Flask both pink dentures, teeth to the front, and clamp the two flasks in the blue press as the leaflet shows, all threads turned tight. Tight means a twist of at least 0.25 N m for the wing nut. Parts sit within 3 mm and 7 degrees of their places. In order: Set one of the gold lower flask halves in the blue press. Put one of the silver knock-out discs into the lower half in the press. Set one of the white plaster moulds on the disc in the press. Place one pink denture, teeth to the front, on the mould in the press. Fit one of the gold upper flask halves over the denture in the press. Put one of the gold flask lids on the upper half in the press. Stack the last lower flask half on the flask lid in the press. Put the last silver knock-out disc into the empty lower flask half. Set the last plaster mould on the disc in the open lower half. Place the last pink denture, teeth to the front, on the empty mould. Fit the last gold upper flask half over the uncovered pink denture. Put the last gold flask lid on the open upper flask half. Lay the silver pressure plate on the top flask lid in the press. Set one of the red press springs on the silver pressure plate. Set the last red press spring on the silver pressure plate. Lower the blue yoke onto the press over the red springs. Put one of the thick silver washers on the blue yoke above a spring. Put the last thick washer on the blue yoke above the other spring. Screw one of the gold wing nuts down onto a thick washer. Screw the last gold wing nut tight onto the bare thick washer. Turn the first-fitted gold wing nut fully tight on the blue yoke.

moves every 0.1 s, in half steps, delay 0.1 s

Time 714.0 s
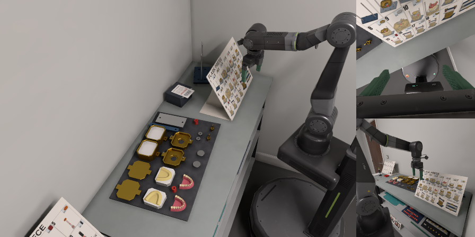C544 R572739568500600500572500569110e636648510

hold
R502494499
R502480499e500482500
R500464500e500464500
R500452500e500456500
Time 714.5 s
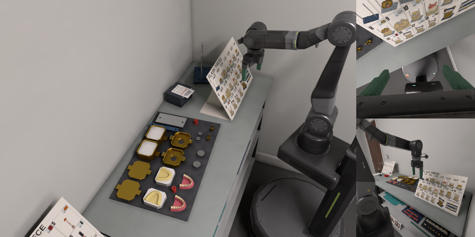C544 R572736568500600500572500569110e636647509

R500450500e502458499
R502452499e502458499
R502456499e500458500
R500464500e498458501
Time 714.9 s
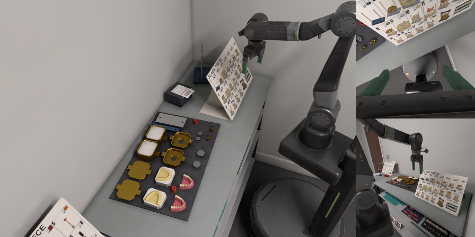C544 R572726568500600500572500569110e637638509

R500478500e495464503
hold
hold
hold
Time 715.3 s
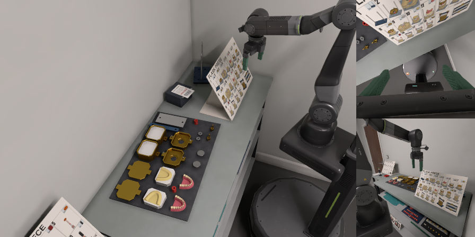C544 R572722568500600500572500569110e636631510

hold
hold
B502498504
B506493516
B513485533
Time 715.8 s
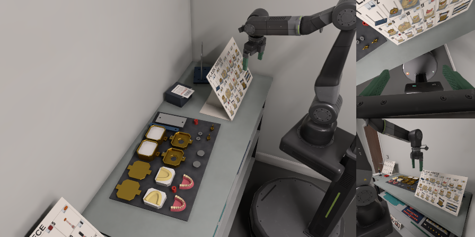C544 R572722568500600500572500570110e636631510

B521478548
B526472560
B529470567
B529470569
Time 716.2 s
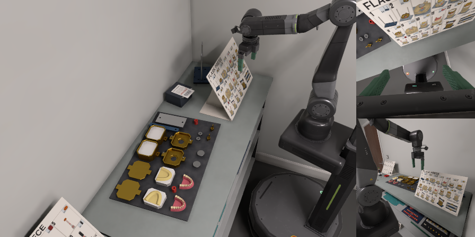C544 R563722568500600500562500578110e635631519

B528471565
B524474557
B519480545
B512487529
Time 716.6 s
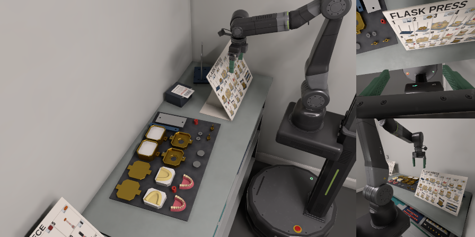C544 R550722567500600500544500590110e629631534

B505495512
hold
hold
hold
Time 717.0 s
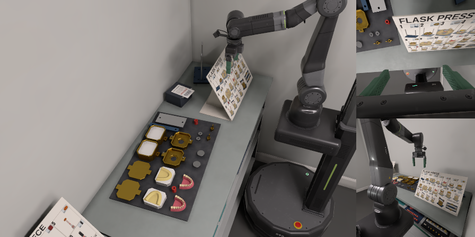C544 R547722566500600500541500591110e629631535

hold
R500476500500500500496
R494458494
R470472476500498502500
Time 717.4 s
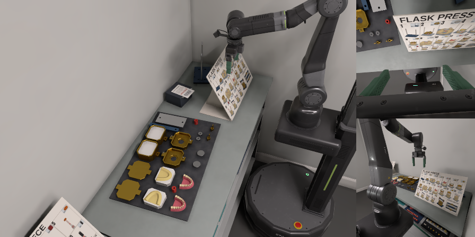C544 R547720566500600500541500591110e629631535

R447506458
R434540449500498500500
R432560449500498502500
R436570450500498502500
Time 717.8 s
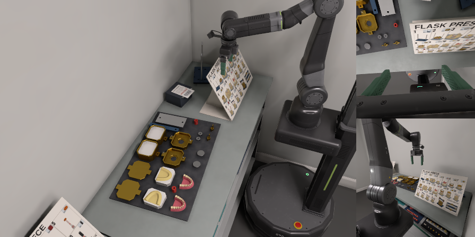C544 R538720558500600500540500592106e622631535

R438570450500496502500
R436570450
R436570450500498504500
R436572450500498504500
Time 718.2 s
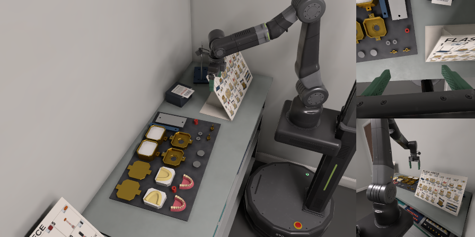C544 R524735547499600501538500593106e606635533

R436570450
R438570450500498502500
R438568450500496504500
R438568450500496504500
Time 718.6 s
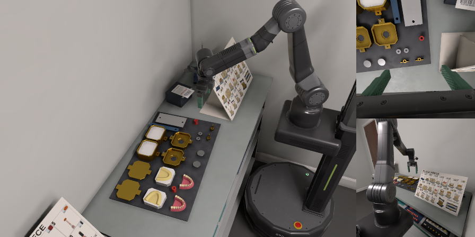C544 R510751536498600501537500593106e589642528

R436568450
R436570450500498502500
R438570452500496502500
R445572456
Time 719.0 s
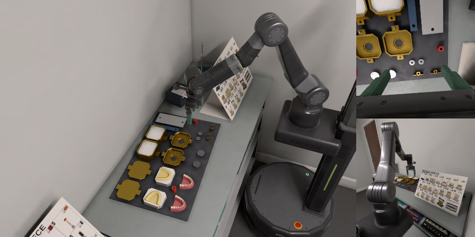C544 R496766525497600502535499594106e573652522

R451574459500498504500
R468568472
R485556487
R498530498
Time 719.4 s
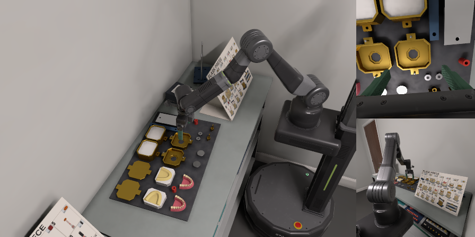C544 R485782517496600502533499594106e560665516

R502508500
hold
hold
R502498502
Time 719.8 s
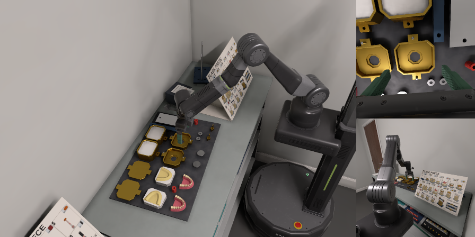C544 R485786516495600502533500594106e558667515

hold
hold
R504496502
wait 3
R502520502
R502542502498500500500
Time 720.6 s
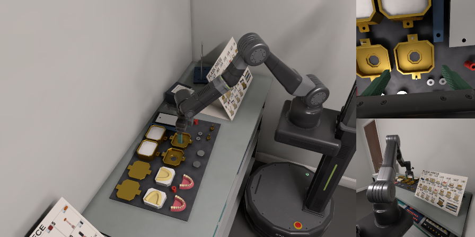C544 R485786516495600502533500594106e558667515

R500548502
R500540502
R502534500
R504530500
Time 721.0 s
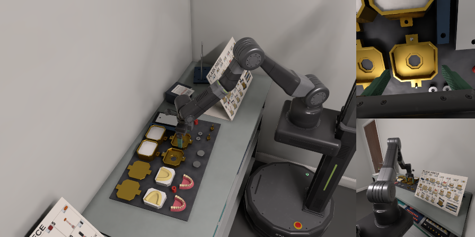C544 R485795517495600501533500594106e554672515

R504518500
hold
R502498502
hold
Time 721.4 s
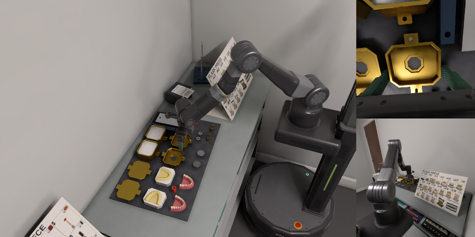C544 R485800517495600501533500594106e552674514

R502498502500500500460
R502498500500500500460
R502498500500500500460
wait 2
R502498502500500502490
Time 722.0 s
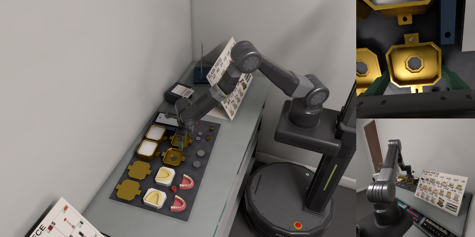C544 R485800517495600502533500594100e552674514

R502494502500500502490
R502474502500500500490
R502448504
R505416514500498502500
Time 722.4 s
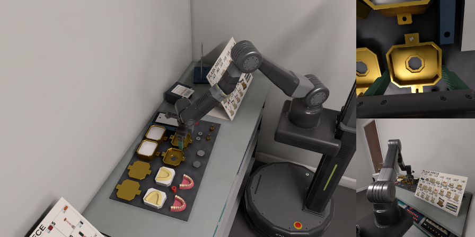C544 R485799517496600502533500594100e553674514

R510398529
R516406557500496502500
R524428581
R527448594500496500500
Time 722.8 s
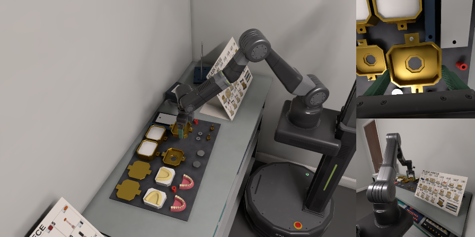C544 R486781523495600501531500595100e561663519

R527452598500494500500
R529454600500494500500
R529454598500496502500
R529454598502496502500
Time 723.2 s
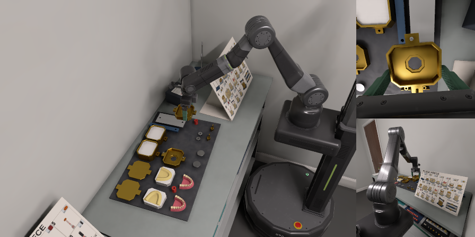C544 R492771544496600501528501596100e567656531

R529454600502494500500
R527454600
R527456598500496502500
R529454598500494502500
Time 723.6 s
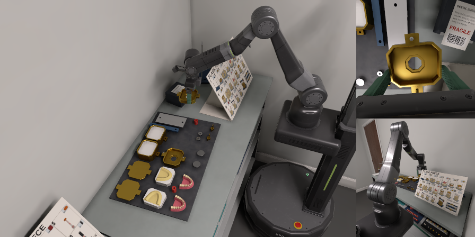C544 R497763565496600501524500597100e573652541

R529454598
R527454598502496502500
R527454598502494502500
R529454598500494500500
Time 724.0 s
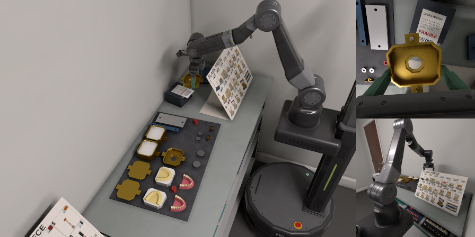C544 R503754586495600501521501598100e578649550

R529456598500496500500
R529456598502496502500
R529456598502494502500
R527456598
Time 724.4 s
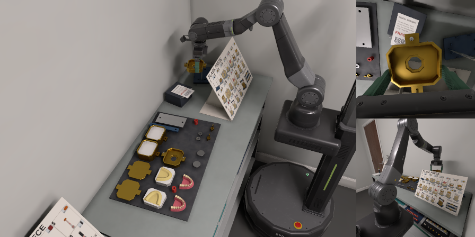C544 R508746608495600500517501599100e581649559

R527460600500496500500
R529464600502494500500
R529470602502494502500
R529478602500496502500
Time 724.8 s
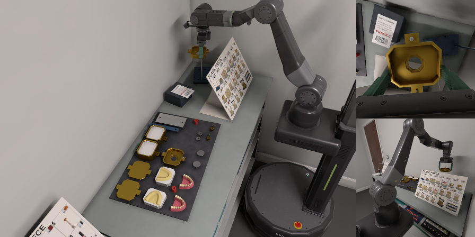C544 R514738629495600500513500599100e582652569

R529490602500496500500
R527510596502496500500
R524530583502496502500
R516562549
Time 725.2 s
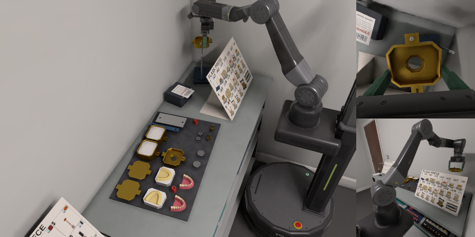C544 R520737652495600500509500600100e580659581

R507590518
R500604498
R500604494
R500604494
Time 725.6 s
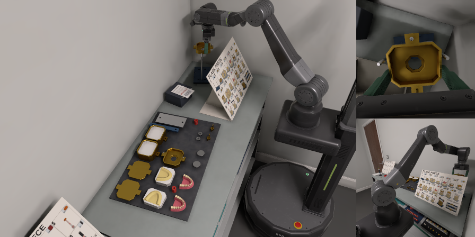C544 R522755659495600500508500600100e577666588

R502604494
R502604494
R500598496
R500580496
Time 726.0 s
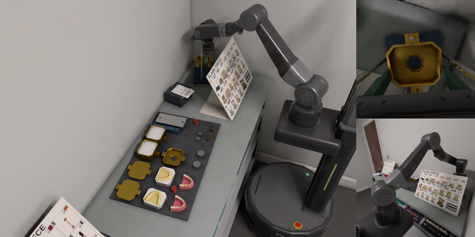C544 R522779659495600500508500600100e572675593

R500558496
R502528496
hold
hold
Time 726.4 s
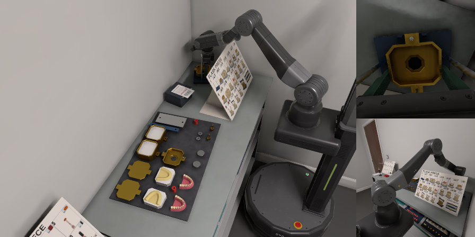C544 R522794659495600500508500600100e569682596

hold
hold
R500494496
R500492494
R500492494
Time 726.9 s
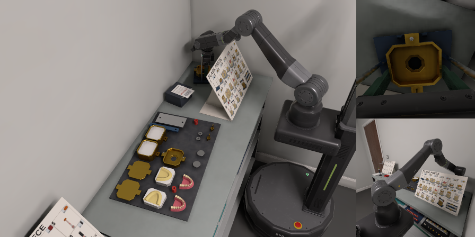C544 R522794659495600500508500600100e569682596

hold
hold
R496500498
R490504501500500502500
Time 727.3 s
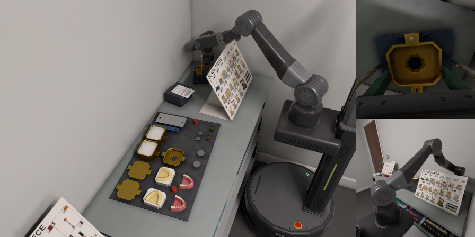C544 R521794658495600500508500600100e569681596

R490508501
R494508498
R498508498
R500506498
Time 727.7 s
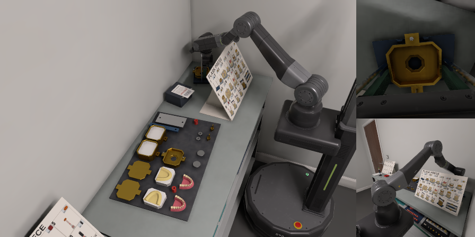C544 R519797658495600500508500600100e567684596

R502502498
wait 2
R502502498500500500510
R502502498500500500505
hold
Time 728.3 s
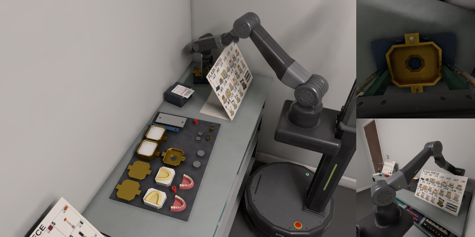C544 R519798658494600500508500600100e567685597

hold
hold
hold
R502494498
R502476498
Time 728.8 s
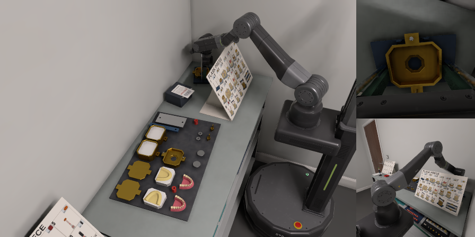C544 R519798658494600500508500600105e567685597

R500450498
R500420498
R502400496
R502390498
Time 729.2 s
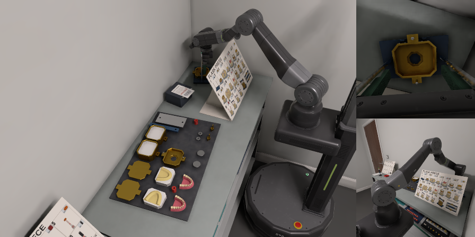C544 R519786659494600500508500600105e569680595

R502390498
R500390498
R500390496
R499394482
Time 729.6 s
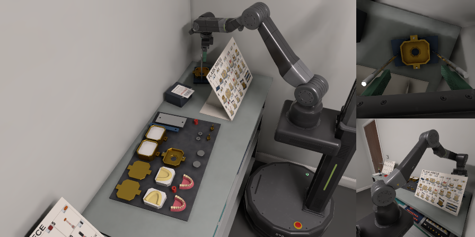C544 R519762658494600500508500600105e574670590

R499406464
R495436432
R489472407
R482498393500500498500
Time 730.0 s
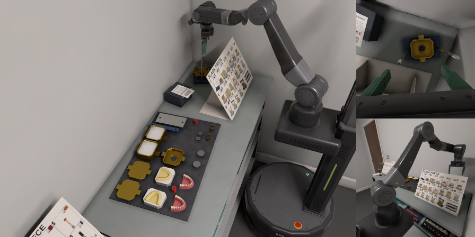C544 R519746648494600500508500600105e579661582

R478510391
R474516394
R475518396
R473520396500500498500
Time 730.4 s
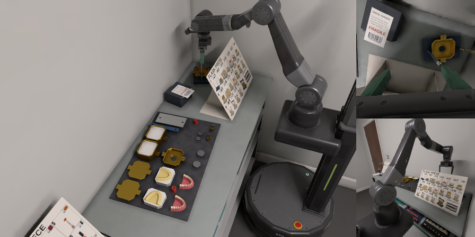C544 R513749623495600501508500600105e580653567

R471522396
R469522396
R471520398
R475522398
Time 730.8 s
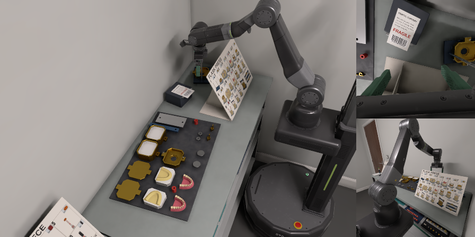C544 R507753604496600501509499600105e578651559

R477522395498500498500
R479522395
R483522395
R486522395
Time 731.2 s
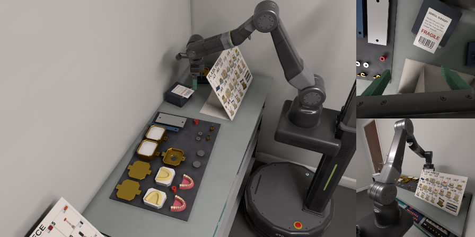C544 R502758581497600500509500600105e576651549

R488522395
R492522394
R496524394500500498500
R500522394
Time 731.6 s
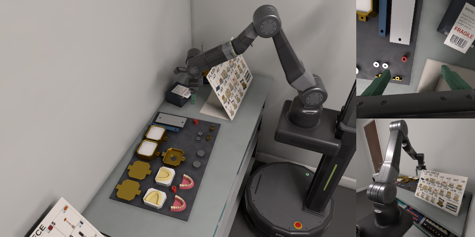C544 R500764558497600501509500600105e574651539

R502522394
R509522395498500500500
R511522395
R513520395
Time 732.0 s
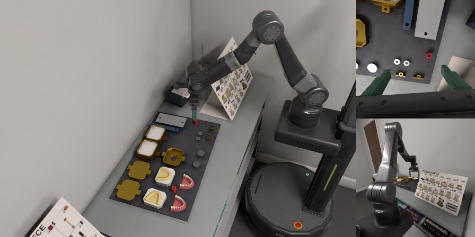C544 R500769535498600501509500600105e573651528

R515522395498500498500
R515522397
R513522397
R515528399
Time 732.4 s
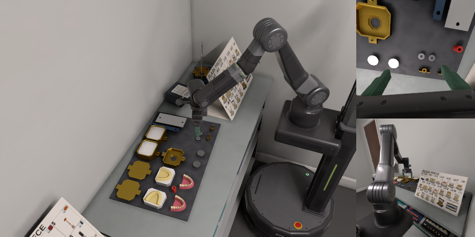C544 R503774513499600500509500600105e573653517

R513536407
R510544437
R506546468500500498500
R503530490
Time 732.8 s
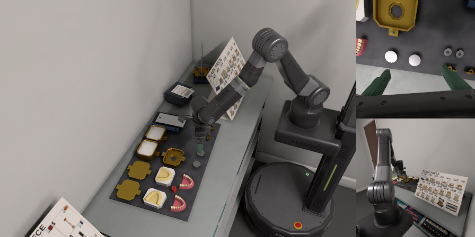C544 R505782496500600500509500600105e571657506

hold
hold
hold
hold
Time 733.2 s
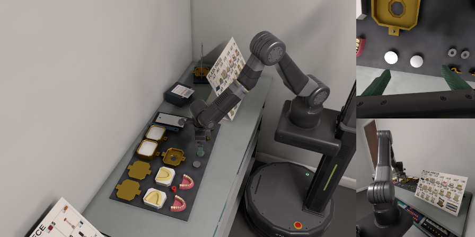C544 R505785495500600500509500600105e569660505

hold
R504500504
hold
hold
R502498502
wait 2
R502510502500500502460
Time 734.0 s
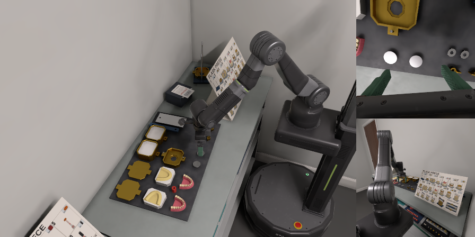C544 R505785496500600500509500600105e569660505

R502520502500500502460
R502524502500500500460
R502524502498500500460
R502524502498500500470
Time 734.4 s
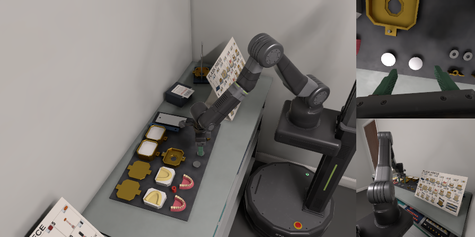C544 R505790496500600500509500600066e567661504

R502524502
R500524500
R502526502
R502526502
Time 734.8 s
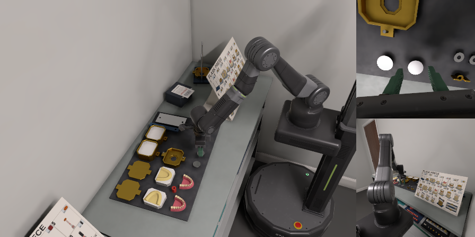C544 R505795496500600500509500600046e564665503

R502524502500500502500
R502514500
hold
hold
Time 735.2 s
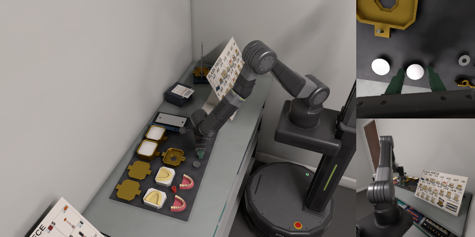C544 R505800496500600500509500600046e562667502

R502498502
R502498502500500500460
R502498502500500500460
R502498500500500500460
hold
R502498500500500500465
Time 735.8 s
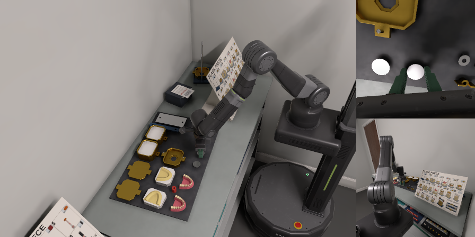C544 R505800496500600500509500600035e562667502

hold
R502494502
R502474502
R502450504
R503424516
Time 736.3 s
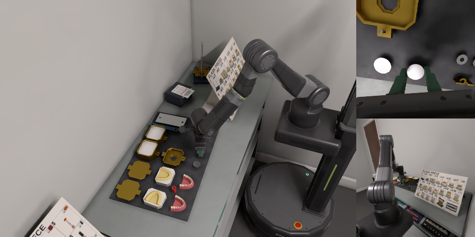C544 R505796496500600500509500600035e563666503

R503410536
R501424566
R498448590
R497464604
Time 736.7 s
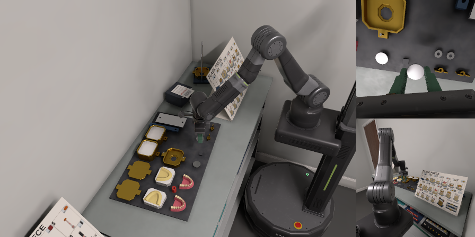C544 R505780506500600499509501600035e570657510

R500468608
R500472610
R500472608
R500472608
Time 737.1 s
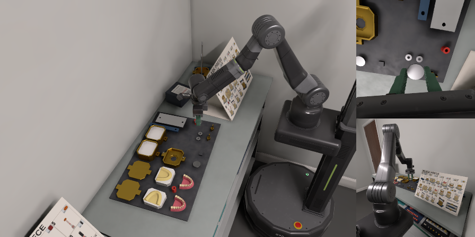C544 R504774529500600499509501600035e572653522

R502470608
R504470610
R506472610
R506472608
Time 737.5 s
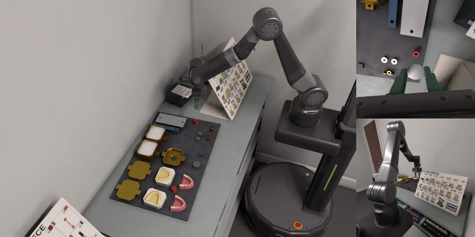C544 R504768553500600499509501600035e573651534

R508472608
R510472608
R512472607
R514472607
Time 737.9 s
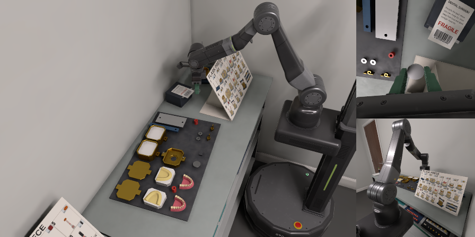C544 R505762576500600499509501600035e575651545

R516472607
R516472607
R518472607
R519472605
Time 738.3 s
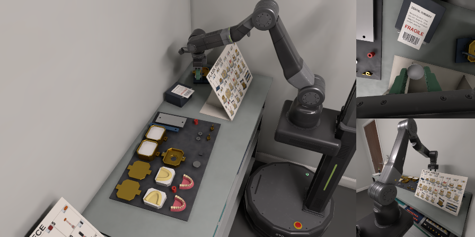C544 R507757599500600499509501600035e576652555

R521470605
R521472605
R519472605
R519474605502500500500
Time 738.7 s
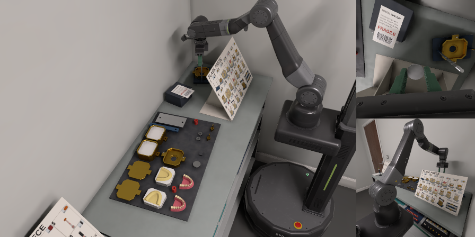C544 R511751622500600499509501600035e577655566

R520476607
R518478607
R515488605
R513518593
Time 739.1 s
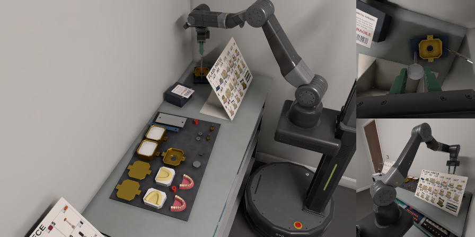C544 R515746645500600500509500600035e576661578

R507552576
R503582544
R503600516
R502608498
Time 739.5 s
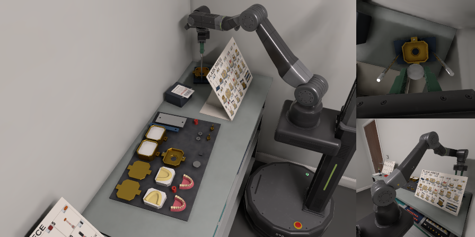C544 R516759659500600499509501600035e572672590

R500608496
R500608496
R500604498
R502588498
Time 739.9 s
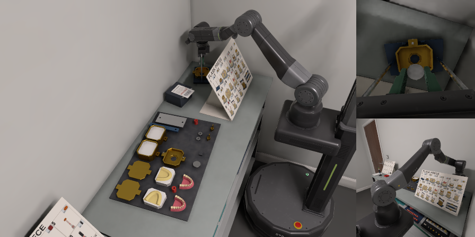C544 R516783659500600500509500600035e567681594

R502566498
R502534496
hold
hold
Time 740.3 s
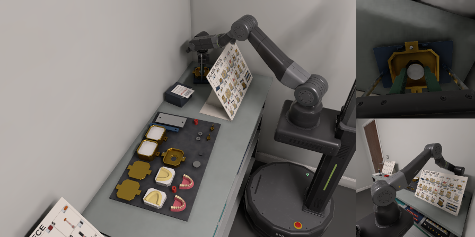C544 R516795659500600500509500600035e564688596

hold
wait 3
R500498496
hold
hold
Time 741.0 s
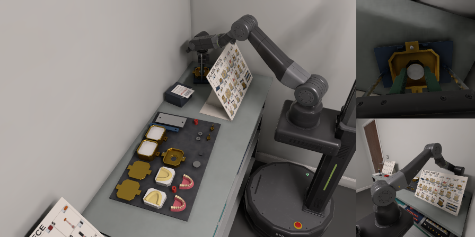C544 R516795659500600500509500600035e564688596

hold
R500504496
R500510496
R500514498
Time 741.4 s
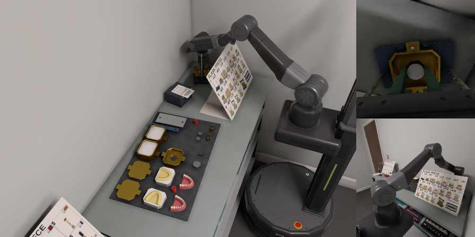C544 R516796659500600500509500600035e564688596

R500510498
R502506498
hold
hold
hold
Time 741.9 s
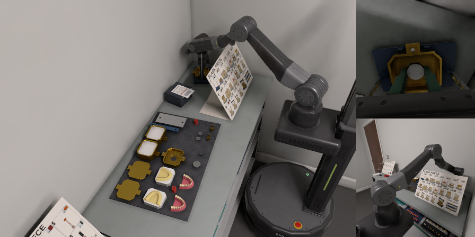C544 R516798659500600500509500600035e563689596

R502500498500500500511
hold
hold
hold
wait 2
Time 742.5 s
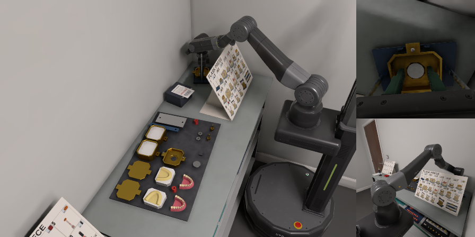C544 R516798659500600500509500600046e563689596

R500486498
R500464498
R500432498
R502404498
R508390497
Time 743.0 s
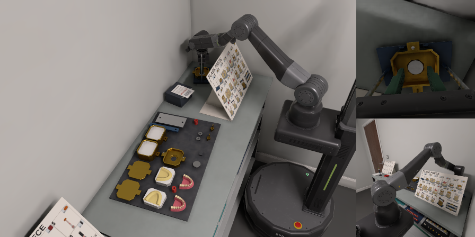C544 R515791659500600500509500600046e565685595

R516388497
R537404489
R565428479
R561454454500502500500
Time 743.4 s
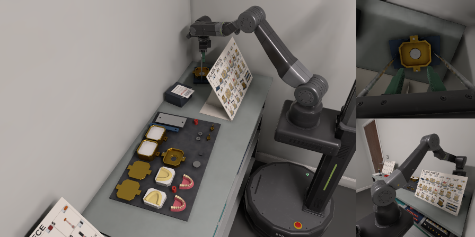C544 R519769658500600500509500600046e572673590

R524478420500504500500
R486494395500504500500
R470500388500504500500
R466502390
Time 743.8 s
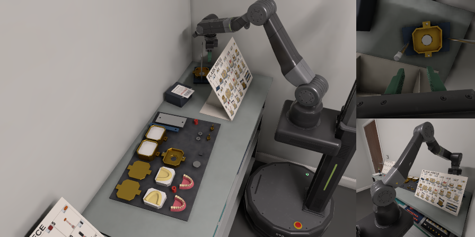C544 R525763643499600500511500599046e578660580

R464502392500504502500
R464502392
R464500392500504502500
R464502392
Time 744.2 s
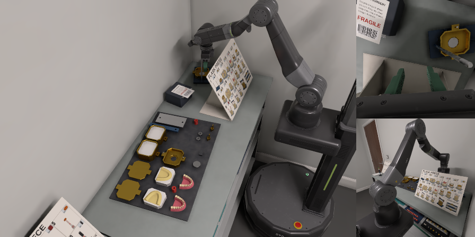C544 R518764620498600501513499599046e577655568

R466502392498504502500
R466502392498504502500
R466502392500504502500
R464502392500504502500
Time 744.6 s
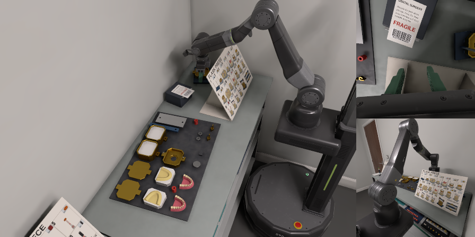C544 R510764597497600501516500599046e576652556

R464502394500504502500
R466502394498504502500
R466502394498504502500
R464500394500504502500
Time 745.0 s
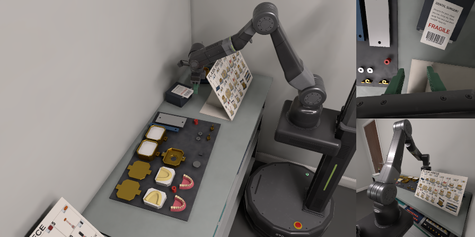C544 R503765574496600501519499598046e574651545

R464502394
R466502394500504502500
R466502394
R466500394498504502500
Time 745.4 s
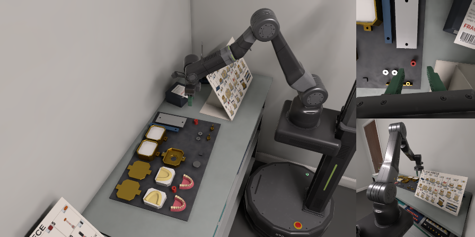C544 R495766551496600502522499598046e571653534

R466502394498504502500
R466502394498504502500
R466502394500504502500
R467502396500504502500
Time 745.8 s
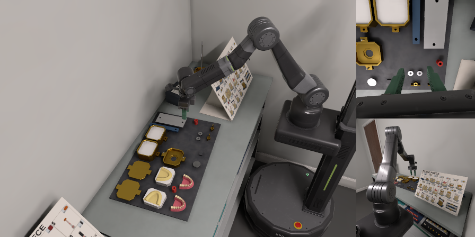C544 R487766528495600502525500597046e568656523

R467502396
R465500396498504502500
R466500394
R466502394500504502500
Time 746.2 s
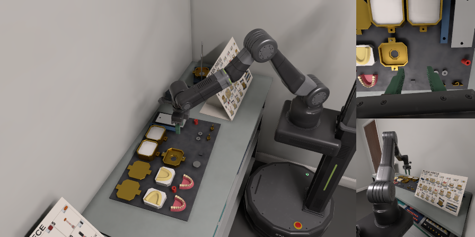C544 R480767505494600502528499596046e563662511

R467502396500504502500
R467502396500504502500
R467500396498504502500
R469512400498504502500
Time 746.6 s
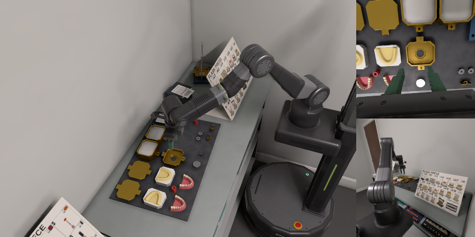C544 R472768482493600503531499595046e559672499

R472534410
R479552433500502502500
R489560465
R499544490
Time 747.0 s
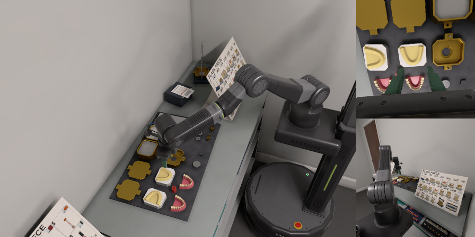C544 R466775463492600503533499594046e554686489

R502520500
hold
hold
hold
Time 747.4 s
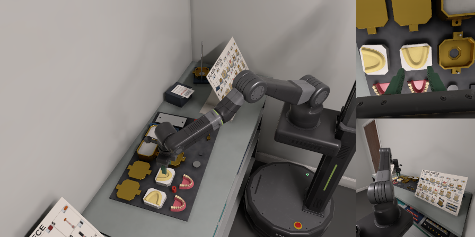C544 R465781461492600503533500594046e552689487

hold
hold
R504498504
R504498506
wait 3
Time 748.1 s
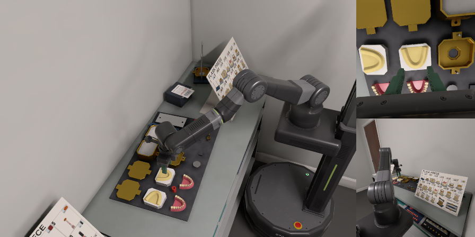C544 R465781462492600503533500594046e553689487

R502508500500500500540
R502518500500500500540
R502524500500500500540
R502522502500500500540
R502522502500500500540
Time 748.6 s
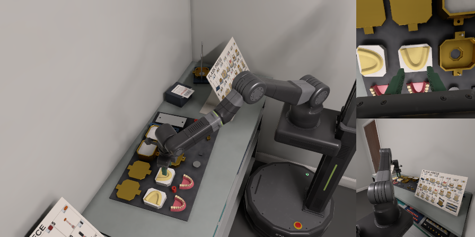C544 R465785462492600503533500594049e552691487

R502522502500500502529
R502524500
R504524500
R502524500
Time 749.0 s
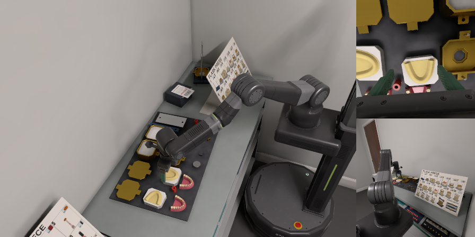C544 R465790462492600503533500594099e551693486

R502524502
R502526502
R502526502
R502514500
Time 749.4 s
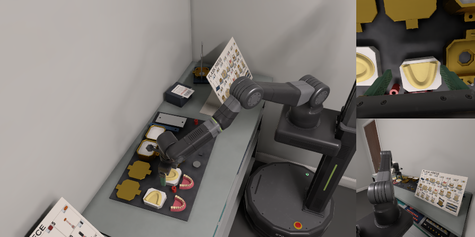C544 R465796462491600503533500594100e550696486

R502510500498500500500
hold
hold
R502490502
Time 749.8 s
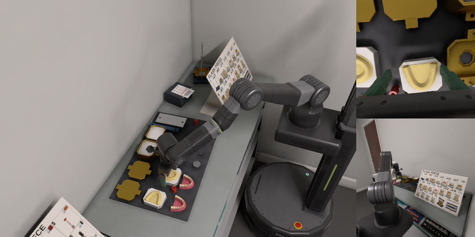C544 R465796462492600504533499594100e549698485

R503466508496500500500
R504438528496500498500
R508426552496500494500
R511442575495500490500
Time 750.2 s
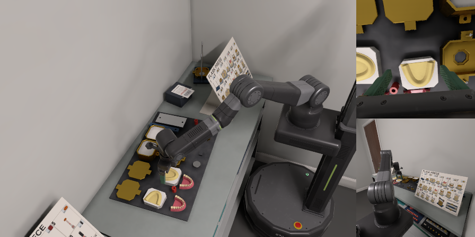C544 R465790464493600503533500594100e550693488

R512462589495500488500
R513480597495500488500
R511492591497500488500
R509516566497500492500
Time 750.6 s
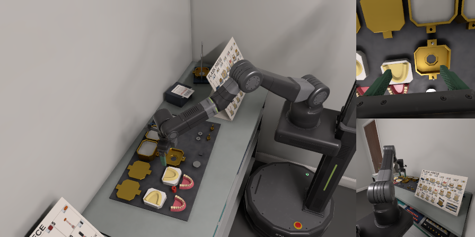C544 R467782482500600499533500594100e550684499

R506532534500500496500
R505526514500500498500
hold
hold
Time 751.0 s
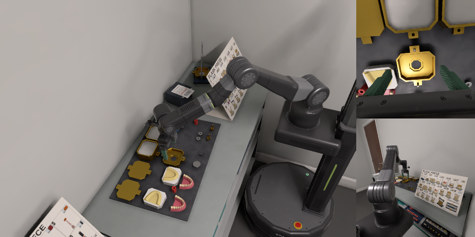C544 R468786491505600498533500594100e548685504

hold
R502504500500500500510
R502510500
R502512502
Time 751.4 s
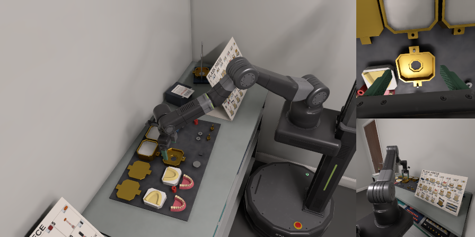C544 R468788492505600498533500594110e547686503

R502510502
R502514502
R502518502
R504522502
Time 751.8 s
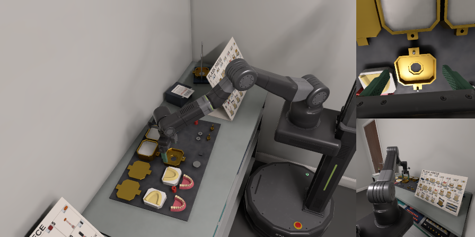C544 R468791492505600498533500594110e546687503

R504526502
R502530500
R502530500
R502528500
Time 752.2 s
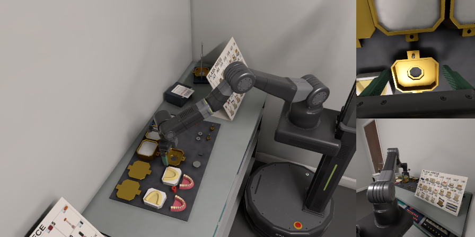C544 R468797492505600498533500594110e545690503

R502526502
R502516502
hold
hold
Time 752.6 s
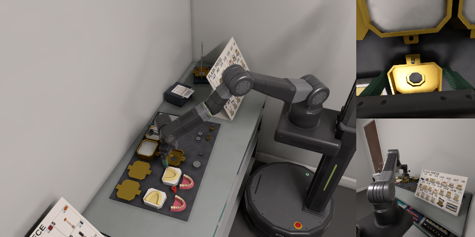C544 R468802492505600498533500594110e543694502

R502496500500500500460
R502496500500500500460
R502498500500500500460
R502498502500500500460
R502498502500500500490
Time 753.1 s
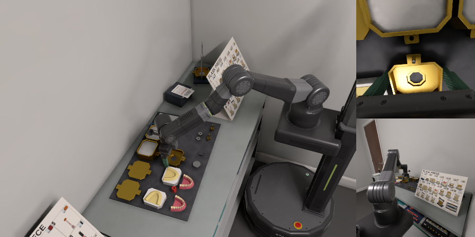C544 R468801492505600498533500594100e543694502

R502498502500500500490
R504498502500500500490
R507492508
R509488511
R507494512
R504500506
R502502504
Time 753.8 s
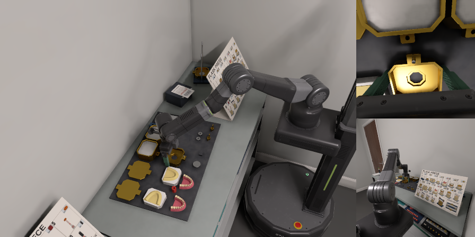C544 R469801494505600498533500594100e544692503

hold
R502500502
hold
R502500502500498500510
R502500502500498502509
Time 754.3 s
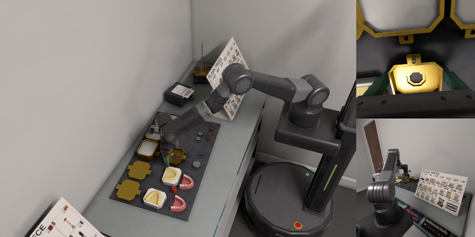C544 R469801494505600498533500594100e544692503

hold
R504500500500500500500
R504496500
R504480500
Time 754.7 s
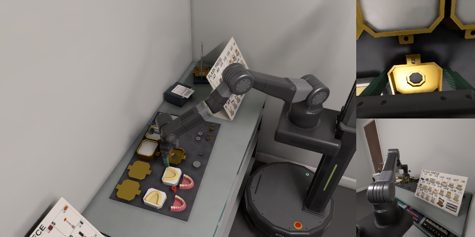C544 R469802494505600499533500595109e544692503

R502458500
R503434492
R505422482500500502500
R507430455502500506500
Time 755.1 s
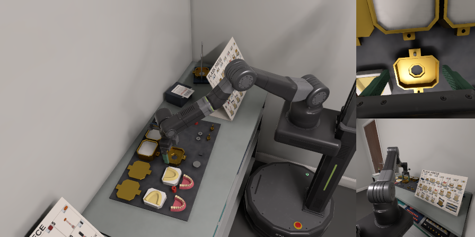C544 R469792493505600498532500595109e546688504

R511448431503498508500
R512466415503496510500
R514482413503498512500
R514496411503498512500
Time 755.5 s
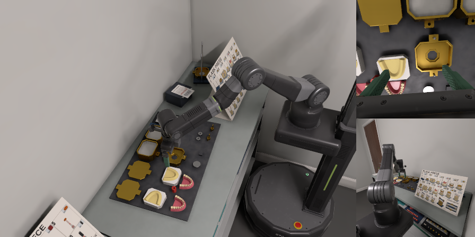C544 R471782477498600500531500595109e552682497

R512506419503498510500
R508522445502498506500
R504534474
R503526492
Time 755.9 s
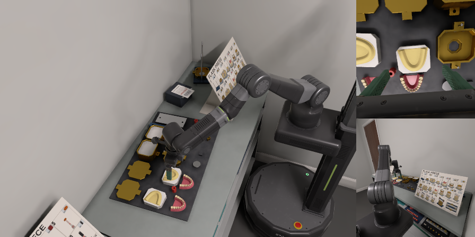C544 R473785463493600503530500595109e556684488

hold
hold
hold
R502506502500500502486
R502514502
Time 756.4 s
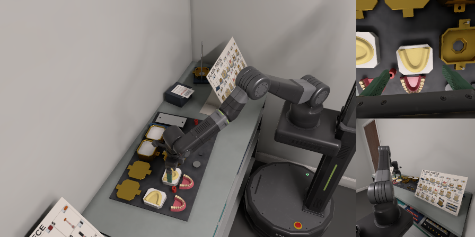C544 R473788462492600503530500595109e555685487

R504518502
R504518502
R502520502
R502520502
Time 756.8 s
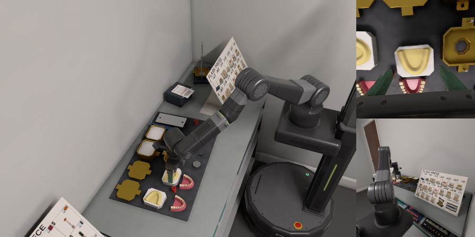C544 R473791462492600503530500595095e554687486

R502524502
R504526500
R504518500
hold
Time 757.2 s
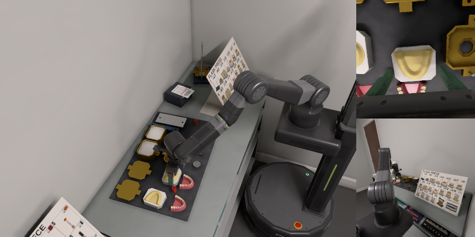C544 R473797462492600503530500595095e553690486

hold
R502496502500500500460
R502498502500500500460
R502498502500500500460
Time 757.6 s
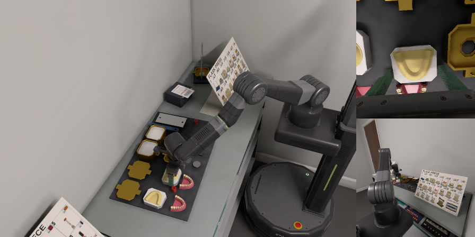C544 R473798462492600503530500595095e553690486

R502498502500500500460
R502494502500500500490
R502472504500500500490
R505446510500500500490
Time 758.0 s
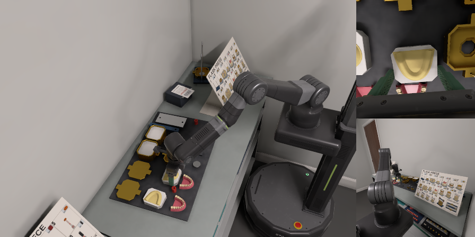C544 R473798463492600503530500595089e553690486

R510426533
R518422561500498502500
R522434585
R527452600500496500500
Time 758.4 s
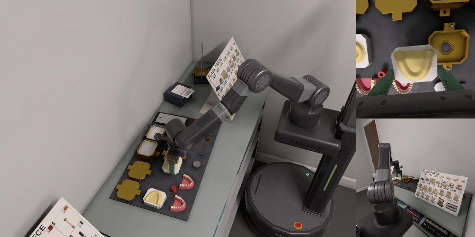C544 R475783472491600502529500596089e557680491

R528464606
R528466606500496500500
R528464606500496500500
R530464606502496500500
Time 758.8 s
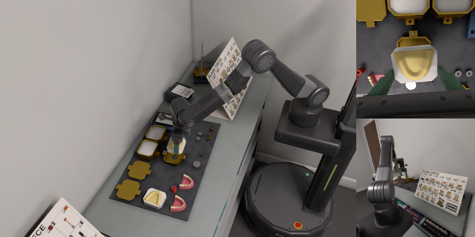C544 R480776494492600502526501597089e561667504

R530464606
R528464606500496500500
R528464606500496500500
R528464606
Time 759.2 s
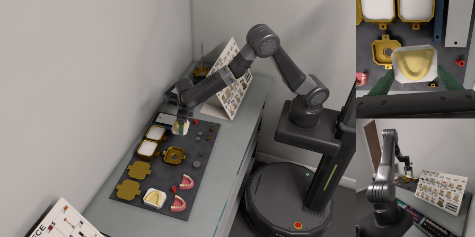C544 R486769517492600501523500597089e567658516

R530464606502498500500
R528464606500496500500
R528466606500496500500
R528466606500496500500
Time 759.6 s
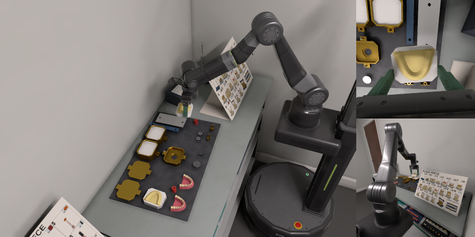C544 R491762540492600501521501598089e572652528

R530464606
R530464606502496500500
R528464606
R528466606500496502500
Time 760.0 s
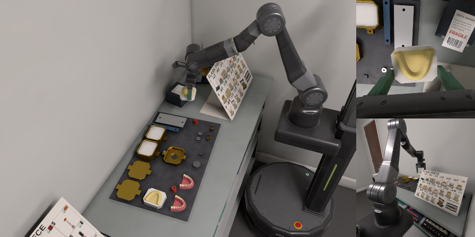C544 R497755563492600501518500598089e577648538

R528464606
R528464606502498500500
R527464604502496500500
R527466604
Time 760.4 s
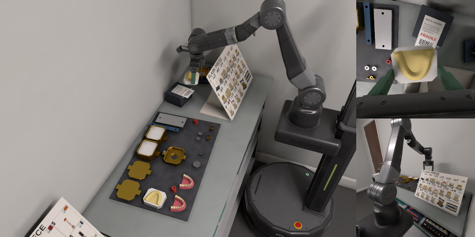C544 R502748586492600501516500599089e581647547

R528466606500496500500
R528466606
R527466604502496500500
R527466604
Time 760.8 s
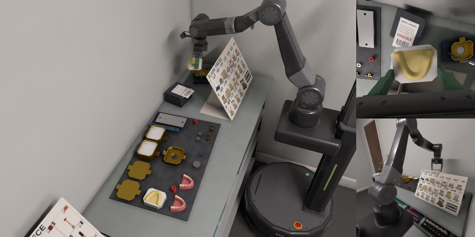C544 R507741609492600501514501599089e583648557

R527468604502498500500
R528472606500496500500
R528478606
R528484608500498502500
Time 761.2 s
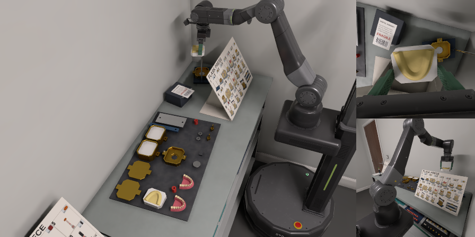C544 R513735635492600500511501599089e582653571

R528492608502496502500
R527504602502496500500
R521540577
R514576549
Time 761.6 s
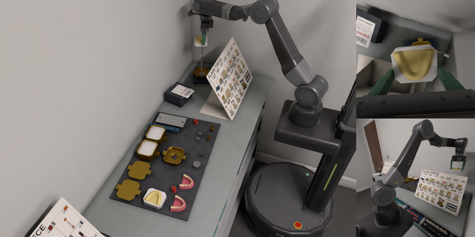C544 R518735654491600501508500600089e581659581

R507600520
R502608502
R502610496
R500610496
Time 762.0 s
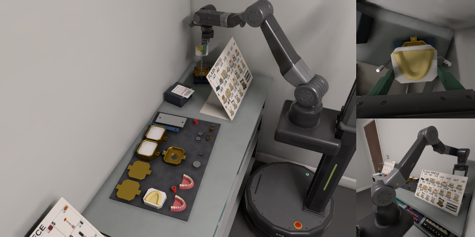C544 R519758659492600501508500600089e577666588

R502608496
R502604496
R502588496
R500566498
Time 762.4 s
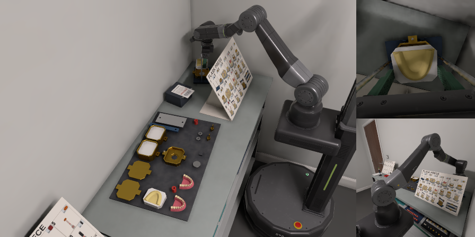C544 R519781659492600501508500600089e572675593

R500532498
R502508496
hold
hold
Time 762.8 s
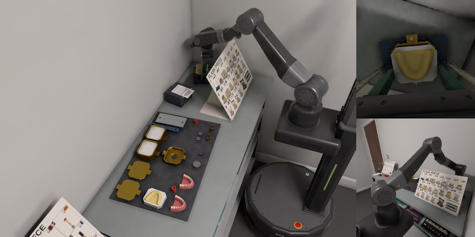C544 R519788659492600501508500600089e570679595

R500496498
hold
R500496496
hold
R500496496
hold
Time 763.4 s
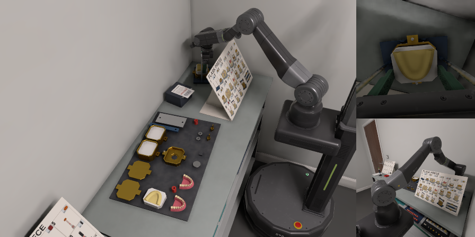C544 R519788659492600501508500600089e570679595

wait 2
R502504498500498502500
R502512498
R502516498
R500514498
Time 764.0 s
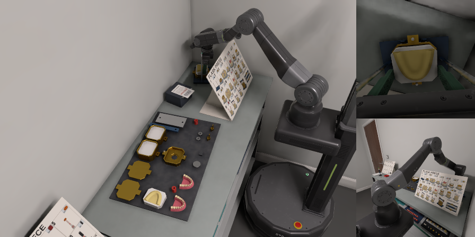C544 R519790659491600501508500600089e570680595

R500516496
R502516496
R502510498
hold
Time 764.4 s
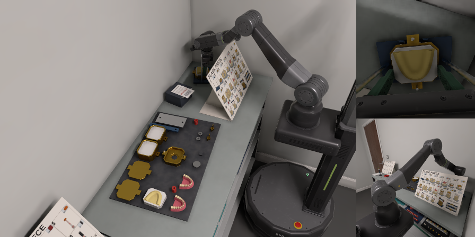C544 R519794658491600501508500600089e568682596

hold
R502500498500500500510
R502500498500500500506
hold
hold
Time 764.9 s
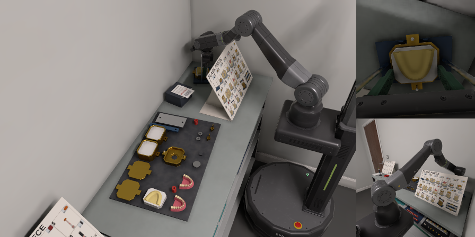C544 R519794658491600501508500600095e568682596

R500500498
hold
R500486498
R500462498
R502430498
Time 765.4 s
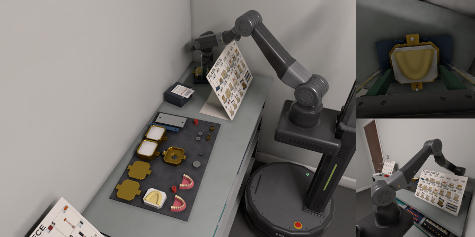C544 R519793659491600500508500600095e569680595

R502404498
R502390498
R500384496
R500384496
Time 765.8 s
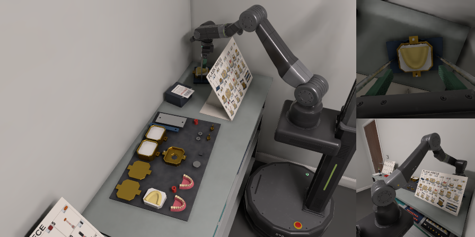C544 R519772659491600501508500600095e574670590

R502384498
R502386494
R499388488
R493410462500502500500
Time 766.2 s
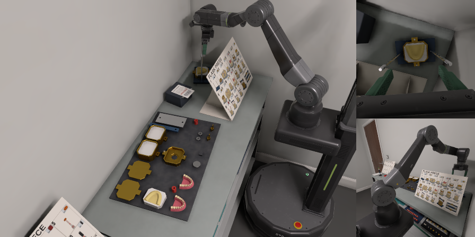C544 R519751658491600501508500600095e578665587

R486448423
R483480395500504498500
R480496385500504498500
R480506387500504498500
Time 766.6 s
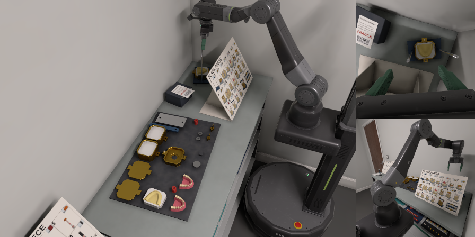C544 R516738644491600501509500600095e582656577

R480514387500504498500
R480520389
R482522389498504498500
R482524389
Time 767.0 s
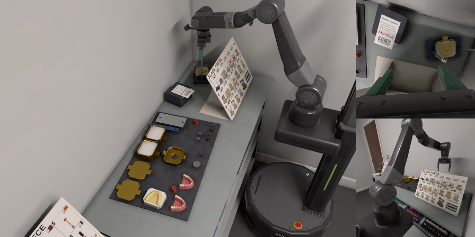C544 R512741620493600501512499599095e583650564

R482526389500504500500
R480526391500504500500
R480526391498504498500
R480526391498504498500
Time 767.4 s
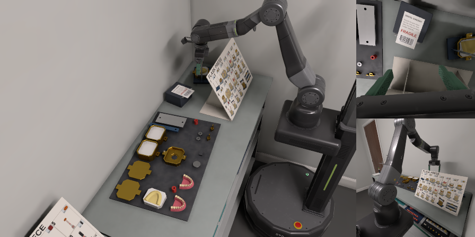C544 R507747594494600501516500599095e582647551

R482526391
R482526391500504500500
R482526391
R480526391498504498500
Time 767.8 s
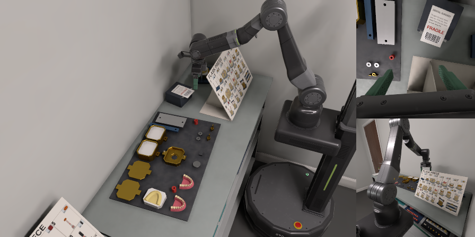C544 R504753573495600501518499598095e581646543

R482526393498504498500
R482526393498504500500
R482526391498504500500
R482526391
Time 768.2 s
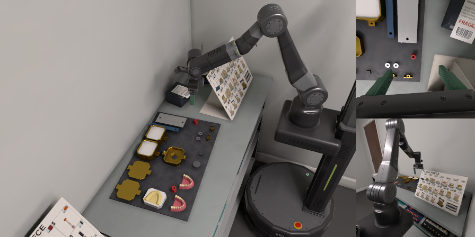C544 R499759550496600501521500598095e577648534

R480526393500504498500
R480526393
R482526393498504500500
R482526393498504500500
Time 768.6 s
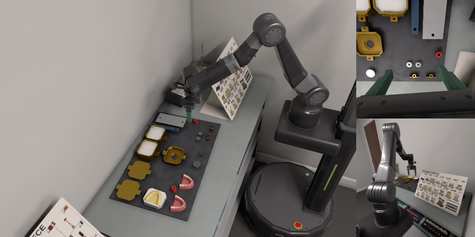C544 R495765527497600502524499597095e572652523

R482526393498504498500
R482526393
R482524393498504500500
R482524393498504500500
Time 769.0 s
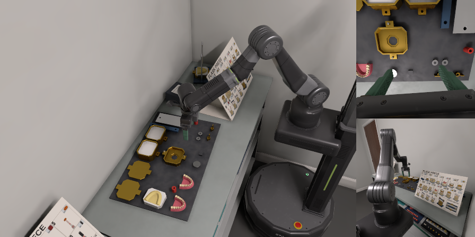C544 R491771503498600501526500596095e568659511

R482526393498504500500
R482526393500504498500
R482526393500504498500
R483530395
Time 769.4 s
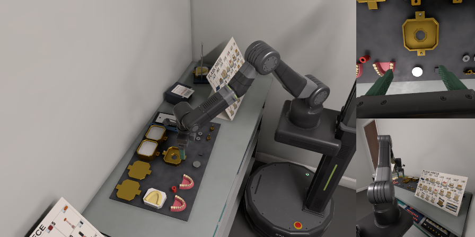C544 R487777480499600501529499596095e563668498

R483534397498504500500
R486542417
R492550450
R499542480
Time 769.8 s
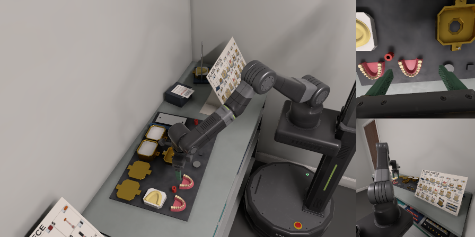C544 R483785458500600501532499595095e559680486

R502520496
hold
hold
hold
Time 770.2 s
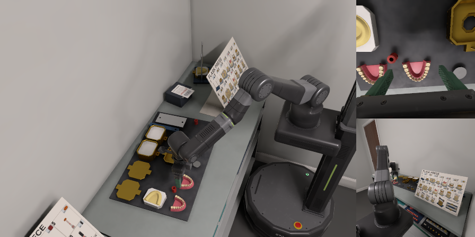C544 R482791455500600500532500595095e558685484

hold
hold
R504496504
hold
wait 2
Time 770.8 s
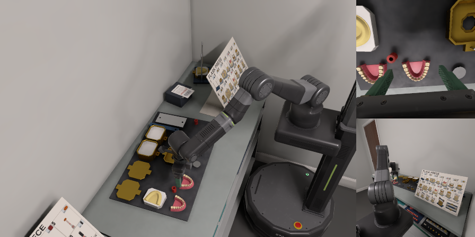C544 R483790456500600500532500595095e558684484

R502504502500500500483
R502510502500502500500
R502512502
R502512502
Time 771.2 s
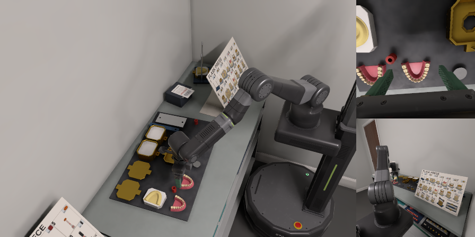C544 R483792456500600500533500595090e557685484

R502514502
R502516502
R502522502
R502524502
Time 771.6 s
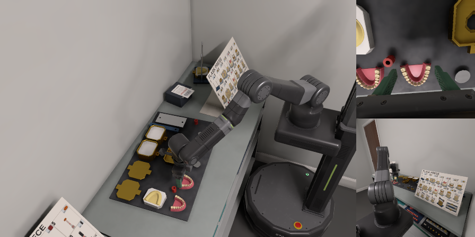C544 R482795456500600500533500595078e556687483

R502516500
R502504500
hold
hold
R502498502500502500460
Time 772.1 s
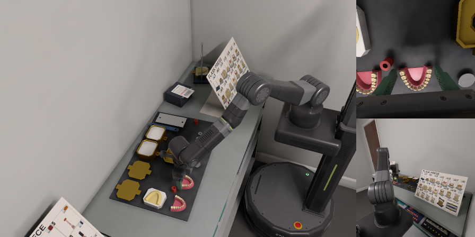C544 R482799456500600500533500595078e555689483

R502498502500502500460
R504498502500500500460
hold
R502496500
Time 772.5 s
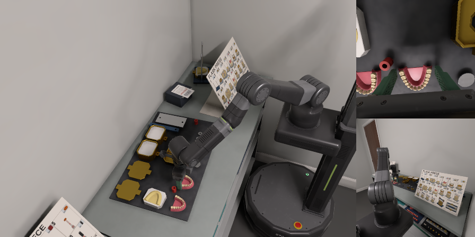C544 R483799456500600500533500594070e555689483

R502498500498500500490
R502486502498500500490
R502462506500500500490
R505440520
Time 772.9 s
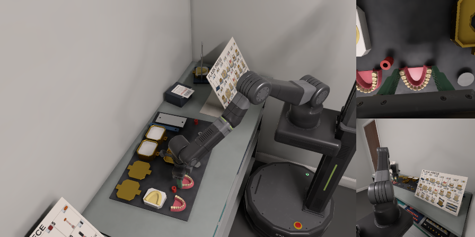C544 R483797456500600500533500594066e556688483

R509426545500498500500
R513432573
R517450593500496500500
R517466603
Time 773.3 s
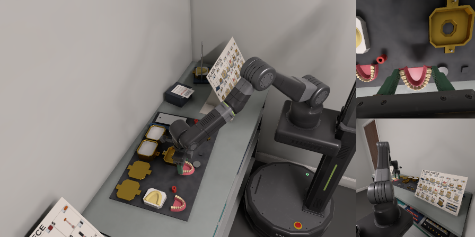C544 R484783468500600499532501595065e559677490

R518470607502496500500
R518470607502496500500
R518470607500496500500
R518470607500496500500
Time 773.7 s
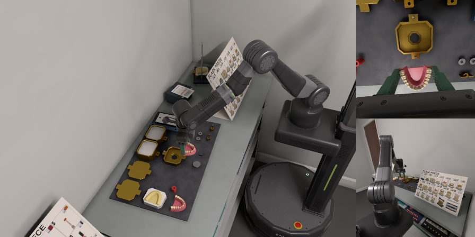C544 R487777490500600500529500596065e562667502

R517472605
R517472605502496500500
R520472607
R520470607500496500500
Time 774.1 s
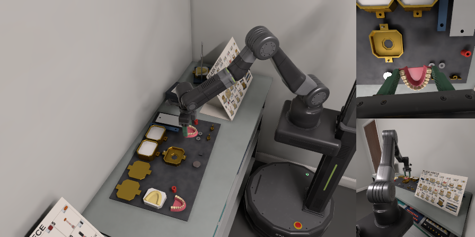C544 R490771513500600500526500597065e566659514

R518470607500496500500
R518470607502496500500
R517470605502496500500
R519472605500496500500
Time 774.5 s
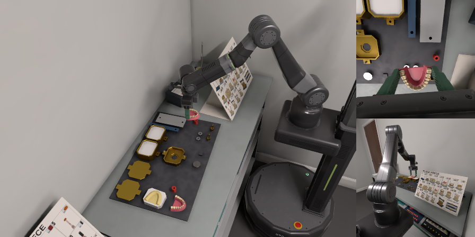C544 R494765536500600500523500597065e569654526

R518472607500496500500
R518470607
R517470605502496500500
R519470605
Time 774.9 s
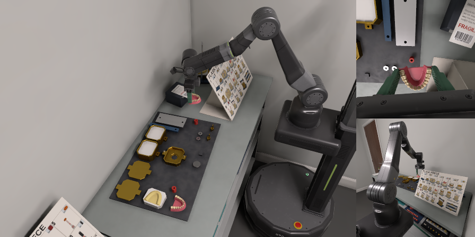C544 R497760559500600500521500598065e572652537

R518472607500496500500
R518472607500496500500
R517472605500496500500
R517472605502496500500
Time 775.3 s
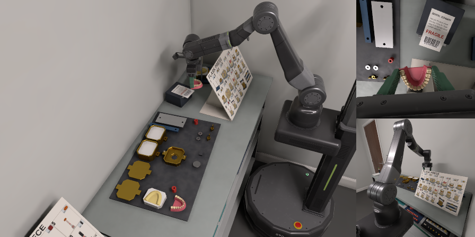C544 R500753584500600499517501598065e575651549

R517472605502496500500
R517470605
R517470605500496500500
R517472605
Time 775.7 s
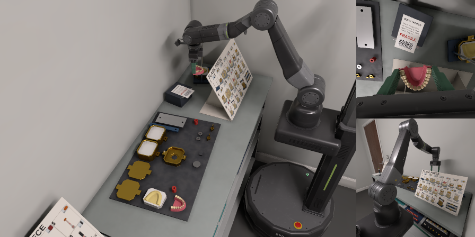C544 R503748604500600500515500599065e575653557

R517474605502496500500
R517474605502496500500
R517476605500496500500
R517480605500496500500
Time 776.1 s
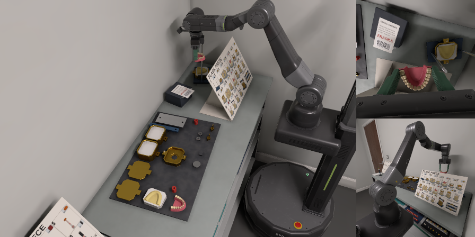C544 R506742627500600500512500599065e574657568

R517486605
R517498603502496500500
R517516601
R514544579
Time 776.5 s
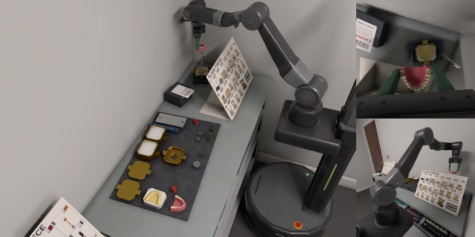C544 R509741650500600500509500600065e572666581

R509578545500498500500
R503598516
R500606502
R502608498
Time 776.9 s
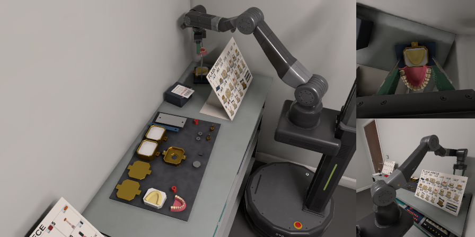C544 R511758660500600499508501600065e569676590

R502608496
R502596496
R500576496
R500548498
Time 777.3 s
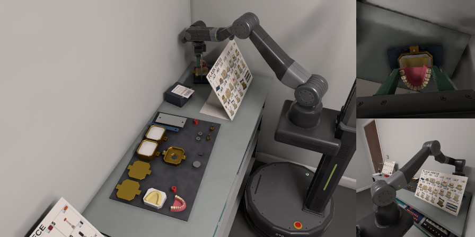C544 R511782659500600499508500600065e564685594

R502520498
hold
hold
hold
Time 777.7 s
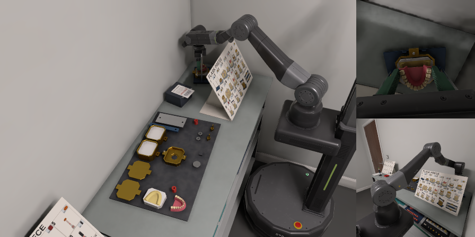C544 R511785659500600500508500600065e564686594

hold
hold
R500498494
hold
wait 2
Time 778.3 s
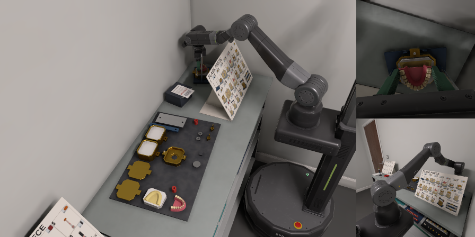C544 R511785659500600500508500600065e564686594

R502506498500498500500
R504516498
R504520498
R502516500
R500508500
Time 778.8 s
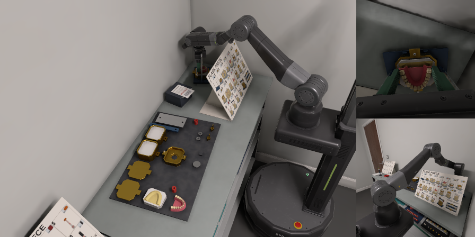C544 R511788659500600499507501600065e563688595

R500502498
hold
hold
R502500498500500500513
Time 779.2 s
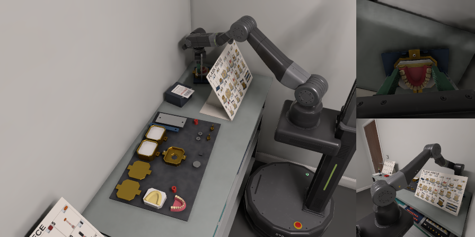C544 R511789659500600500507500600065e563688595

hold
hold
hold
hold
hold
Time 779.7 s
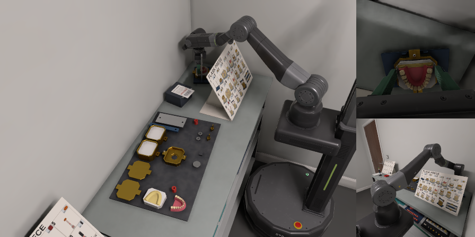C544 R511790659500600500507500600078e563688595

R502484498
R502460498
R500432498
R502406498
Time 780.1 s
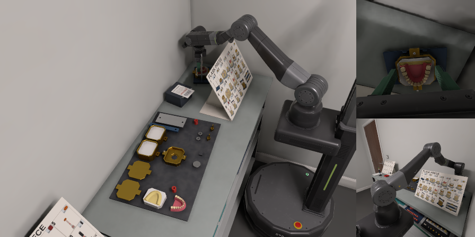C544 R511784659500600500507500600078e564687594

R502392498
R502386498
R497388492500498498500
R493390482500494500500
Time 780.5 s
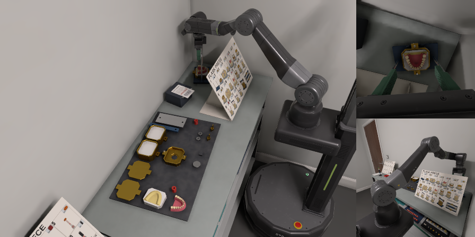C544 R511759659501600500507500600078e568676590

R483416457500488500500
R469454426500480500500
R457490405500474500500
R453506399500472500500
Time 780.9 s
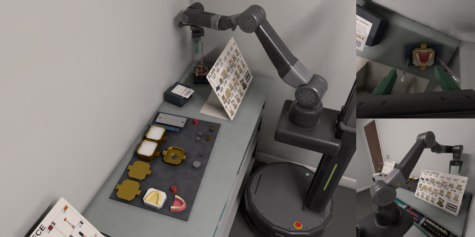C544 R506747648500600500496500600078e569671584

R453514397500472500500
R453516397500472500500
R455518399500472500500
R455518399500472500500
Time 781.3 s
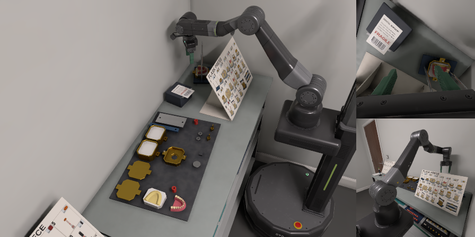C544 R496751626501600500475500597078e566666572

R453518399500472500500
R455518399498472500500
R455518401498472502500
R455518401500472502500
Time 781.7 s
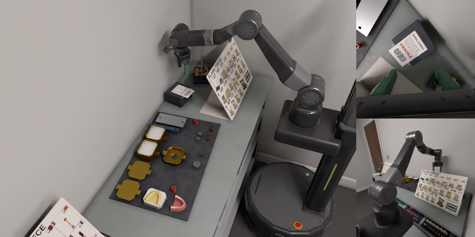C544 R485755605501600500455500589078e562666562

R455518399500472500500
R453518399500472500500
R455518401498472500500
R455516401498472502500
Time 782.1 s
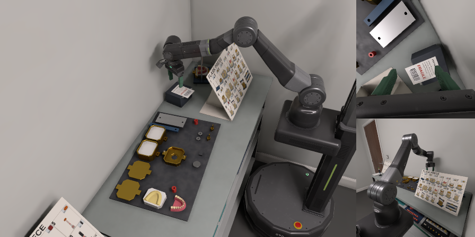C544 R475759583501600500437500578078e557668551

R455516401500472502500
R455518401500472500500
R455518401500472500500
R455518403498472502500
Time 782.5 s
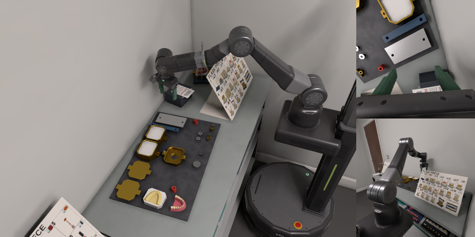C544 R464764559501600500421500561078e549675538

R455518401498472502500
R455518403500472500500
R455522403500474500500
R457526407500474502500
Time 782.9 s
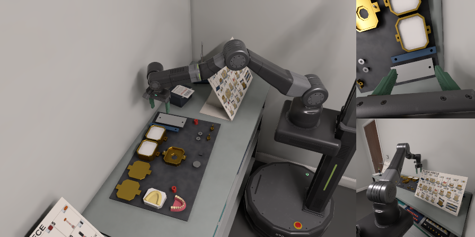C544 R455768540501600500411500546078e545682530

R467536424498478502500
R481546453498486500500
R493540480
R500520496
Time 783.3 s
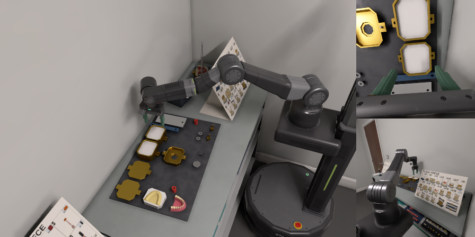C544 R449776526501600500406501533078e539694522

R502502502500500502500
hold
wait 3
R504498504
hold
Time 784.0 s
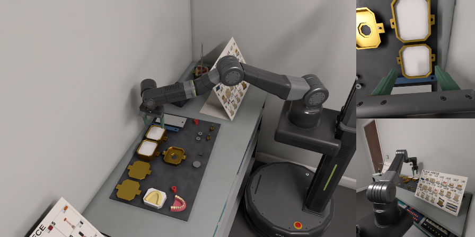C544 R448778526500600500406500533078e538695521

hold
hold
R502512502500500500520
R502528502
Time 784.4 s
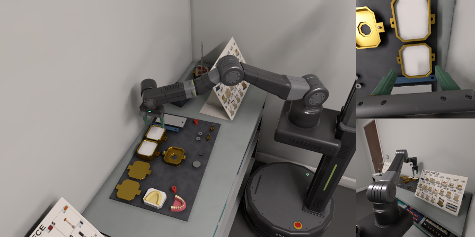C544 R449778526500600500406500533078e538695521

R502538502
R502536502
R502536502
R502536502
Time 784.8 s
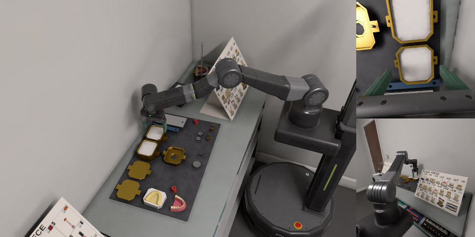C544 R448786527500600500406500533098e537698521

R502536502
R502530502
R502518502
hold
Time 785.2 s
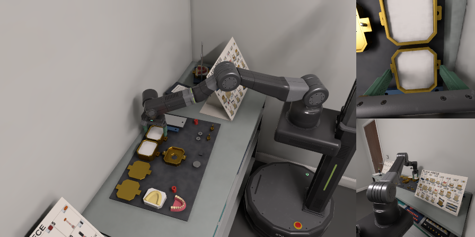C544 R448794527500600500406500533098e536702521

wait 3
R504498500500500500460
R504498500500500500460
R502498500500500500460
R502498502
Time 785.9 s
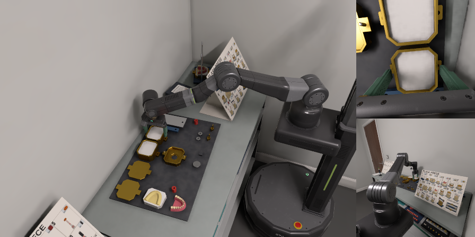C544 R448794527500600500406500533098e535702521

R502498502500500500460
R502498502500500500490
R502484502500500500490
R502460502500500502490
R507428508
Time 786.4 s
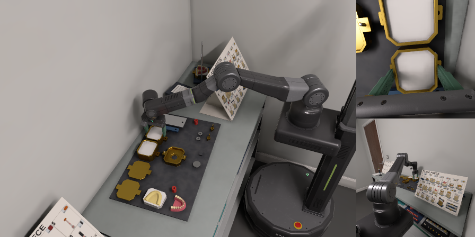C544 R448794527501600500406500533086e535703521

R514400521500498502500
R525394544500496500500
R537412568498496500500
R546434585498496500500
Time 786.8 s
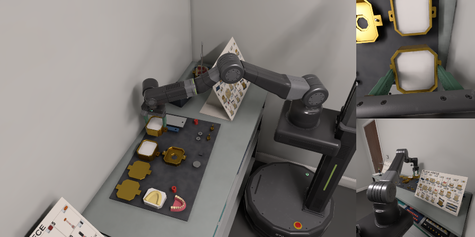C544 R451777531500600500405500532086e540691524

R551448593500496500500
R551450595502494500500
R551450593500494500500
R551452593500496500500
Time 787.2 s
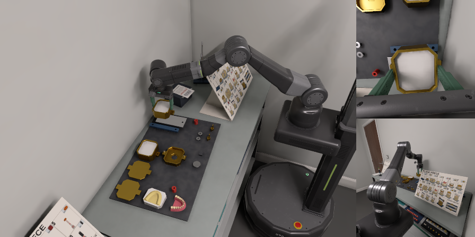C544 R460766551500600500404500528086e547678534

R551452595500496500500
R551452595500494500500
R553452594500494500500
R553452592500496500500
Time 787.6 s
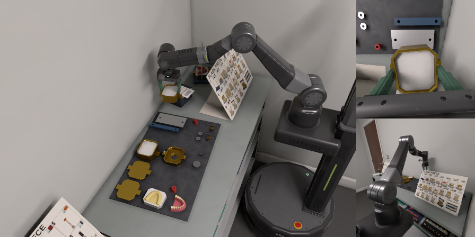C544 R471758571500600500403500525086e555669544

R551452593500496500500
R551452593502494502500
R551452595502494500500
R551450593500496500500
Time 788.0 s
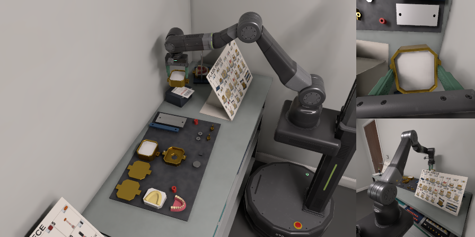C544 R481749591500600500402500521086e562663553

R551452593500496500500
R551454593500494500500
R551452593
R551454593500496500500
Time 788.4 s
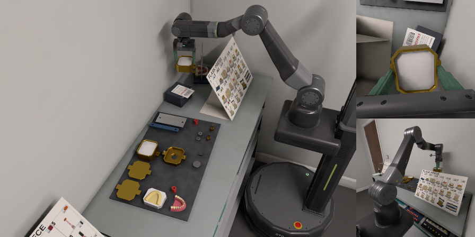C544 R491740611500600500401500517086e568660562

R551456593500494500500
R553464594502494500500
R553470596502496502500
R553476596500496502500
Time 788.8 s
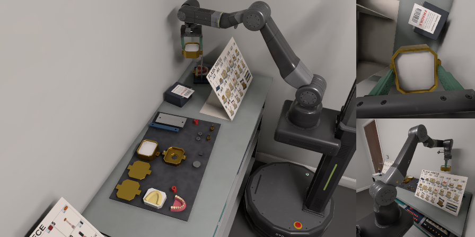C544 R502732632500600500401500513086e572661572

R553484596500494500500
R548506589
R541534573502496500500
R527566546
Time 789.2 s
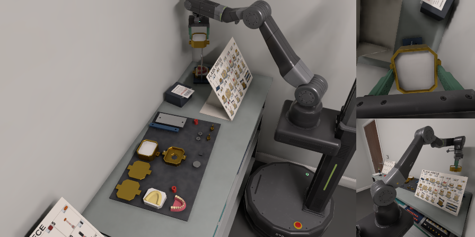C544 R512731653500600500400500509086e574666583

R513590517
R502604498
R499606492
R500606494
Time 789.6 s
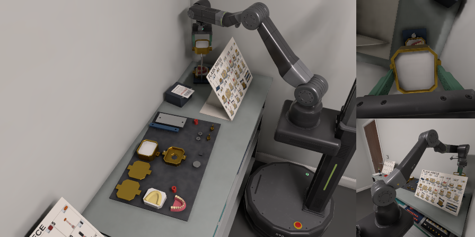C544 R516750660500600500400500508086e573670589

R500604494
R500594494
R502574494
R502544496
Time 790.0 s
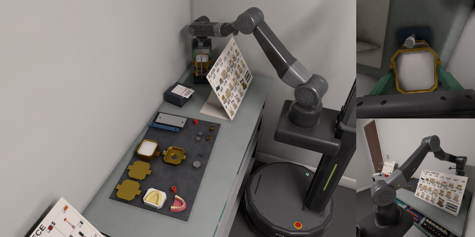C544 R516776660500600500400500508086e568679593

R502514496
hold
hold
hold
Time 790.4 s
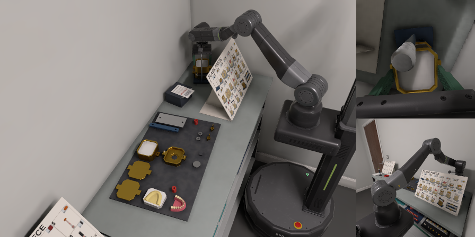C544 R516781659500600500400500508086e568680593

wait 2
R500490494
hold
R500492494
hold
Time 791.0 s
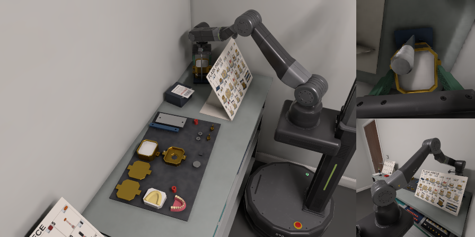C544 R516781659500600500400500508086e567680593

hold
R500500498
R500506498
R500510498
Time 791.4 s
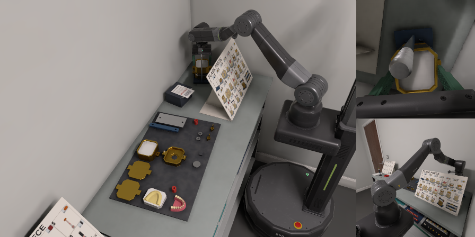C544 R516781659500600500400500508086e567681593

R502508496
R502510496
R502512498
hold
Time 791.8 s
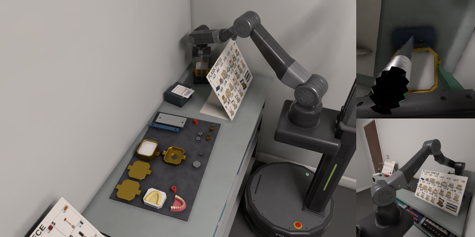C544 R515786659500600500400500508086e566683594

R502496498
hold
hold
R502498496500500500512
hold
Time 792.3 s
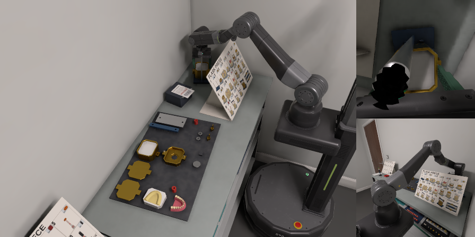C544 R515787659500600500400500508086e566683594

hold
hold
R500488498
R500464498
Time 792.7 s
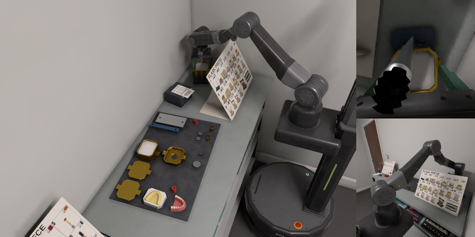C544 R516786659500600500400500508098e566683594

R502432498
R502404498
R502388498
R502384496
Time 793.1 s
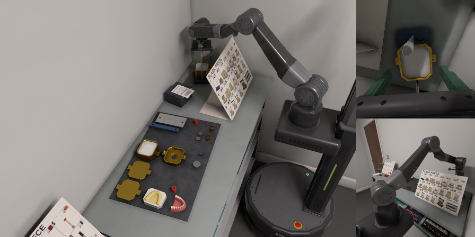C544 R515771659500600500400500508098e569678592

R495390484
R486400467
R474430442500502500500
R464472414500506500500
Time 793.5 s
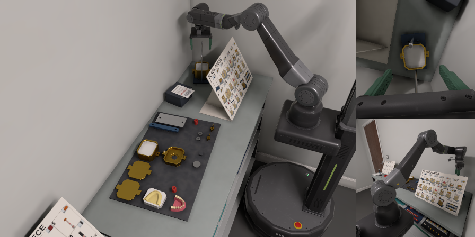C544 R513749654500600500400500508098e572669587

R457504399
R454516395500504500500
R455518397500506500500
R455520397498506500500
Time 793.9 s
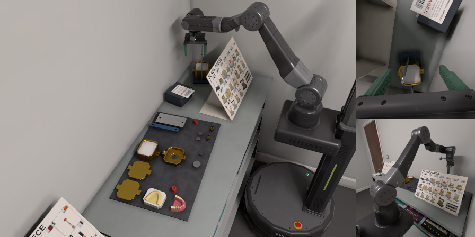C544 R504749633500600501401500512098e571663575

R455520397498504500500
R455520397500504500500
R455520397500506500500
R455520397500506500500
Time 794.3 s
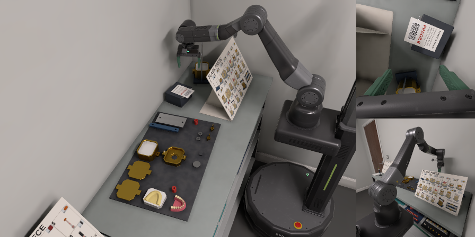C544 R493755609500600500401500517098e566662562

R455520399500504502500
R457520399498504502500
R457520399498506500500
R455520399
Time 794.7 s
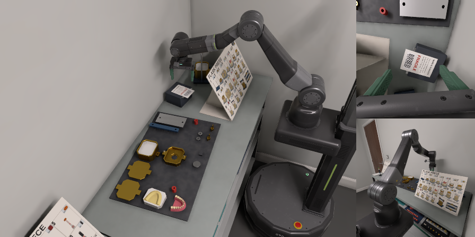C544 R484759590500600500402500520098e562663554

R455518399500504500500
R455520399500506500500
R455520399
R455520399498504502500
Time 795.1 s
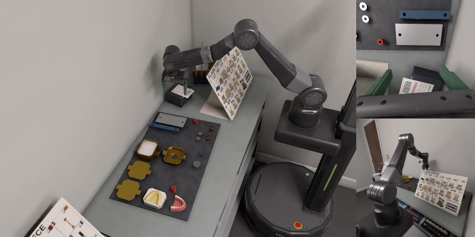C544 R474763568501600500403500524098e556667544

R457518399498506502500
R457520401500506500500
R455520401500504500500
R455520399498504500500
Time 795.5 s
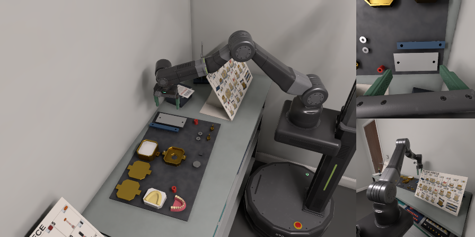C544 R464768546500600500404500527098e550674533

R457518399498504502500
R457518401500506502500
R457522403
R457530405500504500500
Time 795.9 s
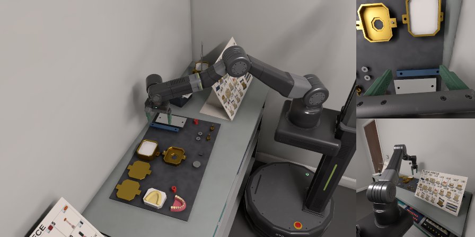C544 R454772524500600500405500531098e544684522

R466540422498504500500
R481548453
R493540480
hold
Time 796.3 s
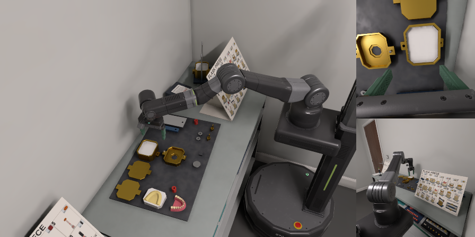C544 R448782510500600500405500532098e538699513

R502500500
hold
hold
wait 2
R504498506
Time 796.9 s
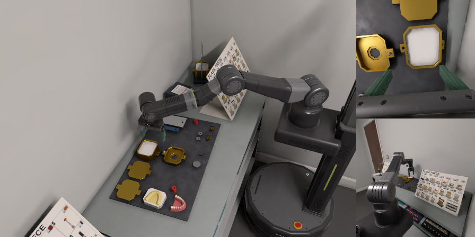C544 R448783509500600500405500532098e538700512

hold
hold
hold
B500501500
B500506500
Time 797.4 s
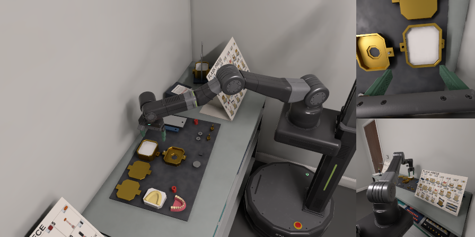C544 R448783510500600500405500532098e538700513

B500517500
B500531500
B500543500
B499552500
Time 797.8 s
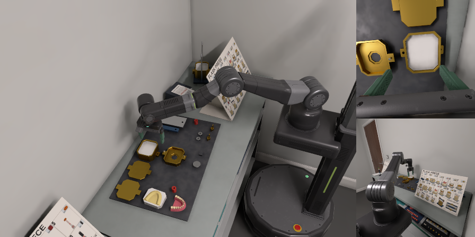C544 R445783504500600499405500532098e535700507

B499559500
B500563499
B500564499
B500561500
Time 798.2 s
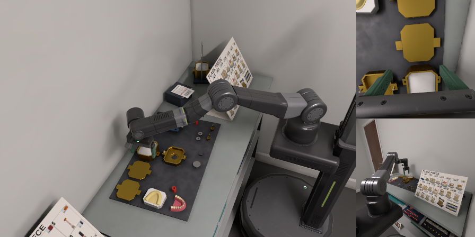C544 R435783481500600500405500532098e525700484

B500556500
B500548500
B499538500
B499526500
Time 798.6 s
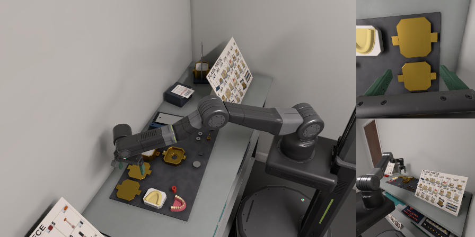C544 R425783459500600500405500533098e515700462

B500513500
hold
hold
hold
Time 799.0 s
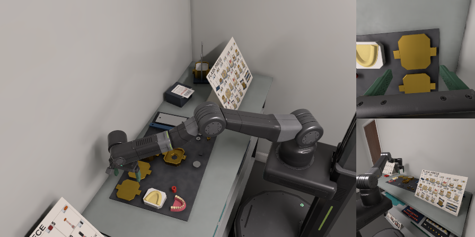C544 R422783453500600500405500533098e512700456

hold
hold
hold
hold
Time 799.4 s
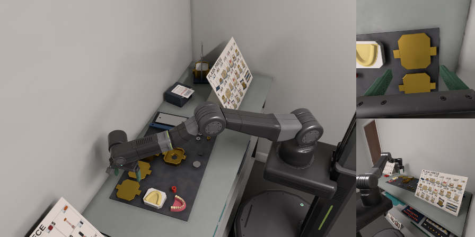C544 R423783453500600500405500533098e512700456

R502518502
R502540502
R504556502
R504556500
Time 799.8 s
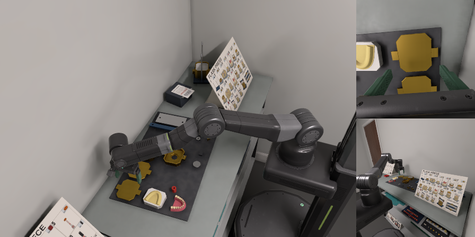C544 R422789453500600500405500533098e512702456

R502552500
R502544502
R502524502
hold
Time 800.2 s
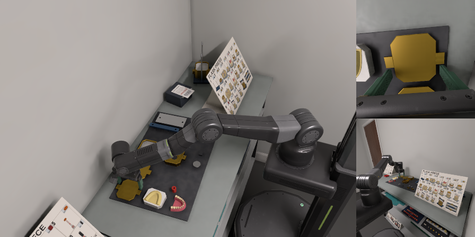C544 R422800453500600500405500533098e510708455

hold
R502498500500502500460
R502498502500502500460
R504498502500500500460
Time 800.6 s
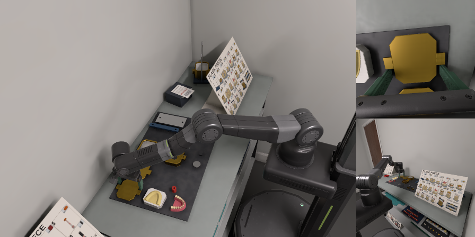C544 R422800453500600500406500533098e510709455

hold
hold
R502496500500500500490
R502494500500500500490
R502474500500500502490
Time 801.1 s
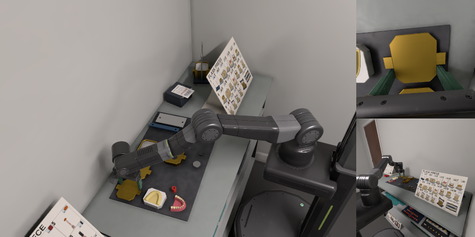C544 R423800453500600500406500533086e510708455

R502448500
R502424502
R502418502
R502444502
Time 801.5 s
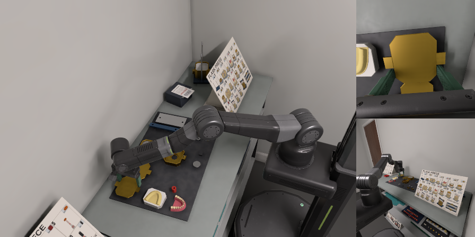C544 R423792453500600500406500533086e511703455

R502476500
hold
hold
B500499500
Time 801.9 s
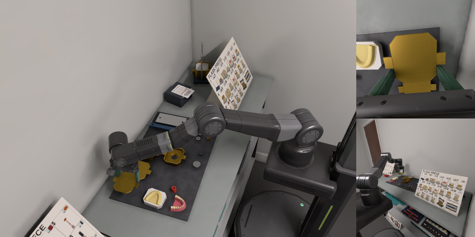C544 R422785453500600500406500533086e512701456

B500491500
B500476500
B500461500
B500450500
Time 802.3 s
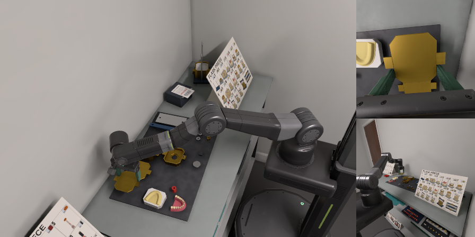C544 R424786456500600501406500533086e514700459

B500445499
B500447500
B500456500
B499469500
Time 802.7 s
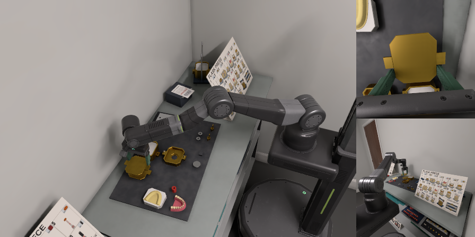C544 R434785478500600500406500533086e523700480

B499485500
hold
hold
hold
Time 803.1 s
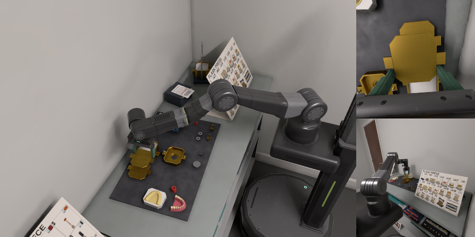C544 R437785485499600500406500533086e527701487

hold
hold
hold
hold
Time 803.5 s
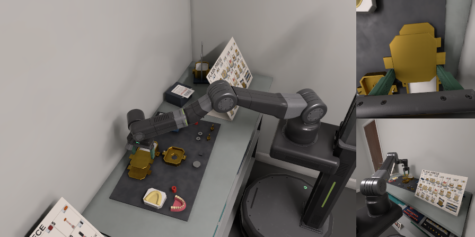C544 R437785485500600500406500533086e527700487

R504472502
R504444504
R511416515
R522412532
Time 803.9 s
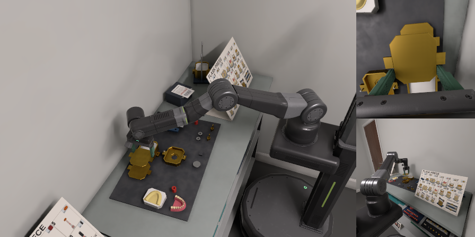C544 R437780485500600500406500533086e528698488

R536428560500498500500
R548454583500496500500
R555472594498496500500
R557480596498496500500
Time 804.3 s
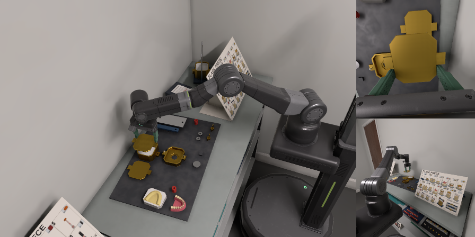C544 R444766497500600500405499532086e534683494

R557482596500496500500
R557482596500496500500
R557480596500496500500
R557482596500496500500
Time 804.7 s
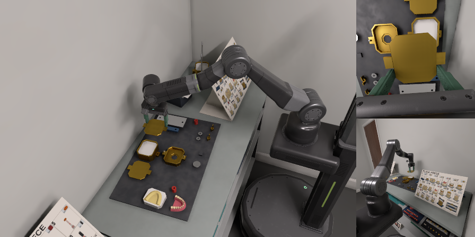C544 R455763517499600500404500529086e542671505

R557482596500496500500
R555482596500496500500
R555480596500496500500
R557482594500496500500
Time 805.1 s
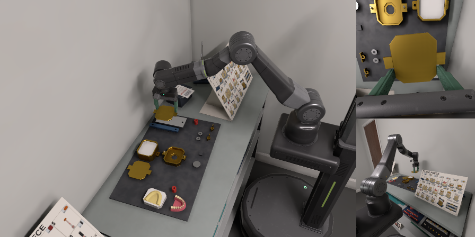C544 R467760538500600500403500526086e549663515

R557482594500496500500
R557482596500496500500
R555482596500496500500
R555482594
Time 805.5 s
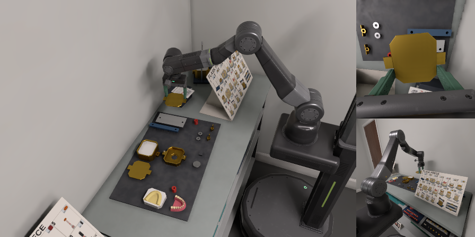C544 R478757559500600500403500523086e555658524

R557482594500496500500
R557482594
R555482594500496500500
R555482594500496500500
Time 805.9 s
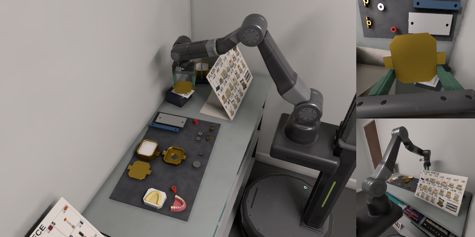C544 R490754579500600500402500520086e561656534

R555482594500496500500
R555482594500496500500
R557484594500496500500
R555484594500496500500
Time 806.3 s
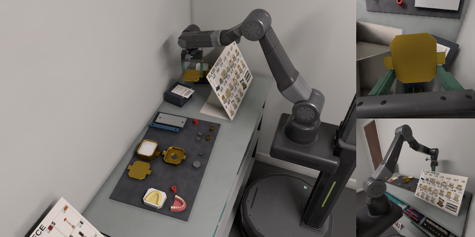C544 R501751600500600500401500517086e565656544

R555484594
R555482594500496500500
R557482592
R555482592500496500500
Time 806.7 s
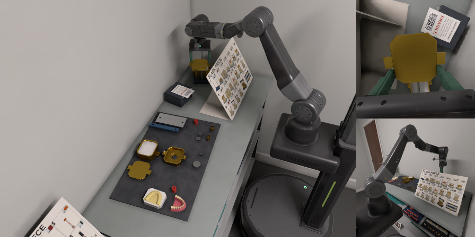C544 R512749621500600500401500514086e569659554

R555484592500496500500
R555482594500496500500
R555482592500496500500
R551484593
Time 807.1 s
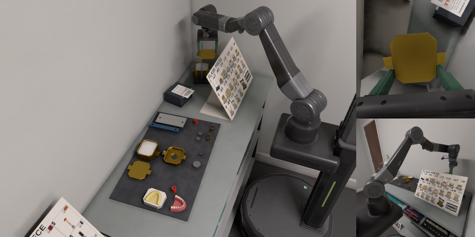C544 R524746642500600499401500511086e572664566

R527490590500496500500
R496500583
R454522554
R428544523
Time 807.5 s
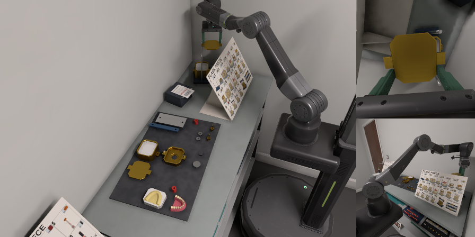C544 R529744662500600499400500508086e572678580

R434568505
R460588499
R484600499
R496600496
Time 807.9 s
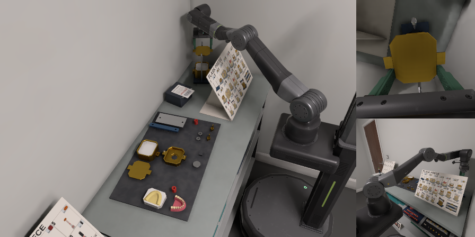C544 R517759665501600499400501508086e563695585

R502584496
R502562496
R502530496
R502506496
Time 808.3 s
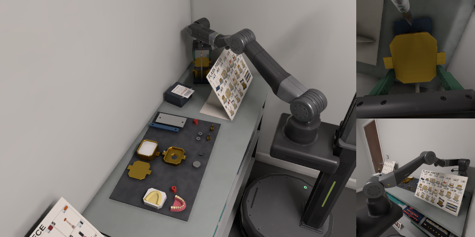C544 R516779666500600499400500508086e561701586

hold
hold
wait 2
R502494494
R501494492
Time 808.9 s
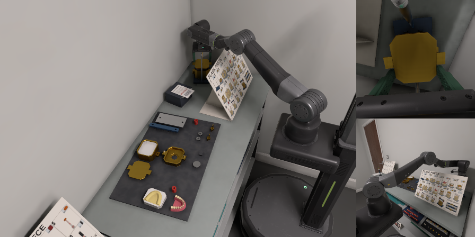C544 R516780665500600500400500508086e561701586

R499494492
hold
hold
hold
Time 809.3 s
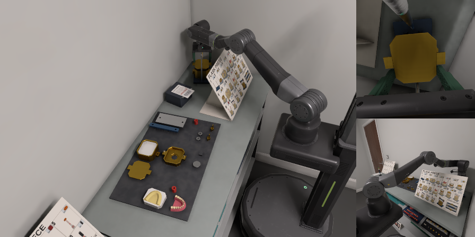C544 R516780665500600499400500508086e561700586

R502504498
R502512500498498502500
R500516500
R502512498500500500500
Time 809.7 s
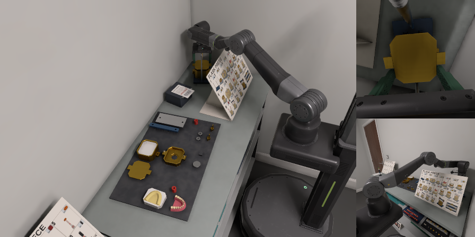C544 R516782665499600499400499508086e561701586

R502506496
hold
hold
hold
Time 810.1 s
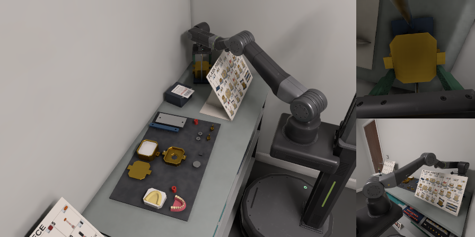C544 R516784665500600499400500508086e560703587

R502500496502500500514
hold
hold
R500498498
R500482498
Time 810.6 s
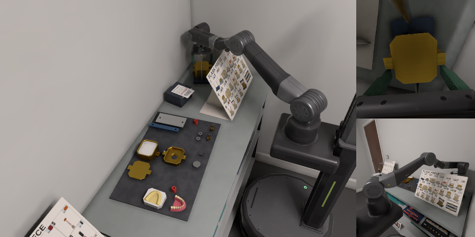C544 R516784665500600499400500508100e560703587

R502460498
R502430498
R502406498
R502390496
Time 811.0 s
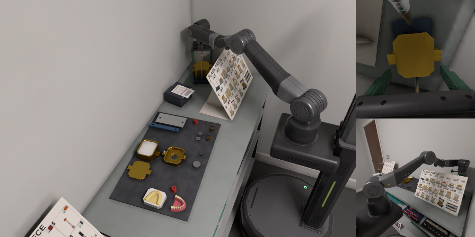C544 R516777665500600499400500508100e561700586

R501384492
R496396474500506500500
R488416449498514500500
R480448421498522500500
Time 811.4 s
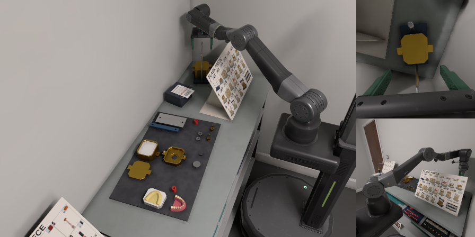C544 R516754663500600500400500509100e563692583

R475484402500530500500
R470508390500532500500
R468516390498532500500
R466518392498532500500
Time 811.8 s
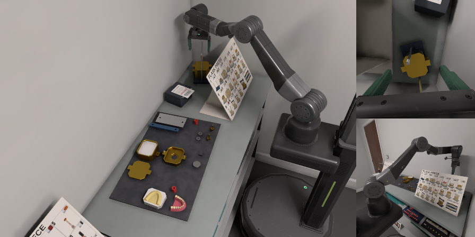C544 R510748644499600499404500529100e564675569

R466520392500534502500
R466518390500534502500
R466518390498532500500
R466520392498532500500
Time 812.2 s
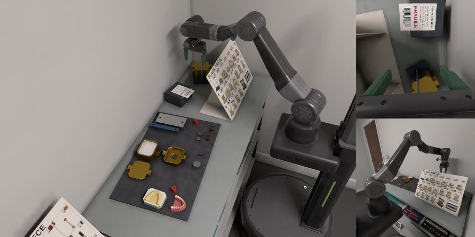C544 R503753621498600499414499552100e563664556

R466520392498532500500
R468518392498532500500
R468520392500534500500
R470520392500534502500
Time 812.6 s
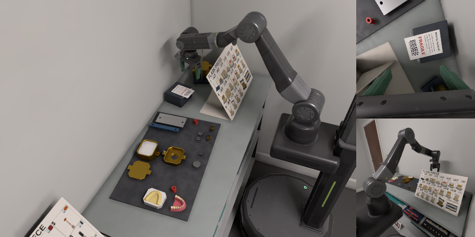C544 R496757598498600498429500571100e561660544

R472520392498532502500
R474518392498532502500
R476520389498534500500
R478520389498534500500
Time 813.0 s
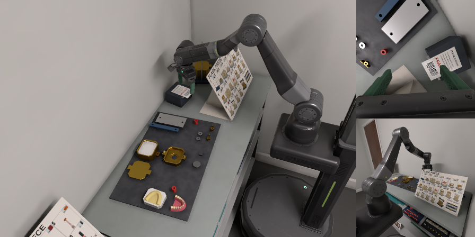C544 R489762575497600499449499586100e560657533

R478520391500532502500
R480520391500532502500
R484520389498532500500
R484520391498534500500
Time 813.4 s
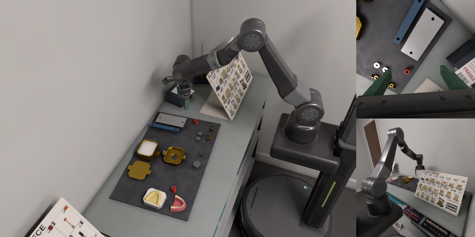C544 R485767551496600500471499596100e558656521

R484520391498534502500
R486518389498532502500
R488520389500532502500
R486520391500534502500
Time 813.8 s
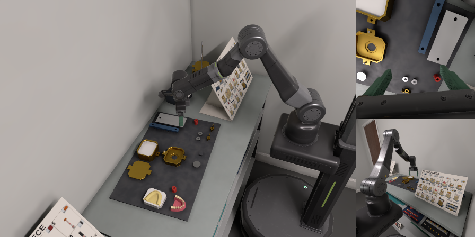C544 R481771527496600500495500600100e556656510

R486520391498534502500
R486522393498532500500
R488528395498530500500
R490540417498526502500
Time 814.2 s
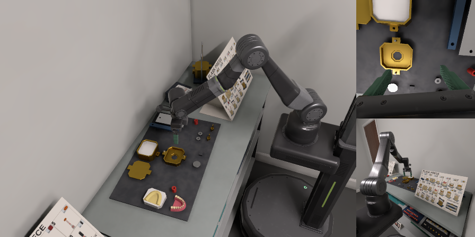C544 R477777501495600502523499597100e552661494

R494548450498516502500
R498540478500508500500
R502520494500502500500
hold
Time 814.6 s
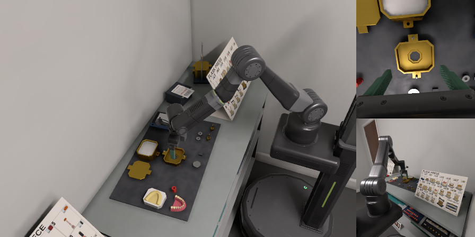C544 R476786491495600502533499594100e549665490

hold
hold
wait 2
R502498504
hold
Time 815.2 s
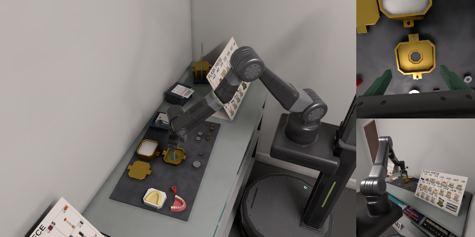C544 R476786491495600502533500594100e548666490

R502498504
hold
hold
R502506500500500500509
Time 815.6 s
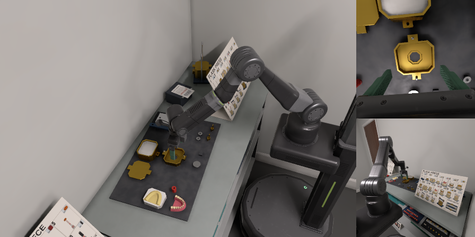C544 R476786491495600502533500594100e548666490

R502514500
R502520500
R504520502
R504522502
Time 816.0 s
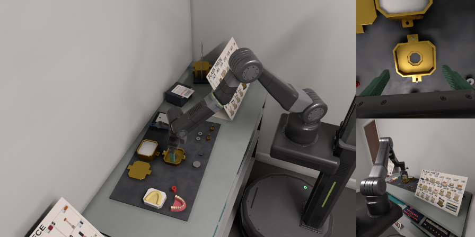C544 R476790491495600502533500594109e547667490

R502524500498498502500
R502530500
R502532502500500500500
R502534502
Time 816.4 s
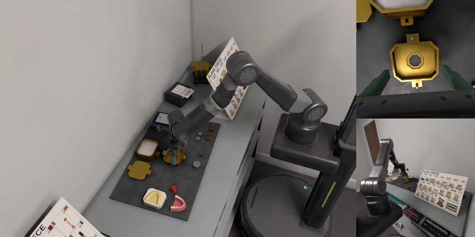C544 R476796491495600501532500595109e544670489

R500530500
R502518500
hold
hold
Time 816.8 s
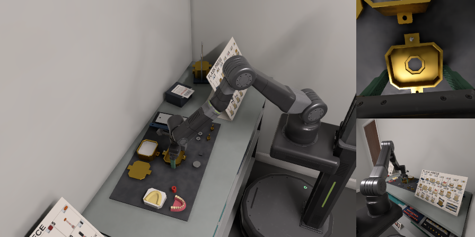C544 R476801491495600502532500595109e541674488

hold
R502498502500500500460
R502498502500500500460
R502498500500500500460
hold
R502498500500500500490
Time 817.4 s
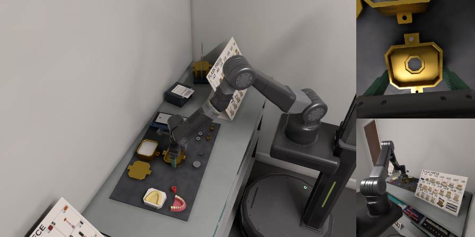C544 R476801491495600502532500595100e541674488

R502498500500500500490
R502494502500500500490
R502474504
R505448510
R510422531500498502500
R518412557
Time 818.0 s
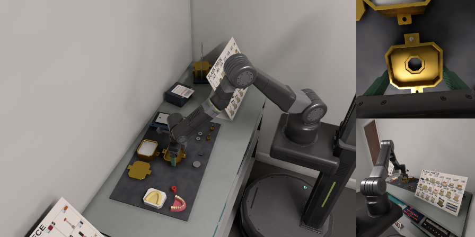C544 R476797492496600502532500595100e544671489

R524426580500496502500
R529446594
R530456602500496500500
R530456602500496500500
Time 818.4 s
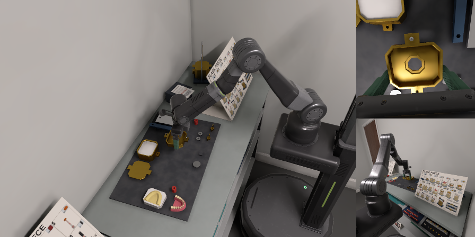C544 R481783508495600501530500595100e551661499

R532458602500496502500
R532456602502496502500
R532456604502496500500
R530458602500494500500
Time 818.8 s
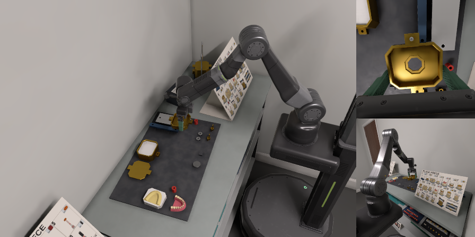C544 R487774529495600501527500596100e557655511

R530458602
R530456602502496502500
R530456602502496502500
R530456602500496502500
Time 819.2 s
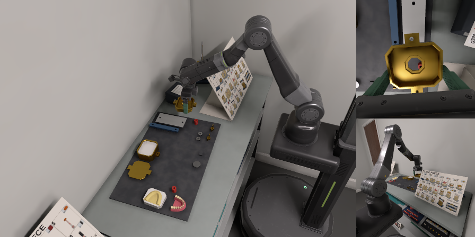C544 R492766552495600501524500597100e563651521

R530458602500496500500
R529458600502496500500
R529458600502496500500
R529458600502496502500
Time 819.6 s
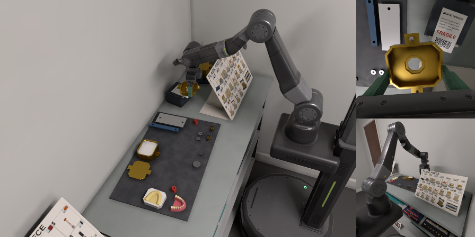C544 R498758574495600501521500598100e567650531

R530458602500496502500
R529456600500496500500
R531458600502496500500
R529458600502496502500
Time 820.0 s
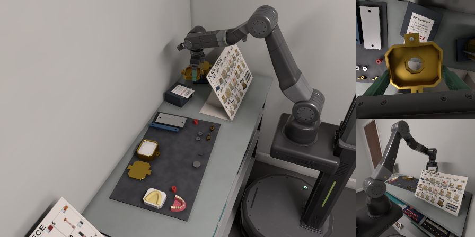C544 R504750596495600500517501598100e570651540

R529458600500496502500
R529458600500496502500
R529462600502496500500
R531466600502494500500
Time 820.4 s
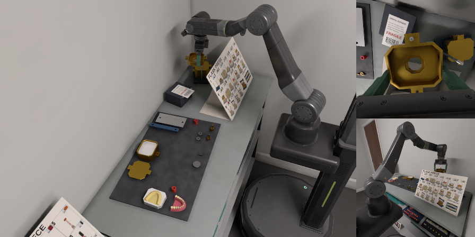C544 R510742618495600500514501599100e572655551

R530472602
R530478604500496502500
R532488604502496502500
R531500600502496502500
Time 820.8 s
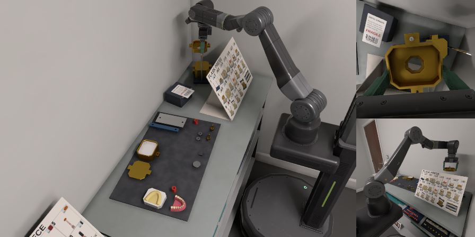C544 R516737640495600500511501599100e571664564

R524532576
R514568549502498500500
R506594522
R502602504
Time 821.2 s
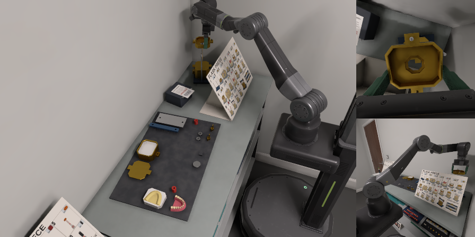C544 R521745658495600500508500600100e569677577

R500606496500500502500
R500600494
R502584494
R502560496
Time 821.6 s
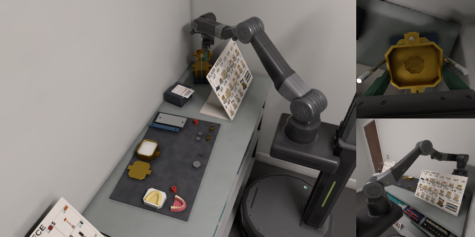C544 R521769659495600500508500600100e567683580

R500530496
hold
hold
hold
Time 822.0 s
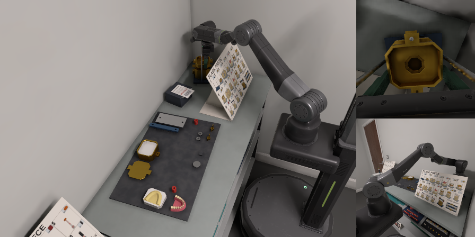C544 R521778659495600500508500600100e566686582

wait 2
R502494496
R502492494
R500492494
hold
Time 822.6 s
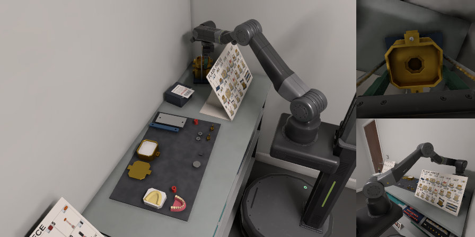C544 R521778658495600500508500600100e566686582

hold
hold
R498498498500500502500
R494504498
R492508499
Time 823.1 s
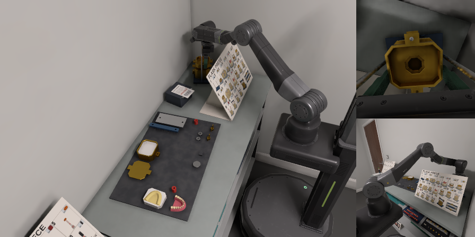C544 R521778658495600500508500600100e566686582

R494508498
R498506498
R502506496
R502502496
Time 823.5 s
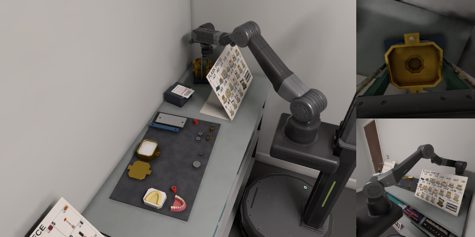C544 R519782659494600500508500600100e564689582

hold
hold
R502500498500500500510
R502500498500500500505
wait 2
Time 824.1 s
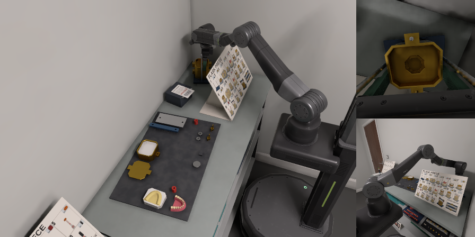C544 R519782658494600500508500600100e564689582

hold
hold
R500486496
R500462496
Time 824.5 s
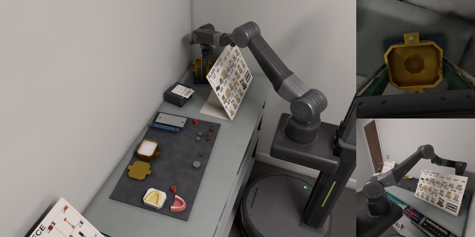C544 R519782658494600500508500600105e564689583

R502434498
R502408498
R502394496
R502388494
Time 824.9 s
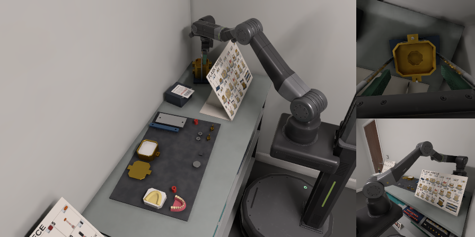C544 R519767658494600500508500600105e566684580

R499396480
R495412454
R491442426
R485474405
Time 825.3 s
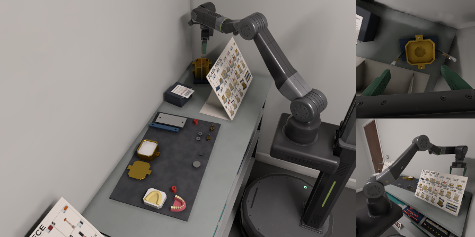C544 R519747652494600500508500600105e569675575

R480502395500500498500
R474514392
R470516394
R470516394
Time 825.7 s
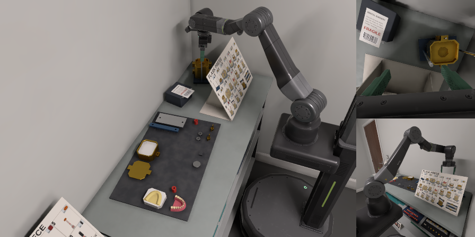C544 R514748630495600501508500600105e570662561

R470518394
R470520394500500498500
R470518396
R470518396
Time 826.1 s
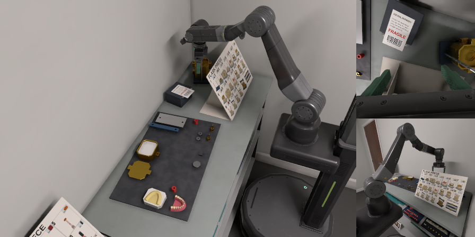C544 R507753605496600501508499600105e569655546

R470518396
R472518396
R474520396
R478520393498500498500
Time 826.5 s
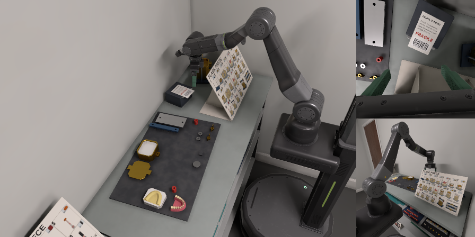C544 R501757583496600501508499600105e567652535

R482518393
R484520393
R488520393
R490520392
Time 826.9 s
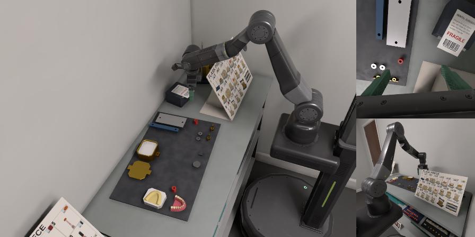C544 R497762560497600501508500600105e566650525

R494518394500500498500
R496518394
R500520392
R502520392
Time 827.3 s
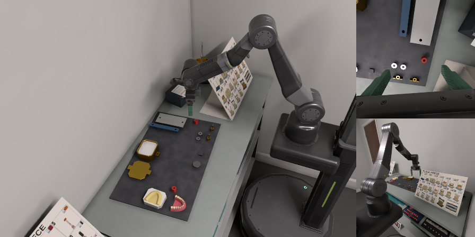C544 R496766540498600501508499600105e565649517

R506520393
R508520393
R508520393498500498500
R508518395
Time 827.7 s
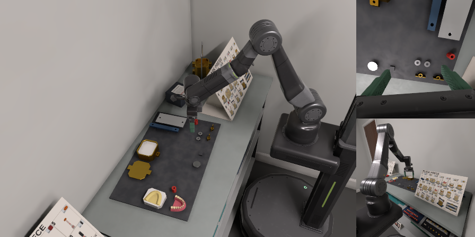C544 R497770517498600501508499600105e565649506

R508520395
R510518393
R508522395
R509528399
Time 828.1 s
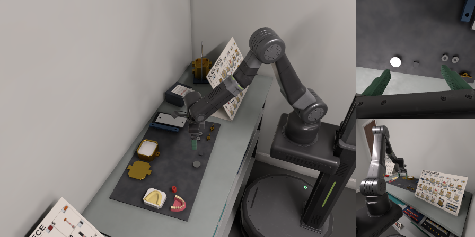C544 R498775494499600501508499600105e565650494

R506538419
R504546452
R505540482498500498500
R504520496
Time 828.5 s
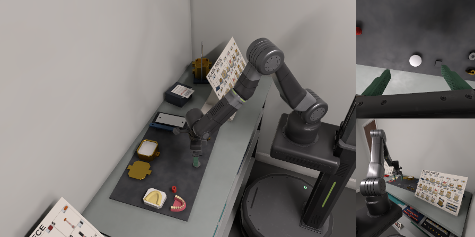C544 R499784479499600501508499600105e562655485

hold
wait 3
R502498502
R502498504
hold
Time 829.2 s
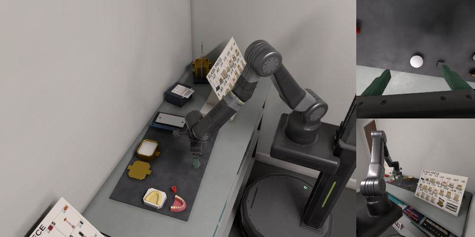C544 R499785479500600500508500600105e560656484

hold
hold
R504510502500500500460
R504520502500500500460
R502526502500500500460
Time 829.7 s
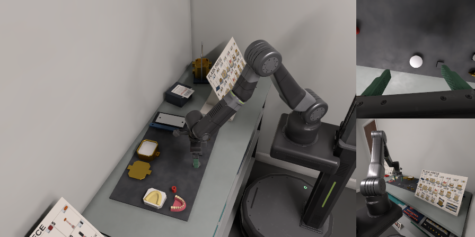C544 R500786479500600500508500600105e560657484

R502526502
R502524502500498502464
R502524502
R502526502
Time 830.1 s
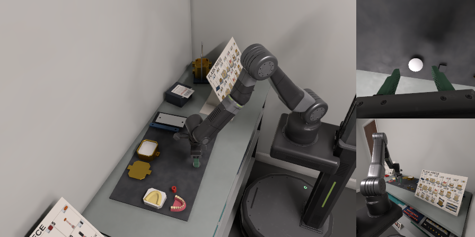C544 R500792479500600500508500600065e556660483

R500526502
R502526502
R502524502
R502514500
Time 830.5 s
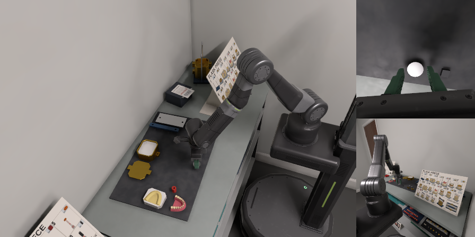C544 R499798479500600500507500600047e553663482

hold
hold
R502498502
R502498502500500500460
R502498502500500500460
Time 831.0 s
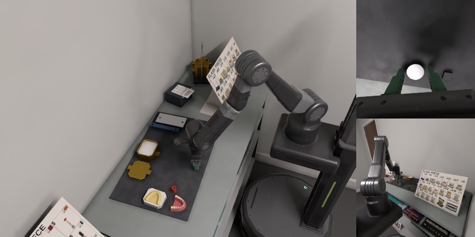C544 R499800479500600500507500600047e552664481

R502498500500500500460
hold
R502498500500500500490
R502498502500500500490
R502494502500500500490
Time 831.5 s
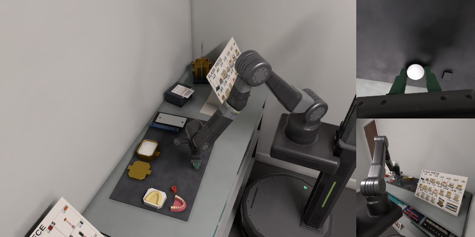C544 R499800479500600500507500600035e552665481

R502476504
R503452510
R504434532
R504428558
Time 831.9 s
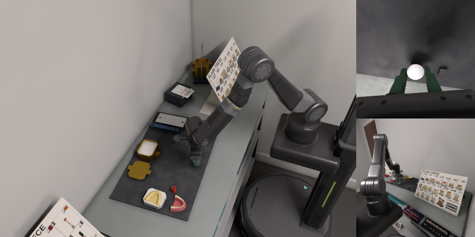C544 R499793481500600500507500600035e554661483

R502442584
R503460600
R504470608
R502470608
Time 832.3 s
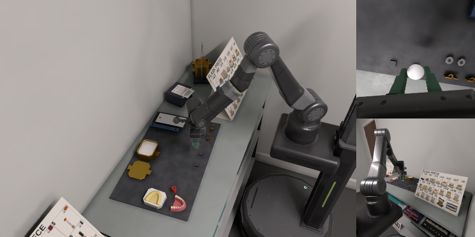C544 R500782499500600500507500600035e560654494

R502472606
R504472606
R504470606
R506470606
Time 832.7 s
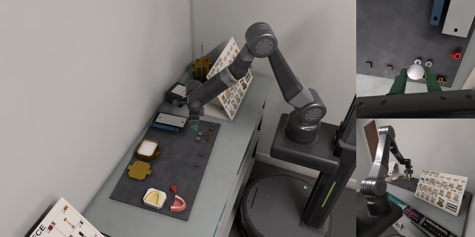C544 R499776522500600500507500600035e562651506

R506472606
R506472606
R508472606
R510472606
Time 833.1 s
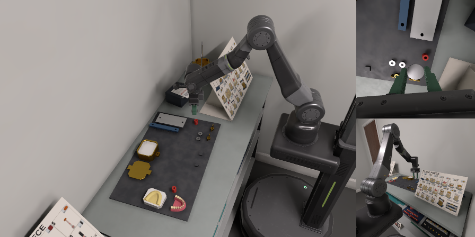C544 R500771545500600500507500600035e564650517

R510472606
R512472605
R514472605
R516472605
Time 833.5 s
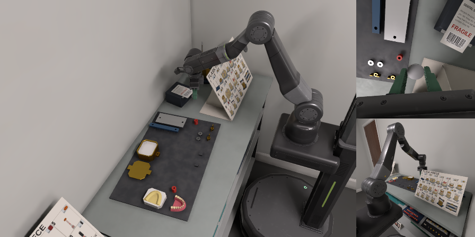C544 R502765568500600500507500600035e566651528

R518470603
R518470603
R520472603502502500500
R522474603
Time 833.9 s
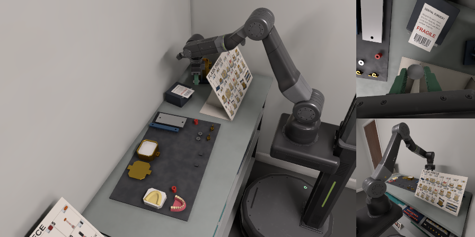C544 R505759590500600500507500600035e567653538

R522472603
R522470603
R522470603
R522472603
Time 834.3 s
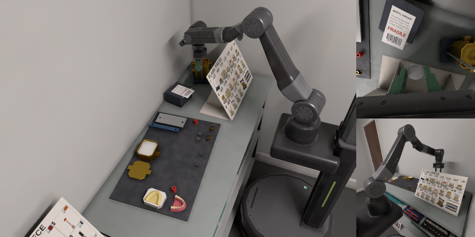C544 R509753613500600500508500600035e567657549

R522472603
R520474603
R520476603
R520482603
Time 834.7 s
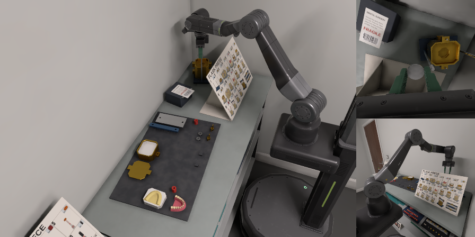C544 R513747636500600500508500600035e567665561

R515498599
R513520591
R507558564
R504588532
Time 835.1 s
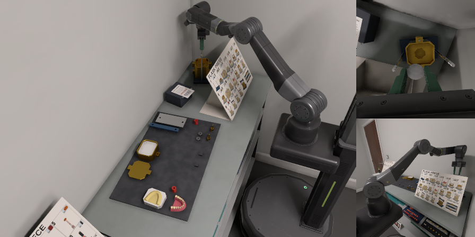C544 R516749657500600500508500600035e564681576

R501602508
R502602500
R502586498
R502564498
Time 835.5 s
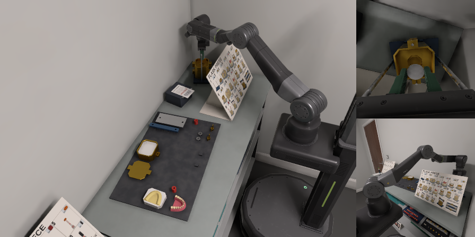C544 R516771659500600500508500600035e562690581

R500532496
R500510496
hold
hold
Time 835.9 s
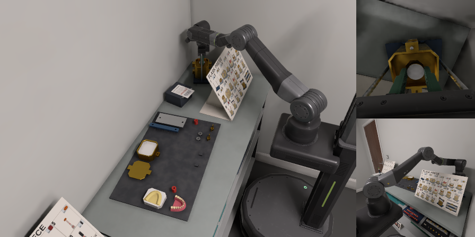C544 R516778659500600500508500600035e561693582

hold
hold
R502496494
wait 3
R500506498
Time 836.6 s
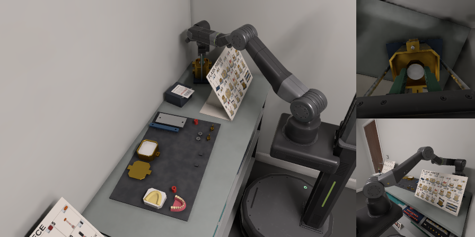C544 R516778659500600500508500600035e561692582

R500514496
R500516496
R500512498500500500500
hold
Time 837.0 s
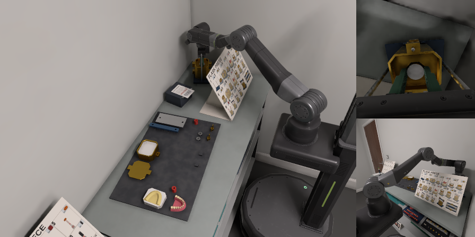C544 R516781659500600500508500600035e561693582

hold
hold
R502500496500500500511
hold
hold
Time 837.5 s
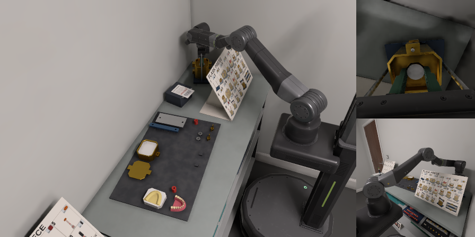C544 R516781659500600500508500600036e561694583

hold
R500496498
R500476498
R502448498
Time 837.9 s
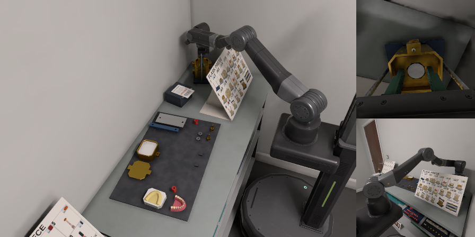C544 R515781659500600500508500600046e561694582

R502414498
R502396496
R500386494
R499390486500498500500
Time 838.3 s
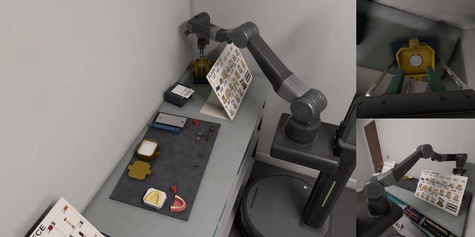C544 R516762659500600500508500600046e563688580

R489410459500494500500
R481438427500488500500
R473470402500484500500
R472494392500484502500
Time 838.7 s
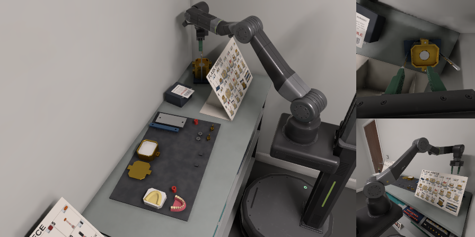C544 R512746648500600500502500600046e564678573

R470508390498484502500
R470510390498482500500
R468512390500482500500
R468512390500482502500
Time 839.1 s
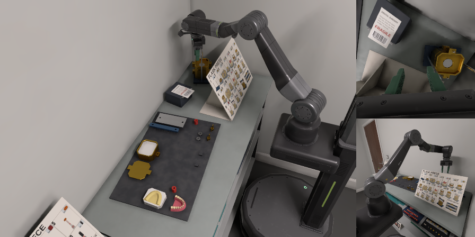C544 R506748625499600499489500599046e565665559

R470514390498482502500
R472514390498482500500
R470514392498484500500
R470512392498484502500
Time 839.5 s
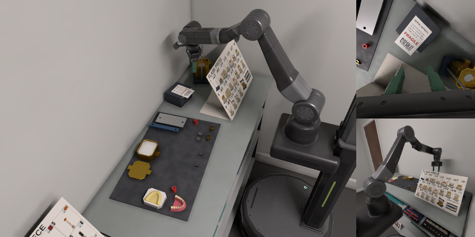C544 R499751602499600499476501597046e565658546

R470512392500482502500
R470512390500482502500
R470514390498484502500
R470514392498484502500
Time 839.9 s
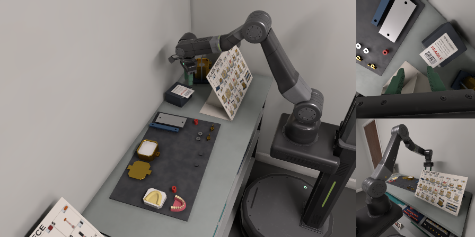C544 R493754578497600499464500593046e564654535

R470512392498482500500
R470514392498482500500
R470514392498482502500
R472514392498484502500
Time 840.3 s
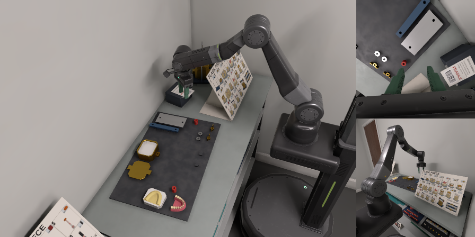C544 R486757555497600497452501588046e562653524

R472512392498484502500
R470514392500482502500
R470514392500482502500
R470512392498482500500
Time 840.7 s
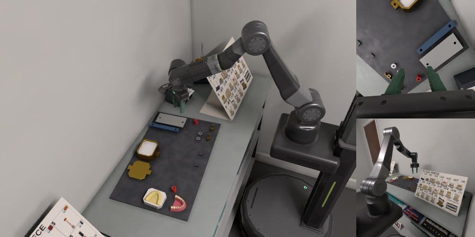C544 R480761532497600497441500581046e559654514

R470512394498482500500
R470514394498484502500
R470514394498484502500
R472514394498482502500
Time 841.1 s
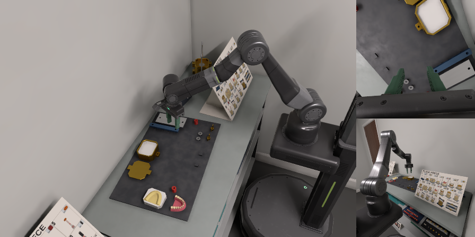C544 R473764508497600496432501573046e555657503

R472512394498482502500
R472512394498482502500
R472512394498484502500
R472514394498484502500
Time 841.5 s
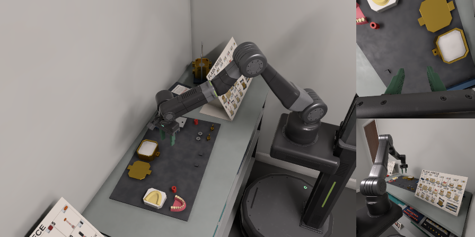C544 R466767485497600495422501563046e551663492

R472514394498482502500
R470512394498482502500
R470512394498482502500
R472514394498484502500
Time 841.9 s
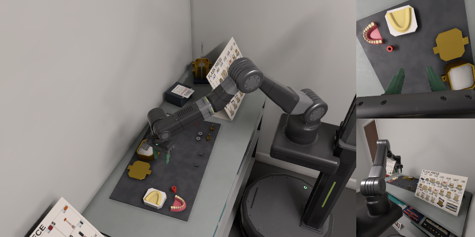C544 R460770462496600493415500553046e546671480

R472520396498484502500
R475526404500484502500
R483538433500488500500
R491546465498494500500
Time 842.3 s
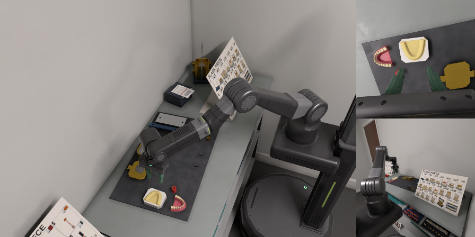C544 R454776440497600493409500542046e541684469

R497530490
R502508498
hold
hold
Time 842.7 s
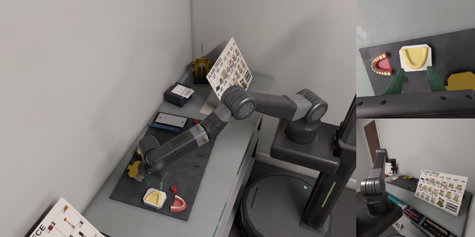C544 R453781437497600492409500541046e539690466

R502498502
hold
R502498504
R504498506
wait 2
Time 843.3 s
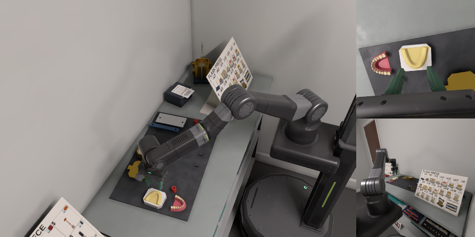C544 R453781438497600492409500541046e539690466

hold
R502508502500500500540
R502518502500500500540
R502524502500500500540
R502522500500500502540
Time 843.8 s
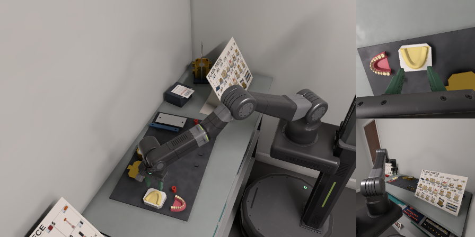C544 R453783438497600492409500541049e539691466

R502522500500500502529
R502522502
R502524502
R502524502
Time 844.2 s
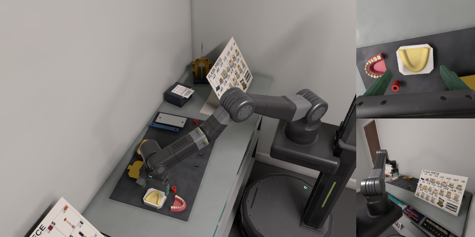C544 R453789438496600492409500541100e538693465

R502522500
R502524500
R502526500
R502526502
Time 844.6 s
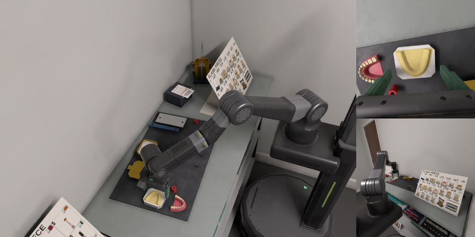C544 R453794438496600492409500541100e537696465

R502514502
hold
hold
R502498500500500500460
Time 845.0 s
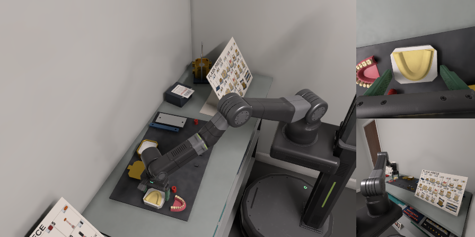C544 R453798438496600492409500541100e536698464

R502498500500500500460
R502498502500500500460
R502496502500500500460
R502496502500500500490
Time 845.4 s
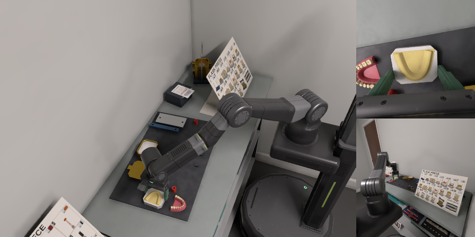C544 R453798438496600492409500541088e536698464

R504496500500500500490
R504494502500500500490
R504474504
R505448510
R512428533500504502500
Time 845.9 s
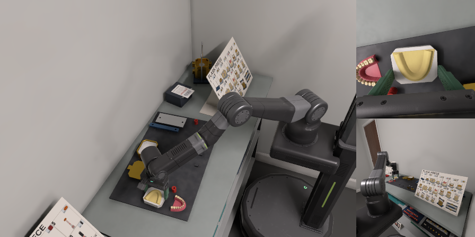C544 R453795439497600493409500541089e536697464

R520424559500510502500
R526438584498514500500
R531458598500516498500
R534468604500516500500
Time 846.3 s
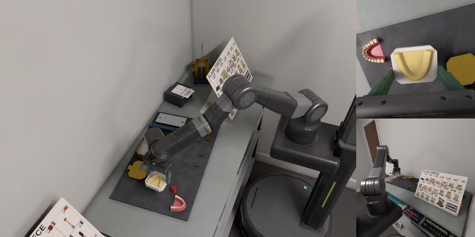C544 R458781455496600493413500549089e542680475

R536470602500516500500
R536470604500516500500
R534470604500518500500
R534470606500518500500
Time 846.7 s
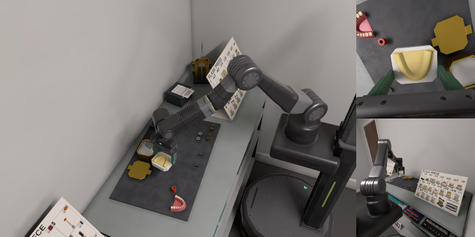C544 R465776477494600493420500560089e547668487

R534470604500516500500
R536470604500516500500
R536470604502516500500
R536470604502516500500
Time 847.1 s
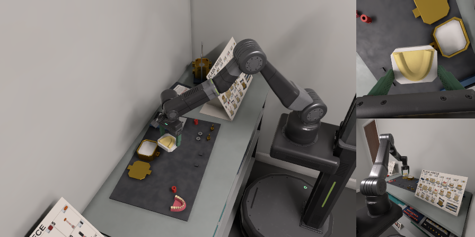C544 R471771497494600494427500568089e551662495

R534470604500518500500
R534470604500518500500
R534470604500516500500
R536470604500516500500
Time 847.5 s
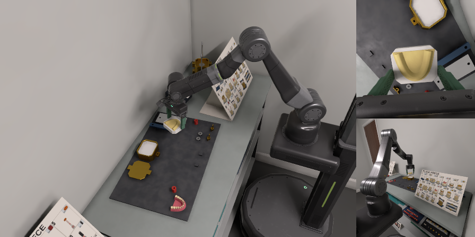C544 R477765519493600495436500577089e557655506

R536472604500516500500
R534470604500516500500
R534470604500518500500
R534470604500518500500
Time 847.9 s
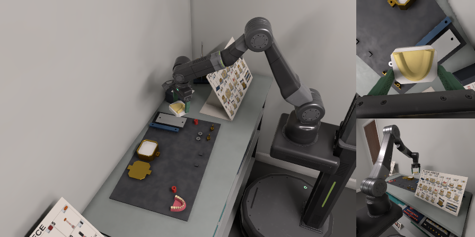C544 R484759542493600495446500584089e562652516

R536472604502516500500
R534472604502516500500
R534470602500516500500
R534470602500516500500
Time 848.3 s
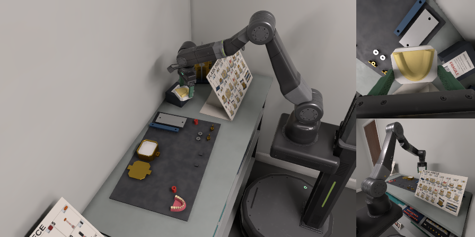C544 R491754564492600496457500590089e566650526

R536470604500518500500
R534470604500518502500
R534472602502516500500
R534472602502516500500
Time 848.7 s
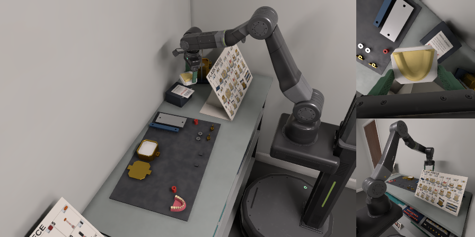C544 R497748587491600497469500595089e569650535

R534472602500516500500
R535470602500518500500
R536470602500518500500
R533472600502516500500
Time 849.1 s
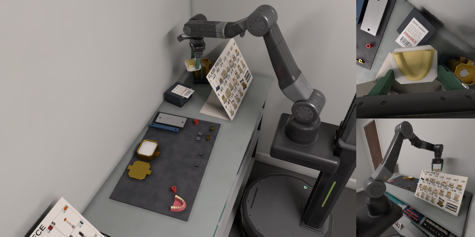C544 R504742609492600498481500598089e571653546

R534474602502516502500
R534476602500516502500
R536480604500518500500
R534486604502518500500
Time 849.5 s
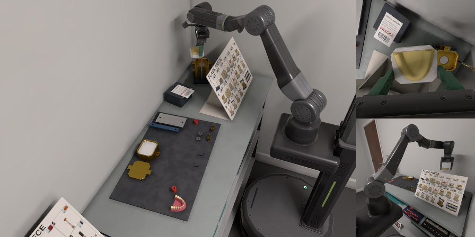C544 R511737632491600499493500600089e571659557

R534494602502516500500
R533512596500514500500
R528534584500514500500
R518566555
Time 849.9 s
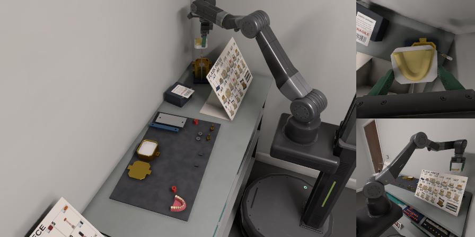C544 R518739654492600500505500600089e570671572

R508592522502504502500
R502604502
R502604496
R502586496500500500500
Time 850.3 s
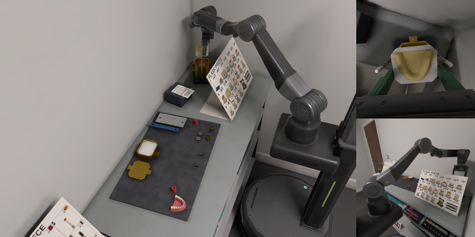C544 R519759659491600501508500600089e569679578

R502564496
R502532496
hold
hold
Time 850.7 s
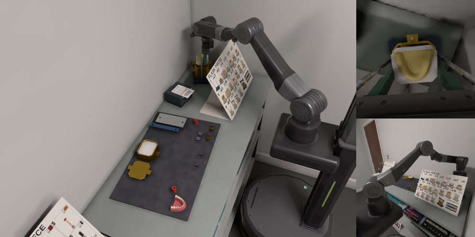C544 R520771659491600501508500600089e567683581

R500494498
hold
R500498498
R500504496
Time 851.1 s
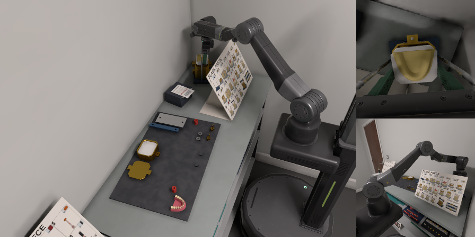C544 R519771659491600501508500600089e567684581

R498512496
R498516498
R500516498
R502516498
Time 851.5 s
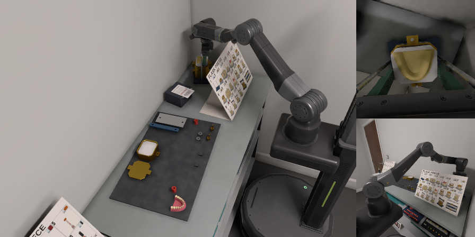C544 R519775659491600501508500600089e566685581

R502518498
R502514498
hold
hold
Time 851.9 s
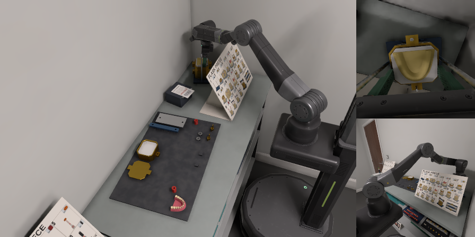C544 R519777659491600501508500600089e566686582

hold
R502502498502500500510
R500502498502500500506
hold
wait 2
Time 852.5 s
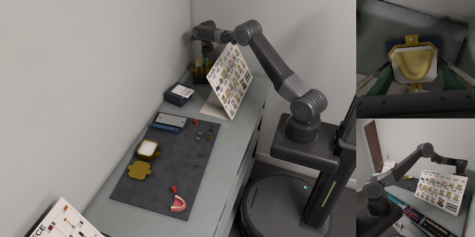C544 R519777659491600501508500600099e566687582

hold
hold
hold
R502488498
R502464498
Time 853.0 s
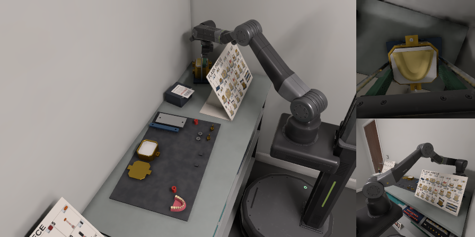C544 R519777659491600501508500600095e566686582

R502432498
R502406496
R500390496
R500386496
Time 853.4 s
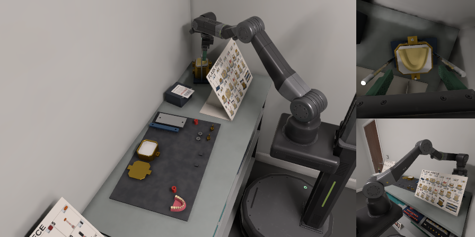C544 R519762659491600501508499600095e568682579

R497396480
R492412450500502500500
R486440419
R481472399500502498500
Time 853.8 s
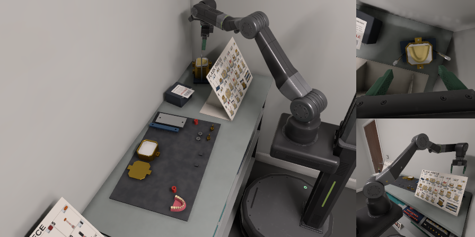C544 R518742652491600502509499600095e570673574

R478496391500504498500
R478508389498504498500
R480512389498504498500
R480514389
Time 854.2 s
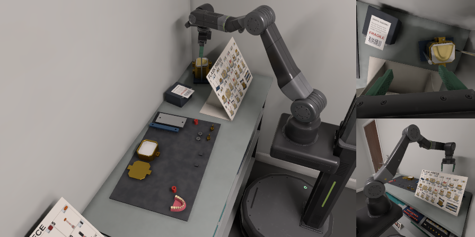C544 R513741630492600501511500599095e572660559

R478516389500502500500
R478518389500504500500
R478520391
R480522391498504498500
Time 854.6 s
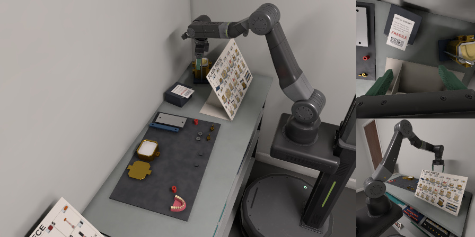C544 R508745606493600502514499599095e573652546

R480522391
R478520391500502498500
R480520391500504500500
R480522391498504500500
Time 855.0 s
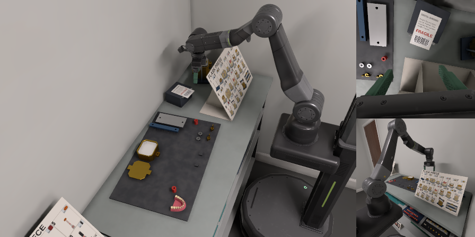C544 R504750583494600502516499599095e573648535

R480522391
R478522393500502498500
R478520393500504498500
R478520391498504500500
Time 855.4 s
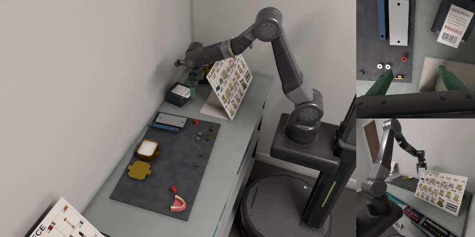C544 R498756557495600502519499598095e571646522

R480522391498504500500
R480520393
R480522393498502498500
R480522393498502498500
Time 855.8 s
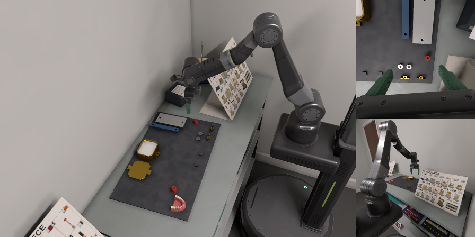C544 R494761534496600501521500598095e568647512

R480522393500504500500
R480520393500504500500
R480520393
R480522393498502500500
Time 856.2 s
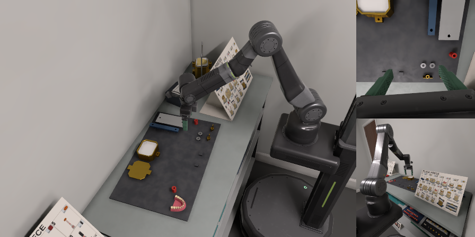C544 R490765513497600502524499597095e565649504

R480522393498504500500
R480520393498504498500
R480520395498504498500
R480520395
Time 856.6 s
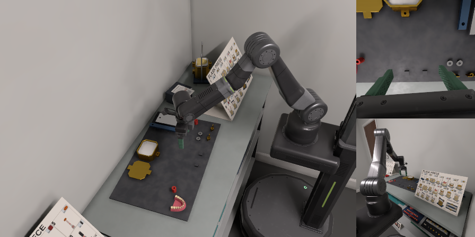C544 R485770490498600501526499597095e560654493

R480520395498502500500
R480520393498504500500
R480522393
R480522393500502500500
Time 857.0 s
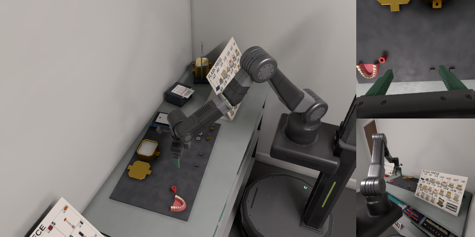C544 R481775467499600501529500596095e556661481

R480520395500502498500
R480520395498504498500
R480524397498504500500
R483530399
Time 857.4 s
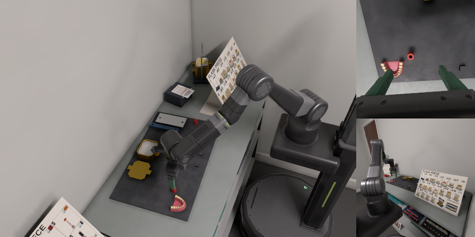C544 R476780444500600501531499595095e552671469

R486540419498502500500
R492548450
R497540480
R502518494
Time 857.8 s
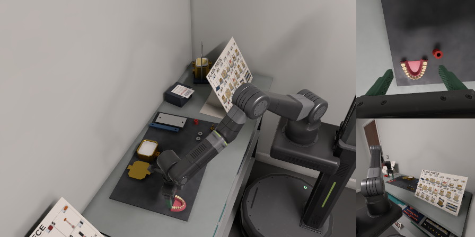C544 R473789429500600501532499595095e548682458

hold
hold
R502498502
R502502502500500500488
R502506502
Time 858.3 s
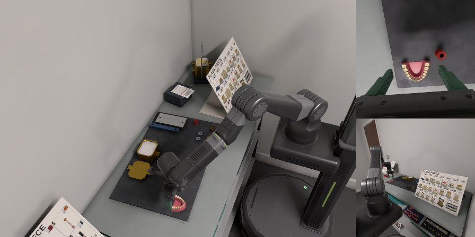C544 R473791429500600500532500595095e548684458

R502510502500502500500
R502510502
R502512500
R502514500
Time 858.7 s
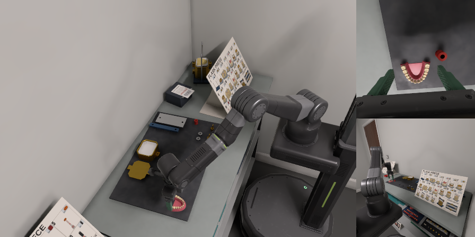C544 R473793429500600500533500594082e547685457

R502518500
R502522502
R502520502
hold
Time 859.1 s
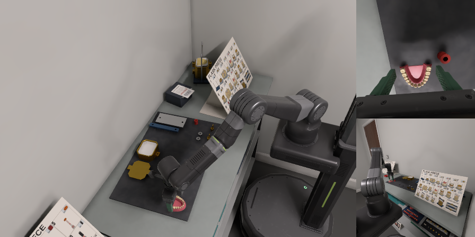C544 R473797429500600500533500594083e546688457

hold
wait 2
R502498502500500500460
R502498502500500500460
R502498500500500502460
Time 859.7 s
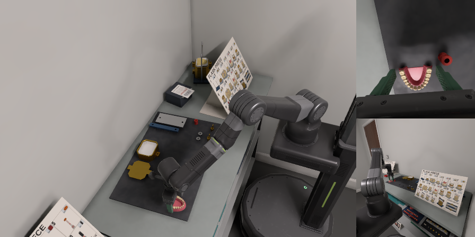C544 R473798429500600500533500594083e545688456

R502498500500500502460
R504498500500500500490
R502498502500500500490
R502494502500500500490
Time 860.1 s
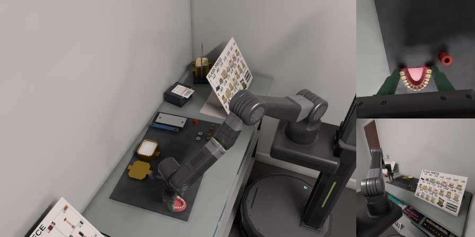C544 R473799429500600500533500594065e546688456

R502474504
R505452510
R508434533
R512430559500498500500
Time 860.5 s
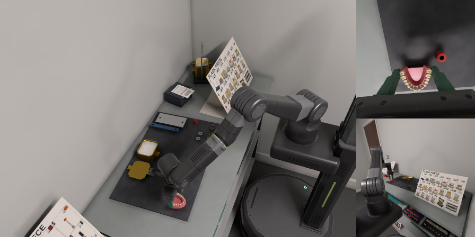C544 R473792430500600500533500594065e547685458

R516442585
R519462601500498500500
R520472607500496500500
R520474607
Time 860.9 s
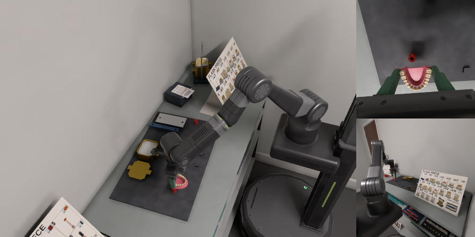C544 R476782449500600500531500595065e551672468

R522474607502496500500
R522474605
R522474605500496500500
R520474607
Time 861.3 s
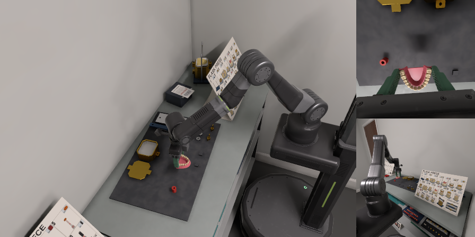C544 R480776472500600500529500596065e554663480

R520474607500498500500
R522474607502496498500
R522474607
R520476607502496500500
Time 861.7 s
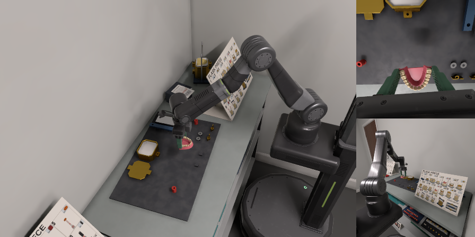C544 R484771495500600500526500597065e557657492

R520474605
R522474605500498500500
R520474607500496500500
R520476607
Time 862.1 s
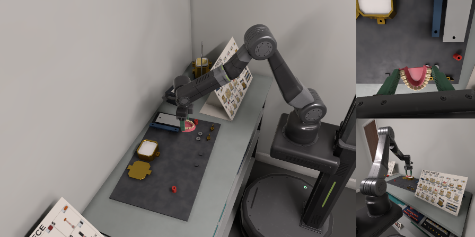C544 R488766517500600500524500597065e561652504

R522474607500498500500
R522474607502496500500
R520474607502496500500
R520474605
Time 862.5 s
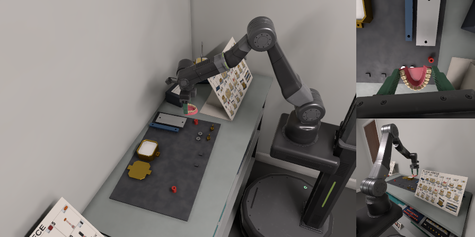C544 R491761540500600500521500598065e564650514

R520474605500498500500
R522476605500496500500
R520476605502496500500
R522476605502496500500
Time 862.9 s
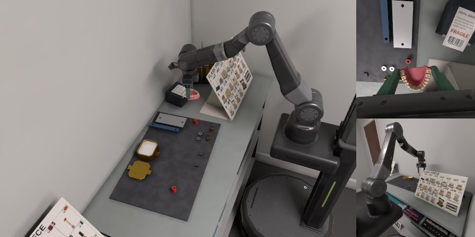C544 R495756563500600500519500598065e566650525

R520474605
R520474605500496500500
R520476605
R522476605500496500500
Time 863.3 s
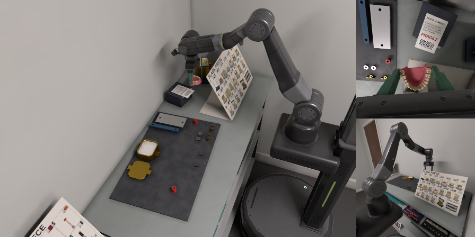C544 R499751586500600500516500599065e567652535

R522474605
R520474605502498500500
R520476603502496500500
R520476603
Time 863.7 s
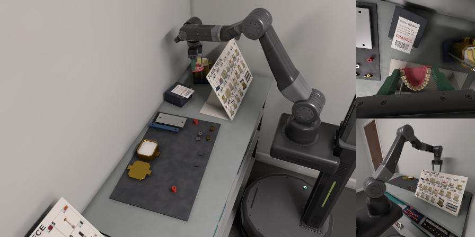C544 R503746609500600500514500599065e566657546

R520476605502496500500
R520478605
R520482603500496500500
R520486605
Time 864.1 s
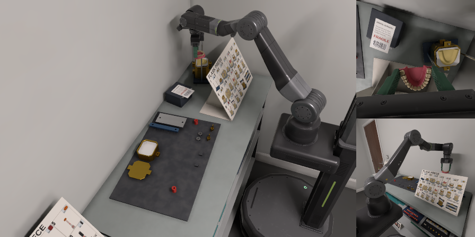C544 R506741632500600500511500599065e565665559

R520492605500498502500
R519504601502496502500
R516536581
R510570557
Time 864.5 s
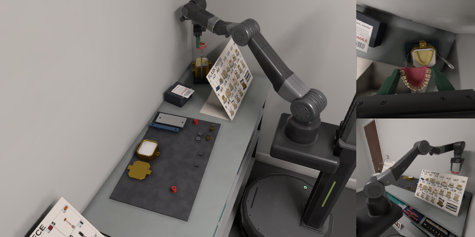C544 R510741654500600500508500600065e562682575

R506592528
R503598508
R500584496
R500564496
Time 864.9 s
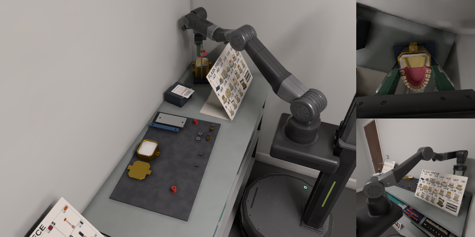C544 R511761660500600500508500600065e560692581

R502532496
R502508496
hold
hold
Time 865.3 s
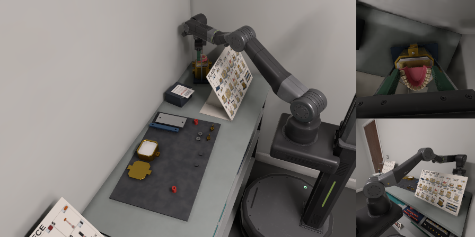C544 R511768660500600500508500600065e560694582

hold
R502498498
R502498496
R502498494
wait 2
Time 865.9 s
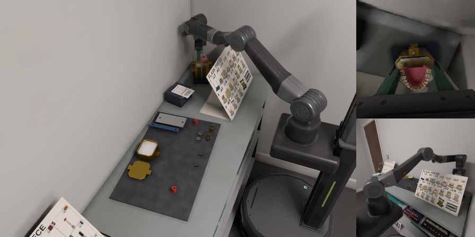C544 R511768659500600500508500600065e560694581

hold
R500504496
R498510496500500498500
R498514496
R500512496
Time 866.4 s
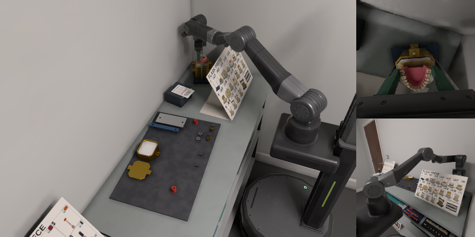C544 R511769659500600500508500600065e559694581

R502512496
R502512496
R502508498
hold
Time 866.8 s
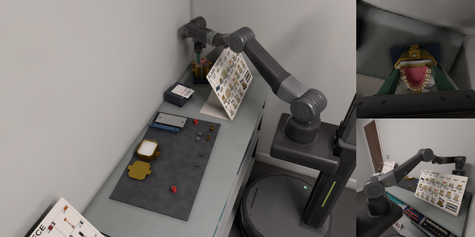C544 R511772659501600500508500600065e559695582

hold
R502500498500500500513
hold
hold
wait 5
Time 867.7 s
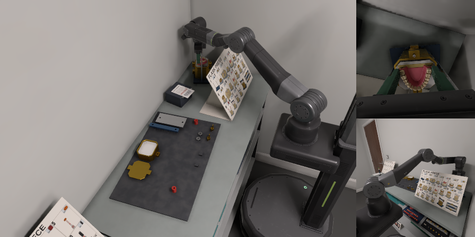C544 R511772659500600500508500600065e559696582

hold
hold
R502482496
R502460496
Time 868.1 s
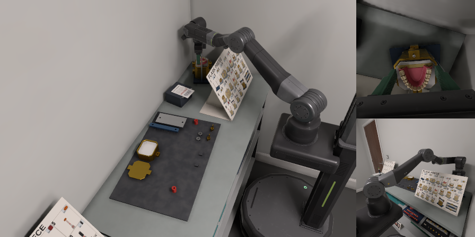C544 R511772659501600500508500600078e559696582

R500432496
R500410494500498500500
R495402480500496500500
R485410461500492500500
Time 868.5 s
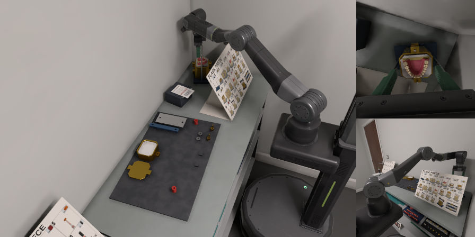C544 R510757659500600500507500600078e560692581

R473438436500486500500
R464476412500480500500
R457502399500476500500
R454510397500476500500
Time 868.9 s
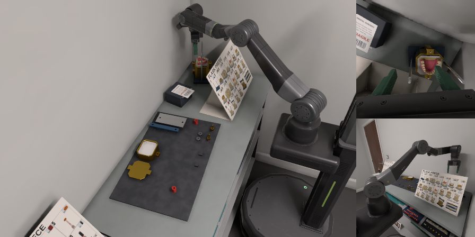C544 R504747644500600500496500600078e560681572

R455512399500476500500
R457514399500476500500
R456514397500476500500
R456514397498476500500
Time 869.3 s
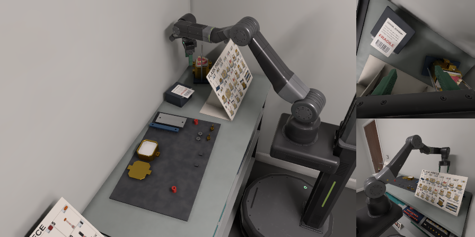C544 R494751622500600500478500598078e557672559

R457514399498476500500
R455516401500476500500
R455514399500476502500
R457514399500478502500
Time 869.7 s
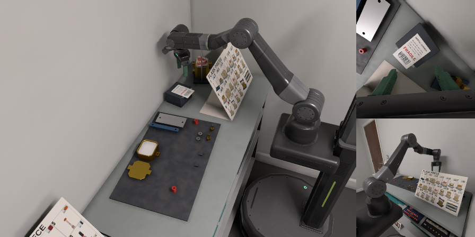C544 R484754601501600500460500592078e554667547

R457514401500478500500
R457514401500476500500
R457514399500476500500
R457514399498476500500
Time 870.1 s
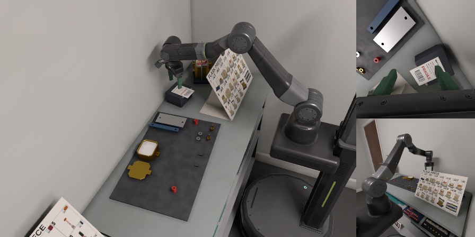C544 R475758580500600501445500584078e551666537

R457516401498476500500
R457516401500476500500
R457514401500476502500
R457512401500476502500
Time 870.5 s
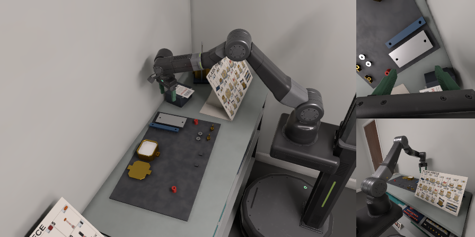C544 R465761558501600501431500572078e546668526

R457514401500476500500
R457516401498476500500
R457514403498478500500
R457514403500478500500
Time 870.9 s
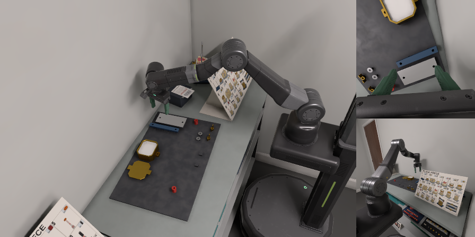C544 R456765537500600500419500559078e541672516

R457514401500476502500
R457514401500476502500
R459518403498476500500
R459524407498478500500
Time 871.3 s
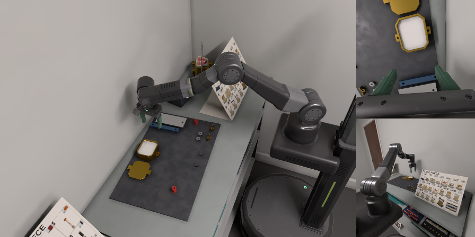C544 R446768515500600501410500544078e535680505

R467534426500482500500
R481544455500488502500
R495540480
R502518496
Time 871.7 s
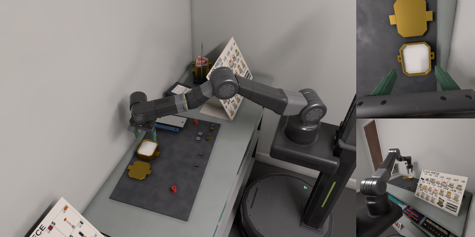C544 R440776501500600501406500533078e529691496

R502502500
hold
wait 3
R504498504
hold
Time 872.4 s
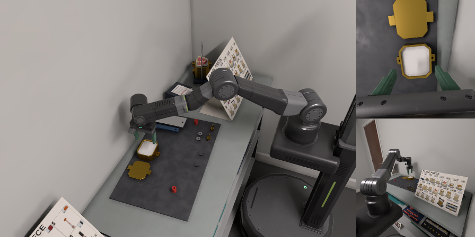C544 R440778501500600500406500533078e529692496

hold
R502496502
hold
R502500502500500500520
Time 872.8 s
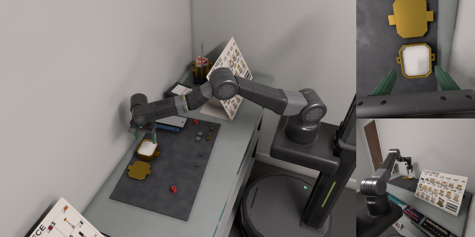C544 R440778501500600500406500533078e529692496

R502514502
R502528502
R502536502
R502536502
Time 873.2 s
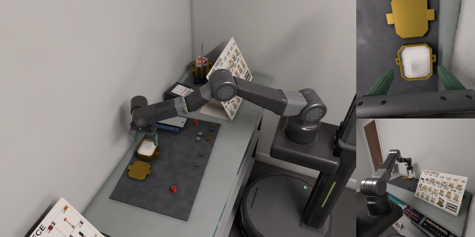C544 R440782501500600500406500533098e528694496

R502536502500498500500
R502538502
R502536502
R504530502
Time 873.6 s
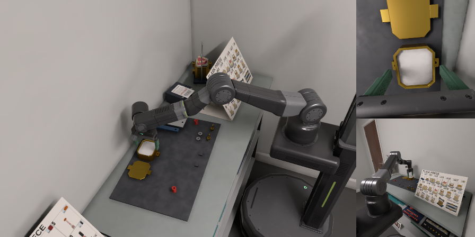C544 R439790502500600500405500533098e526698496

R502516502
R502504500
hold
hold
R502496502500500500460
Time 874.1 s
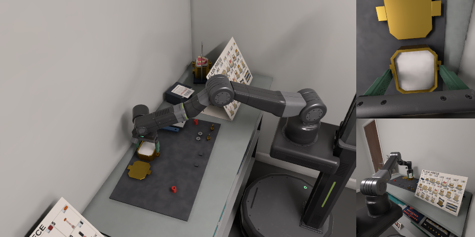C544 R439794502500600500405500533098e525700496

R502498502500500500460
R502498502498500500460
R504498500498500500460
R502496502500500500490
R502496502500500500490
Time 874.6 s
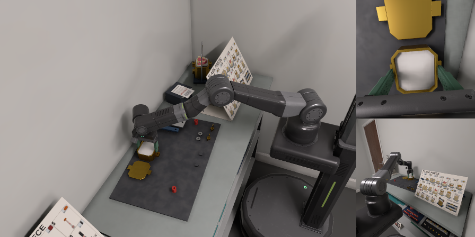C544 R439794502500600500405500533086e525700496

R502492502500500500490
R504472504
R507446510
R518420529
R534410554500498502500
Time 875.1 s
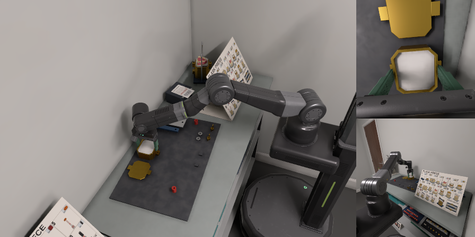C544 R440790502501600500405501533086e526697497

R546424577500496502500
R553446588500496500500
R555462594500496500500
R555462594500496500500
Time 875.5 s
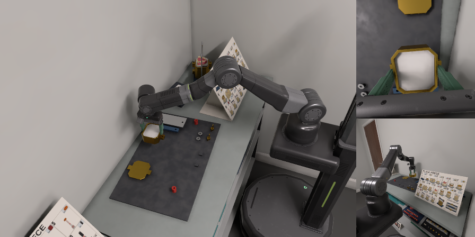C544 R448776517500600500405500530086e534682505

R555460594500496500500
R555460594500496500500
R555460596500496500500
R555460596500496500500
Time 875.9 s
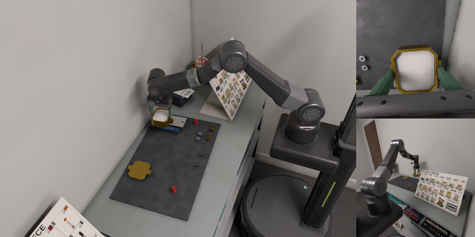C544 R459769537500600500404500527086e541672515

R555460594502496500500
R555462594502496500500
R555462594500496500500
R555460594500496500500
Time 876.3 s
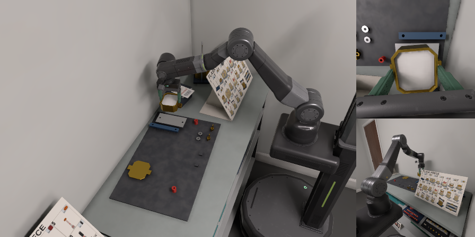C544 R471763558500600500403500524086e548665525

R557460594500496500500
R555460592500496500500
R555462592500496500500
R553462594500496500500
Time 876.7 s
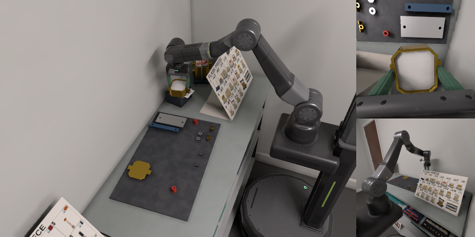C544 R482756578500600500402500521086e555661534

R555460594500496500500
R555460592502496502500
R555462592502496502500
R555462592500496500500
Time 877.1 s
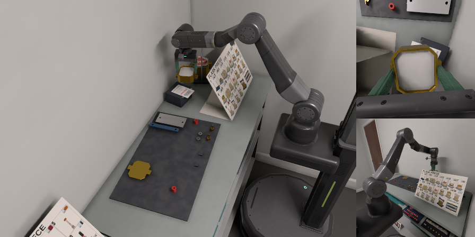C544 R493749599500600500402500518086e561659543

R555462592500496500500
R555462592502496500500
R555460592502496500500
R555460590500496500500
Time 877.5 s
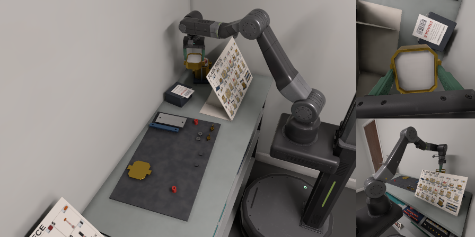C544 R504742619500600500401500515086e566660553

R555462590500496500500
R553462590
R553460592502496500500
R547464589
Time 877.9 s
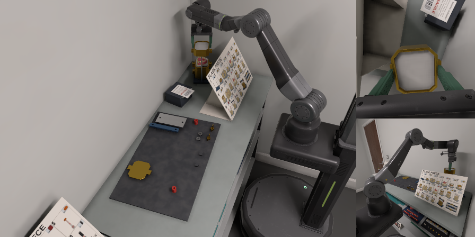C544 R516735640500600500401500512086e569666564

R516480579500496500500
R483504563
R468550534
R475584510502500502500
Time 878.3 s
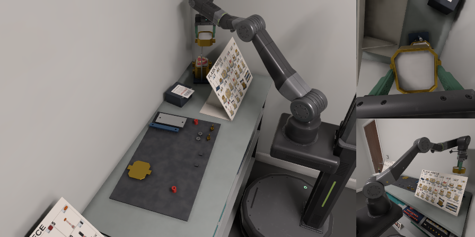C544 R519733658500600499400500509086e566681578

R490598497
R500596494
R502584496
R500562496
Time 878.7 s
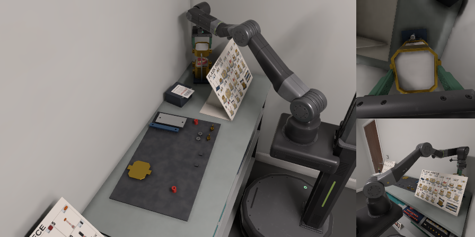C544 R516754659500600500400500509086e564686580

R500528494
R502502494
hold
hold
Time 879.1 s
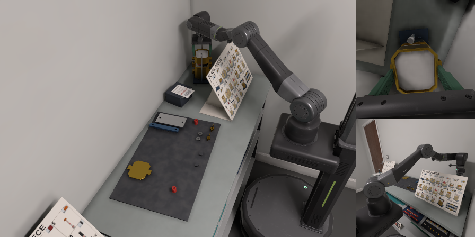C544 R516764659500600500400500509086e563688580

hold
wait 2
R499490492
hold
hold
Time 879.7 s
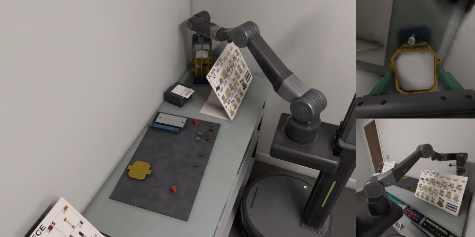C544 R516764659500600500400500509086e563687580

hold
R502500498
R502508498500498498500
R502512498
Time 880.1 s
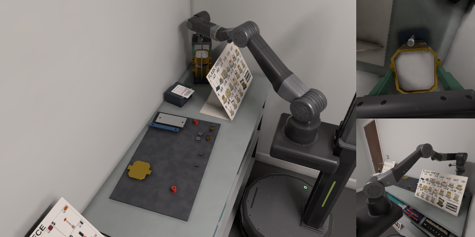C544 R515764659500600500400500509086e563687580

R502510498
R502512496
R502512496
R502506496
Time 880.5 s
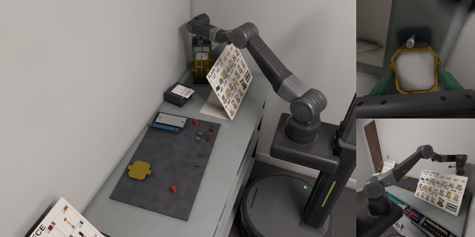C544 R516769659501600500400501508086e562690581

hold
hold
hold
R502498496500500500512
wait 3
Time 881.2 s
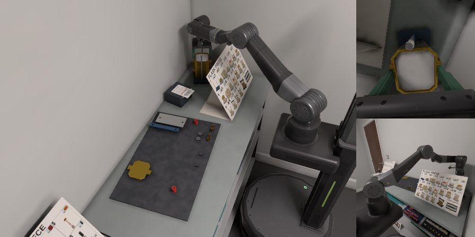C544 R516770659500600500400500508086e562690581

hold
hold
R502496498
R504474498
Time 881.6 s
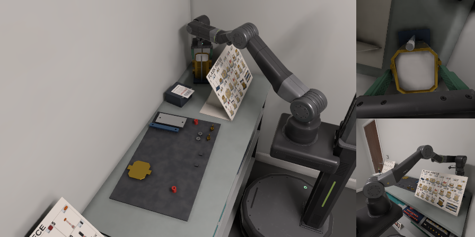C544 R516770659500600500400500508098e562690581

R510452495
R530444478
R543454457500502500500
R517476427500504500500
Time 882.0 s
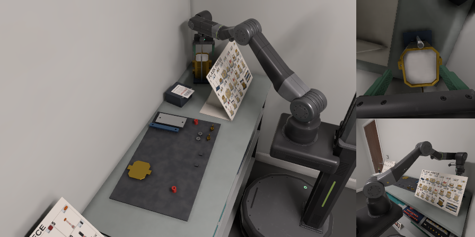C544 R520761656500600500400500508098e565684579

R475500406500504500500
R450512397500504500500
R446514398500504500500
R448514397500504500500
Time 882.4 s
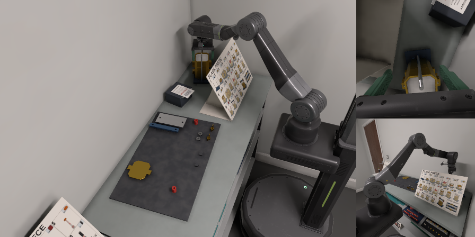C544 R515761637500600500401500512098e566671567

R448512397500504500500
R448512397500504500500
R448512397500504500500
R449512399500504500500
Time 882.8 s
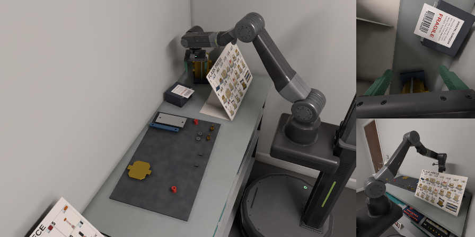C544 R503765615500600500401500515098e561666556

R449512399
R449514399498504500500
R449514399
R449514399500504500500
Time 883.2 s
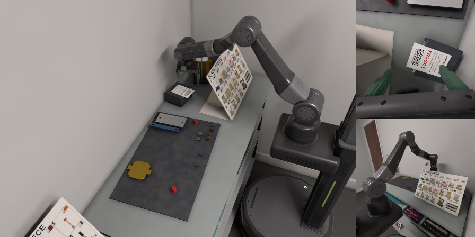C544 R492768594500600500402500518098e557664545

R448512397500504500500
R449512399500504502500
R449514399500504502500
R449514399498504500500
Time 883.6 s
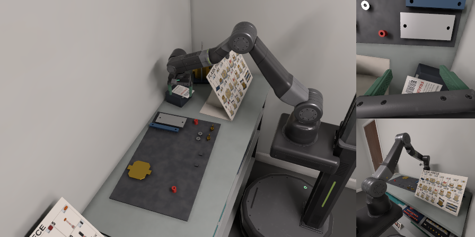C544 R481771572500600501402500520098e551664534

R449514399498504500500
R449512401500504500500
R451512401500504500500
R451512401500504502500
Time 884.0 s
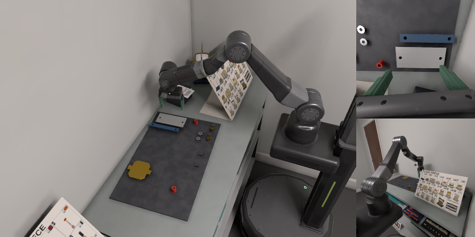C544 R470774550501600501403501523098e545668523

R451514401500504502500
R449514399498504500500
R449514401498504500500
R449512401500504502500
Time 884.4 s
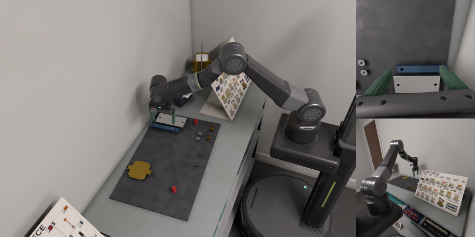C544 R458777529501600500404501526098e539674512

R451512401500504502500
R451512401498504500500
R449514401498504500500
R449514401500504502500
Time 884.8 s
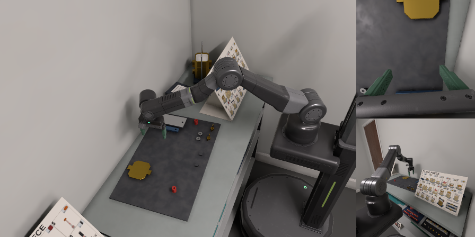C544 R447780507501600500404501529098e533684501

R451514401500504502500
R451518403
R455526411498504500500
R469540438
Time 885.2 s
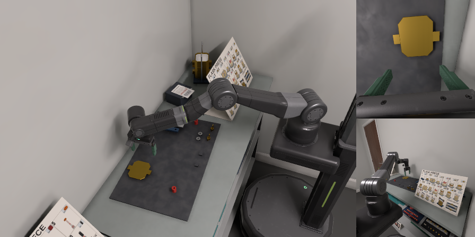C544 R436784486500600501405500532098e527699489

R484546469
R495530490
hold
hold
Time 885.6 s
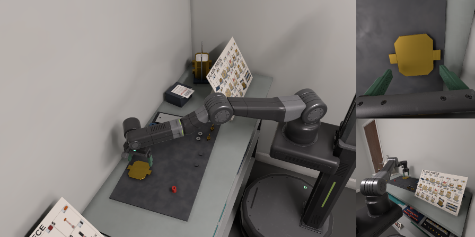C544 R433792479500600500406500533098e523714484

hold
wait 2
R504498504
R504498506
hold
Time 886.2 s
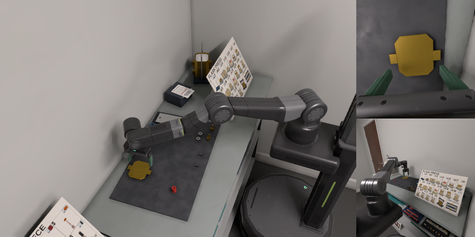C544 R433792480500600500406500533098e523713484

hold
hold
R502514500
R502530502
R502536502
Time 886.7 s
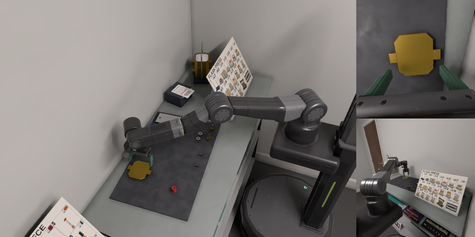C544 R433793480500600500406500533098e523714484

R502530502
R502518500500500502500
hold
hold
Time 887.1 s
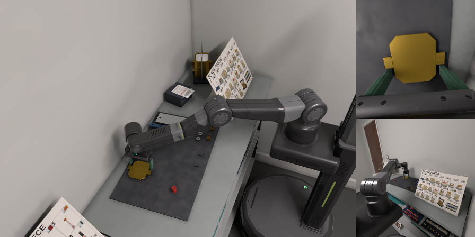C544 R432800480500600500406500533098e522717484

hold
R504498502500500500460
R504498502500500500460
R502496502500500500460
R502496500500500500460
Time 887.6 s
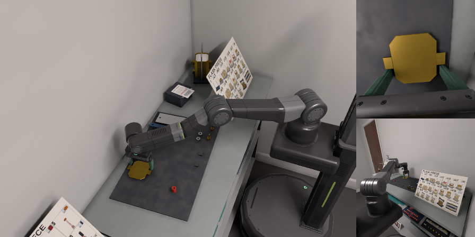C544 R433800480500600500406500533091e523717484

R502496500500500500490
R504496500500500500490
R504494502500500500490
R504480502
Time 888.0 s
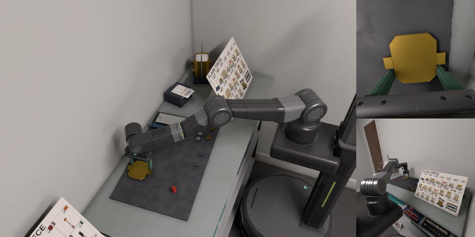C544 R433800480500600500406500533086e523717484

R502460502
R502442500
R502436500
R504456500
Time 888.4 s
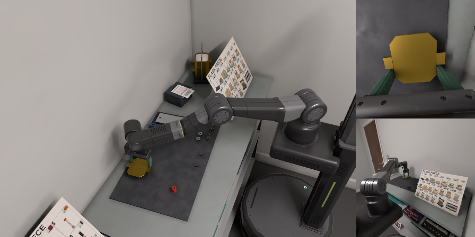C544 R433794480500600501406500533086e523714484

R502480502
hold
hold
R504494500
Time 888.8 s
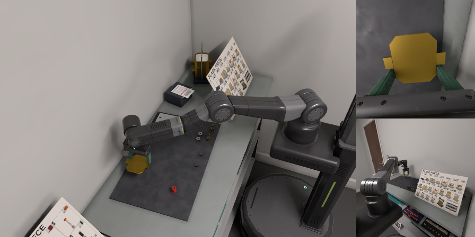C544 R432789480500600501406500533086e524712484

R504494500 B500492500
B500477500
B500461500
B500450500
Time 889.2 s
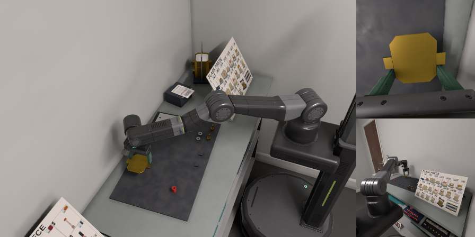C544 R434789483500600501406500533086e525711488

B500445500
B500446500
B500454500
B501466500
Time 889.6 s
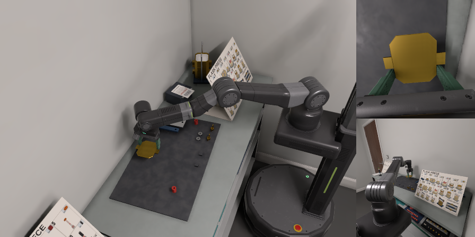C544 R444789504500600500406500533086e535711509

B501482500
hold
hold
hold
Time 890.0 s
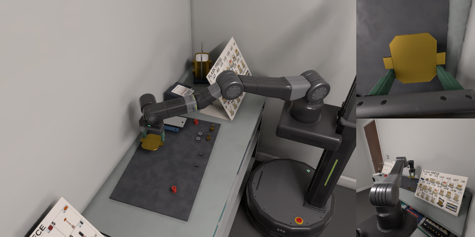C544 R447789513500600500406500533086e538712517

hold
hold
hold
hold
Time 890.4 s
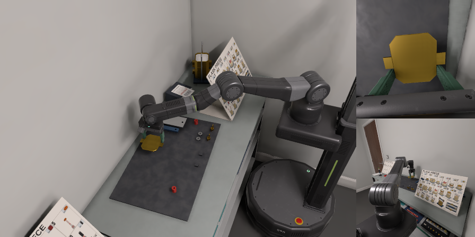C544 R447789513500600501406500533086e538712517

R504490502
R504470504
R507446510
R516428531
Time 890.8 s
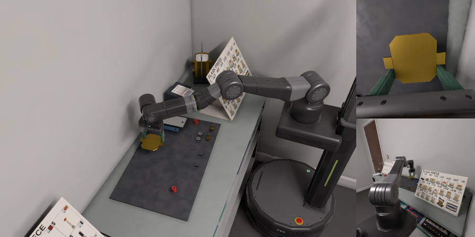C544 R447787513500600501406500533086e538710517

R528422556498498500500
R540434579498496500500
R547454593500494500500
R549464599
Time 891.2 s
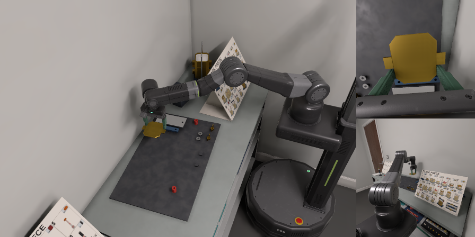C544 R452773523500600500405500531086e543694523

R547464599500496500500
R547464597500496500500
R547464597500496500500
R549464599498496500500
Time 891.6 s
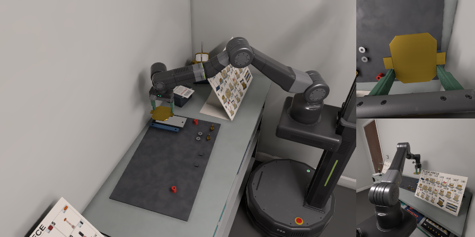C544 R461766545500600500404500528086e550680534

R549464599498494500500
R547464599500494500500
R547464597500496500500
R547464599500496500500
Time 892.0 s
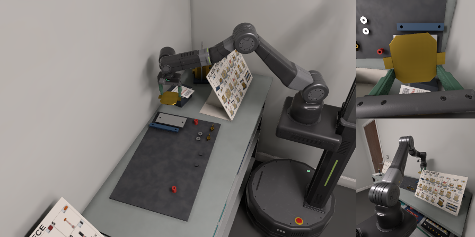C544 R471760566500600500403500524086e557670545

R547464599500496500500
R547464599500496502500
R549466597500496500500
R549464597500496500500
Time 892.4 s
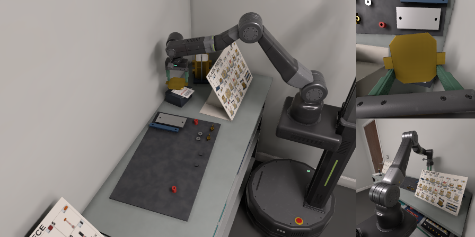C544 R481753587500600500402500521086e563664555

R547466597500496500500
R547464599500496500500
R547466597498494500500
R547466597
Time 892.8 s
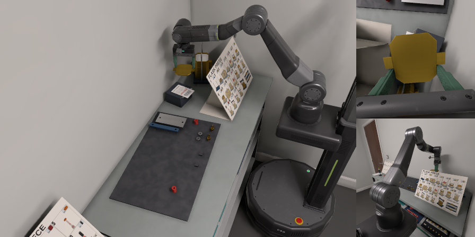C544 R490746608500600500402500518086e569661565

R547466597500496500500
R547468597500496500500
R549472597500496500500
R549476599500496500500
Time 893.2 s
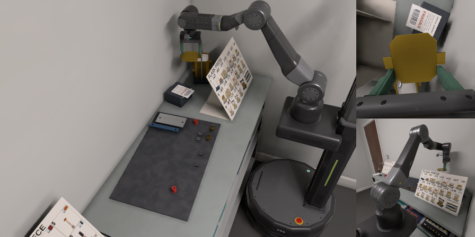C544 R500740629500600499401500514086e573661575

R547480599500494500500
R547488599
R547498597500496502500
R542526581
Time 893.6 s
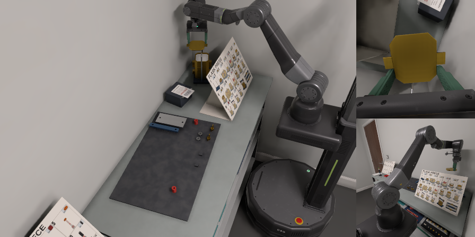C544 R510737651500600499401500511086e575665586

R533556562500498500500
R516584531
R505596508
R500584496
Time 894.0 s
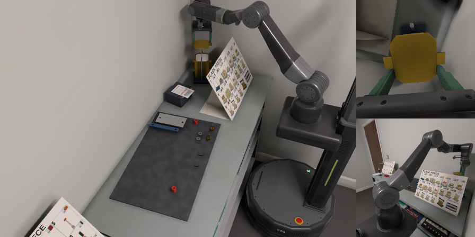C544 R516751666500600499400500509086e574673596

R502564494
R502532496
R502508496
hold
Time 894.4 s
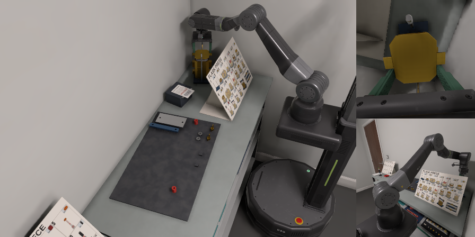C544 R516763665500600499400500509086e573676597

hold
hold
R502494496500498500500
R500494494
R500494494500500500500
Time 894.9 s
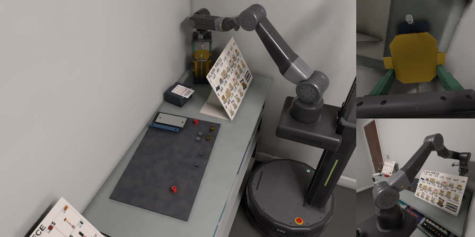C544 R516763665500600500400500508086e573675597

hold
R502496496
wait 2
R502502498
R502510498
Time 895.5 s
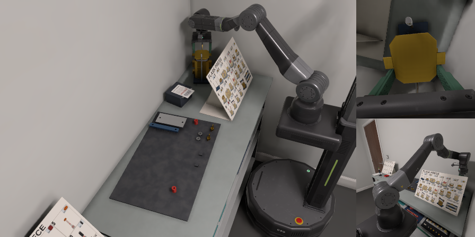C544 R516764665500600500400500509086e573675597

R502516498
R502514498
R502506498
hold
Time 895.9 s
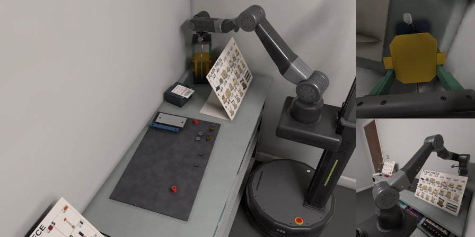C544 R516767665500600500400500509086e572677597

hold
R500500496502500500510
R500500496502500500507
hold
hold
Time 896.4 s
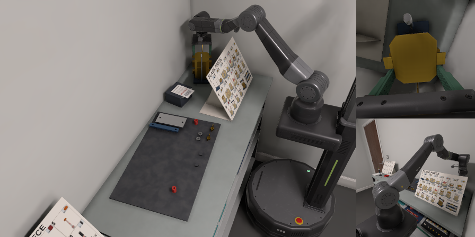C544 R516767665500600500400500509086e572676597

R502498498
R502478498
R502452498
R499424492500502502500
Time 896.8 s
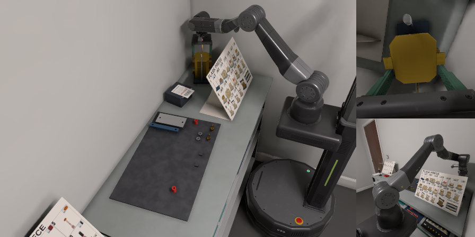C544 R516764665500600500400500509093e573675597

R497406482500506500500
R485420461500518500500
R473454436500530500500
R466488420500536500500
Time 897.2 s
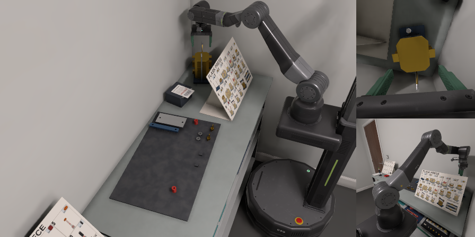C544 R514748659499600500402499518093e575668590

R464506416500538500500
R466514416498538500500
R466518418498538500500
R466518418500538500500
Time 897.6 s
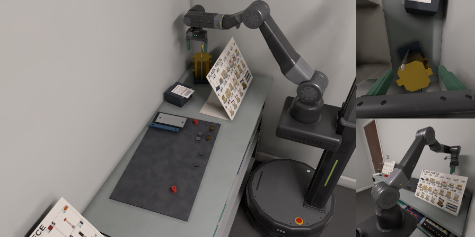C544 R507749644500600500409500541093e573665583

R466520418500538500500
R466520418500538500500
R466520418500538500500
R466520418498538500500
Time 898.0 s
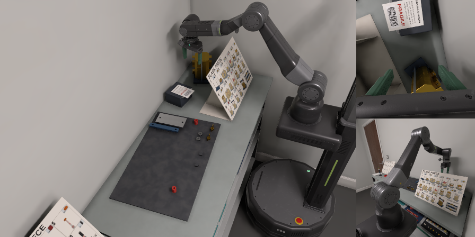C544 R499754627500600501424500565093e570664575

R466520420498540500500
R466520420500540502500
R466520418500538502500
R466520418500538500500
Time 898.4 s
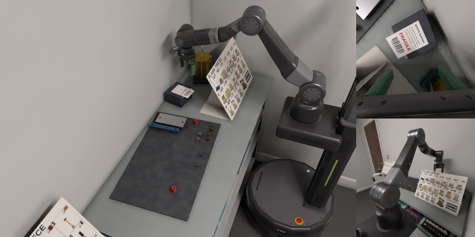C544 R492758609500600500446500584093e566664566

R466522420498538500500
R466520420498538500500
R466518420500538500500
R466520420500538500500
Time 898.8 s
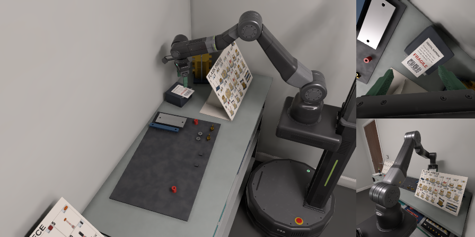C544 R484763592500600500472500596093e562666558

R466522420500538500500
R466520420498538502500
R466520420498540502500
R466524420500540500500
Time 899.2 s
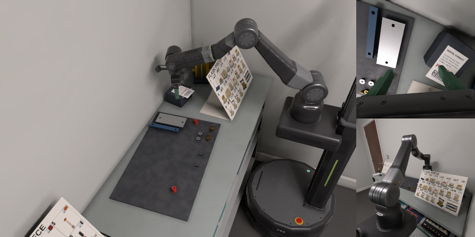C544 R476768575500600500500500600093e557670550

R466530422500538500500
R473554434500530500500
R481578453498522502500
R490582475498514502500
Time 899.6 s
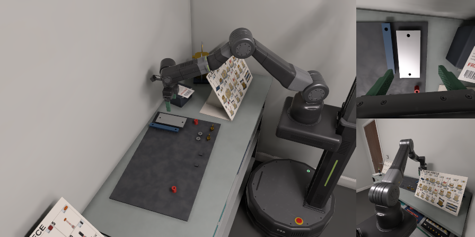C544 R469776558501600501527499596093e551677541

R497568492
R502540500
hold
hold
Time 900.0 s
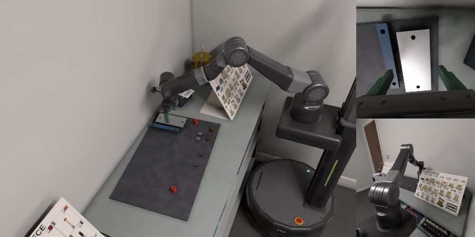C544 R468791555500600500533500594093e546685540

hold
R502498500
hold
R504498502
R504498504
hold
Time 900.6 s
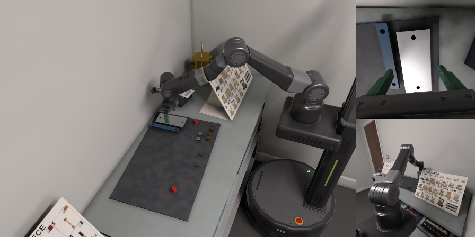C544 R468791555500600500533500594093e547685540

hold
hold
R502506502500500500487
R502512502
R502516502
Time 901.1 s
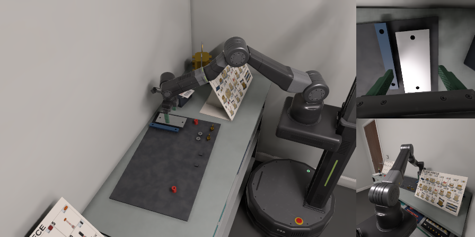C544 R468792555500600500533500594093e546685540

R502516502
R502518502
R502518502
R502520502
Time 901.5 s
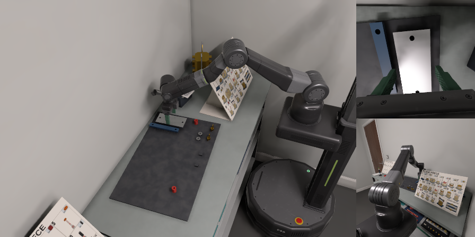C544 R468795556500600500533500594080e545687540

R502522502
R502514502
R502504502
hold
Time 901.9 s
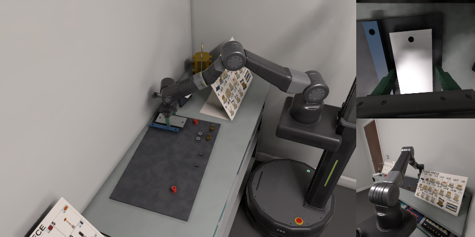C544 R468800556500600500533500594080e544690540

hold
R502498500500500500460
R502498500500500500460
R502498500500500500460
R502498502500500500460
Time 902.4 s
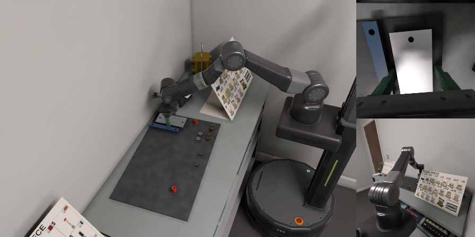C544 R468800556500600500533500594072e544690540

R502498502500500500490
R502498500500500500490
R502486500500500500490
R504462500
R504432504
R506406506500502500500
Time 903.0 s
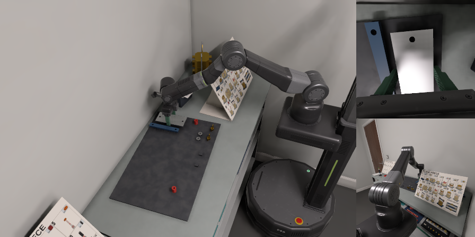C544 R468797556500600500533500594072e545688540

R511398519500508500500
R521402541500514500500
R531420564500522500500
R540440581500530500500
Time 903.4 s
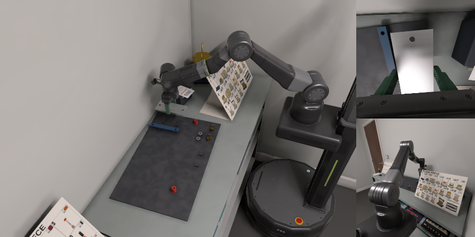C544 R470777560500600500538500592072e551677542

R545456591500534500500
R545462595500534500500
R547464595500534500500
R547466593500534500500
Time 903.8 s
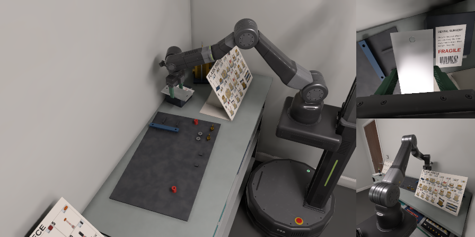C544 R478767579500600500559500581072e558669552

R547466593500534500500
R547466595500534500500
R547464595502536500500
R547464593502536500500
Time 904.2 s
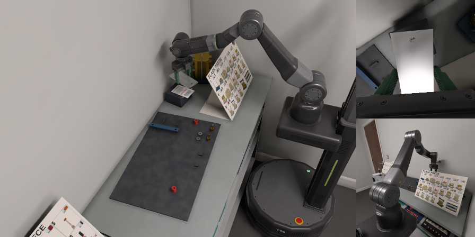C544 R488760599500600499577500563072e564664561

R547466593500534500500
R547466593500534500500
R545466595500534500500
R545466593500534500500
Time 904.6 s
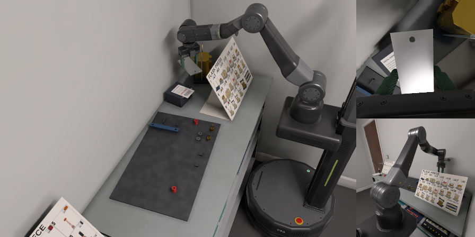C544 R497753619500600500591500541072e570662571

R547468593500536500500
R547470593502536500500
R547476595502534500500
R547484595500534500500
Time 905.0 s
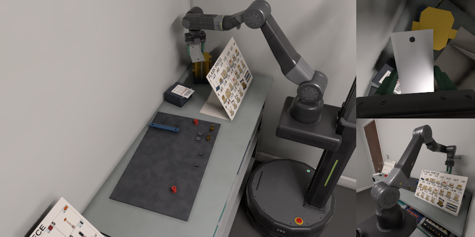C544 R507747640500600500599500516072e574663581

R540498581500530500500
R530514558500522500500
R518516533502512500500
R509508511
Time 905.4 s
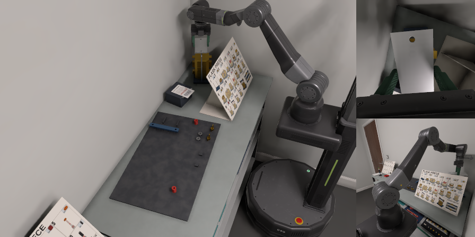C544 R515748658500600499600500493072e576668591

R502498500
R500496496500500500500
hold
hold
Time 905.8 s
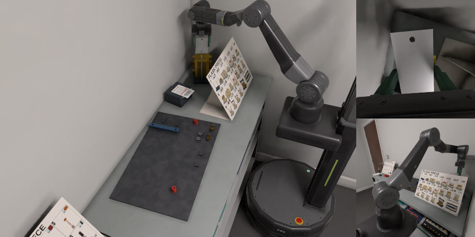C544 R515748659500600500600500492072e576668591

hold
hold
R502496496
hold
R502496496
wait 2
R502504498
R502512498
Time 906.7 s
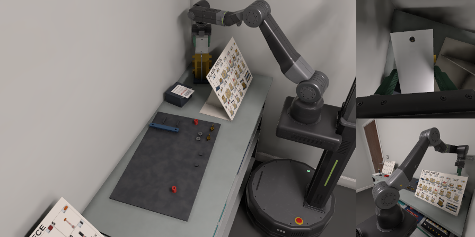C544 R515748659500600500600500492072e576668591

R502514498
R502512498
hold
hold
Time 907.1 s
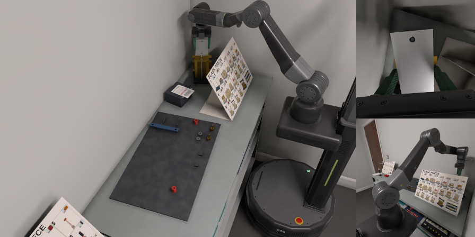C544 R515752659500600500600500492072e575669592

hold
R502514498
R502534498
R502546498
R502544496
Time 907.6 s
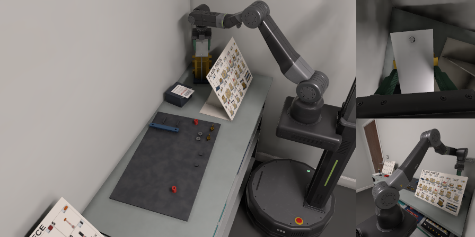C544 R516756659500600500600500492072e574670592

R500540496502500502500
R502536498
R502520498
hold
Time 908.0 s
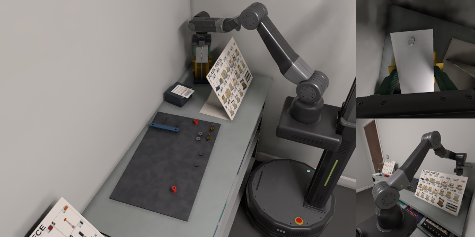C544 R515765659500600501600501492072e573672593

hold
R502500498500500500510
R502500498500500500508
hold
hold
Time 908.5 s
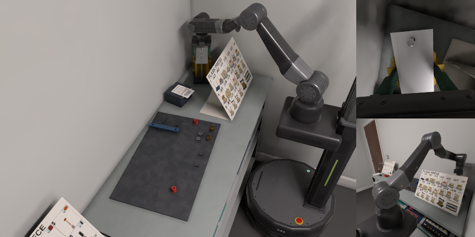C544 R516766659500600500600500492080e573673593

R500488498
R500466498
R500438494
R499414486
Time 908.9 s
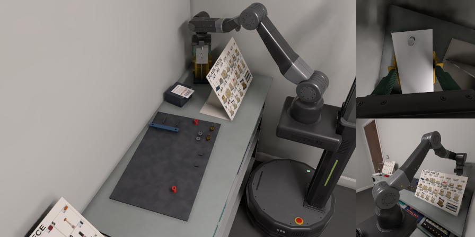C544 R515763659500600500600500492080e573672593

R493418462
R487448431
R479482407
R473506400
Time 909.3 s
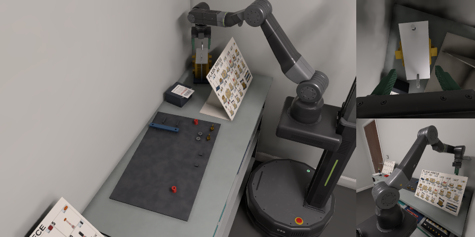C544 R514748651500600501600500492080e576664586

R470518398
R469524398
R469526400
R469528400
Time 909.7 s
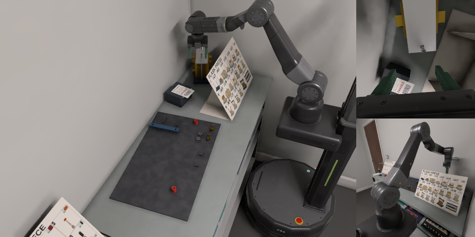C544 R508751630500600501600500492080e575659575

R471526400
R475526400
R477526399
R481528399
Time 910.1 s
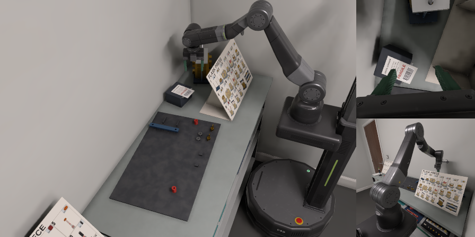C544 R501758608500600501600500492080e573658565

R485528399
R486528397498500500500
R490526396
R494526396
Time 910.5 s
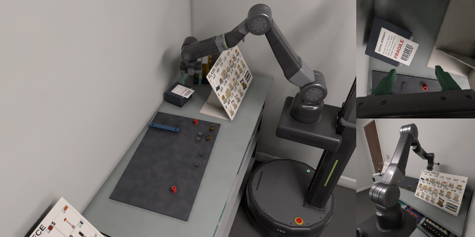C544 R497764586500600501600500492080e570657555

R497526398
R499528398
R503534402
R511542407
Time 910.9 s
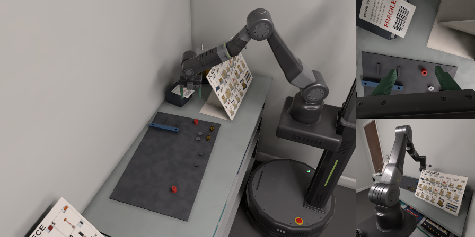C544 R496770564500600501600500492080e569657544

R521546432
R532544466
R527534492
R516516501
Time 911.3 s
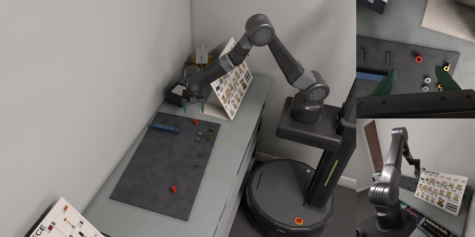C544 R500780549500600501600500492080e568659537

hold
hold
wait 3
R502498504
hold
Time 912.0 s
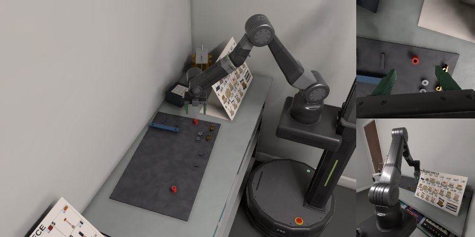C544 R502782549500600500600500492080e567659537

hold
hold
R502512502500500500460
R502524502500502500460
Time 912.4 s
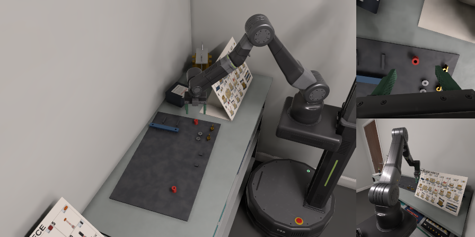C544 R502782550500600500600500492080e567659537

R502530502500502500460
R502528500500500500470
R502528500
R502530502
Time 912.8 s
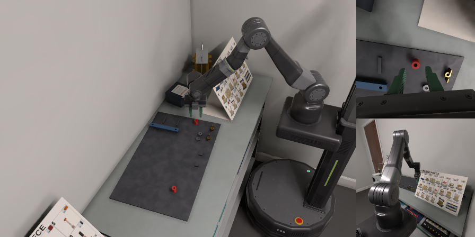C544 R501789550500600500600500492040e564662537

R502530502
R502530502
R504532500
R502530500
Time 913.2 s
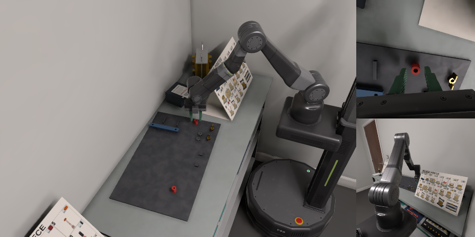C544 R502796550501600500600499492036e560666537

R502518500
hold
hold
hold
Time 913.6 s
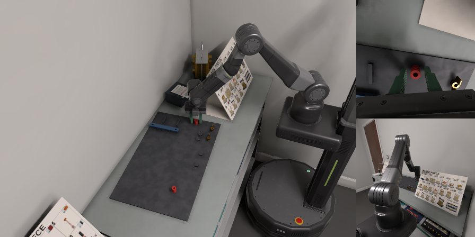C544 R502799550500600500600500492036e558668537

R502498502498500502464
hold
R502498502500500500500
hold
hold
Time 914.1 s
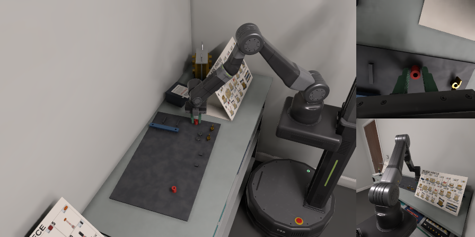C544 R502799550500600500600500492019e558668537

hold
R502494500
R500474500
R496448500
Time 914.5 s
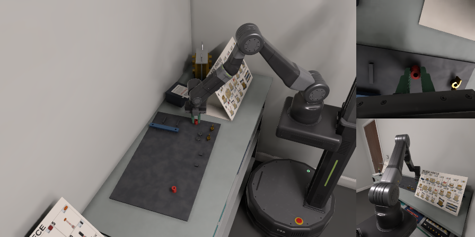C544 R502798550500600500600500492019e558668537

R492418505
R489400513
R485400535
R480414560
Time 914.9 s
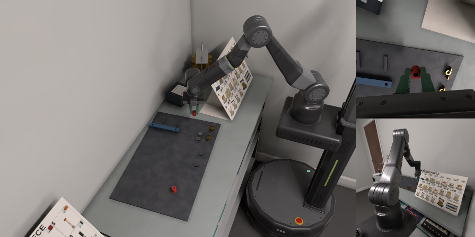C544 R499780552500600500600500492019e566660538

R478436586
R477454600
R478466606
R480468608
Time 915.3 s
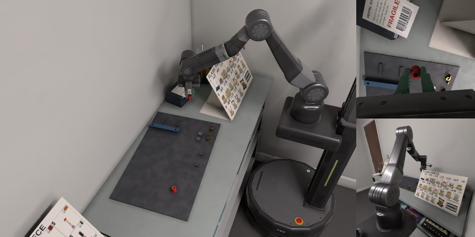C544 R494768570500600499600500492019e568658546

R484468607
R488468607
R494466609
R502466610
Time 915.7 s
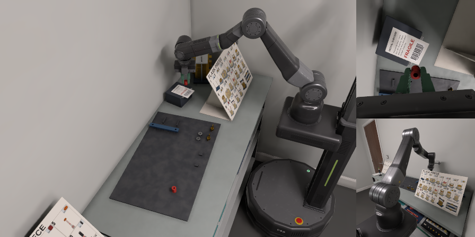C544 R490761593500600499600500492019e566662557

R512466607
R520466607
R530466604
R536468602
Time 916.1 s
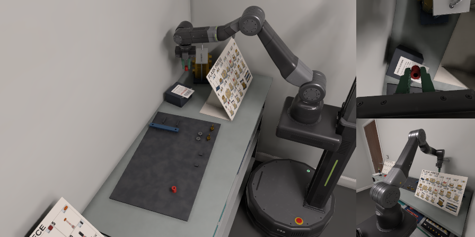C544 R492754617500600499600500492019e566665569

R543468599
R549468597
R555468596
R555468594
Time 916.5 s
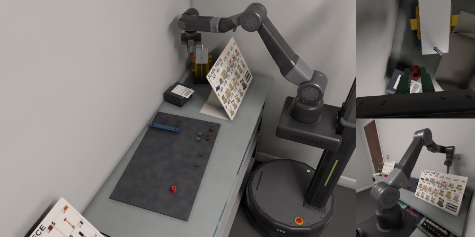C544 R501748638500600499600500492019e570666579

R555470594
R553472594
R547476597
R539482597
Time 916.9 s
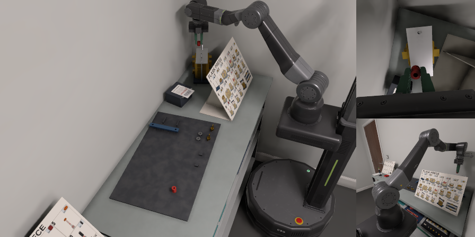C544 R512742659500600499600500492019e574669590

R528500580
R516514557
R506512528502498500500
hold
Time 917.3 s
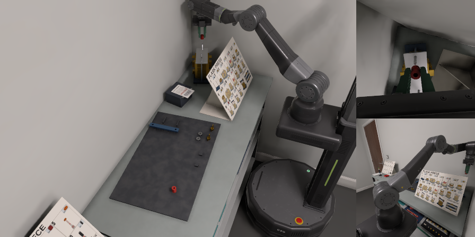C544 R517742675500600499600500492019e574678601

hold
hold
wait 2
R500498494
R499498492
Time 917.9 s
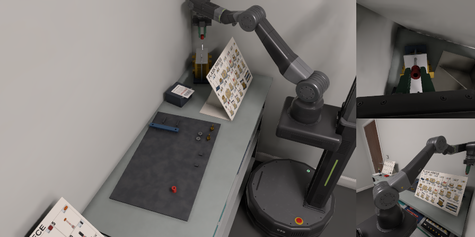C544 R517743676500600500600500492019e574679602

hold
hold
hold
R502512498
R502526500
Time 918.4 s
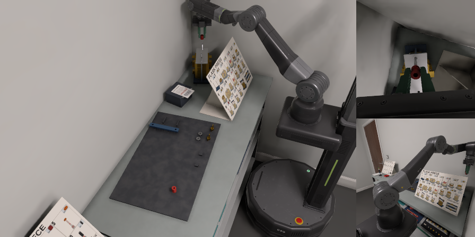C544 R517743675500600500600500492019e573679601

R500528500
R500520498
R502522496
R502528498
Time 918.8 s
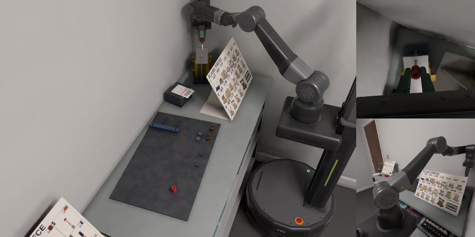C544 R517749675500600500600500492019e573680602

R502538498
R502544498
R502542498
R502534498
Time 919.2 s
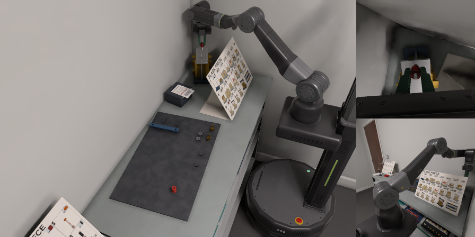C544 R517757675500600500600500492019e572681603

R500518496
hold
hold
R502498498
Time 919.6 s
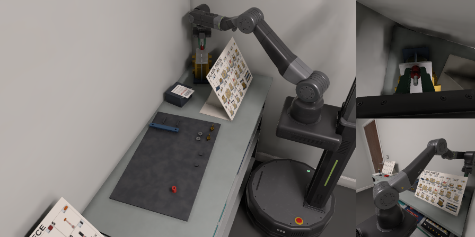C544 R517761675500600500600500492019e572682603

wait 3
R502498500
hold
R502498498
hold
hold
R502498498500500500517
hold
hold
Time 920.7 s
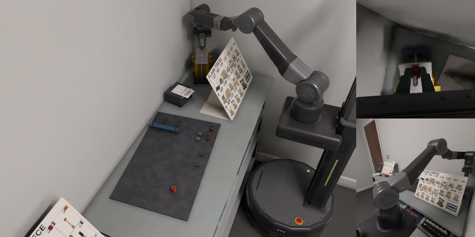C544 R517761676500600500600500492019e572682603

hold
hold
hold
R500484496
R502460496
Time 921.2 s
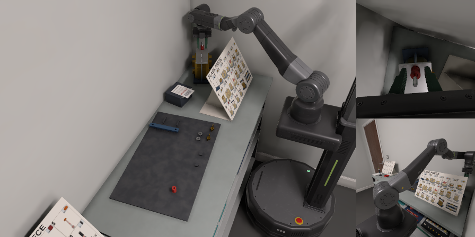C544 R517761676500600500600500492036e572682603

R499434488
R496412474
R490422447
R486452415
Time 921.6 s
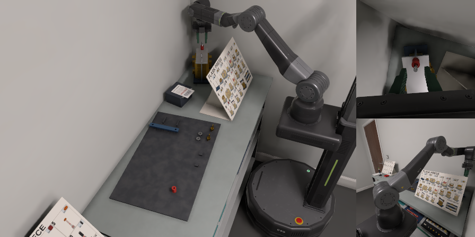C544 R516749673500600500600500492036e573678601

R480484393
R476500385
R474510388
R474514388
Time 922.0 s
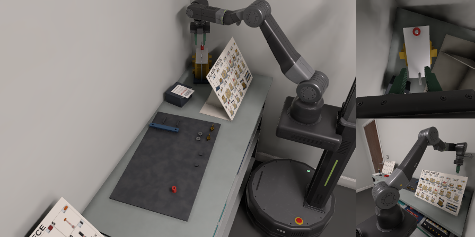C544 R512743653500600500600500492036e575665587

R474516390
R472516390
R472518390
R472518390
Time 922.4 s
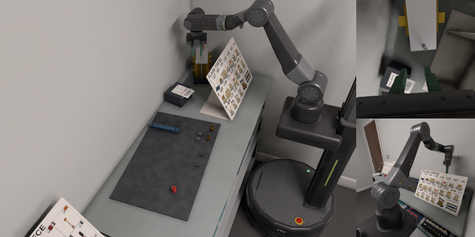C544 R506747629500600500600500492036e576659575

R472518392
R472518392
R472518392
R472518392
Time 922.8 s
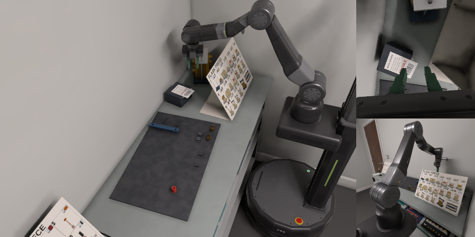C544 R500751606500600500600500492036e574656563

R472520390
R472520392
R474520392
R474518392
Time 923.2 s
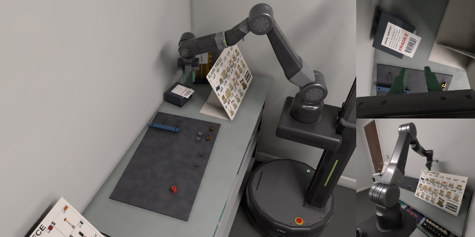C544 R494756583500600500600500492036e572656553

R476518391
R478518391
R478518391
R478518391
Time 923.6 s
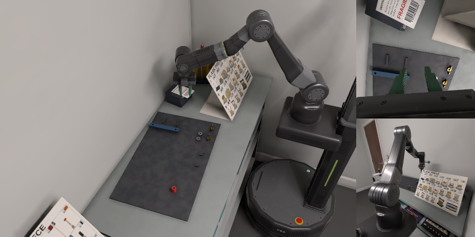C544 R488760559500600500600500492036e569658542

R480518391
R484520391
R484518391
R486518391
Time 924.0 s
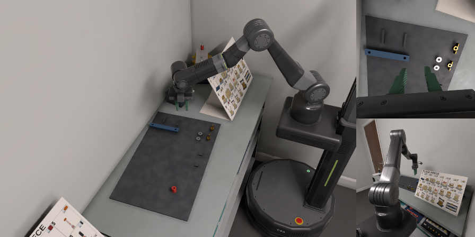C544 R484765535500600500600500492036e565661530

R486518391
R488518391
R488518391
R488518391
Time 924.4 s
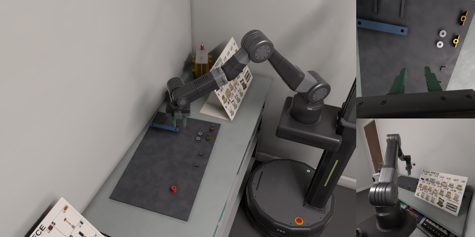C544 R480769511500600501600500492036e562667518

R488518389
R488520389
R490518390
R488518393
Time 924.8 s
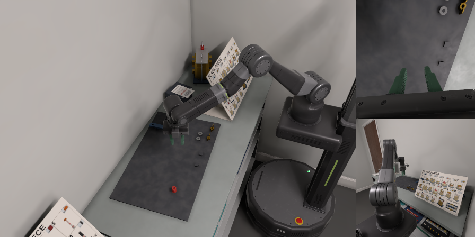C544 R478773487500600501600500492036e560676505

R488518391
R488520391
R490522390
R490528394
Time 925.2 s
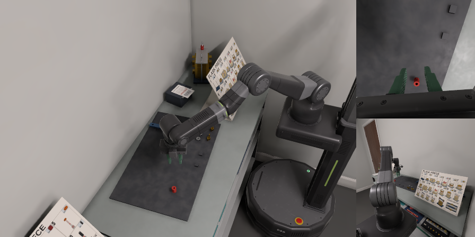C544 R475778463500600501600500492036e557689493

R492536414
R494548448
R498540478
R502520494
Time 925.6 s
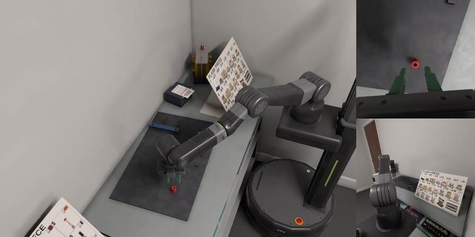C544 R473786445500600501600500492036e555706482

hold
hold
hold
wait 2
R504496504
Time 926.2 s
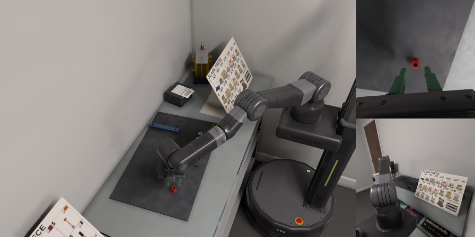C544 R472789444500600500600500492036e555708482

R504496506
hold
R502498502
hold
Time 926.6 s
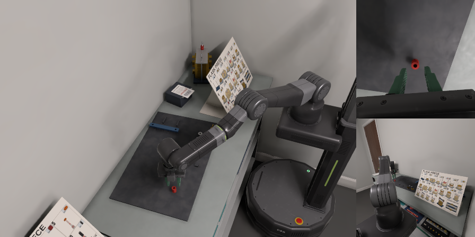C544 R473789445500600500600500492036e555707482

R502500502
R502512502
R502526500
R502534500500502502500
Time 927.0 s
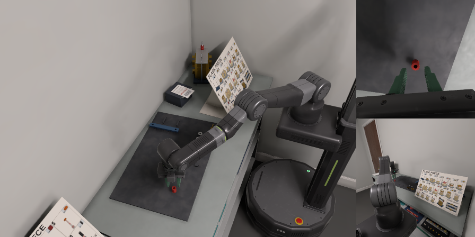C544 R473791445500600500600500492036e555708482

R502534500
R504528502
R502524502
R502512502
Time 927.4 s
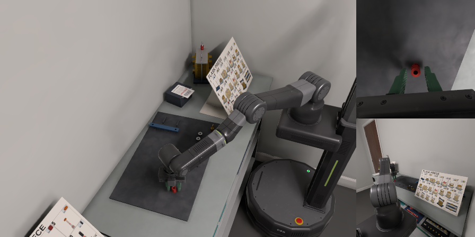C544 R472798445499600500600501492036e554712481

hold
hold
hold
R502498500500500500464
hold
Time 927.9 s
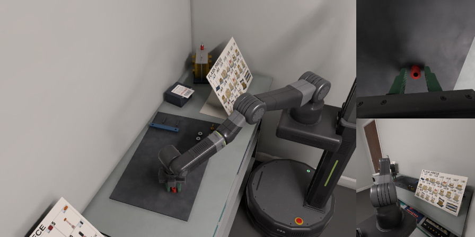C544 R472799445499600500600501492036e554713481

R504498502
hold
hold
hold
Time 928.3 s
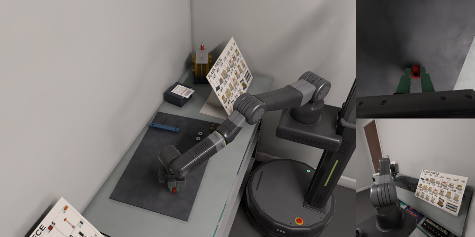C544 R472799445500600500600500492018e554713481

R502492502
R502472504
R505450510
R509432535
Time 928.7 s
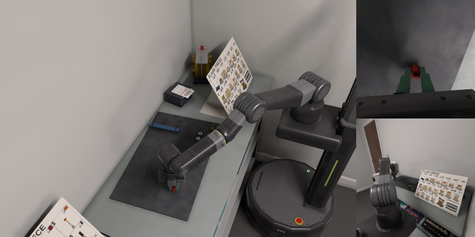C544 R472796445499600500600501492018e554711481

R511426563
R515440589
R518460603
R518470609
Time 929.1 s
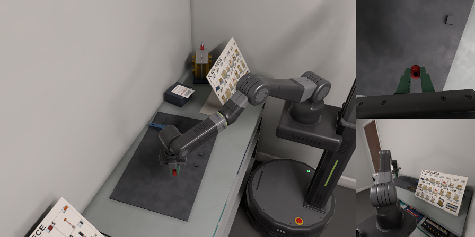C544 R475782463499600500600501492018e557690492

R518470607
R518470607
R518470609
R518472611
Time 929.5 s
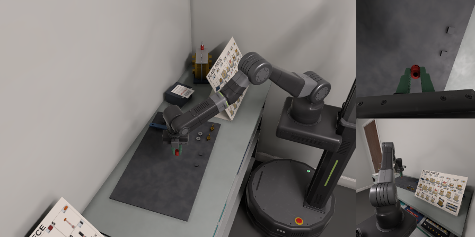C544 R477777483499600500600501492018e559679502

R516472609
R518470609
R518470609
R520470609
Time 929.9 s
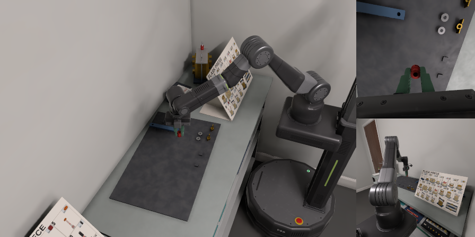C544 R481771506499600500600501492018e562669514

R520470607
R522470607
R524472607
R526472608
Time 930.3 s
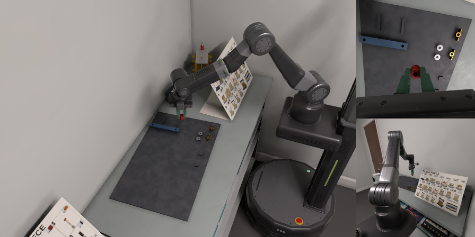C544 R484765529499600500600501492018e565662526

R526470608
R526470606
R528470606
R532472606
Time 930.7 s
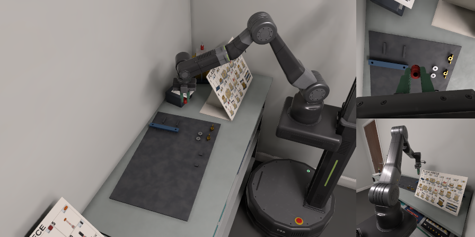C544 R489759552499600500600501492018e570657537

R532470606
R532472606
R534472604
R536470604
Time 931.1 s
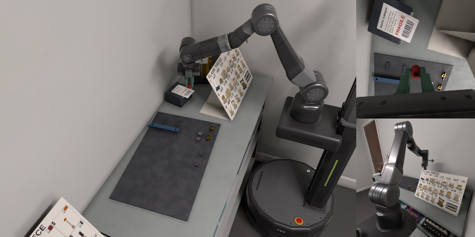C544 R495754575499600500600501492018e574653548

R534470604
R534472606
R534472604
R534472604
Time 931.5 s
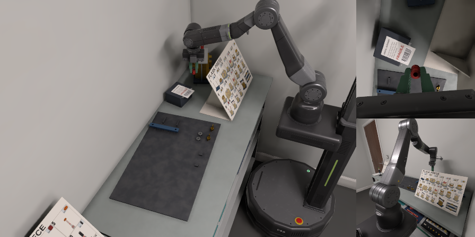C544 R502748598499600500600501492018e578652558

R534472604
R534474604
R534474604
R532478604
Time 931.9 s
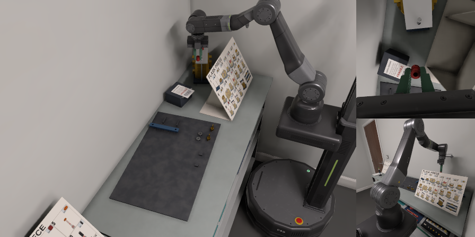C544 R509742620499600500600501492018e580653568

R530486602
R522500583
R516514557
R508512527
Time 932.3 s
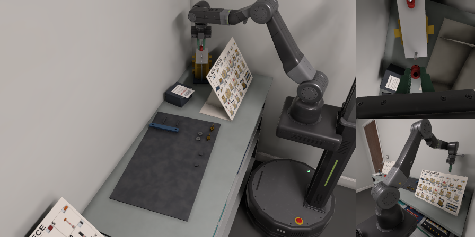C544 R514741640499600500600501492018e580657578

hold
hold
hold
hold
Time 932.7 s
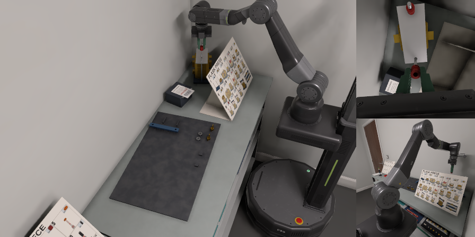C544 R514742643500600500600500492018e579658581

hold
R502498496
R500500494
hold
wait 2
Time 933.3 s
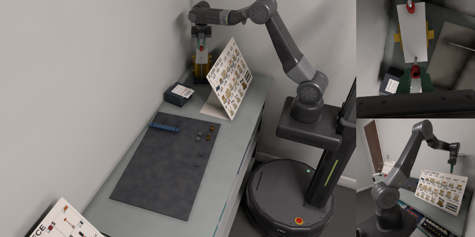C544 R514742642500600500600500492018e579658580

R502512498500500498500
R502526498
R502530498
R502524498
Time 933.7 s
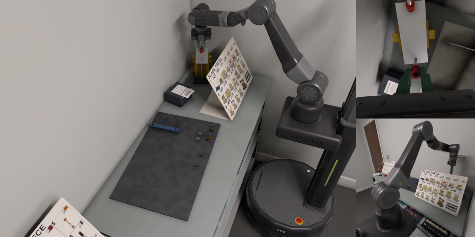C544 R514746642501600500600499492018e578659581

R502524498
R502528498
R502536498
R502542500
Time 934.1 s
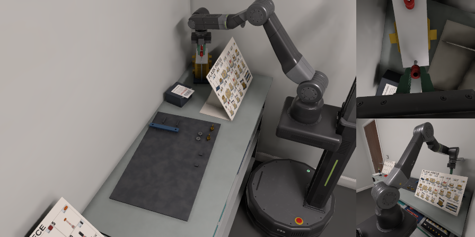C544 R514752642501600500600499492018e577661582

R502544498
R502538498
R502520498
hold
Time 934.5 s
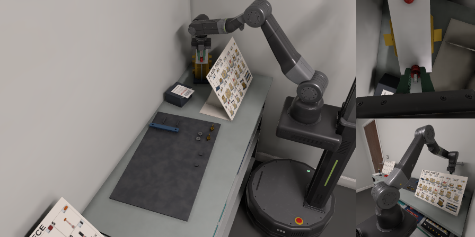C544 R514761642501600500600499492018e575663583

hold
hold
R502498498500500500518
hold
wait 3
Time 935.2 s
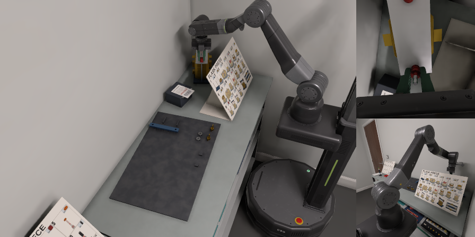C544 R514761642500600500600500492021e575664583

hold
R500486498
R500464498500498500500
R495442488500496500500
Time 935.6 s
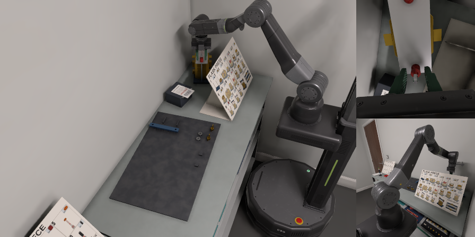C544 R514759642501600500600499492036e575663583

R486424471500490500500
R474440448500482500500
R460478425500474500500
R451512411500468500500
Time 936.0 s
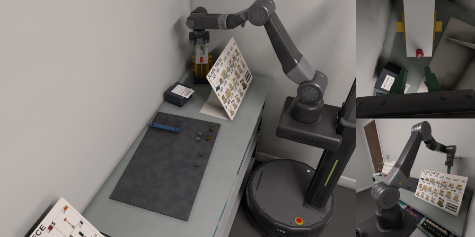C544 R509747632501600500600499505036e576659576

R449526407500466500500
R451532409500466500500
R451534411500466500500
R453534411500466500500
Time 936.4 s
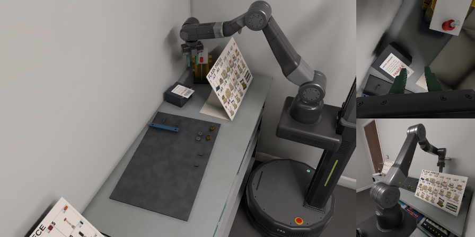C544 R499753615501600500596499527036e572659569

R453534411500468502500
R453534411498468502500
R452534413498466500500
R452534413500466500500
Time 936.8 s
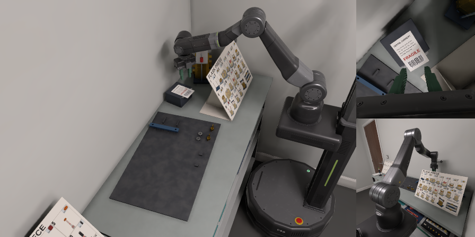C544 R489761596501600500587500549036e566663561

R451534411500468502500
R453534411500468502500
R454534413500466500500
R452534413498466500500
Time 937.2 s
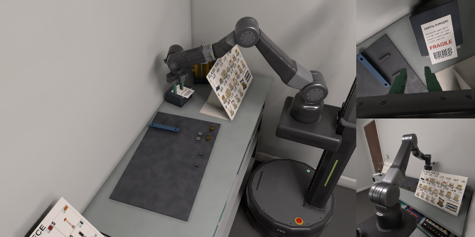C544 R478768577500600501572499569036e559669552

R452534413498468500500
R454534413500468502500
R454534413500466502500
R454538415500468502500
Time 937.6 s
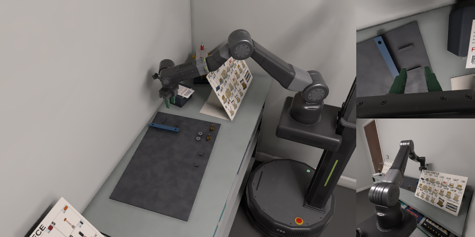C544 R466777555500600501550499587036e549680540

R456544419500470500500
R467550436498476500500
R481552463498484502500
R493540486
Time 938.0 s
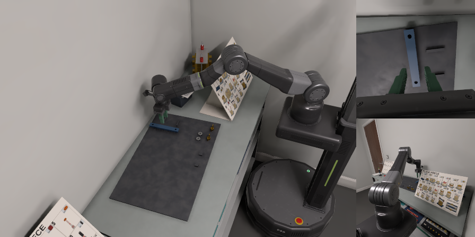C544 R459788542500600500534500594036e543692533

R500516498
R502502502500500500500
hold
hold
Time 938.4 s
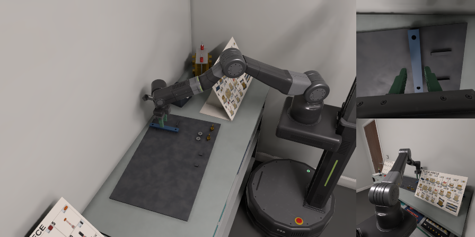C544 R458791541500600500533500594036e542693532

R502516502
R502536502
R502544502
R502534502
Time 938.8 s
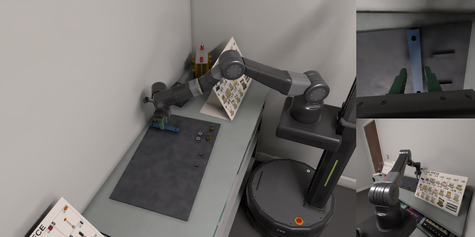C544 R458796541500600500533500594036e541695532

R502518502
hold
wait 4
R504498504
hold
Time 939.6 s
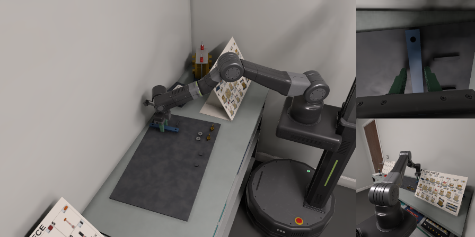C544 R458800542500600500533500594036e540698532

hold
hold
R502498502500500500464
hold
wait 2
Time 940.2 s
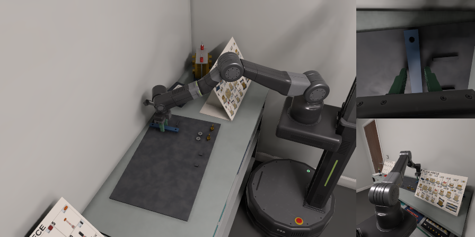C544 R458800542500600500533500594036e540698532

hold
hold
R504492500
R504474500
R502448502
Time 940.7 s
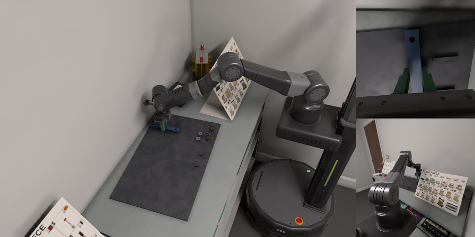C544 R458800542500600500533500594024e540698532

R507422514498504502500
R516406529498508500500
R530416554500516500500
R539436573500524500500
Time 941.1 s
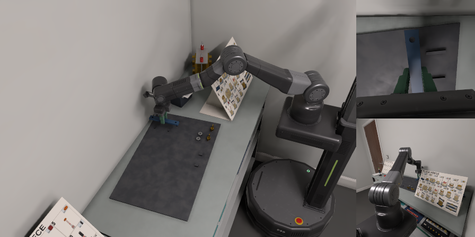C544 R460785545500600500536501593024e544689535

R544454587500528500500
R549462593500530500500
R549464593500530500500
R549464593500530500500
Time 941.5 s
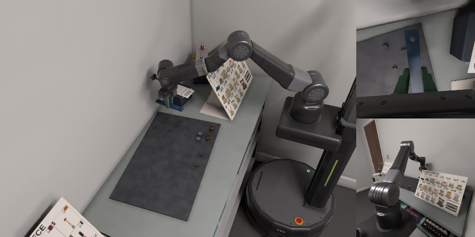C544 R468775562500600500553500585024e551678544

R549464593502530500500
R549464593502530500500
R549464593500530500500
R549464593500530500500
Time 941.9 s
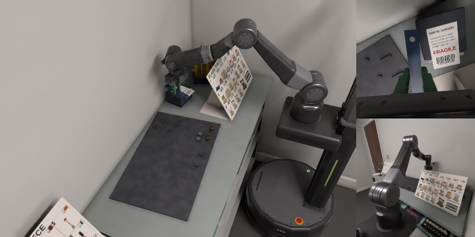C544 R478768582500600500571500570024e558670554

R549466593500530500500
R547464591500530500500
R549464591500530500500
R549464593500530500500
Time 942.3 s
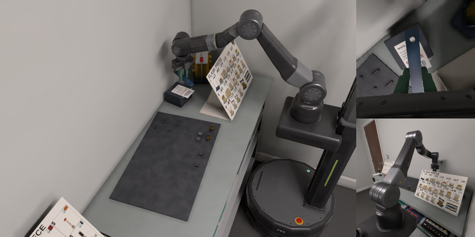C544 R488761602500600500585501553024e564665563

R549464593500530500500
R547466591500530498500
R547464591502530500500
R549466591502530500500
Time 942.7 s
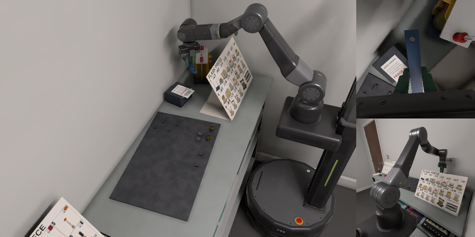C544 R498754622500600500595500532024e569663573

R549464591500530500500
R549468591500530500500
R549474593500530500500
R547482589500528500500
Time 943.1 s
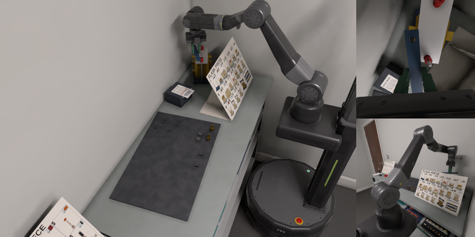C544 R507747642500600500599500510024e574664582

R537500571500522500500
R528512548502516500500
R514510521
R504502504
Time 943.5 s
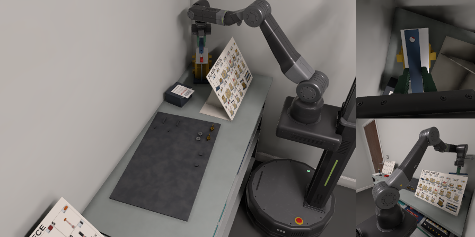C544 R515747658500600500600500493024e576667591

R502496496500500500500
hold
R502496498
R502504498
R500510496502500500500
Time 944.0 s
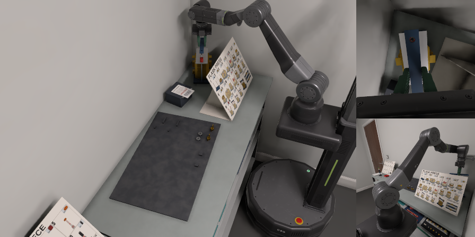C544 R516748659500600500600500492024e576668591

R500514496
R500510496
R502504498
hold
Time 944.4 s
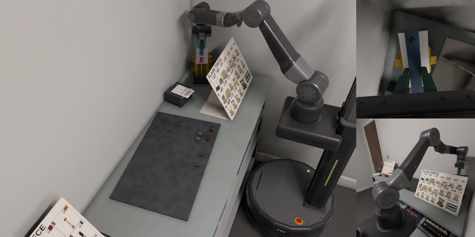C544 R515751659500600501600500492024e575668591

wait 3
R502496496
R500496494
hold
hold
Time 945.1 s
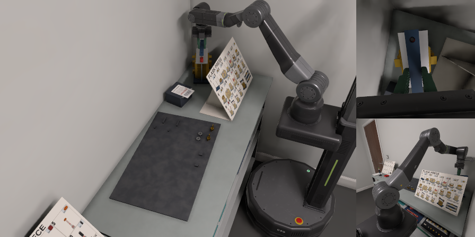C544 R515751659500600501600500492024e575668591

hold
R502510498
R502522498
R502526498
R502520496
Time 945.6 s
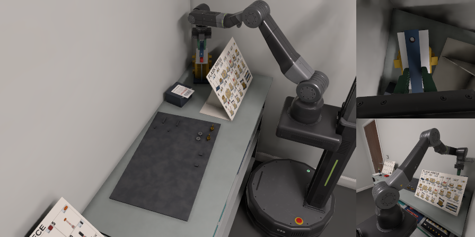C544 R515754659500600501600500492024e575669591

R502512496
hold
hold
R502498496500500500512
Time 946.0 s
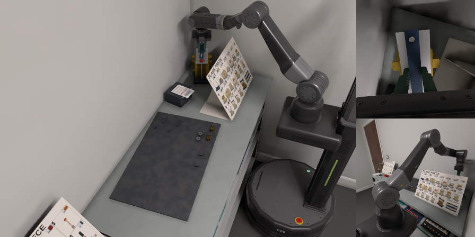C544 R515757659500600501600500492024e574670592

hold
hold
hold
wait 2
R502496498
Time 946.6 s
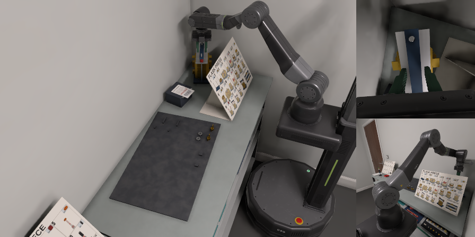C544 R515757658500600501600500492036e574670592

R502476498
R501452490
R497440462500494500500
R493444430500488500500
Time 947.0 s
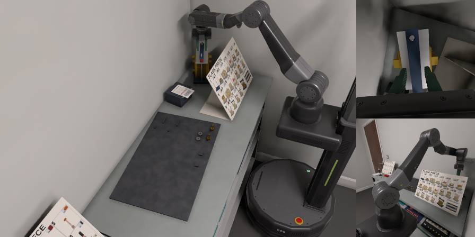C544 R515753658500600501600500492036e575668591

R487470405500486500500
R480498395500484500500
R470518396500482500500
R463524398500482500500
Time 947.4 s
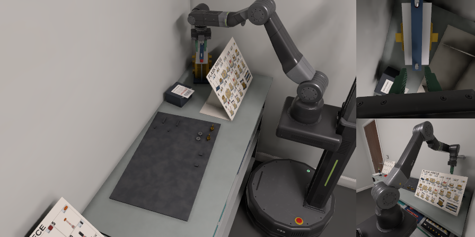C544 R513746640500600501600500502036e578659580

R459528401500482500500
R457532403500482500500
R455534405500482500500
R455534405498482500500
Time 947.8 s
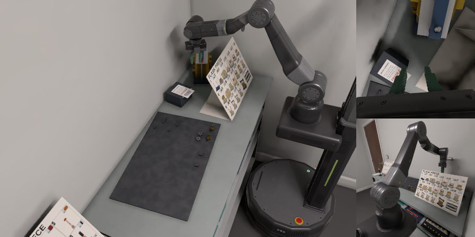C544 R503753616500600501599500517036e573658567

R461534405498482500500
R467534402500482500500
R477534399500482500500
R484536397500482500500
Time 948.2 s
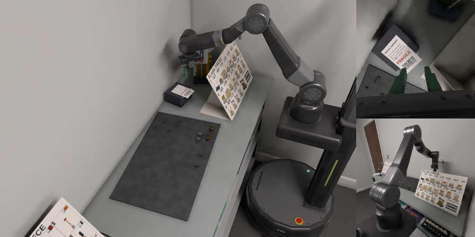C544 R495760598500600501596499529036e569659560

R493536398498482502500
R501536398498482502500
R511534397500482500500
R517534397500482500500
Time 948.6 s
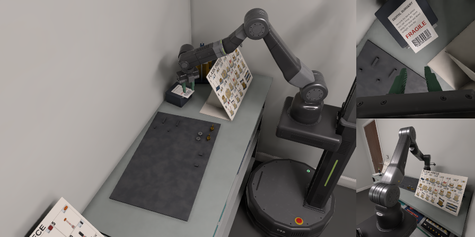C544 R493769573500600501590500543036e567659547

R525534398498482500500
R531534399498482500500
R533534401500482500500
R533534401500484500500
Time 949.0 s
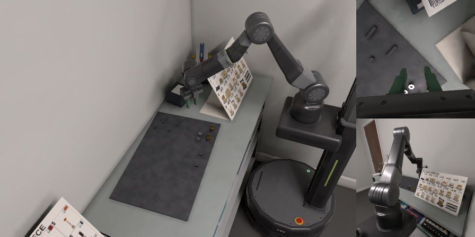C544 R498776554500600500585500553036e568658539

R531540405498484500500
R530546414498484500500
R522550442498490500500
R512550471500494500500
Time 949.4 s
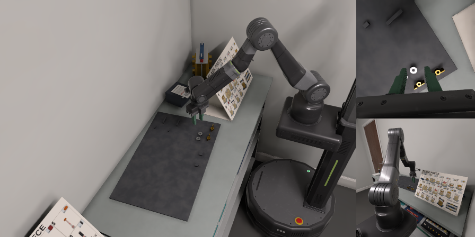C544 R505786532500600500577500564036e567660526

R505532492
R504510498
hold
hold
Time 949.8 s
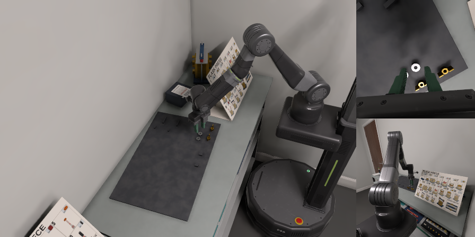C544 R505792530500600501576499565036e565662525

hold
hold
R502498502
R502498504
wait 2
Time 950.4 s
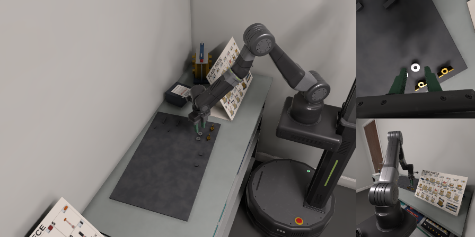C544 R505792530500600501576500565036e565662525

hold
R502514500
R500530500498500500500
R500536500
R502530502
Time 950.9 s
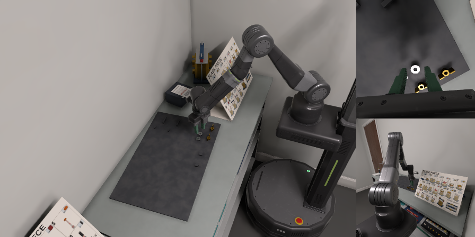C544 R505795530500600500576500565036e563664525

R502516502500502502500
hold
R502500500
hold
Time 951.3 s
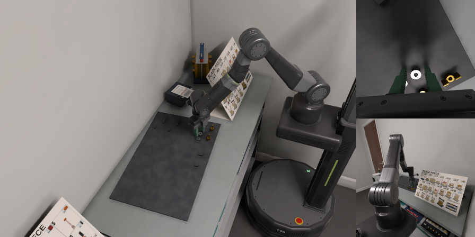C544 R505800530500600500576500565036e561667525

hold
hold
R504498502500500500464
hold
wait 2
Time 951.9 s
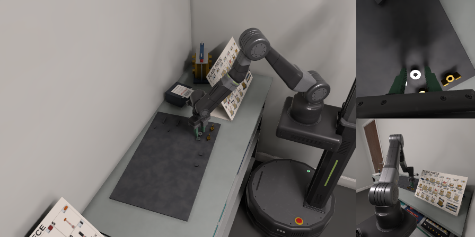C544 R505800530500600500576500565031e561667525

hold
R502498500
R500484502
R500462504
R497438520
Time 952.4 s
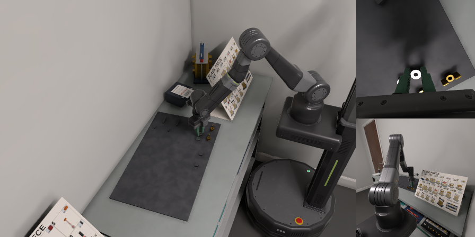C544 R505799530500600500576500565021e561666525

R491424545
R483428571
R479444592
R475456602
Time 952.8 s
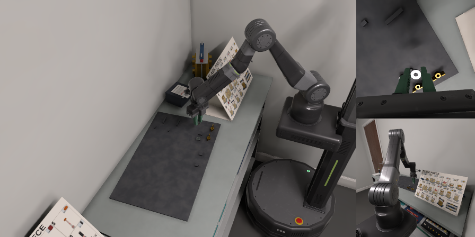C544 R503785539499600500576501565021e567660531

R476460604
R476462604
R478462604
R481462604
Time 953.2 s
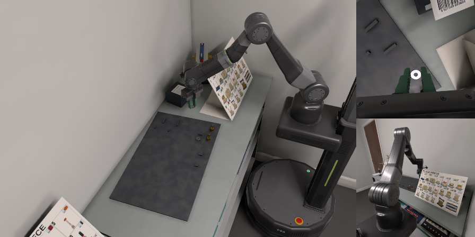C544 R497776561500600499576501565021e567659543

R488460605
R492460605
R498460606
R506460606
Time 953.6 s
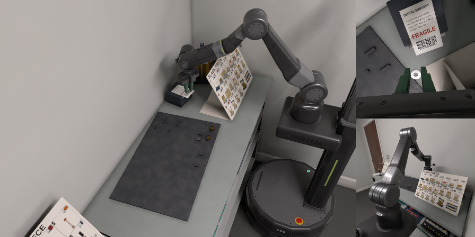C544 R493768583500600499576501565021e567660554

R512458605
R520460603
R526460602
R532460602
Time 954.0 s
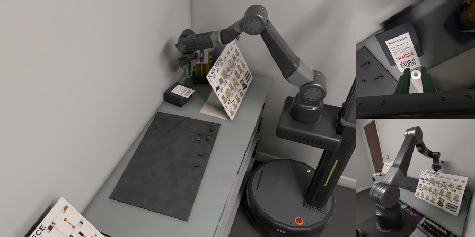C544 R495760606500600499576501565021e568661565

R537460600
R541462597
R543462597
R545464597
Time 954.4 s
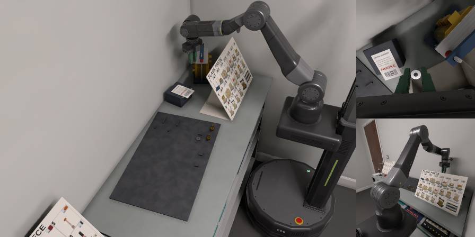C544 R502751627499600499576501565021e572662575

R545464597
R541466597
R537468600
R532476602
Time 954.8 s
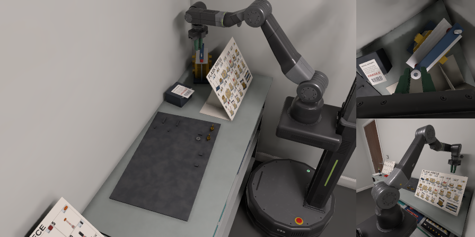C544 R511744649499600499576501565021e575664585

R524486607502500500500
R517502595
R509518570
R505518538
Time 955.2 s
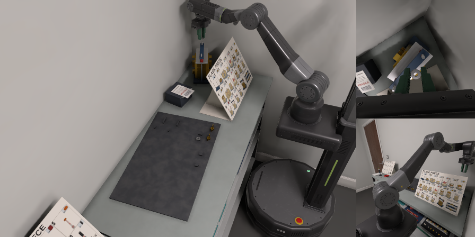C544 R516741671500600500576500565021e574676599

R503508514
hold
hold
hold
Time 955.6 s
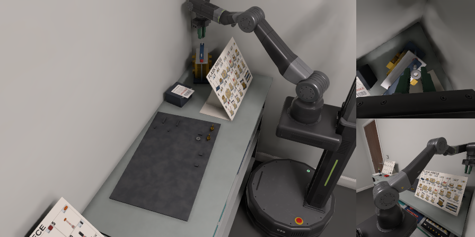C544 R516744677500600500576500565021e573681603

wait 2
R499498492
hold
R500498494
hold
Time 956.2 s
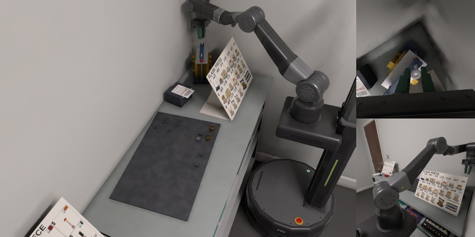C544 R516744676500600500576500565021e573680602

hold
R502512498
R502524498
R502530498500500498500
R502526498
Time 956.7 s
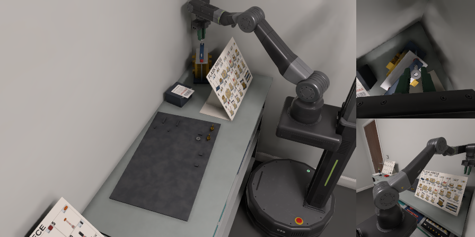C544 R516748676500600500576500565021e572681603

R502522498
R502516498
R502518498
R502522496
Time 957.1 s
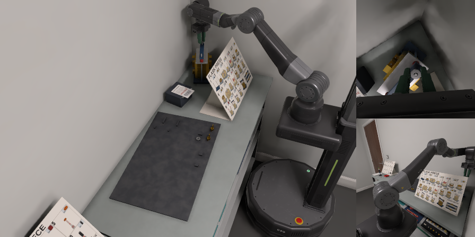C544 R516752676501600500576500565021e572682603

R500516496
hold
hold
R502502498500500500510
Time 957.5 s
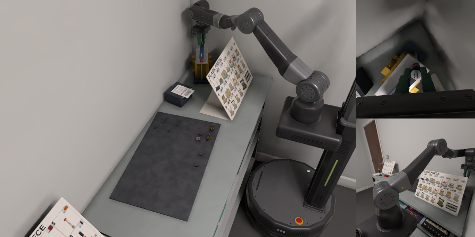C544 R516755676500600500576500565021e572683603

R502502498500500500509
hold
hold
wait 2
R500490496
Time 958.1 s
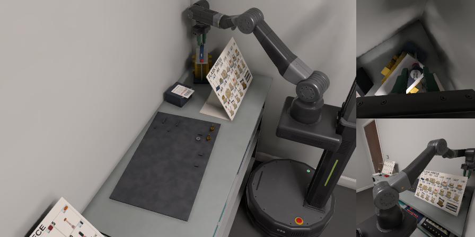C544 R516755676500600500576500565030e572683603

R500468496
R501442486
R499424464
R495432436
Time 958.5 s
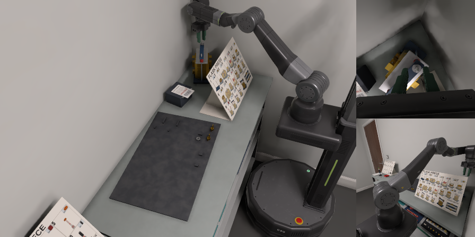C544 R516747675501600500576500565030e572681602

R493462410
R488490395
R482506391
R476514393
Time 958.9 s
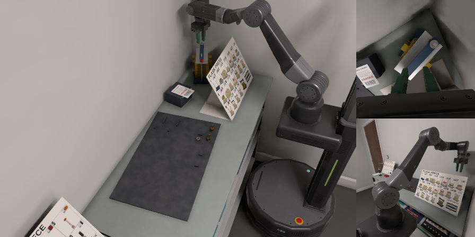C544 R514741656501600500576500565030e576667590

R470520398
R467524400
R463528402
R461528405
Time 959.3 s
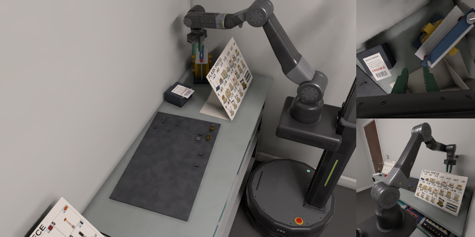C544 R507746634501600500576499565030e576660578

R461530407
R461532405
R463534404
R467532404
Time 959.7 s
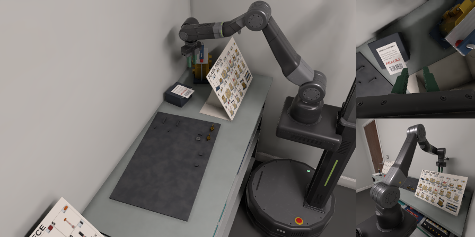C544 R498753613501600500576499565030e572660569

R473532402
R477532399
R483534399
R489534401
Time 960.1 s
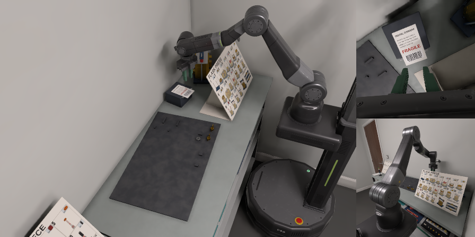C544 R492761590501600500576499565030e568660556

R495532400
R503532398
R509532397
R513532399
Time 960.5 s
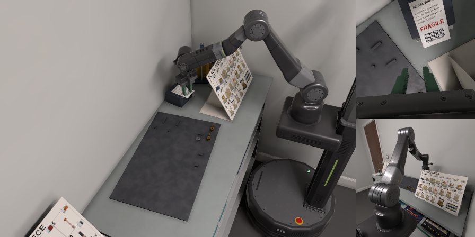C544 R492768570501600500576499565030e567660549

R517532401
R523532402
R527532402
R527532402
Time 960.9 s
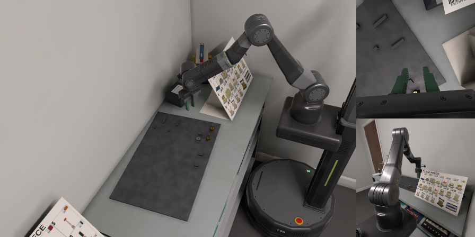C544 R495775549501600500576499565030e567659538

R527532402
R527534404
R525540408498498502500
R521548428
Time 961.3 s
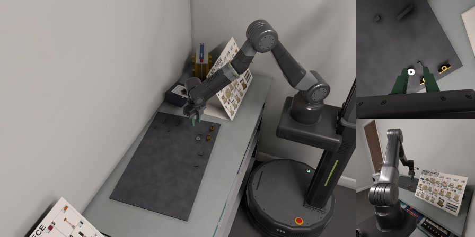C544 R501783528500600500576499565030e568660527

R513552459
R507540483
R504518496
R502502500500500500500
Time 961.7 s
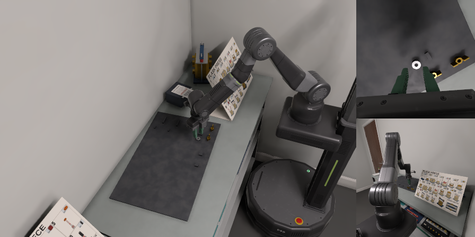C544 R503792520500600500576500565030e565664520

hold
hold
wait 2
R504498504
R504498506
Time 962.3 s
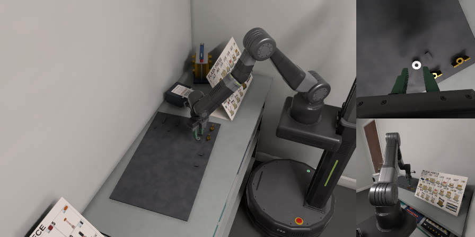C544 R503792520500600500576500565030e565664520

hold
hold
hold
R502512500
R502528502
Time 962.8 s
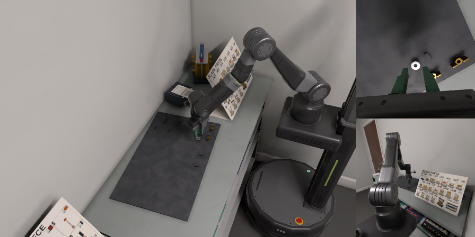C544 R503792520500600500576500565030e565664520

R502536502
R500530502
R502518502
hold
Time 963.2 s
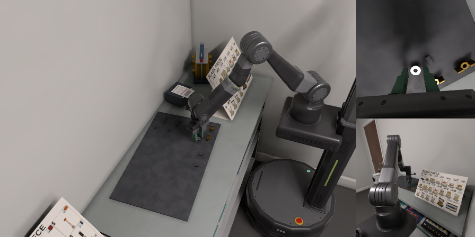C544 R503799520500600500576500565030e561668519

hold
hold
R502498500500502502470
hold
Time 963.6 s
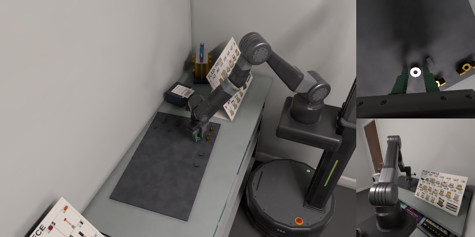C544 R503800520500600500576500565030e561668519

R502498500500500500500
hold
hold
hold
R502484502
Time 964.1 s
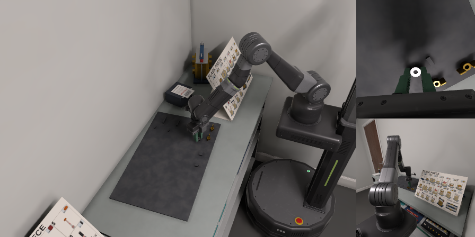C544 R503800520500600500576500565021e561668519

R502460504
R497438520
R491424545
R481426572
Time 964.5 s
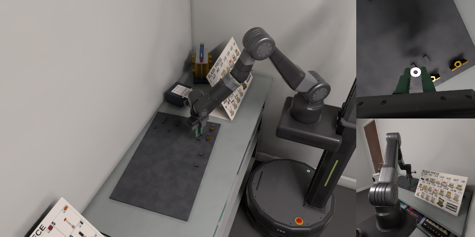C544 R502791523500600500576500565021e564664521

R474440590
R473454600
R473456602
R475456602
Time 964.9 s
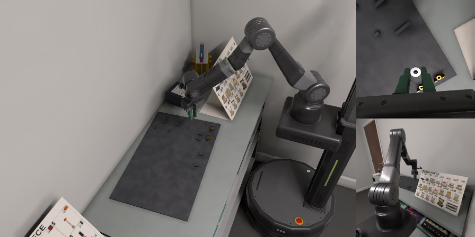C544 R496779542500600500576500565021e567660532

R478456604
R484458605
R492456605
R500456604
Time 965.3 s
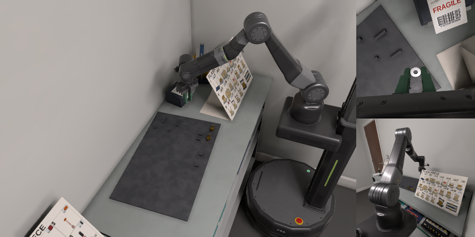C544 R491770564500600500576500565021e566660543

R508454606
R518456605
R526456602
R533456600
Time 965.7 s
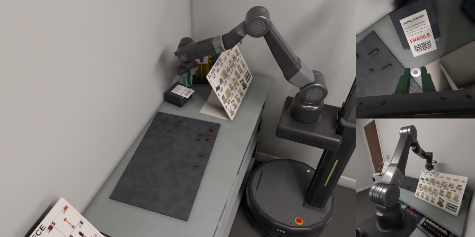C544 R494759590500600500576500565021e570658556

R541456597
R547456595
R551458595
R551458595
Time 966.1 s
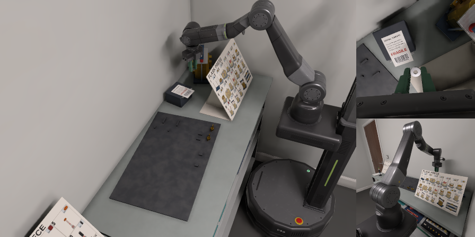C544 R502751608500600500576501565021e574656563

R549460595
R545464597
R539470599
R531486590
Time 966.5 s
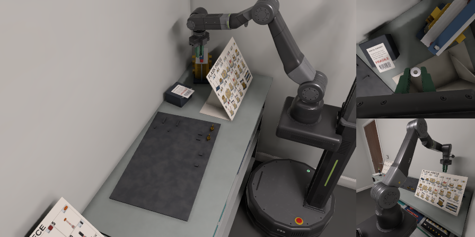C544 R511743629500600500576501565021e580655572

R517508571
R507514544
R503508518
hold
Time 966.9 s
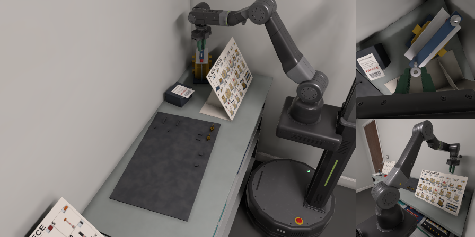C544 R514744643500600500576500565021e579659581

R502498496
hold
hold
hold
R502500494
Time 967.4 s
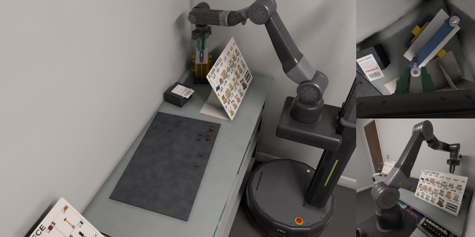C544 R514744643500600500576500565021e579659581

hold
R500498496
hold
hold
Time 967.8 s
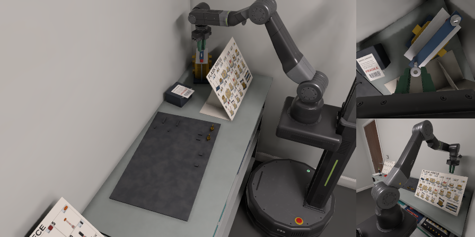C544 R514744642500600500576500565021e579659581

R502512500
R504524500
R504530500500500498500
R502526498
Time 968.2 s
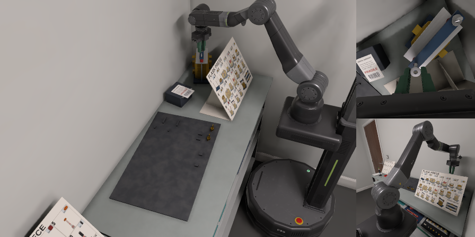C544 R514747642500600500576500565021e578660581

R502520498
R502516498
R502520498
R500524498
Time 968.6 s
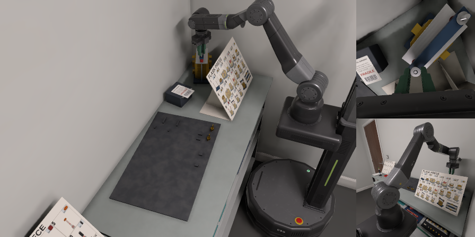C544 R514752642501600500576500565021e577661582

R502516498
hold
hold
R502502498500500500515
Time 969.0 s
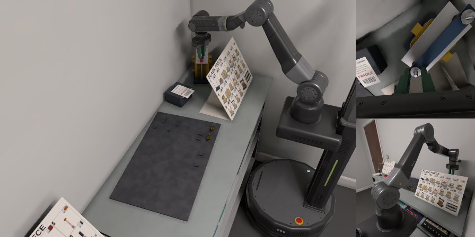C544 R514755642500600500576500565021e576662582

hold
hold
hold
hold
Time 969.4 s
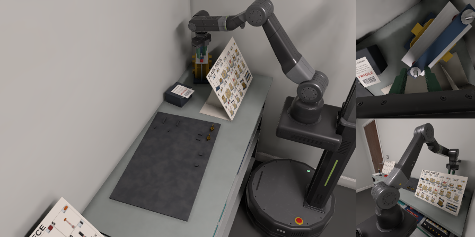C544 R514755642500600500576500565036e576662582

hold
R502490498
R502468496
R503446480500504500500
R506436449500510500500
R504450421500516500500
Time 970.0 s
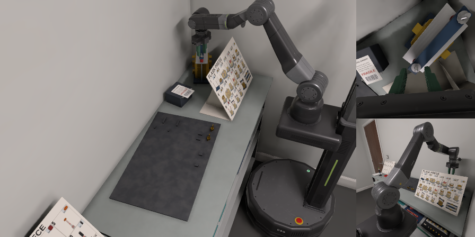C544 R514749641500600500577500564036e578660581

R499478402500520500500
R484502397500522500500
R467516400500522500500
R453524407500522500500
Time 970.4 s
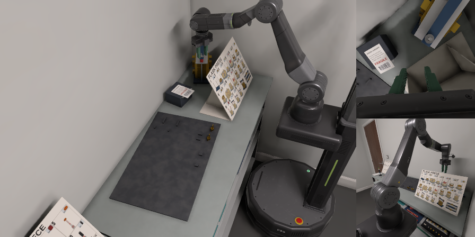C544 R513744619500600500586500551036e582652567

R442528414498524500500
R436530418498522500500
R432532423500522500500
R432532423500522502500
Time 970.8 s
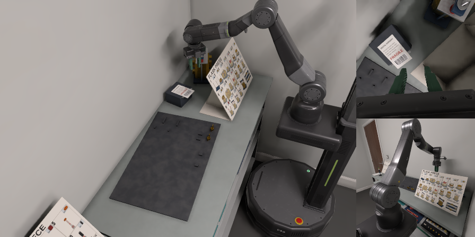C544 R501750603501600500593499538036e576654562

R438534420500522502500
R452538415500524502500
R465540410500526502500
R487542407498528500500
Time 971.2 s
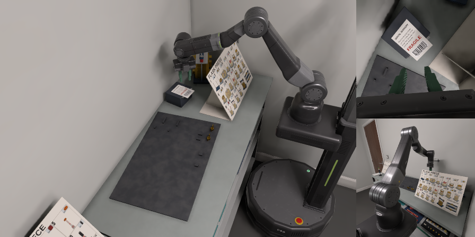C544 R488758586500600500598500521036e567660554

R509542407498530500500
R534544411500528500500
R554540416500526502500
R569536425500524502500
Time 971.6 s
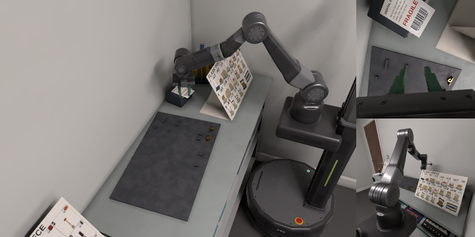C544 R489767566501600500600499500036e566660545

R577532432500524500500
R582532436498522500500
R582532438498522500500
R582536438500520500500
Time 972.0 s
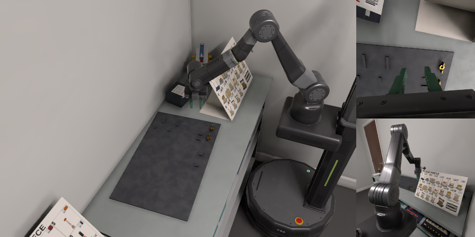C544 R505775550500600500598500483036e573654537

R578540440500520500500
R563548453500516500500
R538552473
R517542489498504498500
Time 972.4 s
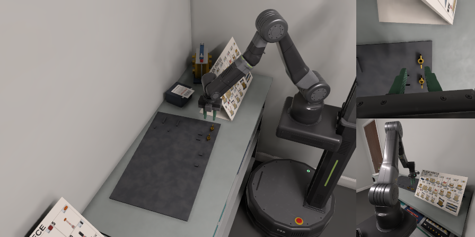C544 R520784538500600501595501469036e576652531

R506520498
R502502502500500500500
hold
hold
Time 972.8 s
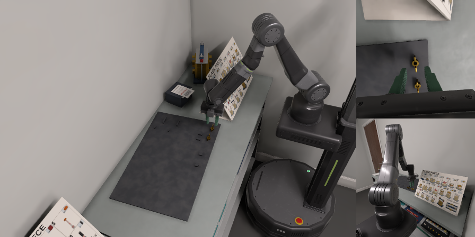C544 R522790537500600500594500467036e573654529

R504514502
R504532504
R502540504
R502536502500500502500
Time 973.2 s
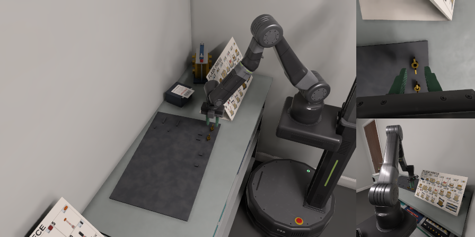C544 R522793537500600500594500467036e571656529

R502532502
R502526500
R502514500
hold
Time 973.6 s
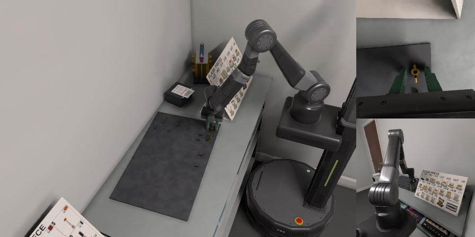C544 R522801537500600500594500467036e566661528

hold
R502498502
hold
R502498504
hold
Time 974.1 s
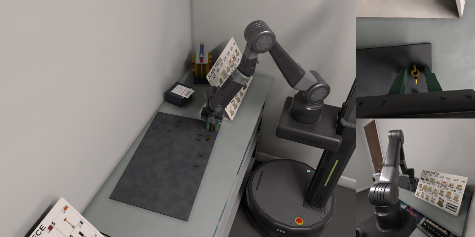C544 R522801537500600500594500467036e566661528

R502498504
hold
hold
hold
R504498500498500500464
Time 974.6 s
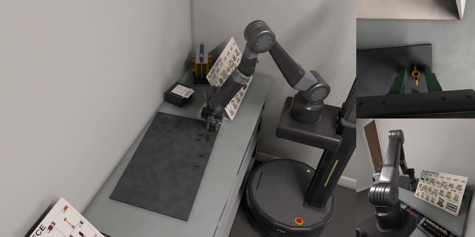C544 R522801538500600500594500467036e566661528

hold
R502498502500500500500
hold
hold
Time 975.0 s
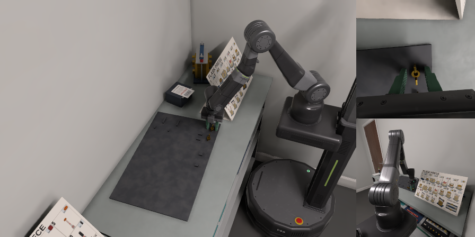C544 R522801538500600500594500467031e566661529

hold
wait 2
R502488500
R498464500
R494436500
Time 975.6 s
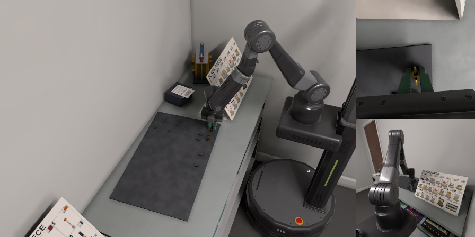C544 R522800538500600500594500467015e566661529

R492412501
R490396501
R488390503
R485390511500496500500
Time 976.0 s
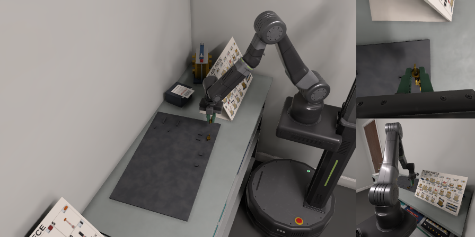C544 R520783538500600500594500467015e577651531

R480394524500492500500
R471404540500486500500
R462418557500482500500
R457436573500476500500
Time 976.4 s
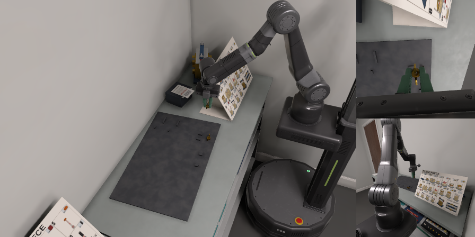C544 R515761542499600500596500473015e588644535

R454456588500472500500
R453470596502470500500
R453480598502468500500
R455484600500466500500
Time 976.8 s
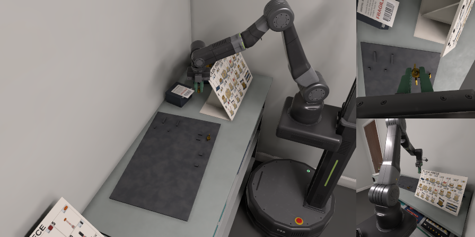C544 R505750560500600500600500492015e584646542

R461486601500466500500
R472484604500466502500
R482482606502464502500
R492482609502464502500
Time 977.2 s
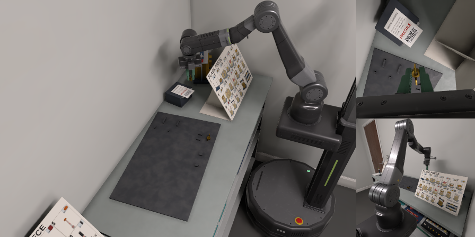C544 R496747582500600499598500518015e576652552

R502484610502464500500
R514484609500464500500
R526484606500464500500
R536482604500466500500
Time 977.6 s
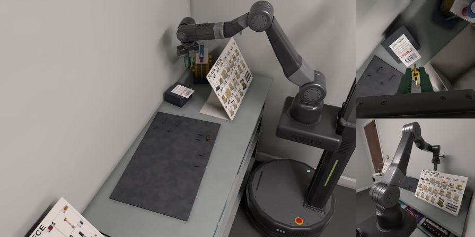C544 R495744605500600499590500543015e573657563

R543484599502466500500
R549484597502468500500
R553484596502468500500
R551484597500468500500
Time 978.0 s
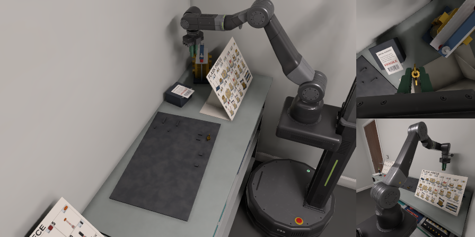C544 R504741627500600500577500564015e575658573

R547486599500466500500
R543488601502466500500
R536490602502468500500
R526494604500468500500
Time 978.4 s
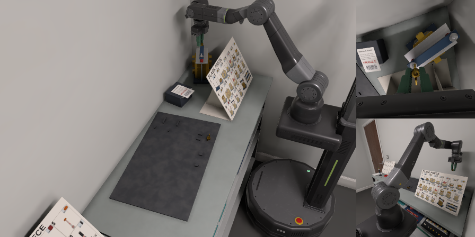C544 R514738652500600500556500583015e578664587

R514500605500468500500
R507512594502472500500
R503526564502480500500
R500528534502488500500
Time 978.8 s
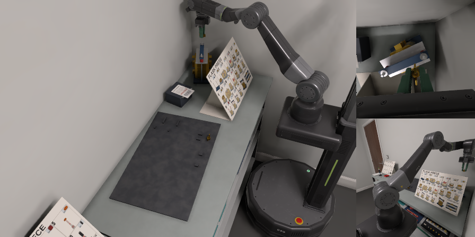C544 R517739671500600499539500592015e575675599

R501514512
hold
hold
hold
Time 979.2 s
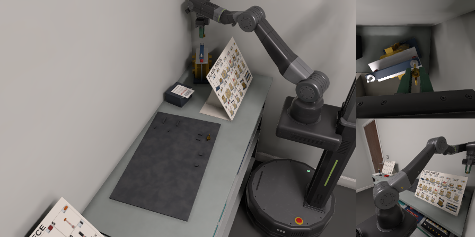C544 R517742676500600500534500594015e573680602

hold
hold
R501498492
hold
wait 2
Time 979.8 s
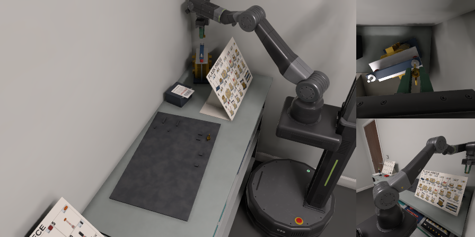C544 R517743675500600500534500594015e573679602

R500510496
R500524496
R500530496
R502528498
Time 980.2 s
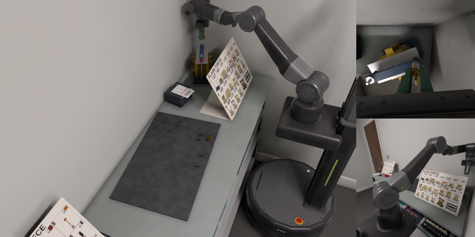C544 R516747675500600500534500594015e573680602

R502522498
R502518498
R502514496
R502512496500508500500
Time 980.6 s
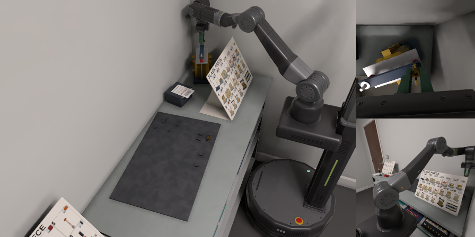C544 R516751675500600500534500594015e573680602

R500506498498544500500
R502502496498584500500
R502500496500606500500
R500500496500610500500
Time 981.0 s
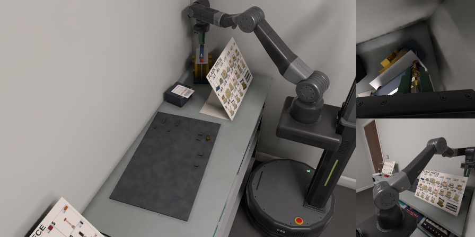C544 R517752675500600500569500572015e572681602

R500500496500610500500
R500500496500604500500
R500500494500566500500
R500500494500524500500
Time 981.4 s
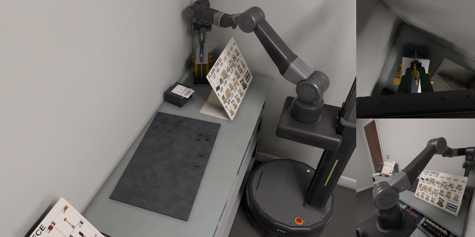C544 R517753676500600500600500505015e572681603

hold
hold
R500500494500498500537
hold
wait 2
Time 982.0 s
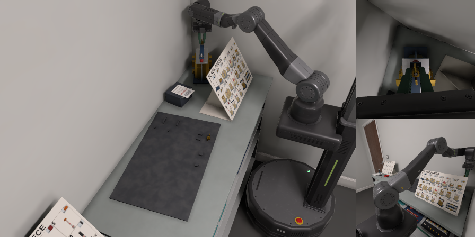C544 R517753676500600500600500500015e573681602

hold
hold
R500496498500498500500
R490488497500486500500
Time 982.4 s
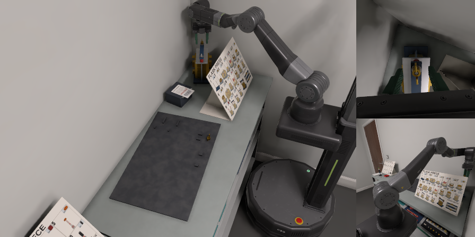C544 R516753675500600500600500501052e572681602

R479480489500470502500
R486484475500462502500
R499492460502462500500
R493496458502464500500
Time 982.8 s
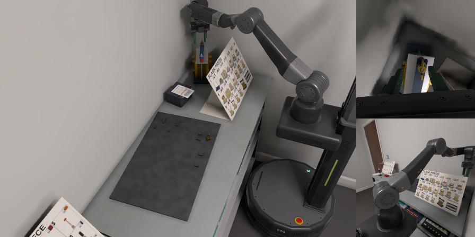C544 R513750673500600500598500519052e571681601

R479498465500464500500
R475502482500462500500
R473500492500462500500
R476498504500462500500
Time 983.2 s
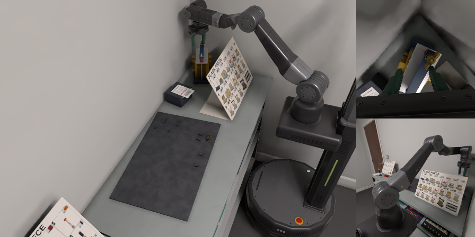C544 R511750667500600500589500545053e571678597

R483498515500462500500
R492500523500462502500
R500500526500464502500
R516498523500464500500
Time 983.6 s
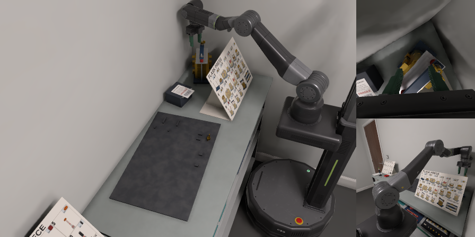C544 R506750669500600500573500568052e567684599

R529498518500462500500
R539498507502462500500
R546498495502464500500
R549496482500464500500
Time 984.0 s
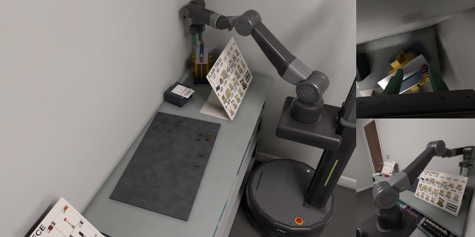C544 R511751673500600500552500586052e570683601

R548498476500462500500
R538498471500462498500
R521498464502464498500
R505498464500464500500
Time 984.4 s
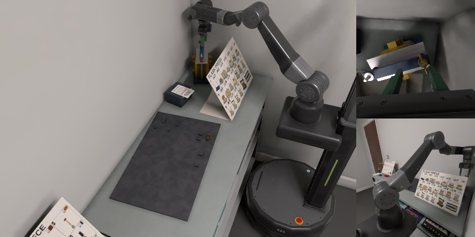C544 R520751669500600500526500597053e576672598

R495498464500466500500
R478498476500474500500
R465498489500484500500
R462500503
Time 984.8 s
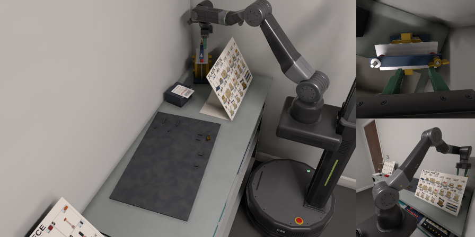C544 R519751663500600500502500600052e577669594

R463500511
R476500524
R494498534
R514498533
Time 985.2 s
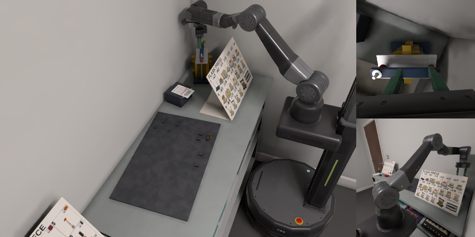C544 R512751666500600500499500600052e572676596

R528498526
R541498513
R548498501500500500500
R545498487
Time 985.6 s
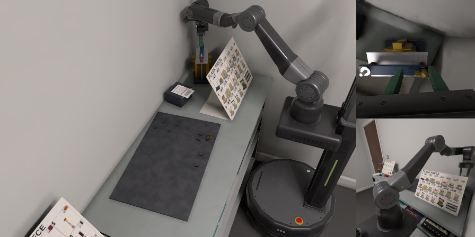C544 R516751671499600500499500600052e573677599

R530498474
R511498461
R495498458
R478498468
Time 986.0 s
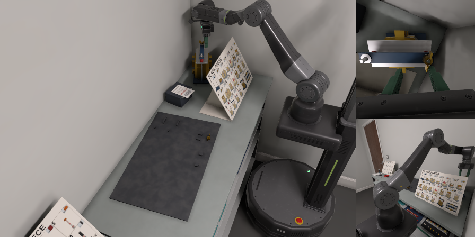C544 R522751667499600500499500600053e578669596

R465498483
R458500495
R458500503
R471498518
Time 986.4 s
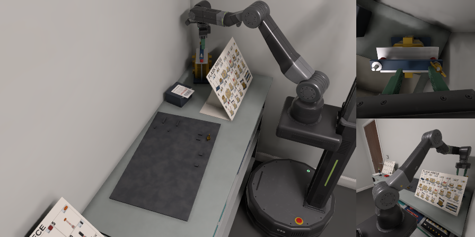C544 R516751664500600500499500600052e574672595

R488498533
R509498535
R522498530
R537498519
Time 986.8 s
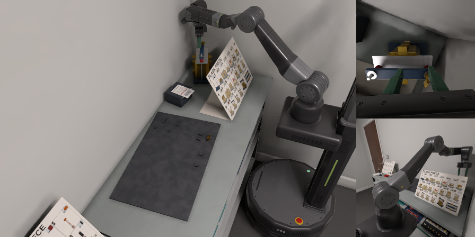C544 R512751669500600500499500600051e571678598

R544500505
R545500491
R536498477
R519498464
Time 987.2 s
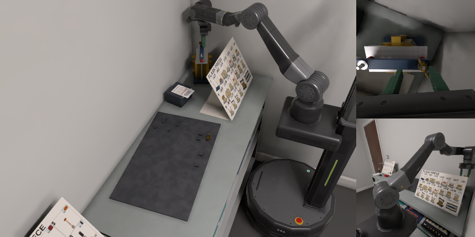C544 R520751671500600500499500600053e576674599

R501498458
R481498465
R466498476
R457500489
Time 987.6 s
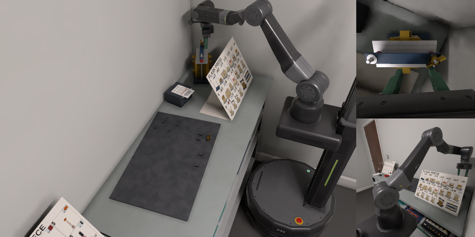C544 R521751664500600500499500600053e577669594

R458500499
R467498514
R484498529
R503498536
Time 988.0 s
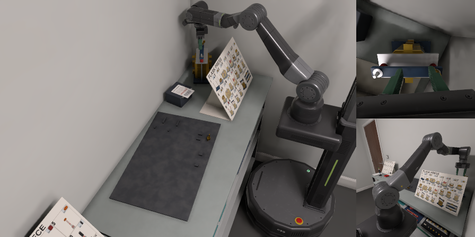C544 R512752665500600500499500600052e572675596

R516498533
R530500524
R541500511
R527498514
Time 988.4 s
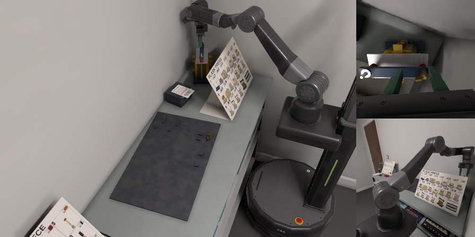C544 R514752671500600500499500600052e572678600

R508496524
R495500518
R496500504
hold
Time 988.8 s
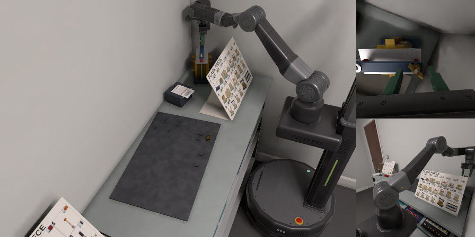C544 R517752675500600500499500600052e573680602

hold
R501476492500498500484
R501456480500496500500
R500452446502490500500
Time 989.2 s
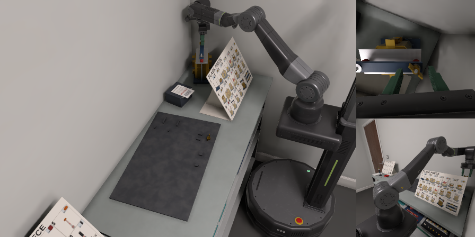C544 R517750675500600500498500600052e573679602

R500466412500484500500
R494482394500478500500
R486498391500476500500
R476506391500476500500
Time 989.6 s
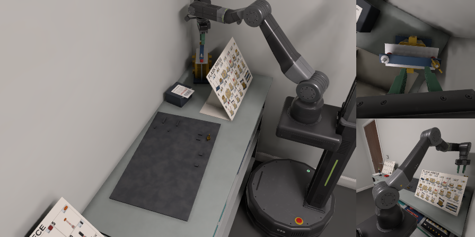C544 R516743659500600500487500599036e577667591

R468510394500478500500
R462512396500478500500
R459514399500476500500
R457514399500476500500
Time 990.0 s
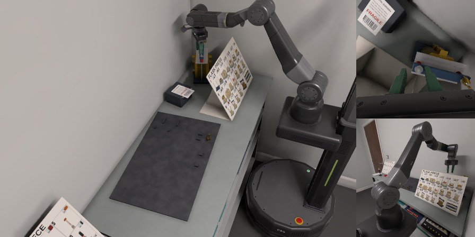C544 R510745637500600500471500596036e577659578

R455514399500478500500
R459514399498478500500
R461514399498476500500
R468516396500476500500
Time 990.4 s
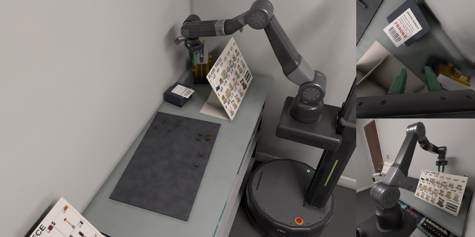C544 R500749615500600500454500589036e574658568

R476516393500476500500
R484516393500476500500
R492516392498476500500
R502516392498474502500
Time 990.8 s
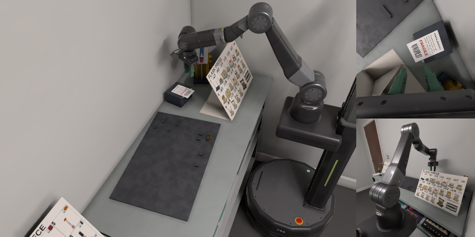C544 R495753592501600501439500579036e572656557

R510516393500474502500
R518516392500476500500
R526516394500476500500
R535516397498476500500
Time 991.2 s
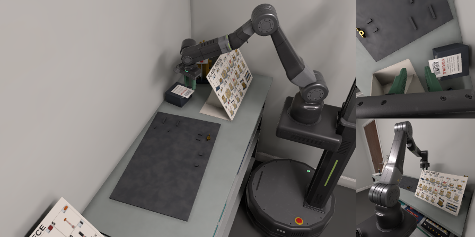C544 R496756569500600501425500567036e574653546

R541516399498478500500
R543514401500478500500
R547514402500476500500
R547516402498476500500
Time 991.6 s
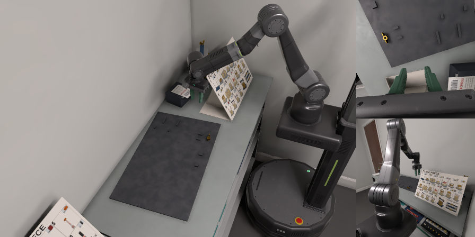C544 R504760547500600501415499553036e580649536

R545522404498478500500
R540542413500480500500
R535564427500484500500
R523586454498490500500
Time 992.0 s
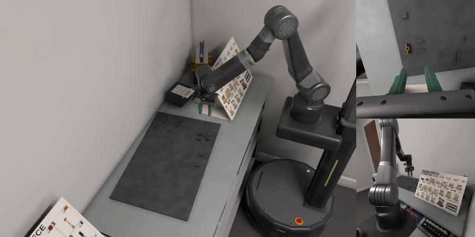C544 R513766527500600501407499538036e584647527

R513594479498494500500
R506586494
R504564500
R504534502
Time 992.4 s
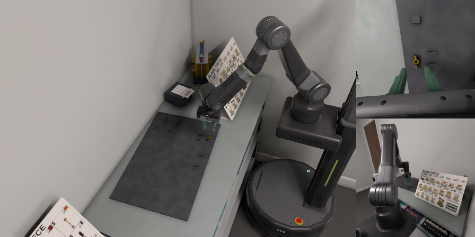C544 R516785520500600500406500533036e575655521

hold
hold
hold
hold
hold
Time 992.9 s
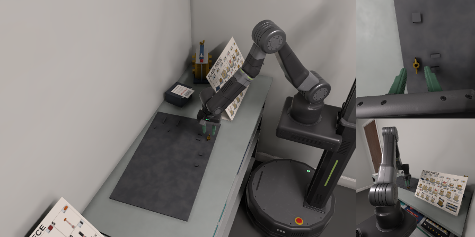C544 R517790520500600500406500533036e573657520

R502498504
hold
R502498504
hold
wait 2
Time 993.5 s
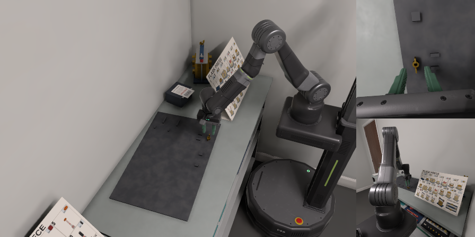C544 R517790521500600500406500533036e573657521

R502516502
R502534502
R502540502
R502536502500500500500
R504532502
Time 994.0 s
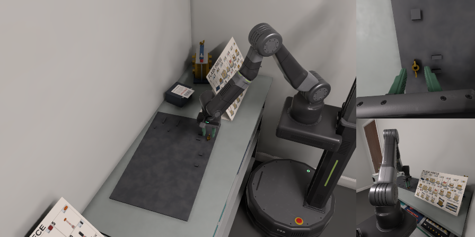C544 R516795521500600500406500533036e569660520

R502526502
R502514502
hold
hold
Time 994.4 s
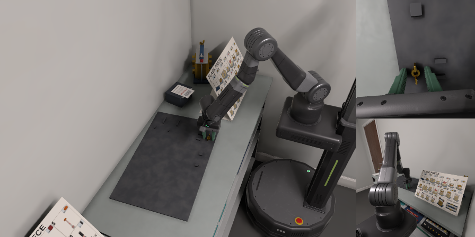C544 R517801521500600500406500533036e565664519

R502498500500500500464
hold
hold
hold
hold
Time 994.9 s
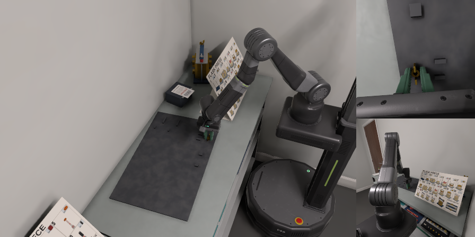C544 R516801521500600500406500533015e565664519

hold
R502494502
R500474502
R496450506
R482430523
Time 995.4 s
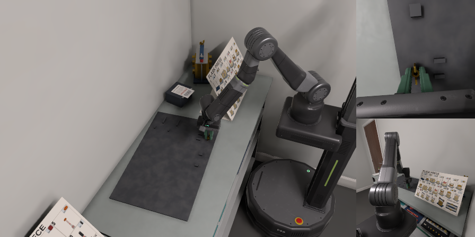C544 R516799521500600500406500533015e566663519

R461426545
R442438562
R431454571
R427462575
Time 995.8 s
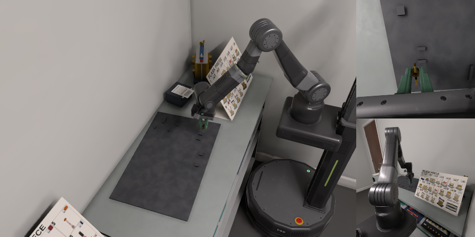C544 R508785529500600500406500533015e570658526

R427464577
R429464577
R429464577
R434462581
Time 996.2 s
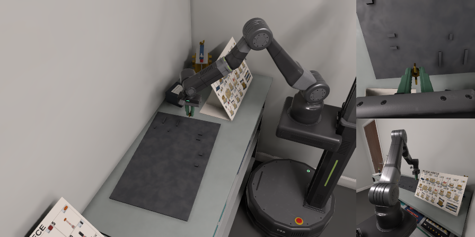C544 R490777547501600500406501533015e563663537

R440462585
R452458590
R465456595
R483454599
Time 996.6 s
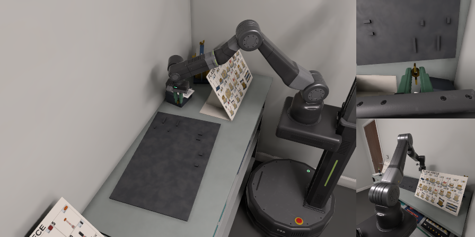C544 R479770563501600500406501533015e559668544

R499454600
R519454599
R537456596
R553458590
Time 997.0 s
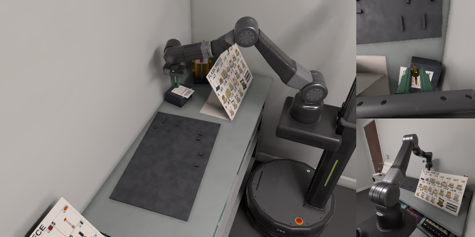C544 R477760584500600500406500533015e559669554

R564460586
R570462581
R574464579
R574464577
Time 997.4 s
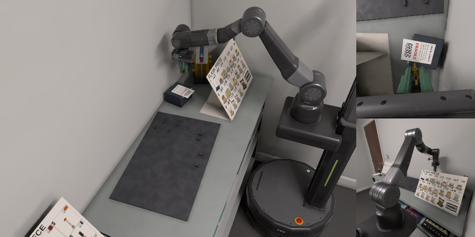C544 R490752603500600500406500533015e567662563

R574464577500502500500
R574466579
R570466581
R559472588
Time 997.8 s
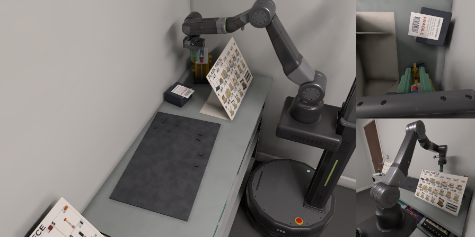C544 R505744620500600499406500534015e577656570

R545480591
R526500578
R508512556
R500512528
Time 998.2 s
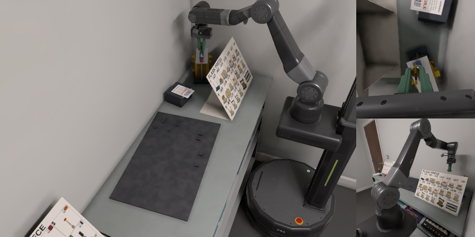C544 R514741639500600499406500534015e580657579

R501502508502500500500
hold
R502498496
hold
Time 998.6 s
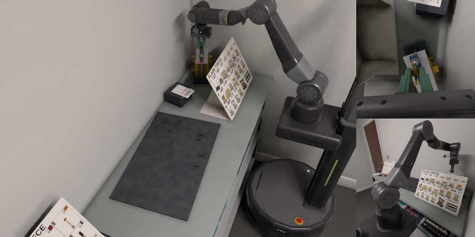C544 R514742643500600500406500534015e579659581

hold
R502498496
R502498494
hold
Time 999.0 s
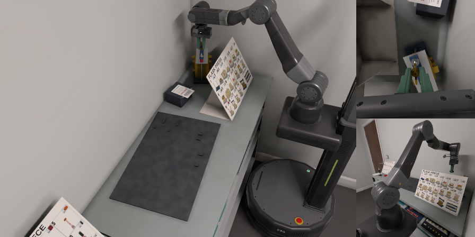C544 R514743643500600500406500534015e579659581

hold
hold
R502512498
R502526498
R500532500
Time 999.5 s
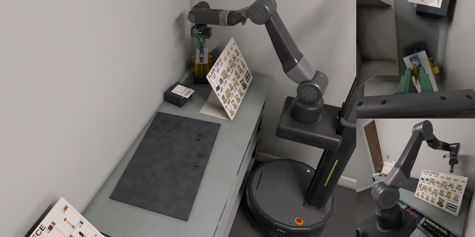C544 R514744642500600500406500534015e579659581

R500530500502500502500
R502524498
R504516498
R502512498
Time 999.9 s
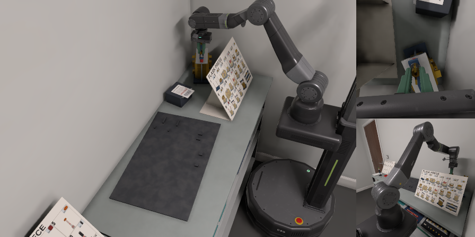C544 R514750642500600501406499534015e578660581

R502512498500508500500
R500508498500546500500
R500502498500586500500
R500502498500606500500
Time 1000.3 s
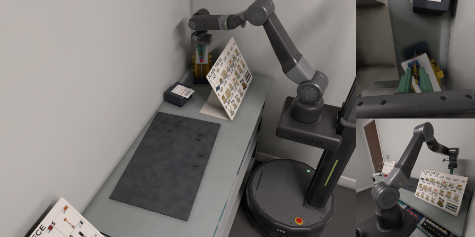C544 R514753642500600501411499546015e577661582

R500502500500610502500
R500502500500610502500
R502502500500604502500
R500502498500566502500
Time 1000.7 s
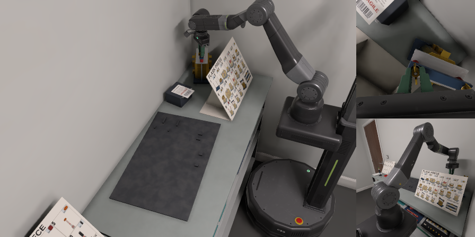C544 R514753642500600501479499598015e577661582

R500502498500526502500
hold
hold
R502502498500500500537
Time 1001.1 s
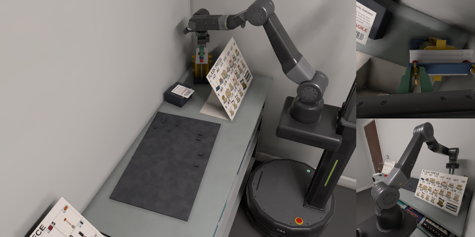C544 R514753642500600501499499600015e577661582

hold
hold
hold
hold
R502498500
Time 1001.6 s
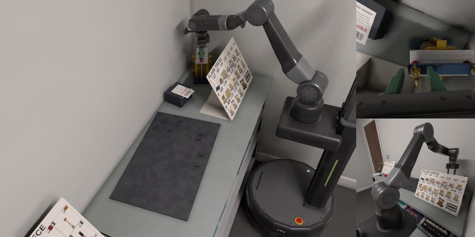C544 R514753642500600501499499600052e577661582

R502496498
R501488484498500500500
R504480472
R518482477500492500500
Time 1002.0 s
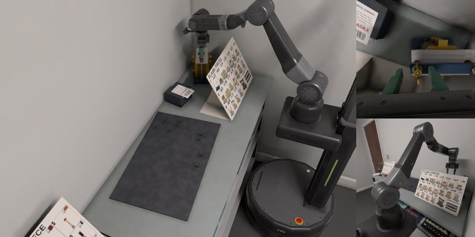C544 R514752640500600500499500600052e577661581

R533492486500486500500
R533498482500484500500
R524500470500482500500
R505498464500482500500
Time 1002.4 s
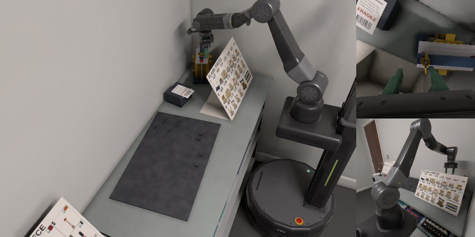C544 R520750636500600500490500599053e581656578

R493500464500482498500
R478500472500482500500
R469500484500482500500
R466498497498482500500
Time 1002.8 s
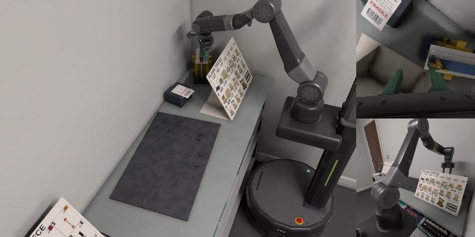C544 R518751631500600500477500597052e582654575

R467498508500482500500
R480500524500482500500
R492500533500484502500
R511500535500484502500
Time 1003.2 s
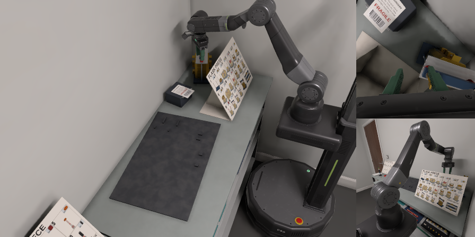C544 R512751633501600500464500593051e577658577

R528498530500482500500
R540498525500482500500
R543498519502482500500
R544498503502484500500
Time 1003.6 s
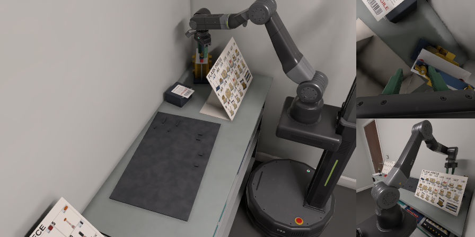C544 R517751640500600500452500588052e579659580

R537498487500484500500
R526500472500482500500
R516500467500482500500
R497498464500484500500
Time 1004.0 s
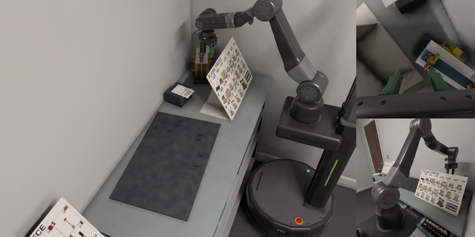C544 R523751637500600500441500581053e584654578

R480498469500484500500
R470500478500482498500
R467500484500482500500
R470500502500482500500
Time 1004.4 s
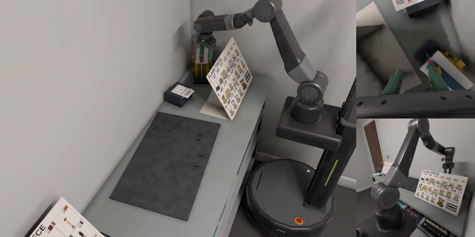C544 R519751632500600500432500573052e583654575

R477498520500482500500
R488498533500482502500
R501500540500482502500
R517500541500482500500
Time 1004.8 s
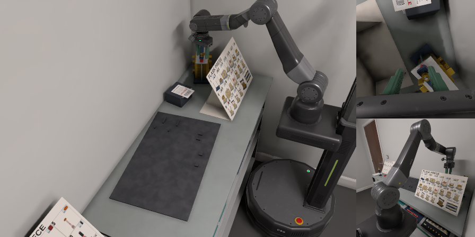C544 R515751636500600500423500563052e579657578

R527498536500484500500
R536498525500484502500
R541498511500484500500
R540498493502484500500
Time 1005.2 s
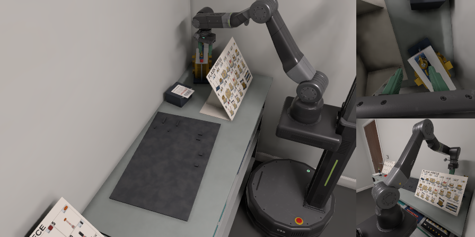C544 R521751643500600499415500553053e581658582

R533500480502482500500
R518498469500482500500
R499498464500482498500
R487500465500482498500
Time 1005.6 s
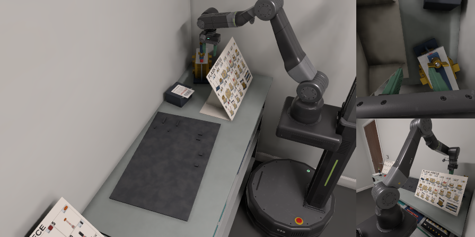C544 R526751639500600500409500541053e585654579

R480500467500482500500
R473498482500482500500
R468498502500484500500
R471500520500484500500
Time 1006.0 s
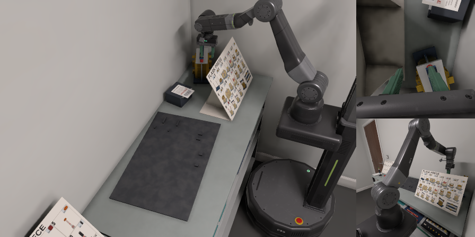C544 R521751635501600500404501529051e583654577

R478500530500482502500
R491500539500482502500
R505498542500482502500
R519498541500484500500
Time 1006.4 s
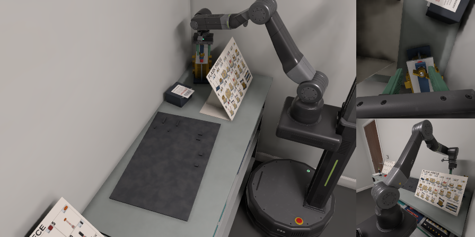C544 R517752641500600500401500516052e579659580

R528498532500484500500
R535500517500484500500
R536498501502482500500
R531498484502482500500
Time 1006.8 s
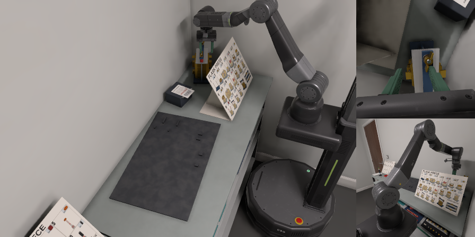C544 R522752647500600500400500504053e581659584

R520498470500484500500
R509500463500484500500
R501500460500482500500
R488498467500480500500
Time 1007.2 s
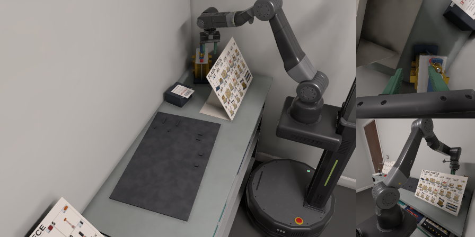C544 R526752642500600500400500492052e584655581

R472498480500482498500
R464500497498484498500
R463500509498482500500
R472500524500482502500
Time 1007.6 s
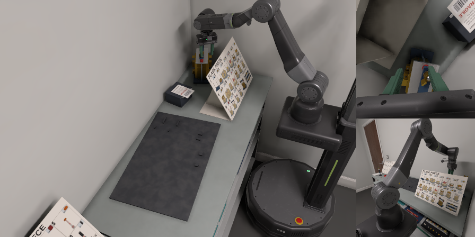C544 R520752639501600500402501479052e582656579

R482500531500482502500
R483498517500476502500
R480500495500470500500
R485502487502468500500
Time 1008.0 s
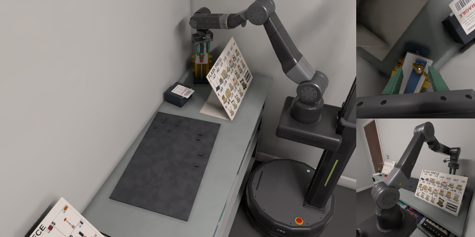C544 R515752644500600499407500462052e578661583

R493504492502468500500
R502506498500468500500
R502508498500470500500
R502504498500482500500
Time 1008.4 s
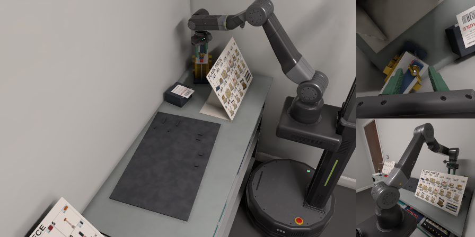C544 R514753642500600500419500441052e576662582

R502500498
hold
hold
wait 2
R502498498500540500500
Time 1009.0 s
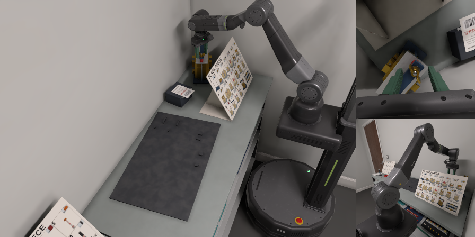C544 R514754642500600500422500437052e576662582

R502498498500582502500
R502498498500598502500
R502498500500600500500
R502500500500600500500
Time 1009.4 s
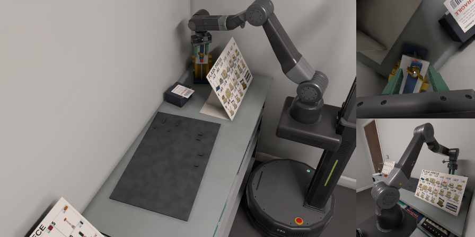C544 R514754642500600500402500480052e577661582

R502500498500600500500
R502498498500600500500
R500498498500600500500
R500498498500600500500
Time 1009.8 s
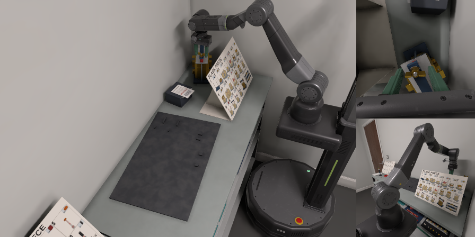C544 R514754642500600500414500551052e577662582

R502498498500600500500
R502498498500600500500
R502498498500600500500
R502498498500600500500
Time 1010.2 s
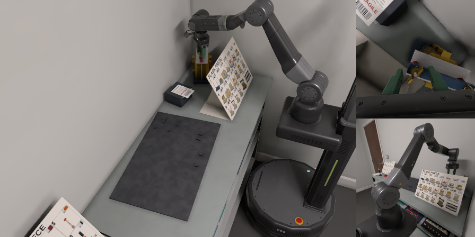C544 R514754642500600500472500596052e576662582

R502498498500600500500
R502498498500600500500
R502498498500596500500
R502498498500568500500
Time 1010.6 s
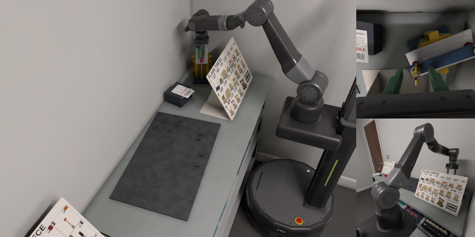C544 R514754642500600500544500590052e576662582

R502498498500538500500
R502498500500522502500
R502498500500518502500
R502498498500512500500
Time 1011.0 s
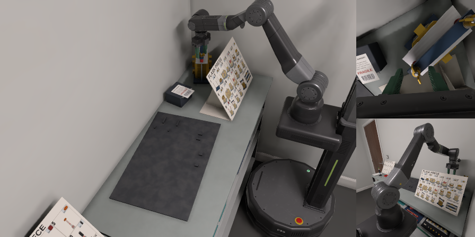C544 R514754642500600500573500568052e577662582

hold
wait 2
R502498498500500500460
R502498498500500500460
R502498500500500500460
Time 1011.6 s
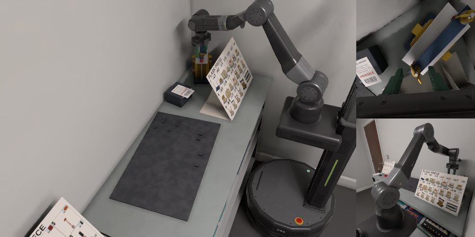C544 R514754642500600500577500564052e576662582

hold
R502500498500500500460
R502500498500500500475
hold
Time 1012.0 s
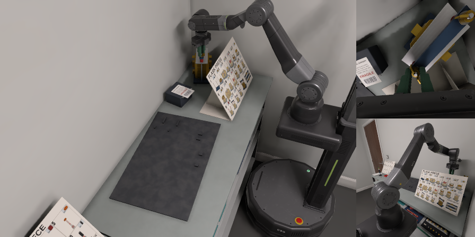C544 R514754642500600500577500564017e576662582

hold
hold
hold
R500498496500506500500
R502500498500540500500
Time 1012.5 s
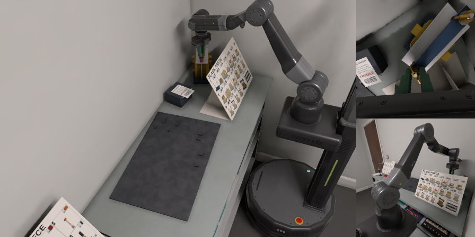C544 R514754642500600500577500564016e576662582

R502500498500578500500
R502500498500598500500
R502500498500600500500
R502500498500600500500
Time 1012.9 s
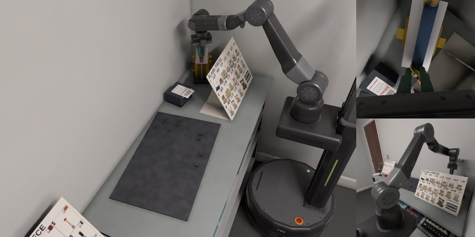C544 R514754643500600500599500513016e576662582

R502500498500600500500
R502500498500600500500
R500500498502600500500
R500500498502602500500
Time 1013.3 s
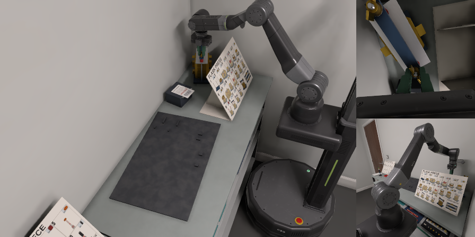C544 R514754642500600500582499443016e576662582

R500500498500602502500
R500500498500600502500
R500500498500600502500
R500500498500602500500
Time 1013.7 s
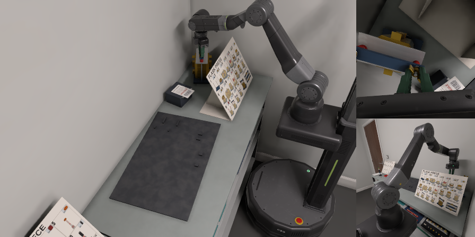C544 R514754642500600500522500402016e576662582

R500500498500596500500
R502500498500560500500
R502500498500524500500
hold
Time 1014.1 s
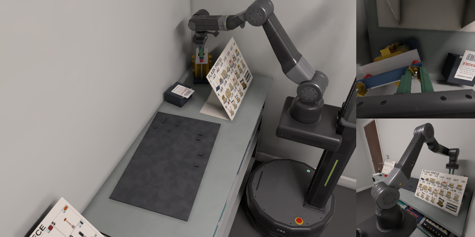C544 R514754642500600500470500405016e576662582

hold
R500500498500502500536
hold
hold
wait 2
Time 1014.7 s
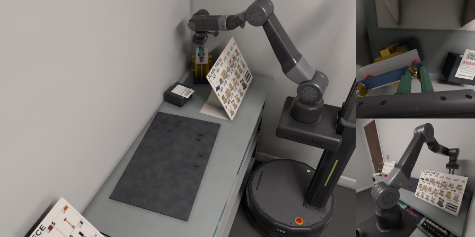C544 R514754642500600500468500405019e576662582

R502498498
hold
hold
R502498500502494500500
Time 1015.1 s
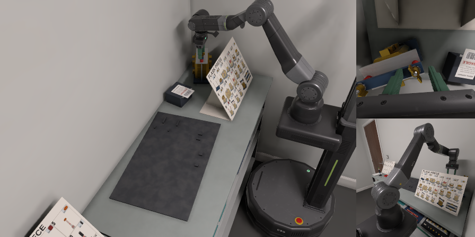C544 R514754642500600500468500405052e576662582

R502498500502456500500
R502498498500416500500
R502498498500398500500
R502498498500396500500
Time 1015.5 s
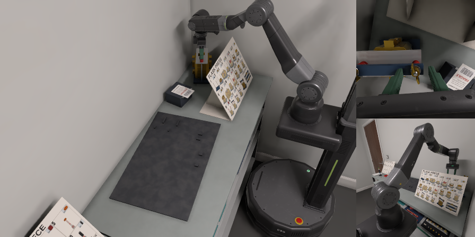C544 R514754642500600500508500400052e576662582

R502498498500394500500
R502498498500394500500
R502498498500394500500
R502498498500394500500
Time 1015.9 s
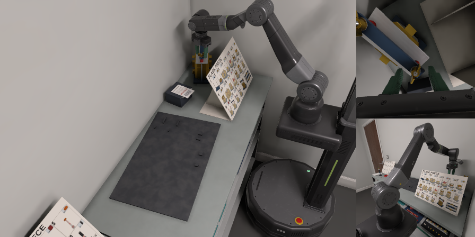C544 R514754642500600500576500435052e577661582

R502500500500394500500
R502500500500394500500
R500498498500394500500
R500498498500394500500
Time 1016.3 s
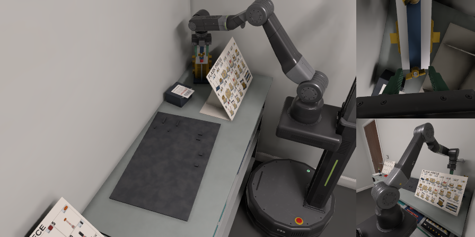C544 R514754642500600500600500508052e577661582

R502498498500394500500
R502498498500394500500
R502498498500394500500
R502498498500400500500
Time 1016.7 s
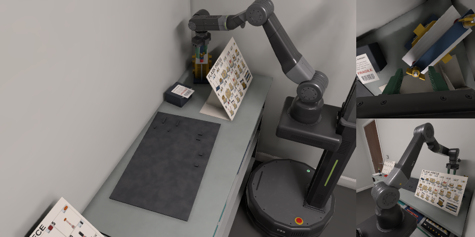C544 R514754642500600500565500576052e577661582

R502498498502428500500
R502498498502460500500
R502498498500478500500
R500498500500482500500
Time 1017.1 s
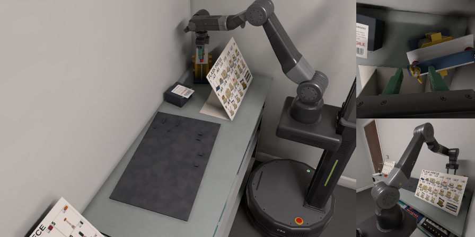C544 R514754642500600500524500597052e577661582

R500500500500488500500
hold
R502498498
hold
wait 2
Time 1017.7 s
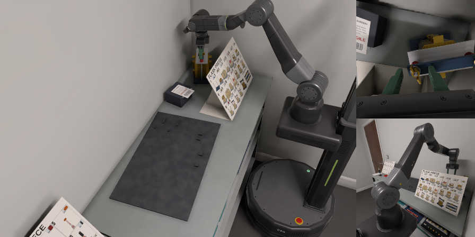C544 R514754642500600500517500598052e577662582

R502498498500500500460
R502498498500500500460
R502498498500500500460
R502498498500500500460
R502498498500500500475
hold
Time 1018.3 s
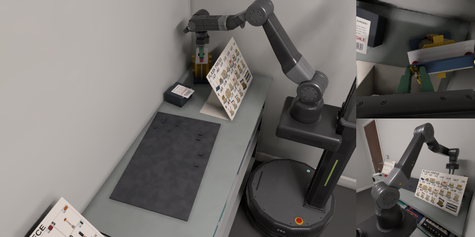C544 R514754642500600500517500598017e577662582

hold
hold
R502498498500522500500
R502500498500560500500
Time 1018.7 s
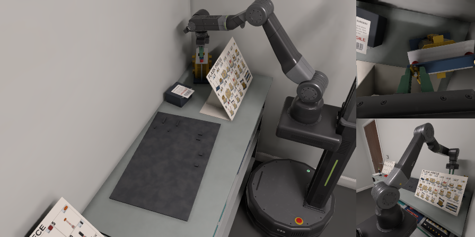C544 R514754642500600500517500598016e577662582

R502500498500588500500
R502500500500598500500
R502500500500600500500
R502500500500602500500
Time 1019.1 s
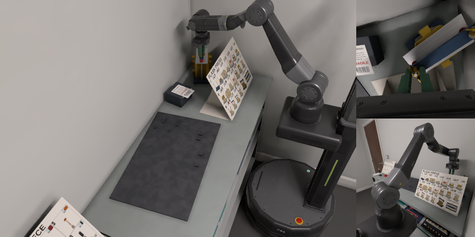C544 R514754642500600500566500575016e577662582

R502500500500604500500
R502500500500604500500
R502500500500602500500
R502500500500602500500
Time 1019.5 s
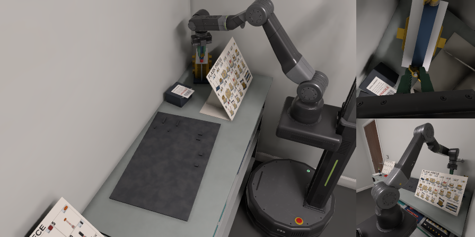C544 R514754642500600500599500513017e576662582

R502500500500604500500
R504500498500606500500
R504500498500584500500
R504500498500546500500
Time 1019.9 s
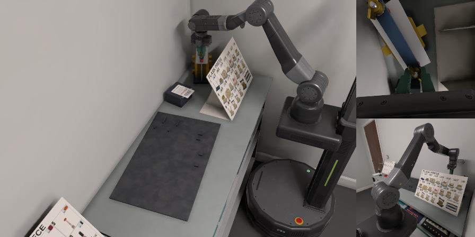C544 R514754642500600500584500445020e576662582

hold
hold
R504500500500508500531
hold
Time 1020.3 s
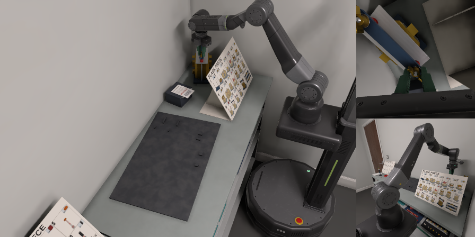C544 R514754642500600500573500432022e577662582

hold
hold
R500498498
hold
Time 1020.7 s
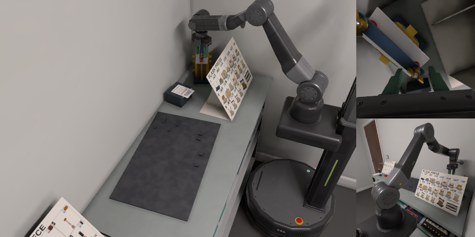C544 R515754643500600500571500430053e577662582

R500498498500494500500
R502498498500464500500
R502498498500430500500
R502498498500414500500
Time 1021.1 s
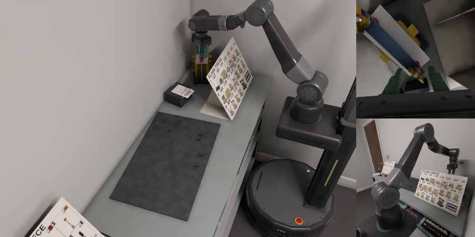C544 R514754643500600500578500437053e577662583

R502498498500412500500
R502498498500412500500
R502498498500412502500
R502498498500412502500
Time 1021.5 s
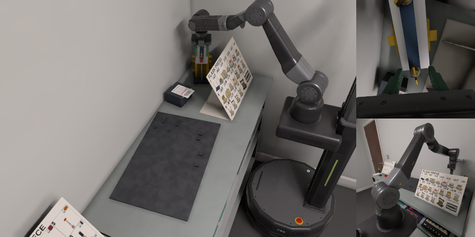C544 R514754642500600500600500497053e577662582

R502498500502412500500
R500498500502412500500
R500496498500416500500
R502476500500446500500
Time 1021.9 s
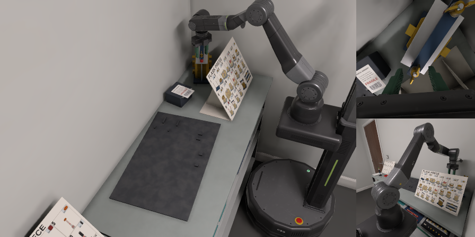C544 R514754643500600500581500558053e577661582

R504456506500474500500
R505450520500480500500
R504456532500472500500
R503472538500466500500
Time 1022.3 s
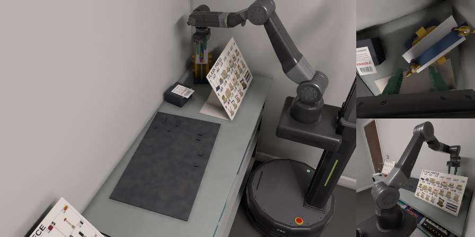C544 R515747645500600500560500580053e578660583

R505484540500464500500
R505494542500464500500
R505498540502464500500
R505498540502464500500
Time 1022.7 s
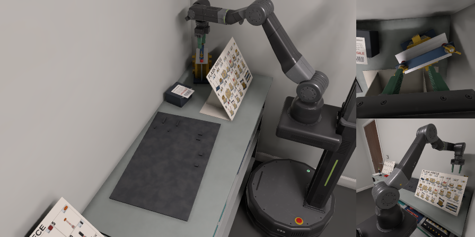C544 R515743653500600500537500593053e577664587

R505498540500464500500
R505498540500464500500
R505500540500464500500
R505500538502462500500
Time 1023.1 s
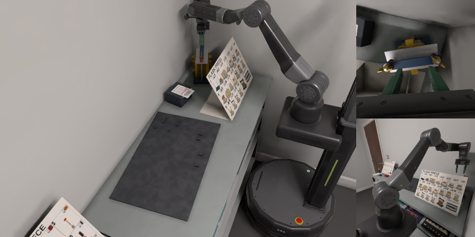C544 R516743663500600500511500599053e576669593

R505506538502464500500
R505518540500464500500
R505530538500466500500
R504544526500476500500
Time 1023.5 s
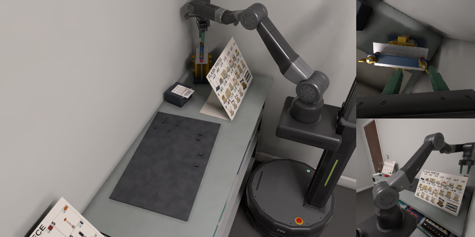C544 R516745671500600500484500599053e574676599

R503546512500488500500
R502530502
hold
R500498496502500502500
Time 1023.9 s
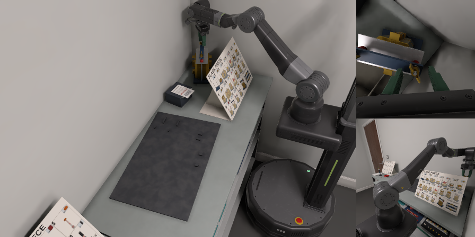C544 R517754676501600499472501596053e572681603

hold
hold
R502498498500500500460
R502498498500500500460
R502498498500500500460
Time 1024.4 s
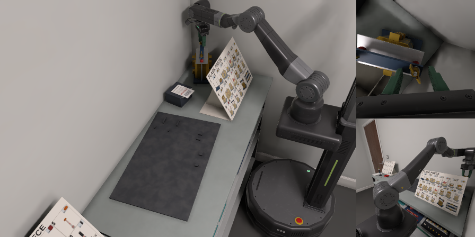C544 R517754675500600500472500596053e573681602

hold
hold
R502498496500500500466
hold
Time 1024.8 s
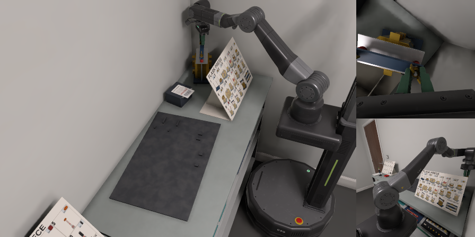C544 R517754675500600500472500596017e573681602

hold
hold
hold
R500498498500506500500
R500498498500544500500
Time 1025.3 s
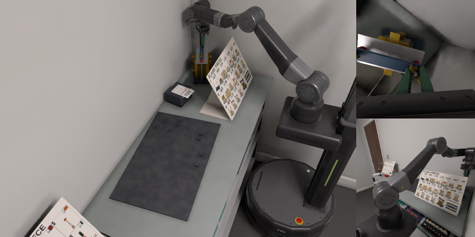C544 R517754675500600500472500596016e573681602

R500498498500584500500
R500498498500604500500
R500498498500608500500
R502498498500608500500
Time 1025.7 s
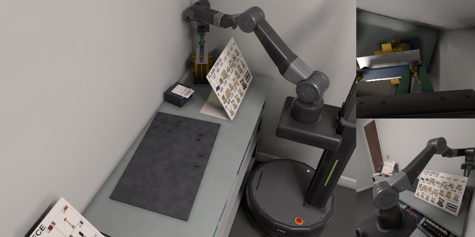C544 R517754675500600500522500598016e573681602

R502498498500608500500
R502498498500608500500
R502498498500608500500
R502498498500608500500
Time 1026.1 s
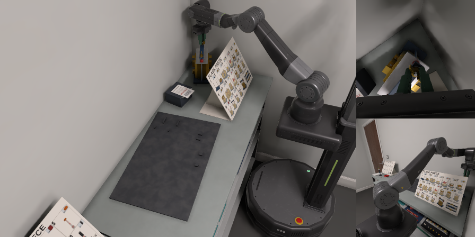C544 R517754675500600500585500553016e573681602

R502498498500610500500
R502498498500610500500
R502498498500608500500
R502498498500608500500
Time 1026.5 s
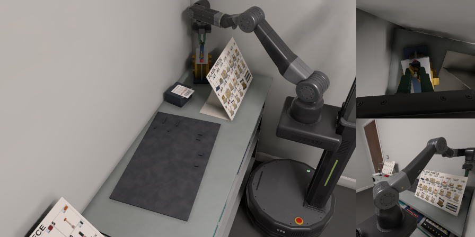C544 R517754675500600500597500476016e573681602

R502498498500610500500
R500498498502610500500
R500498498502602500500
R500498498502566500500
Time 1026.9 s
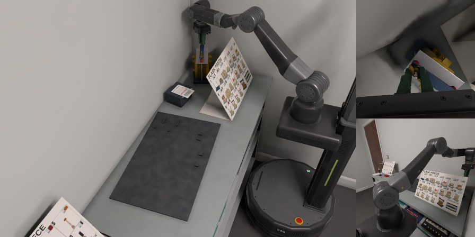C544 R517754675500600500552500415016e573681602

R502498498500528500500
hold
hold
hold
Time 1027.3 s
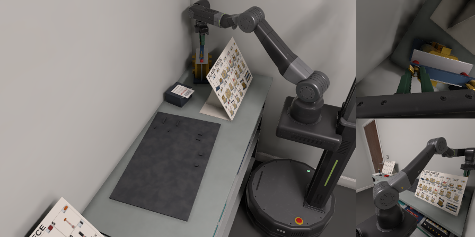C544 R517754675500600500526500404017e573681602

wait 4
R502496498502522500500
R502496498502538500500
R502496498500530500500
hold
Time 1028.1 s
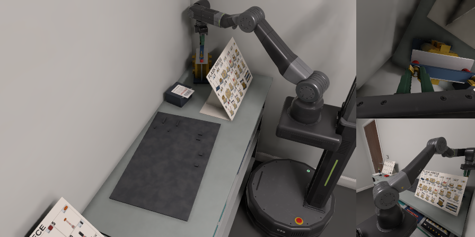C544 R517754675500600500514500401017e573681602

hold
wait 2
R502496498502504500536
hold
R502496498500504500500
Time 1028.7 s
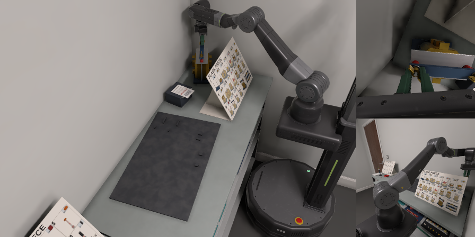C544 R517754675500600500510500401017e573680602

hold
R502498496
hold
R500500496500478500500
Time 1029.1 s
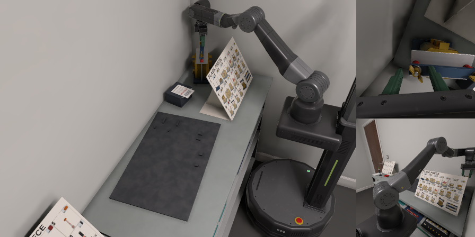C544 R517754675500600500509500400053e573680602

R502498498500436500500
R502498498500404500500
R502498498500394500500
R502498496500394500500
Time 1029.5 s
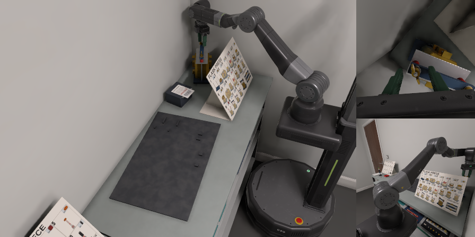C544 R517754675500600500556500417053e573681602

R500498496500394500500
R500498498500392500500
R502498498500392500500
R502498498500394500500
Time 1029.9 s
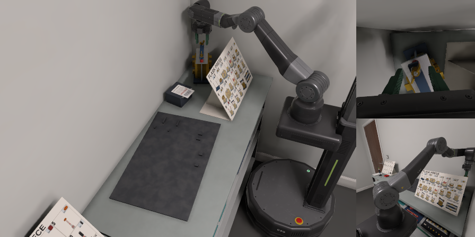C544 R517754675500600500596500472053e573681602

R502496496500394500500
R502498496500392500500
R502498498500392500500
R502498498500394500500
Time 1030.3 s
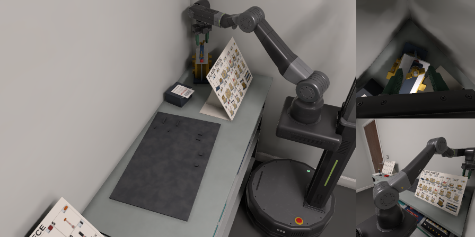C544 R517754675500600500587500549053e573681602

R502498498500394500500
R500498496500392502500
R500498496500392500500
R502498498502412500500
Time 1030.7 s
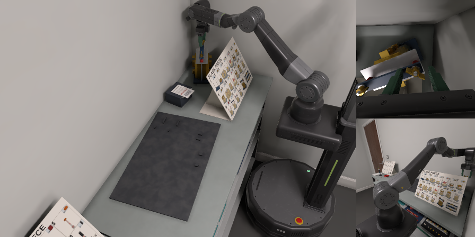C544 R517754675500600500526500596053e573680602

R502498498502448500500
R502496498500472500500
R500498498500480500500
R500500498500484500500
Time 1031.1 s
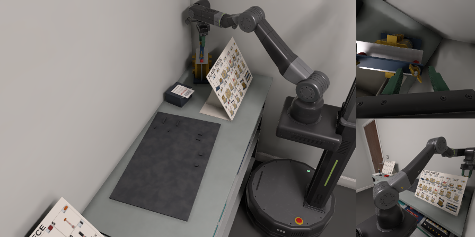C544 R517754675500600500481500598053e573680602

hold
hold
R502496498500500500460
R502496498500500500460
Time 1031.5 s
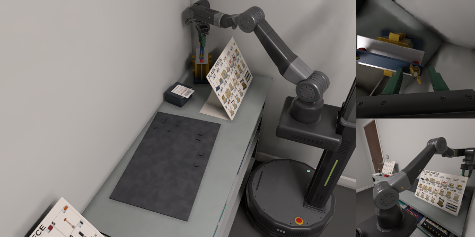C544 R517754675500600500474500597053e573681602

R502498498500500500460
hold
R502498496500500500460
R502498496500500500477
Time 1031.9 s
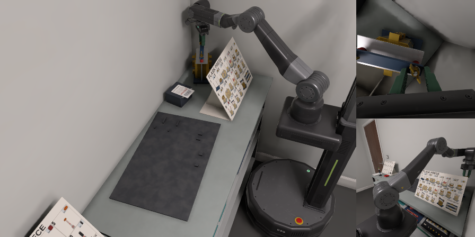C544 R517754675500600500474500596024e573681602

R500498498
hold
hold
hold
hold
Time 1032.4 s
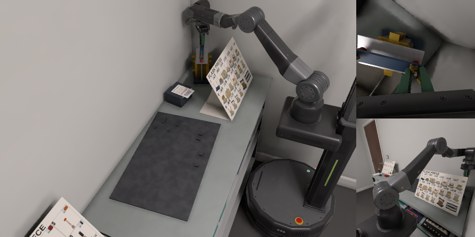C544 R517754675501600500474501596017e572681603

hold
R500498498502506502500
R500498498502526502500
R502498498500550500500
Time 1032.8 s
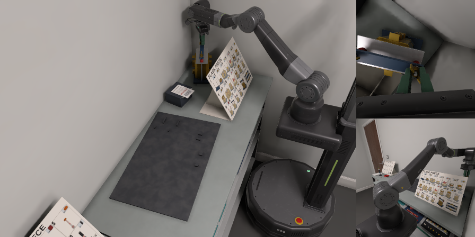C544 R517754675500600500475500597016e573681602

R502498498500562500500
R502498498500562500500
R502498498500542500500
hold
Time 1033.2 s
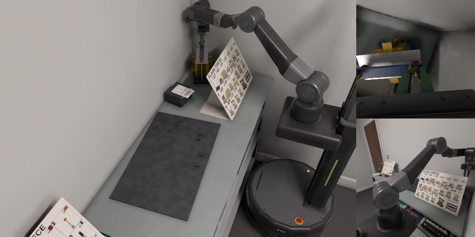C544 R517754675500600500513500599017e573681602

hold
hold
R502498498500530500500
R502498498500550500500
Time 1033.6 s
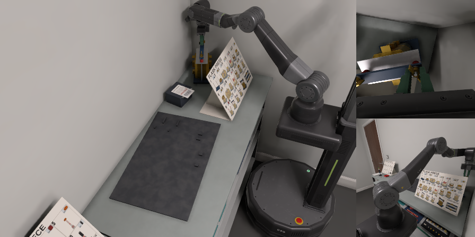C544 R517754675500600500519500598017e573681602

R502498498500540500500
hold
hold
hold
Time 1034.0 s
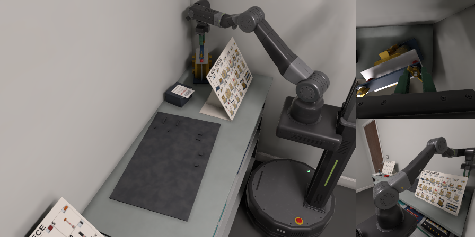C544 R517754675500600500538500592022e573681602

R500498498500510500530
hold
hold
hold
hold
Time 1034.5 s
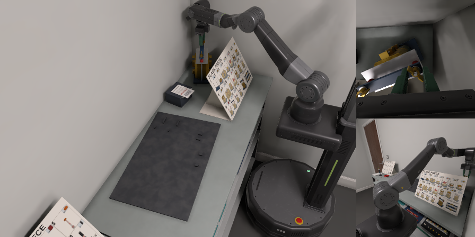C544 R517754675500600500540500592041e572681603

R502496496
R502484496
R502466496
R501442492
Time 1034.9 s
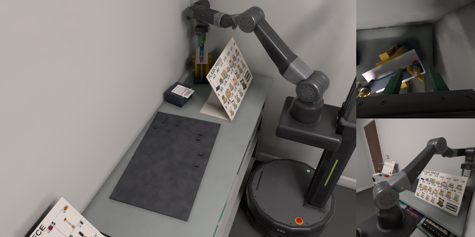C544 R517753675500600500542500591052e573681602

R499420484
R495422462
R491446430
R487470405
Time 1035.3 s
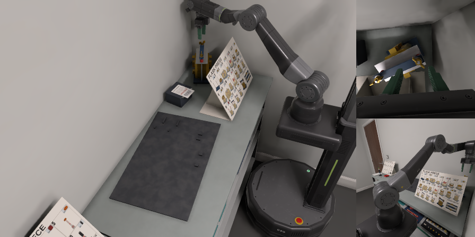C544 R516739672500600500542500591052e574676599

R484480395
R484486395
R486488397
R486486397
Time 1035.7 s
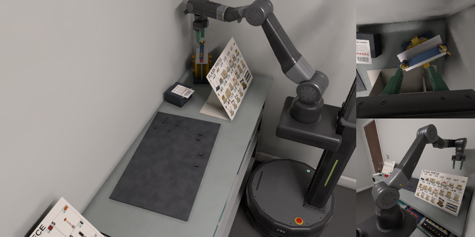C544 R513734651500600500542500591052e577663585

R484486397
R485488399
R487488401
R490488413
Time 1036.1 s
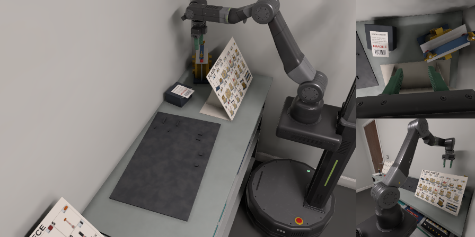C544 R510732629500600500542500591052e581654573

R491490434
R495494460
R499498482
hold
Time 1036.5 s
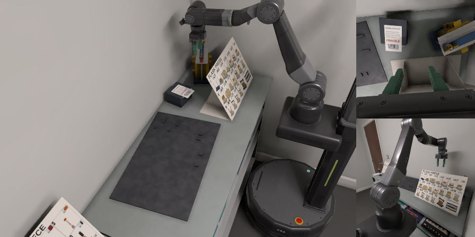C544 R508730615500600500542500591052e583650565

hold
hold
hold
hold
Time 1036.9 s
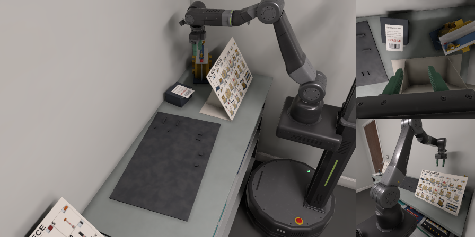C544 R508730614500600500542500591052e583650565

hold
hold
hold
hold
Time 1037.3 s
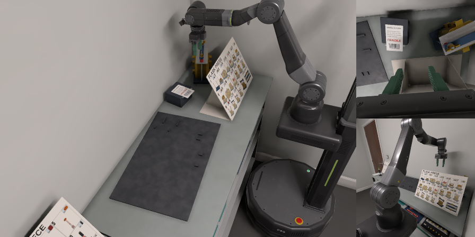C544 R508730614500600500542500591052e583650565

done
